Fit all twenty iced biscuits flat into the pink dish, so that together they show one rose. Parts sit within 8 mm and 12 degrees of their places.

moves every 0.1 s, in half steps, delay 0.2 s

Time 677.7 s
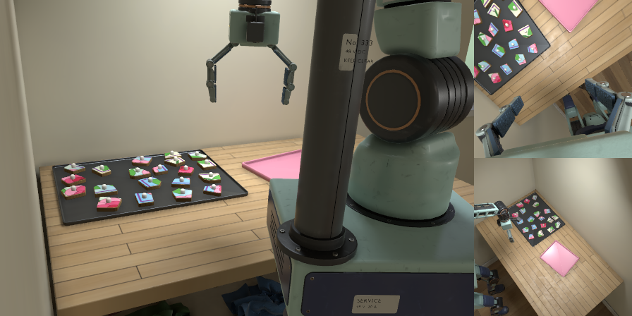C521 R510554474500600500600500504138e543441405

hold
R506500509498504500500
R515500524496510499500
R527508547490518500500
R540520570485528501500
R553532589483536503500
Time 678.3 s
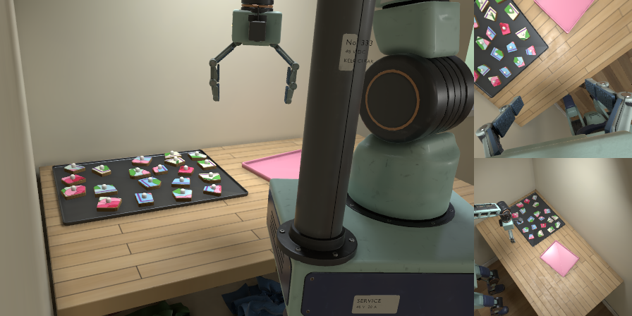C521 R513554479500600496600500497138e541442410

R559540598481538504500
R562546601480540506500
R562550601482542506500
R563550597484540507500
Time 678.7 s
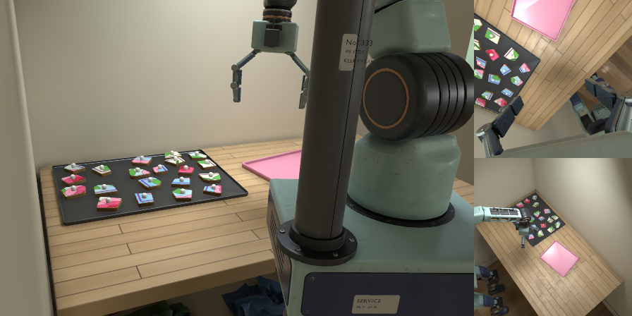C521 R525563500494598482595500469138e537454434

R556550585486536509500
R545544569490528508500
R530534549495520505500
R518522530497514504500
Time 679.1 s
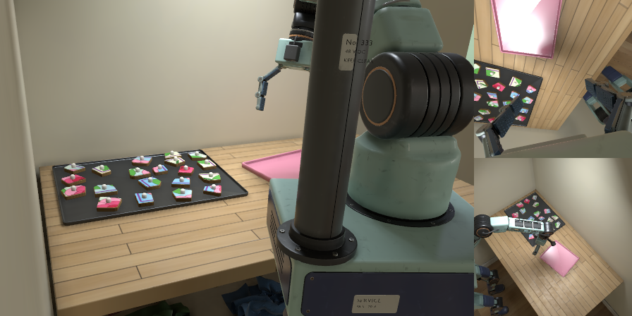C521 R537573519483595473584499445138e543473456

R509514516
R505508507500502500500
R502504502
hold
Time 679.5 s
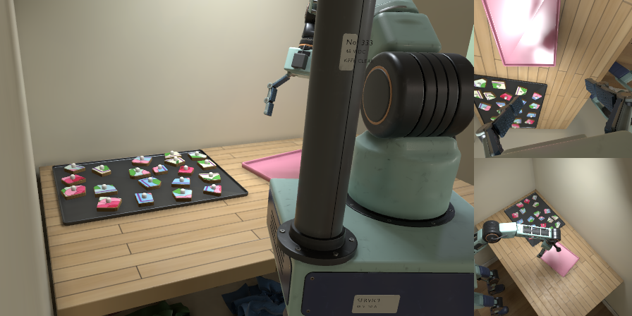C521 R540577523480594472580499440138e546479461

hold
hold
B500500501
B501502510
B504505525
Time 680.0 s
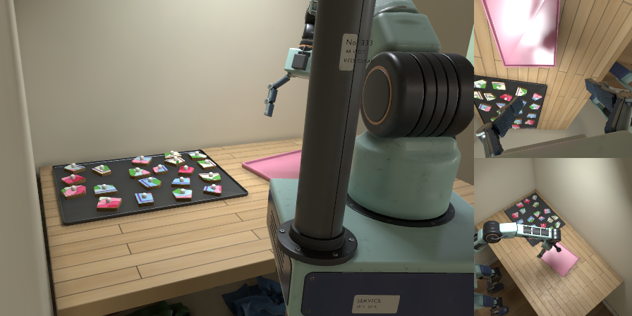C521 R540577523480594472580500440138e546479461

B506509542
R496500501500500500500 B507512555
R498500499 B508514564
B509514567
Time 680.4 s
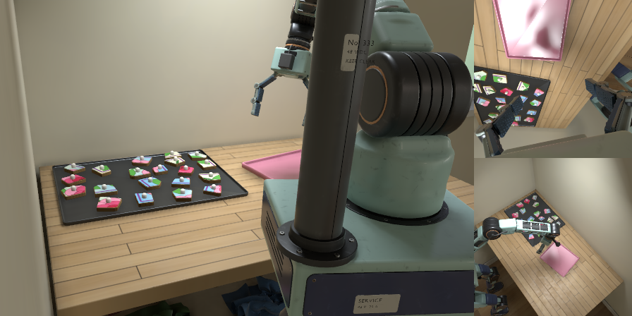C521 R524577523482594471585500447138e533479461

B509514567
B508513562
B507512554
B505508540
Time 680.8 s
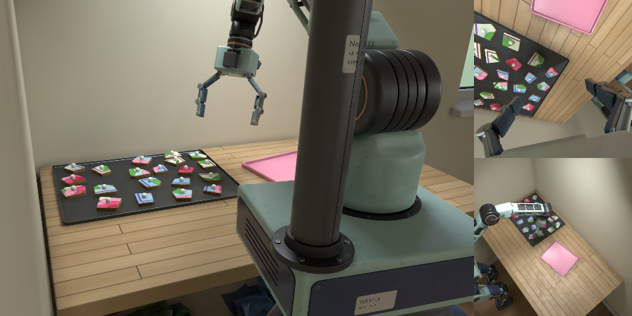C521 R489577516488594468594500465138e510479458

B503505524
hold
hold
hold
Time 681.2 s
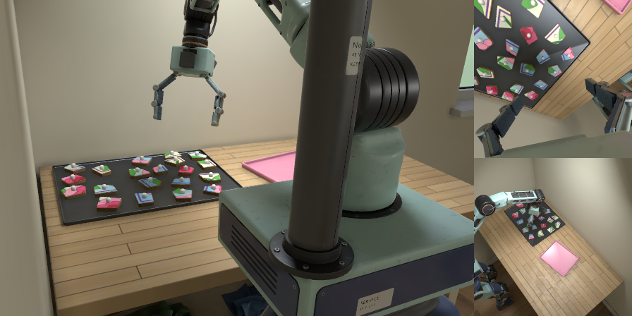C521 R471577510492594467597499476138e501479455

hold
hold
R503500517503506499500
R508500535504514498500
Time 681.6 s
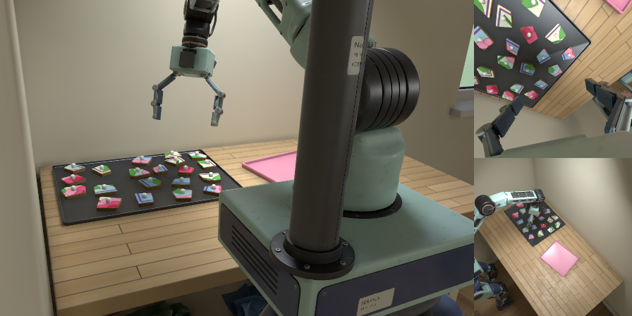C521 R472577510492594467597500475138e502479455

R513508558506524499500
R514520575508532498500
R517528585509536497500
R515530581511534495500
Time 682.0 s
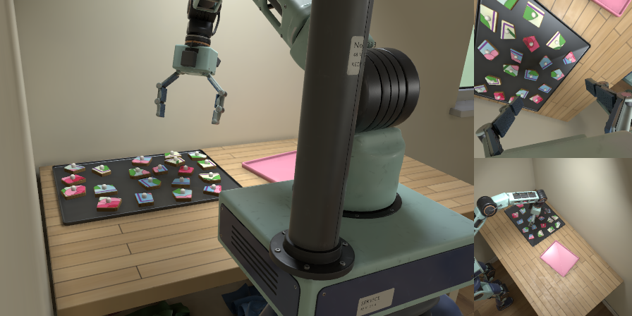C521 R474578520489595471593500462138e504485460

R512528564508528496500
R507524546506520499500
R505516528504512498500
R503510514503506499500
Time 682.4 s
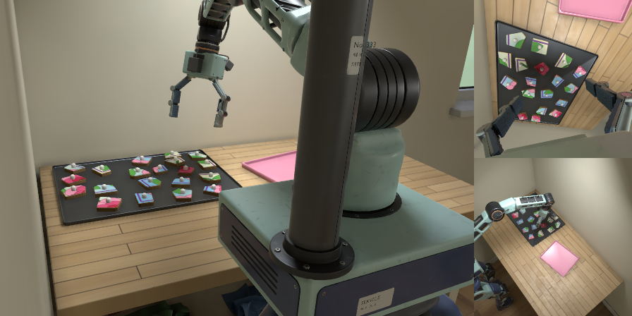C521 R477584535486597479582499442138e506496466

hold
R501504503
hold
hold
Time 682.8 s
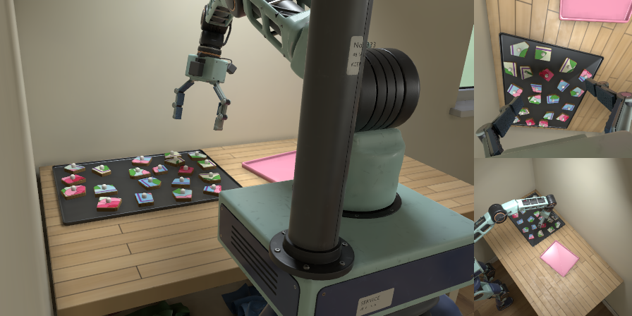C521 R477586538486597481579500439138e506498467

hold
R499494480497494501500
R497488459495488504500
R493488432490480508500
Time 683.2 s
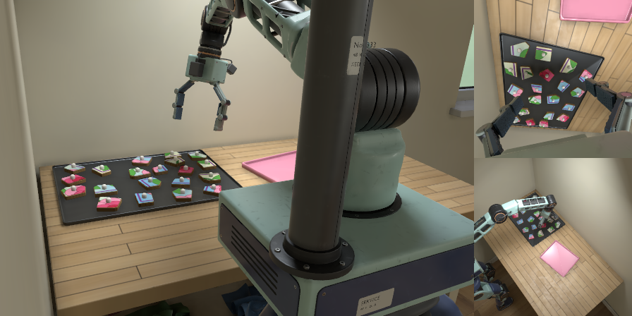C521 R477586538486597481580500439138e506496467

R492494417484474509500
R491502426485476507500
R493504447491484503500
R496506468493490503500
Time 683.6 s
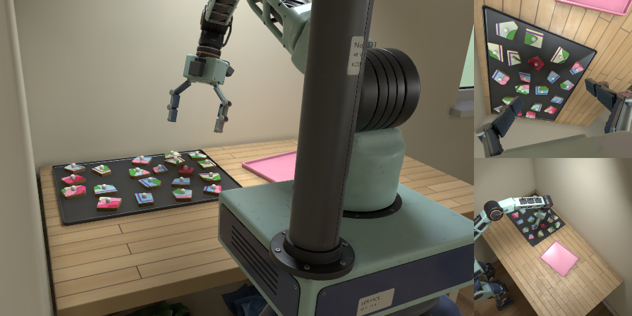C521 R476585523484594471588500452138e505487462

R499504484
R501504496497498501500
hold
R500502500
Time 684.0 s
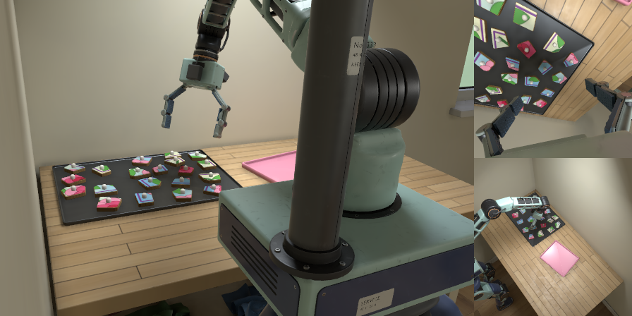C521 R475586516484593467591500458138e505486461

hold
hold
R485494504504492498500
R468488507509484497500
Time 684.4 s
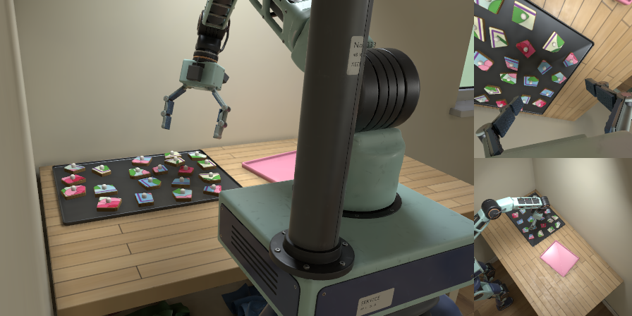C521 R475586516485593466591500459138e505486461

R446488511515474496500
R432490514519466494500
R427496515521462495500
R428500516519462496500
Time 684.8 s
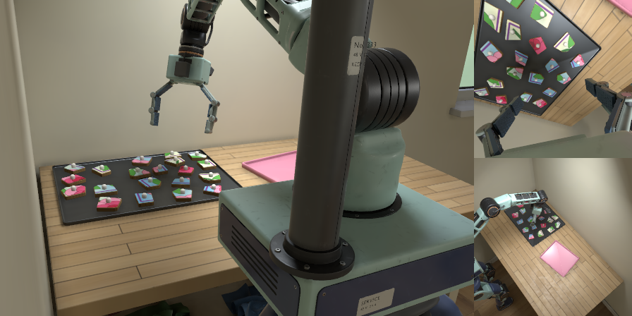C521 R465584519493596473597500476138e498489459

R445504513516470499500
R460506509513480499500
R478506504509488501500
R489504502504494501500
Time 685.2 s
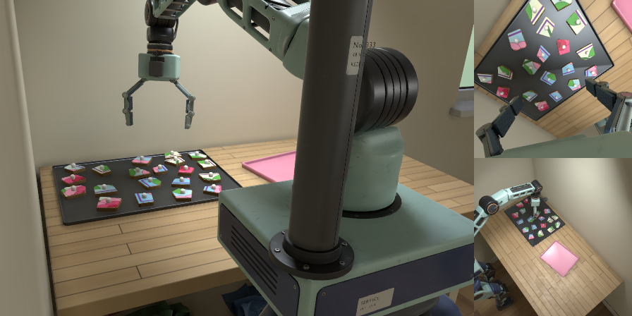C521 R452584521500599484600499499138e491493456

R496502502
R499502502
hold
hold
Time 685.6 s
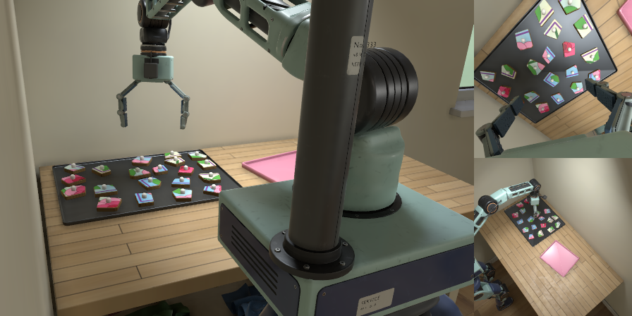C521 R451585522501599486600499501138e490494456

R519502496497488501500
R538504495494478501500
R548508494493474500500
R543510494494476498500
R529510496494482498500
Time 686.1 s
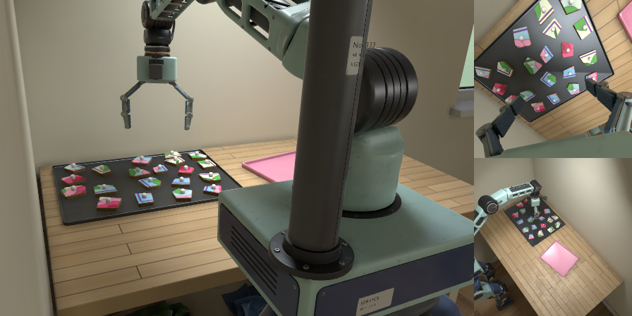C521 R456586521502599484599500512138e493492457

R517508497
R506506499498496499500
hold
R500500500
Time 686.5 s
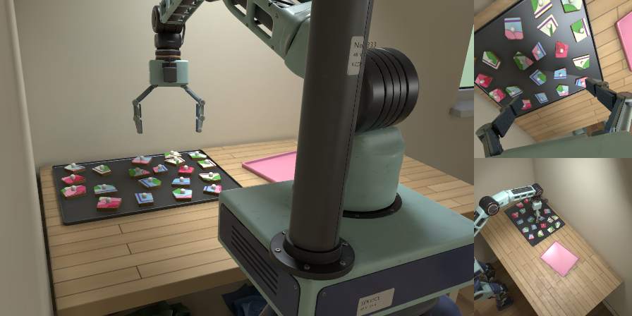C521 R462588520504598481597500523138e494492458

hold
hold
hold
R494502488502492501460
R485504475506480502460
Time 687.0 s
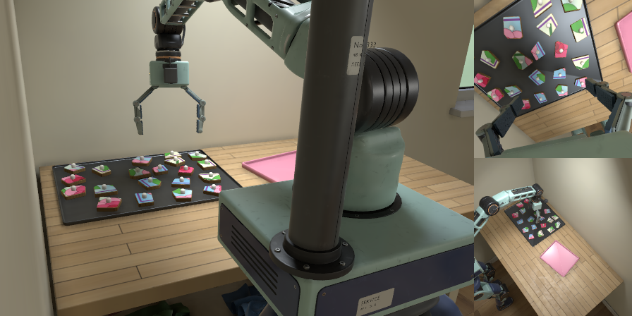C521 R462588520505598481597500523138e494492458

R476514457509466504460e478458458
R469526442511454505460
R463538431513444506460
R460544428513442506460
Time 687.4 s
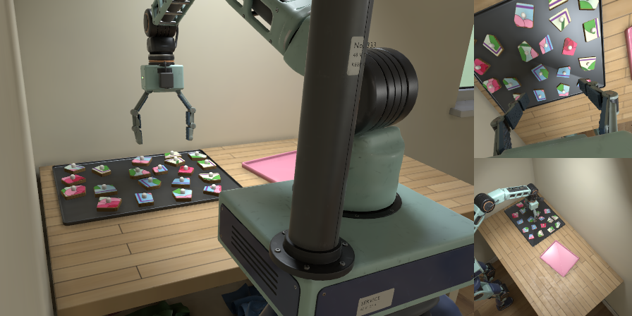C521 R457591511506599488589501546102e490483450

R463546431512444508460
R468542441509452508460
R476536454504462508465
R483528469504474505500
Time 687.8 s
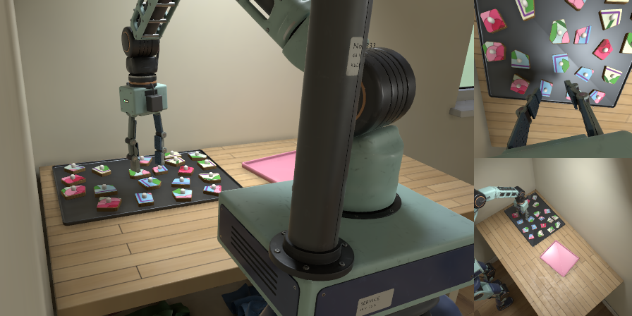C521 R449601497503600498562500578044e488477441

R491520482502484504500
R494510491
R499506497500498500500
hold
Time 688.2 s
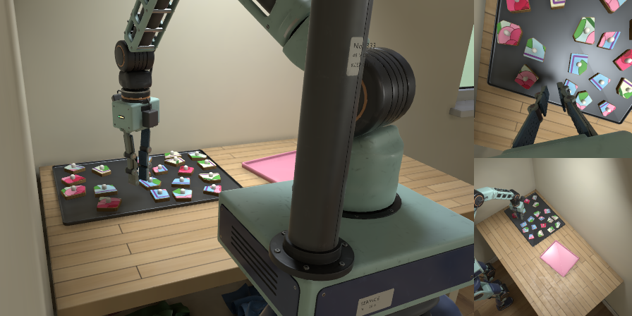C521 R447605492500600501551500586024e488476441

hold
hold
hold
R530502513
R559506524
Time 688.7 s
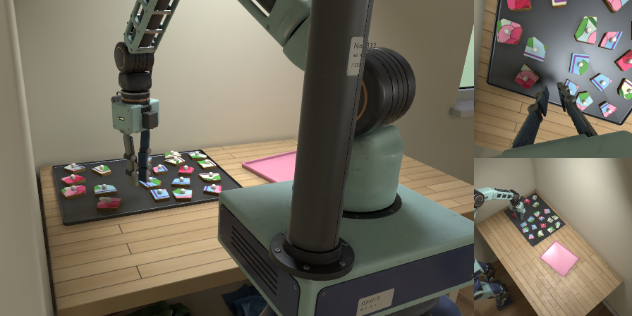C521 R447606492500600501551499586024e487476441

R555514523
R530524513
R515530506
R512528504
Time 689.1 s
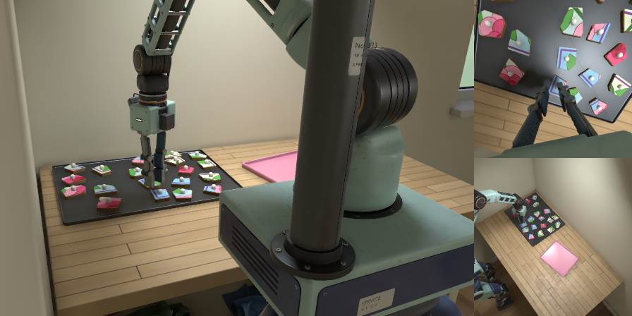C521 R456609496500600500551500586023e492476445

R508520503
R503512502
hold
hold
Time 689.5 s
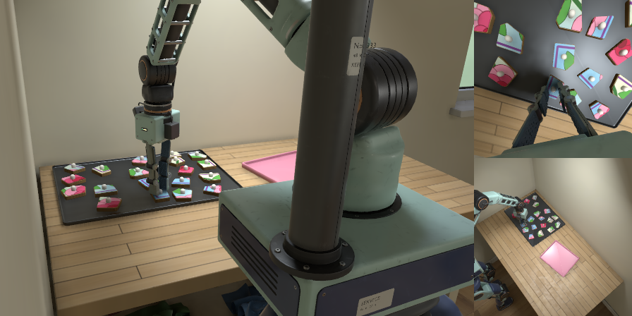C521 R458613497500600500551500586023e491478447

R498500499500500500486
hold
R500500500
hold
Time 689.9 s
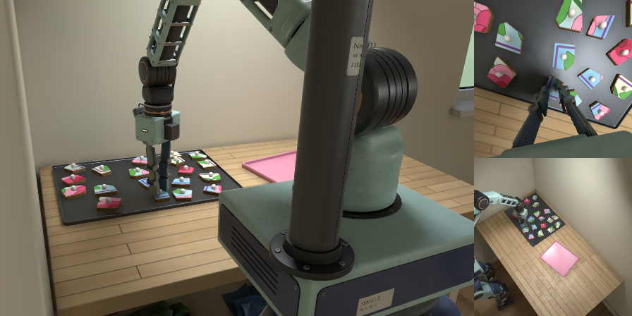C521 R458614497500600500551500586014e491479447

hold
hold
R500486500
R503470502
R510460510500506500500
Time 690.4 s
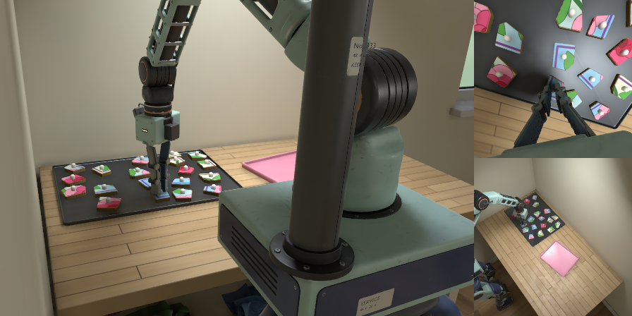C521 R458613497500600500551500586011e492478446

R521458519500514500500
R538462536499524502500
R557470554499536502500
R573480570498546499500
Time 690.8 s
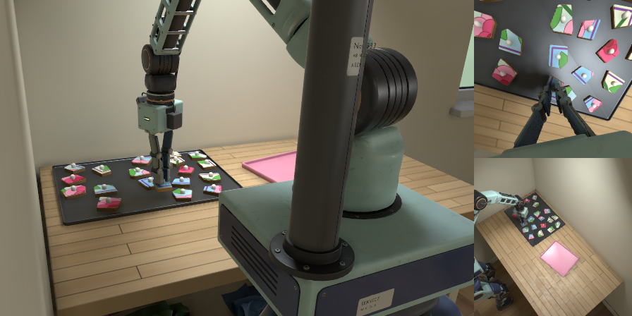C521 R461605500500600501557500582011e496473445

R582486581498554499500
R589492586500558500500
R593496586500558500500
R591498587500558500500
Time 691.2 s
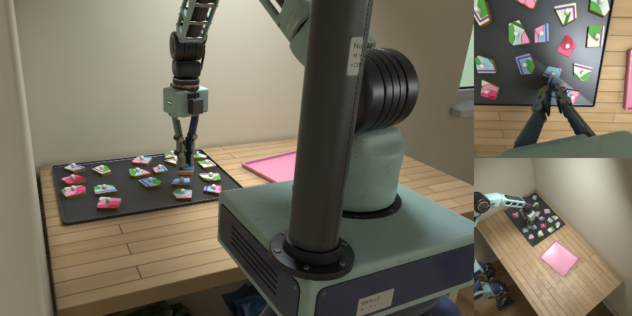C521 R480600518500600500586500552011e502476452

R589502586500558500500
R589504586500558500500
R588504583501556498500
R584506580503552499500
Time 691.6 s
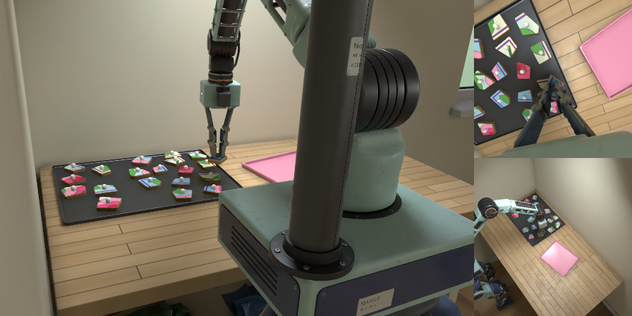C521 R498600534500600499599500516011e509485462

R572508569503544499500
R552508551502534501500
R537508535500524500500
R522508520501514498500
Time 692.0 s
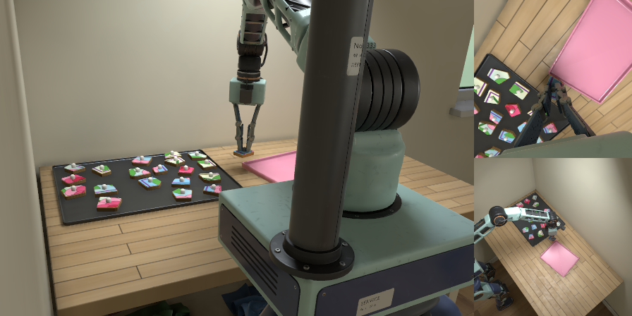C521 R514602550500600500598500479011e517496471

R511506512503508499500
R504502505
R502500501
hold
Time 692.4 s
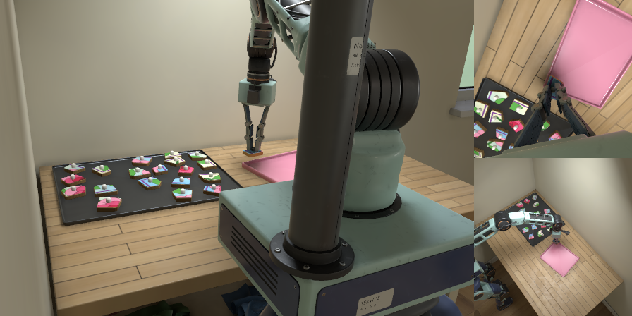C521 R519603554500600500595500470011e519500472

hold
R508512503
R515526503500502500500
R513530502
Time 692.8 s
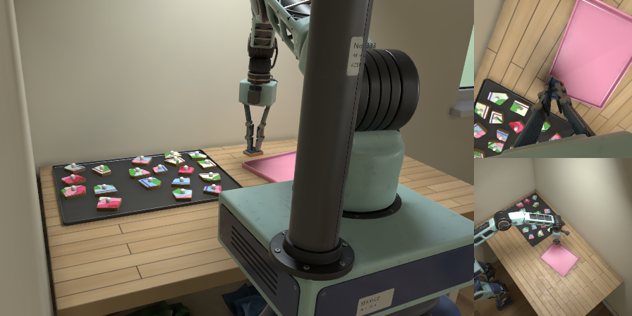C521 R519604554500600500595500470011e519500473

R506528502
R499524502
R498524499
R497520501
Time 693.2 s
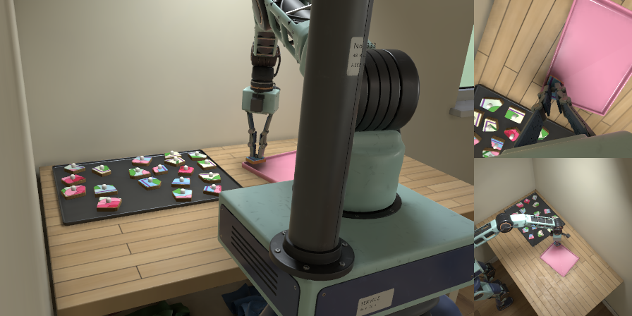C521 R521610555500600500595500469011e520504474

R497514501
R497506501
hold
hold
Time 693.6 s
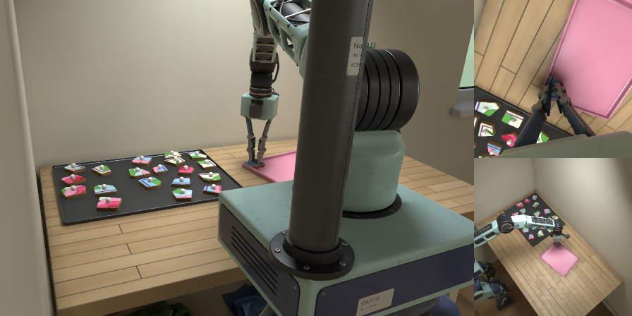C521 R520613555500600500595500469011e520506475

R500502500500500500512
hold
hold
hold
R500496500
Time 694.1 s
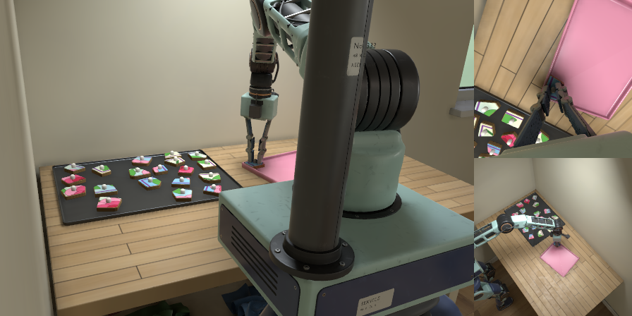C521 R520614555500600500595500469023e520506475

R500484500
R498472499
R492460490500492500500e486468488
R484458477500484500500
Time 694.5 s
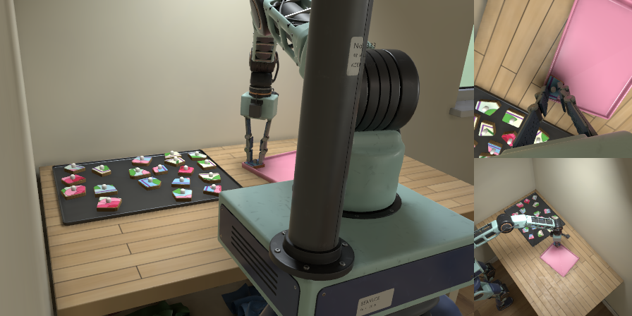C521 R520611555500600500595500469023e520504474

R469462457500472500500
R457472436501458498500
R443482414501444498500
R433492403501436498500
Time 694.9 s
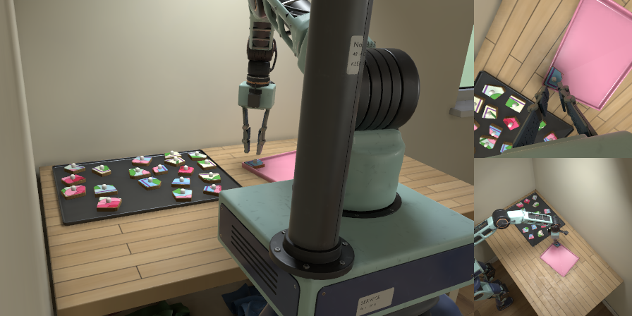C521 R516603548500600501599501485023e515490467

R431500399503434499500
R434506398502434501500
R440510407500440500500
R448512420500448500500
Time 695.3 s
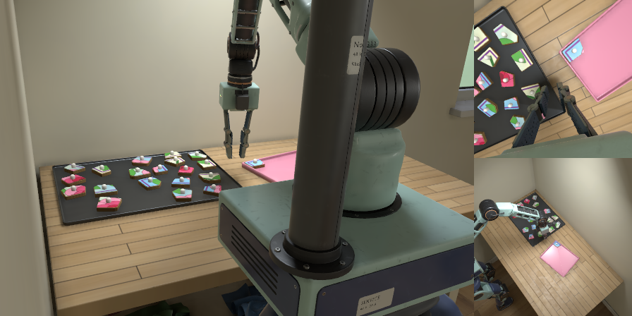C521 R501602527499600504595500532023e510474456

R461512441499460502500
R472512456499470502500
R484510474498484499500
R492506487498492499500
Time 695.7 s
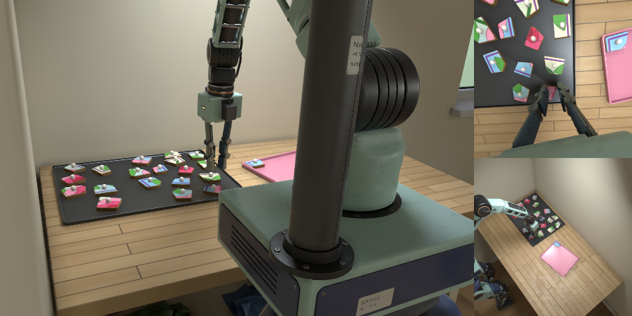C521 R491604511497600504577500563023e509469451

R496504495
R500504500
R500502500
hold
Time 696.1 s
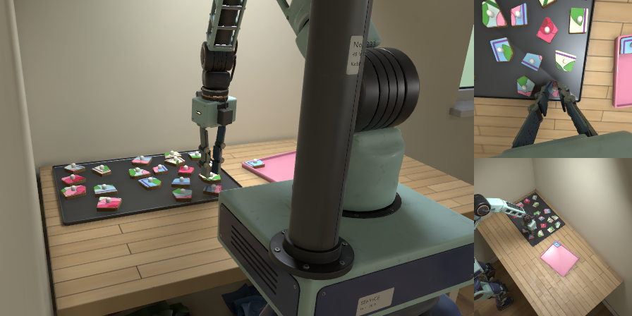C521 R489606509498600503573500568023e508470451

hold
hold
R505514496
R507528493
R507532493
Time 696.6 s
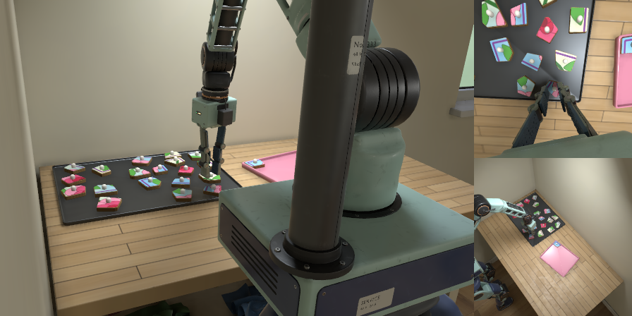C521 R490607508498600503574500568023e508470451

R505528496
R505520496
R501512498
hold
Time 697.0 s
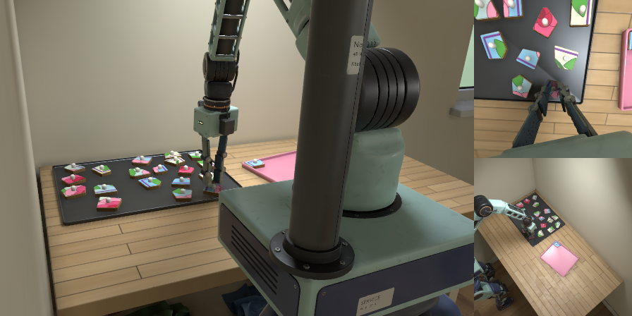C521 R491612507498600503574500568023e508473453

hold
R500500500500500500487
hold
hold
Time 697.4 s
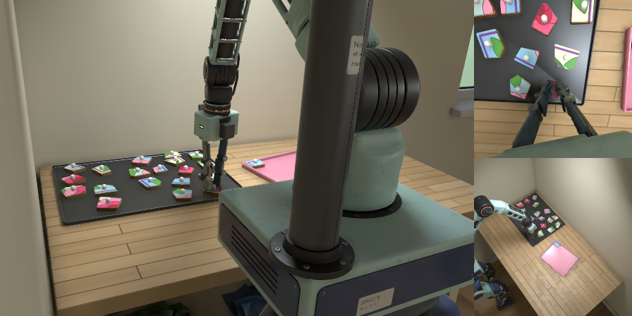C521 R491613507498600503574500568023e508473454

hold
hold
hold
R500486500
R503470502
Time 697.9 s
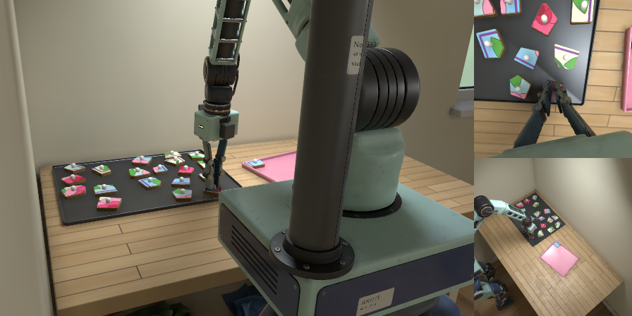C521 R491613507498600503574500568012e508473454

R508460510500504500500
R517458521500510500500
R530464540500518500500
R544470560500528500500
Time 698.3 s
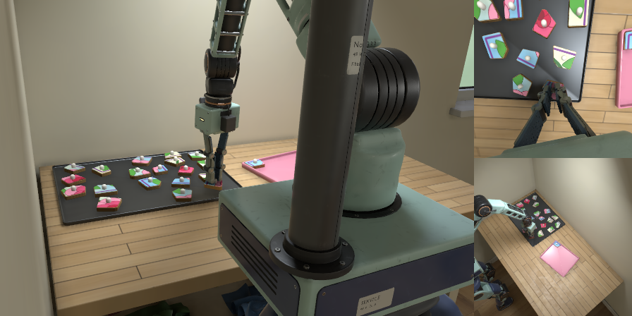C521 R492607508498600503575500566012e510469451

R559482577499536502500
R567490590500542500500
R571498595500544500500
R571502595500542500500
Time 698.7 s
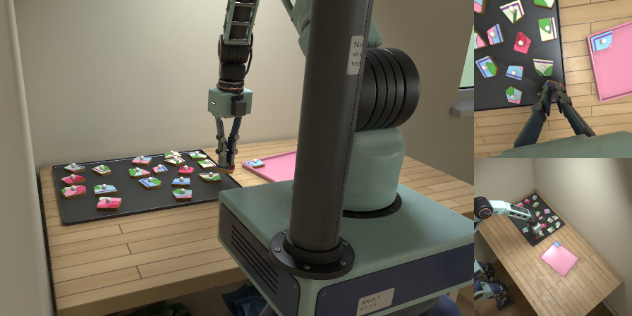C521 R503601522498600503588500547012e514473457

R572504596502542501500
R572506593503544499500
R564510583503540499500
R554512574502534501500
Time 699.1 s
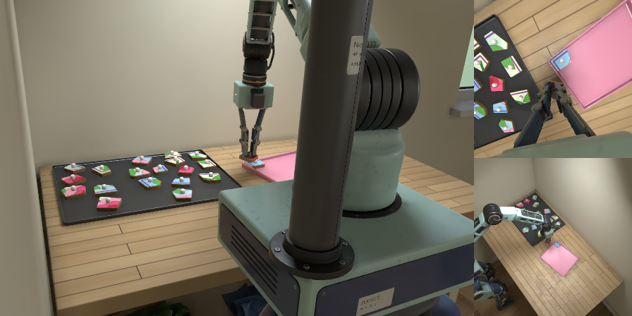C521 R520602546499600503599500513012e520487467

R542512558502526501500
R529510539503518499500
R517506524503510499500
R507504515501504498500
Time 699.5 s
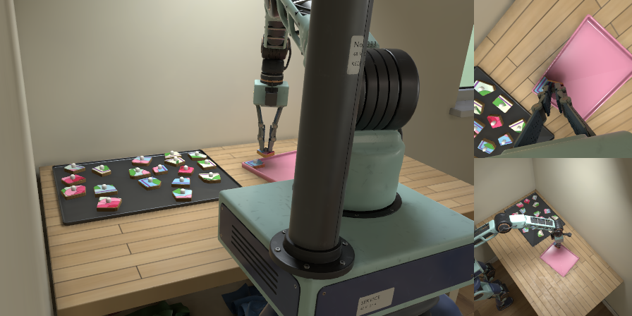C521 R530604558500600503600500492012e526500474

R503504507501502498500
hold
hold
R500500500
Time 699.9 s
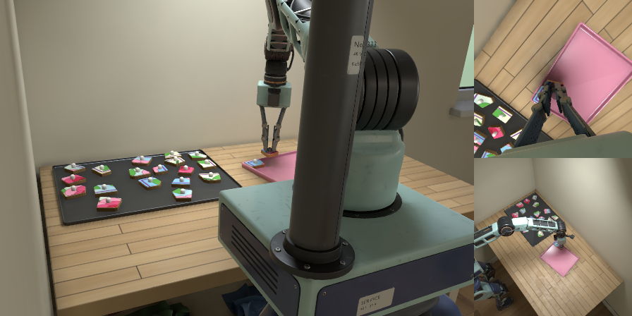C521 R531605560501600504599500490012e526503475

hold
hold
R500514500
R497530501
R497534501
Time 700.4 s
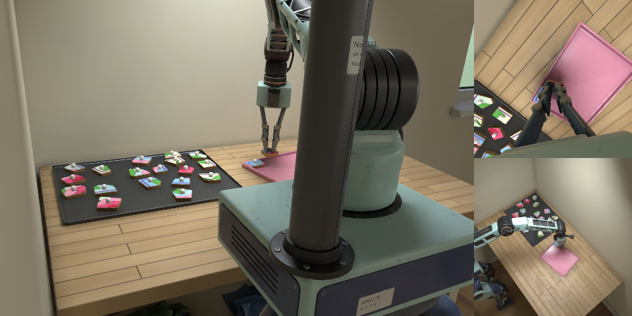C521 R531606560501600504599500490012e526503475

R499524502
R497516501
R494514501
hold
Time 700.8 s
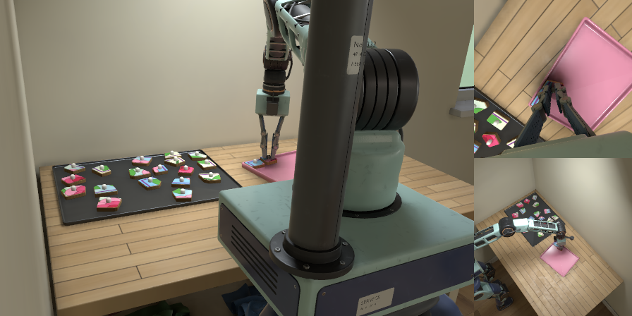C521 R530612560501600504599500490012e526507476

hold
R500500500
hold
R500500500499500502512
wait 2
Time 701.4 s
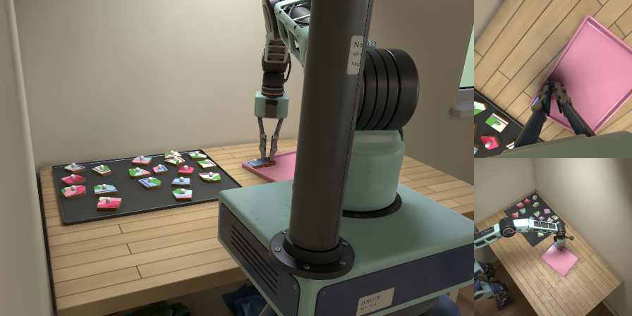C521 R530613560500600504599500490012e526508477

hold
R500498500
R500486500
R497472498
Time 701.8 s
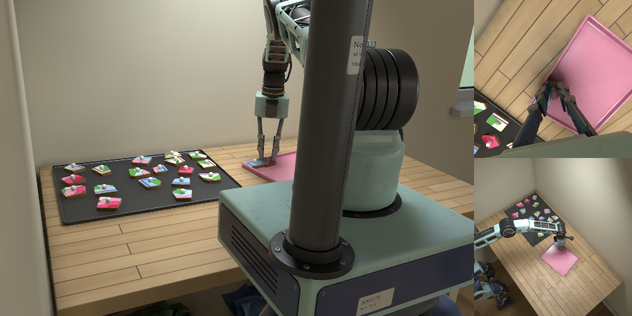C521 R530613560500600504599500490024e527508477

R488462492503494499500
R476458486503486499500e475452480
R455464474503476499500
R434474462506466499500
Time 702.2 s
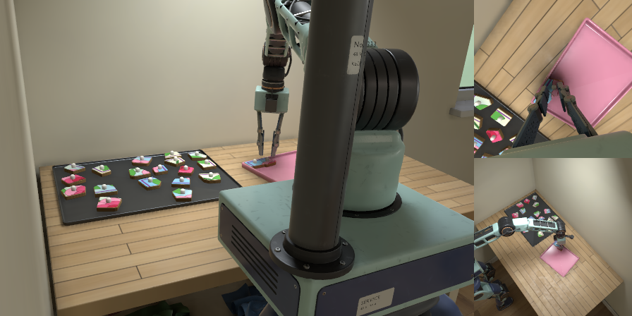C521 R528607559500600505600500493024e524501474

R413482450509454501500
R400488441509446501500
R394494439509444501500
R396498440509444504500
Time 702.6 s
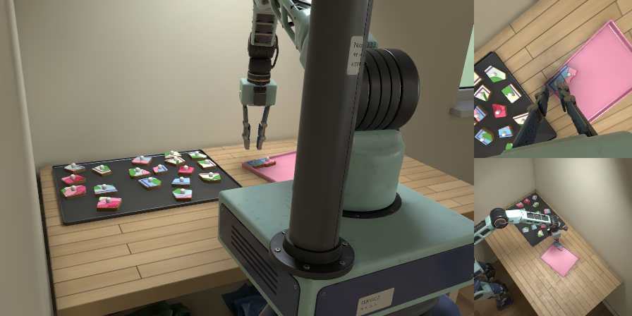C521 R512601550497599510598500522024e516486466

R398498439508444506500
R397500438508442506500
R397502441507444507500
R397504441506444509500
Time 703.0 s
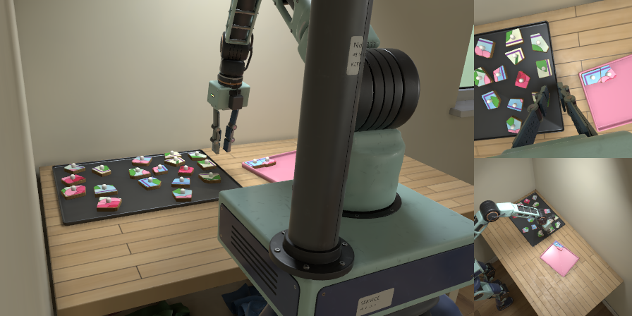C521 R490601537489598515580500560024e513477458

R397506441504444508500
R397508441504444508500
R407510448503450509500
R420510457502456508500
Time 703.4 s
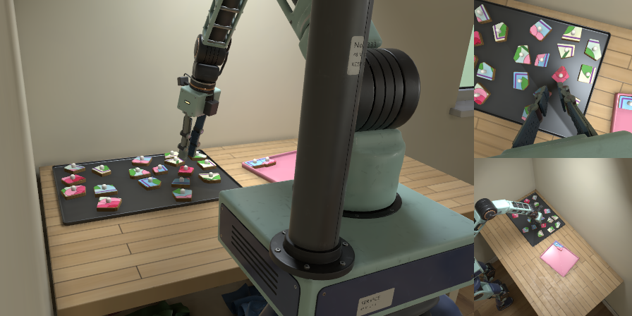C521 R467602524478597512547499588024e512475457

R440510468500466507500
R455508476501476506500
R476506486501486506500
R488506492
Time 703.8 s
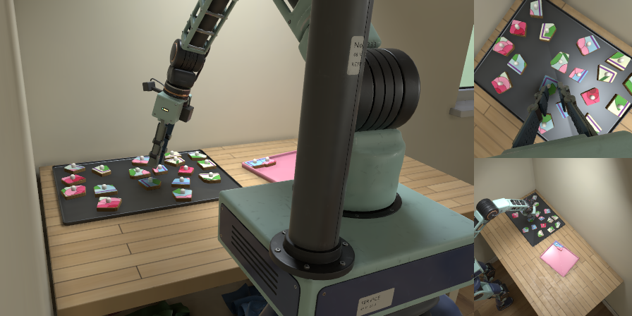C521 R451604515471595506519500598024e511478459

R497504498499498502500
hold
R500500500
hold
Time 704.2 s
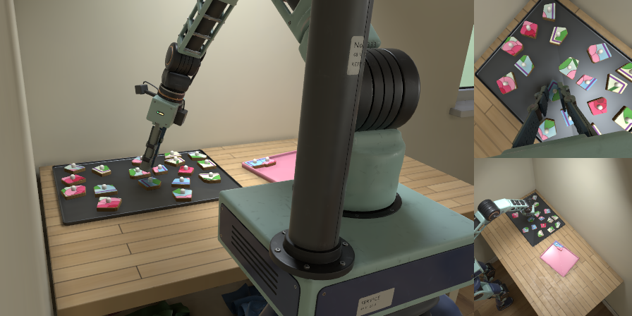C521 R449605514469595504514500599024e511479460

hold
R500516500
R500530500
R500534500
R500528500
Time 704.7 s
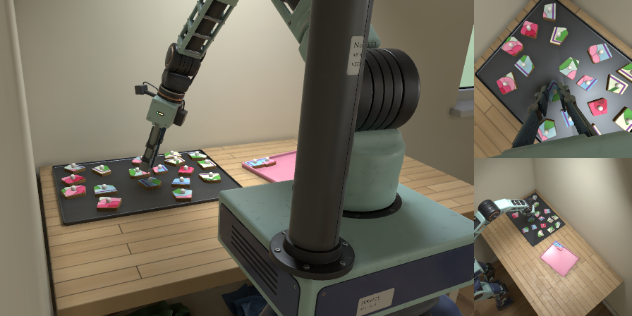C521 R449607514469595504514500599024e511481461

R500520500
R500512500
R499504502
hold
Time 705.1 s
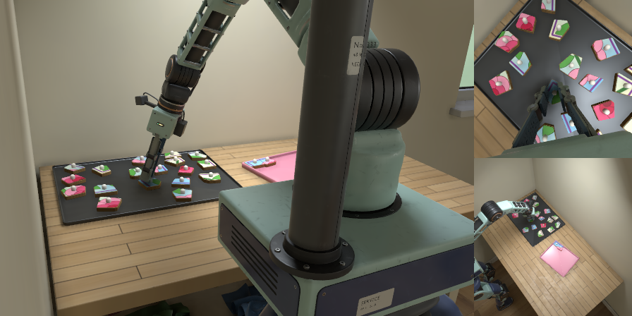C521 R449613513469595504514500599024e511484463

hold
R500500500500500500486
hold
hold
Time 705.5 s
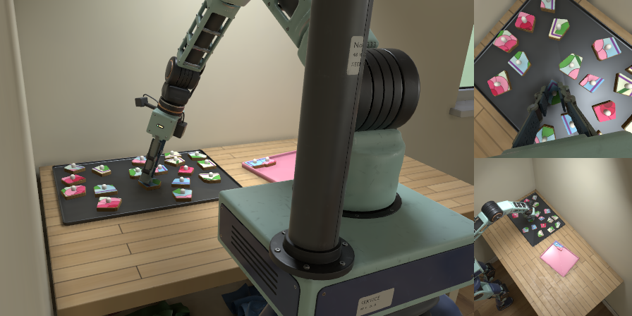C521 R448613514468595504514500599021e510484463

hold
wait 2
R502486501
R503470502
R513460506500504500500
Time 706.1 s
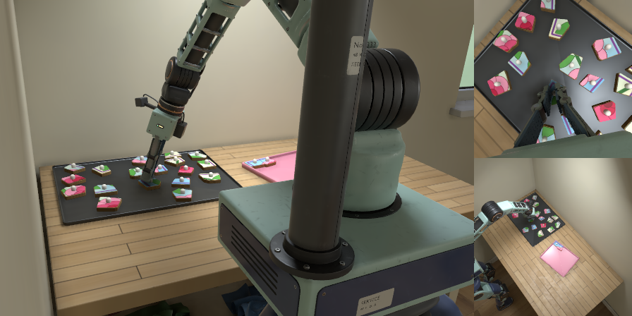C521 R449613514469595504514500599011e511484462

R525462513500510500500
R548466529500520500500
R569474541498530499500e520474489
R587482553498538499500
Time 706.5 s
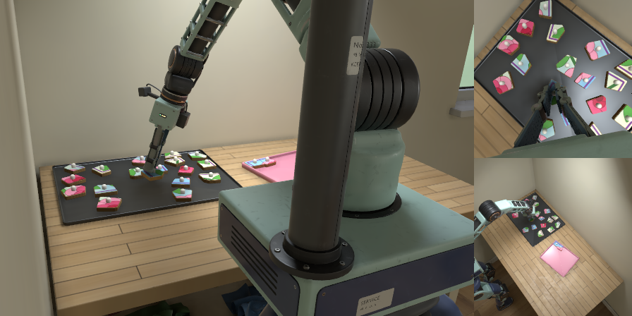C521 R453605516469595506519500598011e514478460

R602488563500544500500
R610494566500544500500
R611498567500546500500
R608498565500546500500
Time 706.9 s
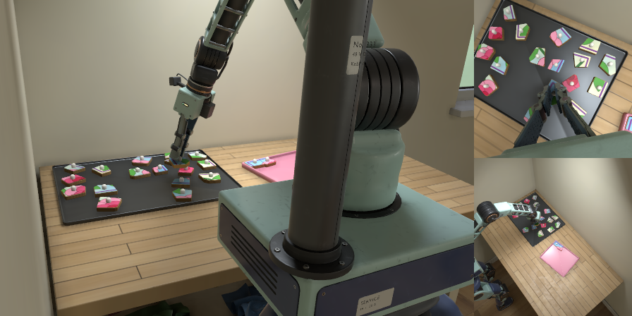C521 R473601528472595515547500588011e521474460

R608500565500546500500
R610500569501548498500
R609502568501548498500
R607502567501546498500
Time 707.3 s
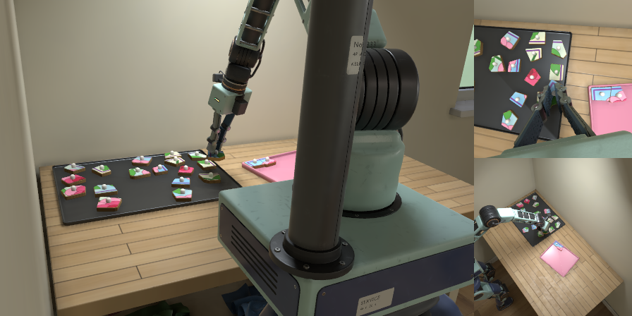C521 R497601542478595523575501566011e527476462

R609502568500546500500
R609504568500546500500
R607506567500546500500
R607506567501548498500
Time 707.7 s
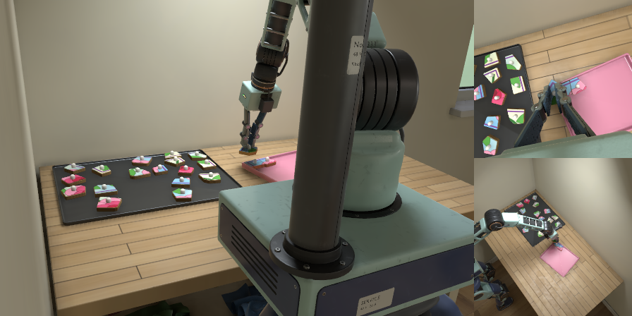C521 R520601557488595529593501536011e530483467

R607508567501546498500
R596508562501540498500
R585508554501536498500
R562508540503528499500
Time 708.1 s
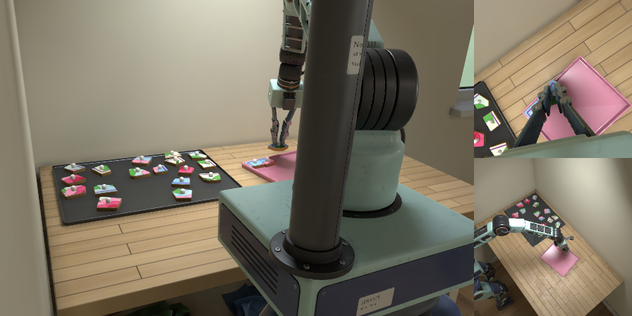C521 R544603572499595531600500502011e534497474

R546508529503520499500
R527506517503512499500
R513504509500506500500
R504502505500502500500
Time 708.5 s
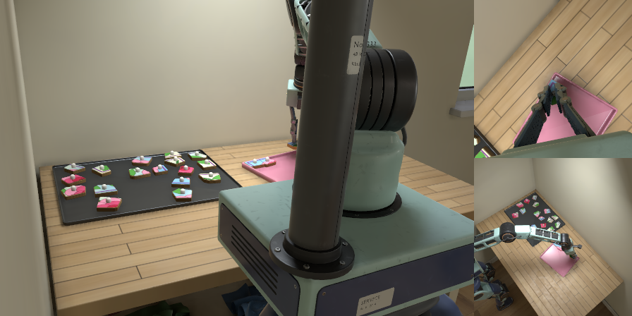C521 R556605580505595531599500483011e538507477

hold
hold
R498500499
hold
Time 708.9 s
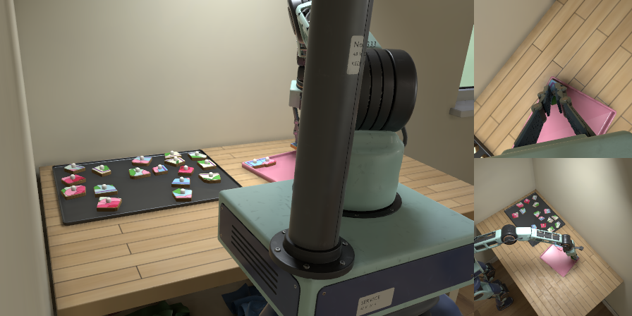C521 R557605581506595531598500482011e538508478

R500500500
R500502500
R500516500
R500528500
R499530502
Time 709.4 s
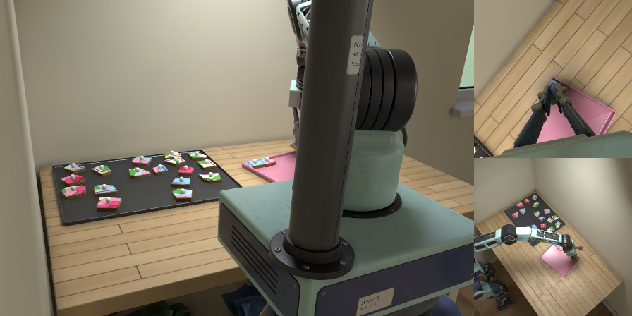C521 R557606580506595531598500482011e538509478

R501524503
R502518504
R502514504
R501506503
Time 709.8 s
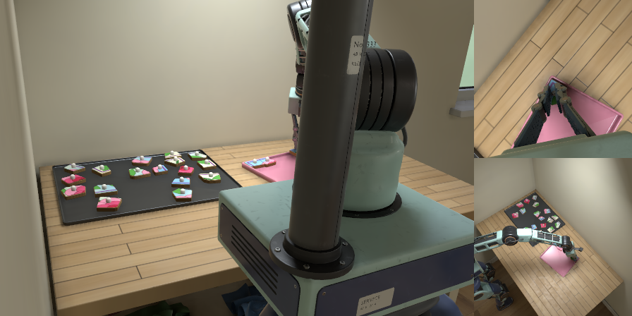C521 R557612581506595531598500482011e539513479

hold
hold
hold
R500502500500500500512
hold
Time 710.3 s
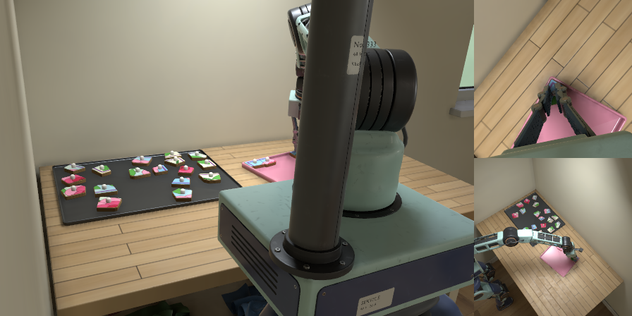C521 R557613581506595531598500482011e539514479

hold
hold
R500498500
R500486500
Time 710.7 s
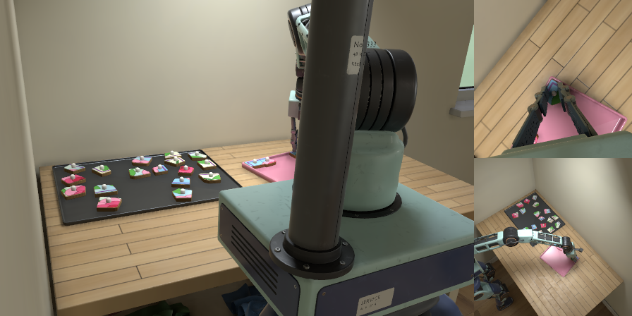C521 R557613581506595531598500482024e539514479

R498472499
R488460492500492500500
R476458481500484500500e481446489
R458464469500472500500e479432481
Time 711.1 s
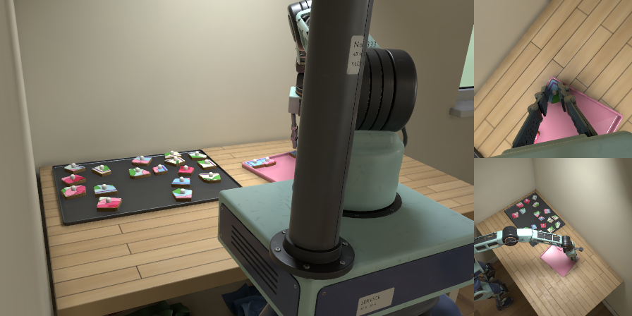C521 R557608580505595531599500484023e538509478

R440474453498458499500
R423484439498446499500
R408488429497436501500
R400494423497430501500
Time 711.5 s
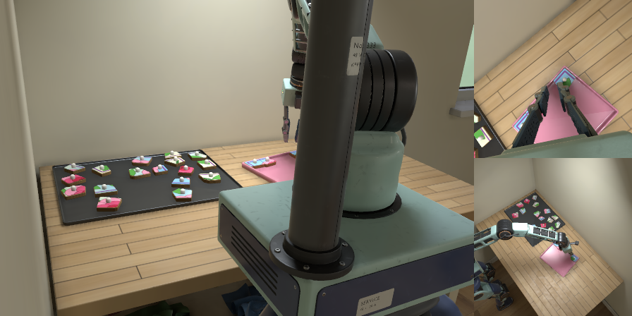C521 R544602571496595531599500513023e535493473

R401496425498430499500
R402500427498432499500
R400500426497432501500
R402502427497432501500
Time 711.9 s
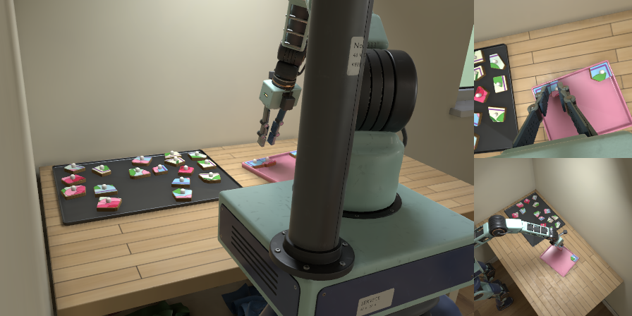C521 R523601555482595525579499561023e536481467

R400502426498430499500
R401504429498432499500
R397506427498432499500
R399508428498432499500
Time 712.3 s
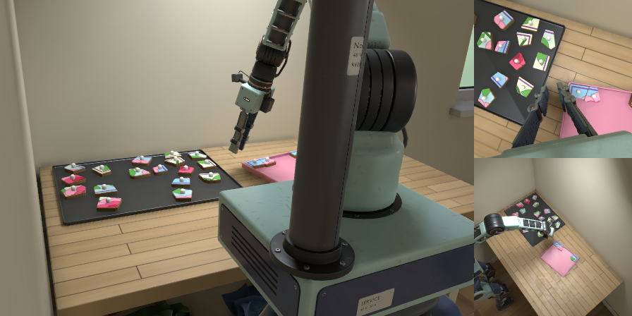C521 R501601539473596512539499592023e535478464

R401508429498432499500
R409510435498438499500
R421510443498446499500e460512502
R439510455500460500500
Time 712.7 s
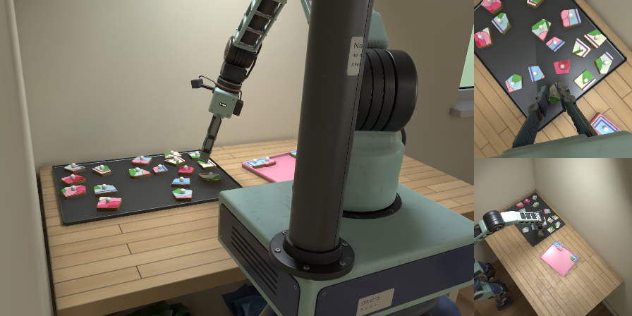C521 R480603524472596497490500599023e529479465

R457508470500472500500
R475506483500484500500
R488504492500492500500
R495504497
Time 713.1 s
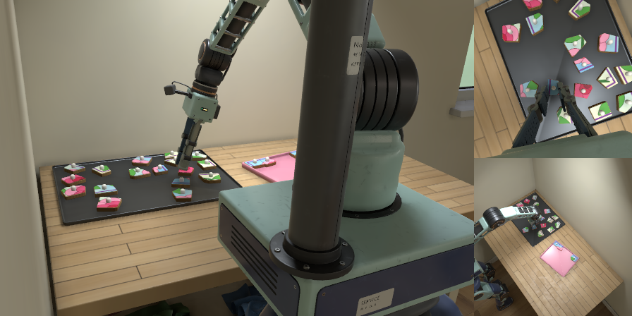C521 R470605516474596491467500594023e523481465

hold
hold
hold
R498514499
R498526499
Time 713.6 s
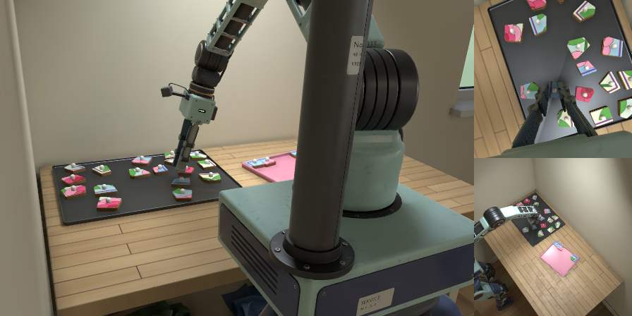C521 R469605516474596491466500594023e523482465

R498532499
R498528499
R500520500
R500512500
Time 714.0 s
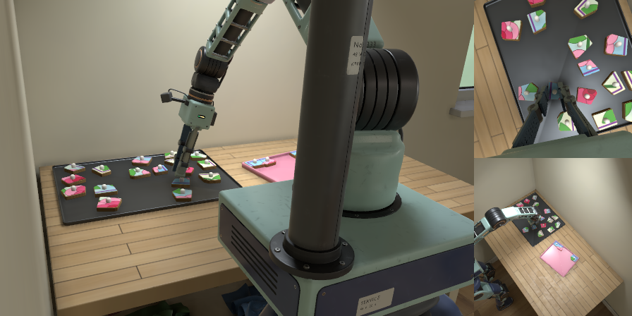C521 R468611516474596490466500594023e522485467

hold
hold
R500500500500500500486
hold
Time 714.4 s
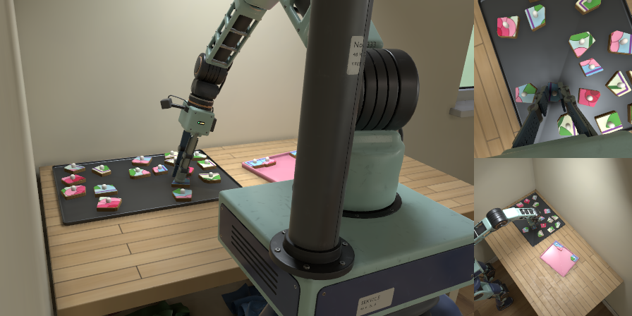C521 R468613516474596491466500594023e522486468

hold
hold
hold
hold
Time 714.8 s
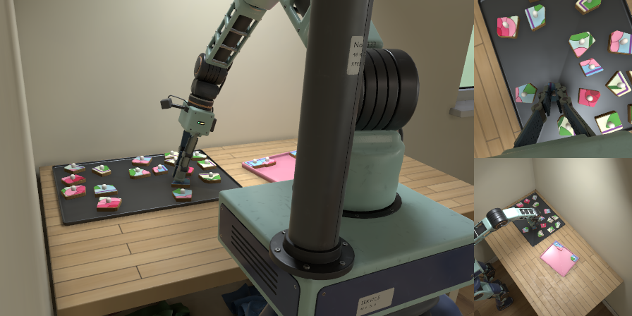C521 R468613516474596490466500594011e522486468

R502486501
R503470502500502500500
R508460506500508500500
R518460510500516500500
R535466524500530500500
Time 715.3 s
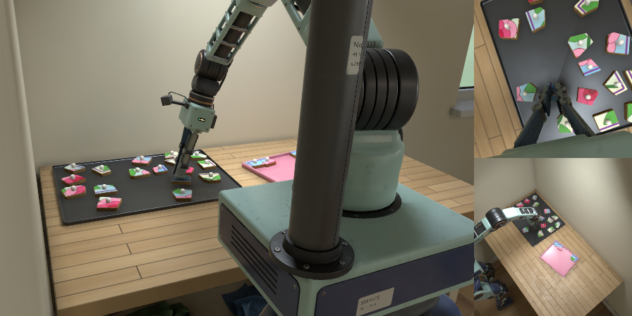C521 R469609516474596491467500594011e523483466

R551474535500544500500
R566484545499558502500
R576490552499566502500
R579494555498570499500
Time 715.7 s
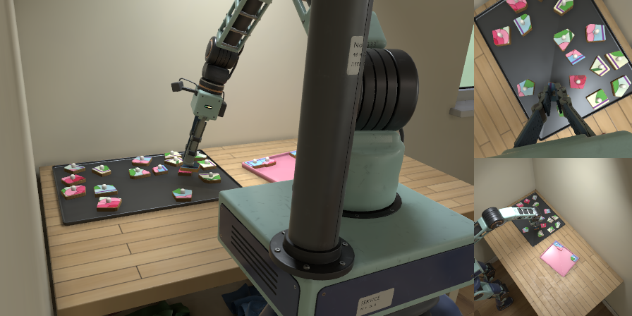C521 R478602522472596499493500600011e528477463

R579496557500572500500
R578498556500574500500
R579500557500574500500
R577500558500572500500
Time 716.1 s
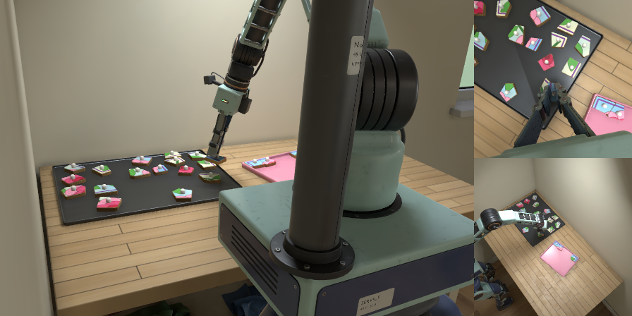C521 R495601534475596512546500589011e530475462

R578502556501572498500
R575502557501572498500
R575504557498570499500
R576504560498572499500
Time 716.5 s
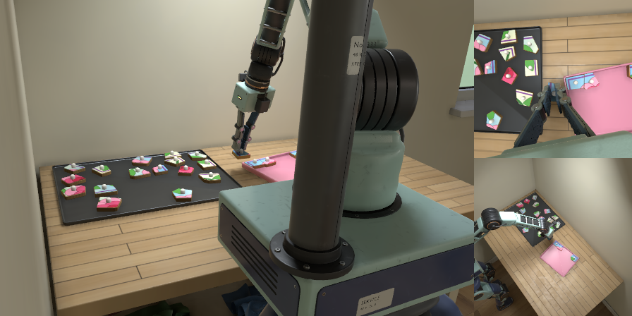C521 R512601546485596524586500552011e527477463

R576506560500574500500
R576508560501574498500
R576508560501570498500
R567508554500564500500
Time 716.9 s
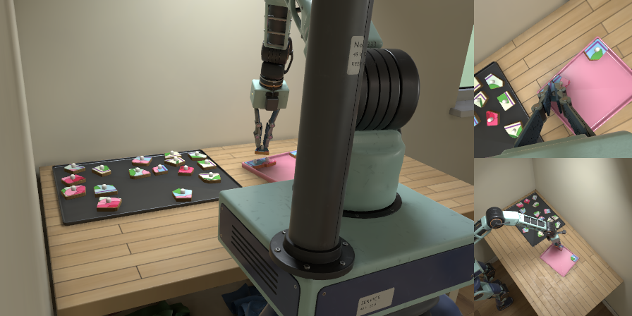C521 R529602560500596527600501499011e521488468

R562510548501558498500
R545510536503544499500
R531508526503532499500
R520506516501520498500
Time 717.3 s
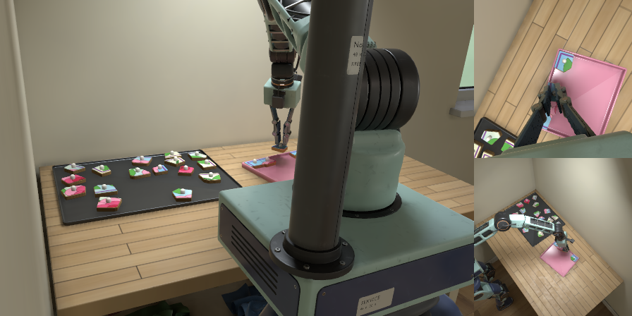C521 R543604571512596524589500455011e522503474

R512506508500508500500
R505502503502502501500
hold
hold
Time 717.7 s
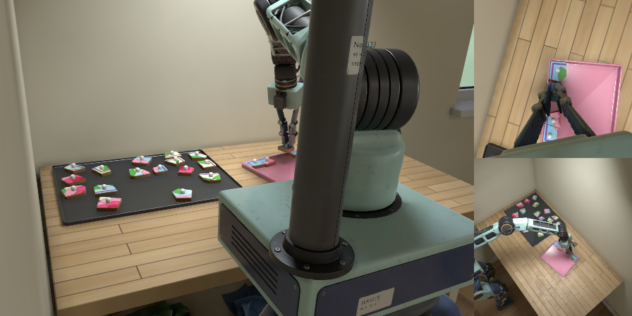C521 R547605574515596523583500444011e523508476

hold
hold
R502514501
R502528501500502500500
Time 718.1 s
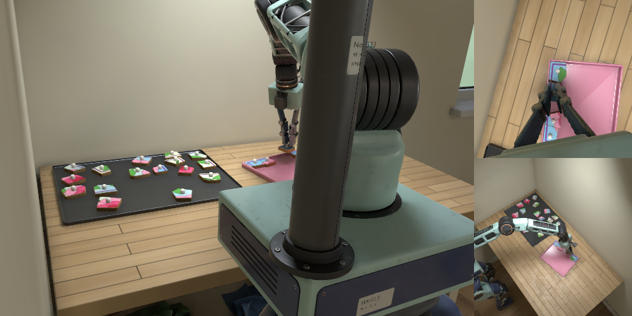C521 R547605574515596523583500444011e523507476

R502532501
R501524503
R502518504
R504514505
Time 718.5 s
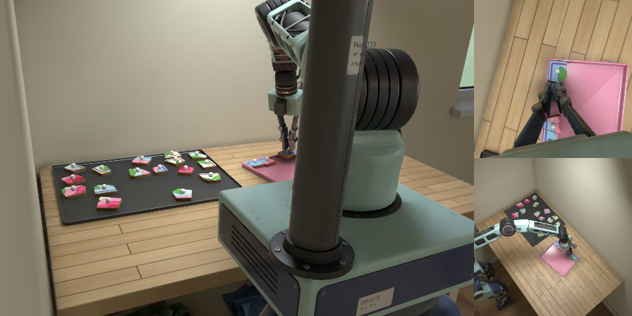C521 R547611574515596523583500444011e524512477

R502506504
hold
hold
R500502500500500500512
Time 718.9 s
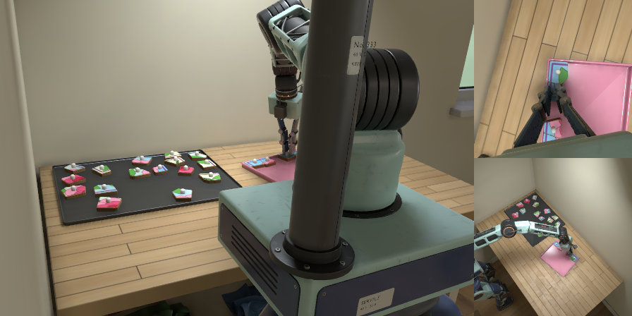C521 R547612575515596523583500444011e525514477

hold
hold
hold
R500492500
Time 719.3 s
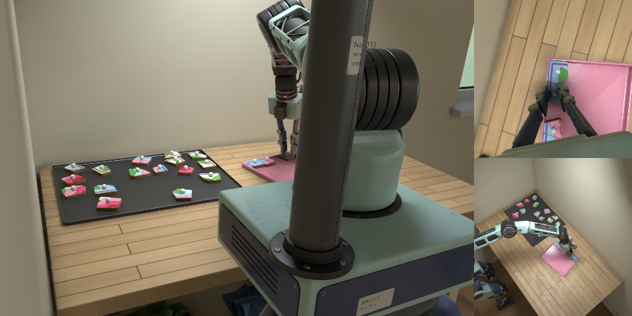C521 R547613575515596523583500444023e525514477

R500478500
R492464497
R481458492e475472490
R460460484500502500500e460466484
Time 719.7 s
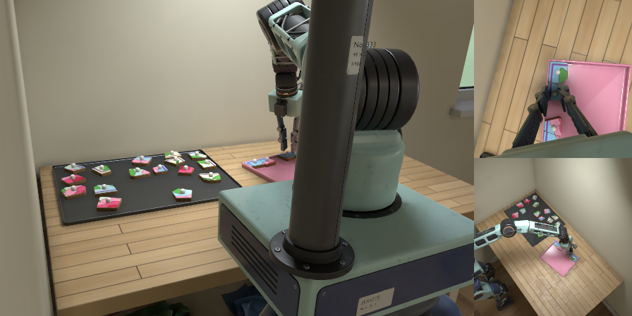C521 R547608575515596523583500444023e524511477

R435470474
R412478466498504499500
R393488458497504501500
R379494453497504501500
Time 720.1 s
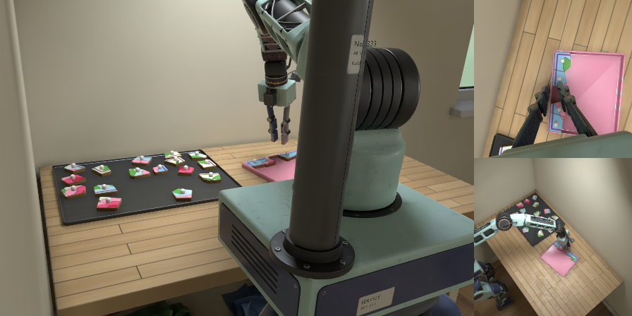C521 R534601569516596523582500442023e513503472

R379498450497506501500
R380500451497506501500
R380502451497504501500
R379504453497504501500
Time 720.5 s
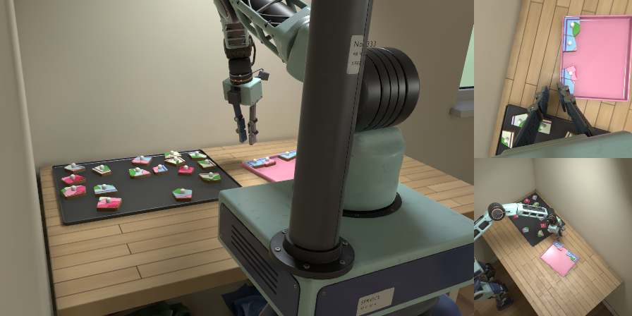C521 R507600559516596521579500439023e497499463

R379504453499504502500
R382508453499506502500
R379508450e446524465
R384510454497504501500e454532468
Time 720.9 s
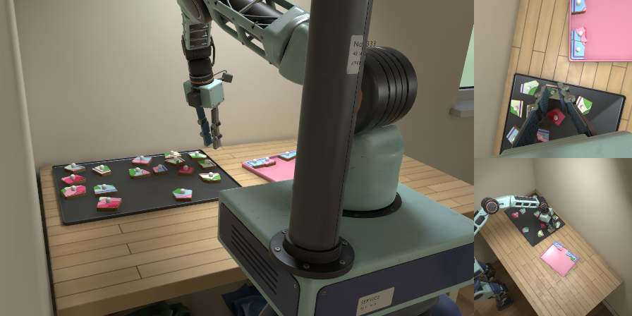C521 R478602547516597520577500436023e485500455

R396510460499504502500e463532479
R420510469499504502500e474528485
R439510475
R460508484
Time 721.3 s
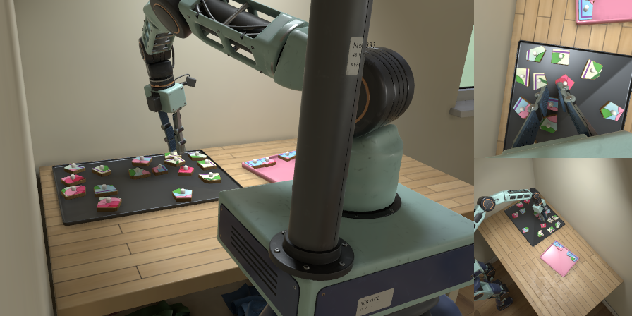C521 R459604540517597518575500434023e476507449

R477508491499500502500
hold
R497502501
hold
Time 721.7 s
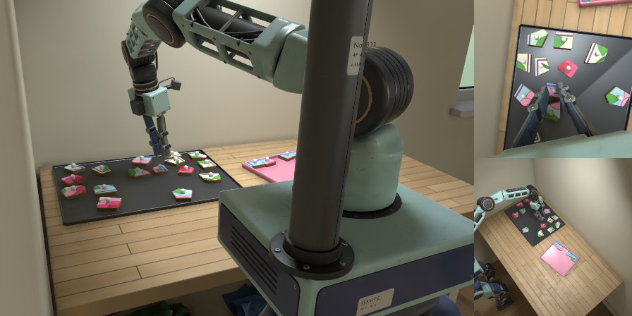C521 R453605538516597518575500434023e475509448

hold
hold
hold
R503512499
R503526499
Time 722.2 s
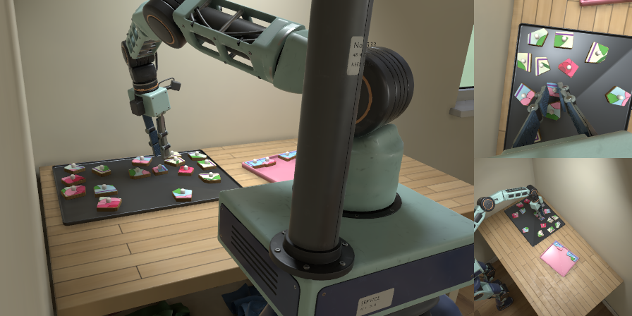C521 R453605538516597518575500434023e475509448

R500532500
R500528500
R500520500
R500512500
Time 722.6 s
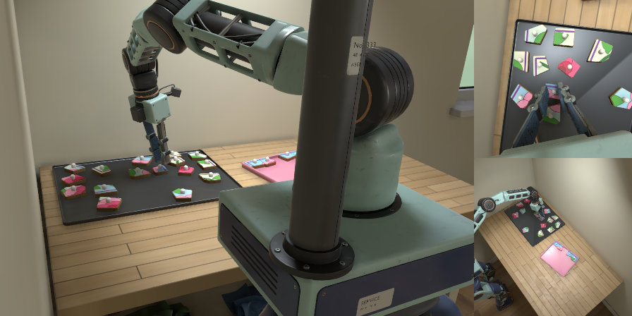C521 R453611538516597518575500434023e475513449

R500506500
hold
hold
R500500500500502500487
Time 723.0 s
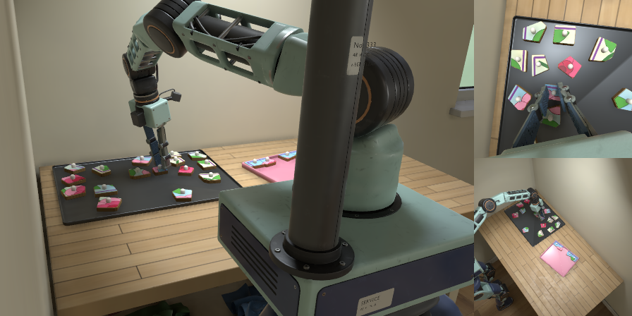C521 R453613538516597518575500434023e475514449

hold
R500500500500500500500
hold
hold
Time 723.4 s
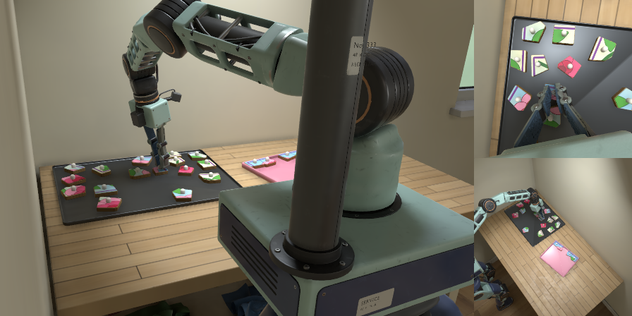C521 R453613538516597518574500433011e475514449

hold
R502486501
R504470501500498500500
R514460505500492500500
R528458509500482500500
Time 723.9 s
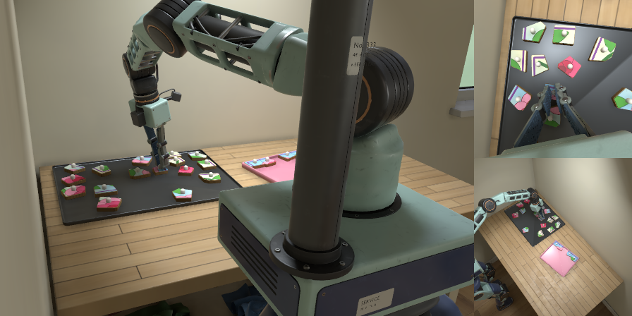C521 R453611538516597518575500434011e475511449

R554464518500468500500
R577472526500454500500
R601482533500440500500
R616490539500432500500
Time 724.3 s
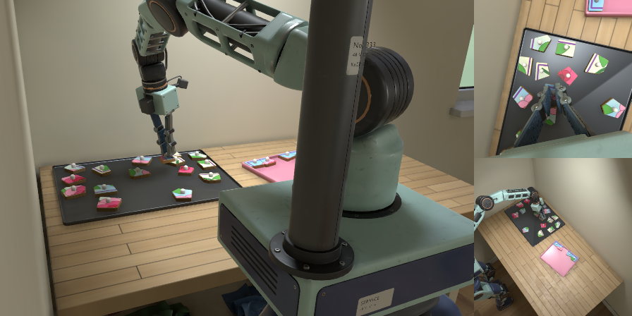C521 R462603540512597521586500448011e480499449

R626494543500426500500
R623498544500426500500
R626500546501424498500e619478556
R623502546500424500500e622498553
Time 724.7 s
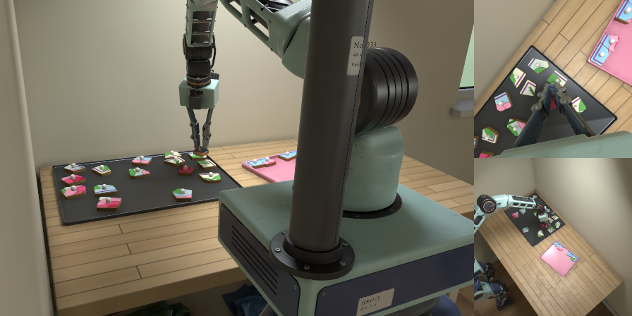C521 R487601549500597524600500497011e501486459

R623504546500424500500e627516552
R623508544500426500500
R611508540501434498500
R599510537501442498500
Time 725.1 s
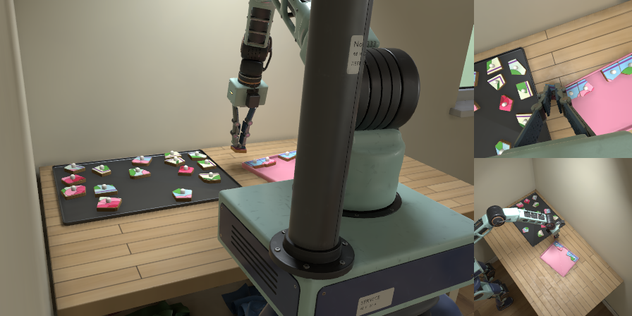C521 R514602559488597520586500551011e528489470

R574510527502454501500
R557510520502468501500
R531508512501482498500
R514506507501490498500
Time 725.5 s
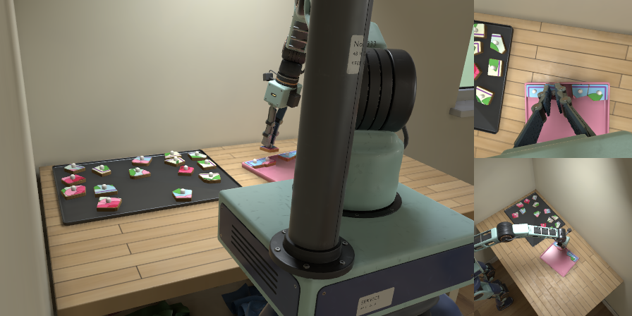C521 R533604566480597514559501581011e544501476

R503504502
hold
R500502500
hold
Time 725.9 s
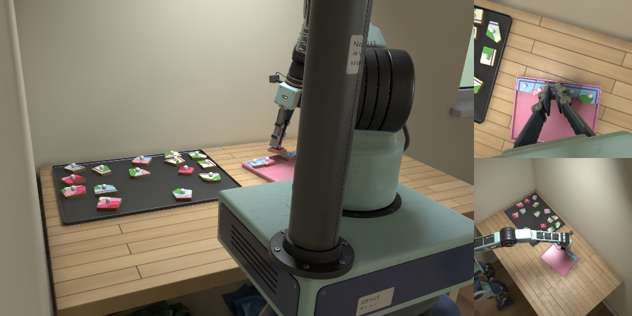C521 R536605567480597513553500585011e545503476

hold
hold
R499514502
R499528502
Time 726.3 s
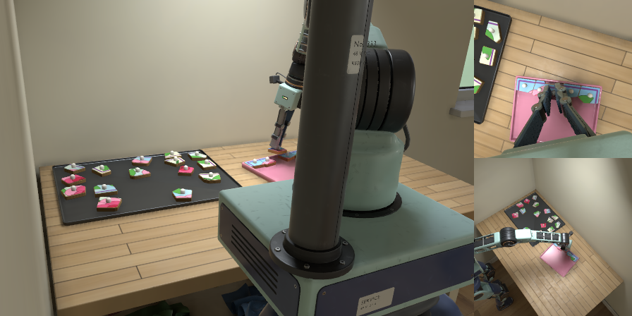C521 R536605567480597513554500584011e545503476

R497532501
R499524502
R499518502
R498514503
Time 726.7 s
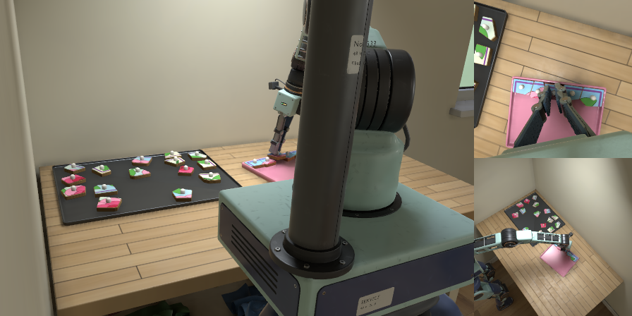C521 R536612567480597513554500584011e545508478

hold
hold
hold
R500500500500500500512
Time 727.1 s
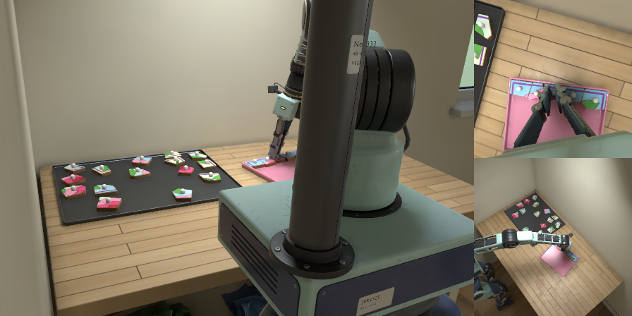C521 R536613567480597513554500584011e545509478

hold
hold
hold
R500492500
R500480500
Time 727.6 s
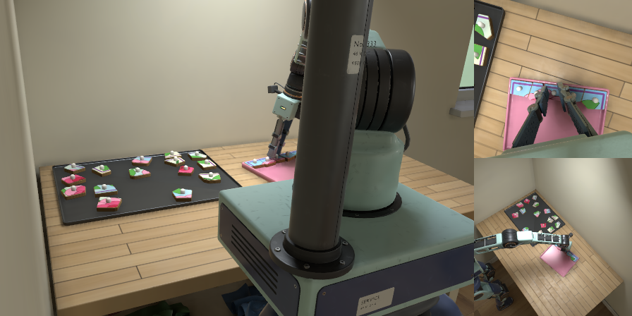C521 R536613567480597513554500584024e545509478

R491466499500502500500
R480458498500506500500
R459460493502510501500
R432470489501518503500
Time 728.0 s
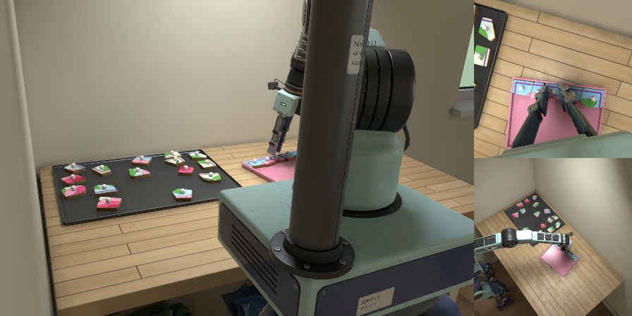C521 R535608567480597513555500584024e544504477

R407478487501524503500
R385486484502530504500
R377492481503534502500
R373496480503534502500
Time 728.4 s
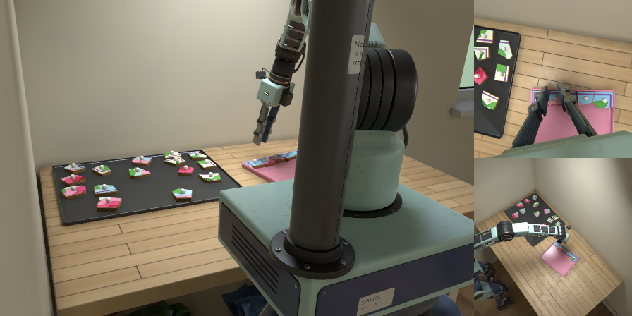C521 R518601565481597517567500574024e532494473

R372500482503534502500
R372502482502536504500
R374504481503536502500
R370504481503536502500e395524462
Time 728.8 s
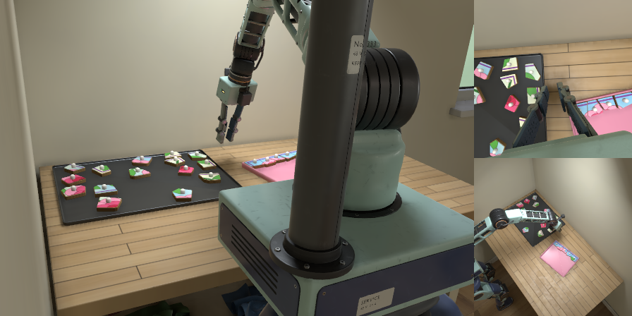C521 R490601561484596525584500555024e513491467

R370506481503534502500
R374508481504534501500
R378508483504534501500
R391510485503530502500
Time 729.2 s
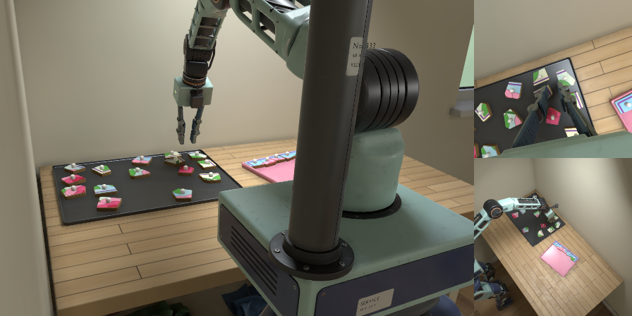C521 R463602557490595530595500530024e491499459

R413512489503524502500
R439510494504518501500
R457508495502512501500
R476508496502506501500
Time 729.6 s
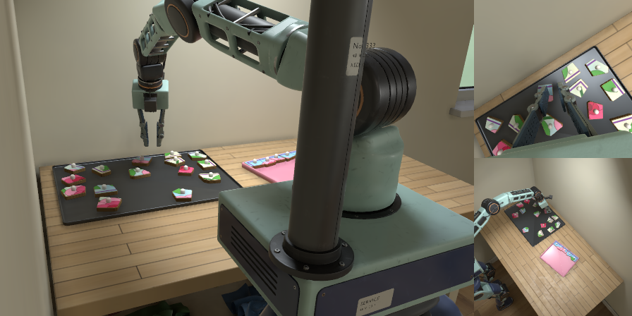C521 R441604554497594534599500511024e481513455

R493506500502502501500
R497502501
R499500502
hold
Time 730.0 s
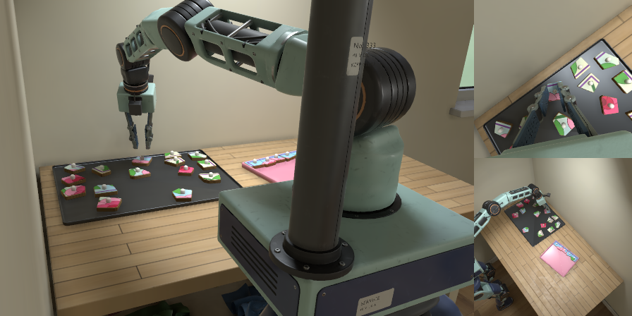C521 R436605553498593535600500506024e480516455

hold
R500514500
R502526501
R501534503
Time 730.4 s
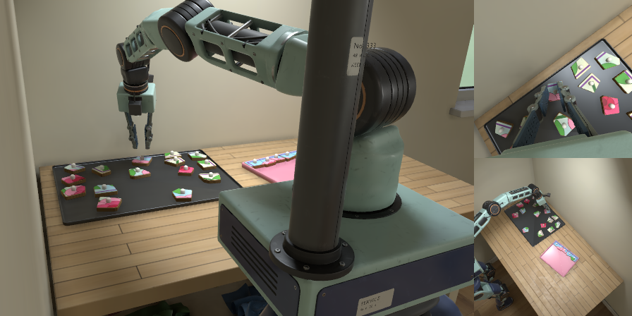C521 R436606553498593535600500506024e480517455

R499528502
R500520500
R500510500
R500504500
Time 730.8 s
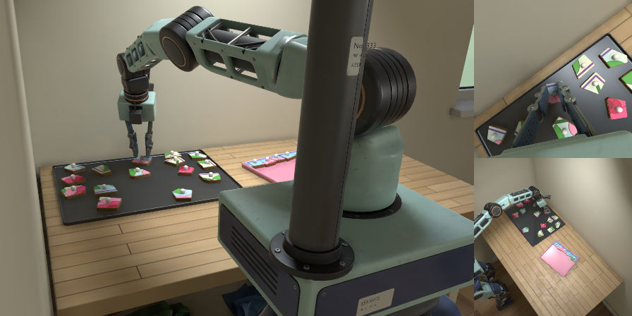C521 R436612554498594535600500506024e480521456

R500502500
R500500500500502500486
R500500500
hold
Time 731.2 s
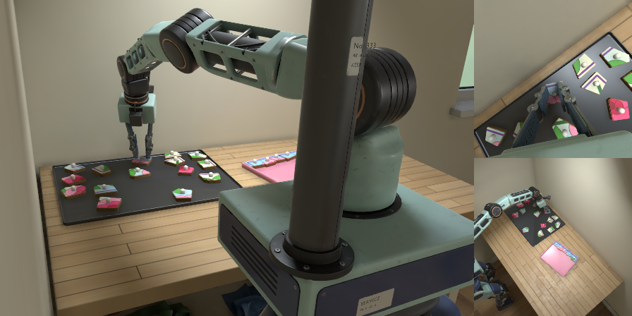C521 R436613554498593535600500506021e480522456

hold
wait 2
R500486500500498500500
R503472499
R511460498500492500500
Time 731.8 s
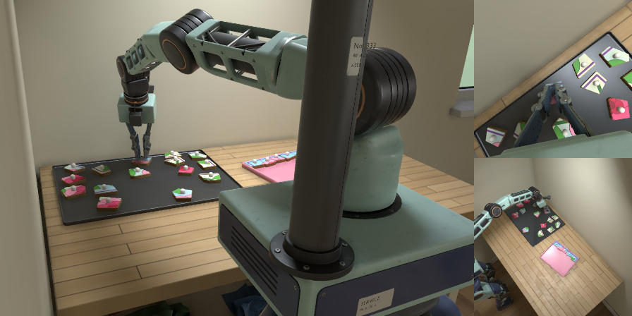C521 R436613554498594535600500505011e480521456

R524458497500484500500
R545462495500470500500
R566474492498456499500
R586482489498444499500
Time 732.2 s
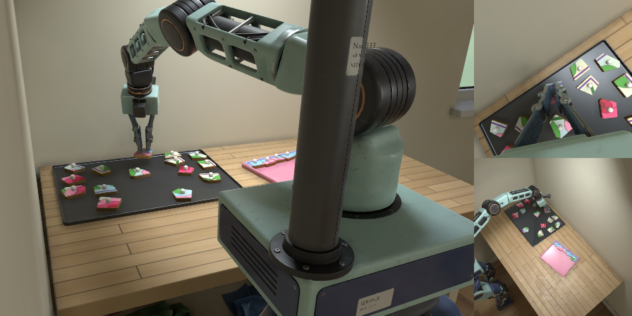C521 R440604553495593535599500515011e482506455

R598488488500436500500
R605492485500430500500
R606496488498428499500
R604498490498428499500e622480541
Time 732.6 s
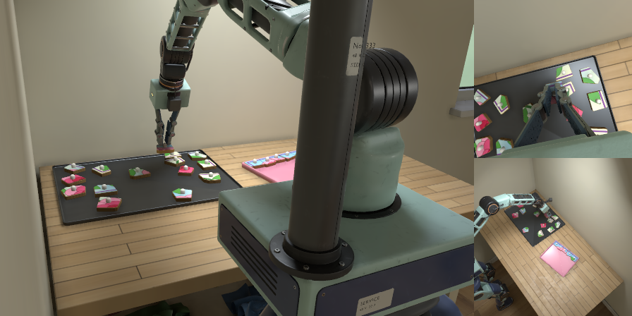C521 R459601551481593530584500555011e503487461

R602500490500428500500e614496535
R602502490500428500500
R604504490498428499500
R606504491498428499500
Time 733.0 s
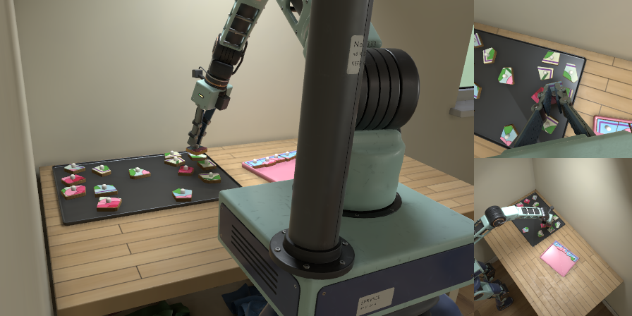C521 R481600548468593516544499590011e528485468

R602506490500430500500
R602508490500430500500
R596508491500432500500
R589510491501436498500
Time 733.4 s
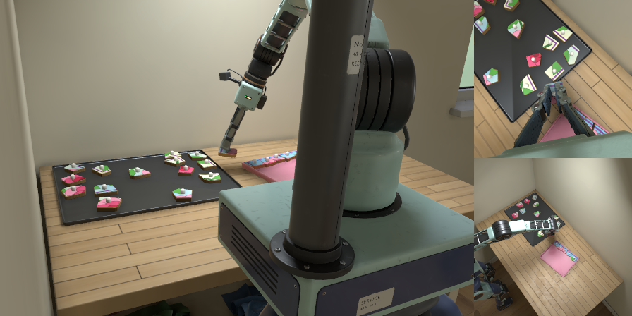C521 R504601546465593497492500600011e545493473

R576512492501444498500
R558510494498458499500
R541510497498470499500
R524508497500482500500
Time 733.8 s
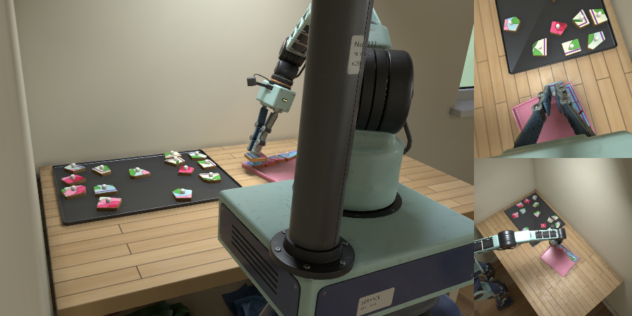C521 R522603544469594482449500586011e551504476

R508504498501492498500
R503502499
R500502500
R500502500500500500500
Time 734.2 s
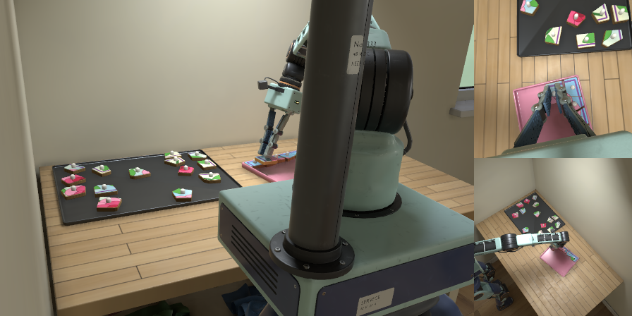C521 R527605543472594479439500579011e552506477

hold
R500500500
hold
R500502500
R498514499
R499526497
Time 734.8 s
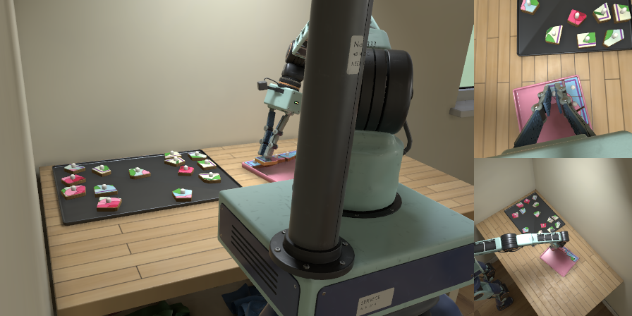C521 R527605543472594479439500579011e552507477

R501528498
R500524500
R495518504
R494512505
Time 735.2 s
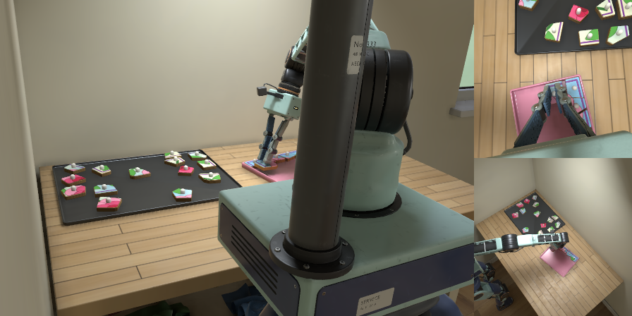C521 R527610543472594478439500579011e552510477

R495506507
R497506505
hold
hold
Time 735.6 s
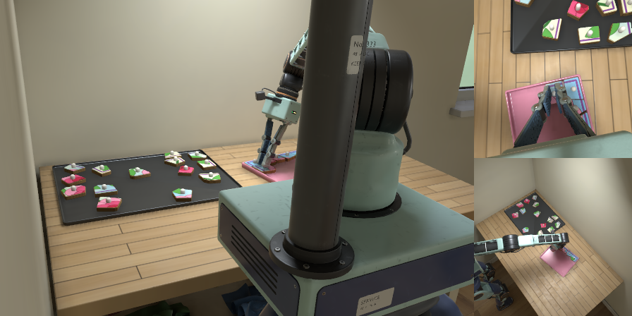C521 R525612544472594478439500579011e550513478

hold
R500502500500502500512
hold
hold
hold
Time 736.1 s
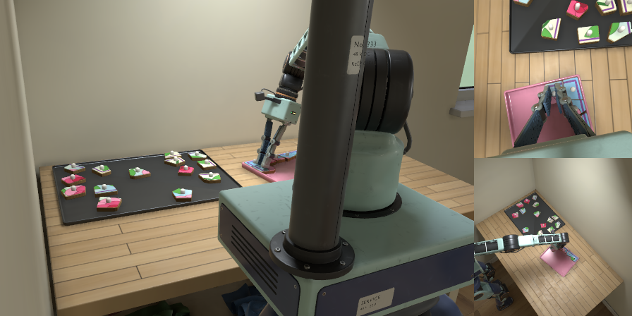C521 R525613544472594479440500580016e550513478

R500490500
R500478500
R491464499501502498500
R479458495501508498500
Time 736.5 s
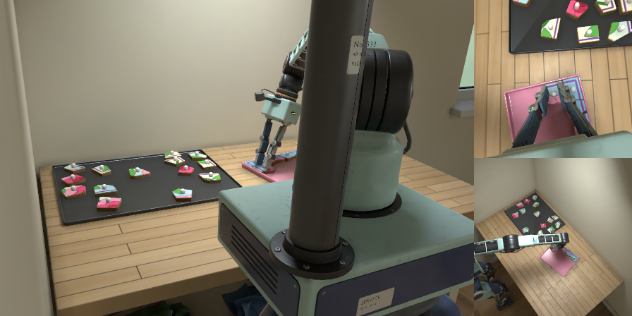C521 R525611544472594479440500580023e551511478

R457458495503516495500
R434468491507524490500
R404480487507534486500
R384490485508544481500
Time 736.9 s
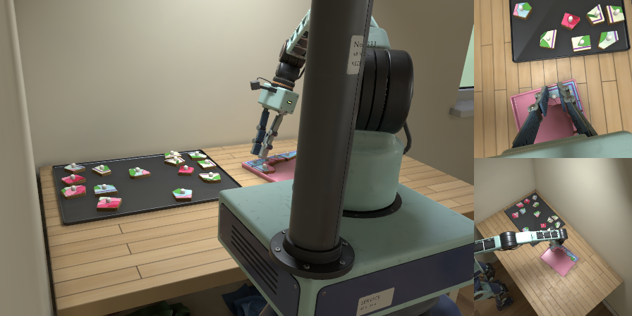C521 R519603543473595483447500585023e547498475

R370498483508550478500
R369504482506550477500
R377508485504548481500
R386512489503544482500
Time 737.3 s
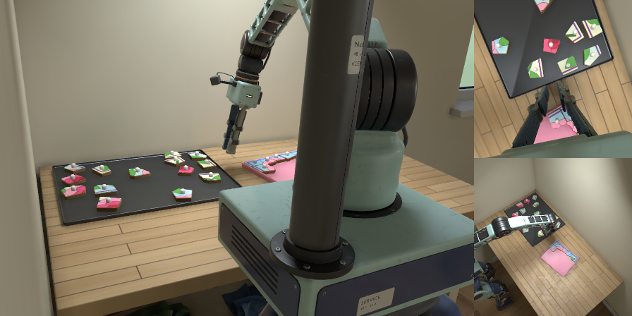C521 R494601540484599496477500597023e525488469

R411514492501536484500
R435516492499526487500
R459512496499518494500
R478510500499510497500
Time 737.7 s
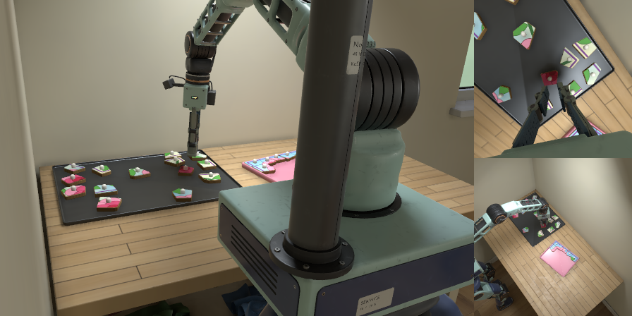C521 R471604538497600500507500600023e505496466

R491506499
hold
R500502500
hold
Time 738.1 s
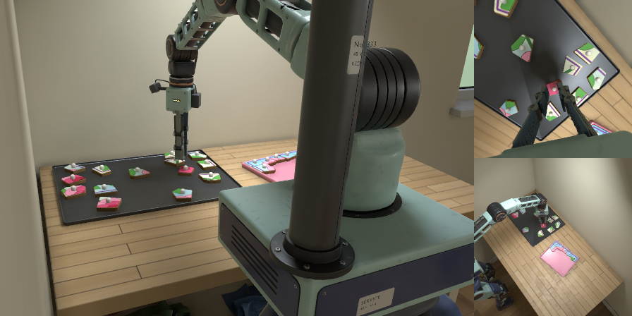C521 R467606537500600500514500599023e503498466

hold
hold
R508514498
R516528499
R517532497
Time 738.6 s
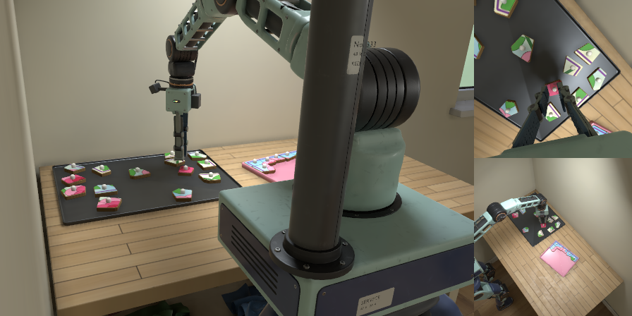C521 R467607537500600500514500599023e503499466

R511528498
R506520499
R502512501
hold
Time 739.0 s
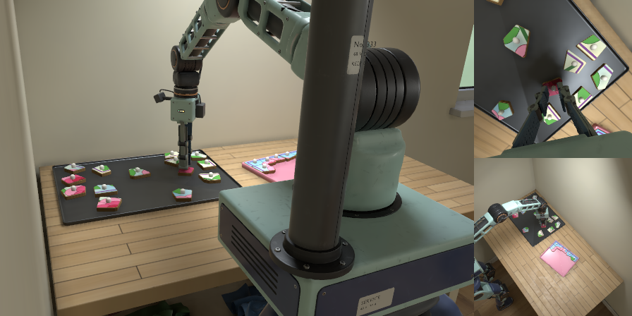C521 R470613537500600500513500599023e504501467

hold
R501500498500500500487
hold
R500500500
hold
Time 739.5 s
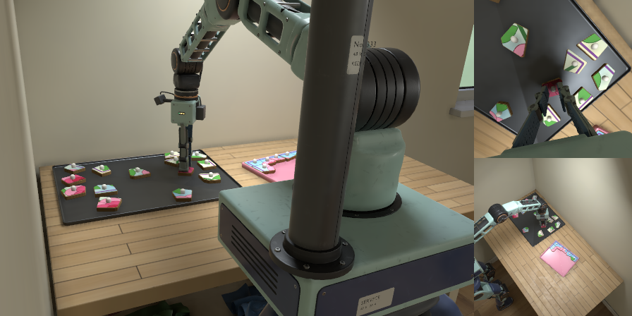C521 R470614537500600500513500599021e504501467

hold
R500500500500500500497
hold
hold
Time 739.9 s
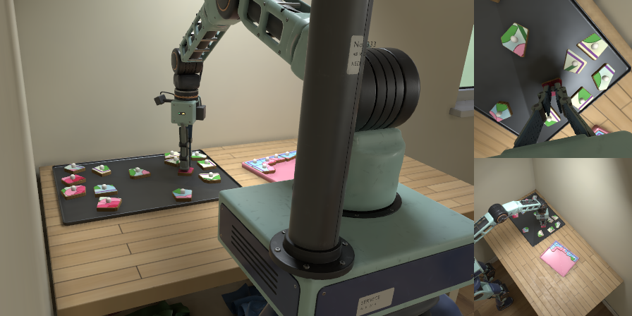C521 R470614537500600500513500599011e504501467

R500486500
R502470501500502500500
R508460503500508500500
R517458504500516500500e501472488
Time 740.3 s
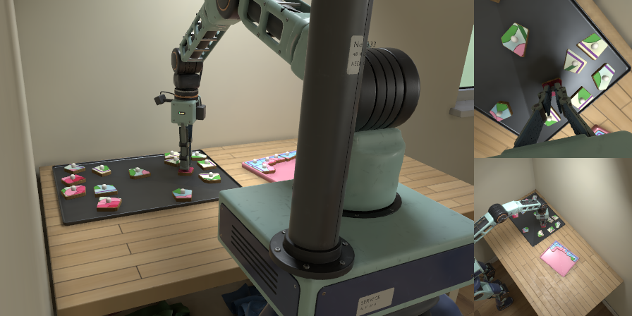C521 R470612537500600500514500599011e504499467

R528466505500530500500
R541474507498544499500
R557482513498558499500
R564490513500564500500
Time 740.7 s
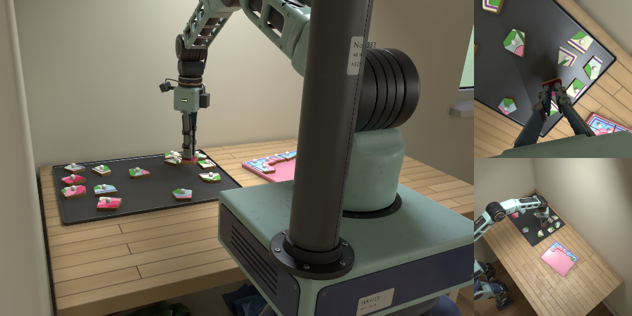C521 R475604538500600500531500595011e505493465

R566494514500568500500
R567496515498570499500
R569500516498570499500
R569502513500570500500
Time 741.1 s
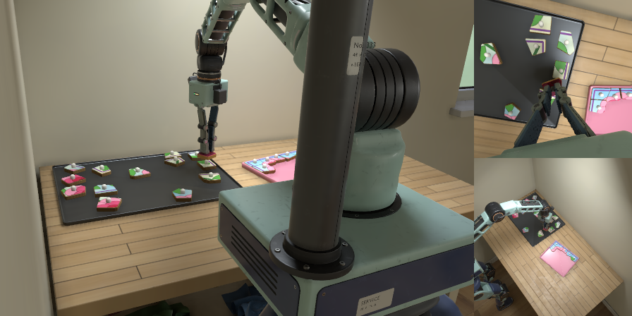C521 R488601541500600500572500570011e509490465

R567500512500568500500
R567500515500570500500
R567502515500570500500
R566504514500568500500
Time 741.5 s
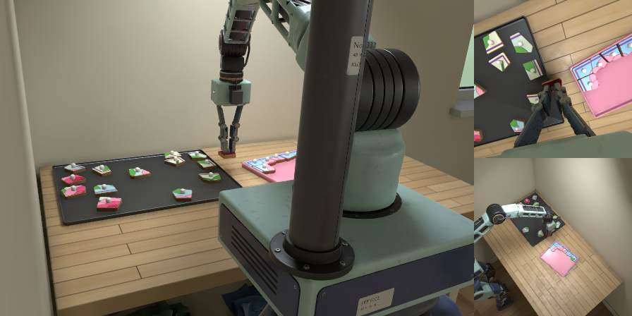C521 R505601544500600500599500516011e514490467

R569504513500570500500
R566506514500570500500
R567506515500570500500
R565506516500566500500
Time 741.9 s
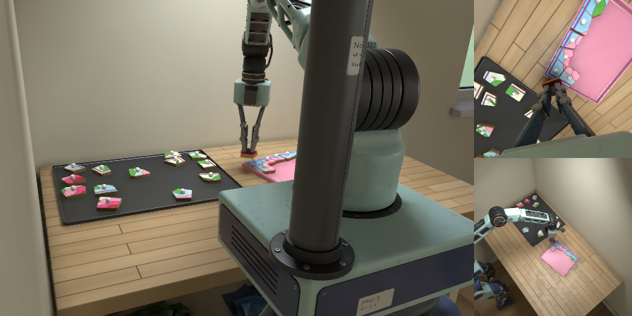C521 R518602547500600500595500470011e518492469

R561508513500562500500
R554510510500554500500
R539508510501542498500
R527508507501530498500
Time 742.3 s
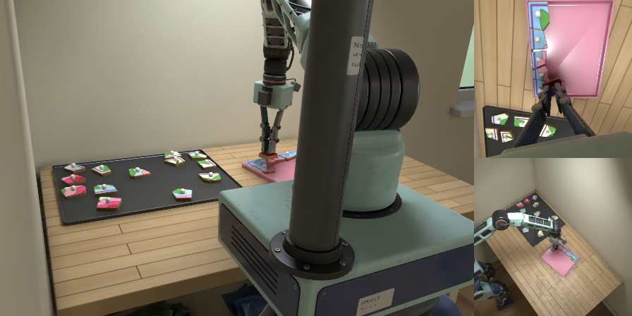C521 R532604550500600500570500429011e522495472

R515506503500518500500
R509504501500508500500
hold
R500502500
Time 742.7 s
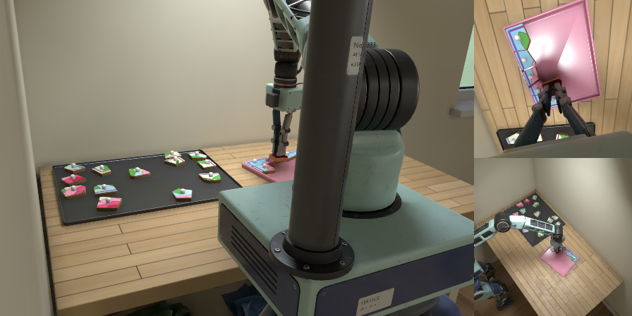C521 R537605551500600500555500416011e523497473

R500502500500500500500
hold
hold
hold
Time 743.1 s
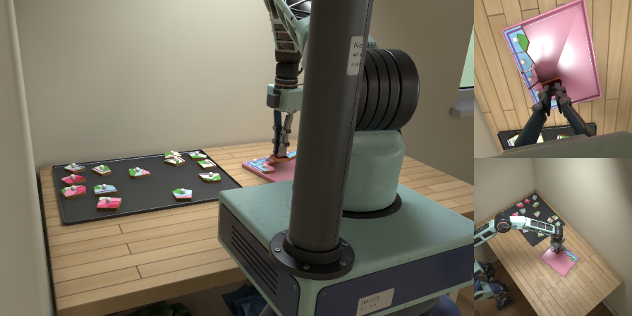C521 R538606551500600500554500416011e523497473

R499512502
R499526502
R500530500
R499524502
R496518499
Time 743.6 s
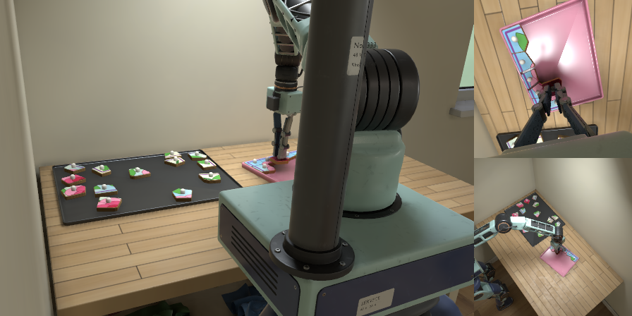C521 R538609551500600500554500416011e524500474

R493514500
R494506501
hold
hold
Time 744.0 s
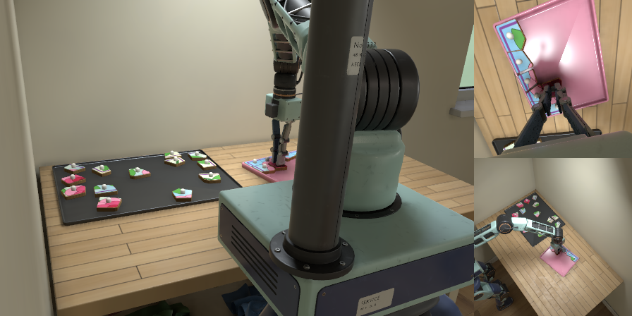C521 R537613551500600500554500416011e523502474

R500500500500500500513
hold
hold
hold
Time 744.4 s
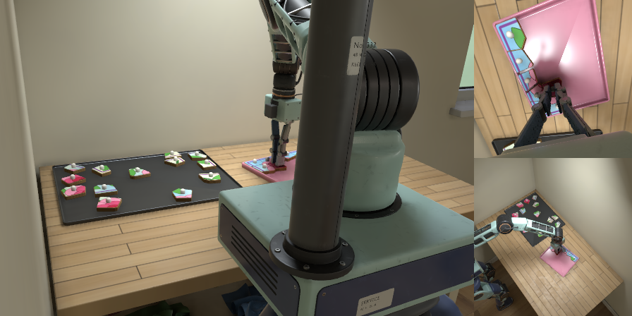C521 R537613551500600500554500416023e523502474

R500498500
R500486500
R497472498
R486462493500502500500
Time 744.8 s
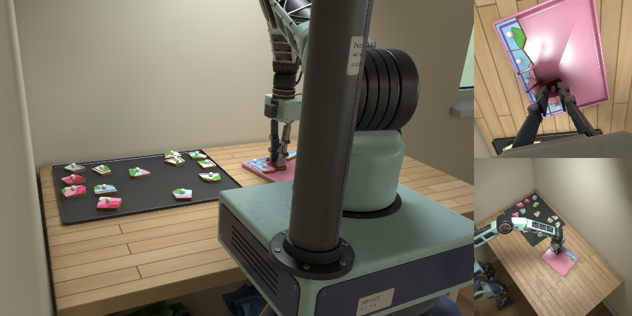C521 R537612551500600500554500416024e523501474

R471460485501504498500
R448464476501506498500e453462473
R422474465501508496500
R396484453502510494500
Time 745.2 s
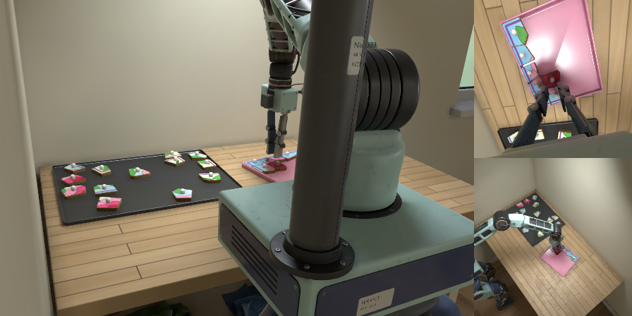C521 R530603548500600501552501414024e518494470

R381490444502512494500
R374494442502514494500
R374498442502514494500
R373500441502514494500
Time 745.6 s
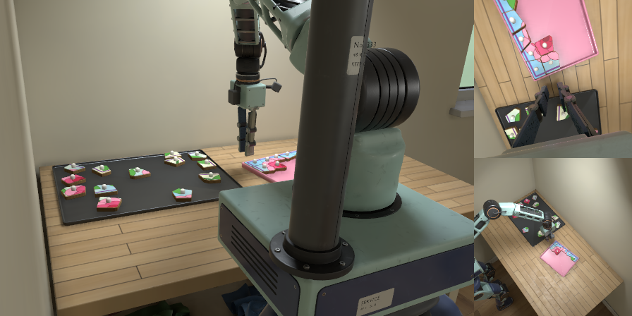C521 R506601537505600503544500410024e500487459

R376500444502512494500
R373502441502512494500
R373504441501514496500
R373504441501514496500
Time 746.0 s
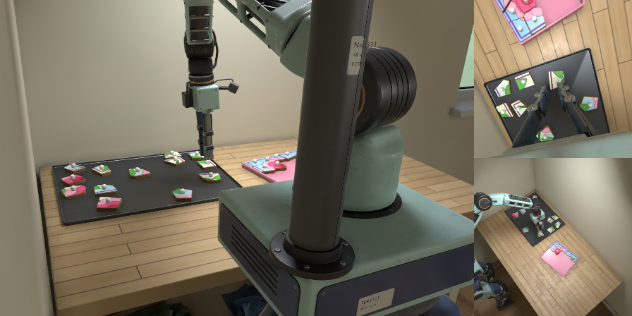C521 R478601525510599504535500406024e484487447

R376506444502514494500
R374508442502514494500
R373508444502514494500
R386508450501512496500
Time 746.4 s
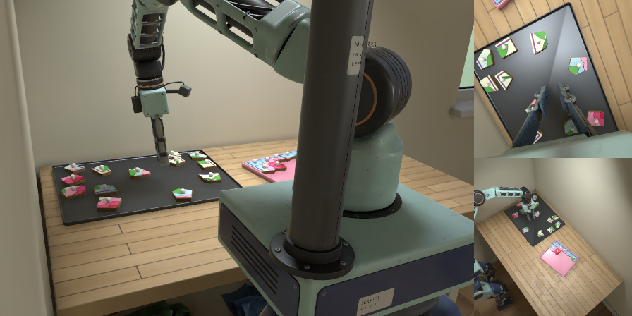C521 R451602512515599504525500403024e471494436

R401510456501510496500
R428510467499508497500
R447510475498506499500
R470508487
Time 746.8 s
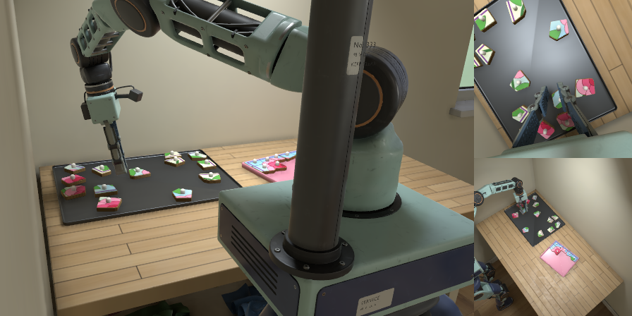C521 R429604503520598504517500402024e465506433

R485506494
hold
R497502501
hold
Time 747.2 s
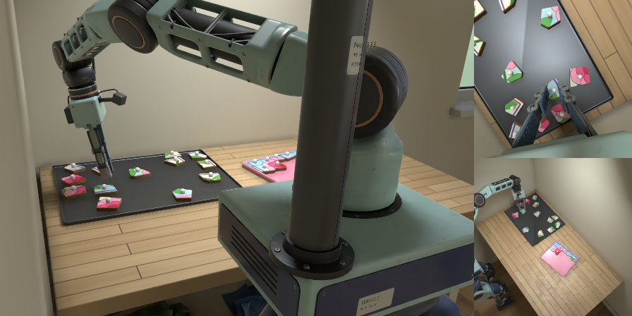C521 R424605500520598503516500401024e464510434

hold
hold
R502514501
R503526502
R502532501
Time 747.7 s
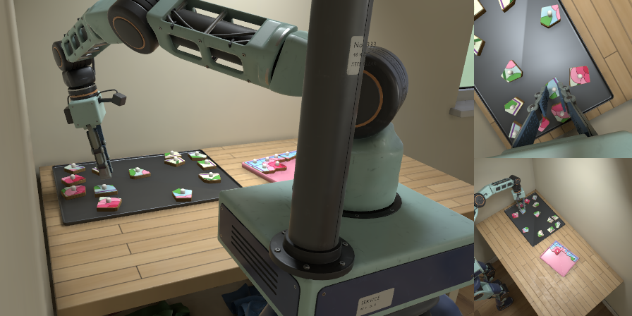C521 R424605501519598503516500401024e464511434

R499528502
R500520500
R500512500
R500504500
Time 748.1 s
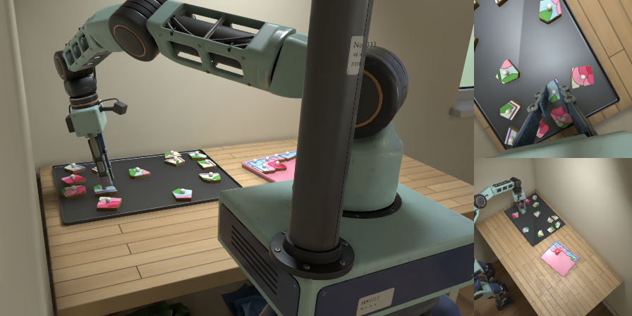C521 R425612501520598503516499401024e464515435

hold
R500500500500502500486
hold
hold
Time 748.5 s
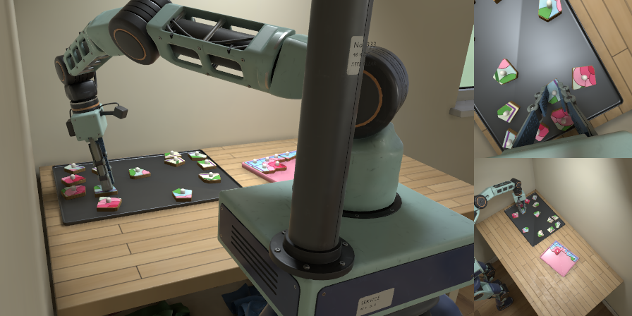C521 R425613501519598503516500401024e464515435

hold
hold
hold
R502484501
R503470502500498500500e498482489
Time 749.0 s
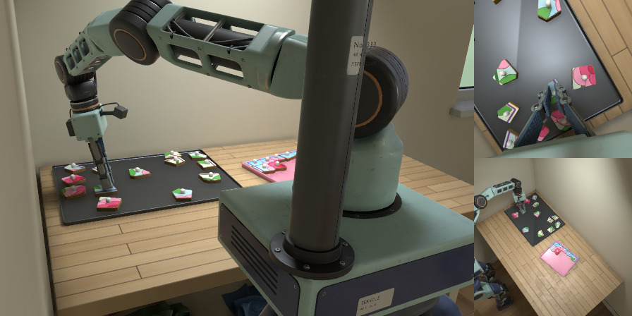C521 R425613501519598503515500401011e464515435

R513462506500494500500
R526462511501490498500
R548466526500484500500
R571474534500474500500
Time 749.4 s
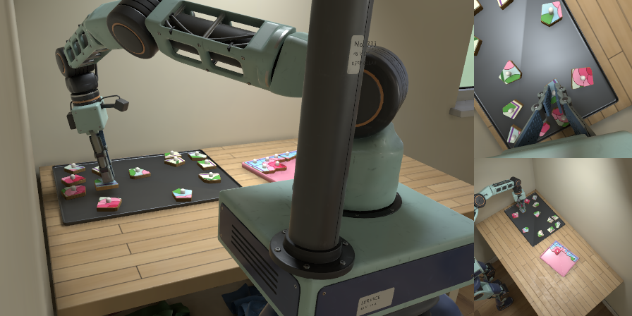C521 R427607502519598503518500402011e464509433

R592484546500466500500
R607488552500460500500
R616492558501460498500
R614496557501460498500
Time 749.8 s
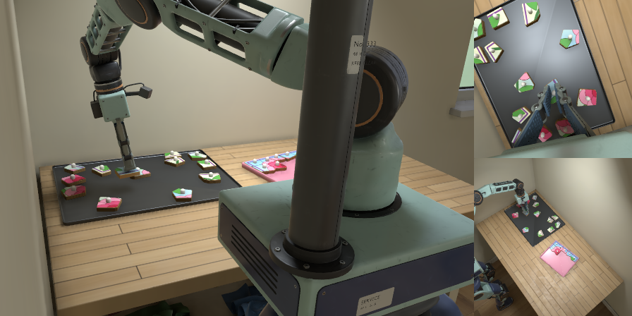C521 R443602510518598508539500408011e469495434

R614498557500458500500
R616498558500458500500
R616498558501458498500
R614500557501458498500
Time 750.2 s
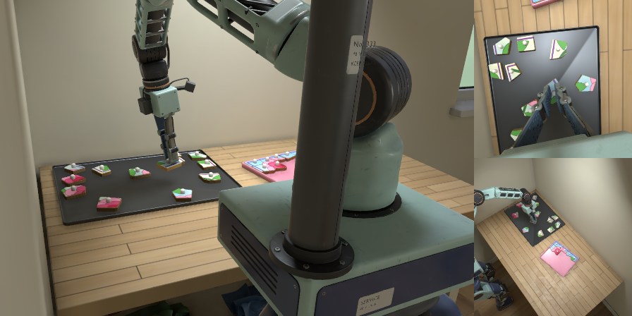C521 R469601523515598513565500424011e481486442

R614500557500458500500
R616500558500458500500
R616500561500458500500
R614500560500458500500
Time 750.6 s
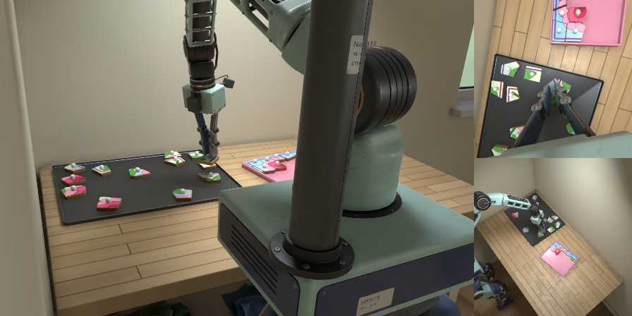C521 R494601535510598517585500448011e497481453

R617502559501458498500
R617504559501458498500
R616504558502458501500
R617504559502458501500
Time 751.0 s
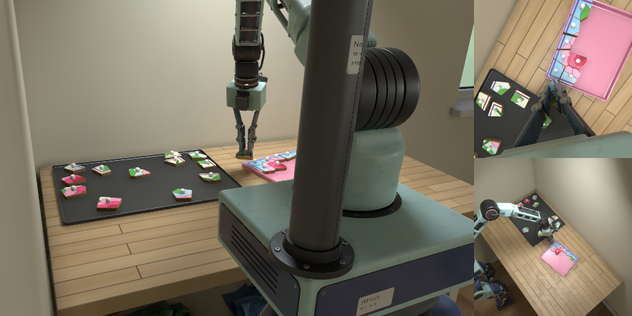C521 R522602549504598519598499481011e518482464

R616504558500458500500
R614506560501458498500
R605508553503464499500
R593508545502468501500
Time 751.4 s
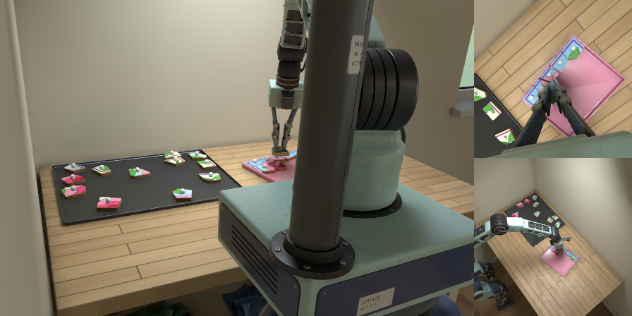C521 R544603561498598519600500508011e540491472

R571506534502474501500
R548508526501482498500
R526506515501490498500
R512504508
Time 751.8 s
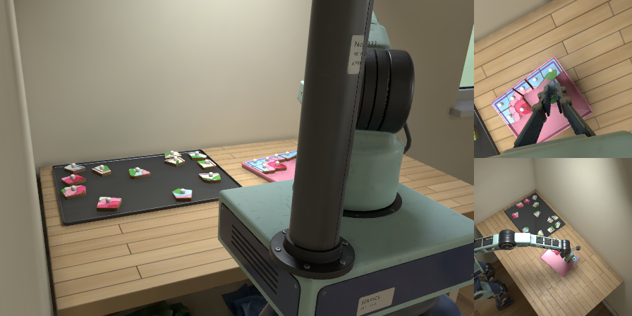C521 R562604569493598518595501530011e553505476

R507502505503498499500
hold
hold
hold
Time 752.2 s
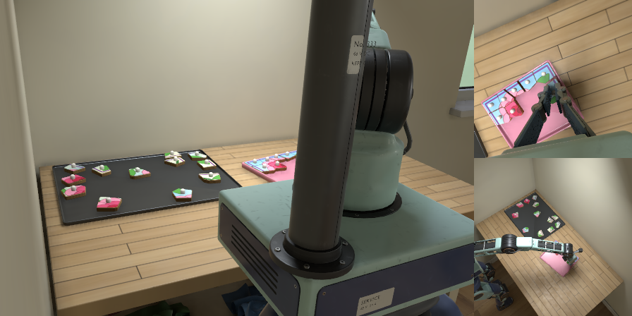C521 R565605571493598519594500534011e554507476

R500514500500502500500
R500528500
R499530502
R499524502
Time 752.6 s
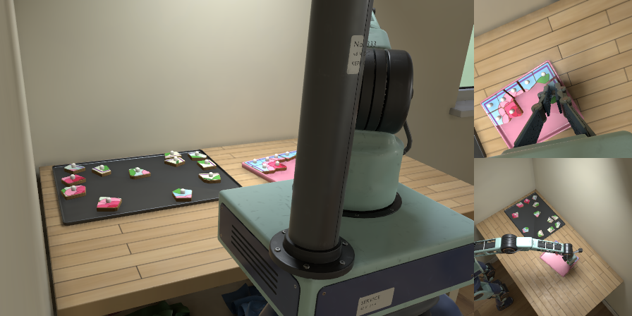C521 R565607571494598519594500533011e554508477

R499518502
R501514506
hold
hold
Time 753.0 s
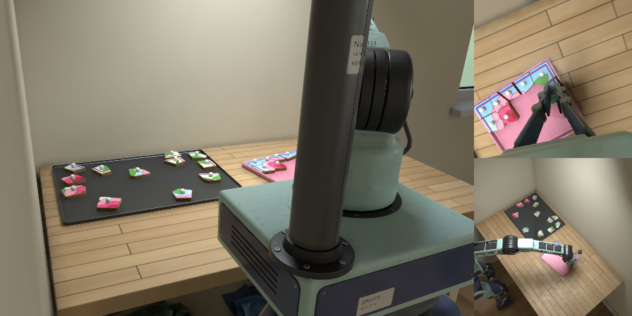C521 R565612572494598519594500533011e555512478

hold
hold
hold
R500500500500500500512
hold
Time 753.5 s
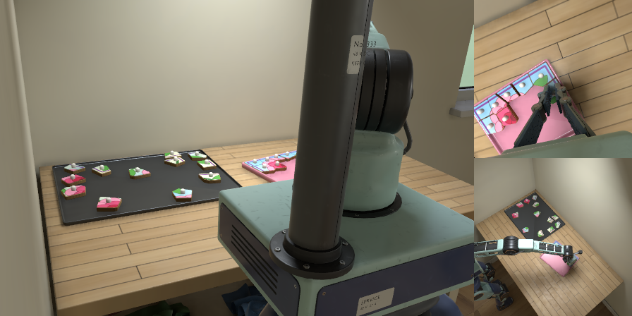C521 R565613572494598519594500533011e555513478

hold
hold
R498492499
R498478499
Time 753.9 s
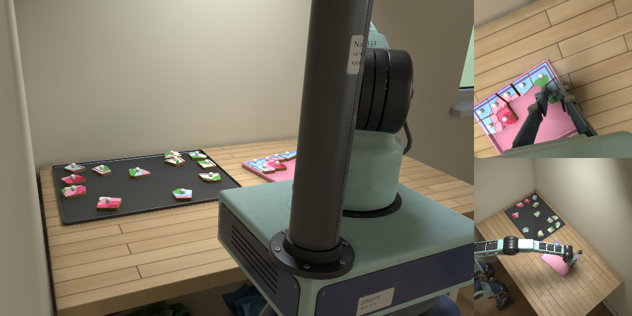C521 R565613572494598519594500533023e555513478

R493466495
R483460486499498502500
R465462473500494500500e476436489
R445468457498490499500
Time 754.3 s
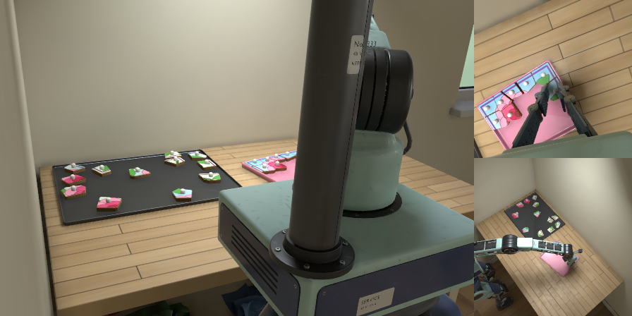C521 R563606570493598519594500534023e554506476

R424478440498488499500
R406486428498486499500
R396492418497484501500
R394496417496484499500
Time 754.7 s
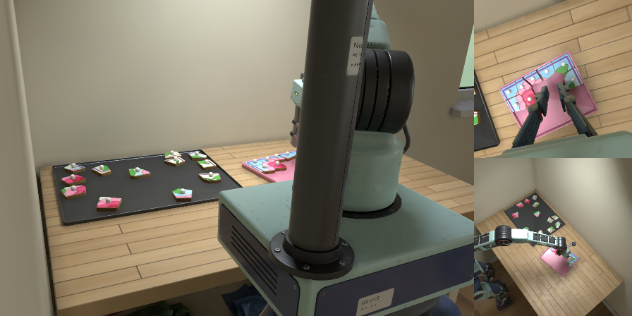C521 R548601558492598518591499542023e545487470

R394500417496484499500
R394502417497484501500
R395502416497482501500
R396502418498482499500
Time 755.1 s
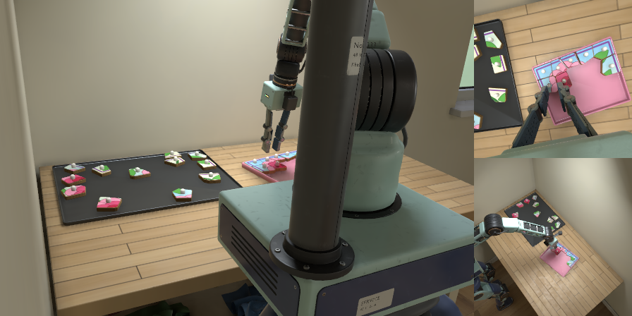C521 R525601540490598516585500552023e535474462

R394504417498484499500
R394506417496484499500
R396506418496484499500
R396508418498484499500
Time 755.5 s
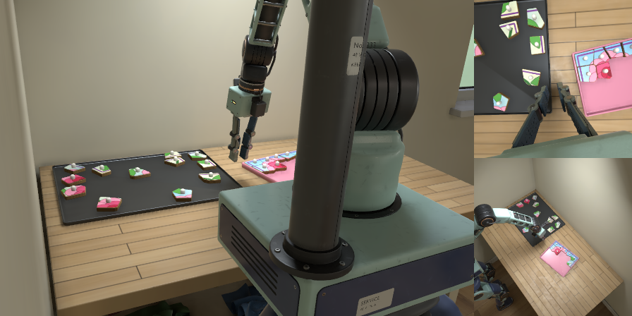C521 R502601522489598514578500563023e524468455

R399510421498484499500
R413510433497486501500
R429510444497488501500
R448508459500492500500
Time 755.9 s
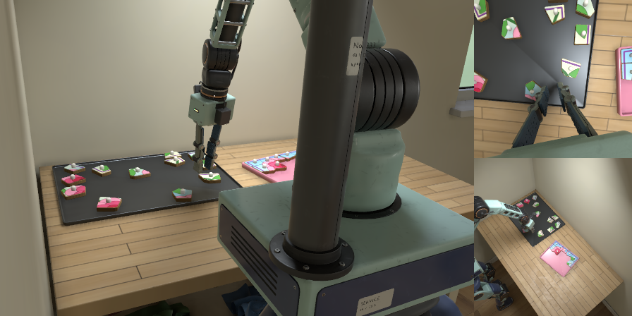C521 R480603506489599512570500571023e512465448

R463508472500494500500
R481506485
R492504494
R497502498
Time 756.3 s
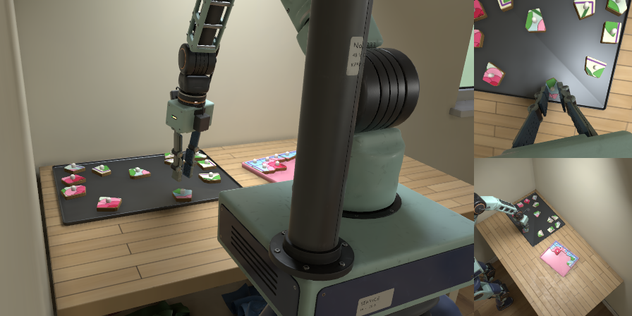C521 R472605499489599511567499574023e507465445

hold
hold
hold
hold
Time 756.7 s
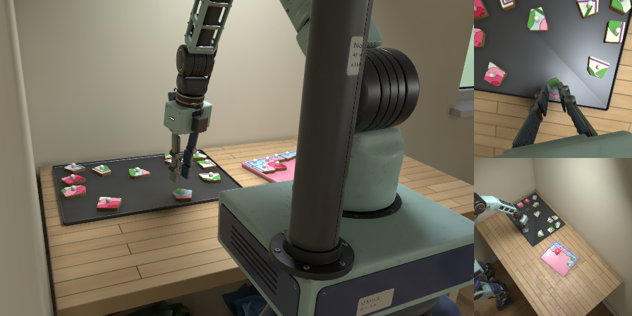C521 R472605499488599511567500574023e507466446

R500514500
R500528500
R499534502
R500530500
R500520500
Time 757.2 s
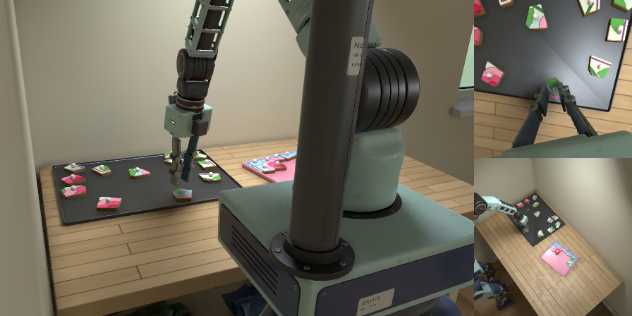C521 R472609499488599511567500574023e506469448

R500512500
R500504500
hold
R500500500500500500486
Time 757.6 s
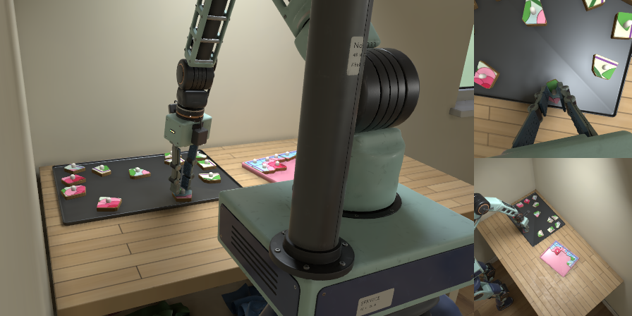C521 R472613499488599511567500574023e505471450

R500500500
hold
hold
hold
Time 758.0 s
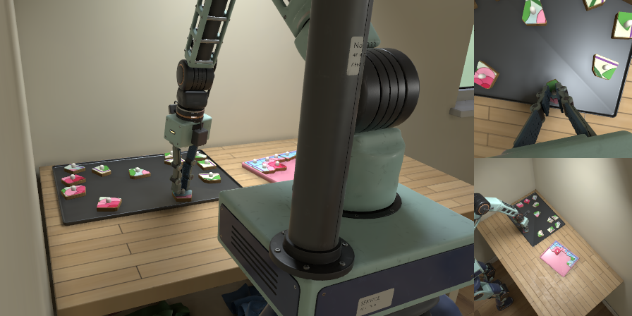C521 R472613499488599511567500574011e505471450

hold
R500486500
R503470502
R512460508500504500500
R522460518500508500500
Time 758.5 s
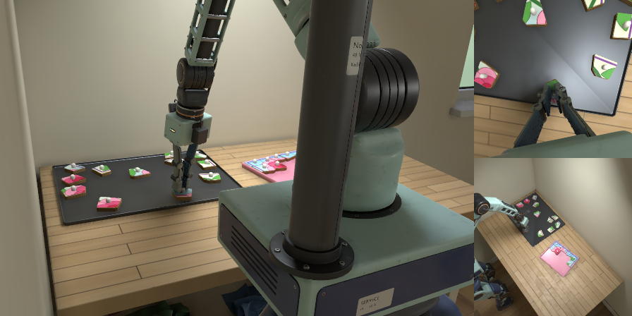C521 R472610499488599511567500574011e506469448

R539466532499514502500e519484494
R559474548500522500500e524492504
R576484562500528500500e530500516
R588490573500532500500
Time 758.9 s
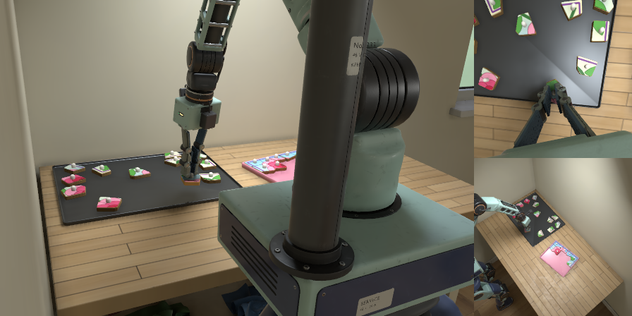C521 R480603506489599512574500567011e511465447

R593494576500534500500
R591496575500534500500
R591498575500534500500
R591500575500534500500
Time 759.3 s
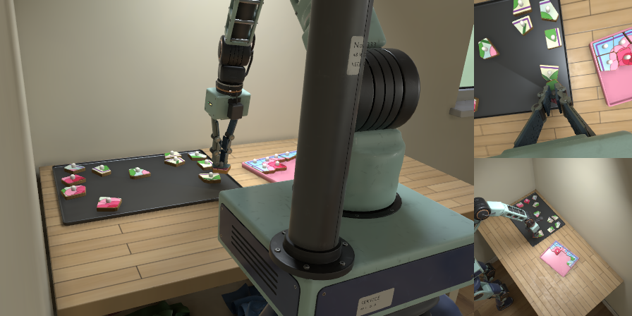C521 R500601522492599514589500546011e518468453

R590502577500536500500
R593502576501536498500
R593504576501534498500
R591504575500534500500
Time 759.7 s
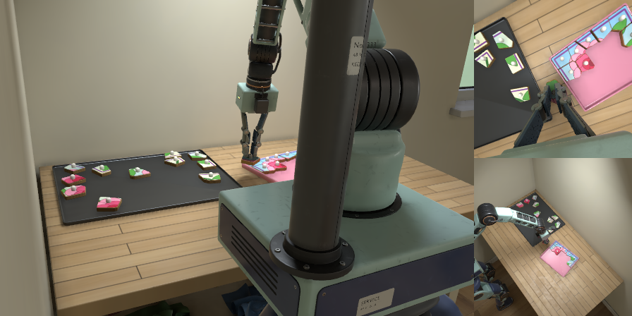C521 R523601541497599515598500517011e524475461

R593506576500534500500
R591508575503534499500
R583510570503532499500
R571508559503526499500
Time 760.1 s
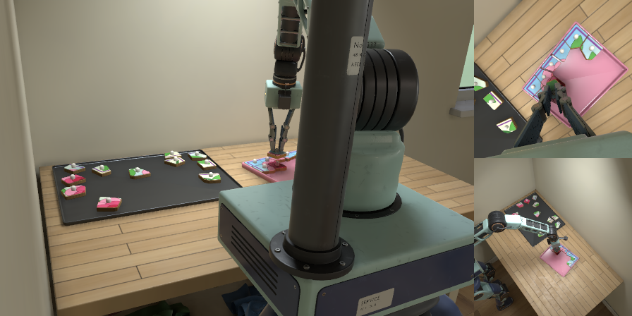C521 R540602555500599515600500495011e531487470

R557508547501520498500
R540508533501516498500
R522506520503510499500
R510504510
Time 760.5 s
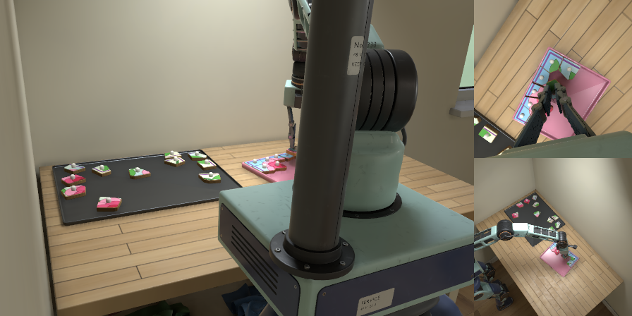C521 R553604565503599515598500479011e537500475

R504504505
hold
hold
hold
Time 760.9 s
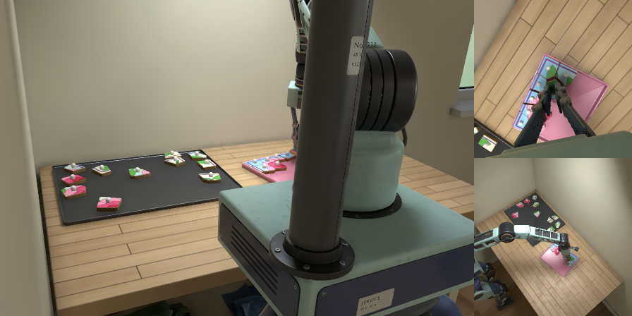C521 R554605567504599516597500477011e538502476

R500512500
R500528500500502500500
R499530502
R499524502
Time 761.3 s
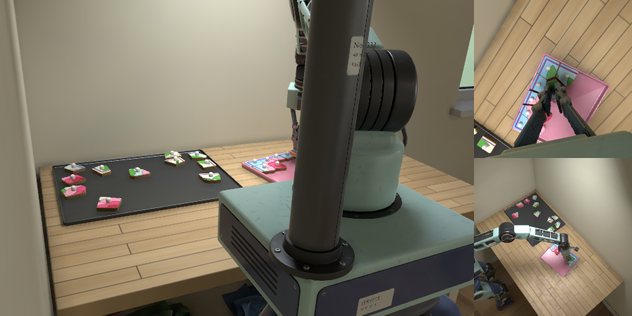C521 R554608567504599516597500477011e538504476

R501518503
R502514504
R502508504
hold
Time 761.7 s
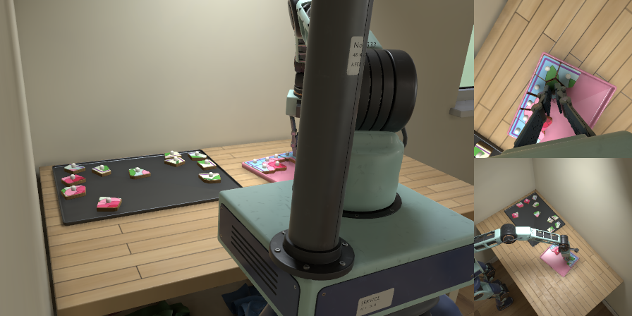C521 R554612568504599516597500476011e538507477

hold
R500500500500500500512
hold
hold
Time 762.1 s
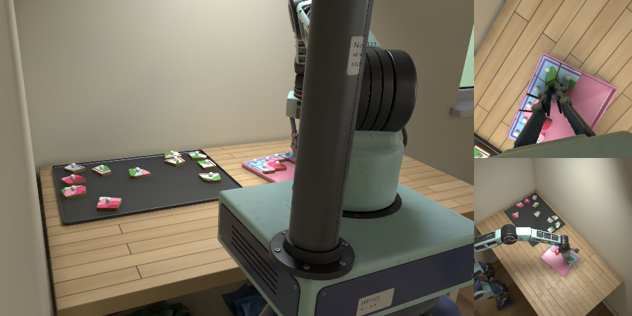C521 R555613568504599516597500476011e538508478

hold
R500498500
R500486500
R497472498500498500500
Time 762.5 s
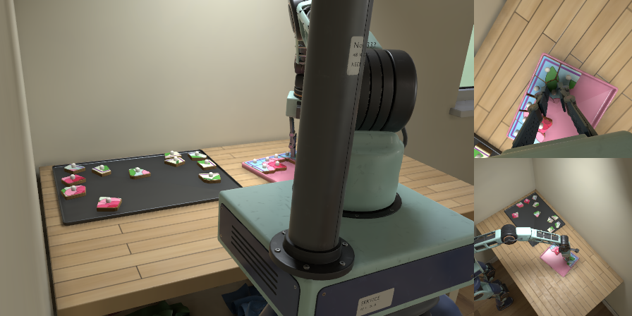C521 R555613568504599516597500476023e538508478

R485462494500496500500
R469460488500494500500
R445466481500488500500
R421474474503482499500
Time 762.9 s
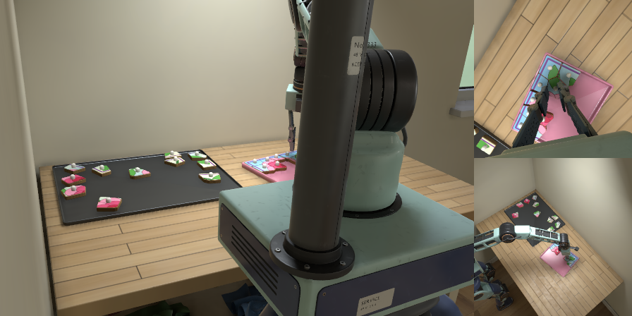C521 R551605567503599516598500479023e536501476

R396484464503478499500
R379490457503474499500
R371494455503472499500e433458466
R371496455503474499500
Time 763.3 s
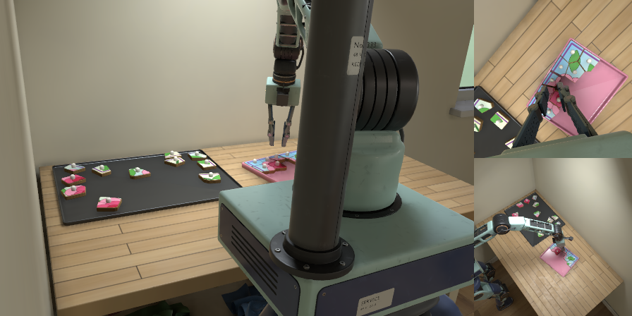C521 R530601559501598519600500495023e526489470

R368498455503472499500
R371498455503472499500
R371500455503472502500
R371500455503472502500
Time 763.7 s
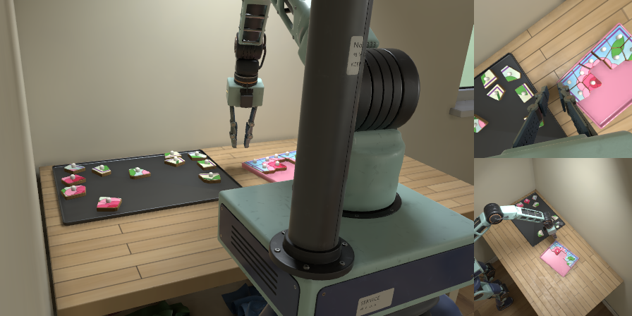C521 R502600550497598521599499516023e512482462

R374500457503472502500
R373502456503474502500
R371502455502472501500
R371502455502472501500
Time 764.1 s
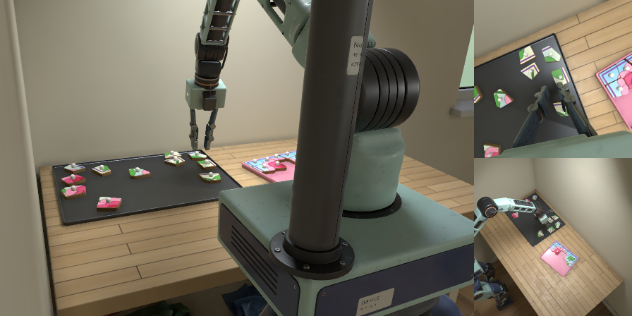C521 R474601540491597523593500536023e502481456

R370504456503472502500
R374504457505472503500
R373504456502472504500
R374504457502474504500
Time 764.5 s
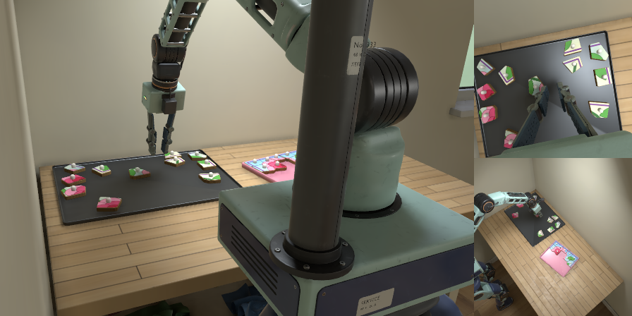C521 R445602530486596522583500555023e492484451

R373508458503474502500
R371508457505472503500
R388508461502476504500
R402506466502478504500
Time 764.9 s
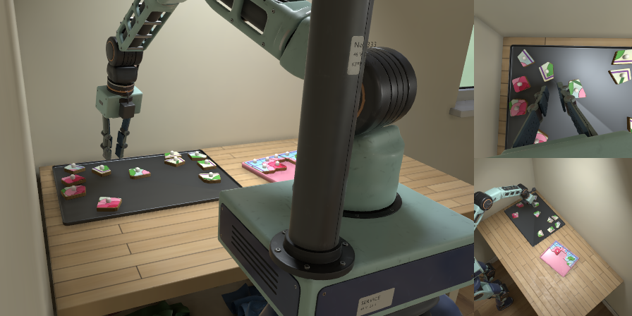C521 R417603521480596521570499571023e482493448

R423508474502482504500
R446508482501488503500
R468504490501494503500
R483504496
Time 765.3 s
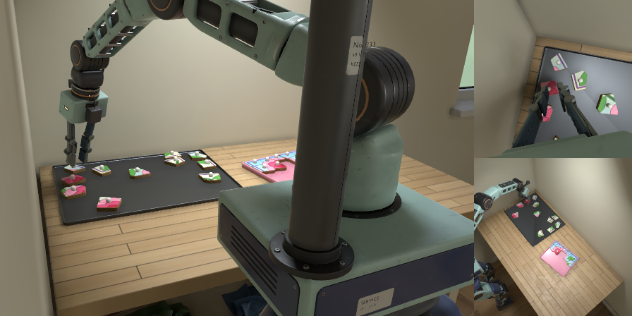C521 R400605515476595519560500580023e476502446

R496502499502498501500
R500502500
hold
hold
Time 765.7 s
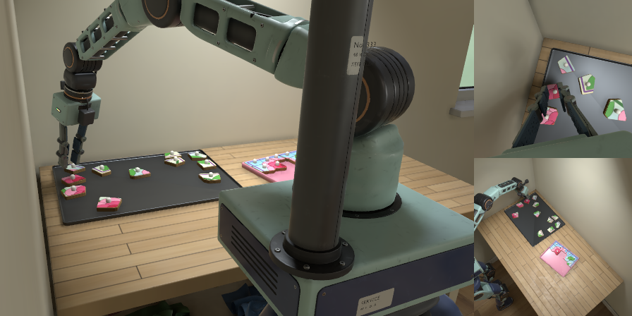C521 R398605514475595519559500581023e475503446

R500514500
R500528500
R502536501
R501530503
R500520500
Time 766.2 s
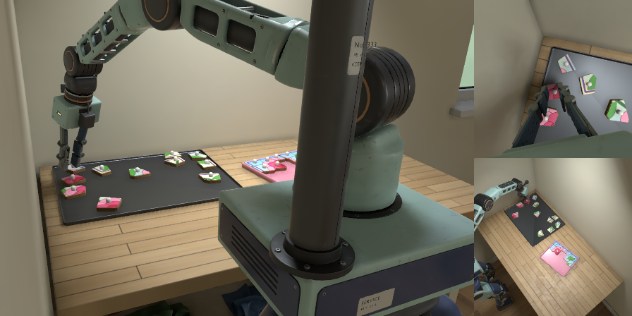C521 R398609514475595519559500581023e474506447

R500512500
R500504500
hold
R500500500500500500487
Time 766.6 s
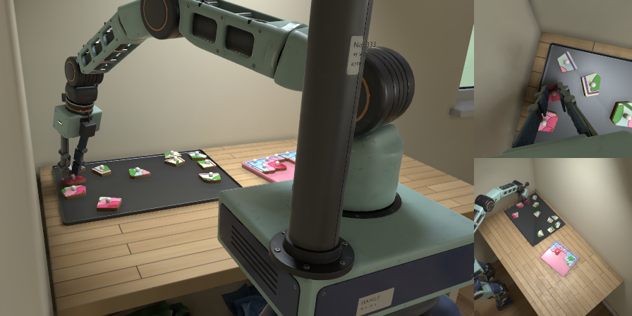C521 R398613514475595519559500581023e474509447

hold
hold
hold
R500500500500500500497
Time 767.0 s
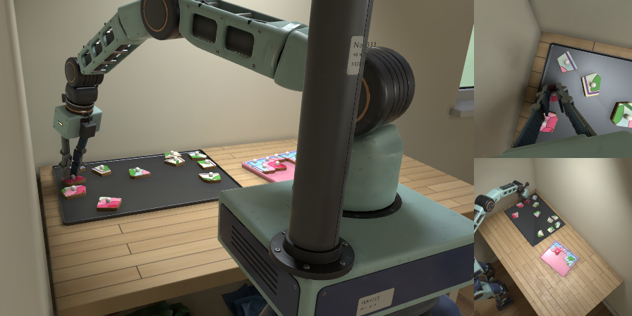C521 R398613514475595519559500581012e474509447

hold
hold
hold
R500486500
R504470501500502500500
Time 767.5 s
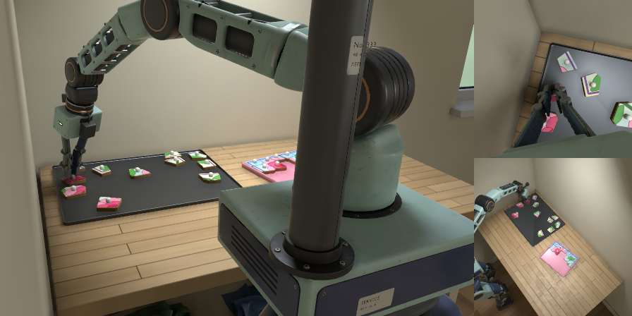C521 R398613514475595519559500581011e474509447

R515460503500504500500
R527460507498510499500
R550466515498518499500
R576474521500526500500
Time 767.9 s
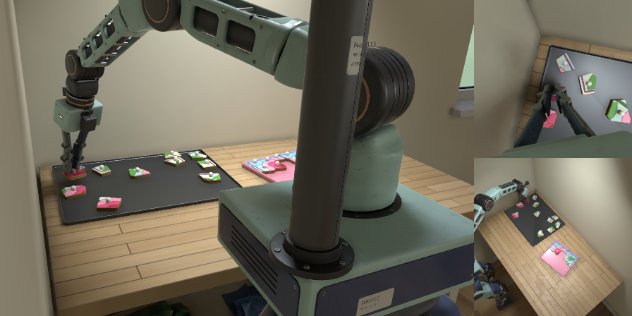C521 R400607515475595520561500579011e476501446

R597484528500532500500e526438491
R614490532500538500500e527444492
R620494534498540499500e527454497
R623496536498542499500
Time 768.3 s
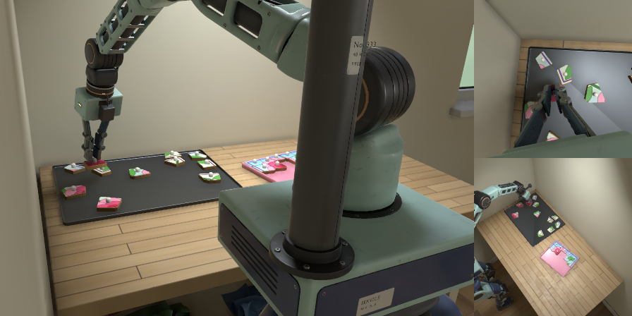C521 R421602521480595525579500562011e482488445

R620496537498542499500
R619500536498542499500
R620500537498542499500
R619500536501542498500
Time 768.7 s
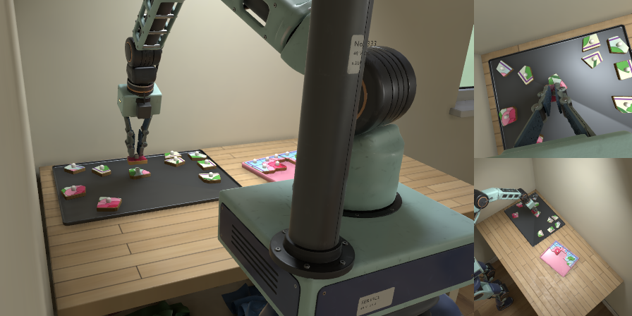C521 R448601529489595529594501534011e488481446

R623500536501542498500
R619502536498540499500
R622502538498542499500
R620504537501542498500
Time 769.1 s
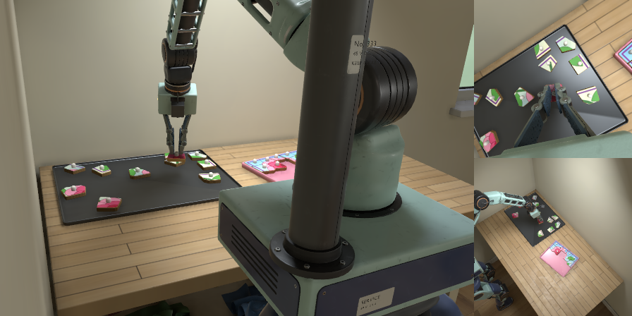C521 R471601536497595531600500507011e493479449

R619502536501540498500
R620504537500542500500
R621506540498542499500
R621506540499542497500
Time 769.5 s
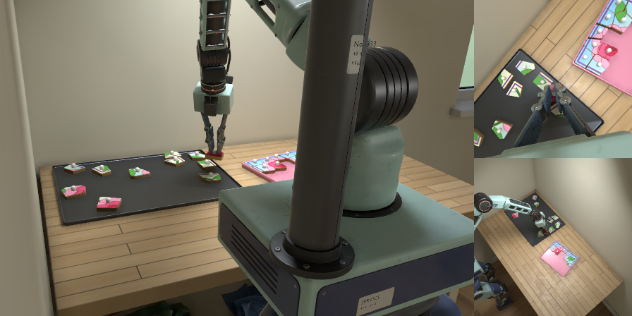C521 R497601544507595531597500476011e499481454

R619506539501542498500
R620506537500540500500
R613508534500538500500
R593508530501532498500
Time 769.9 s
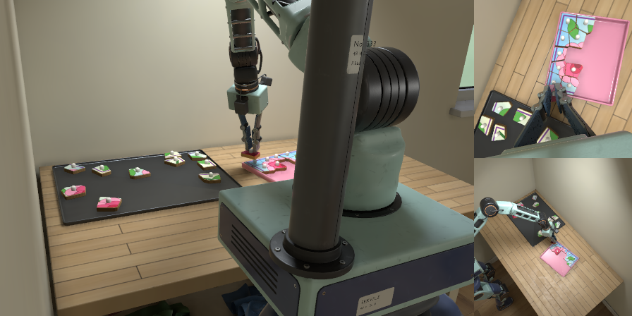C521 R524603552517595526584500446011e506488462

R569506523501524498500
R550506515503516499500
R530506509502510501500
R514504505500506500500
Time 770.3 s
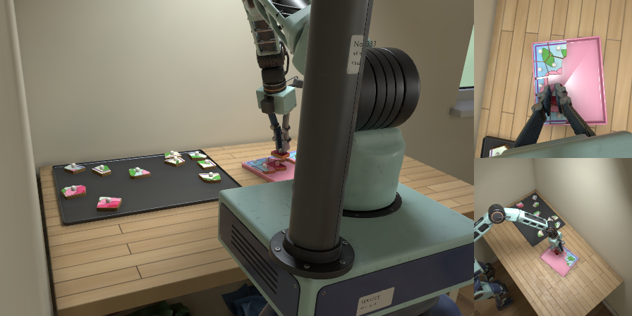C521 R543604558522595522571500429011e512494468

hold
R502500501
hold
hold
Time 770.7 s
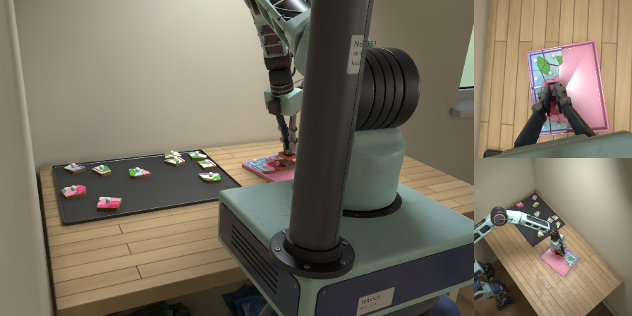C521 R546605559523595521568500426011e513495469

hold
R500514500
R499528502
R499530502
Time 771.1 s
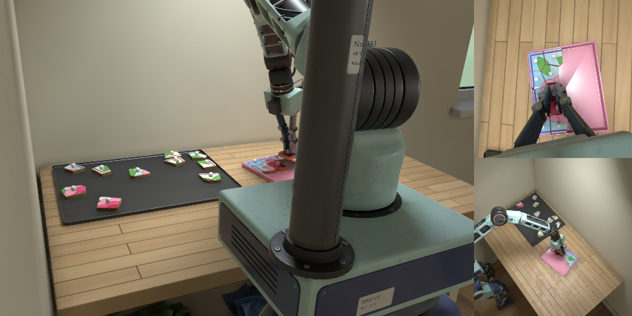C521 R546605559523595521568500427011e513496469

R499524502e495518504
R500518500e495516504
R499514502
hold
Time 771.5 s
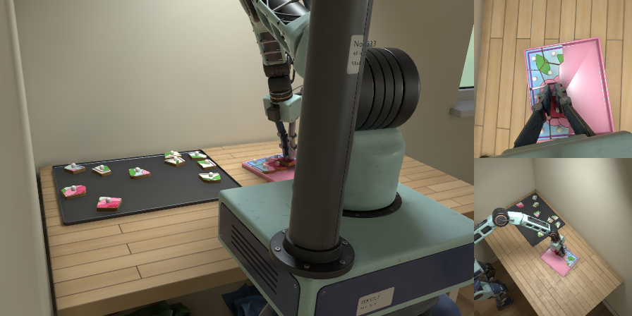C521 R546611559523595521568500427011e512500470

R499502502
hold
hold
R500500500500500500512
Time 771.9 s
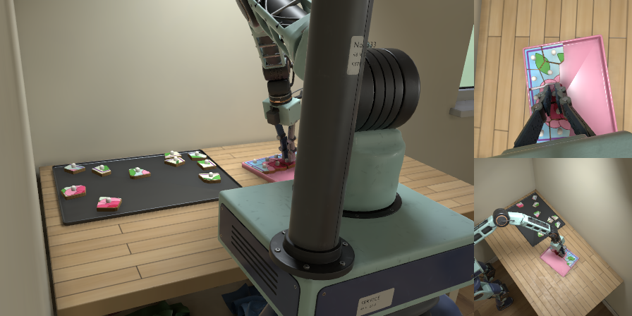C521 R545612559523595521568500427011e512501471

hold
hold
R500500500
R500498500
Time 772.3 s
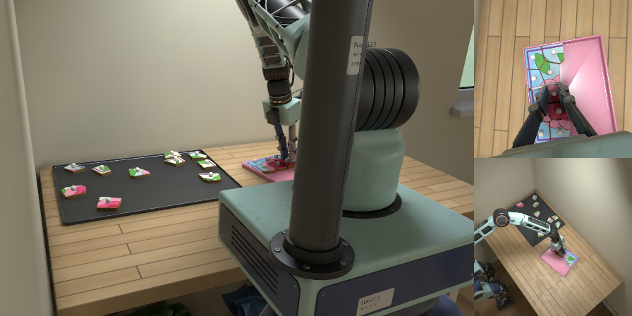C521 R545612559523595521568500427023e512501471

R500486500
R498472499
R488462496500496500500
R471462492500490500500
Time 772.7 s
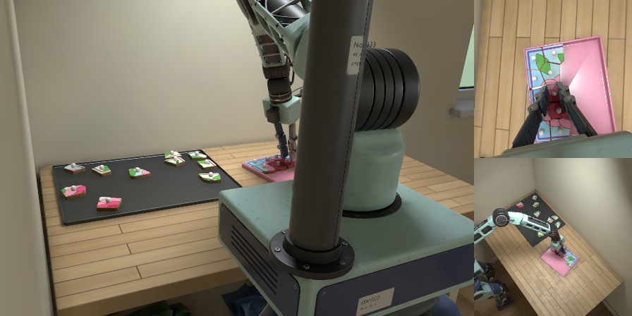C521 R545609559523595522568500427023e512499470

R446466490500480500500
R424474484500472500500
R401484478500462500500
R387490473500456500500
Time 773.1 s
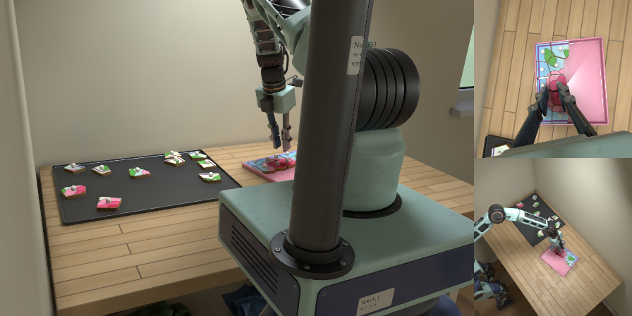C521 R535602557520595525577500437023e508491465

R380494473500456500500
R379496475498454499500
R382498474498454499500
R382500474499454502500
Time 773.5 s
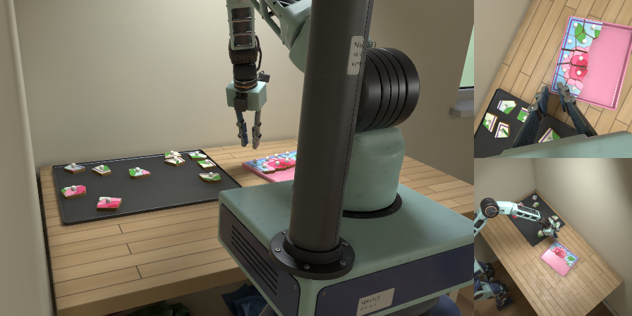C521 R509600552511595530594500466023e501484458

R379500475501454503500
R381502476500456500500
R381502476500456500500
R379502475499454502500
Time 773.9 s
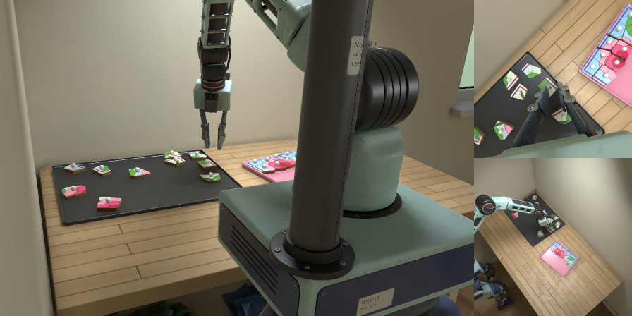C521 R483600546500595532600500500023e497482454

R383502475499454502500
R382504477502454501500
R378506476502454501500
R381506476500456500500
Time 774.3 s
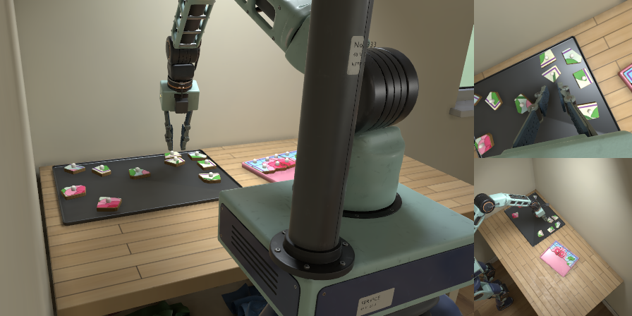C521 R457601541489595530594500535023e493485453

R381506479499454502500
R382508477499454502500
R393508479502460501500
R408508482502466501500
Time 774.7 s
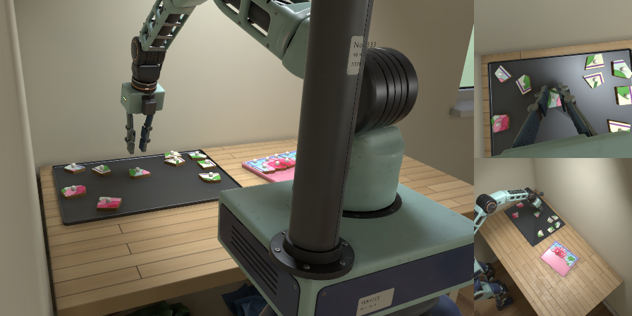C521 R430603536480595523576500565023e488495455

R429508487501472503500
R450508492501480503500
R471506497501490503500
R484504499499494502500
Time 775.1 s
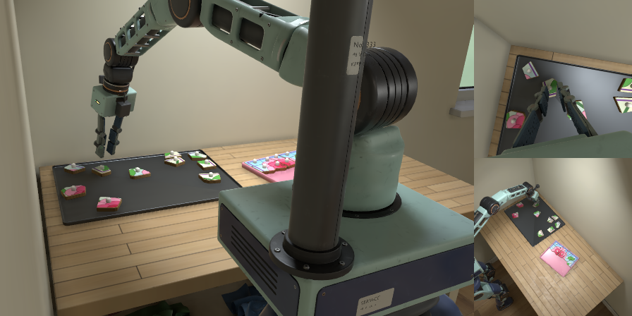C521 R414605533476595519561500579023e484506456

hold
hold
R500500500
hold
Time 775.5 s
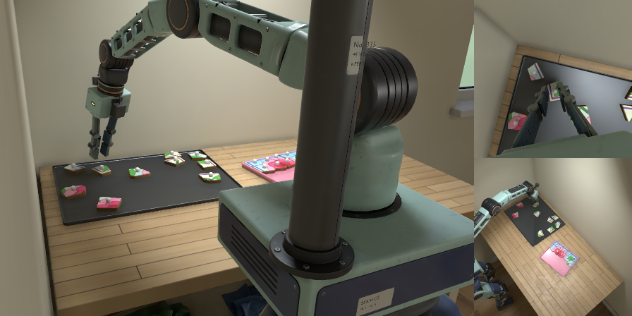C521 R412605532474595518559500581023e483509456

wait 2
R500512500
R499528502
R499534502
R502528501
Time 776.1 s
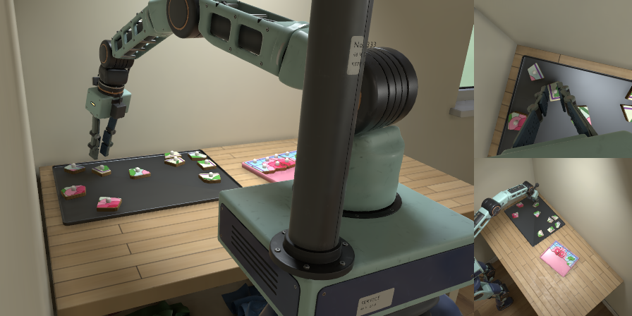C521 R412607532474595518559501581023e483511457

R502520501
R500512500
hold
hold
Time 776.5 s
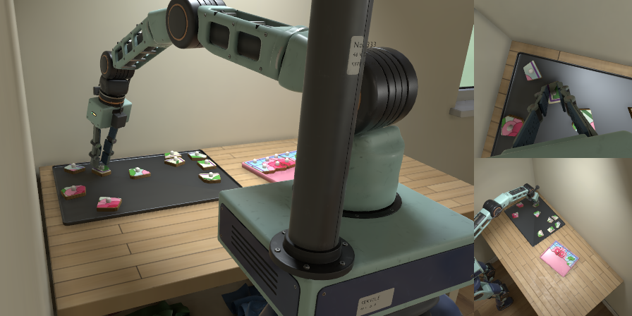C521 R412613532474595518559501581023e483514457

R500500500500500500487
hold
hold
hold
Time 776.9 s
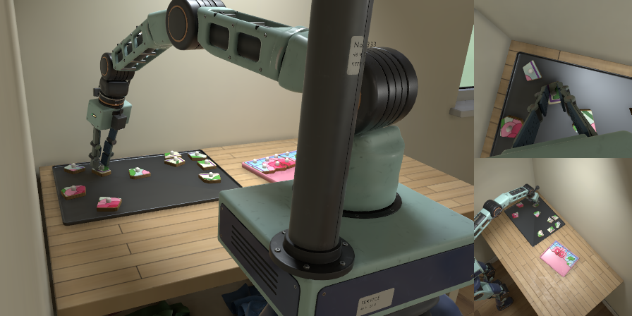C521 R412613532474595518559501581019e483514457

hold
hold
R500486500
R503470499
R514460500
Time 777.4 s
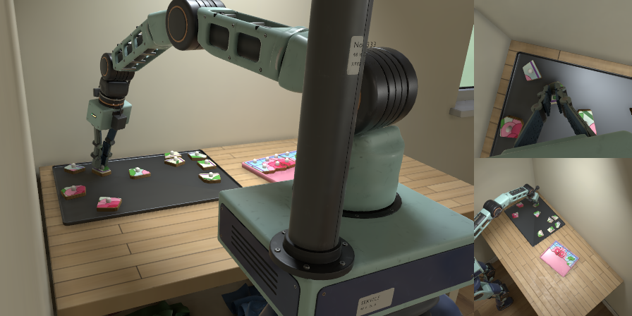C521 R412612532474595518559501581011e483513457

R531460497500502500500
R554466496500504500500e521424490
R577472495500504500500
R603482496501504498500
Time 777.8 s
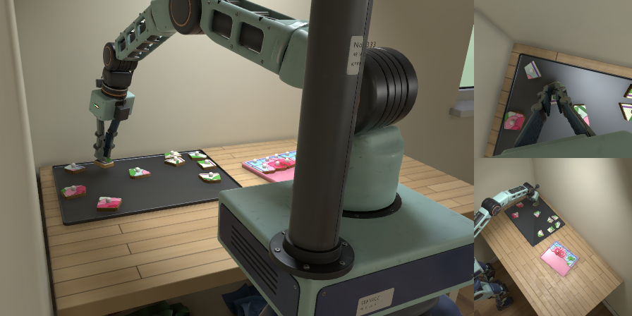C521 R417605532474595519560500580011e486501456

R621488494498506499500
R625494492498508499500
R627498493498508499500
R628500491498506499500
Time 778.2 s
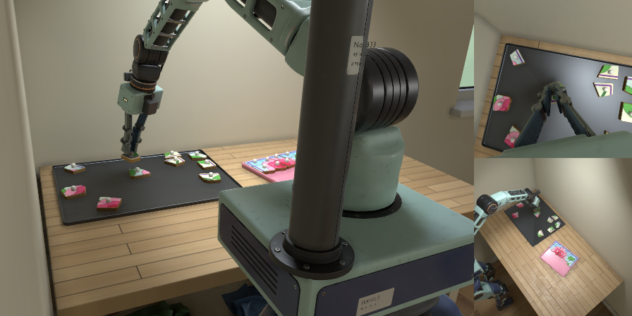C521 R440601531475595520563500577011e499483456

R625498494498506499500
R627500495498506499500
R625502494498506499500
R627502493498508499500
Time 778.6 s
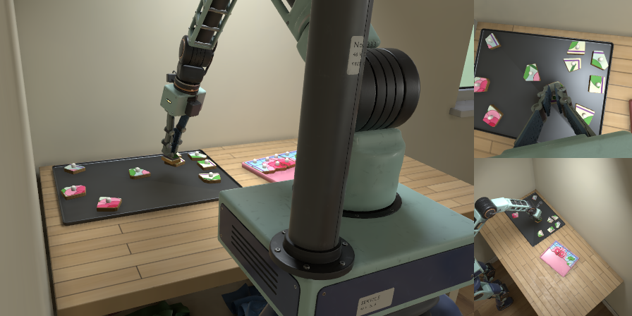C521 R468600530476595522567500574011e516473457

R625502494498508499500
R627504495500506500500
R628506494500506500500
R627506493498508499500
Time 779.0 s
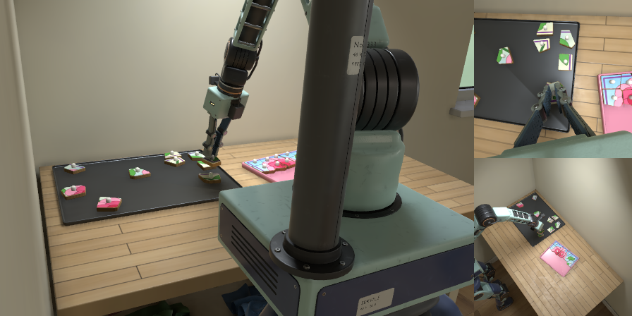C521 R496601528478595523571500570011e533468457

R624506493498508499500
R614508496498506499500
R600510496498504499500
R574510495501504498500
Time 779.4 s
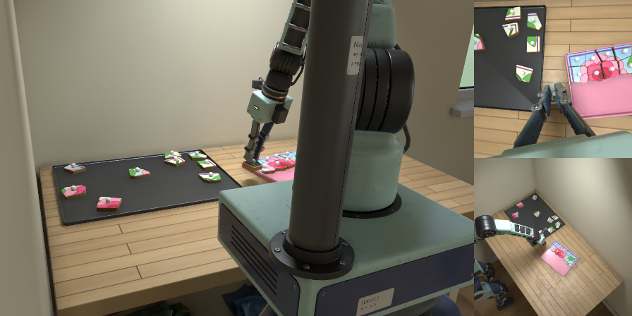C521 R523602526479595523575500566011e551467456

R553508498501504498500
R533506498
R514504500
R504502501
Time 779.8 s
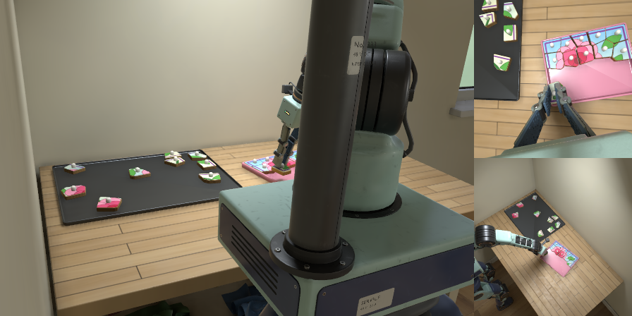C521 R538604526480595524577500564011e559468455

hold
hold
hold
R501516498500502500500
R501532498
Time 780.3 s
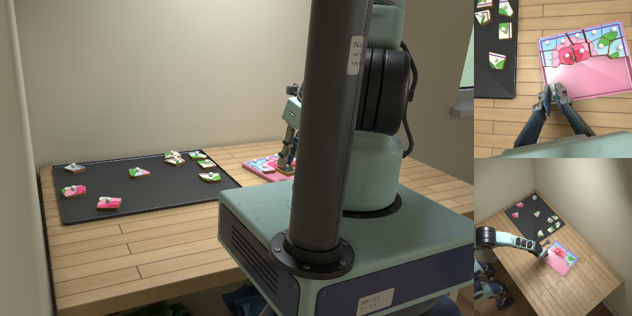C521 R539605526480595524577500564011e559468455

R501534498
R500524500
R499518497
R499514494
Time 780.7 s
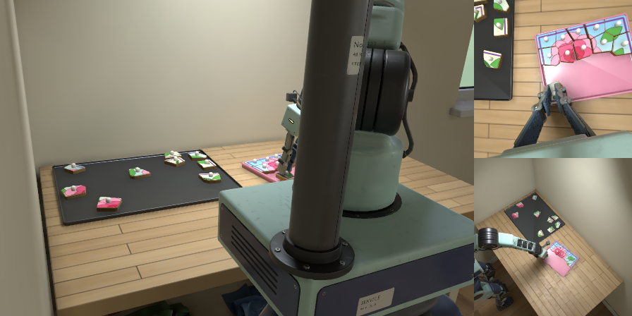C521 R539610525480595524577500564011e560472458

hold
hold
hold
R500500500500500500512
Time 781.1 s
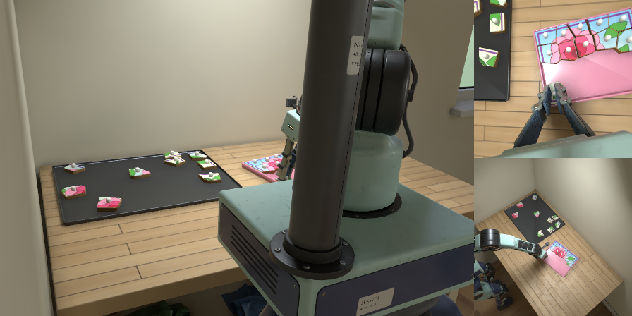C521 R539612525480595524577500564011e560473459

hold
hold
hold
R500492500
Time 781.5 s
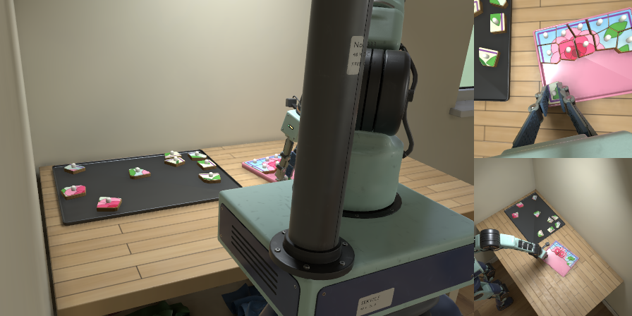C521 R539612525480595524577500563024e560473459

R497480501
R493466503
R483460507500502500500
R464462517
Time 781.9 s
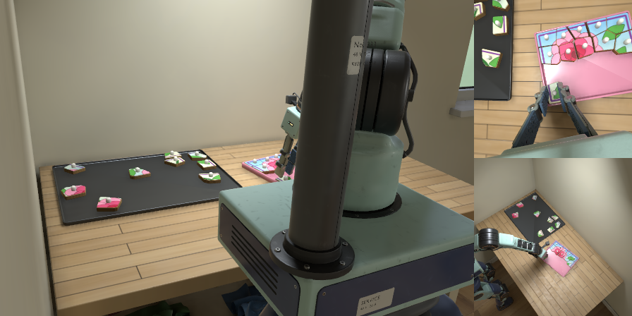C521 R539608525480595524577500563024e559470457

R445470527500502500500
R425478538502504501500
R407486547502504501500
R393492553502506501500
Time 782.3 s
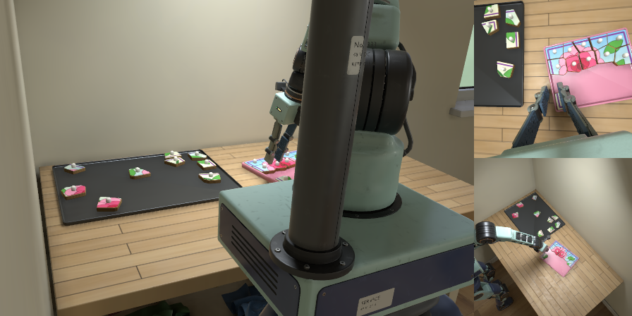C521 R527602531480595525579500562024e550468457

R393498553502506501500
R393500553502504501500
R393502553502504501500
R393502553502506501500e417544515
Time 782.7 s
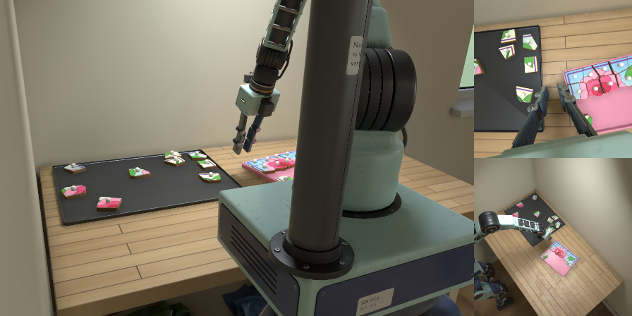C521 R504601542481594526581500559024e532474461

R393504553502506501500e418552514
R393506553503506502500
R397508550503506502500
R400508550
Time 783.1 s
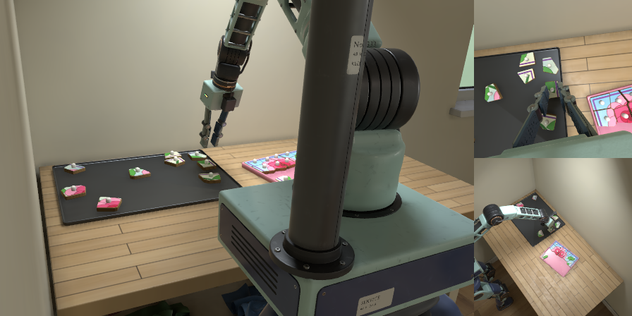C521 R481602554481594528583500555024e515485465

R409510547502504501500
R429510539504504501500
R449508528504504501500
R465506519
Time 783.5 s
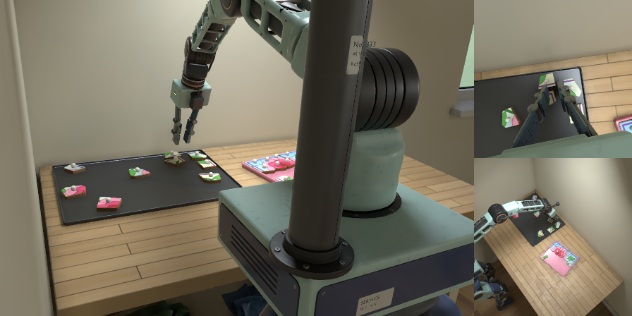C521 R461604563482594529585500553024e503503468

R480506511
R493504507
R498502503
hold
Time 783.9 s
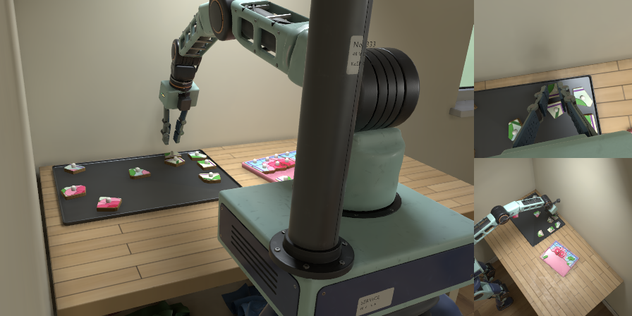C521 R456605566482594530585500552024e501510468

hold
hold
hold
R500514500
R502528501
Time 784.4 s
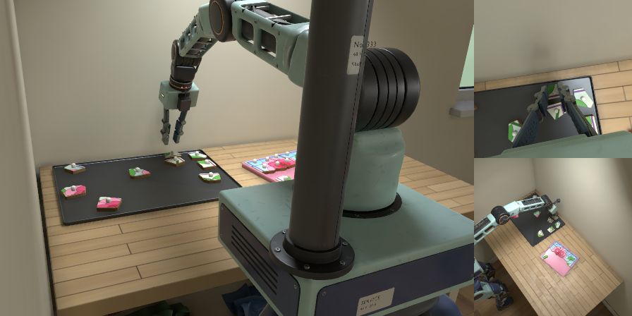C521 R456605566482594530585500552024e501510469

R502534501
R501528503
R499520502
R500512500
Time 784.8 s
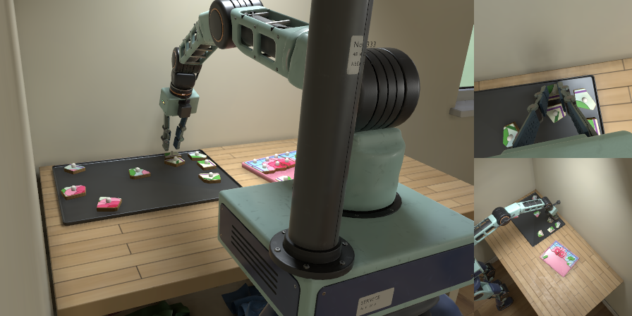C521 R456611566482594530585500552024e501515469

hold
hold
R500500500500500500486
hold
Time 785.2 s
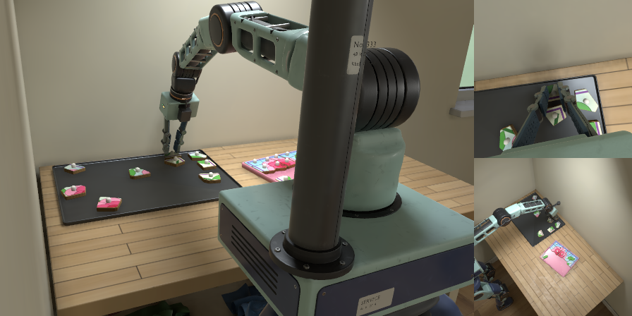C521 R456613566482594530585500552024e501516470

hold
hold
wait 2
R500486500
R502470497
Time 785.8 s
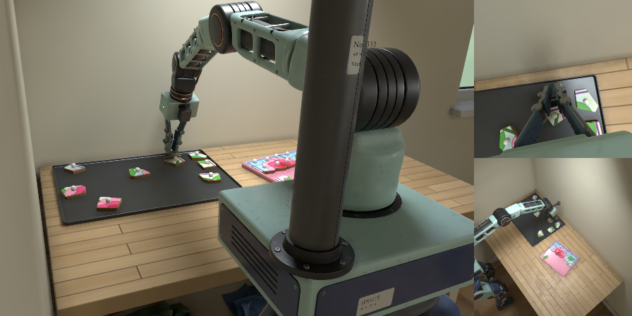C521 R456613566482594530585500552011e501516470

R512460494
R527458489
R552464480500498500500
R574472471499496502500
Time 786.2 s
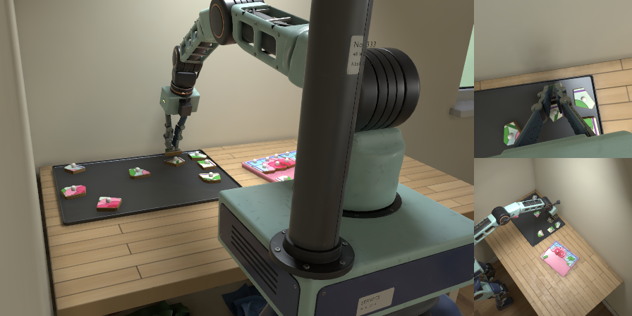C521 R458607566482594530585500552011e502506468

R597482462497496501500
R613488456498496499500
R618494455498496499500
R620498454498496499500
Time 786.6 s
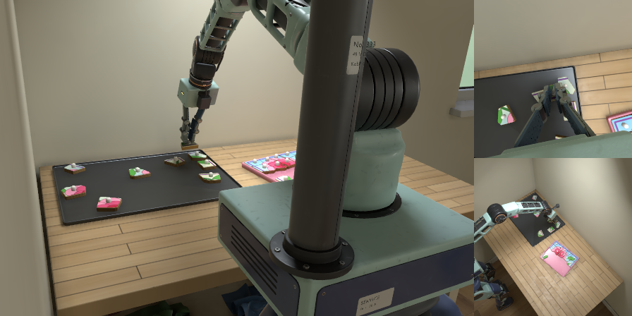C521 R476601559481593530584500554011e514487466

R622502453498494499500
R620502454
R621502455498496499500
R621504455498496499500
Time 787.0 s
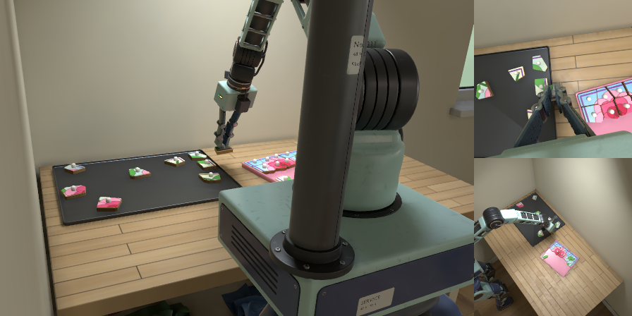C521 R502601549480593530582500557011e533476463

R621506455500496500500
R617508454499496502500
R606510459497496501500
R592512466498496499500
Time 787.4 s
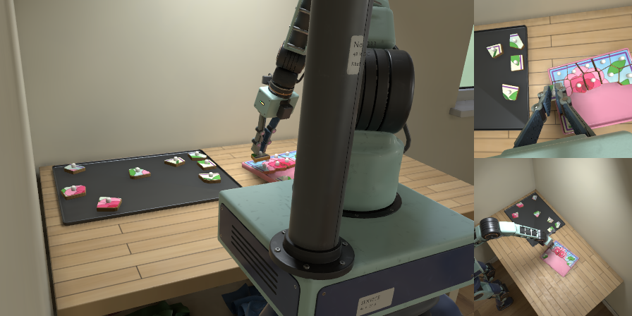C521 R529602538479593529581500559011e554471458

R571510474
R551508479498498499500
R530508489
R513506495
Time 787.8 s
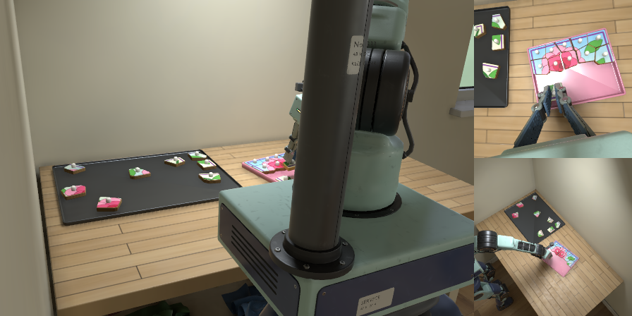C521 R547604531478593528579500561011e566470455

R506504499
hold
hold
hold
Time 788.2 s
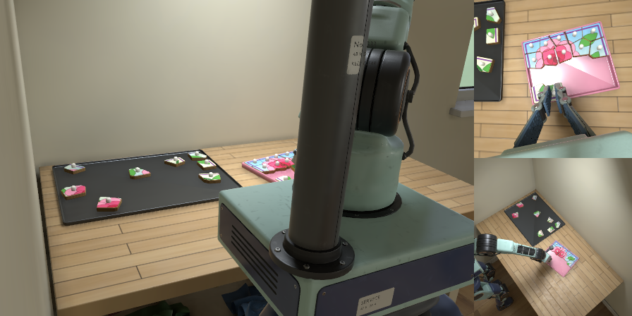C521 R550605530478594527579500561011e567471455

R497514501
R497528501
R500530500502502501500
R500522500
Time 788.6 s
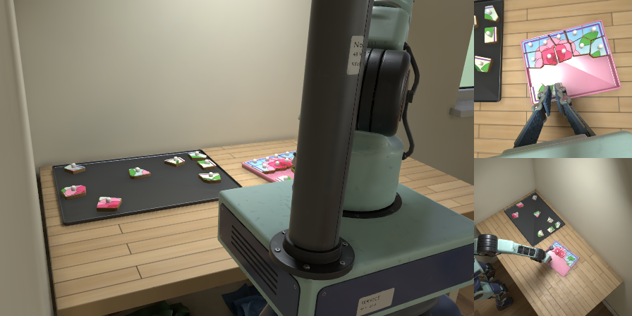C521 R549608530479594527579500561011e567473456

R498516496500500500500
R498512496
R498508496
R498506496
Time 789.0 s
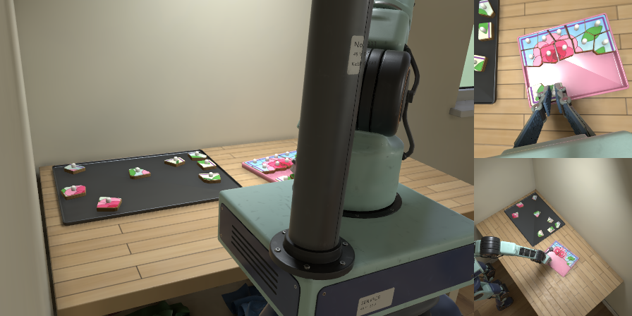C521 R549612530478594528579500561011e569475458

hold
hold
hold
R500500500500500500512
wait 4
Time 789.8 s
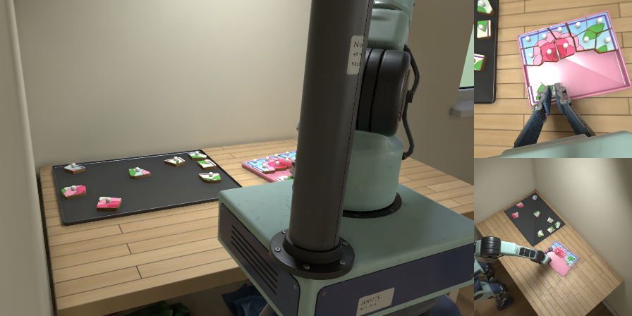C521 R549613529479594528579500561011e569476458

hold
R500498500
R500486500
R497472501
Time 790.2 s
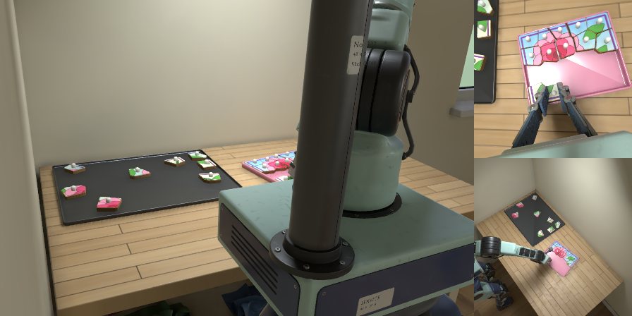C521 R549613529478594528579500561023e569476458

R486462503
R470458508498498499500
R443464516498496499500
R418474524497494498500e427490510
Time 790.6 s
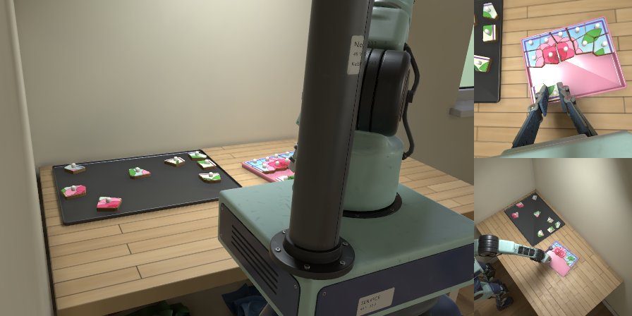C521 R547606530478594528579500561023e565471456

R393484528497494498500e409500520
R371490535497494498500e401510524
R367496537496492495500e402522525
R367500537496492495500e405530522
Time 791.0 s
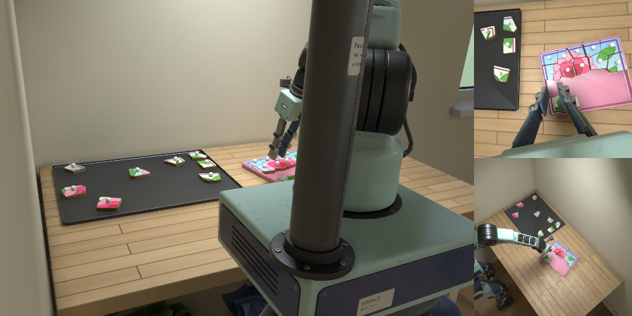C521 R527601535479594525576500564023e547470459

R366504536497492498500e408538521
R366504536497492498500e410546521
R370506537498492496500
R374510534498492496500
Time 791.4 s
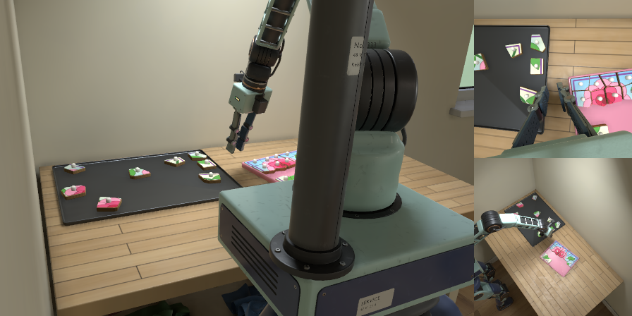C521 R498601544480596520572501569023e526479464

R381512532499494497500
R396510530499494497500
R421508523
R447510517500498500500
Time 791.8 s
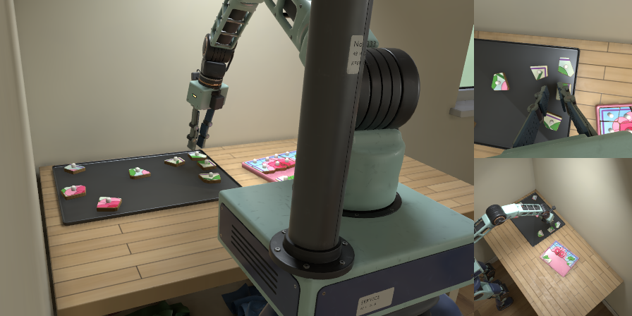C521 R471603551482597517568500573023e510495468

R469508510
R484506506
R495502504502498501500
R498500503
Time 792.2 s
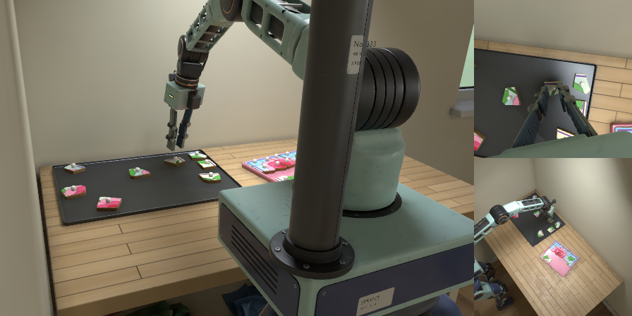C521 R460605554483597516567500574023e505503469

hold
hold
hold
R502514501
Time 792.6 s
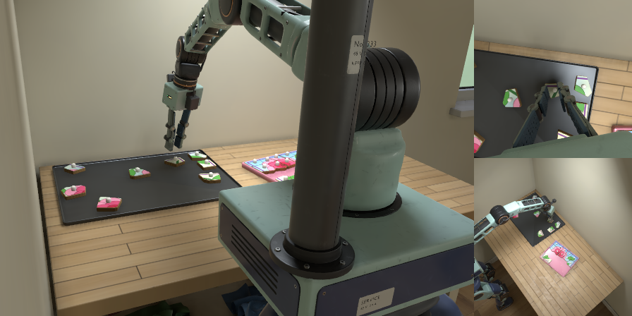C521 R460605554482597516566500575023e505503469

R502528501
R500534500
R500528500
R500520500
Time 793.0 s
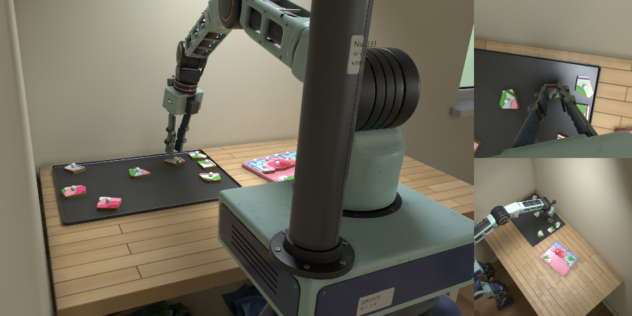C521 R460610554482597516566500575023e505506470

R500512500
hold
R500500500
R500500500500500500487
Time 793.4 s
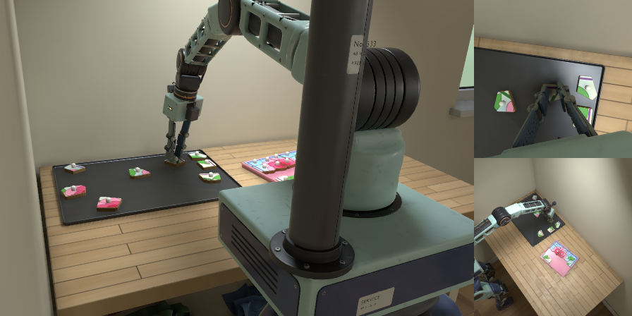C521 R460613554482597516566500575023e505508470

hold
hold
hold
R500498500500500500497
hold
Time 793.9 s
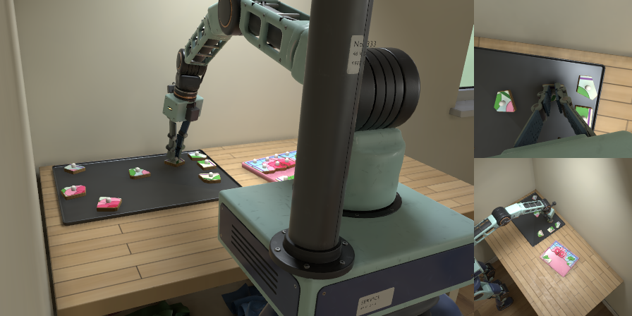C521 R460613554482597516566500575012e505508470

hold
hold
R502486501
R504472501500502500500
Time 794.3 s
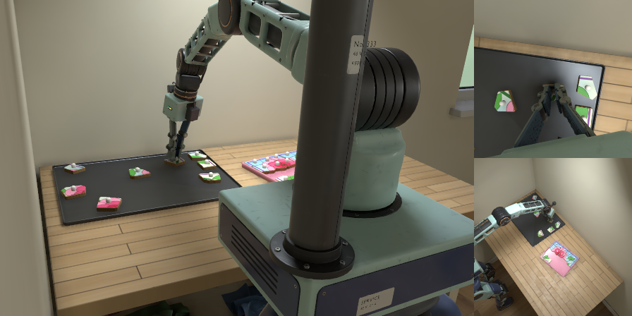C521 R460613554482597516566500575011e505508470

R514460500500506500500
R531460497500512500500
R557464498500520500500
R584474498498530499500
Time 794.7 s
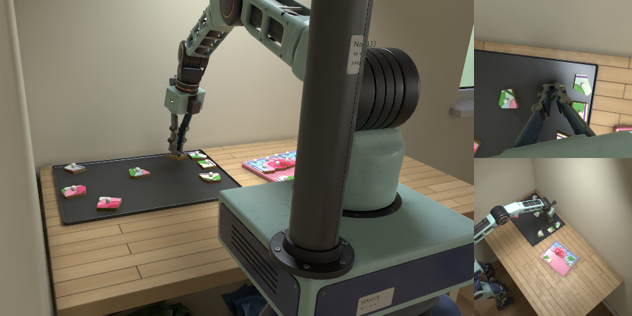C521 R463606554483597517570500572011e507501469

R609484500497540501500
R625490499499546502500
R635494498500550500500
R633496497498550499500
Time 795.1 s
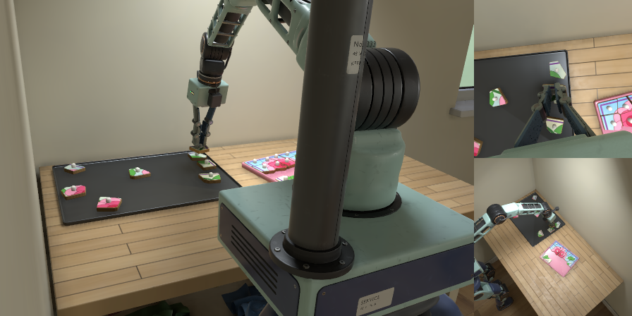C521 R486601554488597521587500549011e514488466

R635498498498550499500
R635500498498550499500
R636500500498550499500
R634502500498548499500
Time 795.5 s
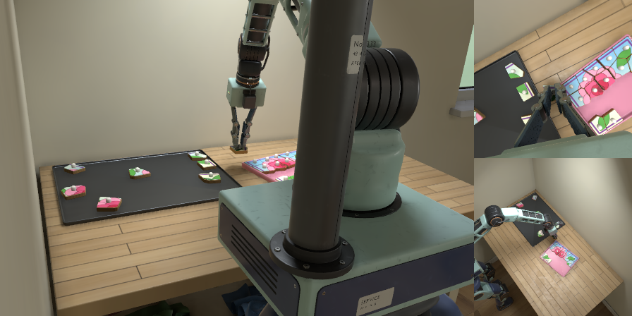C521 R516601553496597524599501513011e522482465

R636504500499550497500
R633506502501550498500
R633508502500550500500
R634508500500548500500
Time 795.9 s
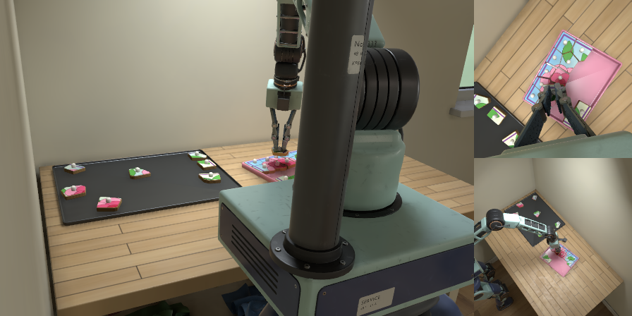C521 R545601553506597523597500476011e529482467

R619508500498542499500
R607508501499538497500
R582510501501530498500e517526514
R556508500501522498500
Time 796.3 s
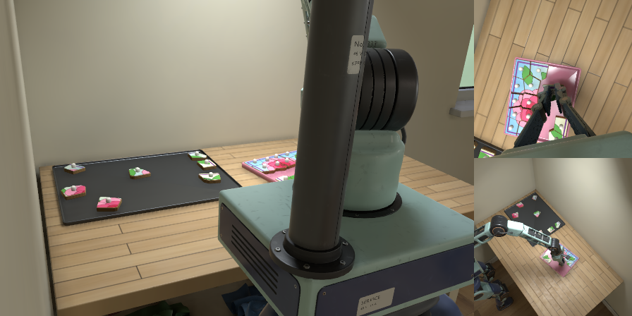C521 R571603553513597519584500445011e537487470

R532506500500514500500
R516506501500506500500
R507504500
hold
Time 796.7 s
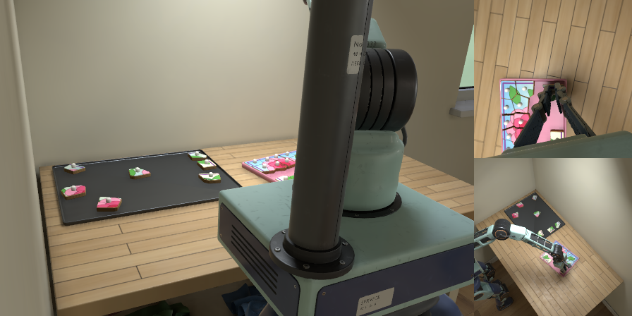C521 R580605553515597518577500436011e539491472

hold
hold
hold
R502514501500502500500
R502526501
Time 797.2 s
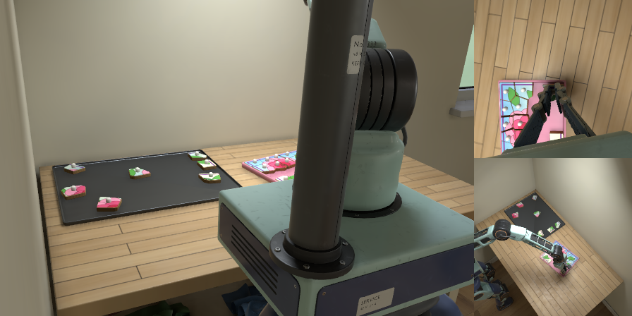C521 R580605553515597518577500436011e539491472

R502530501
R500524500
R503518499
R506514499
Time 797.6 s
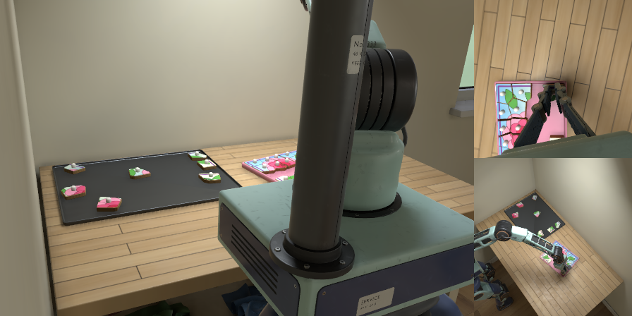C521 R580610554515597518576500435011e539494473

hold
hold
hold
R500500500500500500512
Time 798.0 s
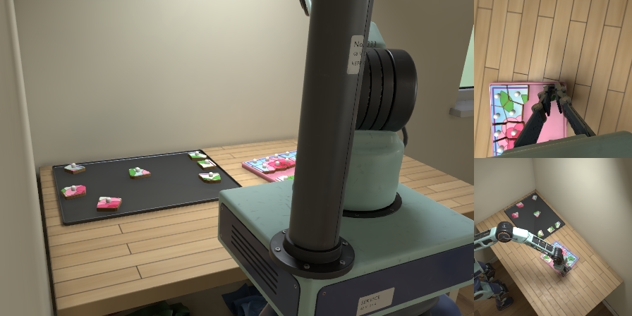C521 R581612553515597518576500436011e540495474

hold
hold
hold
R500492500
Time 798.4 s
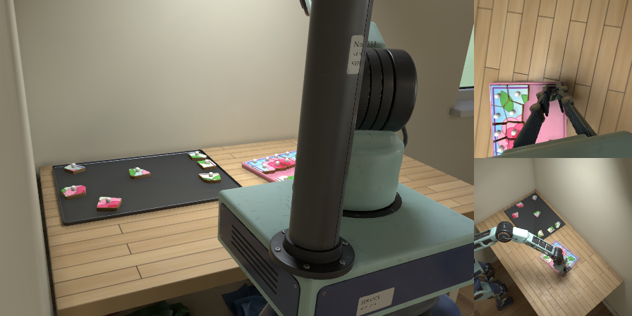C521 R581612553515597518576500436023e540495474

R498478499
R492466497500496500500
R480460494499490502500
R461462490499478502500
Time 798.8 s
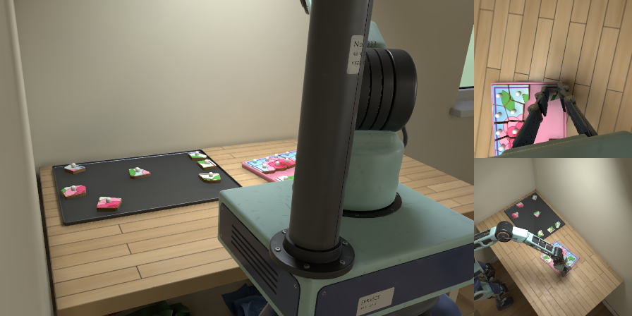C521 R580608553515597518577500436023e540492473

R436470483496464502500
R412478476493452503500
R392486469492440502500
R382492467492434502500
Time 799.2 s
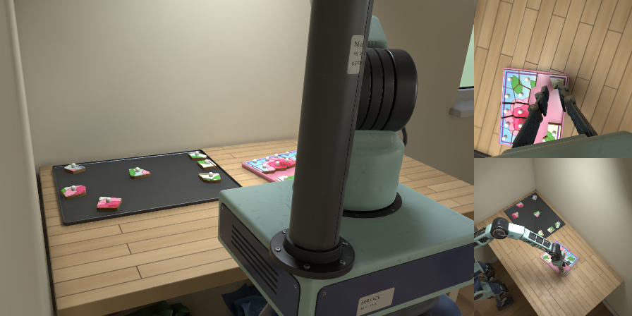C521 R570602550510598519588500453023e537483468

R379496467491432503500
R379500467489432502500
R377504466490432500500
R376504468491432499500
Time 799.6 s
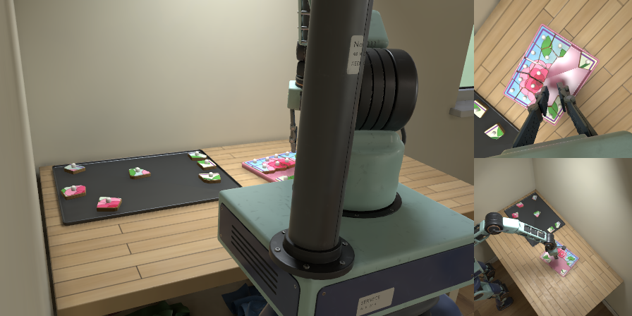C521 R545600543500599515600500501023e533477464

R379504467492434497500
R376508468491434496500
R379510467492434494500
R381510469493436495500
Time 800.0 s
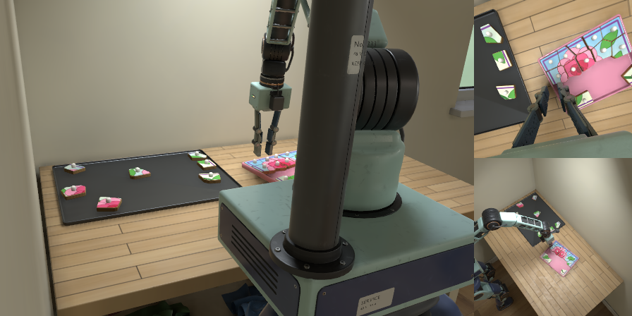C521 R518601536496600508587500550023e526477463

R397510473496444495500
R415512478496454495500
R436510483497466498500
R459510489498478499500
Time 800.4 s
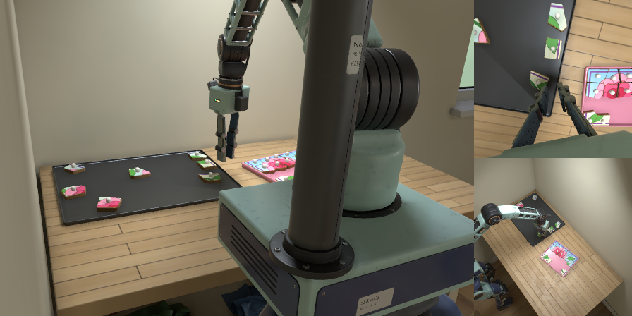C521 R493604530499600501555499583023e516481462

R479506495500488500500
R489504498
hold
R500502500500500500500
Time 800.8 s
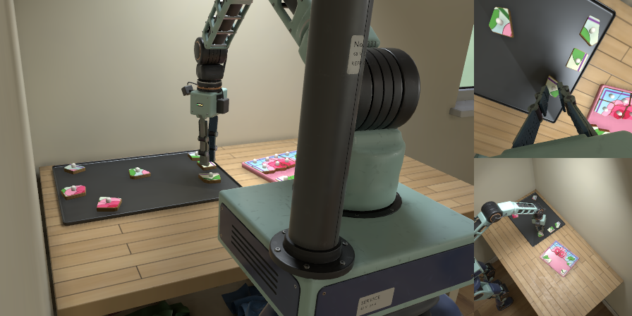C521 R485605528500600500542500591023e513483463

hold
hold
hold
R508514496
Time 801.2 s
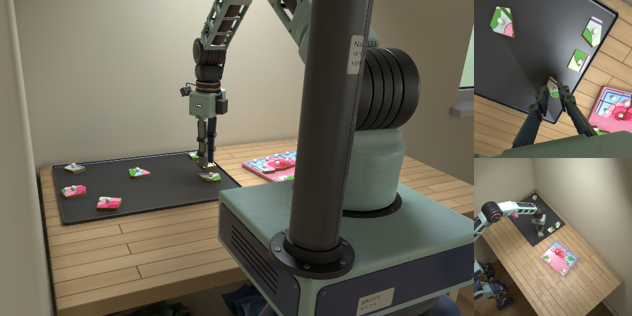C521 R485606528500600500542500591023e513483463

R515528493
R516534494
R509528497
R504518498
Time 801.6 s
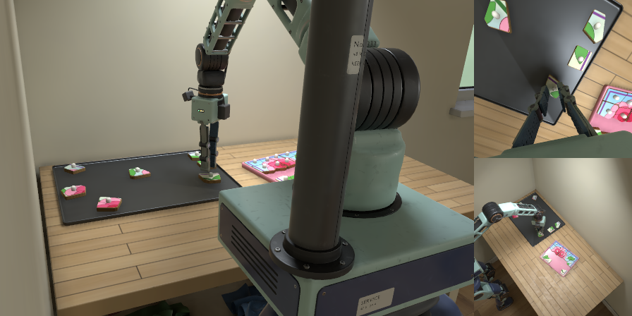C521 R488611527500600500542500591023e513484464

R501512498
hold
hold
R500498500500500500487
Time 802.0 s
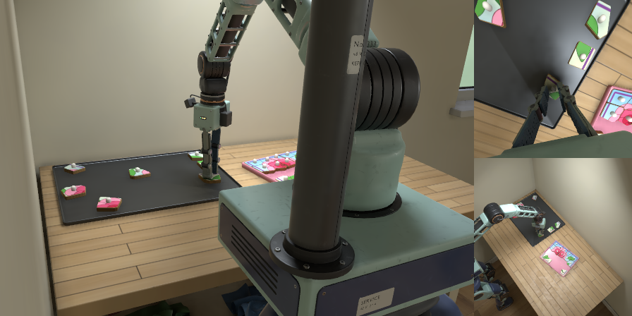C521 R488614526500600500542500591023e513486465

hold
hold
hold
hold
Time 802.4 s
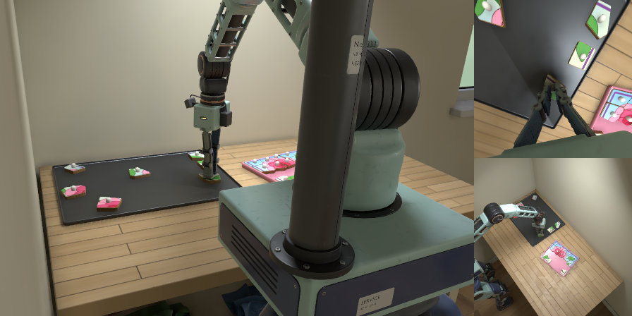C521 R488613526500600500542500591011e513486465

hold
R500486500
R503472499500502500500
R509462501500508500500
R518460503500516500500
R532464507500530500500e506478487
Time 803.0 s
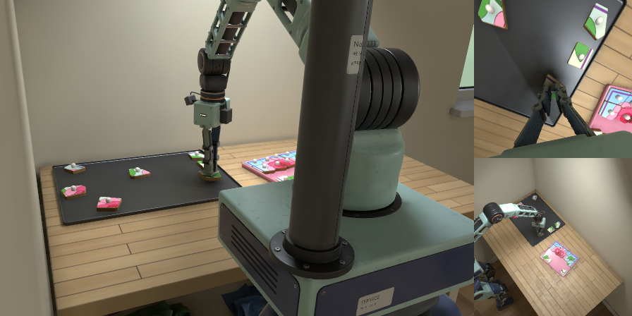C521 R489610526500600500543500590011e514482463

R545474512500544500500e507484490
R560484515499556502500e512488496
R569490516499564502500e516492501
R576494516498570499500e518496503
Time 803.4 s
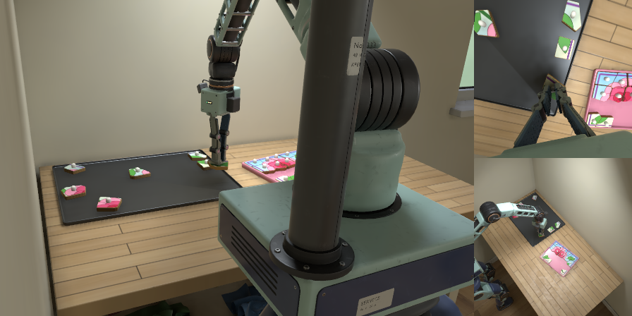C521 R496603528500600500565500576011e516478461

R576496516498572499500e517500504
R572498518500570500500
R575498518500570500500
R575500518500570500500
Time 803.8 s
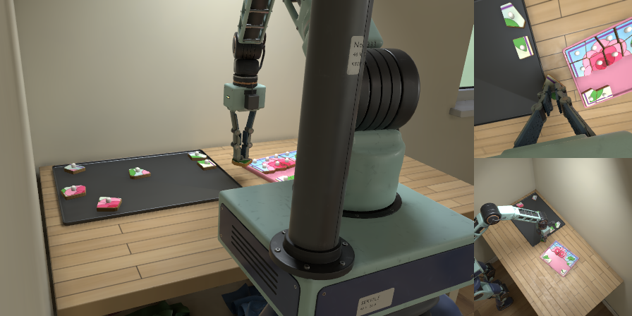C521 R513601532500600500595500532011e520478462

R574500517500570500500
R572502516500570500500
R575502518500570500500
R575504518500570500500
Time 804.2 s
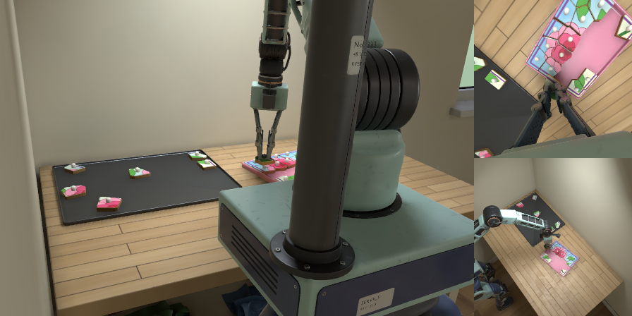C521 R529601535499600500598501480011e524480464

R575504518498572499500
R575504518501570498500
R572506516500568500500
R575506515500570500500
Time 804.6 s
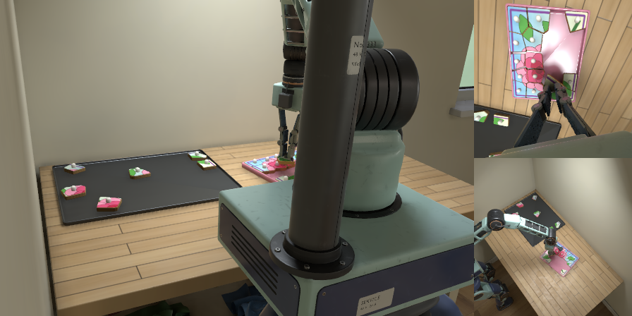C521 R545602539500600500574500432011e528485468

R574506517500570500500
R566508517501564498500
R559508514501556498500
R544508511500542500500
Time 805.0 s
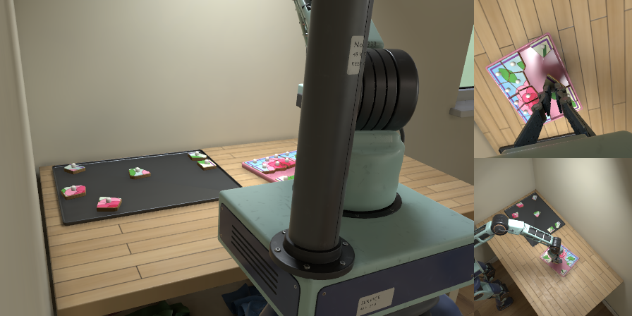C521 R561603543500600500530500405011e534491472

R532508507500530500500
R518506505501518498500
R509504501501508498500
R503502499
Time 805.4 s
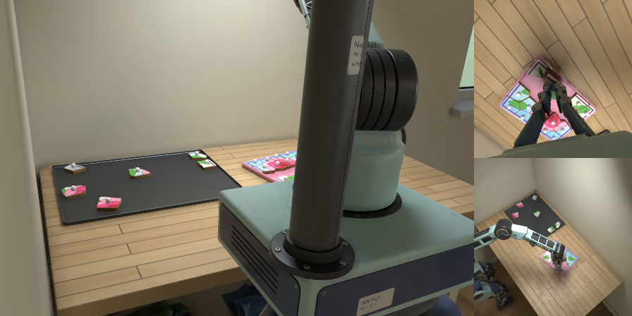C521 R570605545500600500501500400011e537495474

hold
R500500500500500500500
R499500502
hold
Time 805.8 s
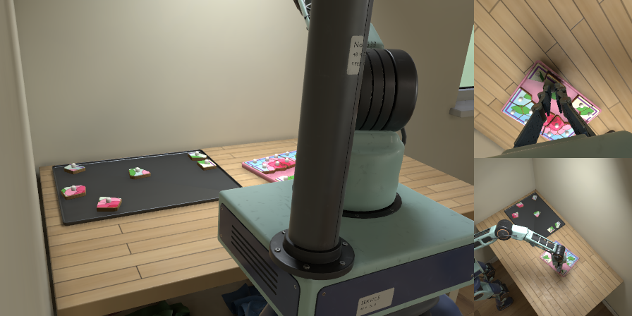C521 R571605545500600500499500400011e537495474

hold
R502514501
R502528501499502502500
R503530499
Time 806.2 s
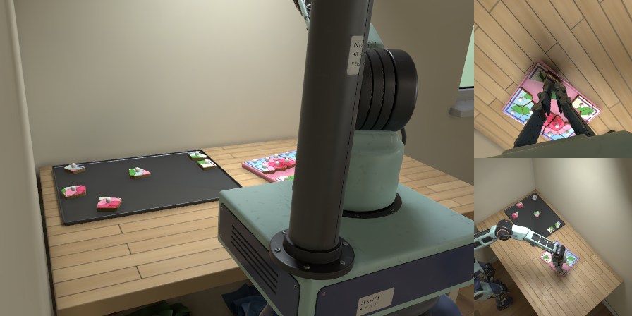C521 R571606545501600500499500400011e537496474

R501524498
R503516499
R504512501
R503508499
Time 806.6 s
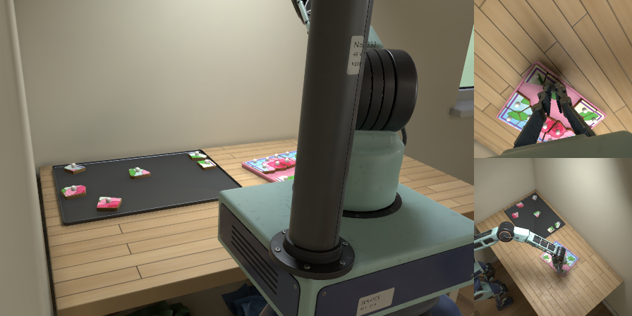C521 R571612545500600500498500400011e538500475

hold
hold
R500502500500500500512
hold
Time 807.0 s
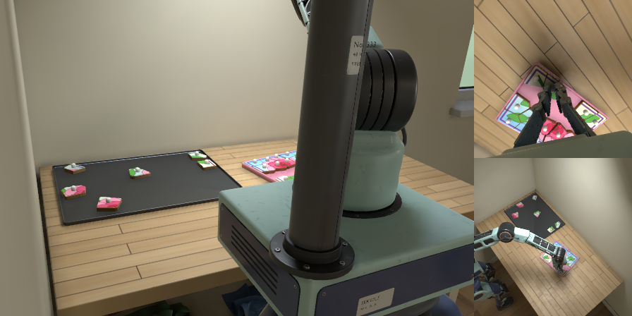C521 R571613545500600500498500400011e538500476

hold
hold
R500492500
R500478500
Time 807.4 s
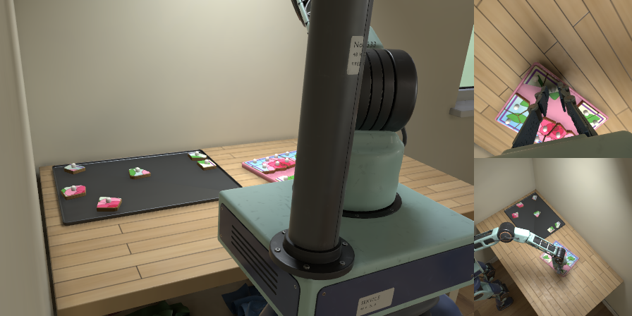C521 R571613545500600500498500400024e539500476

R493464500500494500500
R480458501500488500500
R456462504501478498500
R431468505499464497500
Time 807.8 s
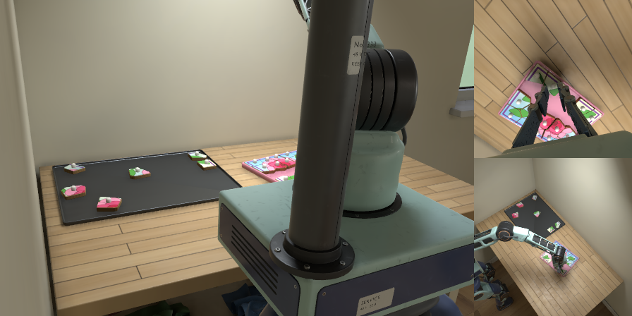C521 R570606545500600500503500400024e537496474

R404478509499450497500
R384488510501438496500
R374494510502432497500e437492486
R368496511501430498500
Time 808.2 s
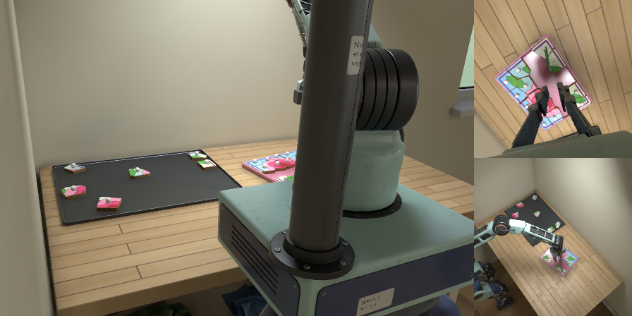C521 R546601547502600501544500410024e527491471

R370500512502430497500
R370504512504430498500
R370506512503430499500
R371508511503432499500
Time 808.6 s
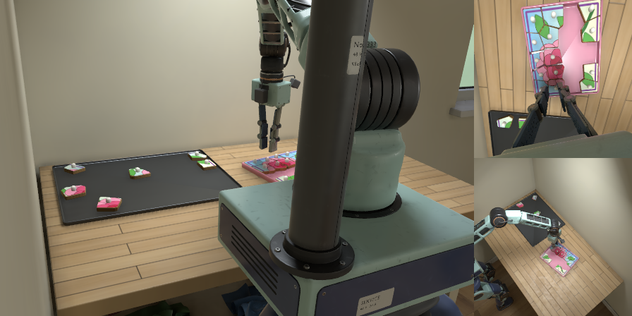C521 R521601550503600504580500440024e515491468

R377510510503434499500
R389510509504442501500
R412510507504452501500
R435510506502464501500
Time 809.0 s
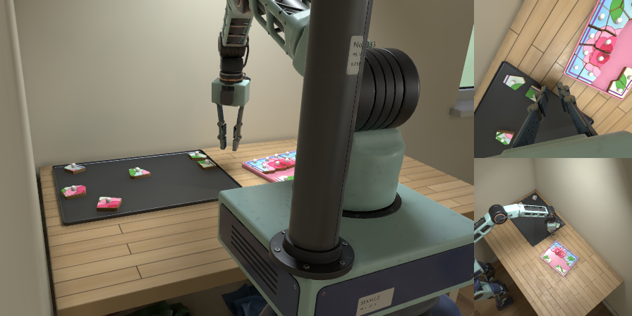C521 R495603552501600507599500485024e507497468

R456510504502476501500
R478508504502488501500
R490504500
R497502501500498500500
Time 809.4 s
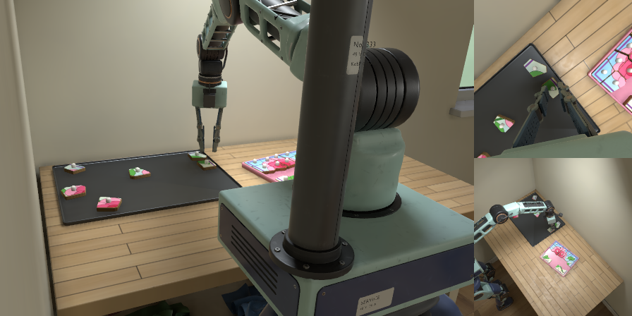C521 R484605553500600508600500505024e505502468

hold
hold
hold
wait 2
R502500501
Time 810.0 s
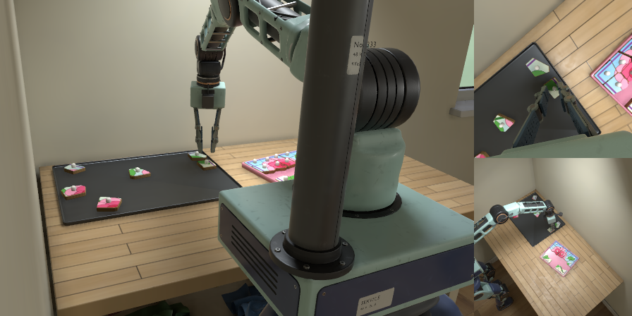C521 R484606553500600508600500506024e504502468

hold
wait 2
R501514496
R500526493
R498532492
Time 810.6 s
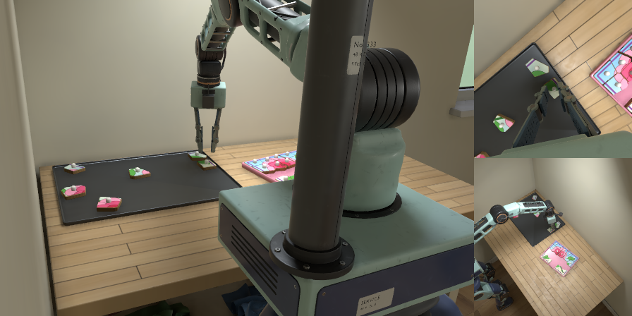C521 R484606553500600508600500506024e505503468

R499528494
R499522497
R500512500
R500504500
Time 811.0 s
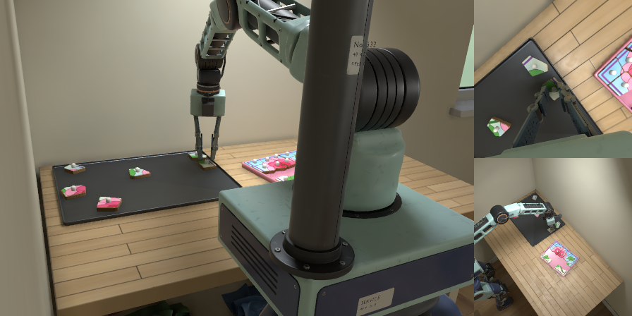C521 R484612551500600508600500506024e504505469

hold
hold
R500500500500500500486
hold
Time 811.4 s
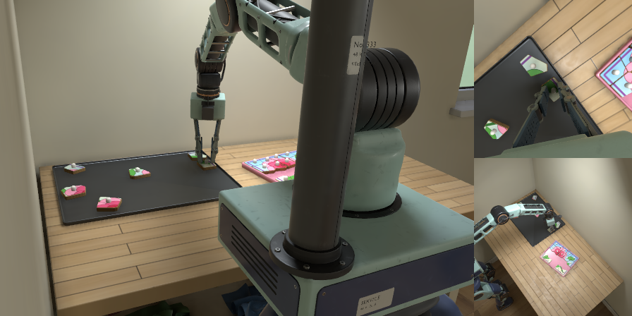C521 R484613551500600508600500506024e504505469

hold
hold
hold
hold
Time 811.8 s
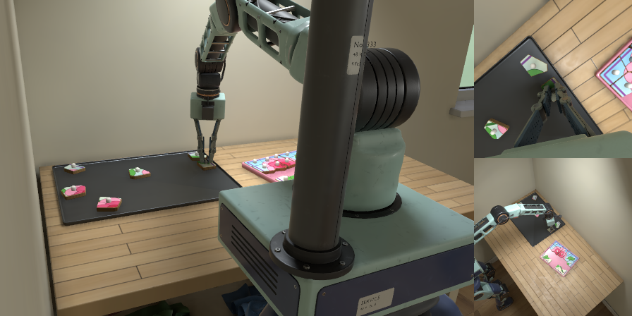C521 R484613551500600508600500506011e504505469

R502486501
R504470501500502500500
R514460497500508500500
R526458494500514500500
R547462491500524500500
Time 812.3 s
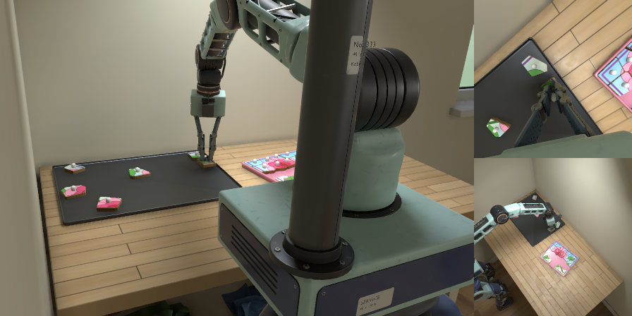C521 R485609551500600508600500505011e504501468

R570472487499536502500
R592484483499550502500
R606490481498558499500
R614494479498560499500
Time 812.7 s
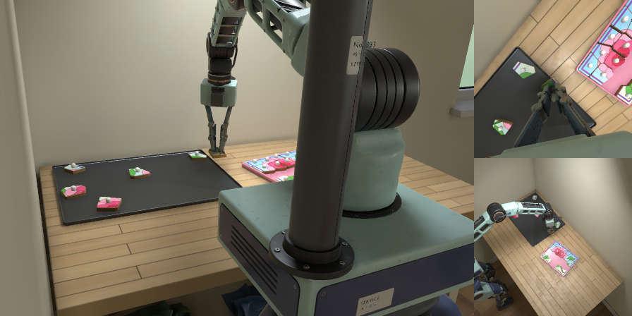C521 R497602549501600508598501482011e509491465

R611498480498560499500
R613502481498560499500
R613504481500560500500
R617506479500560500500
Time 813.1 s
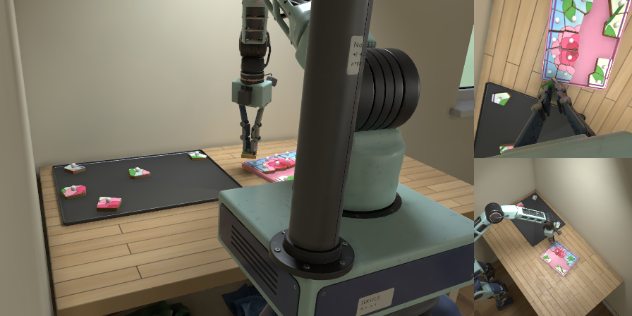C521 R521601545505600506580500441011e515485465

R613508481498560499500e525504510
R601510485498554499500e524510511
R588512485498546499500e525510510
R567510488500534500500e520510509
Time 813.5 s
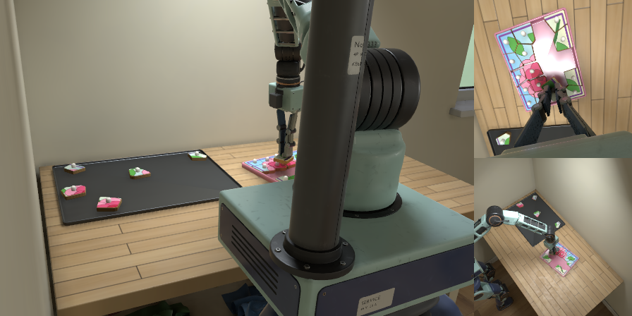C521 R546602540507600504546500411011e521485467

R547508491501524498500
R526508494499516497500
R514506497498508499500
R506504499500502500500
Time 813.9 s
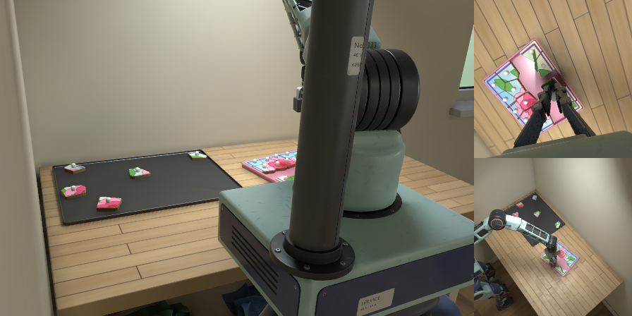C521 R559604538508600502523500403011e524487468

hold
hold
R499500502
hold
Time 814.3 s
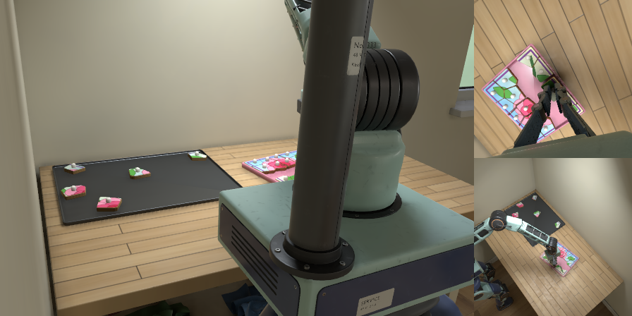C521 R561605537508600502521500402011e525487469

hold
R500514500
R502528501500502500500
R502530501
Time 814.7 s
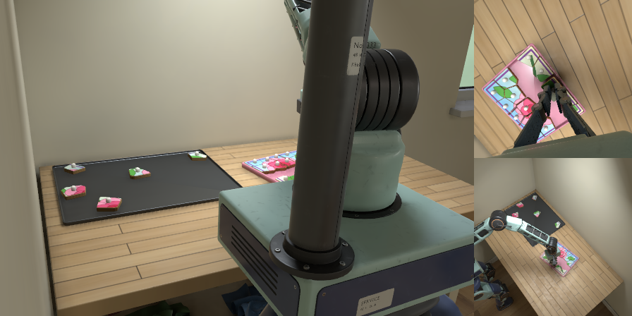C521 R561605538508600502521500402011e525488469

R500524500
R501518498
R502514497
hold
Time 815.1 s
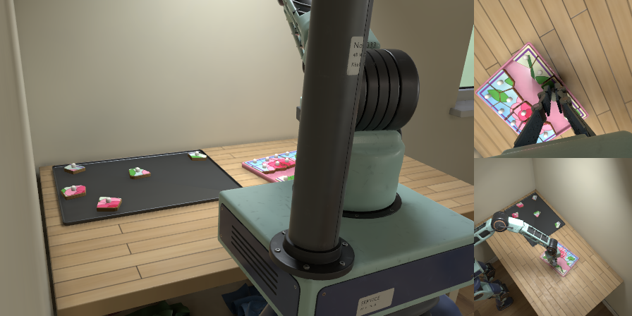C521 R561611538508600502520500402011e525491471

hold
hold
R500502500500500500512
hold
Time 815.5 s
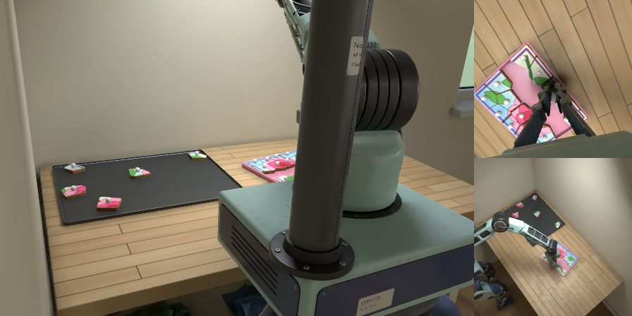C521 R561612537508600502520500402011e526492471

hold
hold
R500496500
R500486500
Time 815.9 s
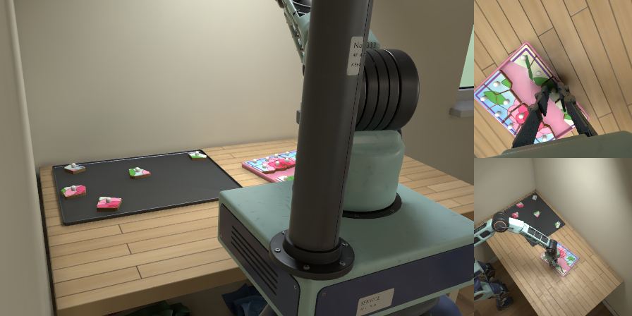C521 R561613537508600502520500402024e526492471

R497472501500498500500
R486462500500494500500
R470460498501490498500
R443466497501482496500
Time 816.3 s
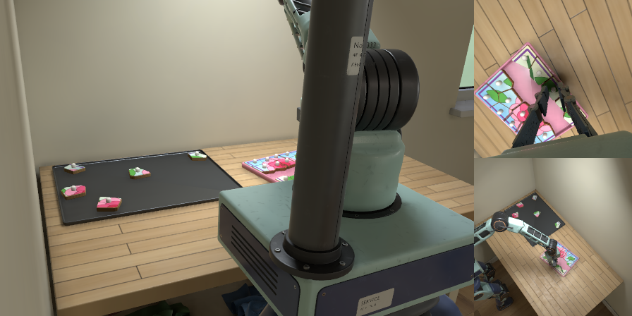C521 R561608537508600502521500402024e525488469

R419474498502472494500
R393484497502462494500
R379490496503458492500
R370494495503454492500
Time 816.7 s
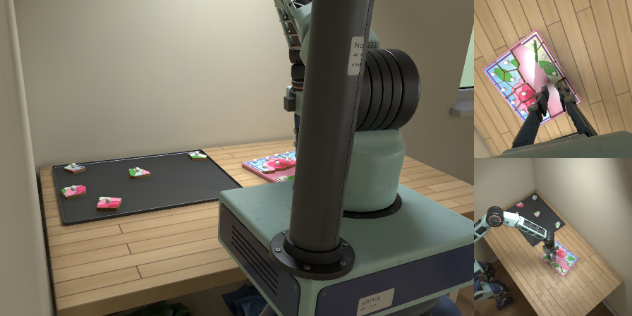C521 R547602537510599505538501407024e515482463

R370496495505454493500
R370498495506454495500
R374498496506456495500
R370500495506454495500
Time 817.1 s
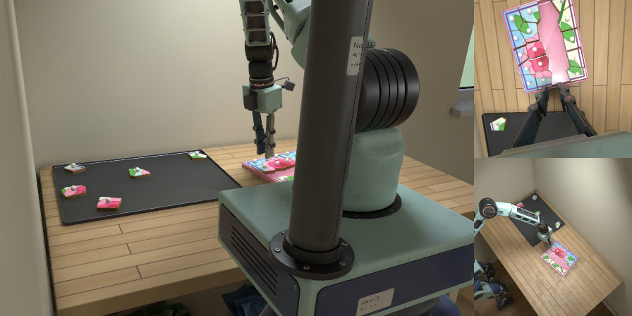C521 R518600536513598512567500425024e502480455

R370500495506454495500
R372500495508456496500
R374500496509454497500
R374502496508454498500
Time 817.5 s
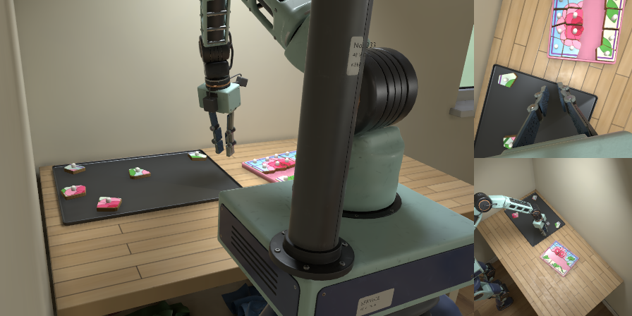C521 R490600535512597521588500453024e491481449

R374502496508456498500
R374502496510456500500
R376502497509454501500
R373504497509454501500
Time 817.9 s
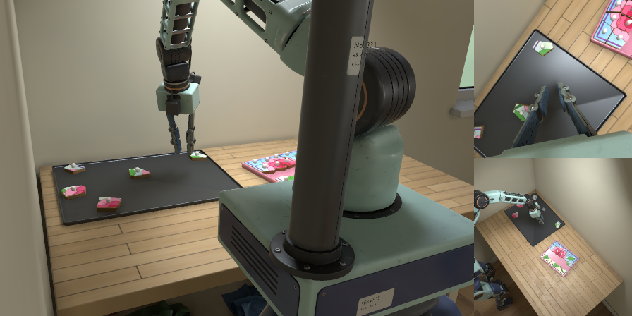C521 R463601534505595530599499485024e483485444

R373504497509454501500
R376504497509454504500
R375504498509454504500
R379506499509454504500
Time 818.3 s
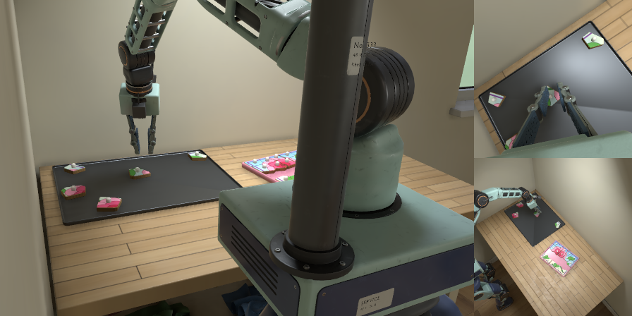C521 R435602534493593536598499520024e479492444

R377508498508454506500
R391506500507460507500
R407506501505466506500
R427508503505472503500
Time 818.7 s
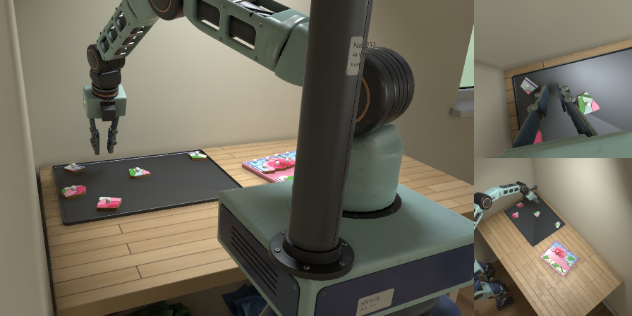C521 R408603533479591536586500551024e476505447

R447508502505480503500
R470506501502488504500
R484502501
R494502501
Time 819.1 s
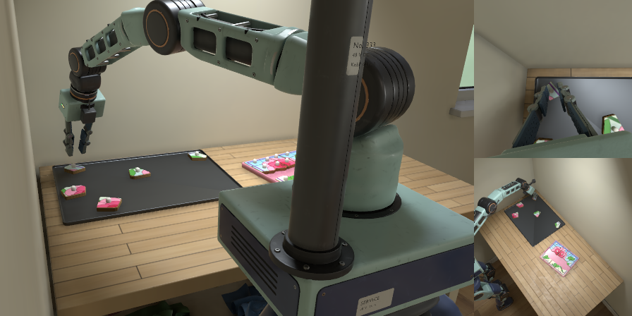C521 R394605533470589534575499566023e475517450

hold
hold
hold
hold
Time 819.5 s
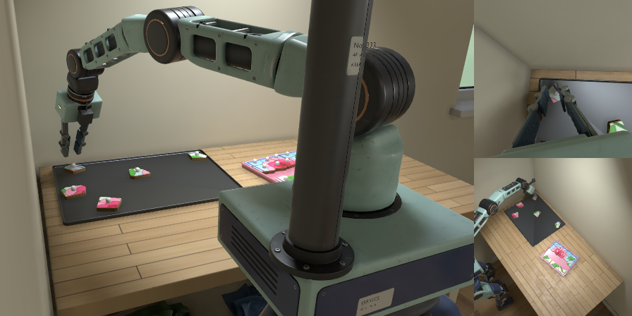C521 R392605533469589534574500567023e475518450

R500516500
R499532502
R501536503
R501528503
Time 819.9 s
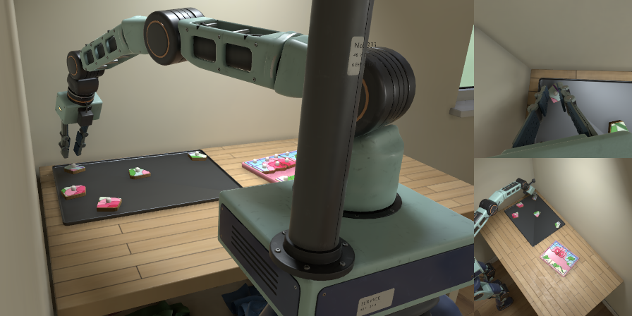C521 R392609533469589534574500567024e474522450

R500518500
R500512500
R500504500
R500502500
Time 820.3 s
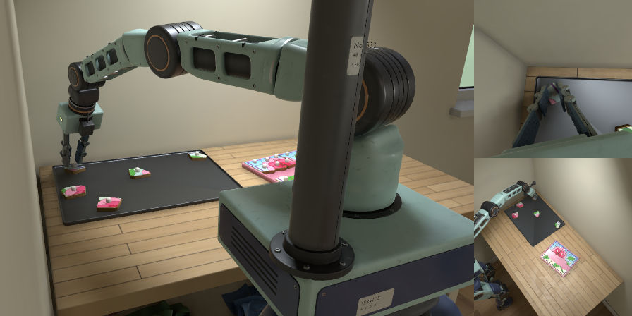C521 R392613533469589534574500567023e474525451

hold
R500500500500498500486
hold
hold
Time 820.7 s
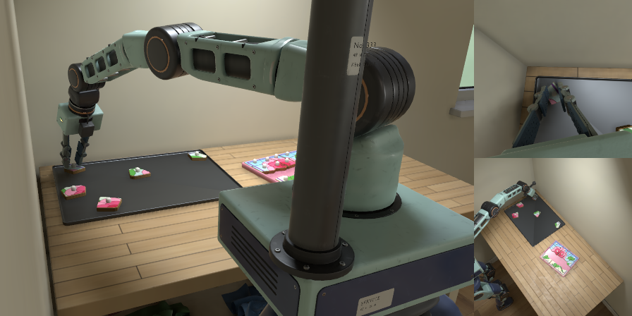C521 R392613533469589534574500568023e475525451

hold
hold
hold
R500486500
R503470499
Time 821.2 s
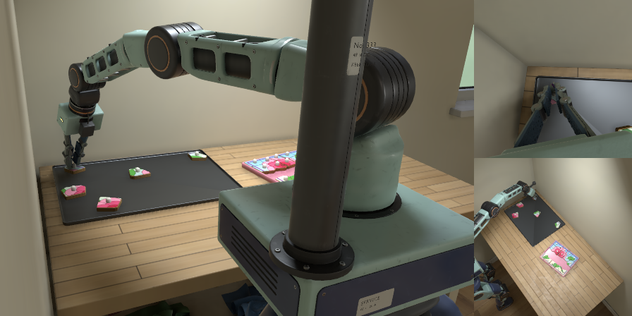C521 R392613533469589534573500568011e475525451

R513458499500496500500
R530458499500488500500
R555462501500478500500
R579472501500468500500
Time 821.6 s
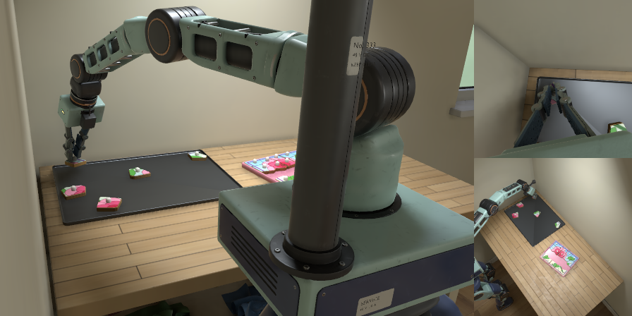C521 R396606533467589533571500571011e477514451

R602484500500460500500
R619490500498452499500
R624494500498450499500
R624500503498450499500e622478548
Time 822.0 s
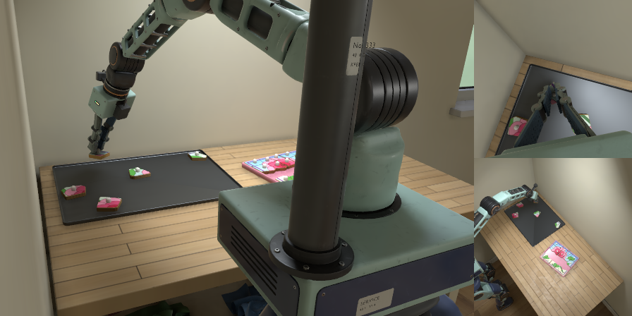C521 R417601533459589523548500588011e496495461

R627504503498448499500
R625508502498450499500
R613512502500456500500
R598514502498460499500
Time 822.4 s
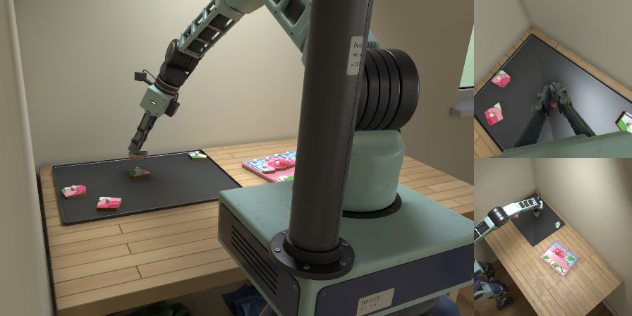C521 R444601533454589506512499599011e522492470

R574512502498468499500
R552512502498478499500
R532510500498488499500
R514508500500494500500
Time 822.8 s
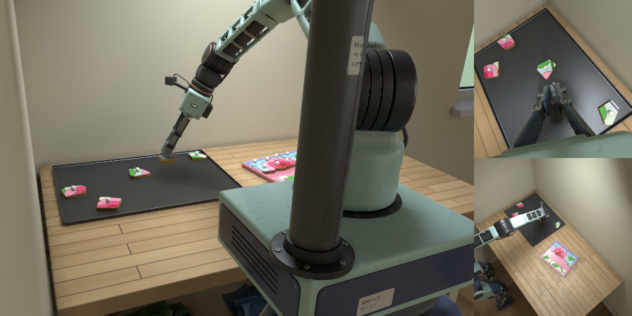C521 R461604534454589495488500599011e534497474

hold
R502502501
hold
hold
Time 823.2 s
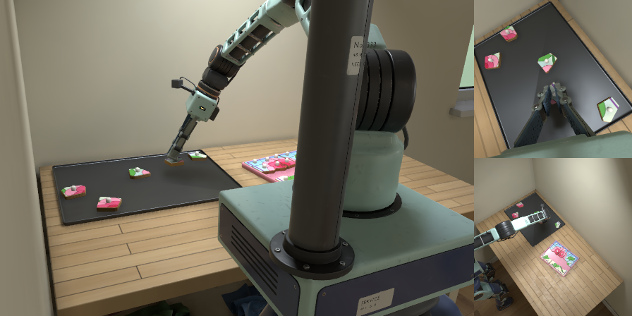C521 R462605534454589493485500599011e536498475

hold
R499512497
R499524497
R498532499
R499530502500502500500
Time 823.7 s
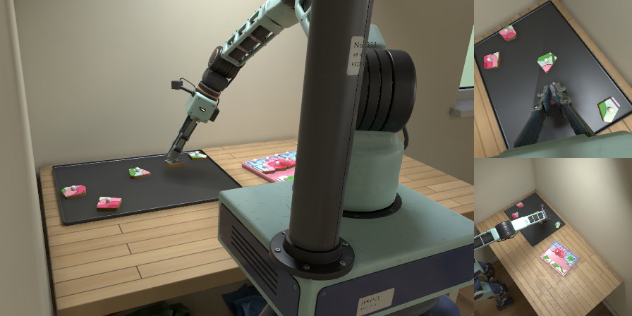C521 R462608533454589493485500599011e535499475

R500526500
R500516500
hold
hold
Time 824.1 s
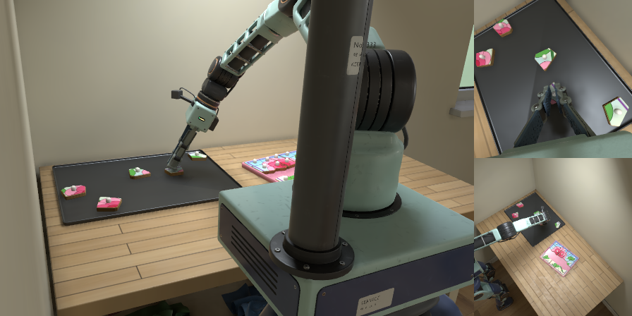C521 R462613533454589494486500599011e535503476

hold
R500502500500500500512
hold
hold
hold
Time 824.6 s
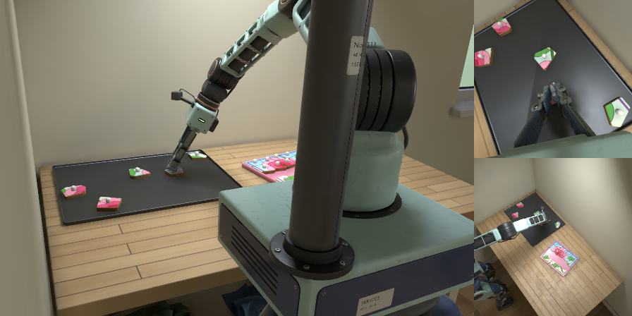C521 R462613533454589494486500599016e535503476

R501492498
R501482498
R500474500501504498500
R499472502501508496500
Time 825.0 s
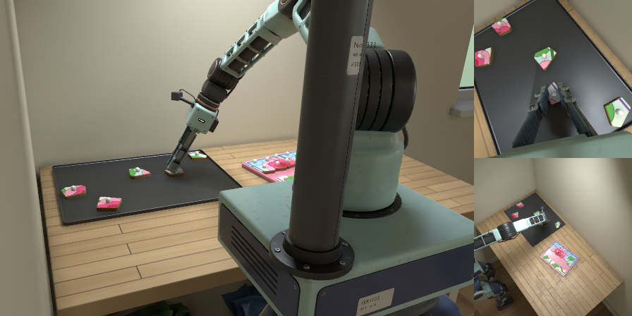C521 R462612533454589494486500599023e535502476

R497472501500518490500
R497480501500528483500
R494488498499538477500
R493494503497548473500
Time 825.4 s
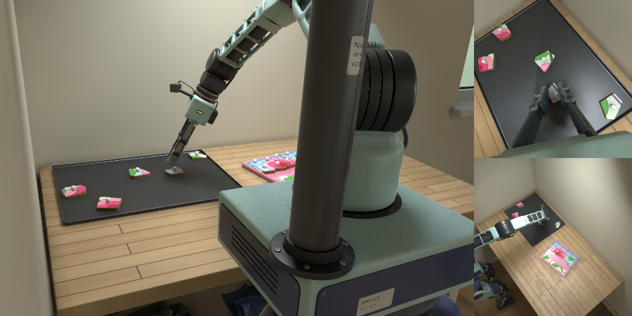C521 R462607533459591498496500600023e530493472

R492498504493554471500
R493500507492556470500
R495500507490552472500
R495502507488548475500
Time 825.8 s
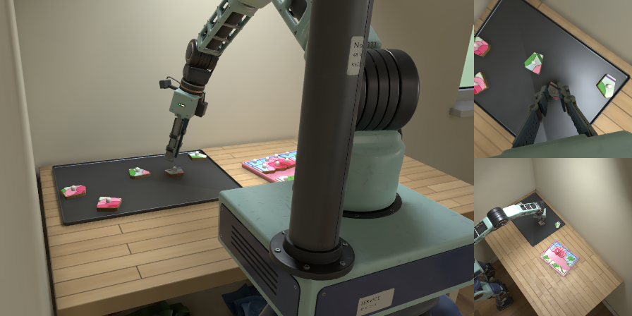C521 R461605534479597506532501595023e512489466

R498504506488540482500
R498504506492528487500
R499502504494518491500
R499500502496510495500
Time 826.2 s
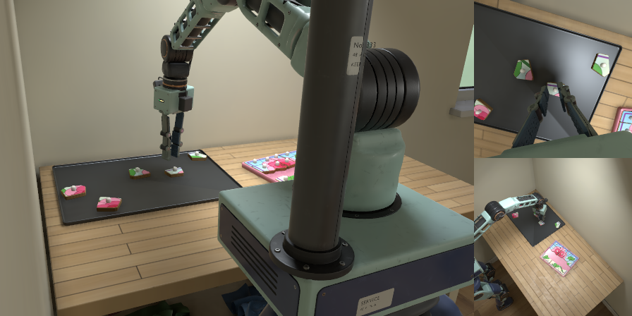C521 R460606536497600502561500579023e501498465

hold
R500500500500502500500
hold
hold
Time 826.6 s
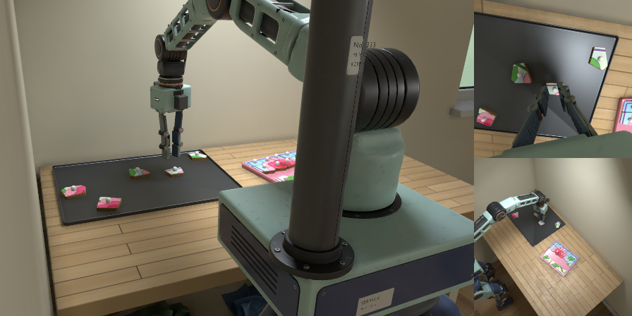C521 R460606536500600500566500575023e499501465

hold
R506516495
R512530489
R514534490
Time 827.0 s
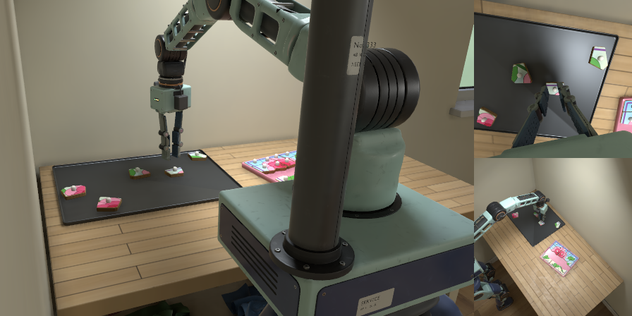C521 R460607536500600500567500574023e500501465

R510526492
R506520495
R501512498
R500506500
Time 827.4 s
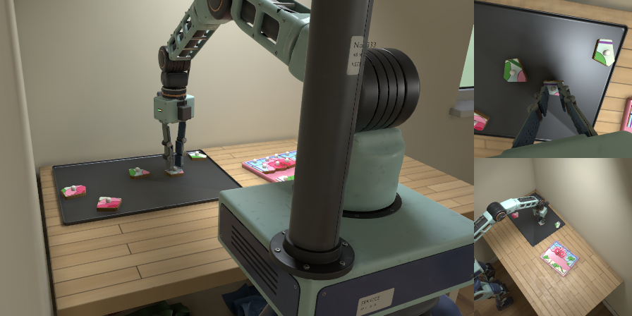C521 R463613534500600500567500575023e500501466

hold
R500500500500500500486
hold
hold
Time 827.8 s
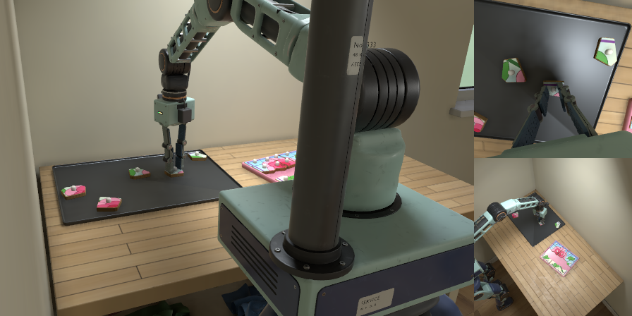C521 R463614534500600500567500575023e500502466

hold
hold
hold
R502484501
R503470499500498500500
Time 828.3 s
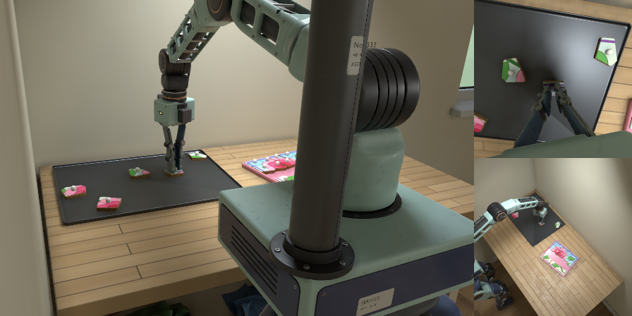C521 R463614534500600500567500574011e500502466

R513460499500492500500
R524458500500484500500
R543464501500470500500
R563472500500456500500
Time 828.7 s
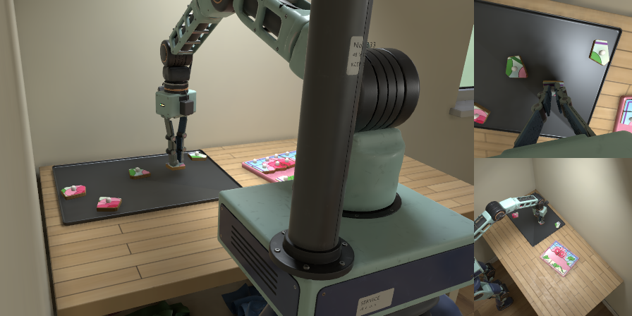C521 R467605534500600500559500580011e503495465

R584482502500444500500
R598488502498436499500
R602494500498432499500
R602498500500430500500
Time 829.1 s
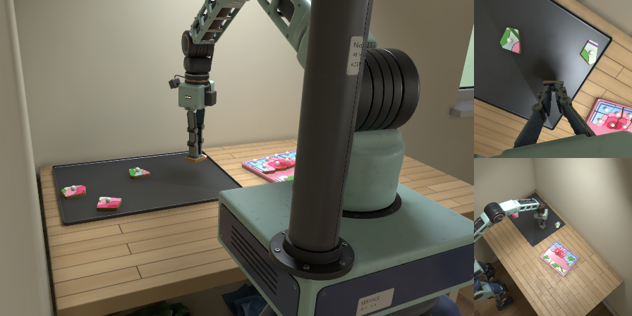C521 R483602534500600500526500597011e515486465

R604502501501430498500
R604504501501430498500
R602506500498430499500
R601506502498432499500
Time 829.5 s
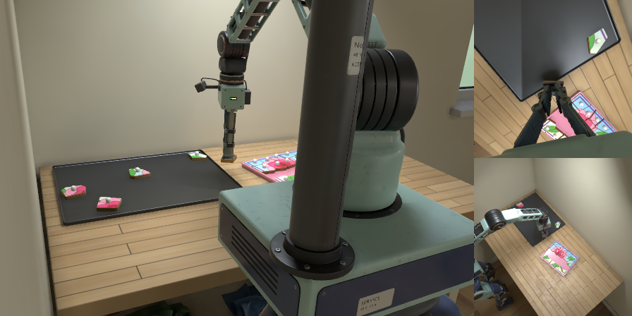C521 R505602534500600500473500596011e531481466

R592510500500436500500
R580510500501444498500
R563510500501458498500
R543510501500470500500
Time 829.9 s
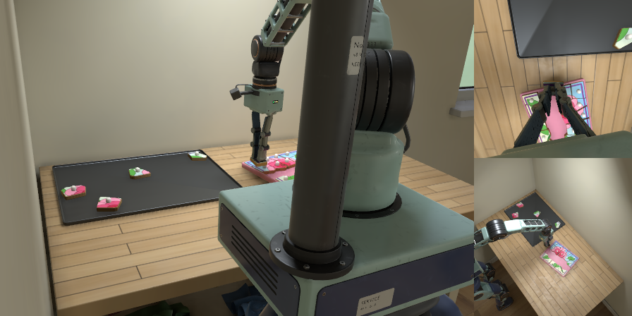C521 R526604534500600500432500574011e546481466

R525508503500482500500
R513506502501492498500
hold
R501502498500498500500
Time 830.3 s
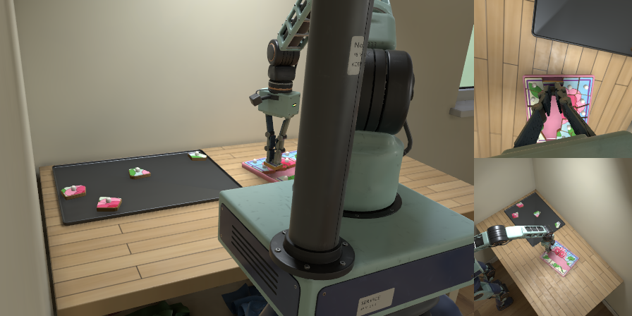C521 R532605534500600500422500562011e551482467

hold
R500500500
hold
hold
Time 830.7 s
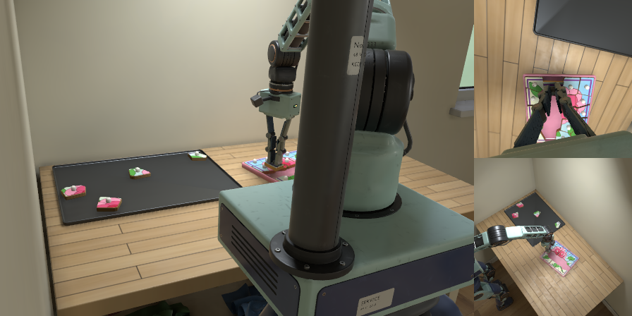C521 R532606534500600500421500561011e551482467

R498516499500502500500
R498530499500504500500
R498532499
R498524499
R497518501
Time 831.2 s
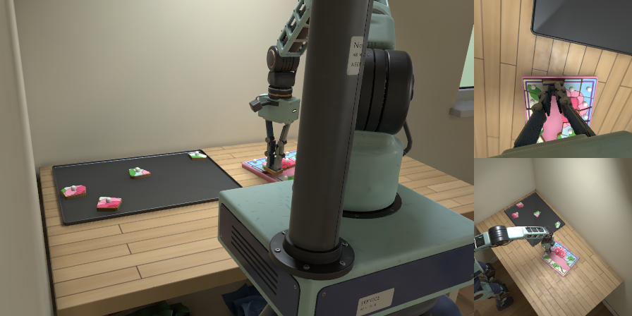C521 R532611534500600500422500563011e551484468

R496514499
R498508499
hold
hold
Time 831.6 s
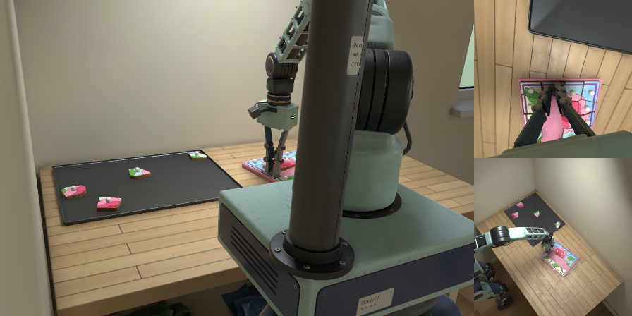C521 R531613534500600500422500563011e550486469

R500502500500500500512
hold
hold
hold
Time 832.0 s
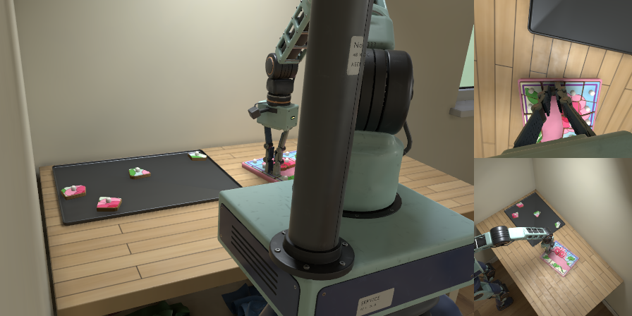C521 R531614533500600500422500563021e550486469

R500490500
R498478499
R492466497500504500500
R480460494497510501500
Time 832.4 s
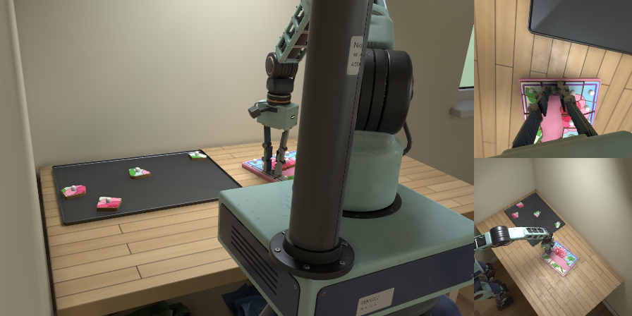C521 R531611533500600501422500563023e551485468

R456462489497518501500
R432470482499530502500
R411480475499542502500
R388486469498550503500
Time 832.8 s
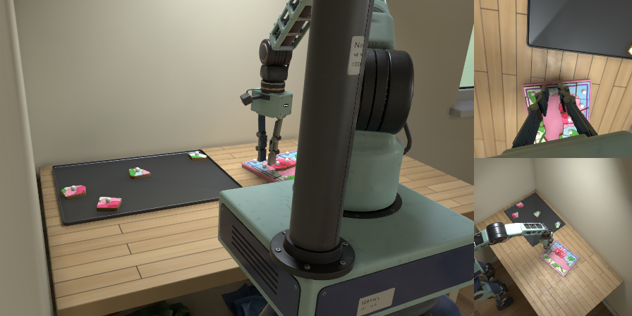C521 R522604531499600500432500573023e545479466

R377492466498554503500
R374496464498558503500
R372496463498560503500
R374498464499558504500
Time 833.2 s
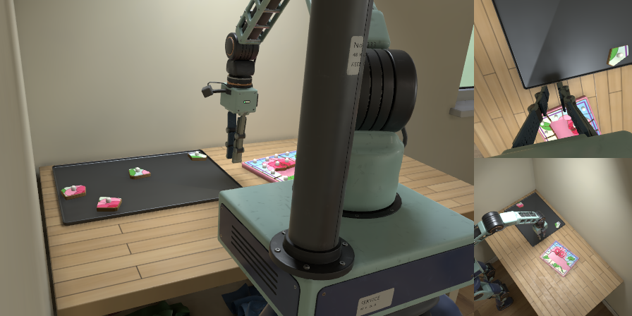C521 R497602524497600499466500594023e529476463

R373500466499558504500
R374502464499558504500
R375502462499558504500
R372502463501558506500
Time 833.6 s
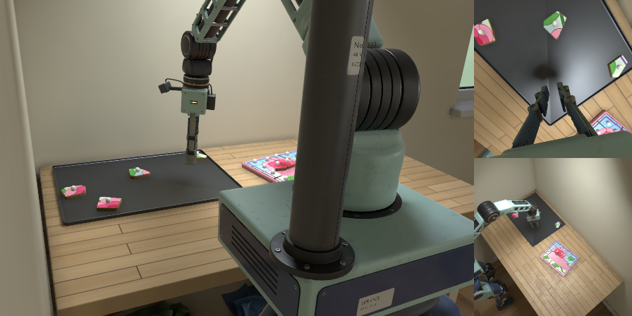C521 R469601516495600501510500600023e512477458

R374504464501558506500
R374506464502558504500
R372506463502560504500
R375506462502558504500
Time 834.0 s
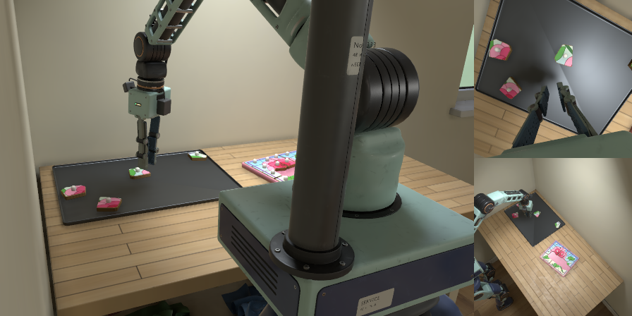C521 R441602509493600505551500586023e493481451

R382508467502554504500
R391508468502550504500
R413510474502540501500
R438508481502530501500
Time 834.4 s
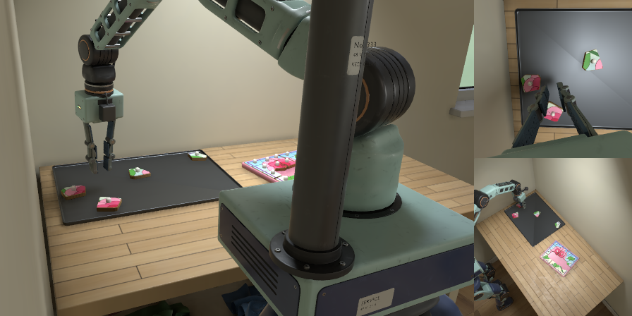C521 R415604501494599509581500558023e476492442

R459508489501520503500
R479504495501510503500
R490504500502504501500
R496502499502502501500
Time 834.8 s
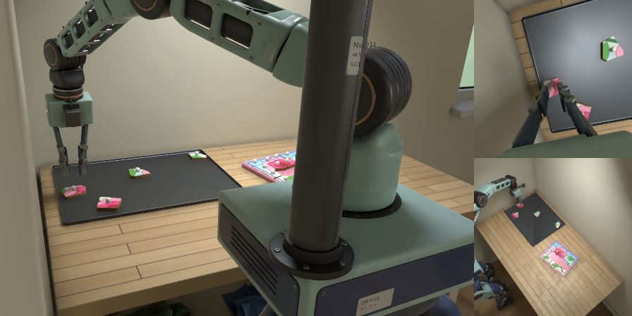C521 R405605498495599510590500544023e470500439

hold
hold
hold
R502514501
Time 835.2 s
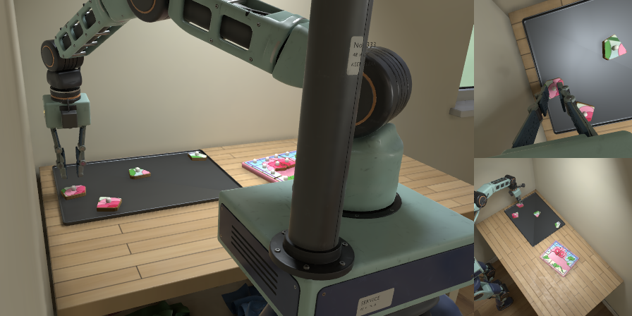C521 R405606498495599511590500543023e470500438

R503528499
R501534498
R501530498
R500520500
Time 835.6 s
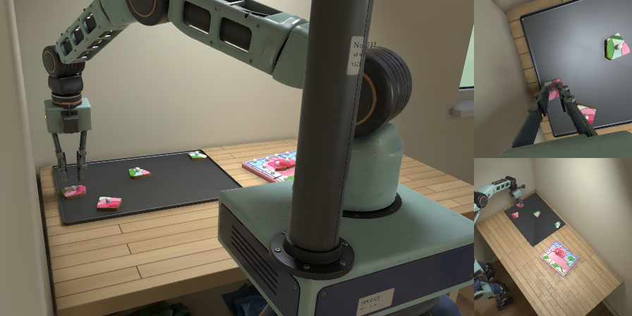C521 R405610498495599511590500543023e470503439

R500512500
hold
hold
R500498500500500500487
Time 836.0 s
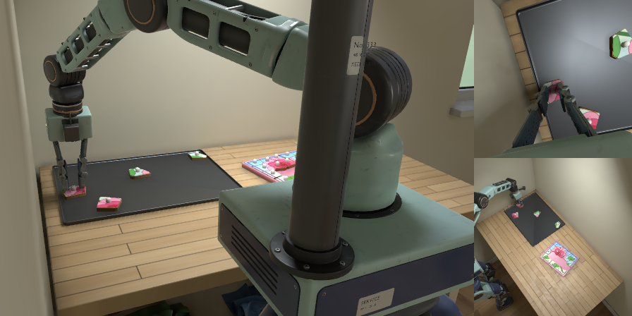C521 R405614498495599511590500543023e469505439

hold
R500500500
hold
hold
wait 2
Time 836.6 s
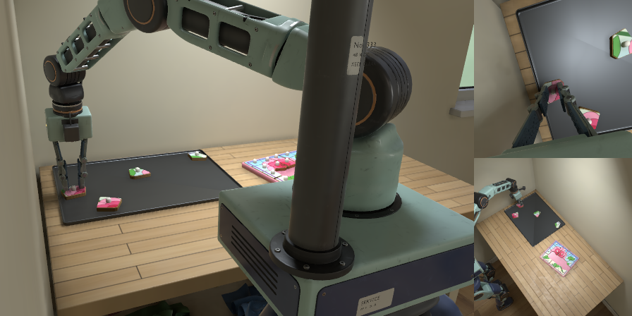C521 R405613498495599511590500543017e469505439

hold
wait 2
R502486501
R504472501500498500500
R514460505500494500500
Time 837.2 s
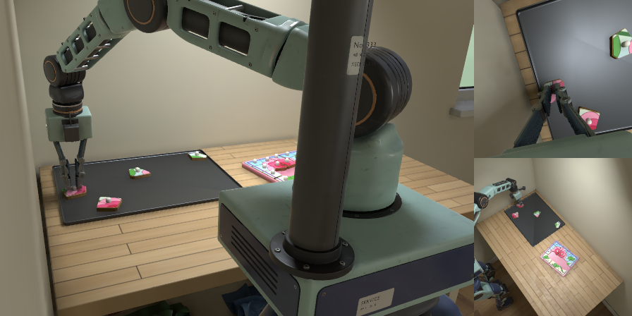C521 R405613498495599511590500543012e469504439

R529458508500490500500
R552464516500482500500
R576474523498474499500
R600482531498466499500e556438524
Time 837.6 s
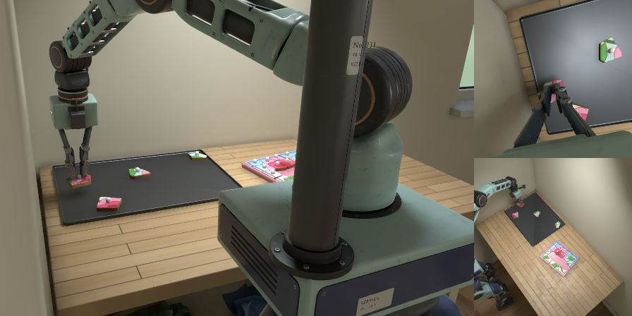C521 R412604500494599511586500551012e474494440

R617488535500460500500
R621494535500460500500
R620496537498460499500
R622498538499458497500
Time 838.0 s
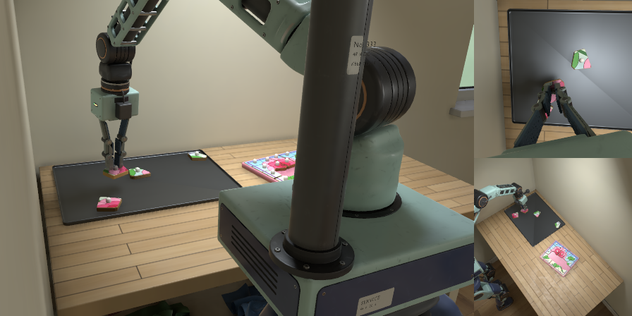C521 R436601507491599509569500572012e489481446

R625498538501456498500
R623498536500456500500
R622498538498458499500
R624502539499458497500
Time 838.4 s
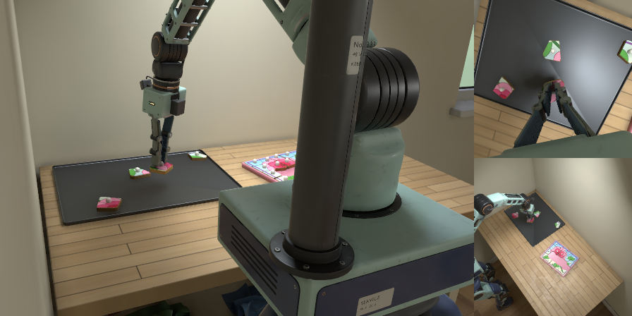C521 R463601515489599505542500591012e508475455

R622502538501458498500
R621502535500458500500
R625502538500458500500
R622504538500458500500
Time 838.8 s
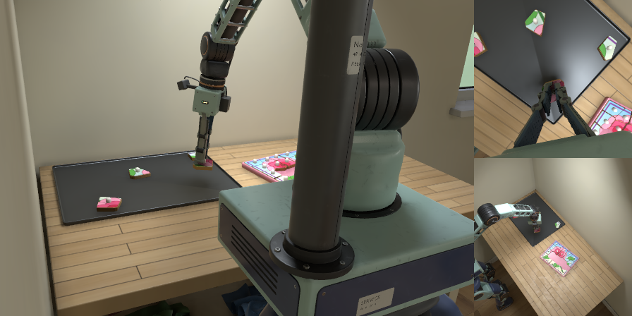C521 R490601523488599501512500599012e527474461

R622506538499458497500
R623508536499458497500
R620506537500458500500
R611508533500462500500
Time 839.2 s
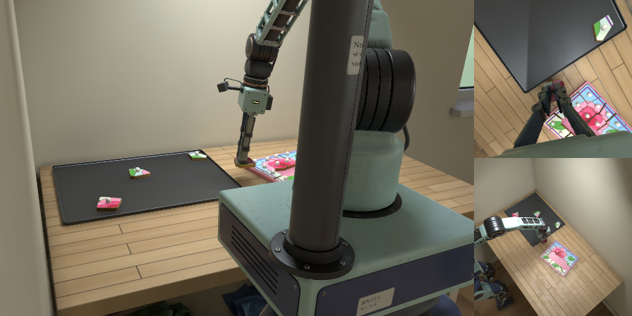C521 R516602531489599497480500598012e545479466

R594508529501468498500
R572508523501476498500
R550506515500482500500
R530506509500490500500
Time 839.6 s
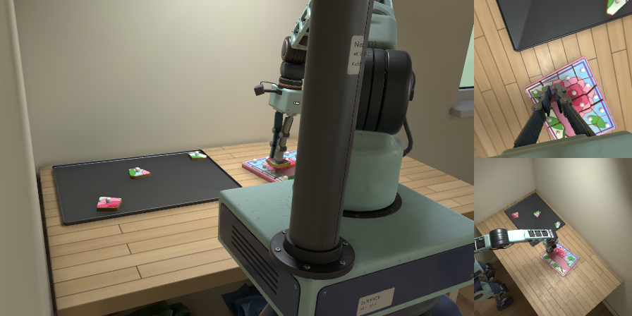C521 R537604537489599494457500590012e557486468

R515504506503496499500
R504504501501498498500
hold
hold
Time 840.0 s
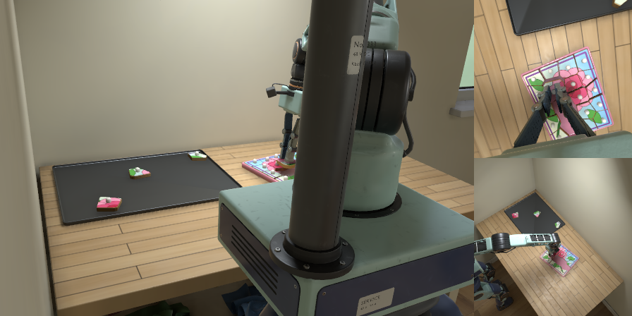C521 R541605538490599494452500588012e559488469

hold
R497514501
R497528501
R498532499
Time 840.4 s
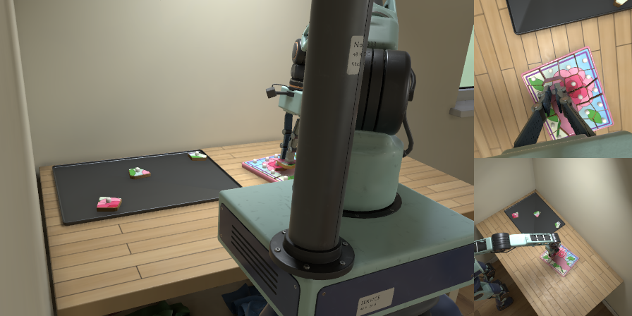C521 R541606538490599494452500588012e559489469

R498526499
R497518498
R498512499502500501500
R498506499
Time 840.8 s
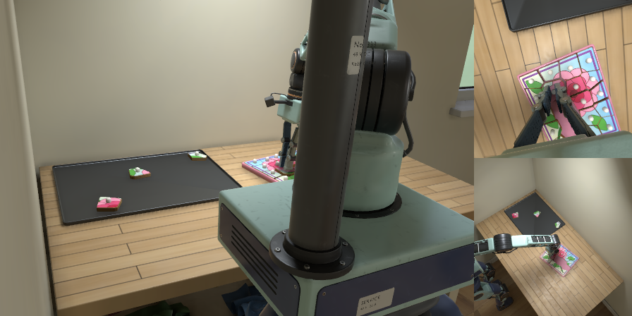C521 R541612538490599494452500588012e558492471

hold
hold
hold
R500500500500500500512
hold
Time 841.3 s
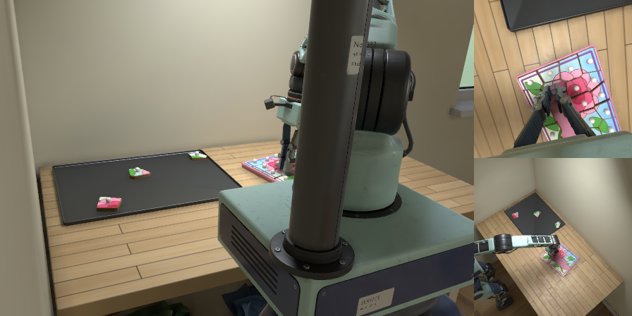C521 R541613538489599495452500588012e559492471

hold
hold
R500498500
R500486500
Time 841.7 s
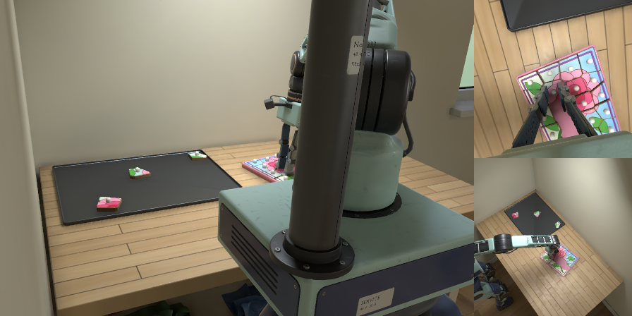C521 R541613538489599495452500588024e559492471

R497472501500502500500
R488460504499508502500
R475458512498516503500
R451464525498530503500
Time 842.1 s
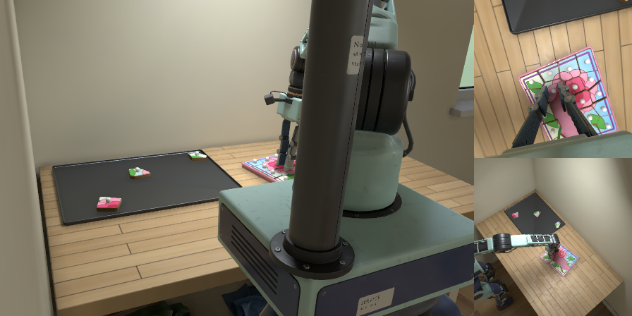C521 R539608538489599495454500589024e558489469

R427472535498546506500
R404482543497560508500
R390490550498568511500
R383498553499572512500
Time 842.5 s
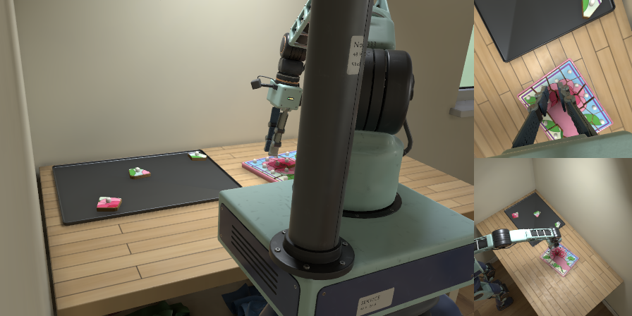C521 R522601547483598498492500600024e550490471

R384502551502574511500
R384504551505574511500
R384508551506572509500
R395510546506564509500
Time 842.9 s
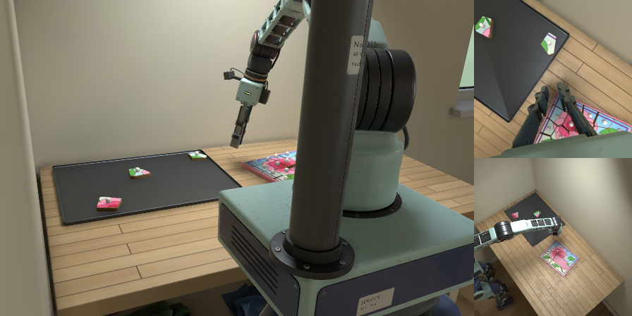C521 R499601557478597509539500592024e535495474

R409512540507558507500
R430512532505546506500
R448510522505532503500
R474510513503518502500
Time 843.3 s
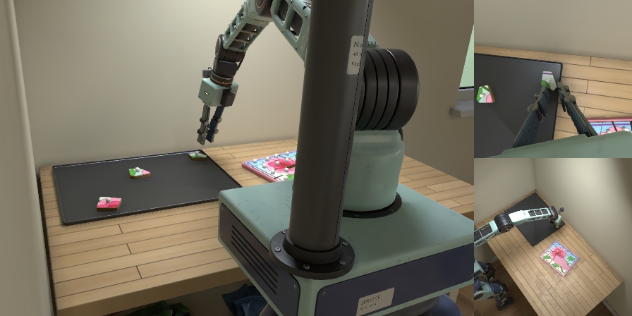C521 R479604565480595522574500567024e519502473

R488506506502508501500
R496504502
R497502501500502500500
hold
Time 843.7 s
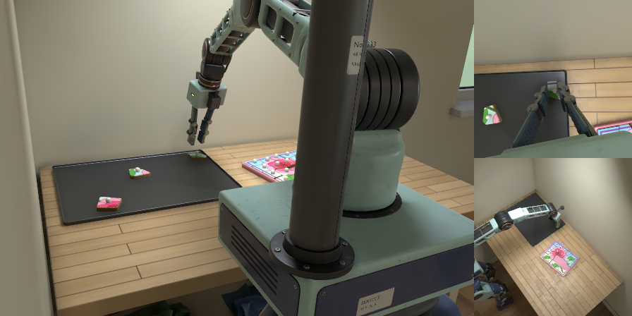C521 R475605567481595525580500561024e515505473

R502500501
R502500501
hold
R500502500
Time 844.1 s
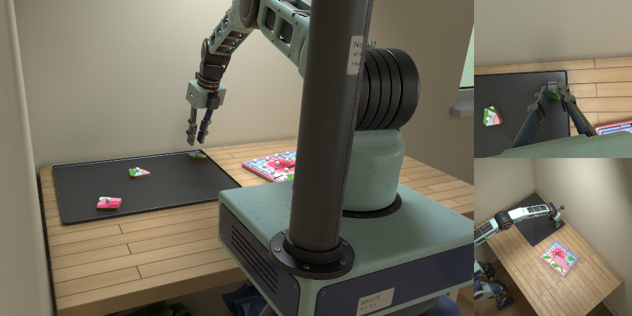C521 R475605567481595525580500560024e515505473

R500514500
R500528500
R500534500
R500530500
R501518503
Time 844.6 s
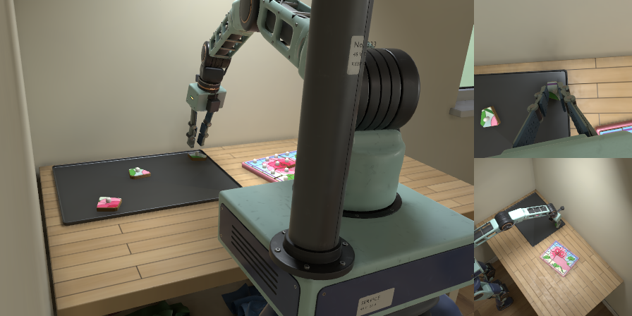C521 R475609567481595525580500560024e515509474

R500512500
R500506500
hold
hold
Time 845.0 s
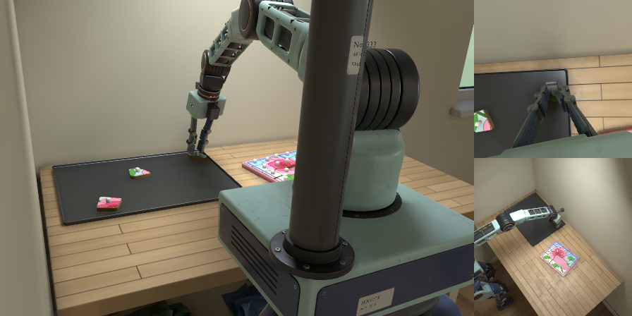C521 R475613568481595525580500560024e515511474

R500498500500500500486
hold
R500500500
hold
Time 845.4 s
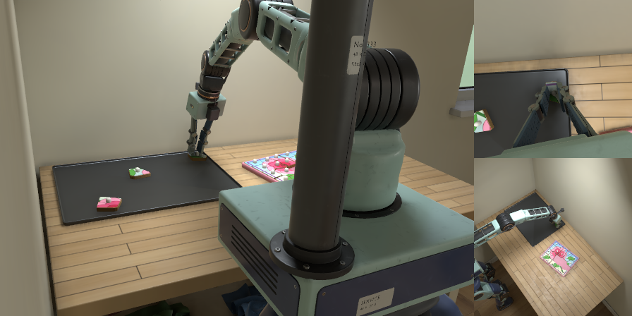C521 R475613568481595525580500560011e515510474

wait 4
R500502500
hold
hold
R500488500
R503474499
R513460499502506501500
R528458498500512500500
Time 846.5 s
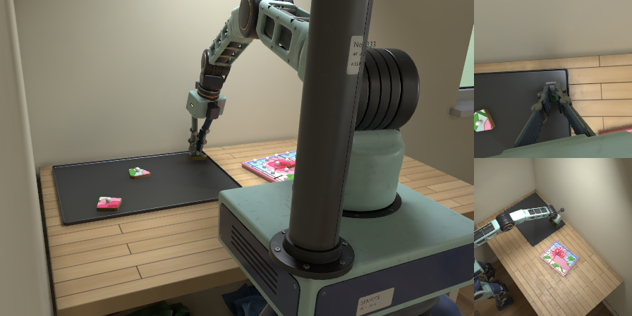C521 R475610567481595525580500560011e515508474

R554462496500522500500
R576474492500532500500
R599482491500542500500
R618488491498550499500
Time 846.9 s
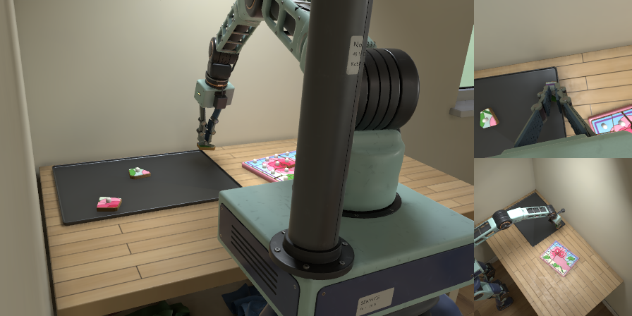C521 R486603567485595528589500546011e518496471

R626494490497554501500
R626498490498554499500
R623500490498552499500
R623502490498552499500
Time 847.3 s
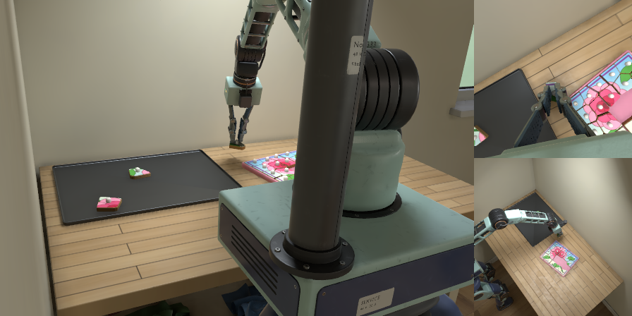C521 R513601564497595531600500509011e523487468

R625504492500554500500
R625504492500554500500
R625506492498554499500
R625508492498552499500
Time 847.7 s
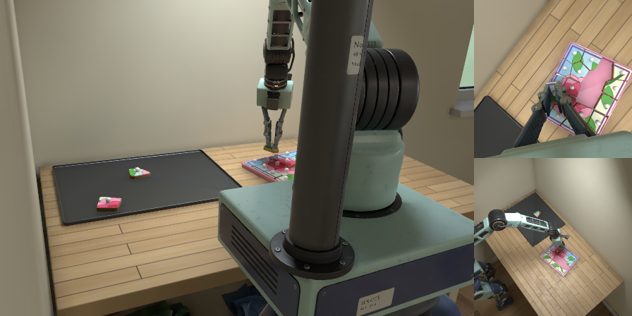C521 R540601562509595530595501469011e526486468

R612510492499548497500
R595510496501540498500
R571510496500530500500
R556508497498522499500
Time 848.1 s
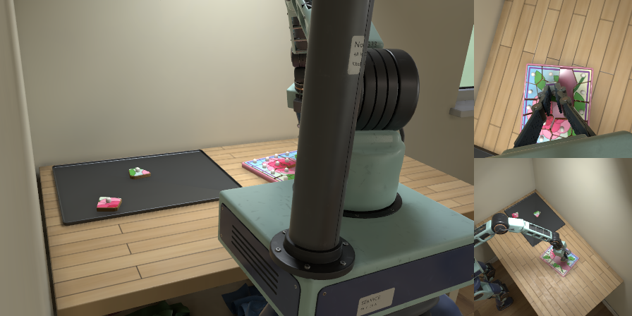C521 R564603561519595525578500438011e531490471

R530506499499514497500
R513506499501508498500
R506504499
hold
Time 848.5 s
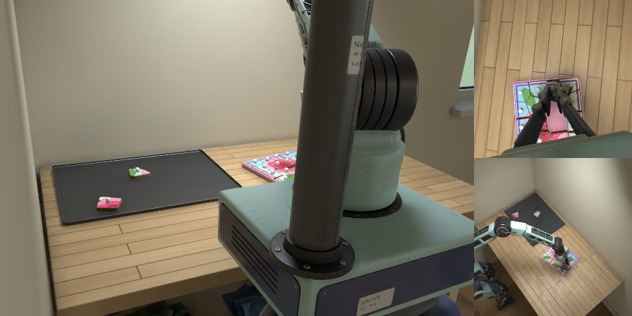C521 R572605560522595522570500429011e532494473

hold
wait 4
R500498500
hold
hold
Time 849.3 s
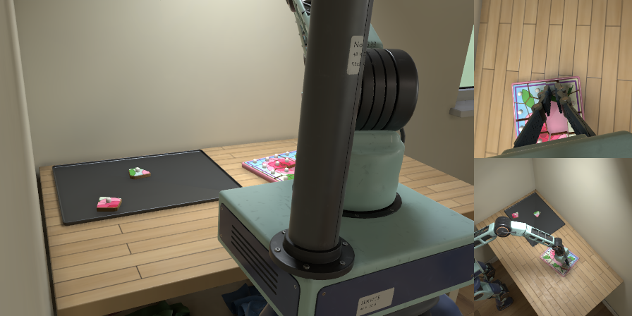C521 R572605560523595522570500429011e532494473

hold
R499514502
R501528503
R502532501500502500500
R501524498
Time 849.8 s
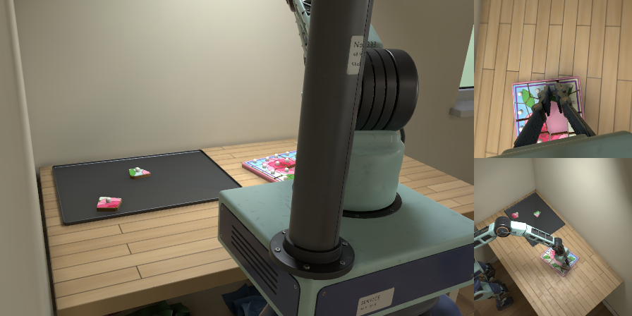C521 R572607560523595522570500429011e533496474

R501518498
R503514499
hold
R500502500
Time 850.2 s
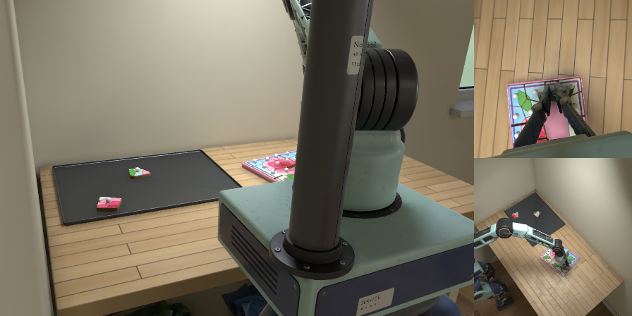C521 R573612560523595522569500428011e533498475

R500502500
hold
R500502500500500500512
hold
hold
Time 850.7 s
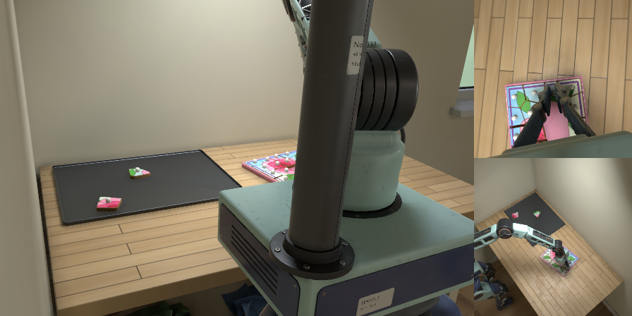C521 R573612560523595522569500428014e533498475

hold
R500496500
R500486500
R498472499
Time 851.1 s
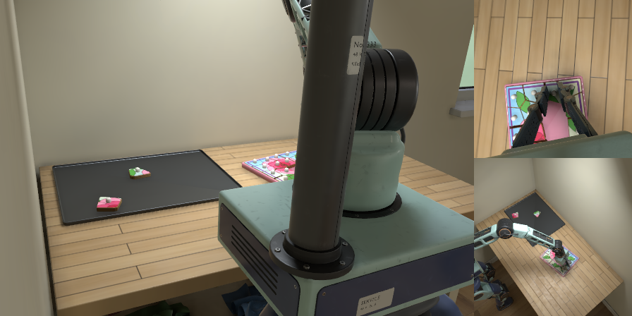C521 R573612560523595522569500428024e533498475

R485462497499502502500
R468460493498506503500
R443466487495510504500
R419474480493514507500
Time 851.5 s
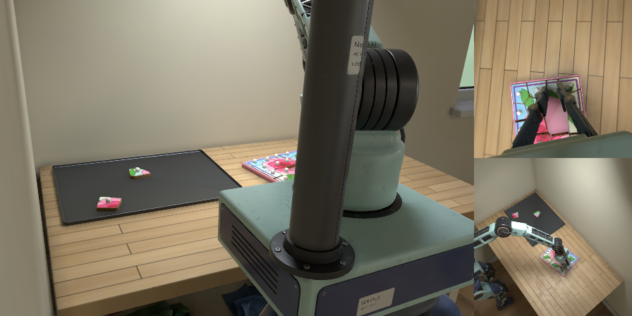C521 R570605560522595521568500427024e531493473

R393484475492518509500
R378490472492522509500
R370494471492524512500e434504483
R368498469491524513500e441506483
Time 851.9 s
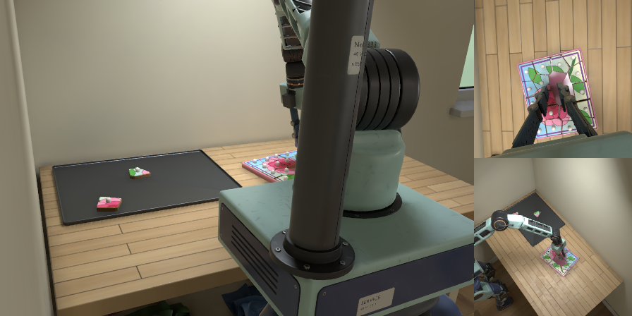C521 R548601555519597513558500418024e520491469

R366500468491522513500
R370500471494522513500
R370502471494524513500
R371504469494524513500
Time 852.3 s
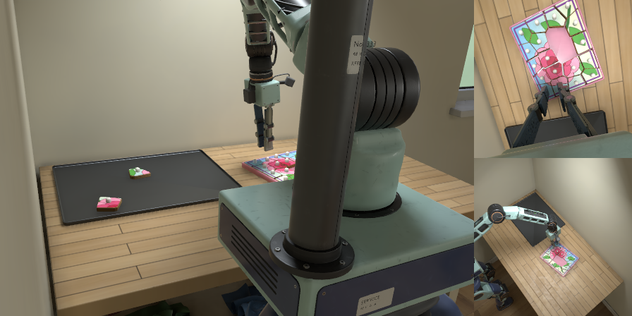C521 R519600548511599506542500409024e508492465

R371504469495522514500
R369504468495522514500
R372504470497522515500
R369508468497524515500
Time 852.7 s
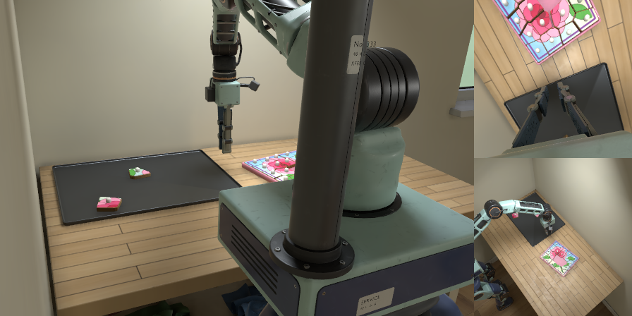C521 R490601541502600501526500403023e498494462

R369508468497524515500
R373508468497522515500
R387508473498520513500
R401510475499518512500
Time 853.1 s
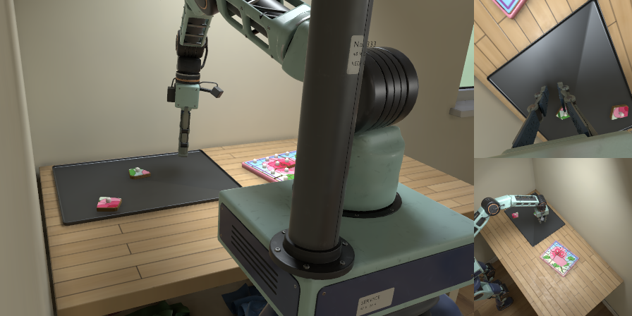C521 R462603534492600499508500400024e490497458

R424510479500514510500
R446508487502510508500
R468506493
R485506497
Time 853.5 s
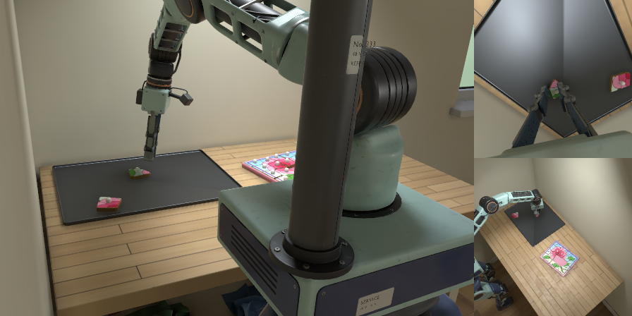C521 R444605530485599501497500400024e485500455

R494504498
hold
hold
hold
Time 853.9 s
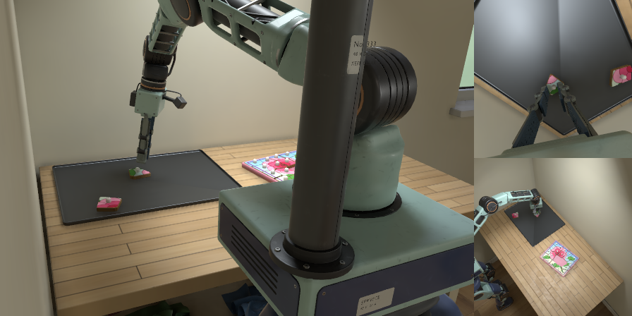C521 R442606529484599501496500400024e484501455

R500500500500502500500
hold
hold
R489514502
R476526503
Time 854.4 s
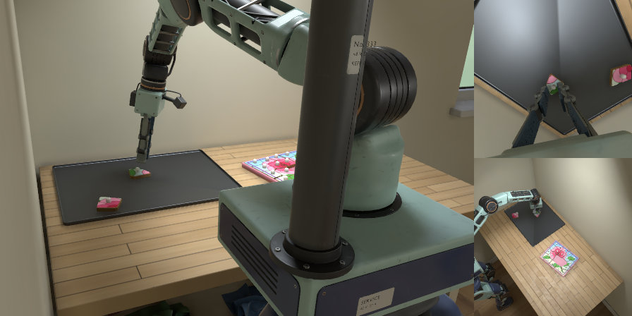C521 R442606529484599501496500400024e484501454

R474532502
R483528500
R493520500
R496512502
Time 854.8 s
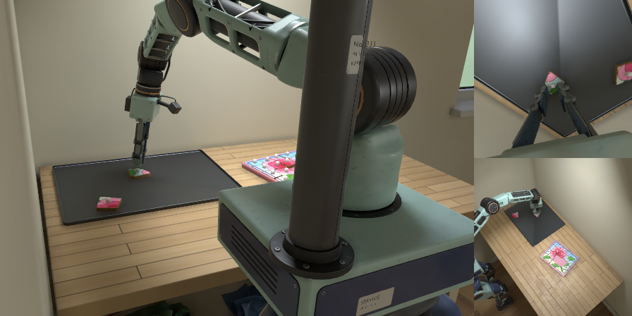C521 R438611530485599501496500400024e483508456

hold
hold
R500498500500500500486
hold
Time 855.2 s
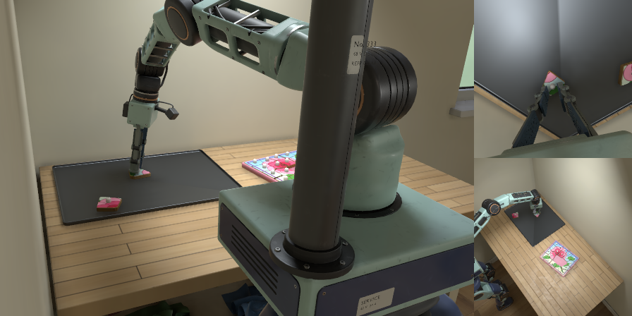C521 R437613530484599501496500400023e483510456

hold
hold
hold
hold
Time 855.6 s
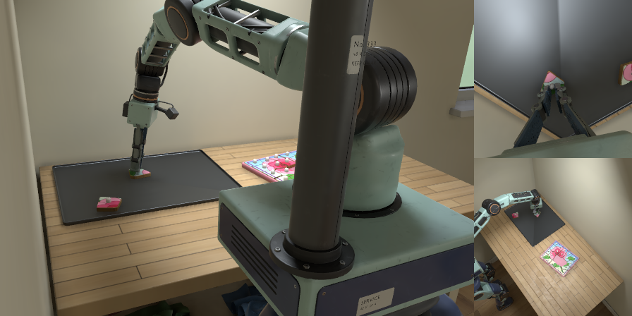C521 R437613530484599501496500400011e483510456

R500486500
R503472499500498500500
R511462502500492500500
R524460504500482500500
R544464511500468500500
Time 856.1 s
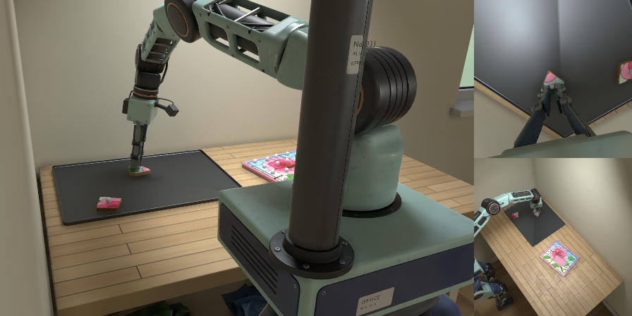C521 R438609530484599500497500400011e484506456

R565474516500456500500
R586484520500442500500
R598488524500432500500
R605494524500426500500
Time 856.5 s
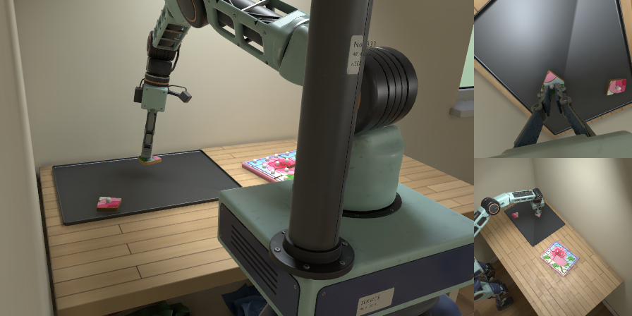C521 R449602533485599497524500403011e491500460

R603496523500426500500e548508533
R601498523500426500500
R603498523501426498500
R603500523499426497500
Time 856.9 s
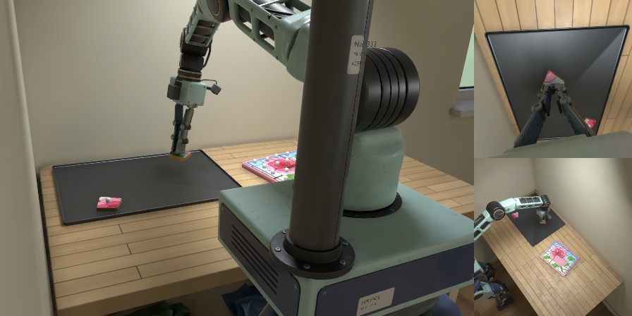C521 R471601538488599489571501429011e502501466

R599500522500426500500
R600502521500428500500
R600500521500428500500
R602502522501426498500
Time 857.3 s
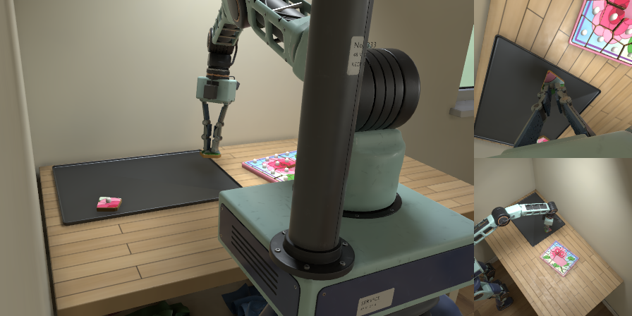C521 R493601542496599485597501477011e513503472

R602502522501426498500
R600502521501426498500
R601504519501426498500
R600506518500428500500
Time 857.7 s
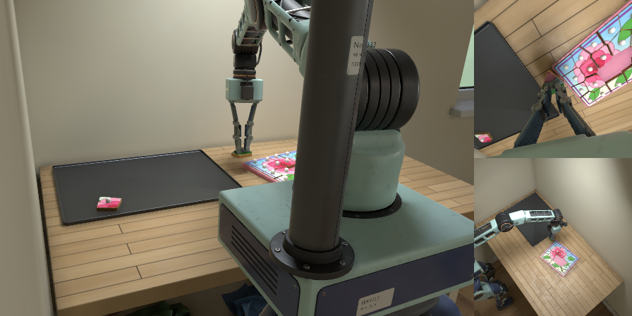C521 R518601548506599486592500539011e522504475

R600504521500428500500
R602504522501426498500
R598506519501428498500
R591506517501434498500
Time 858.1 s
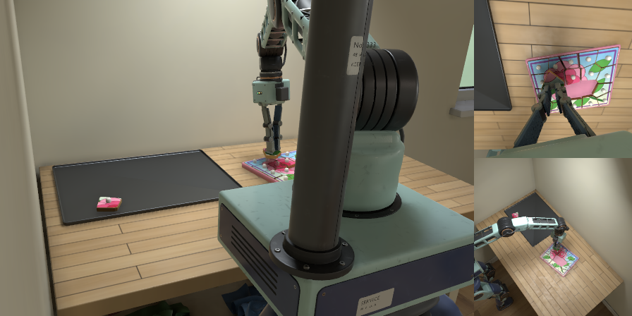C521 R538602551512599490564501577011e532502476

R579506513501444498500
R561508510501456498500
R543508508500468500500
R525506505500482500500
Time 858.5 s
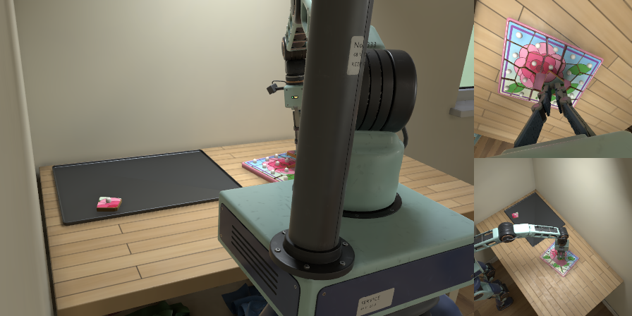C521 R556604554515599497522500598011e541501476

R512504504501492498500
R504502501501496498500
hold
hold
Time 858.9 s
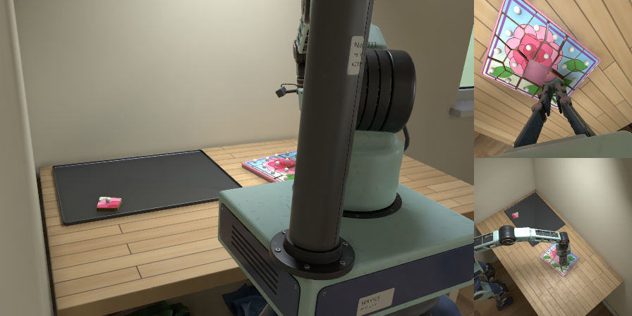C521 R561605555516599499510500600011e543501476

hold
R497516501
R497530501500502500500
R500532500
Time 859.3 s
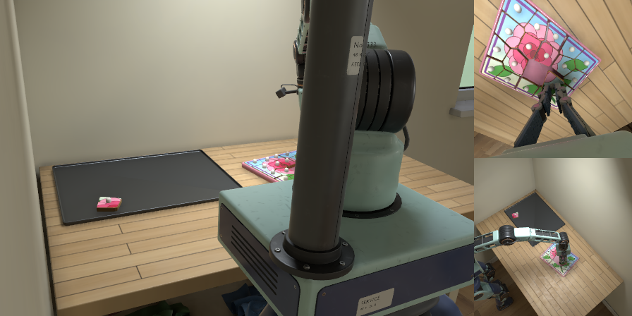C521 R561606555516599499509500600011e543501476

R502524501
R503518499
R504514501
hold
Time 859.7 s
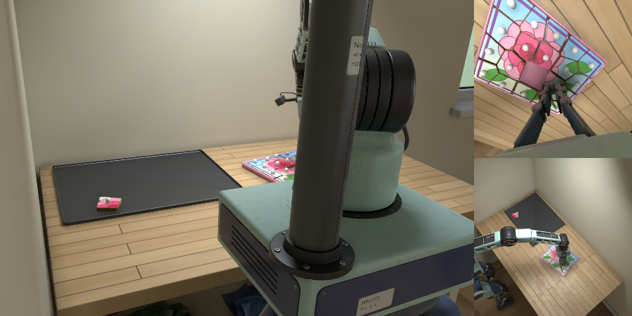C521 R561612555516599498510500599011e543505477

hold
hold
R499500502500500500512
hold
hold
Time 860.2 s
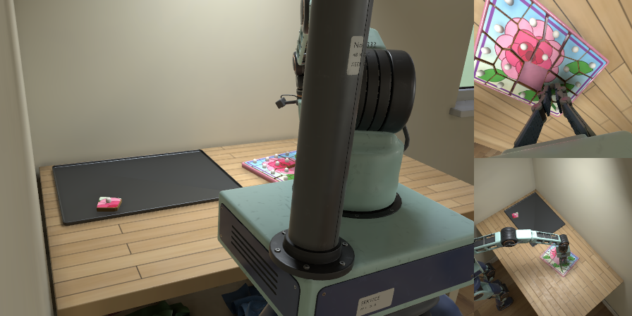C521 R562613556516599499510500599011e544506477

hold
R500498500
R500486500
R497472498
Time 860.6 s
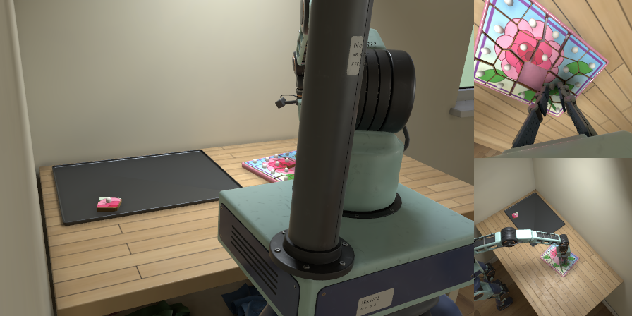C521 R562613556516599499510500599024e544506477

R488462492
R474460485499500502500
R452466474e471450482
R430476464501500503500e459444479
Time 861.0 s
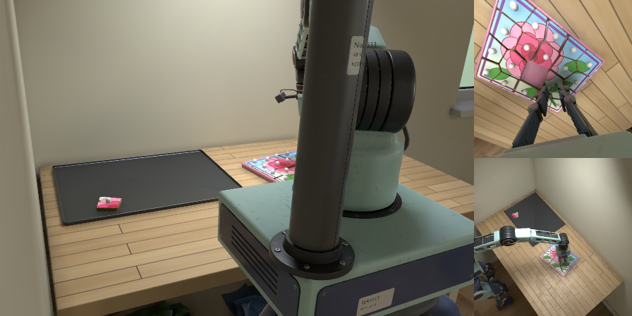C521 R560607555516599499510500599023e542499475

R408484451501500503500
R396488443499502504500
R390494441
R388498440498500503500
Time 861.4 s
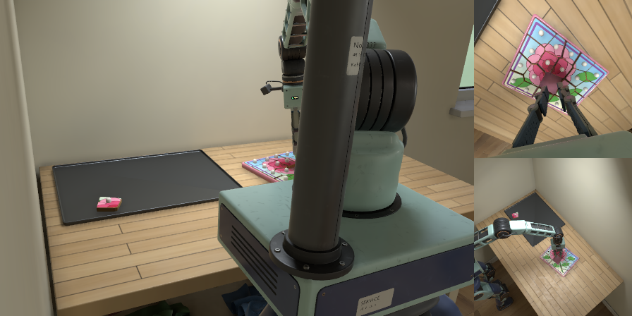C521 R544602546514599499510499599023e532486469

R390498441499500504500
R388498440499502504500
R390500438499502504500
R387502439499500504500
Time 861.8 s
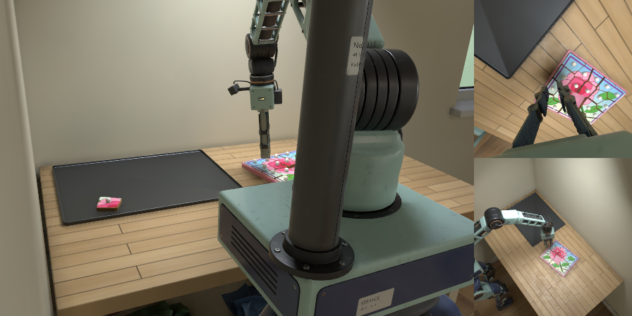C521 R520601533511599500511499599023e521478462

R393500440499500504500
R390502441
R390502441499502504500e446494470
R390502441
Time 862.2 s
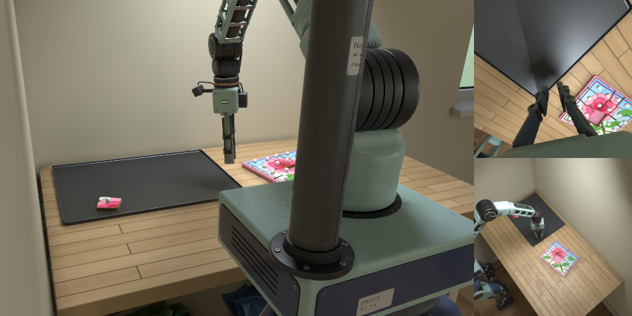C521 R495601520508600500512499599023e510474455

R390504438499500504500
R391506439498500506500
R390506441
R388506440499502504500
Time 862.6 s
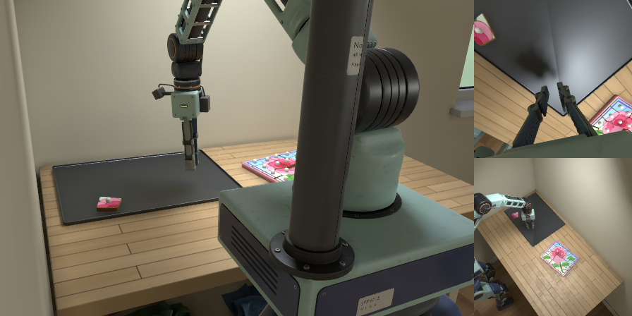C521 R471602507506600500513500599023e499474449

R388506440501502506500
R393506440501500506500
R401508446
R414510452501500503500
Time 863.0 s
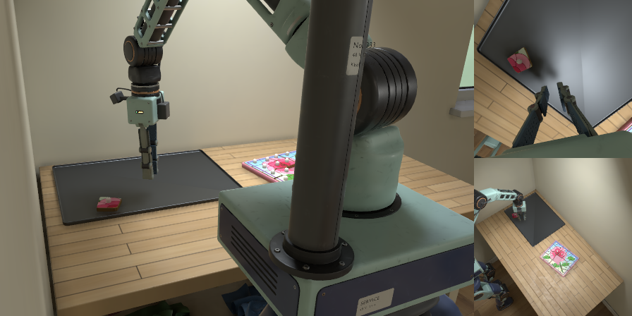C521 R447603494502600500514500599023e488477442

R435508464499500504500
R455506476
R473506486
R486506493
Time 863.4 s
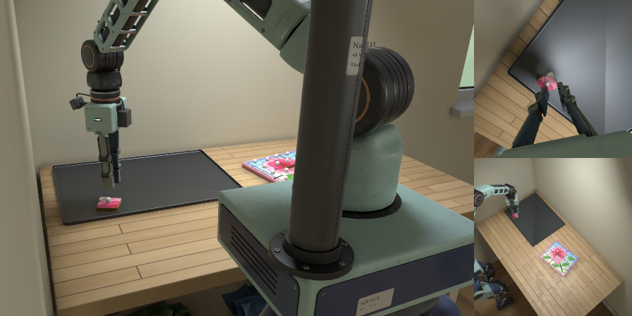C521 R430605484501600500514500599023e481481438

hold
R500500500
R500500500
hold
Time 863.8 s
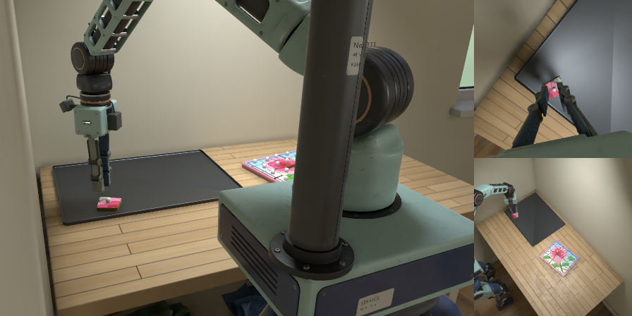C521 R427606483500600500513500599023e480482438

hold
R508514498
R517528497
R517532497
R510528500
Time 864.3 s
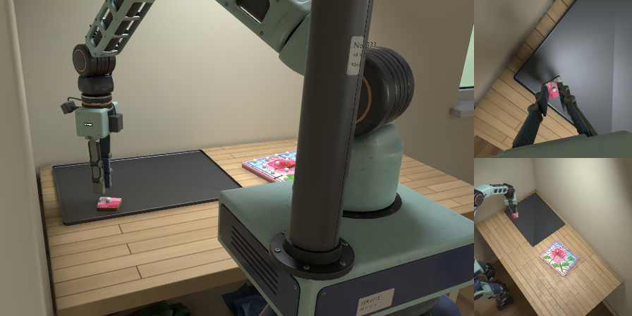C521 R429609482500600500513500599024e480482439

R507522500
R503512499
R501504498
hold
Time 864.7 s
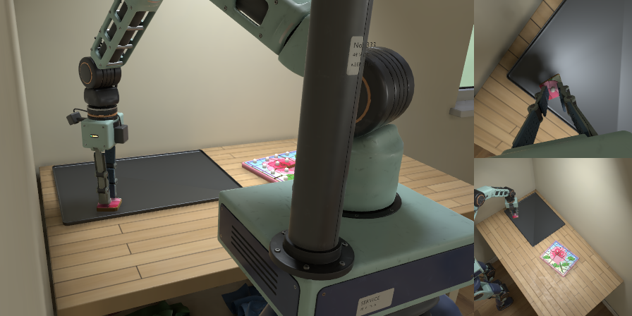C521 R431613483500600500513500599023e480484440

R500500500
R499500502502502501486
hold
R500500500500500500500
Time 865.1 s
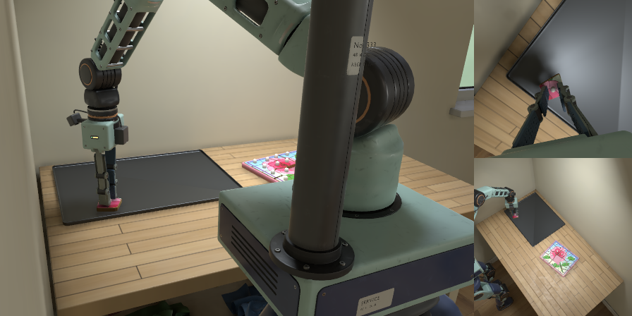C521 R431614482500600500514500599019e480484440

hold
hold
hold
R500486500e498492492
R503470502500502500500
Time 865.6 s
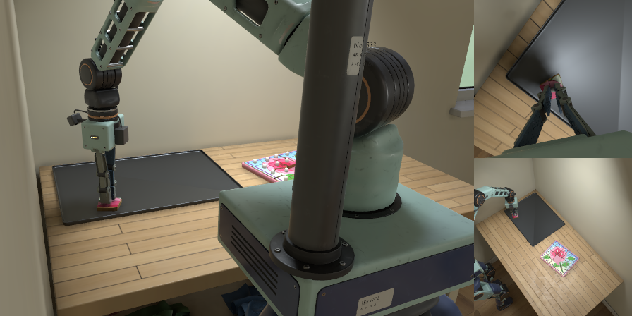C521 R431614482500600500514500599011e480484440

R513460506500506500500
R527460514500514500500
R548466526500528500500
R568474535500540500500
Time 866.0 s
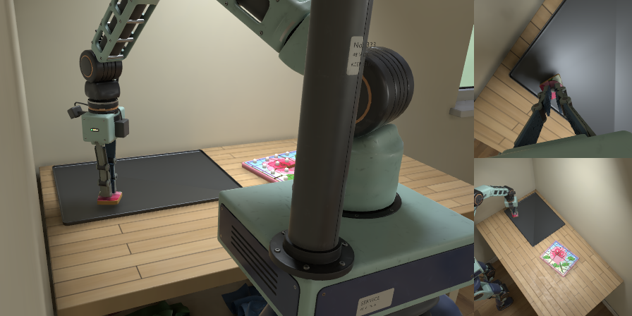C521 R432607483500600500517500598011e482479438

R589484547498550499500
R604490557498560499500
R610494559498564499500
R611496557498564499500
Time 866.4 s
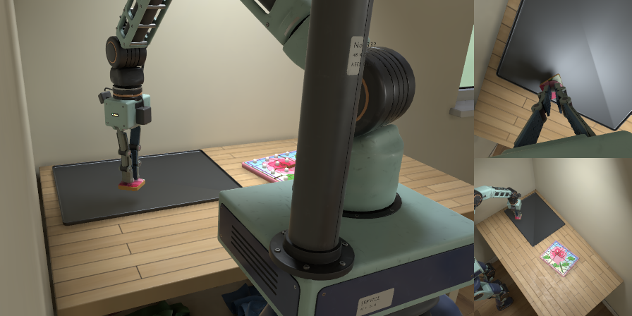C521 R449602492500600500548500588011e490473440

R610498559500562500500
R610500559500562500500
R608500558501562498500
R608500558501562498500e525508527
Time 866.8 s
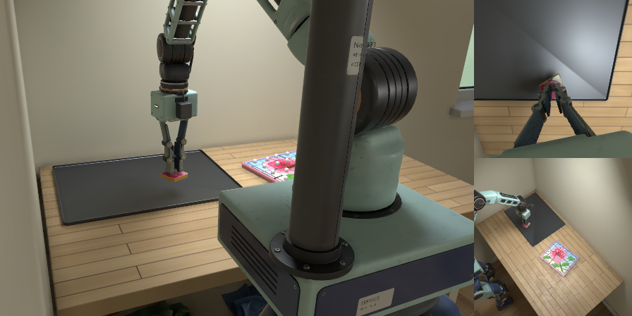C521 R473601505499600500584501555011e499471446

R610502559500564500500e526514530
R610502559500564500500
R610502559500564500500
R610502559501564498500
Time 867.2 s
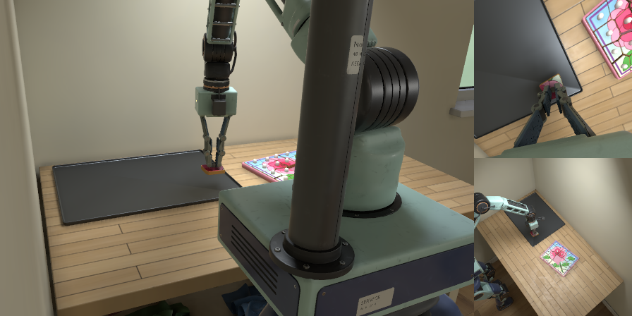C521 R497602518500600500600500510011e505474453

R608504558501562498500
R608506558500562500500
R612508560500564500500
R608508558500562500500
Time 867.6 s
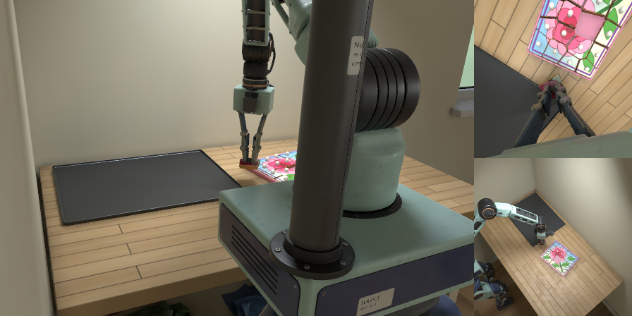C521 R521602530500600500593500462011e513481461

R600508552501556498500
R587508546503550499500
R565508536503538499500
R546508525500528500500
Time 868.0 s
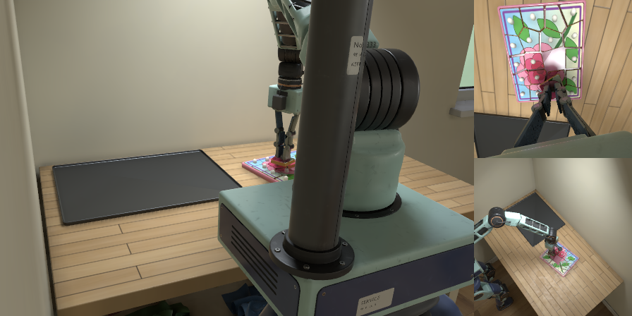C521 R543604542500600500567499426011e523491470

R526506515500516500500
R513504509503506499500
R503502502503502499500
R500500500
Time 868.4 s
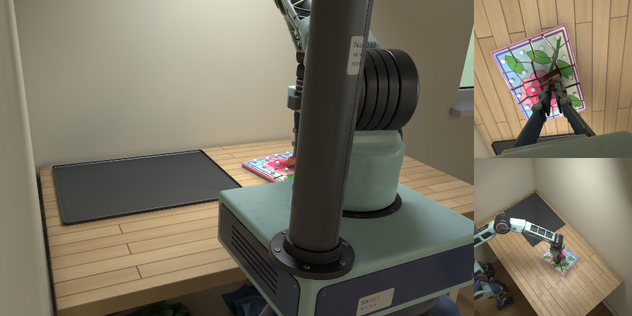C521 R552605547500600500552500415011e527495473

hold
hold
R502514501
R503528502
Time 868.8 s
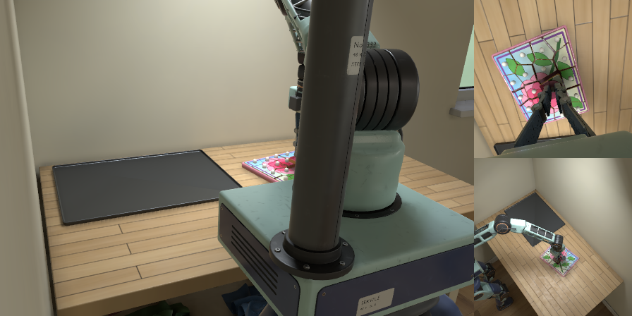C521 R553606547500600501552501414011e527495473

R502530501
R500524500
R500518500
R500512500
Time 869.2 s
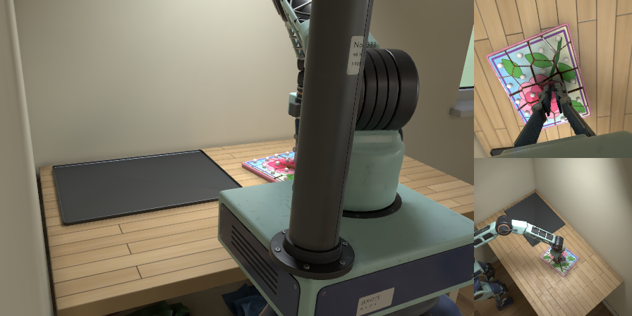C521 R553611547500600500552500415011e528499474

R500506500
hold
hold
R500502500497500501512
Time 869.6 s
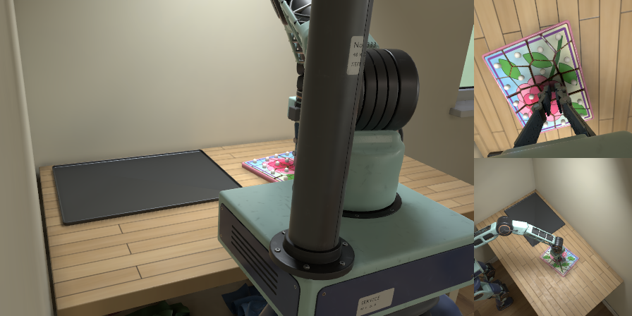C521 R553613547500600501552501415011e528500474

hold
R502500501500500500500
R500498500
R500496500
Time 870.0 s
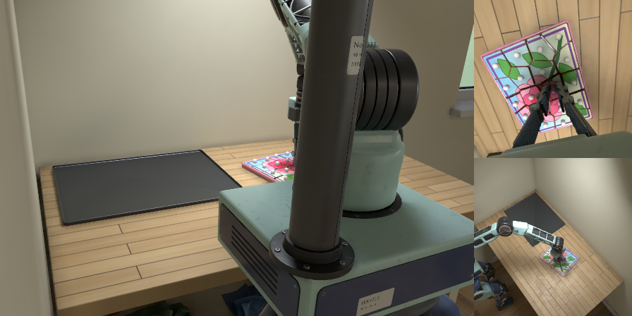C521 R553613547500600500552500415023e528500475

R500486500
R500472500
R499452497
R497436493500500500540e487462484
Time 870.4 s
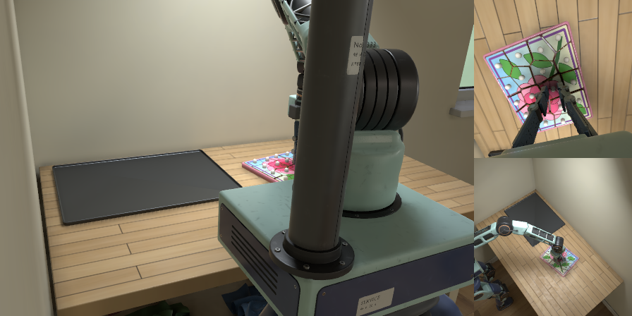C521 R553609547500600500552500415023e528498474

R495420489500500500540
R492410487500500500540
R496404485500500500540
R495410482498500499540
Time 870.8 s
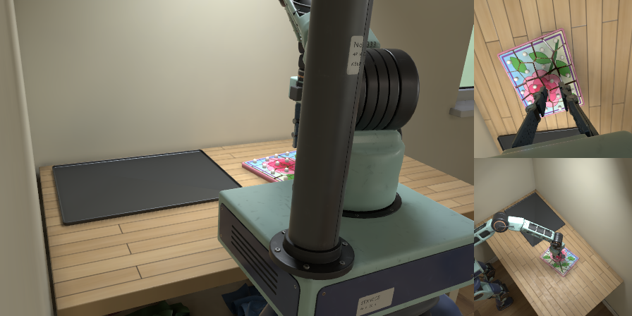C521 R552593546500600501552501415042e526487469

R495426487498500499540
R494450491497500501540
R498474496497500501540
R500488500500500500540
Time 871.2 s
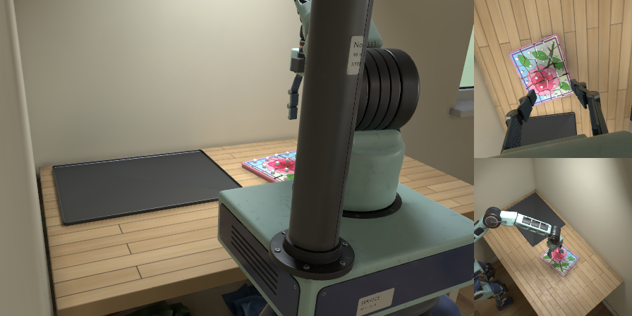C521 R551577542500600500552500415098e525478463

R500496500
hold
hold
hold
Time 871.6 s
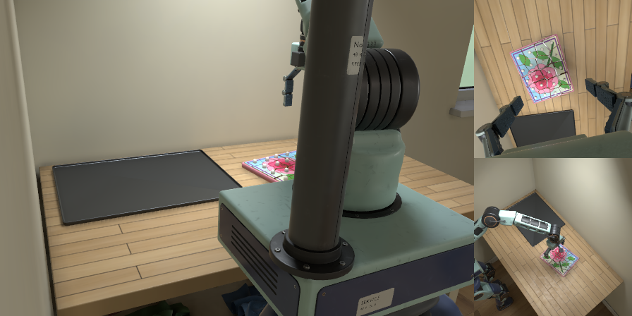C521 R551575542500600500552500415138e525477463

hold
hold
hold
hold
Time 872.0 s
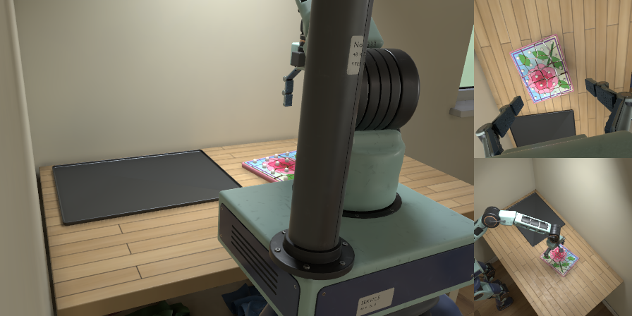C521 R551575542500600500552500415138e525477463

hold
hold
hold
hold
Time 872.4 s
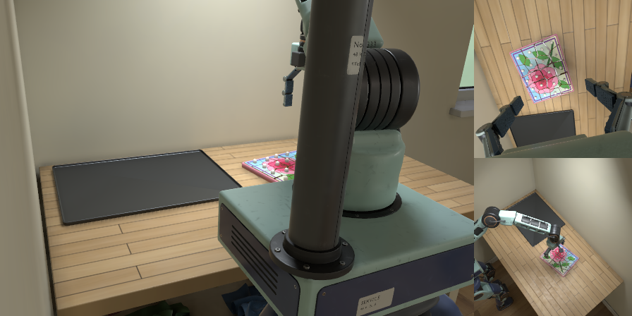C521 R551575542500600500552500415138e525478463

done
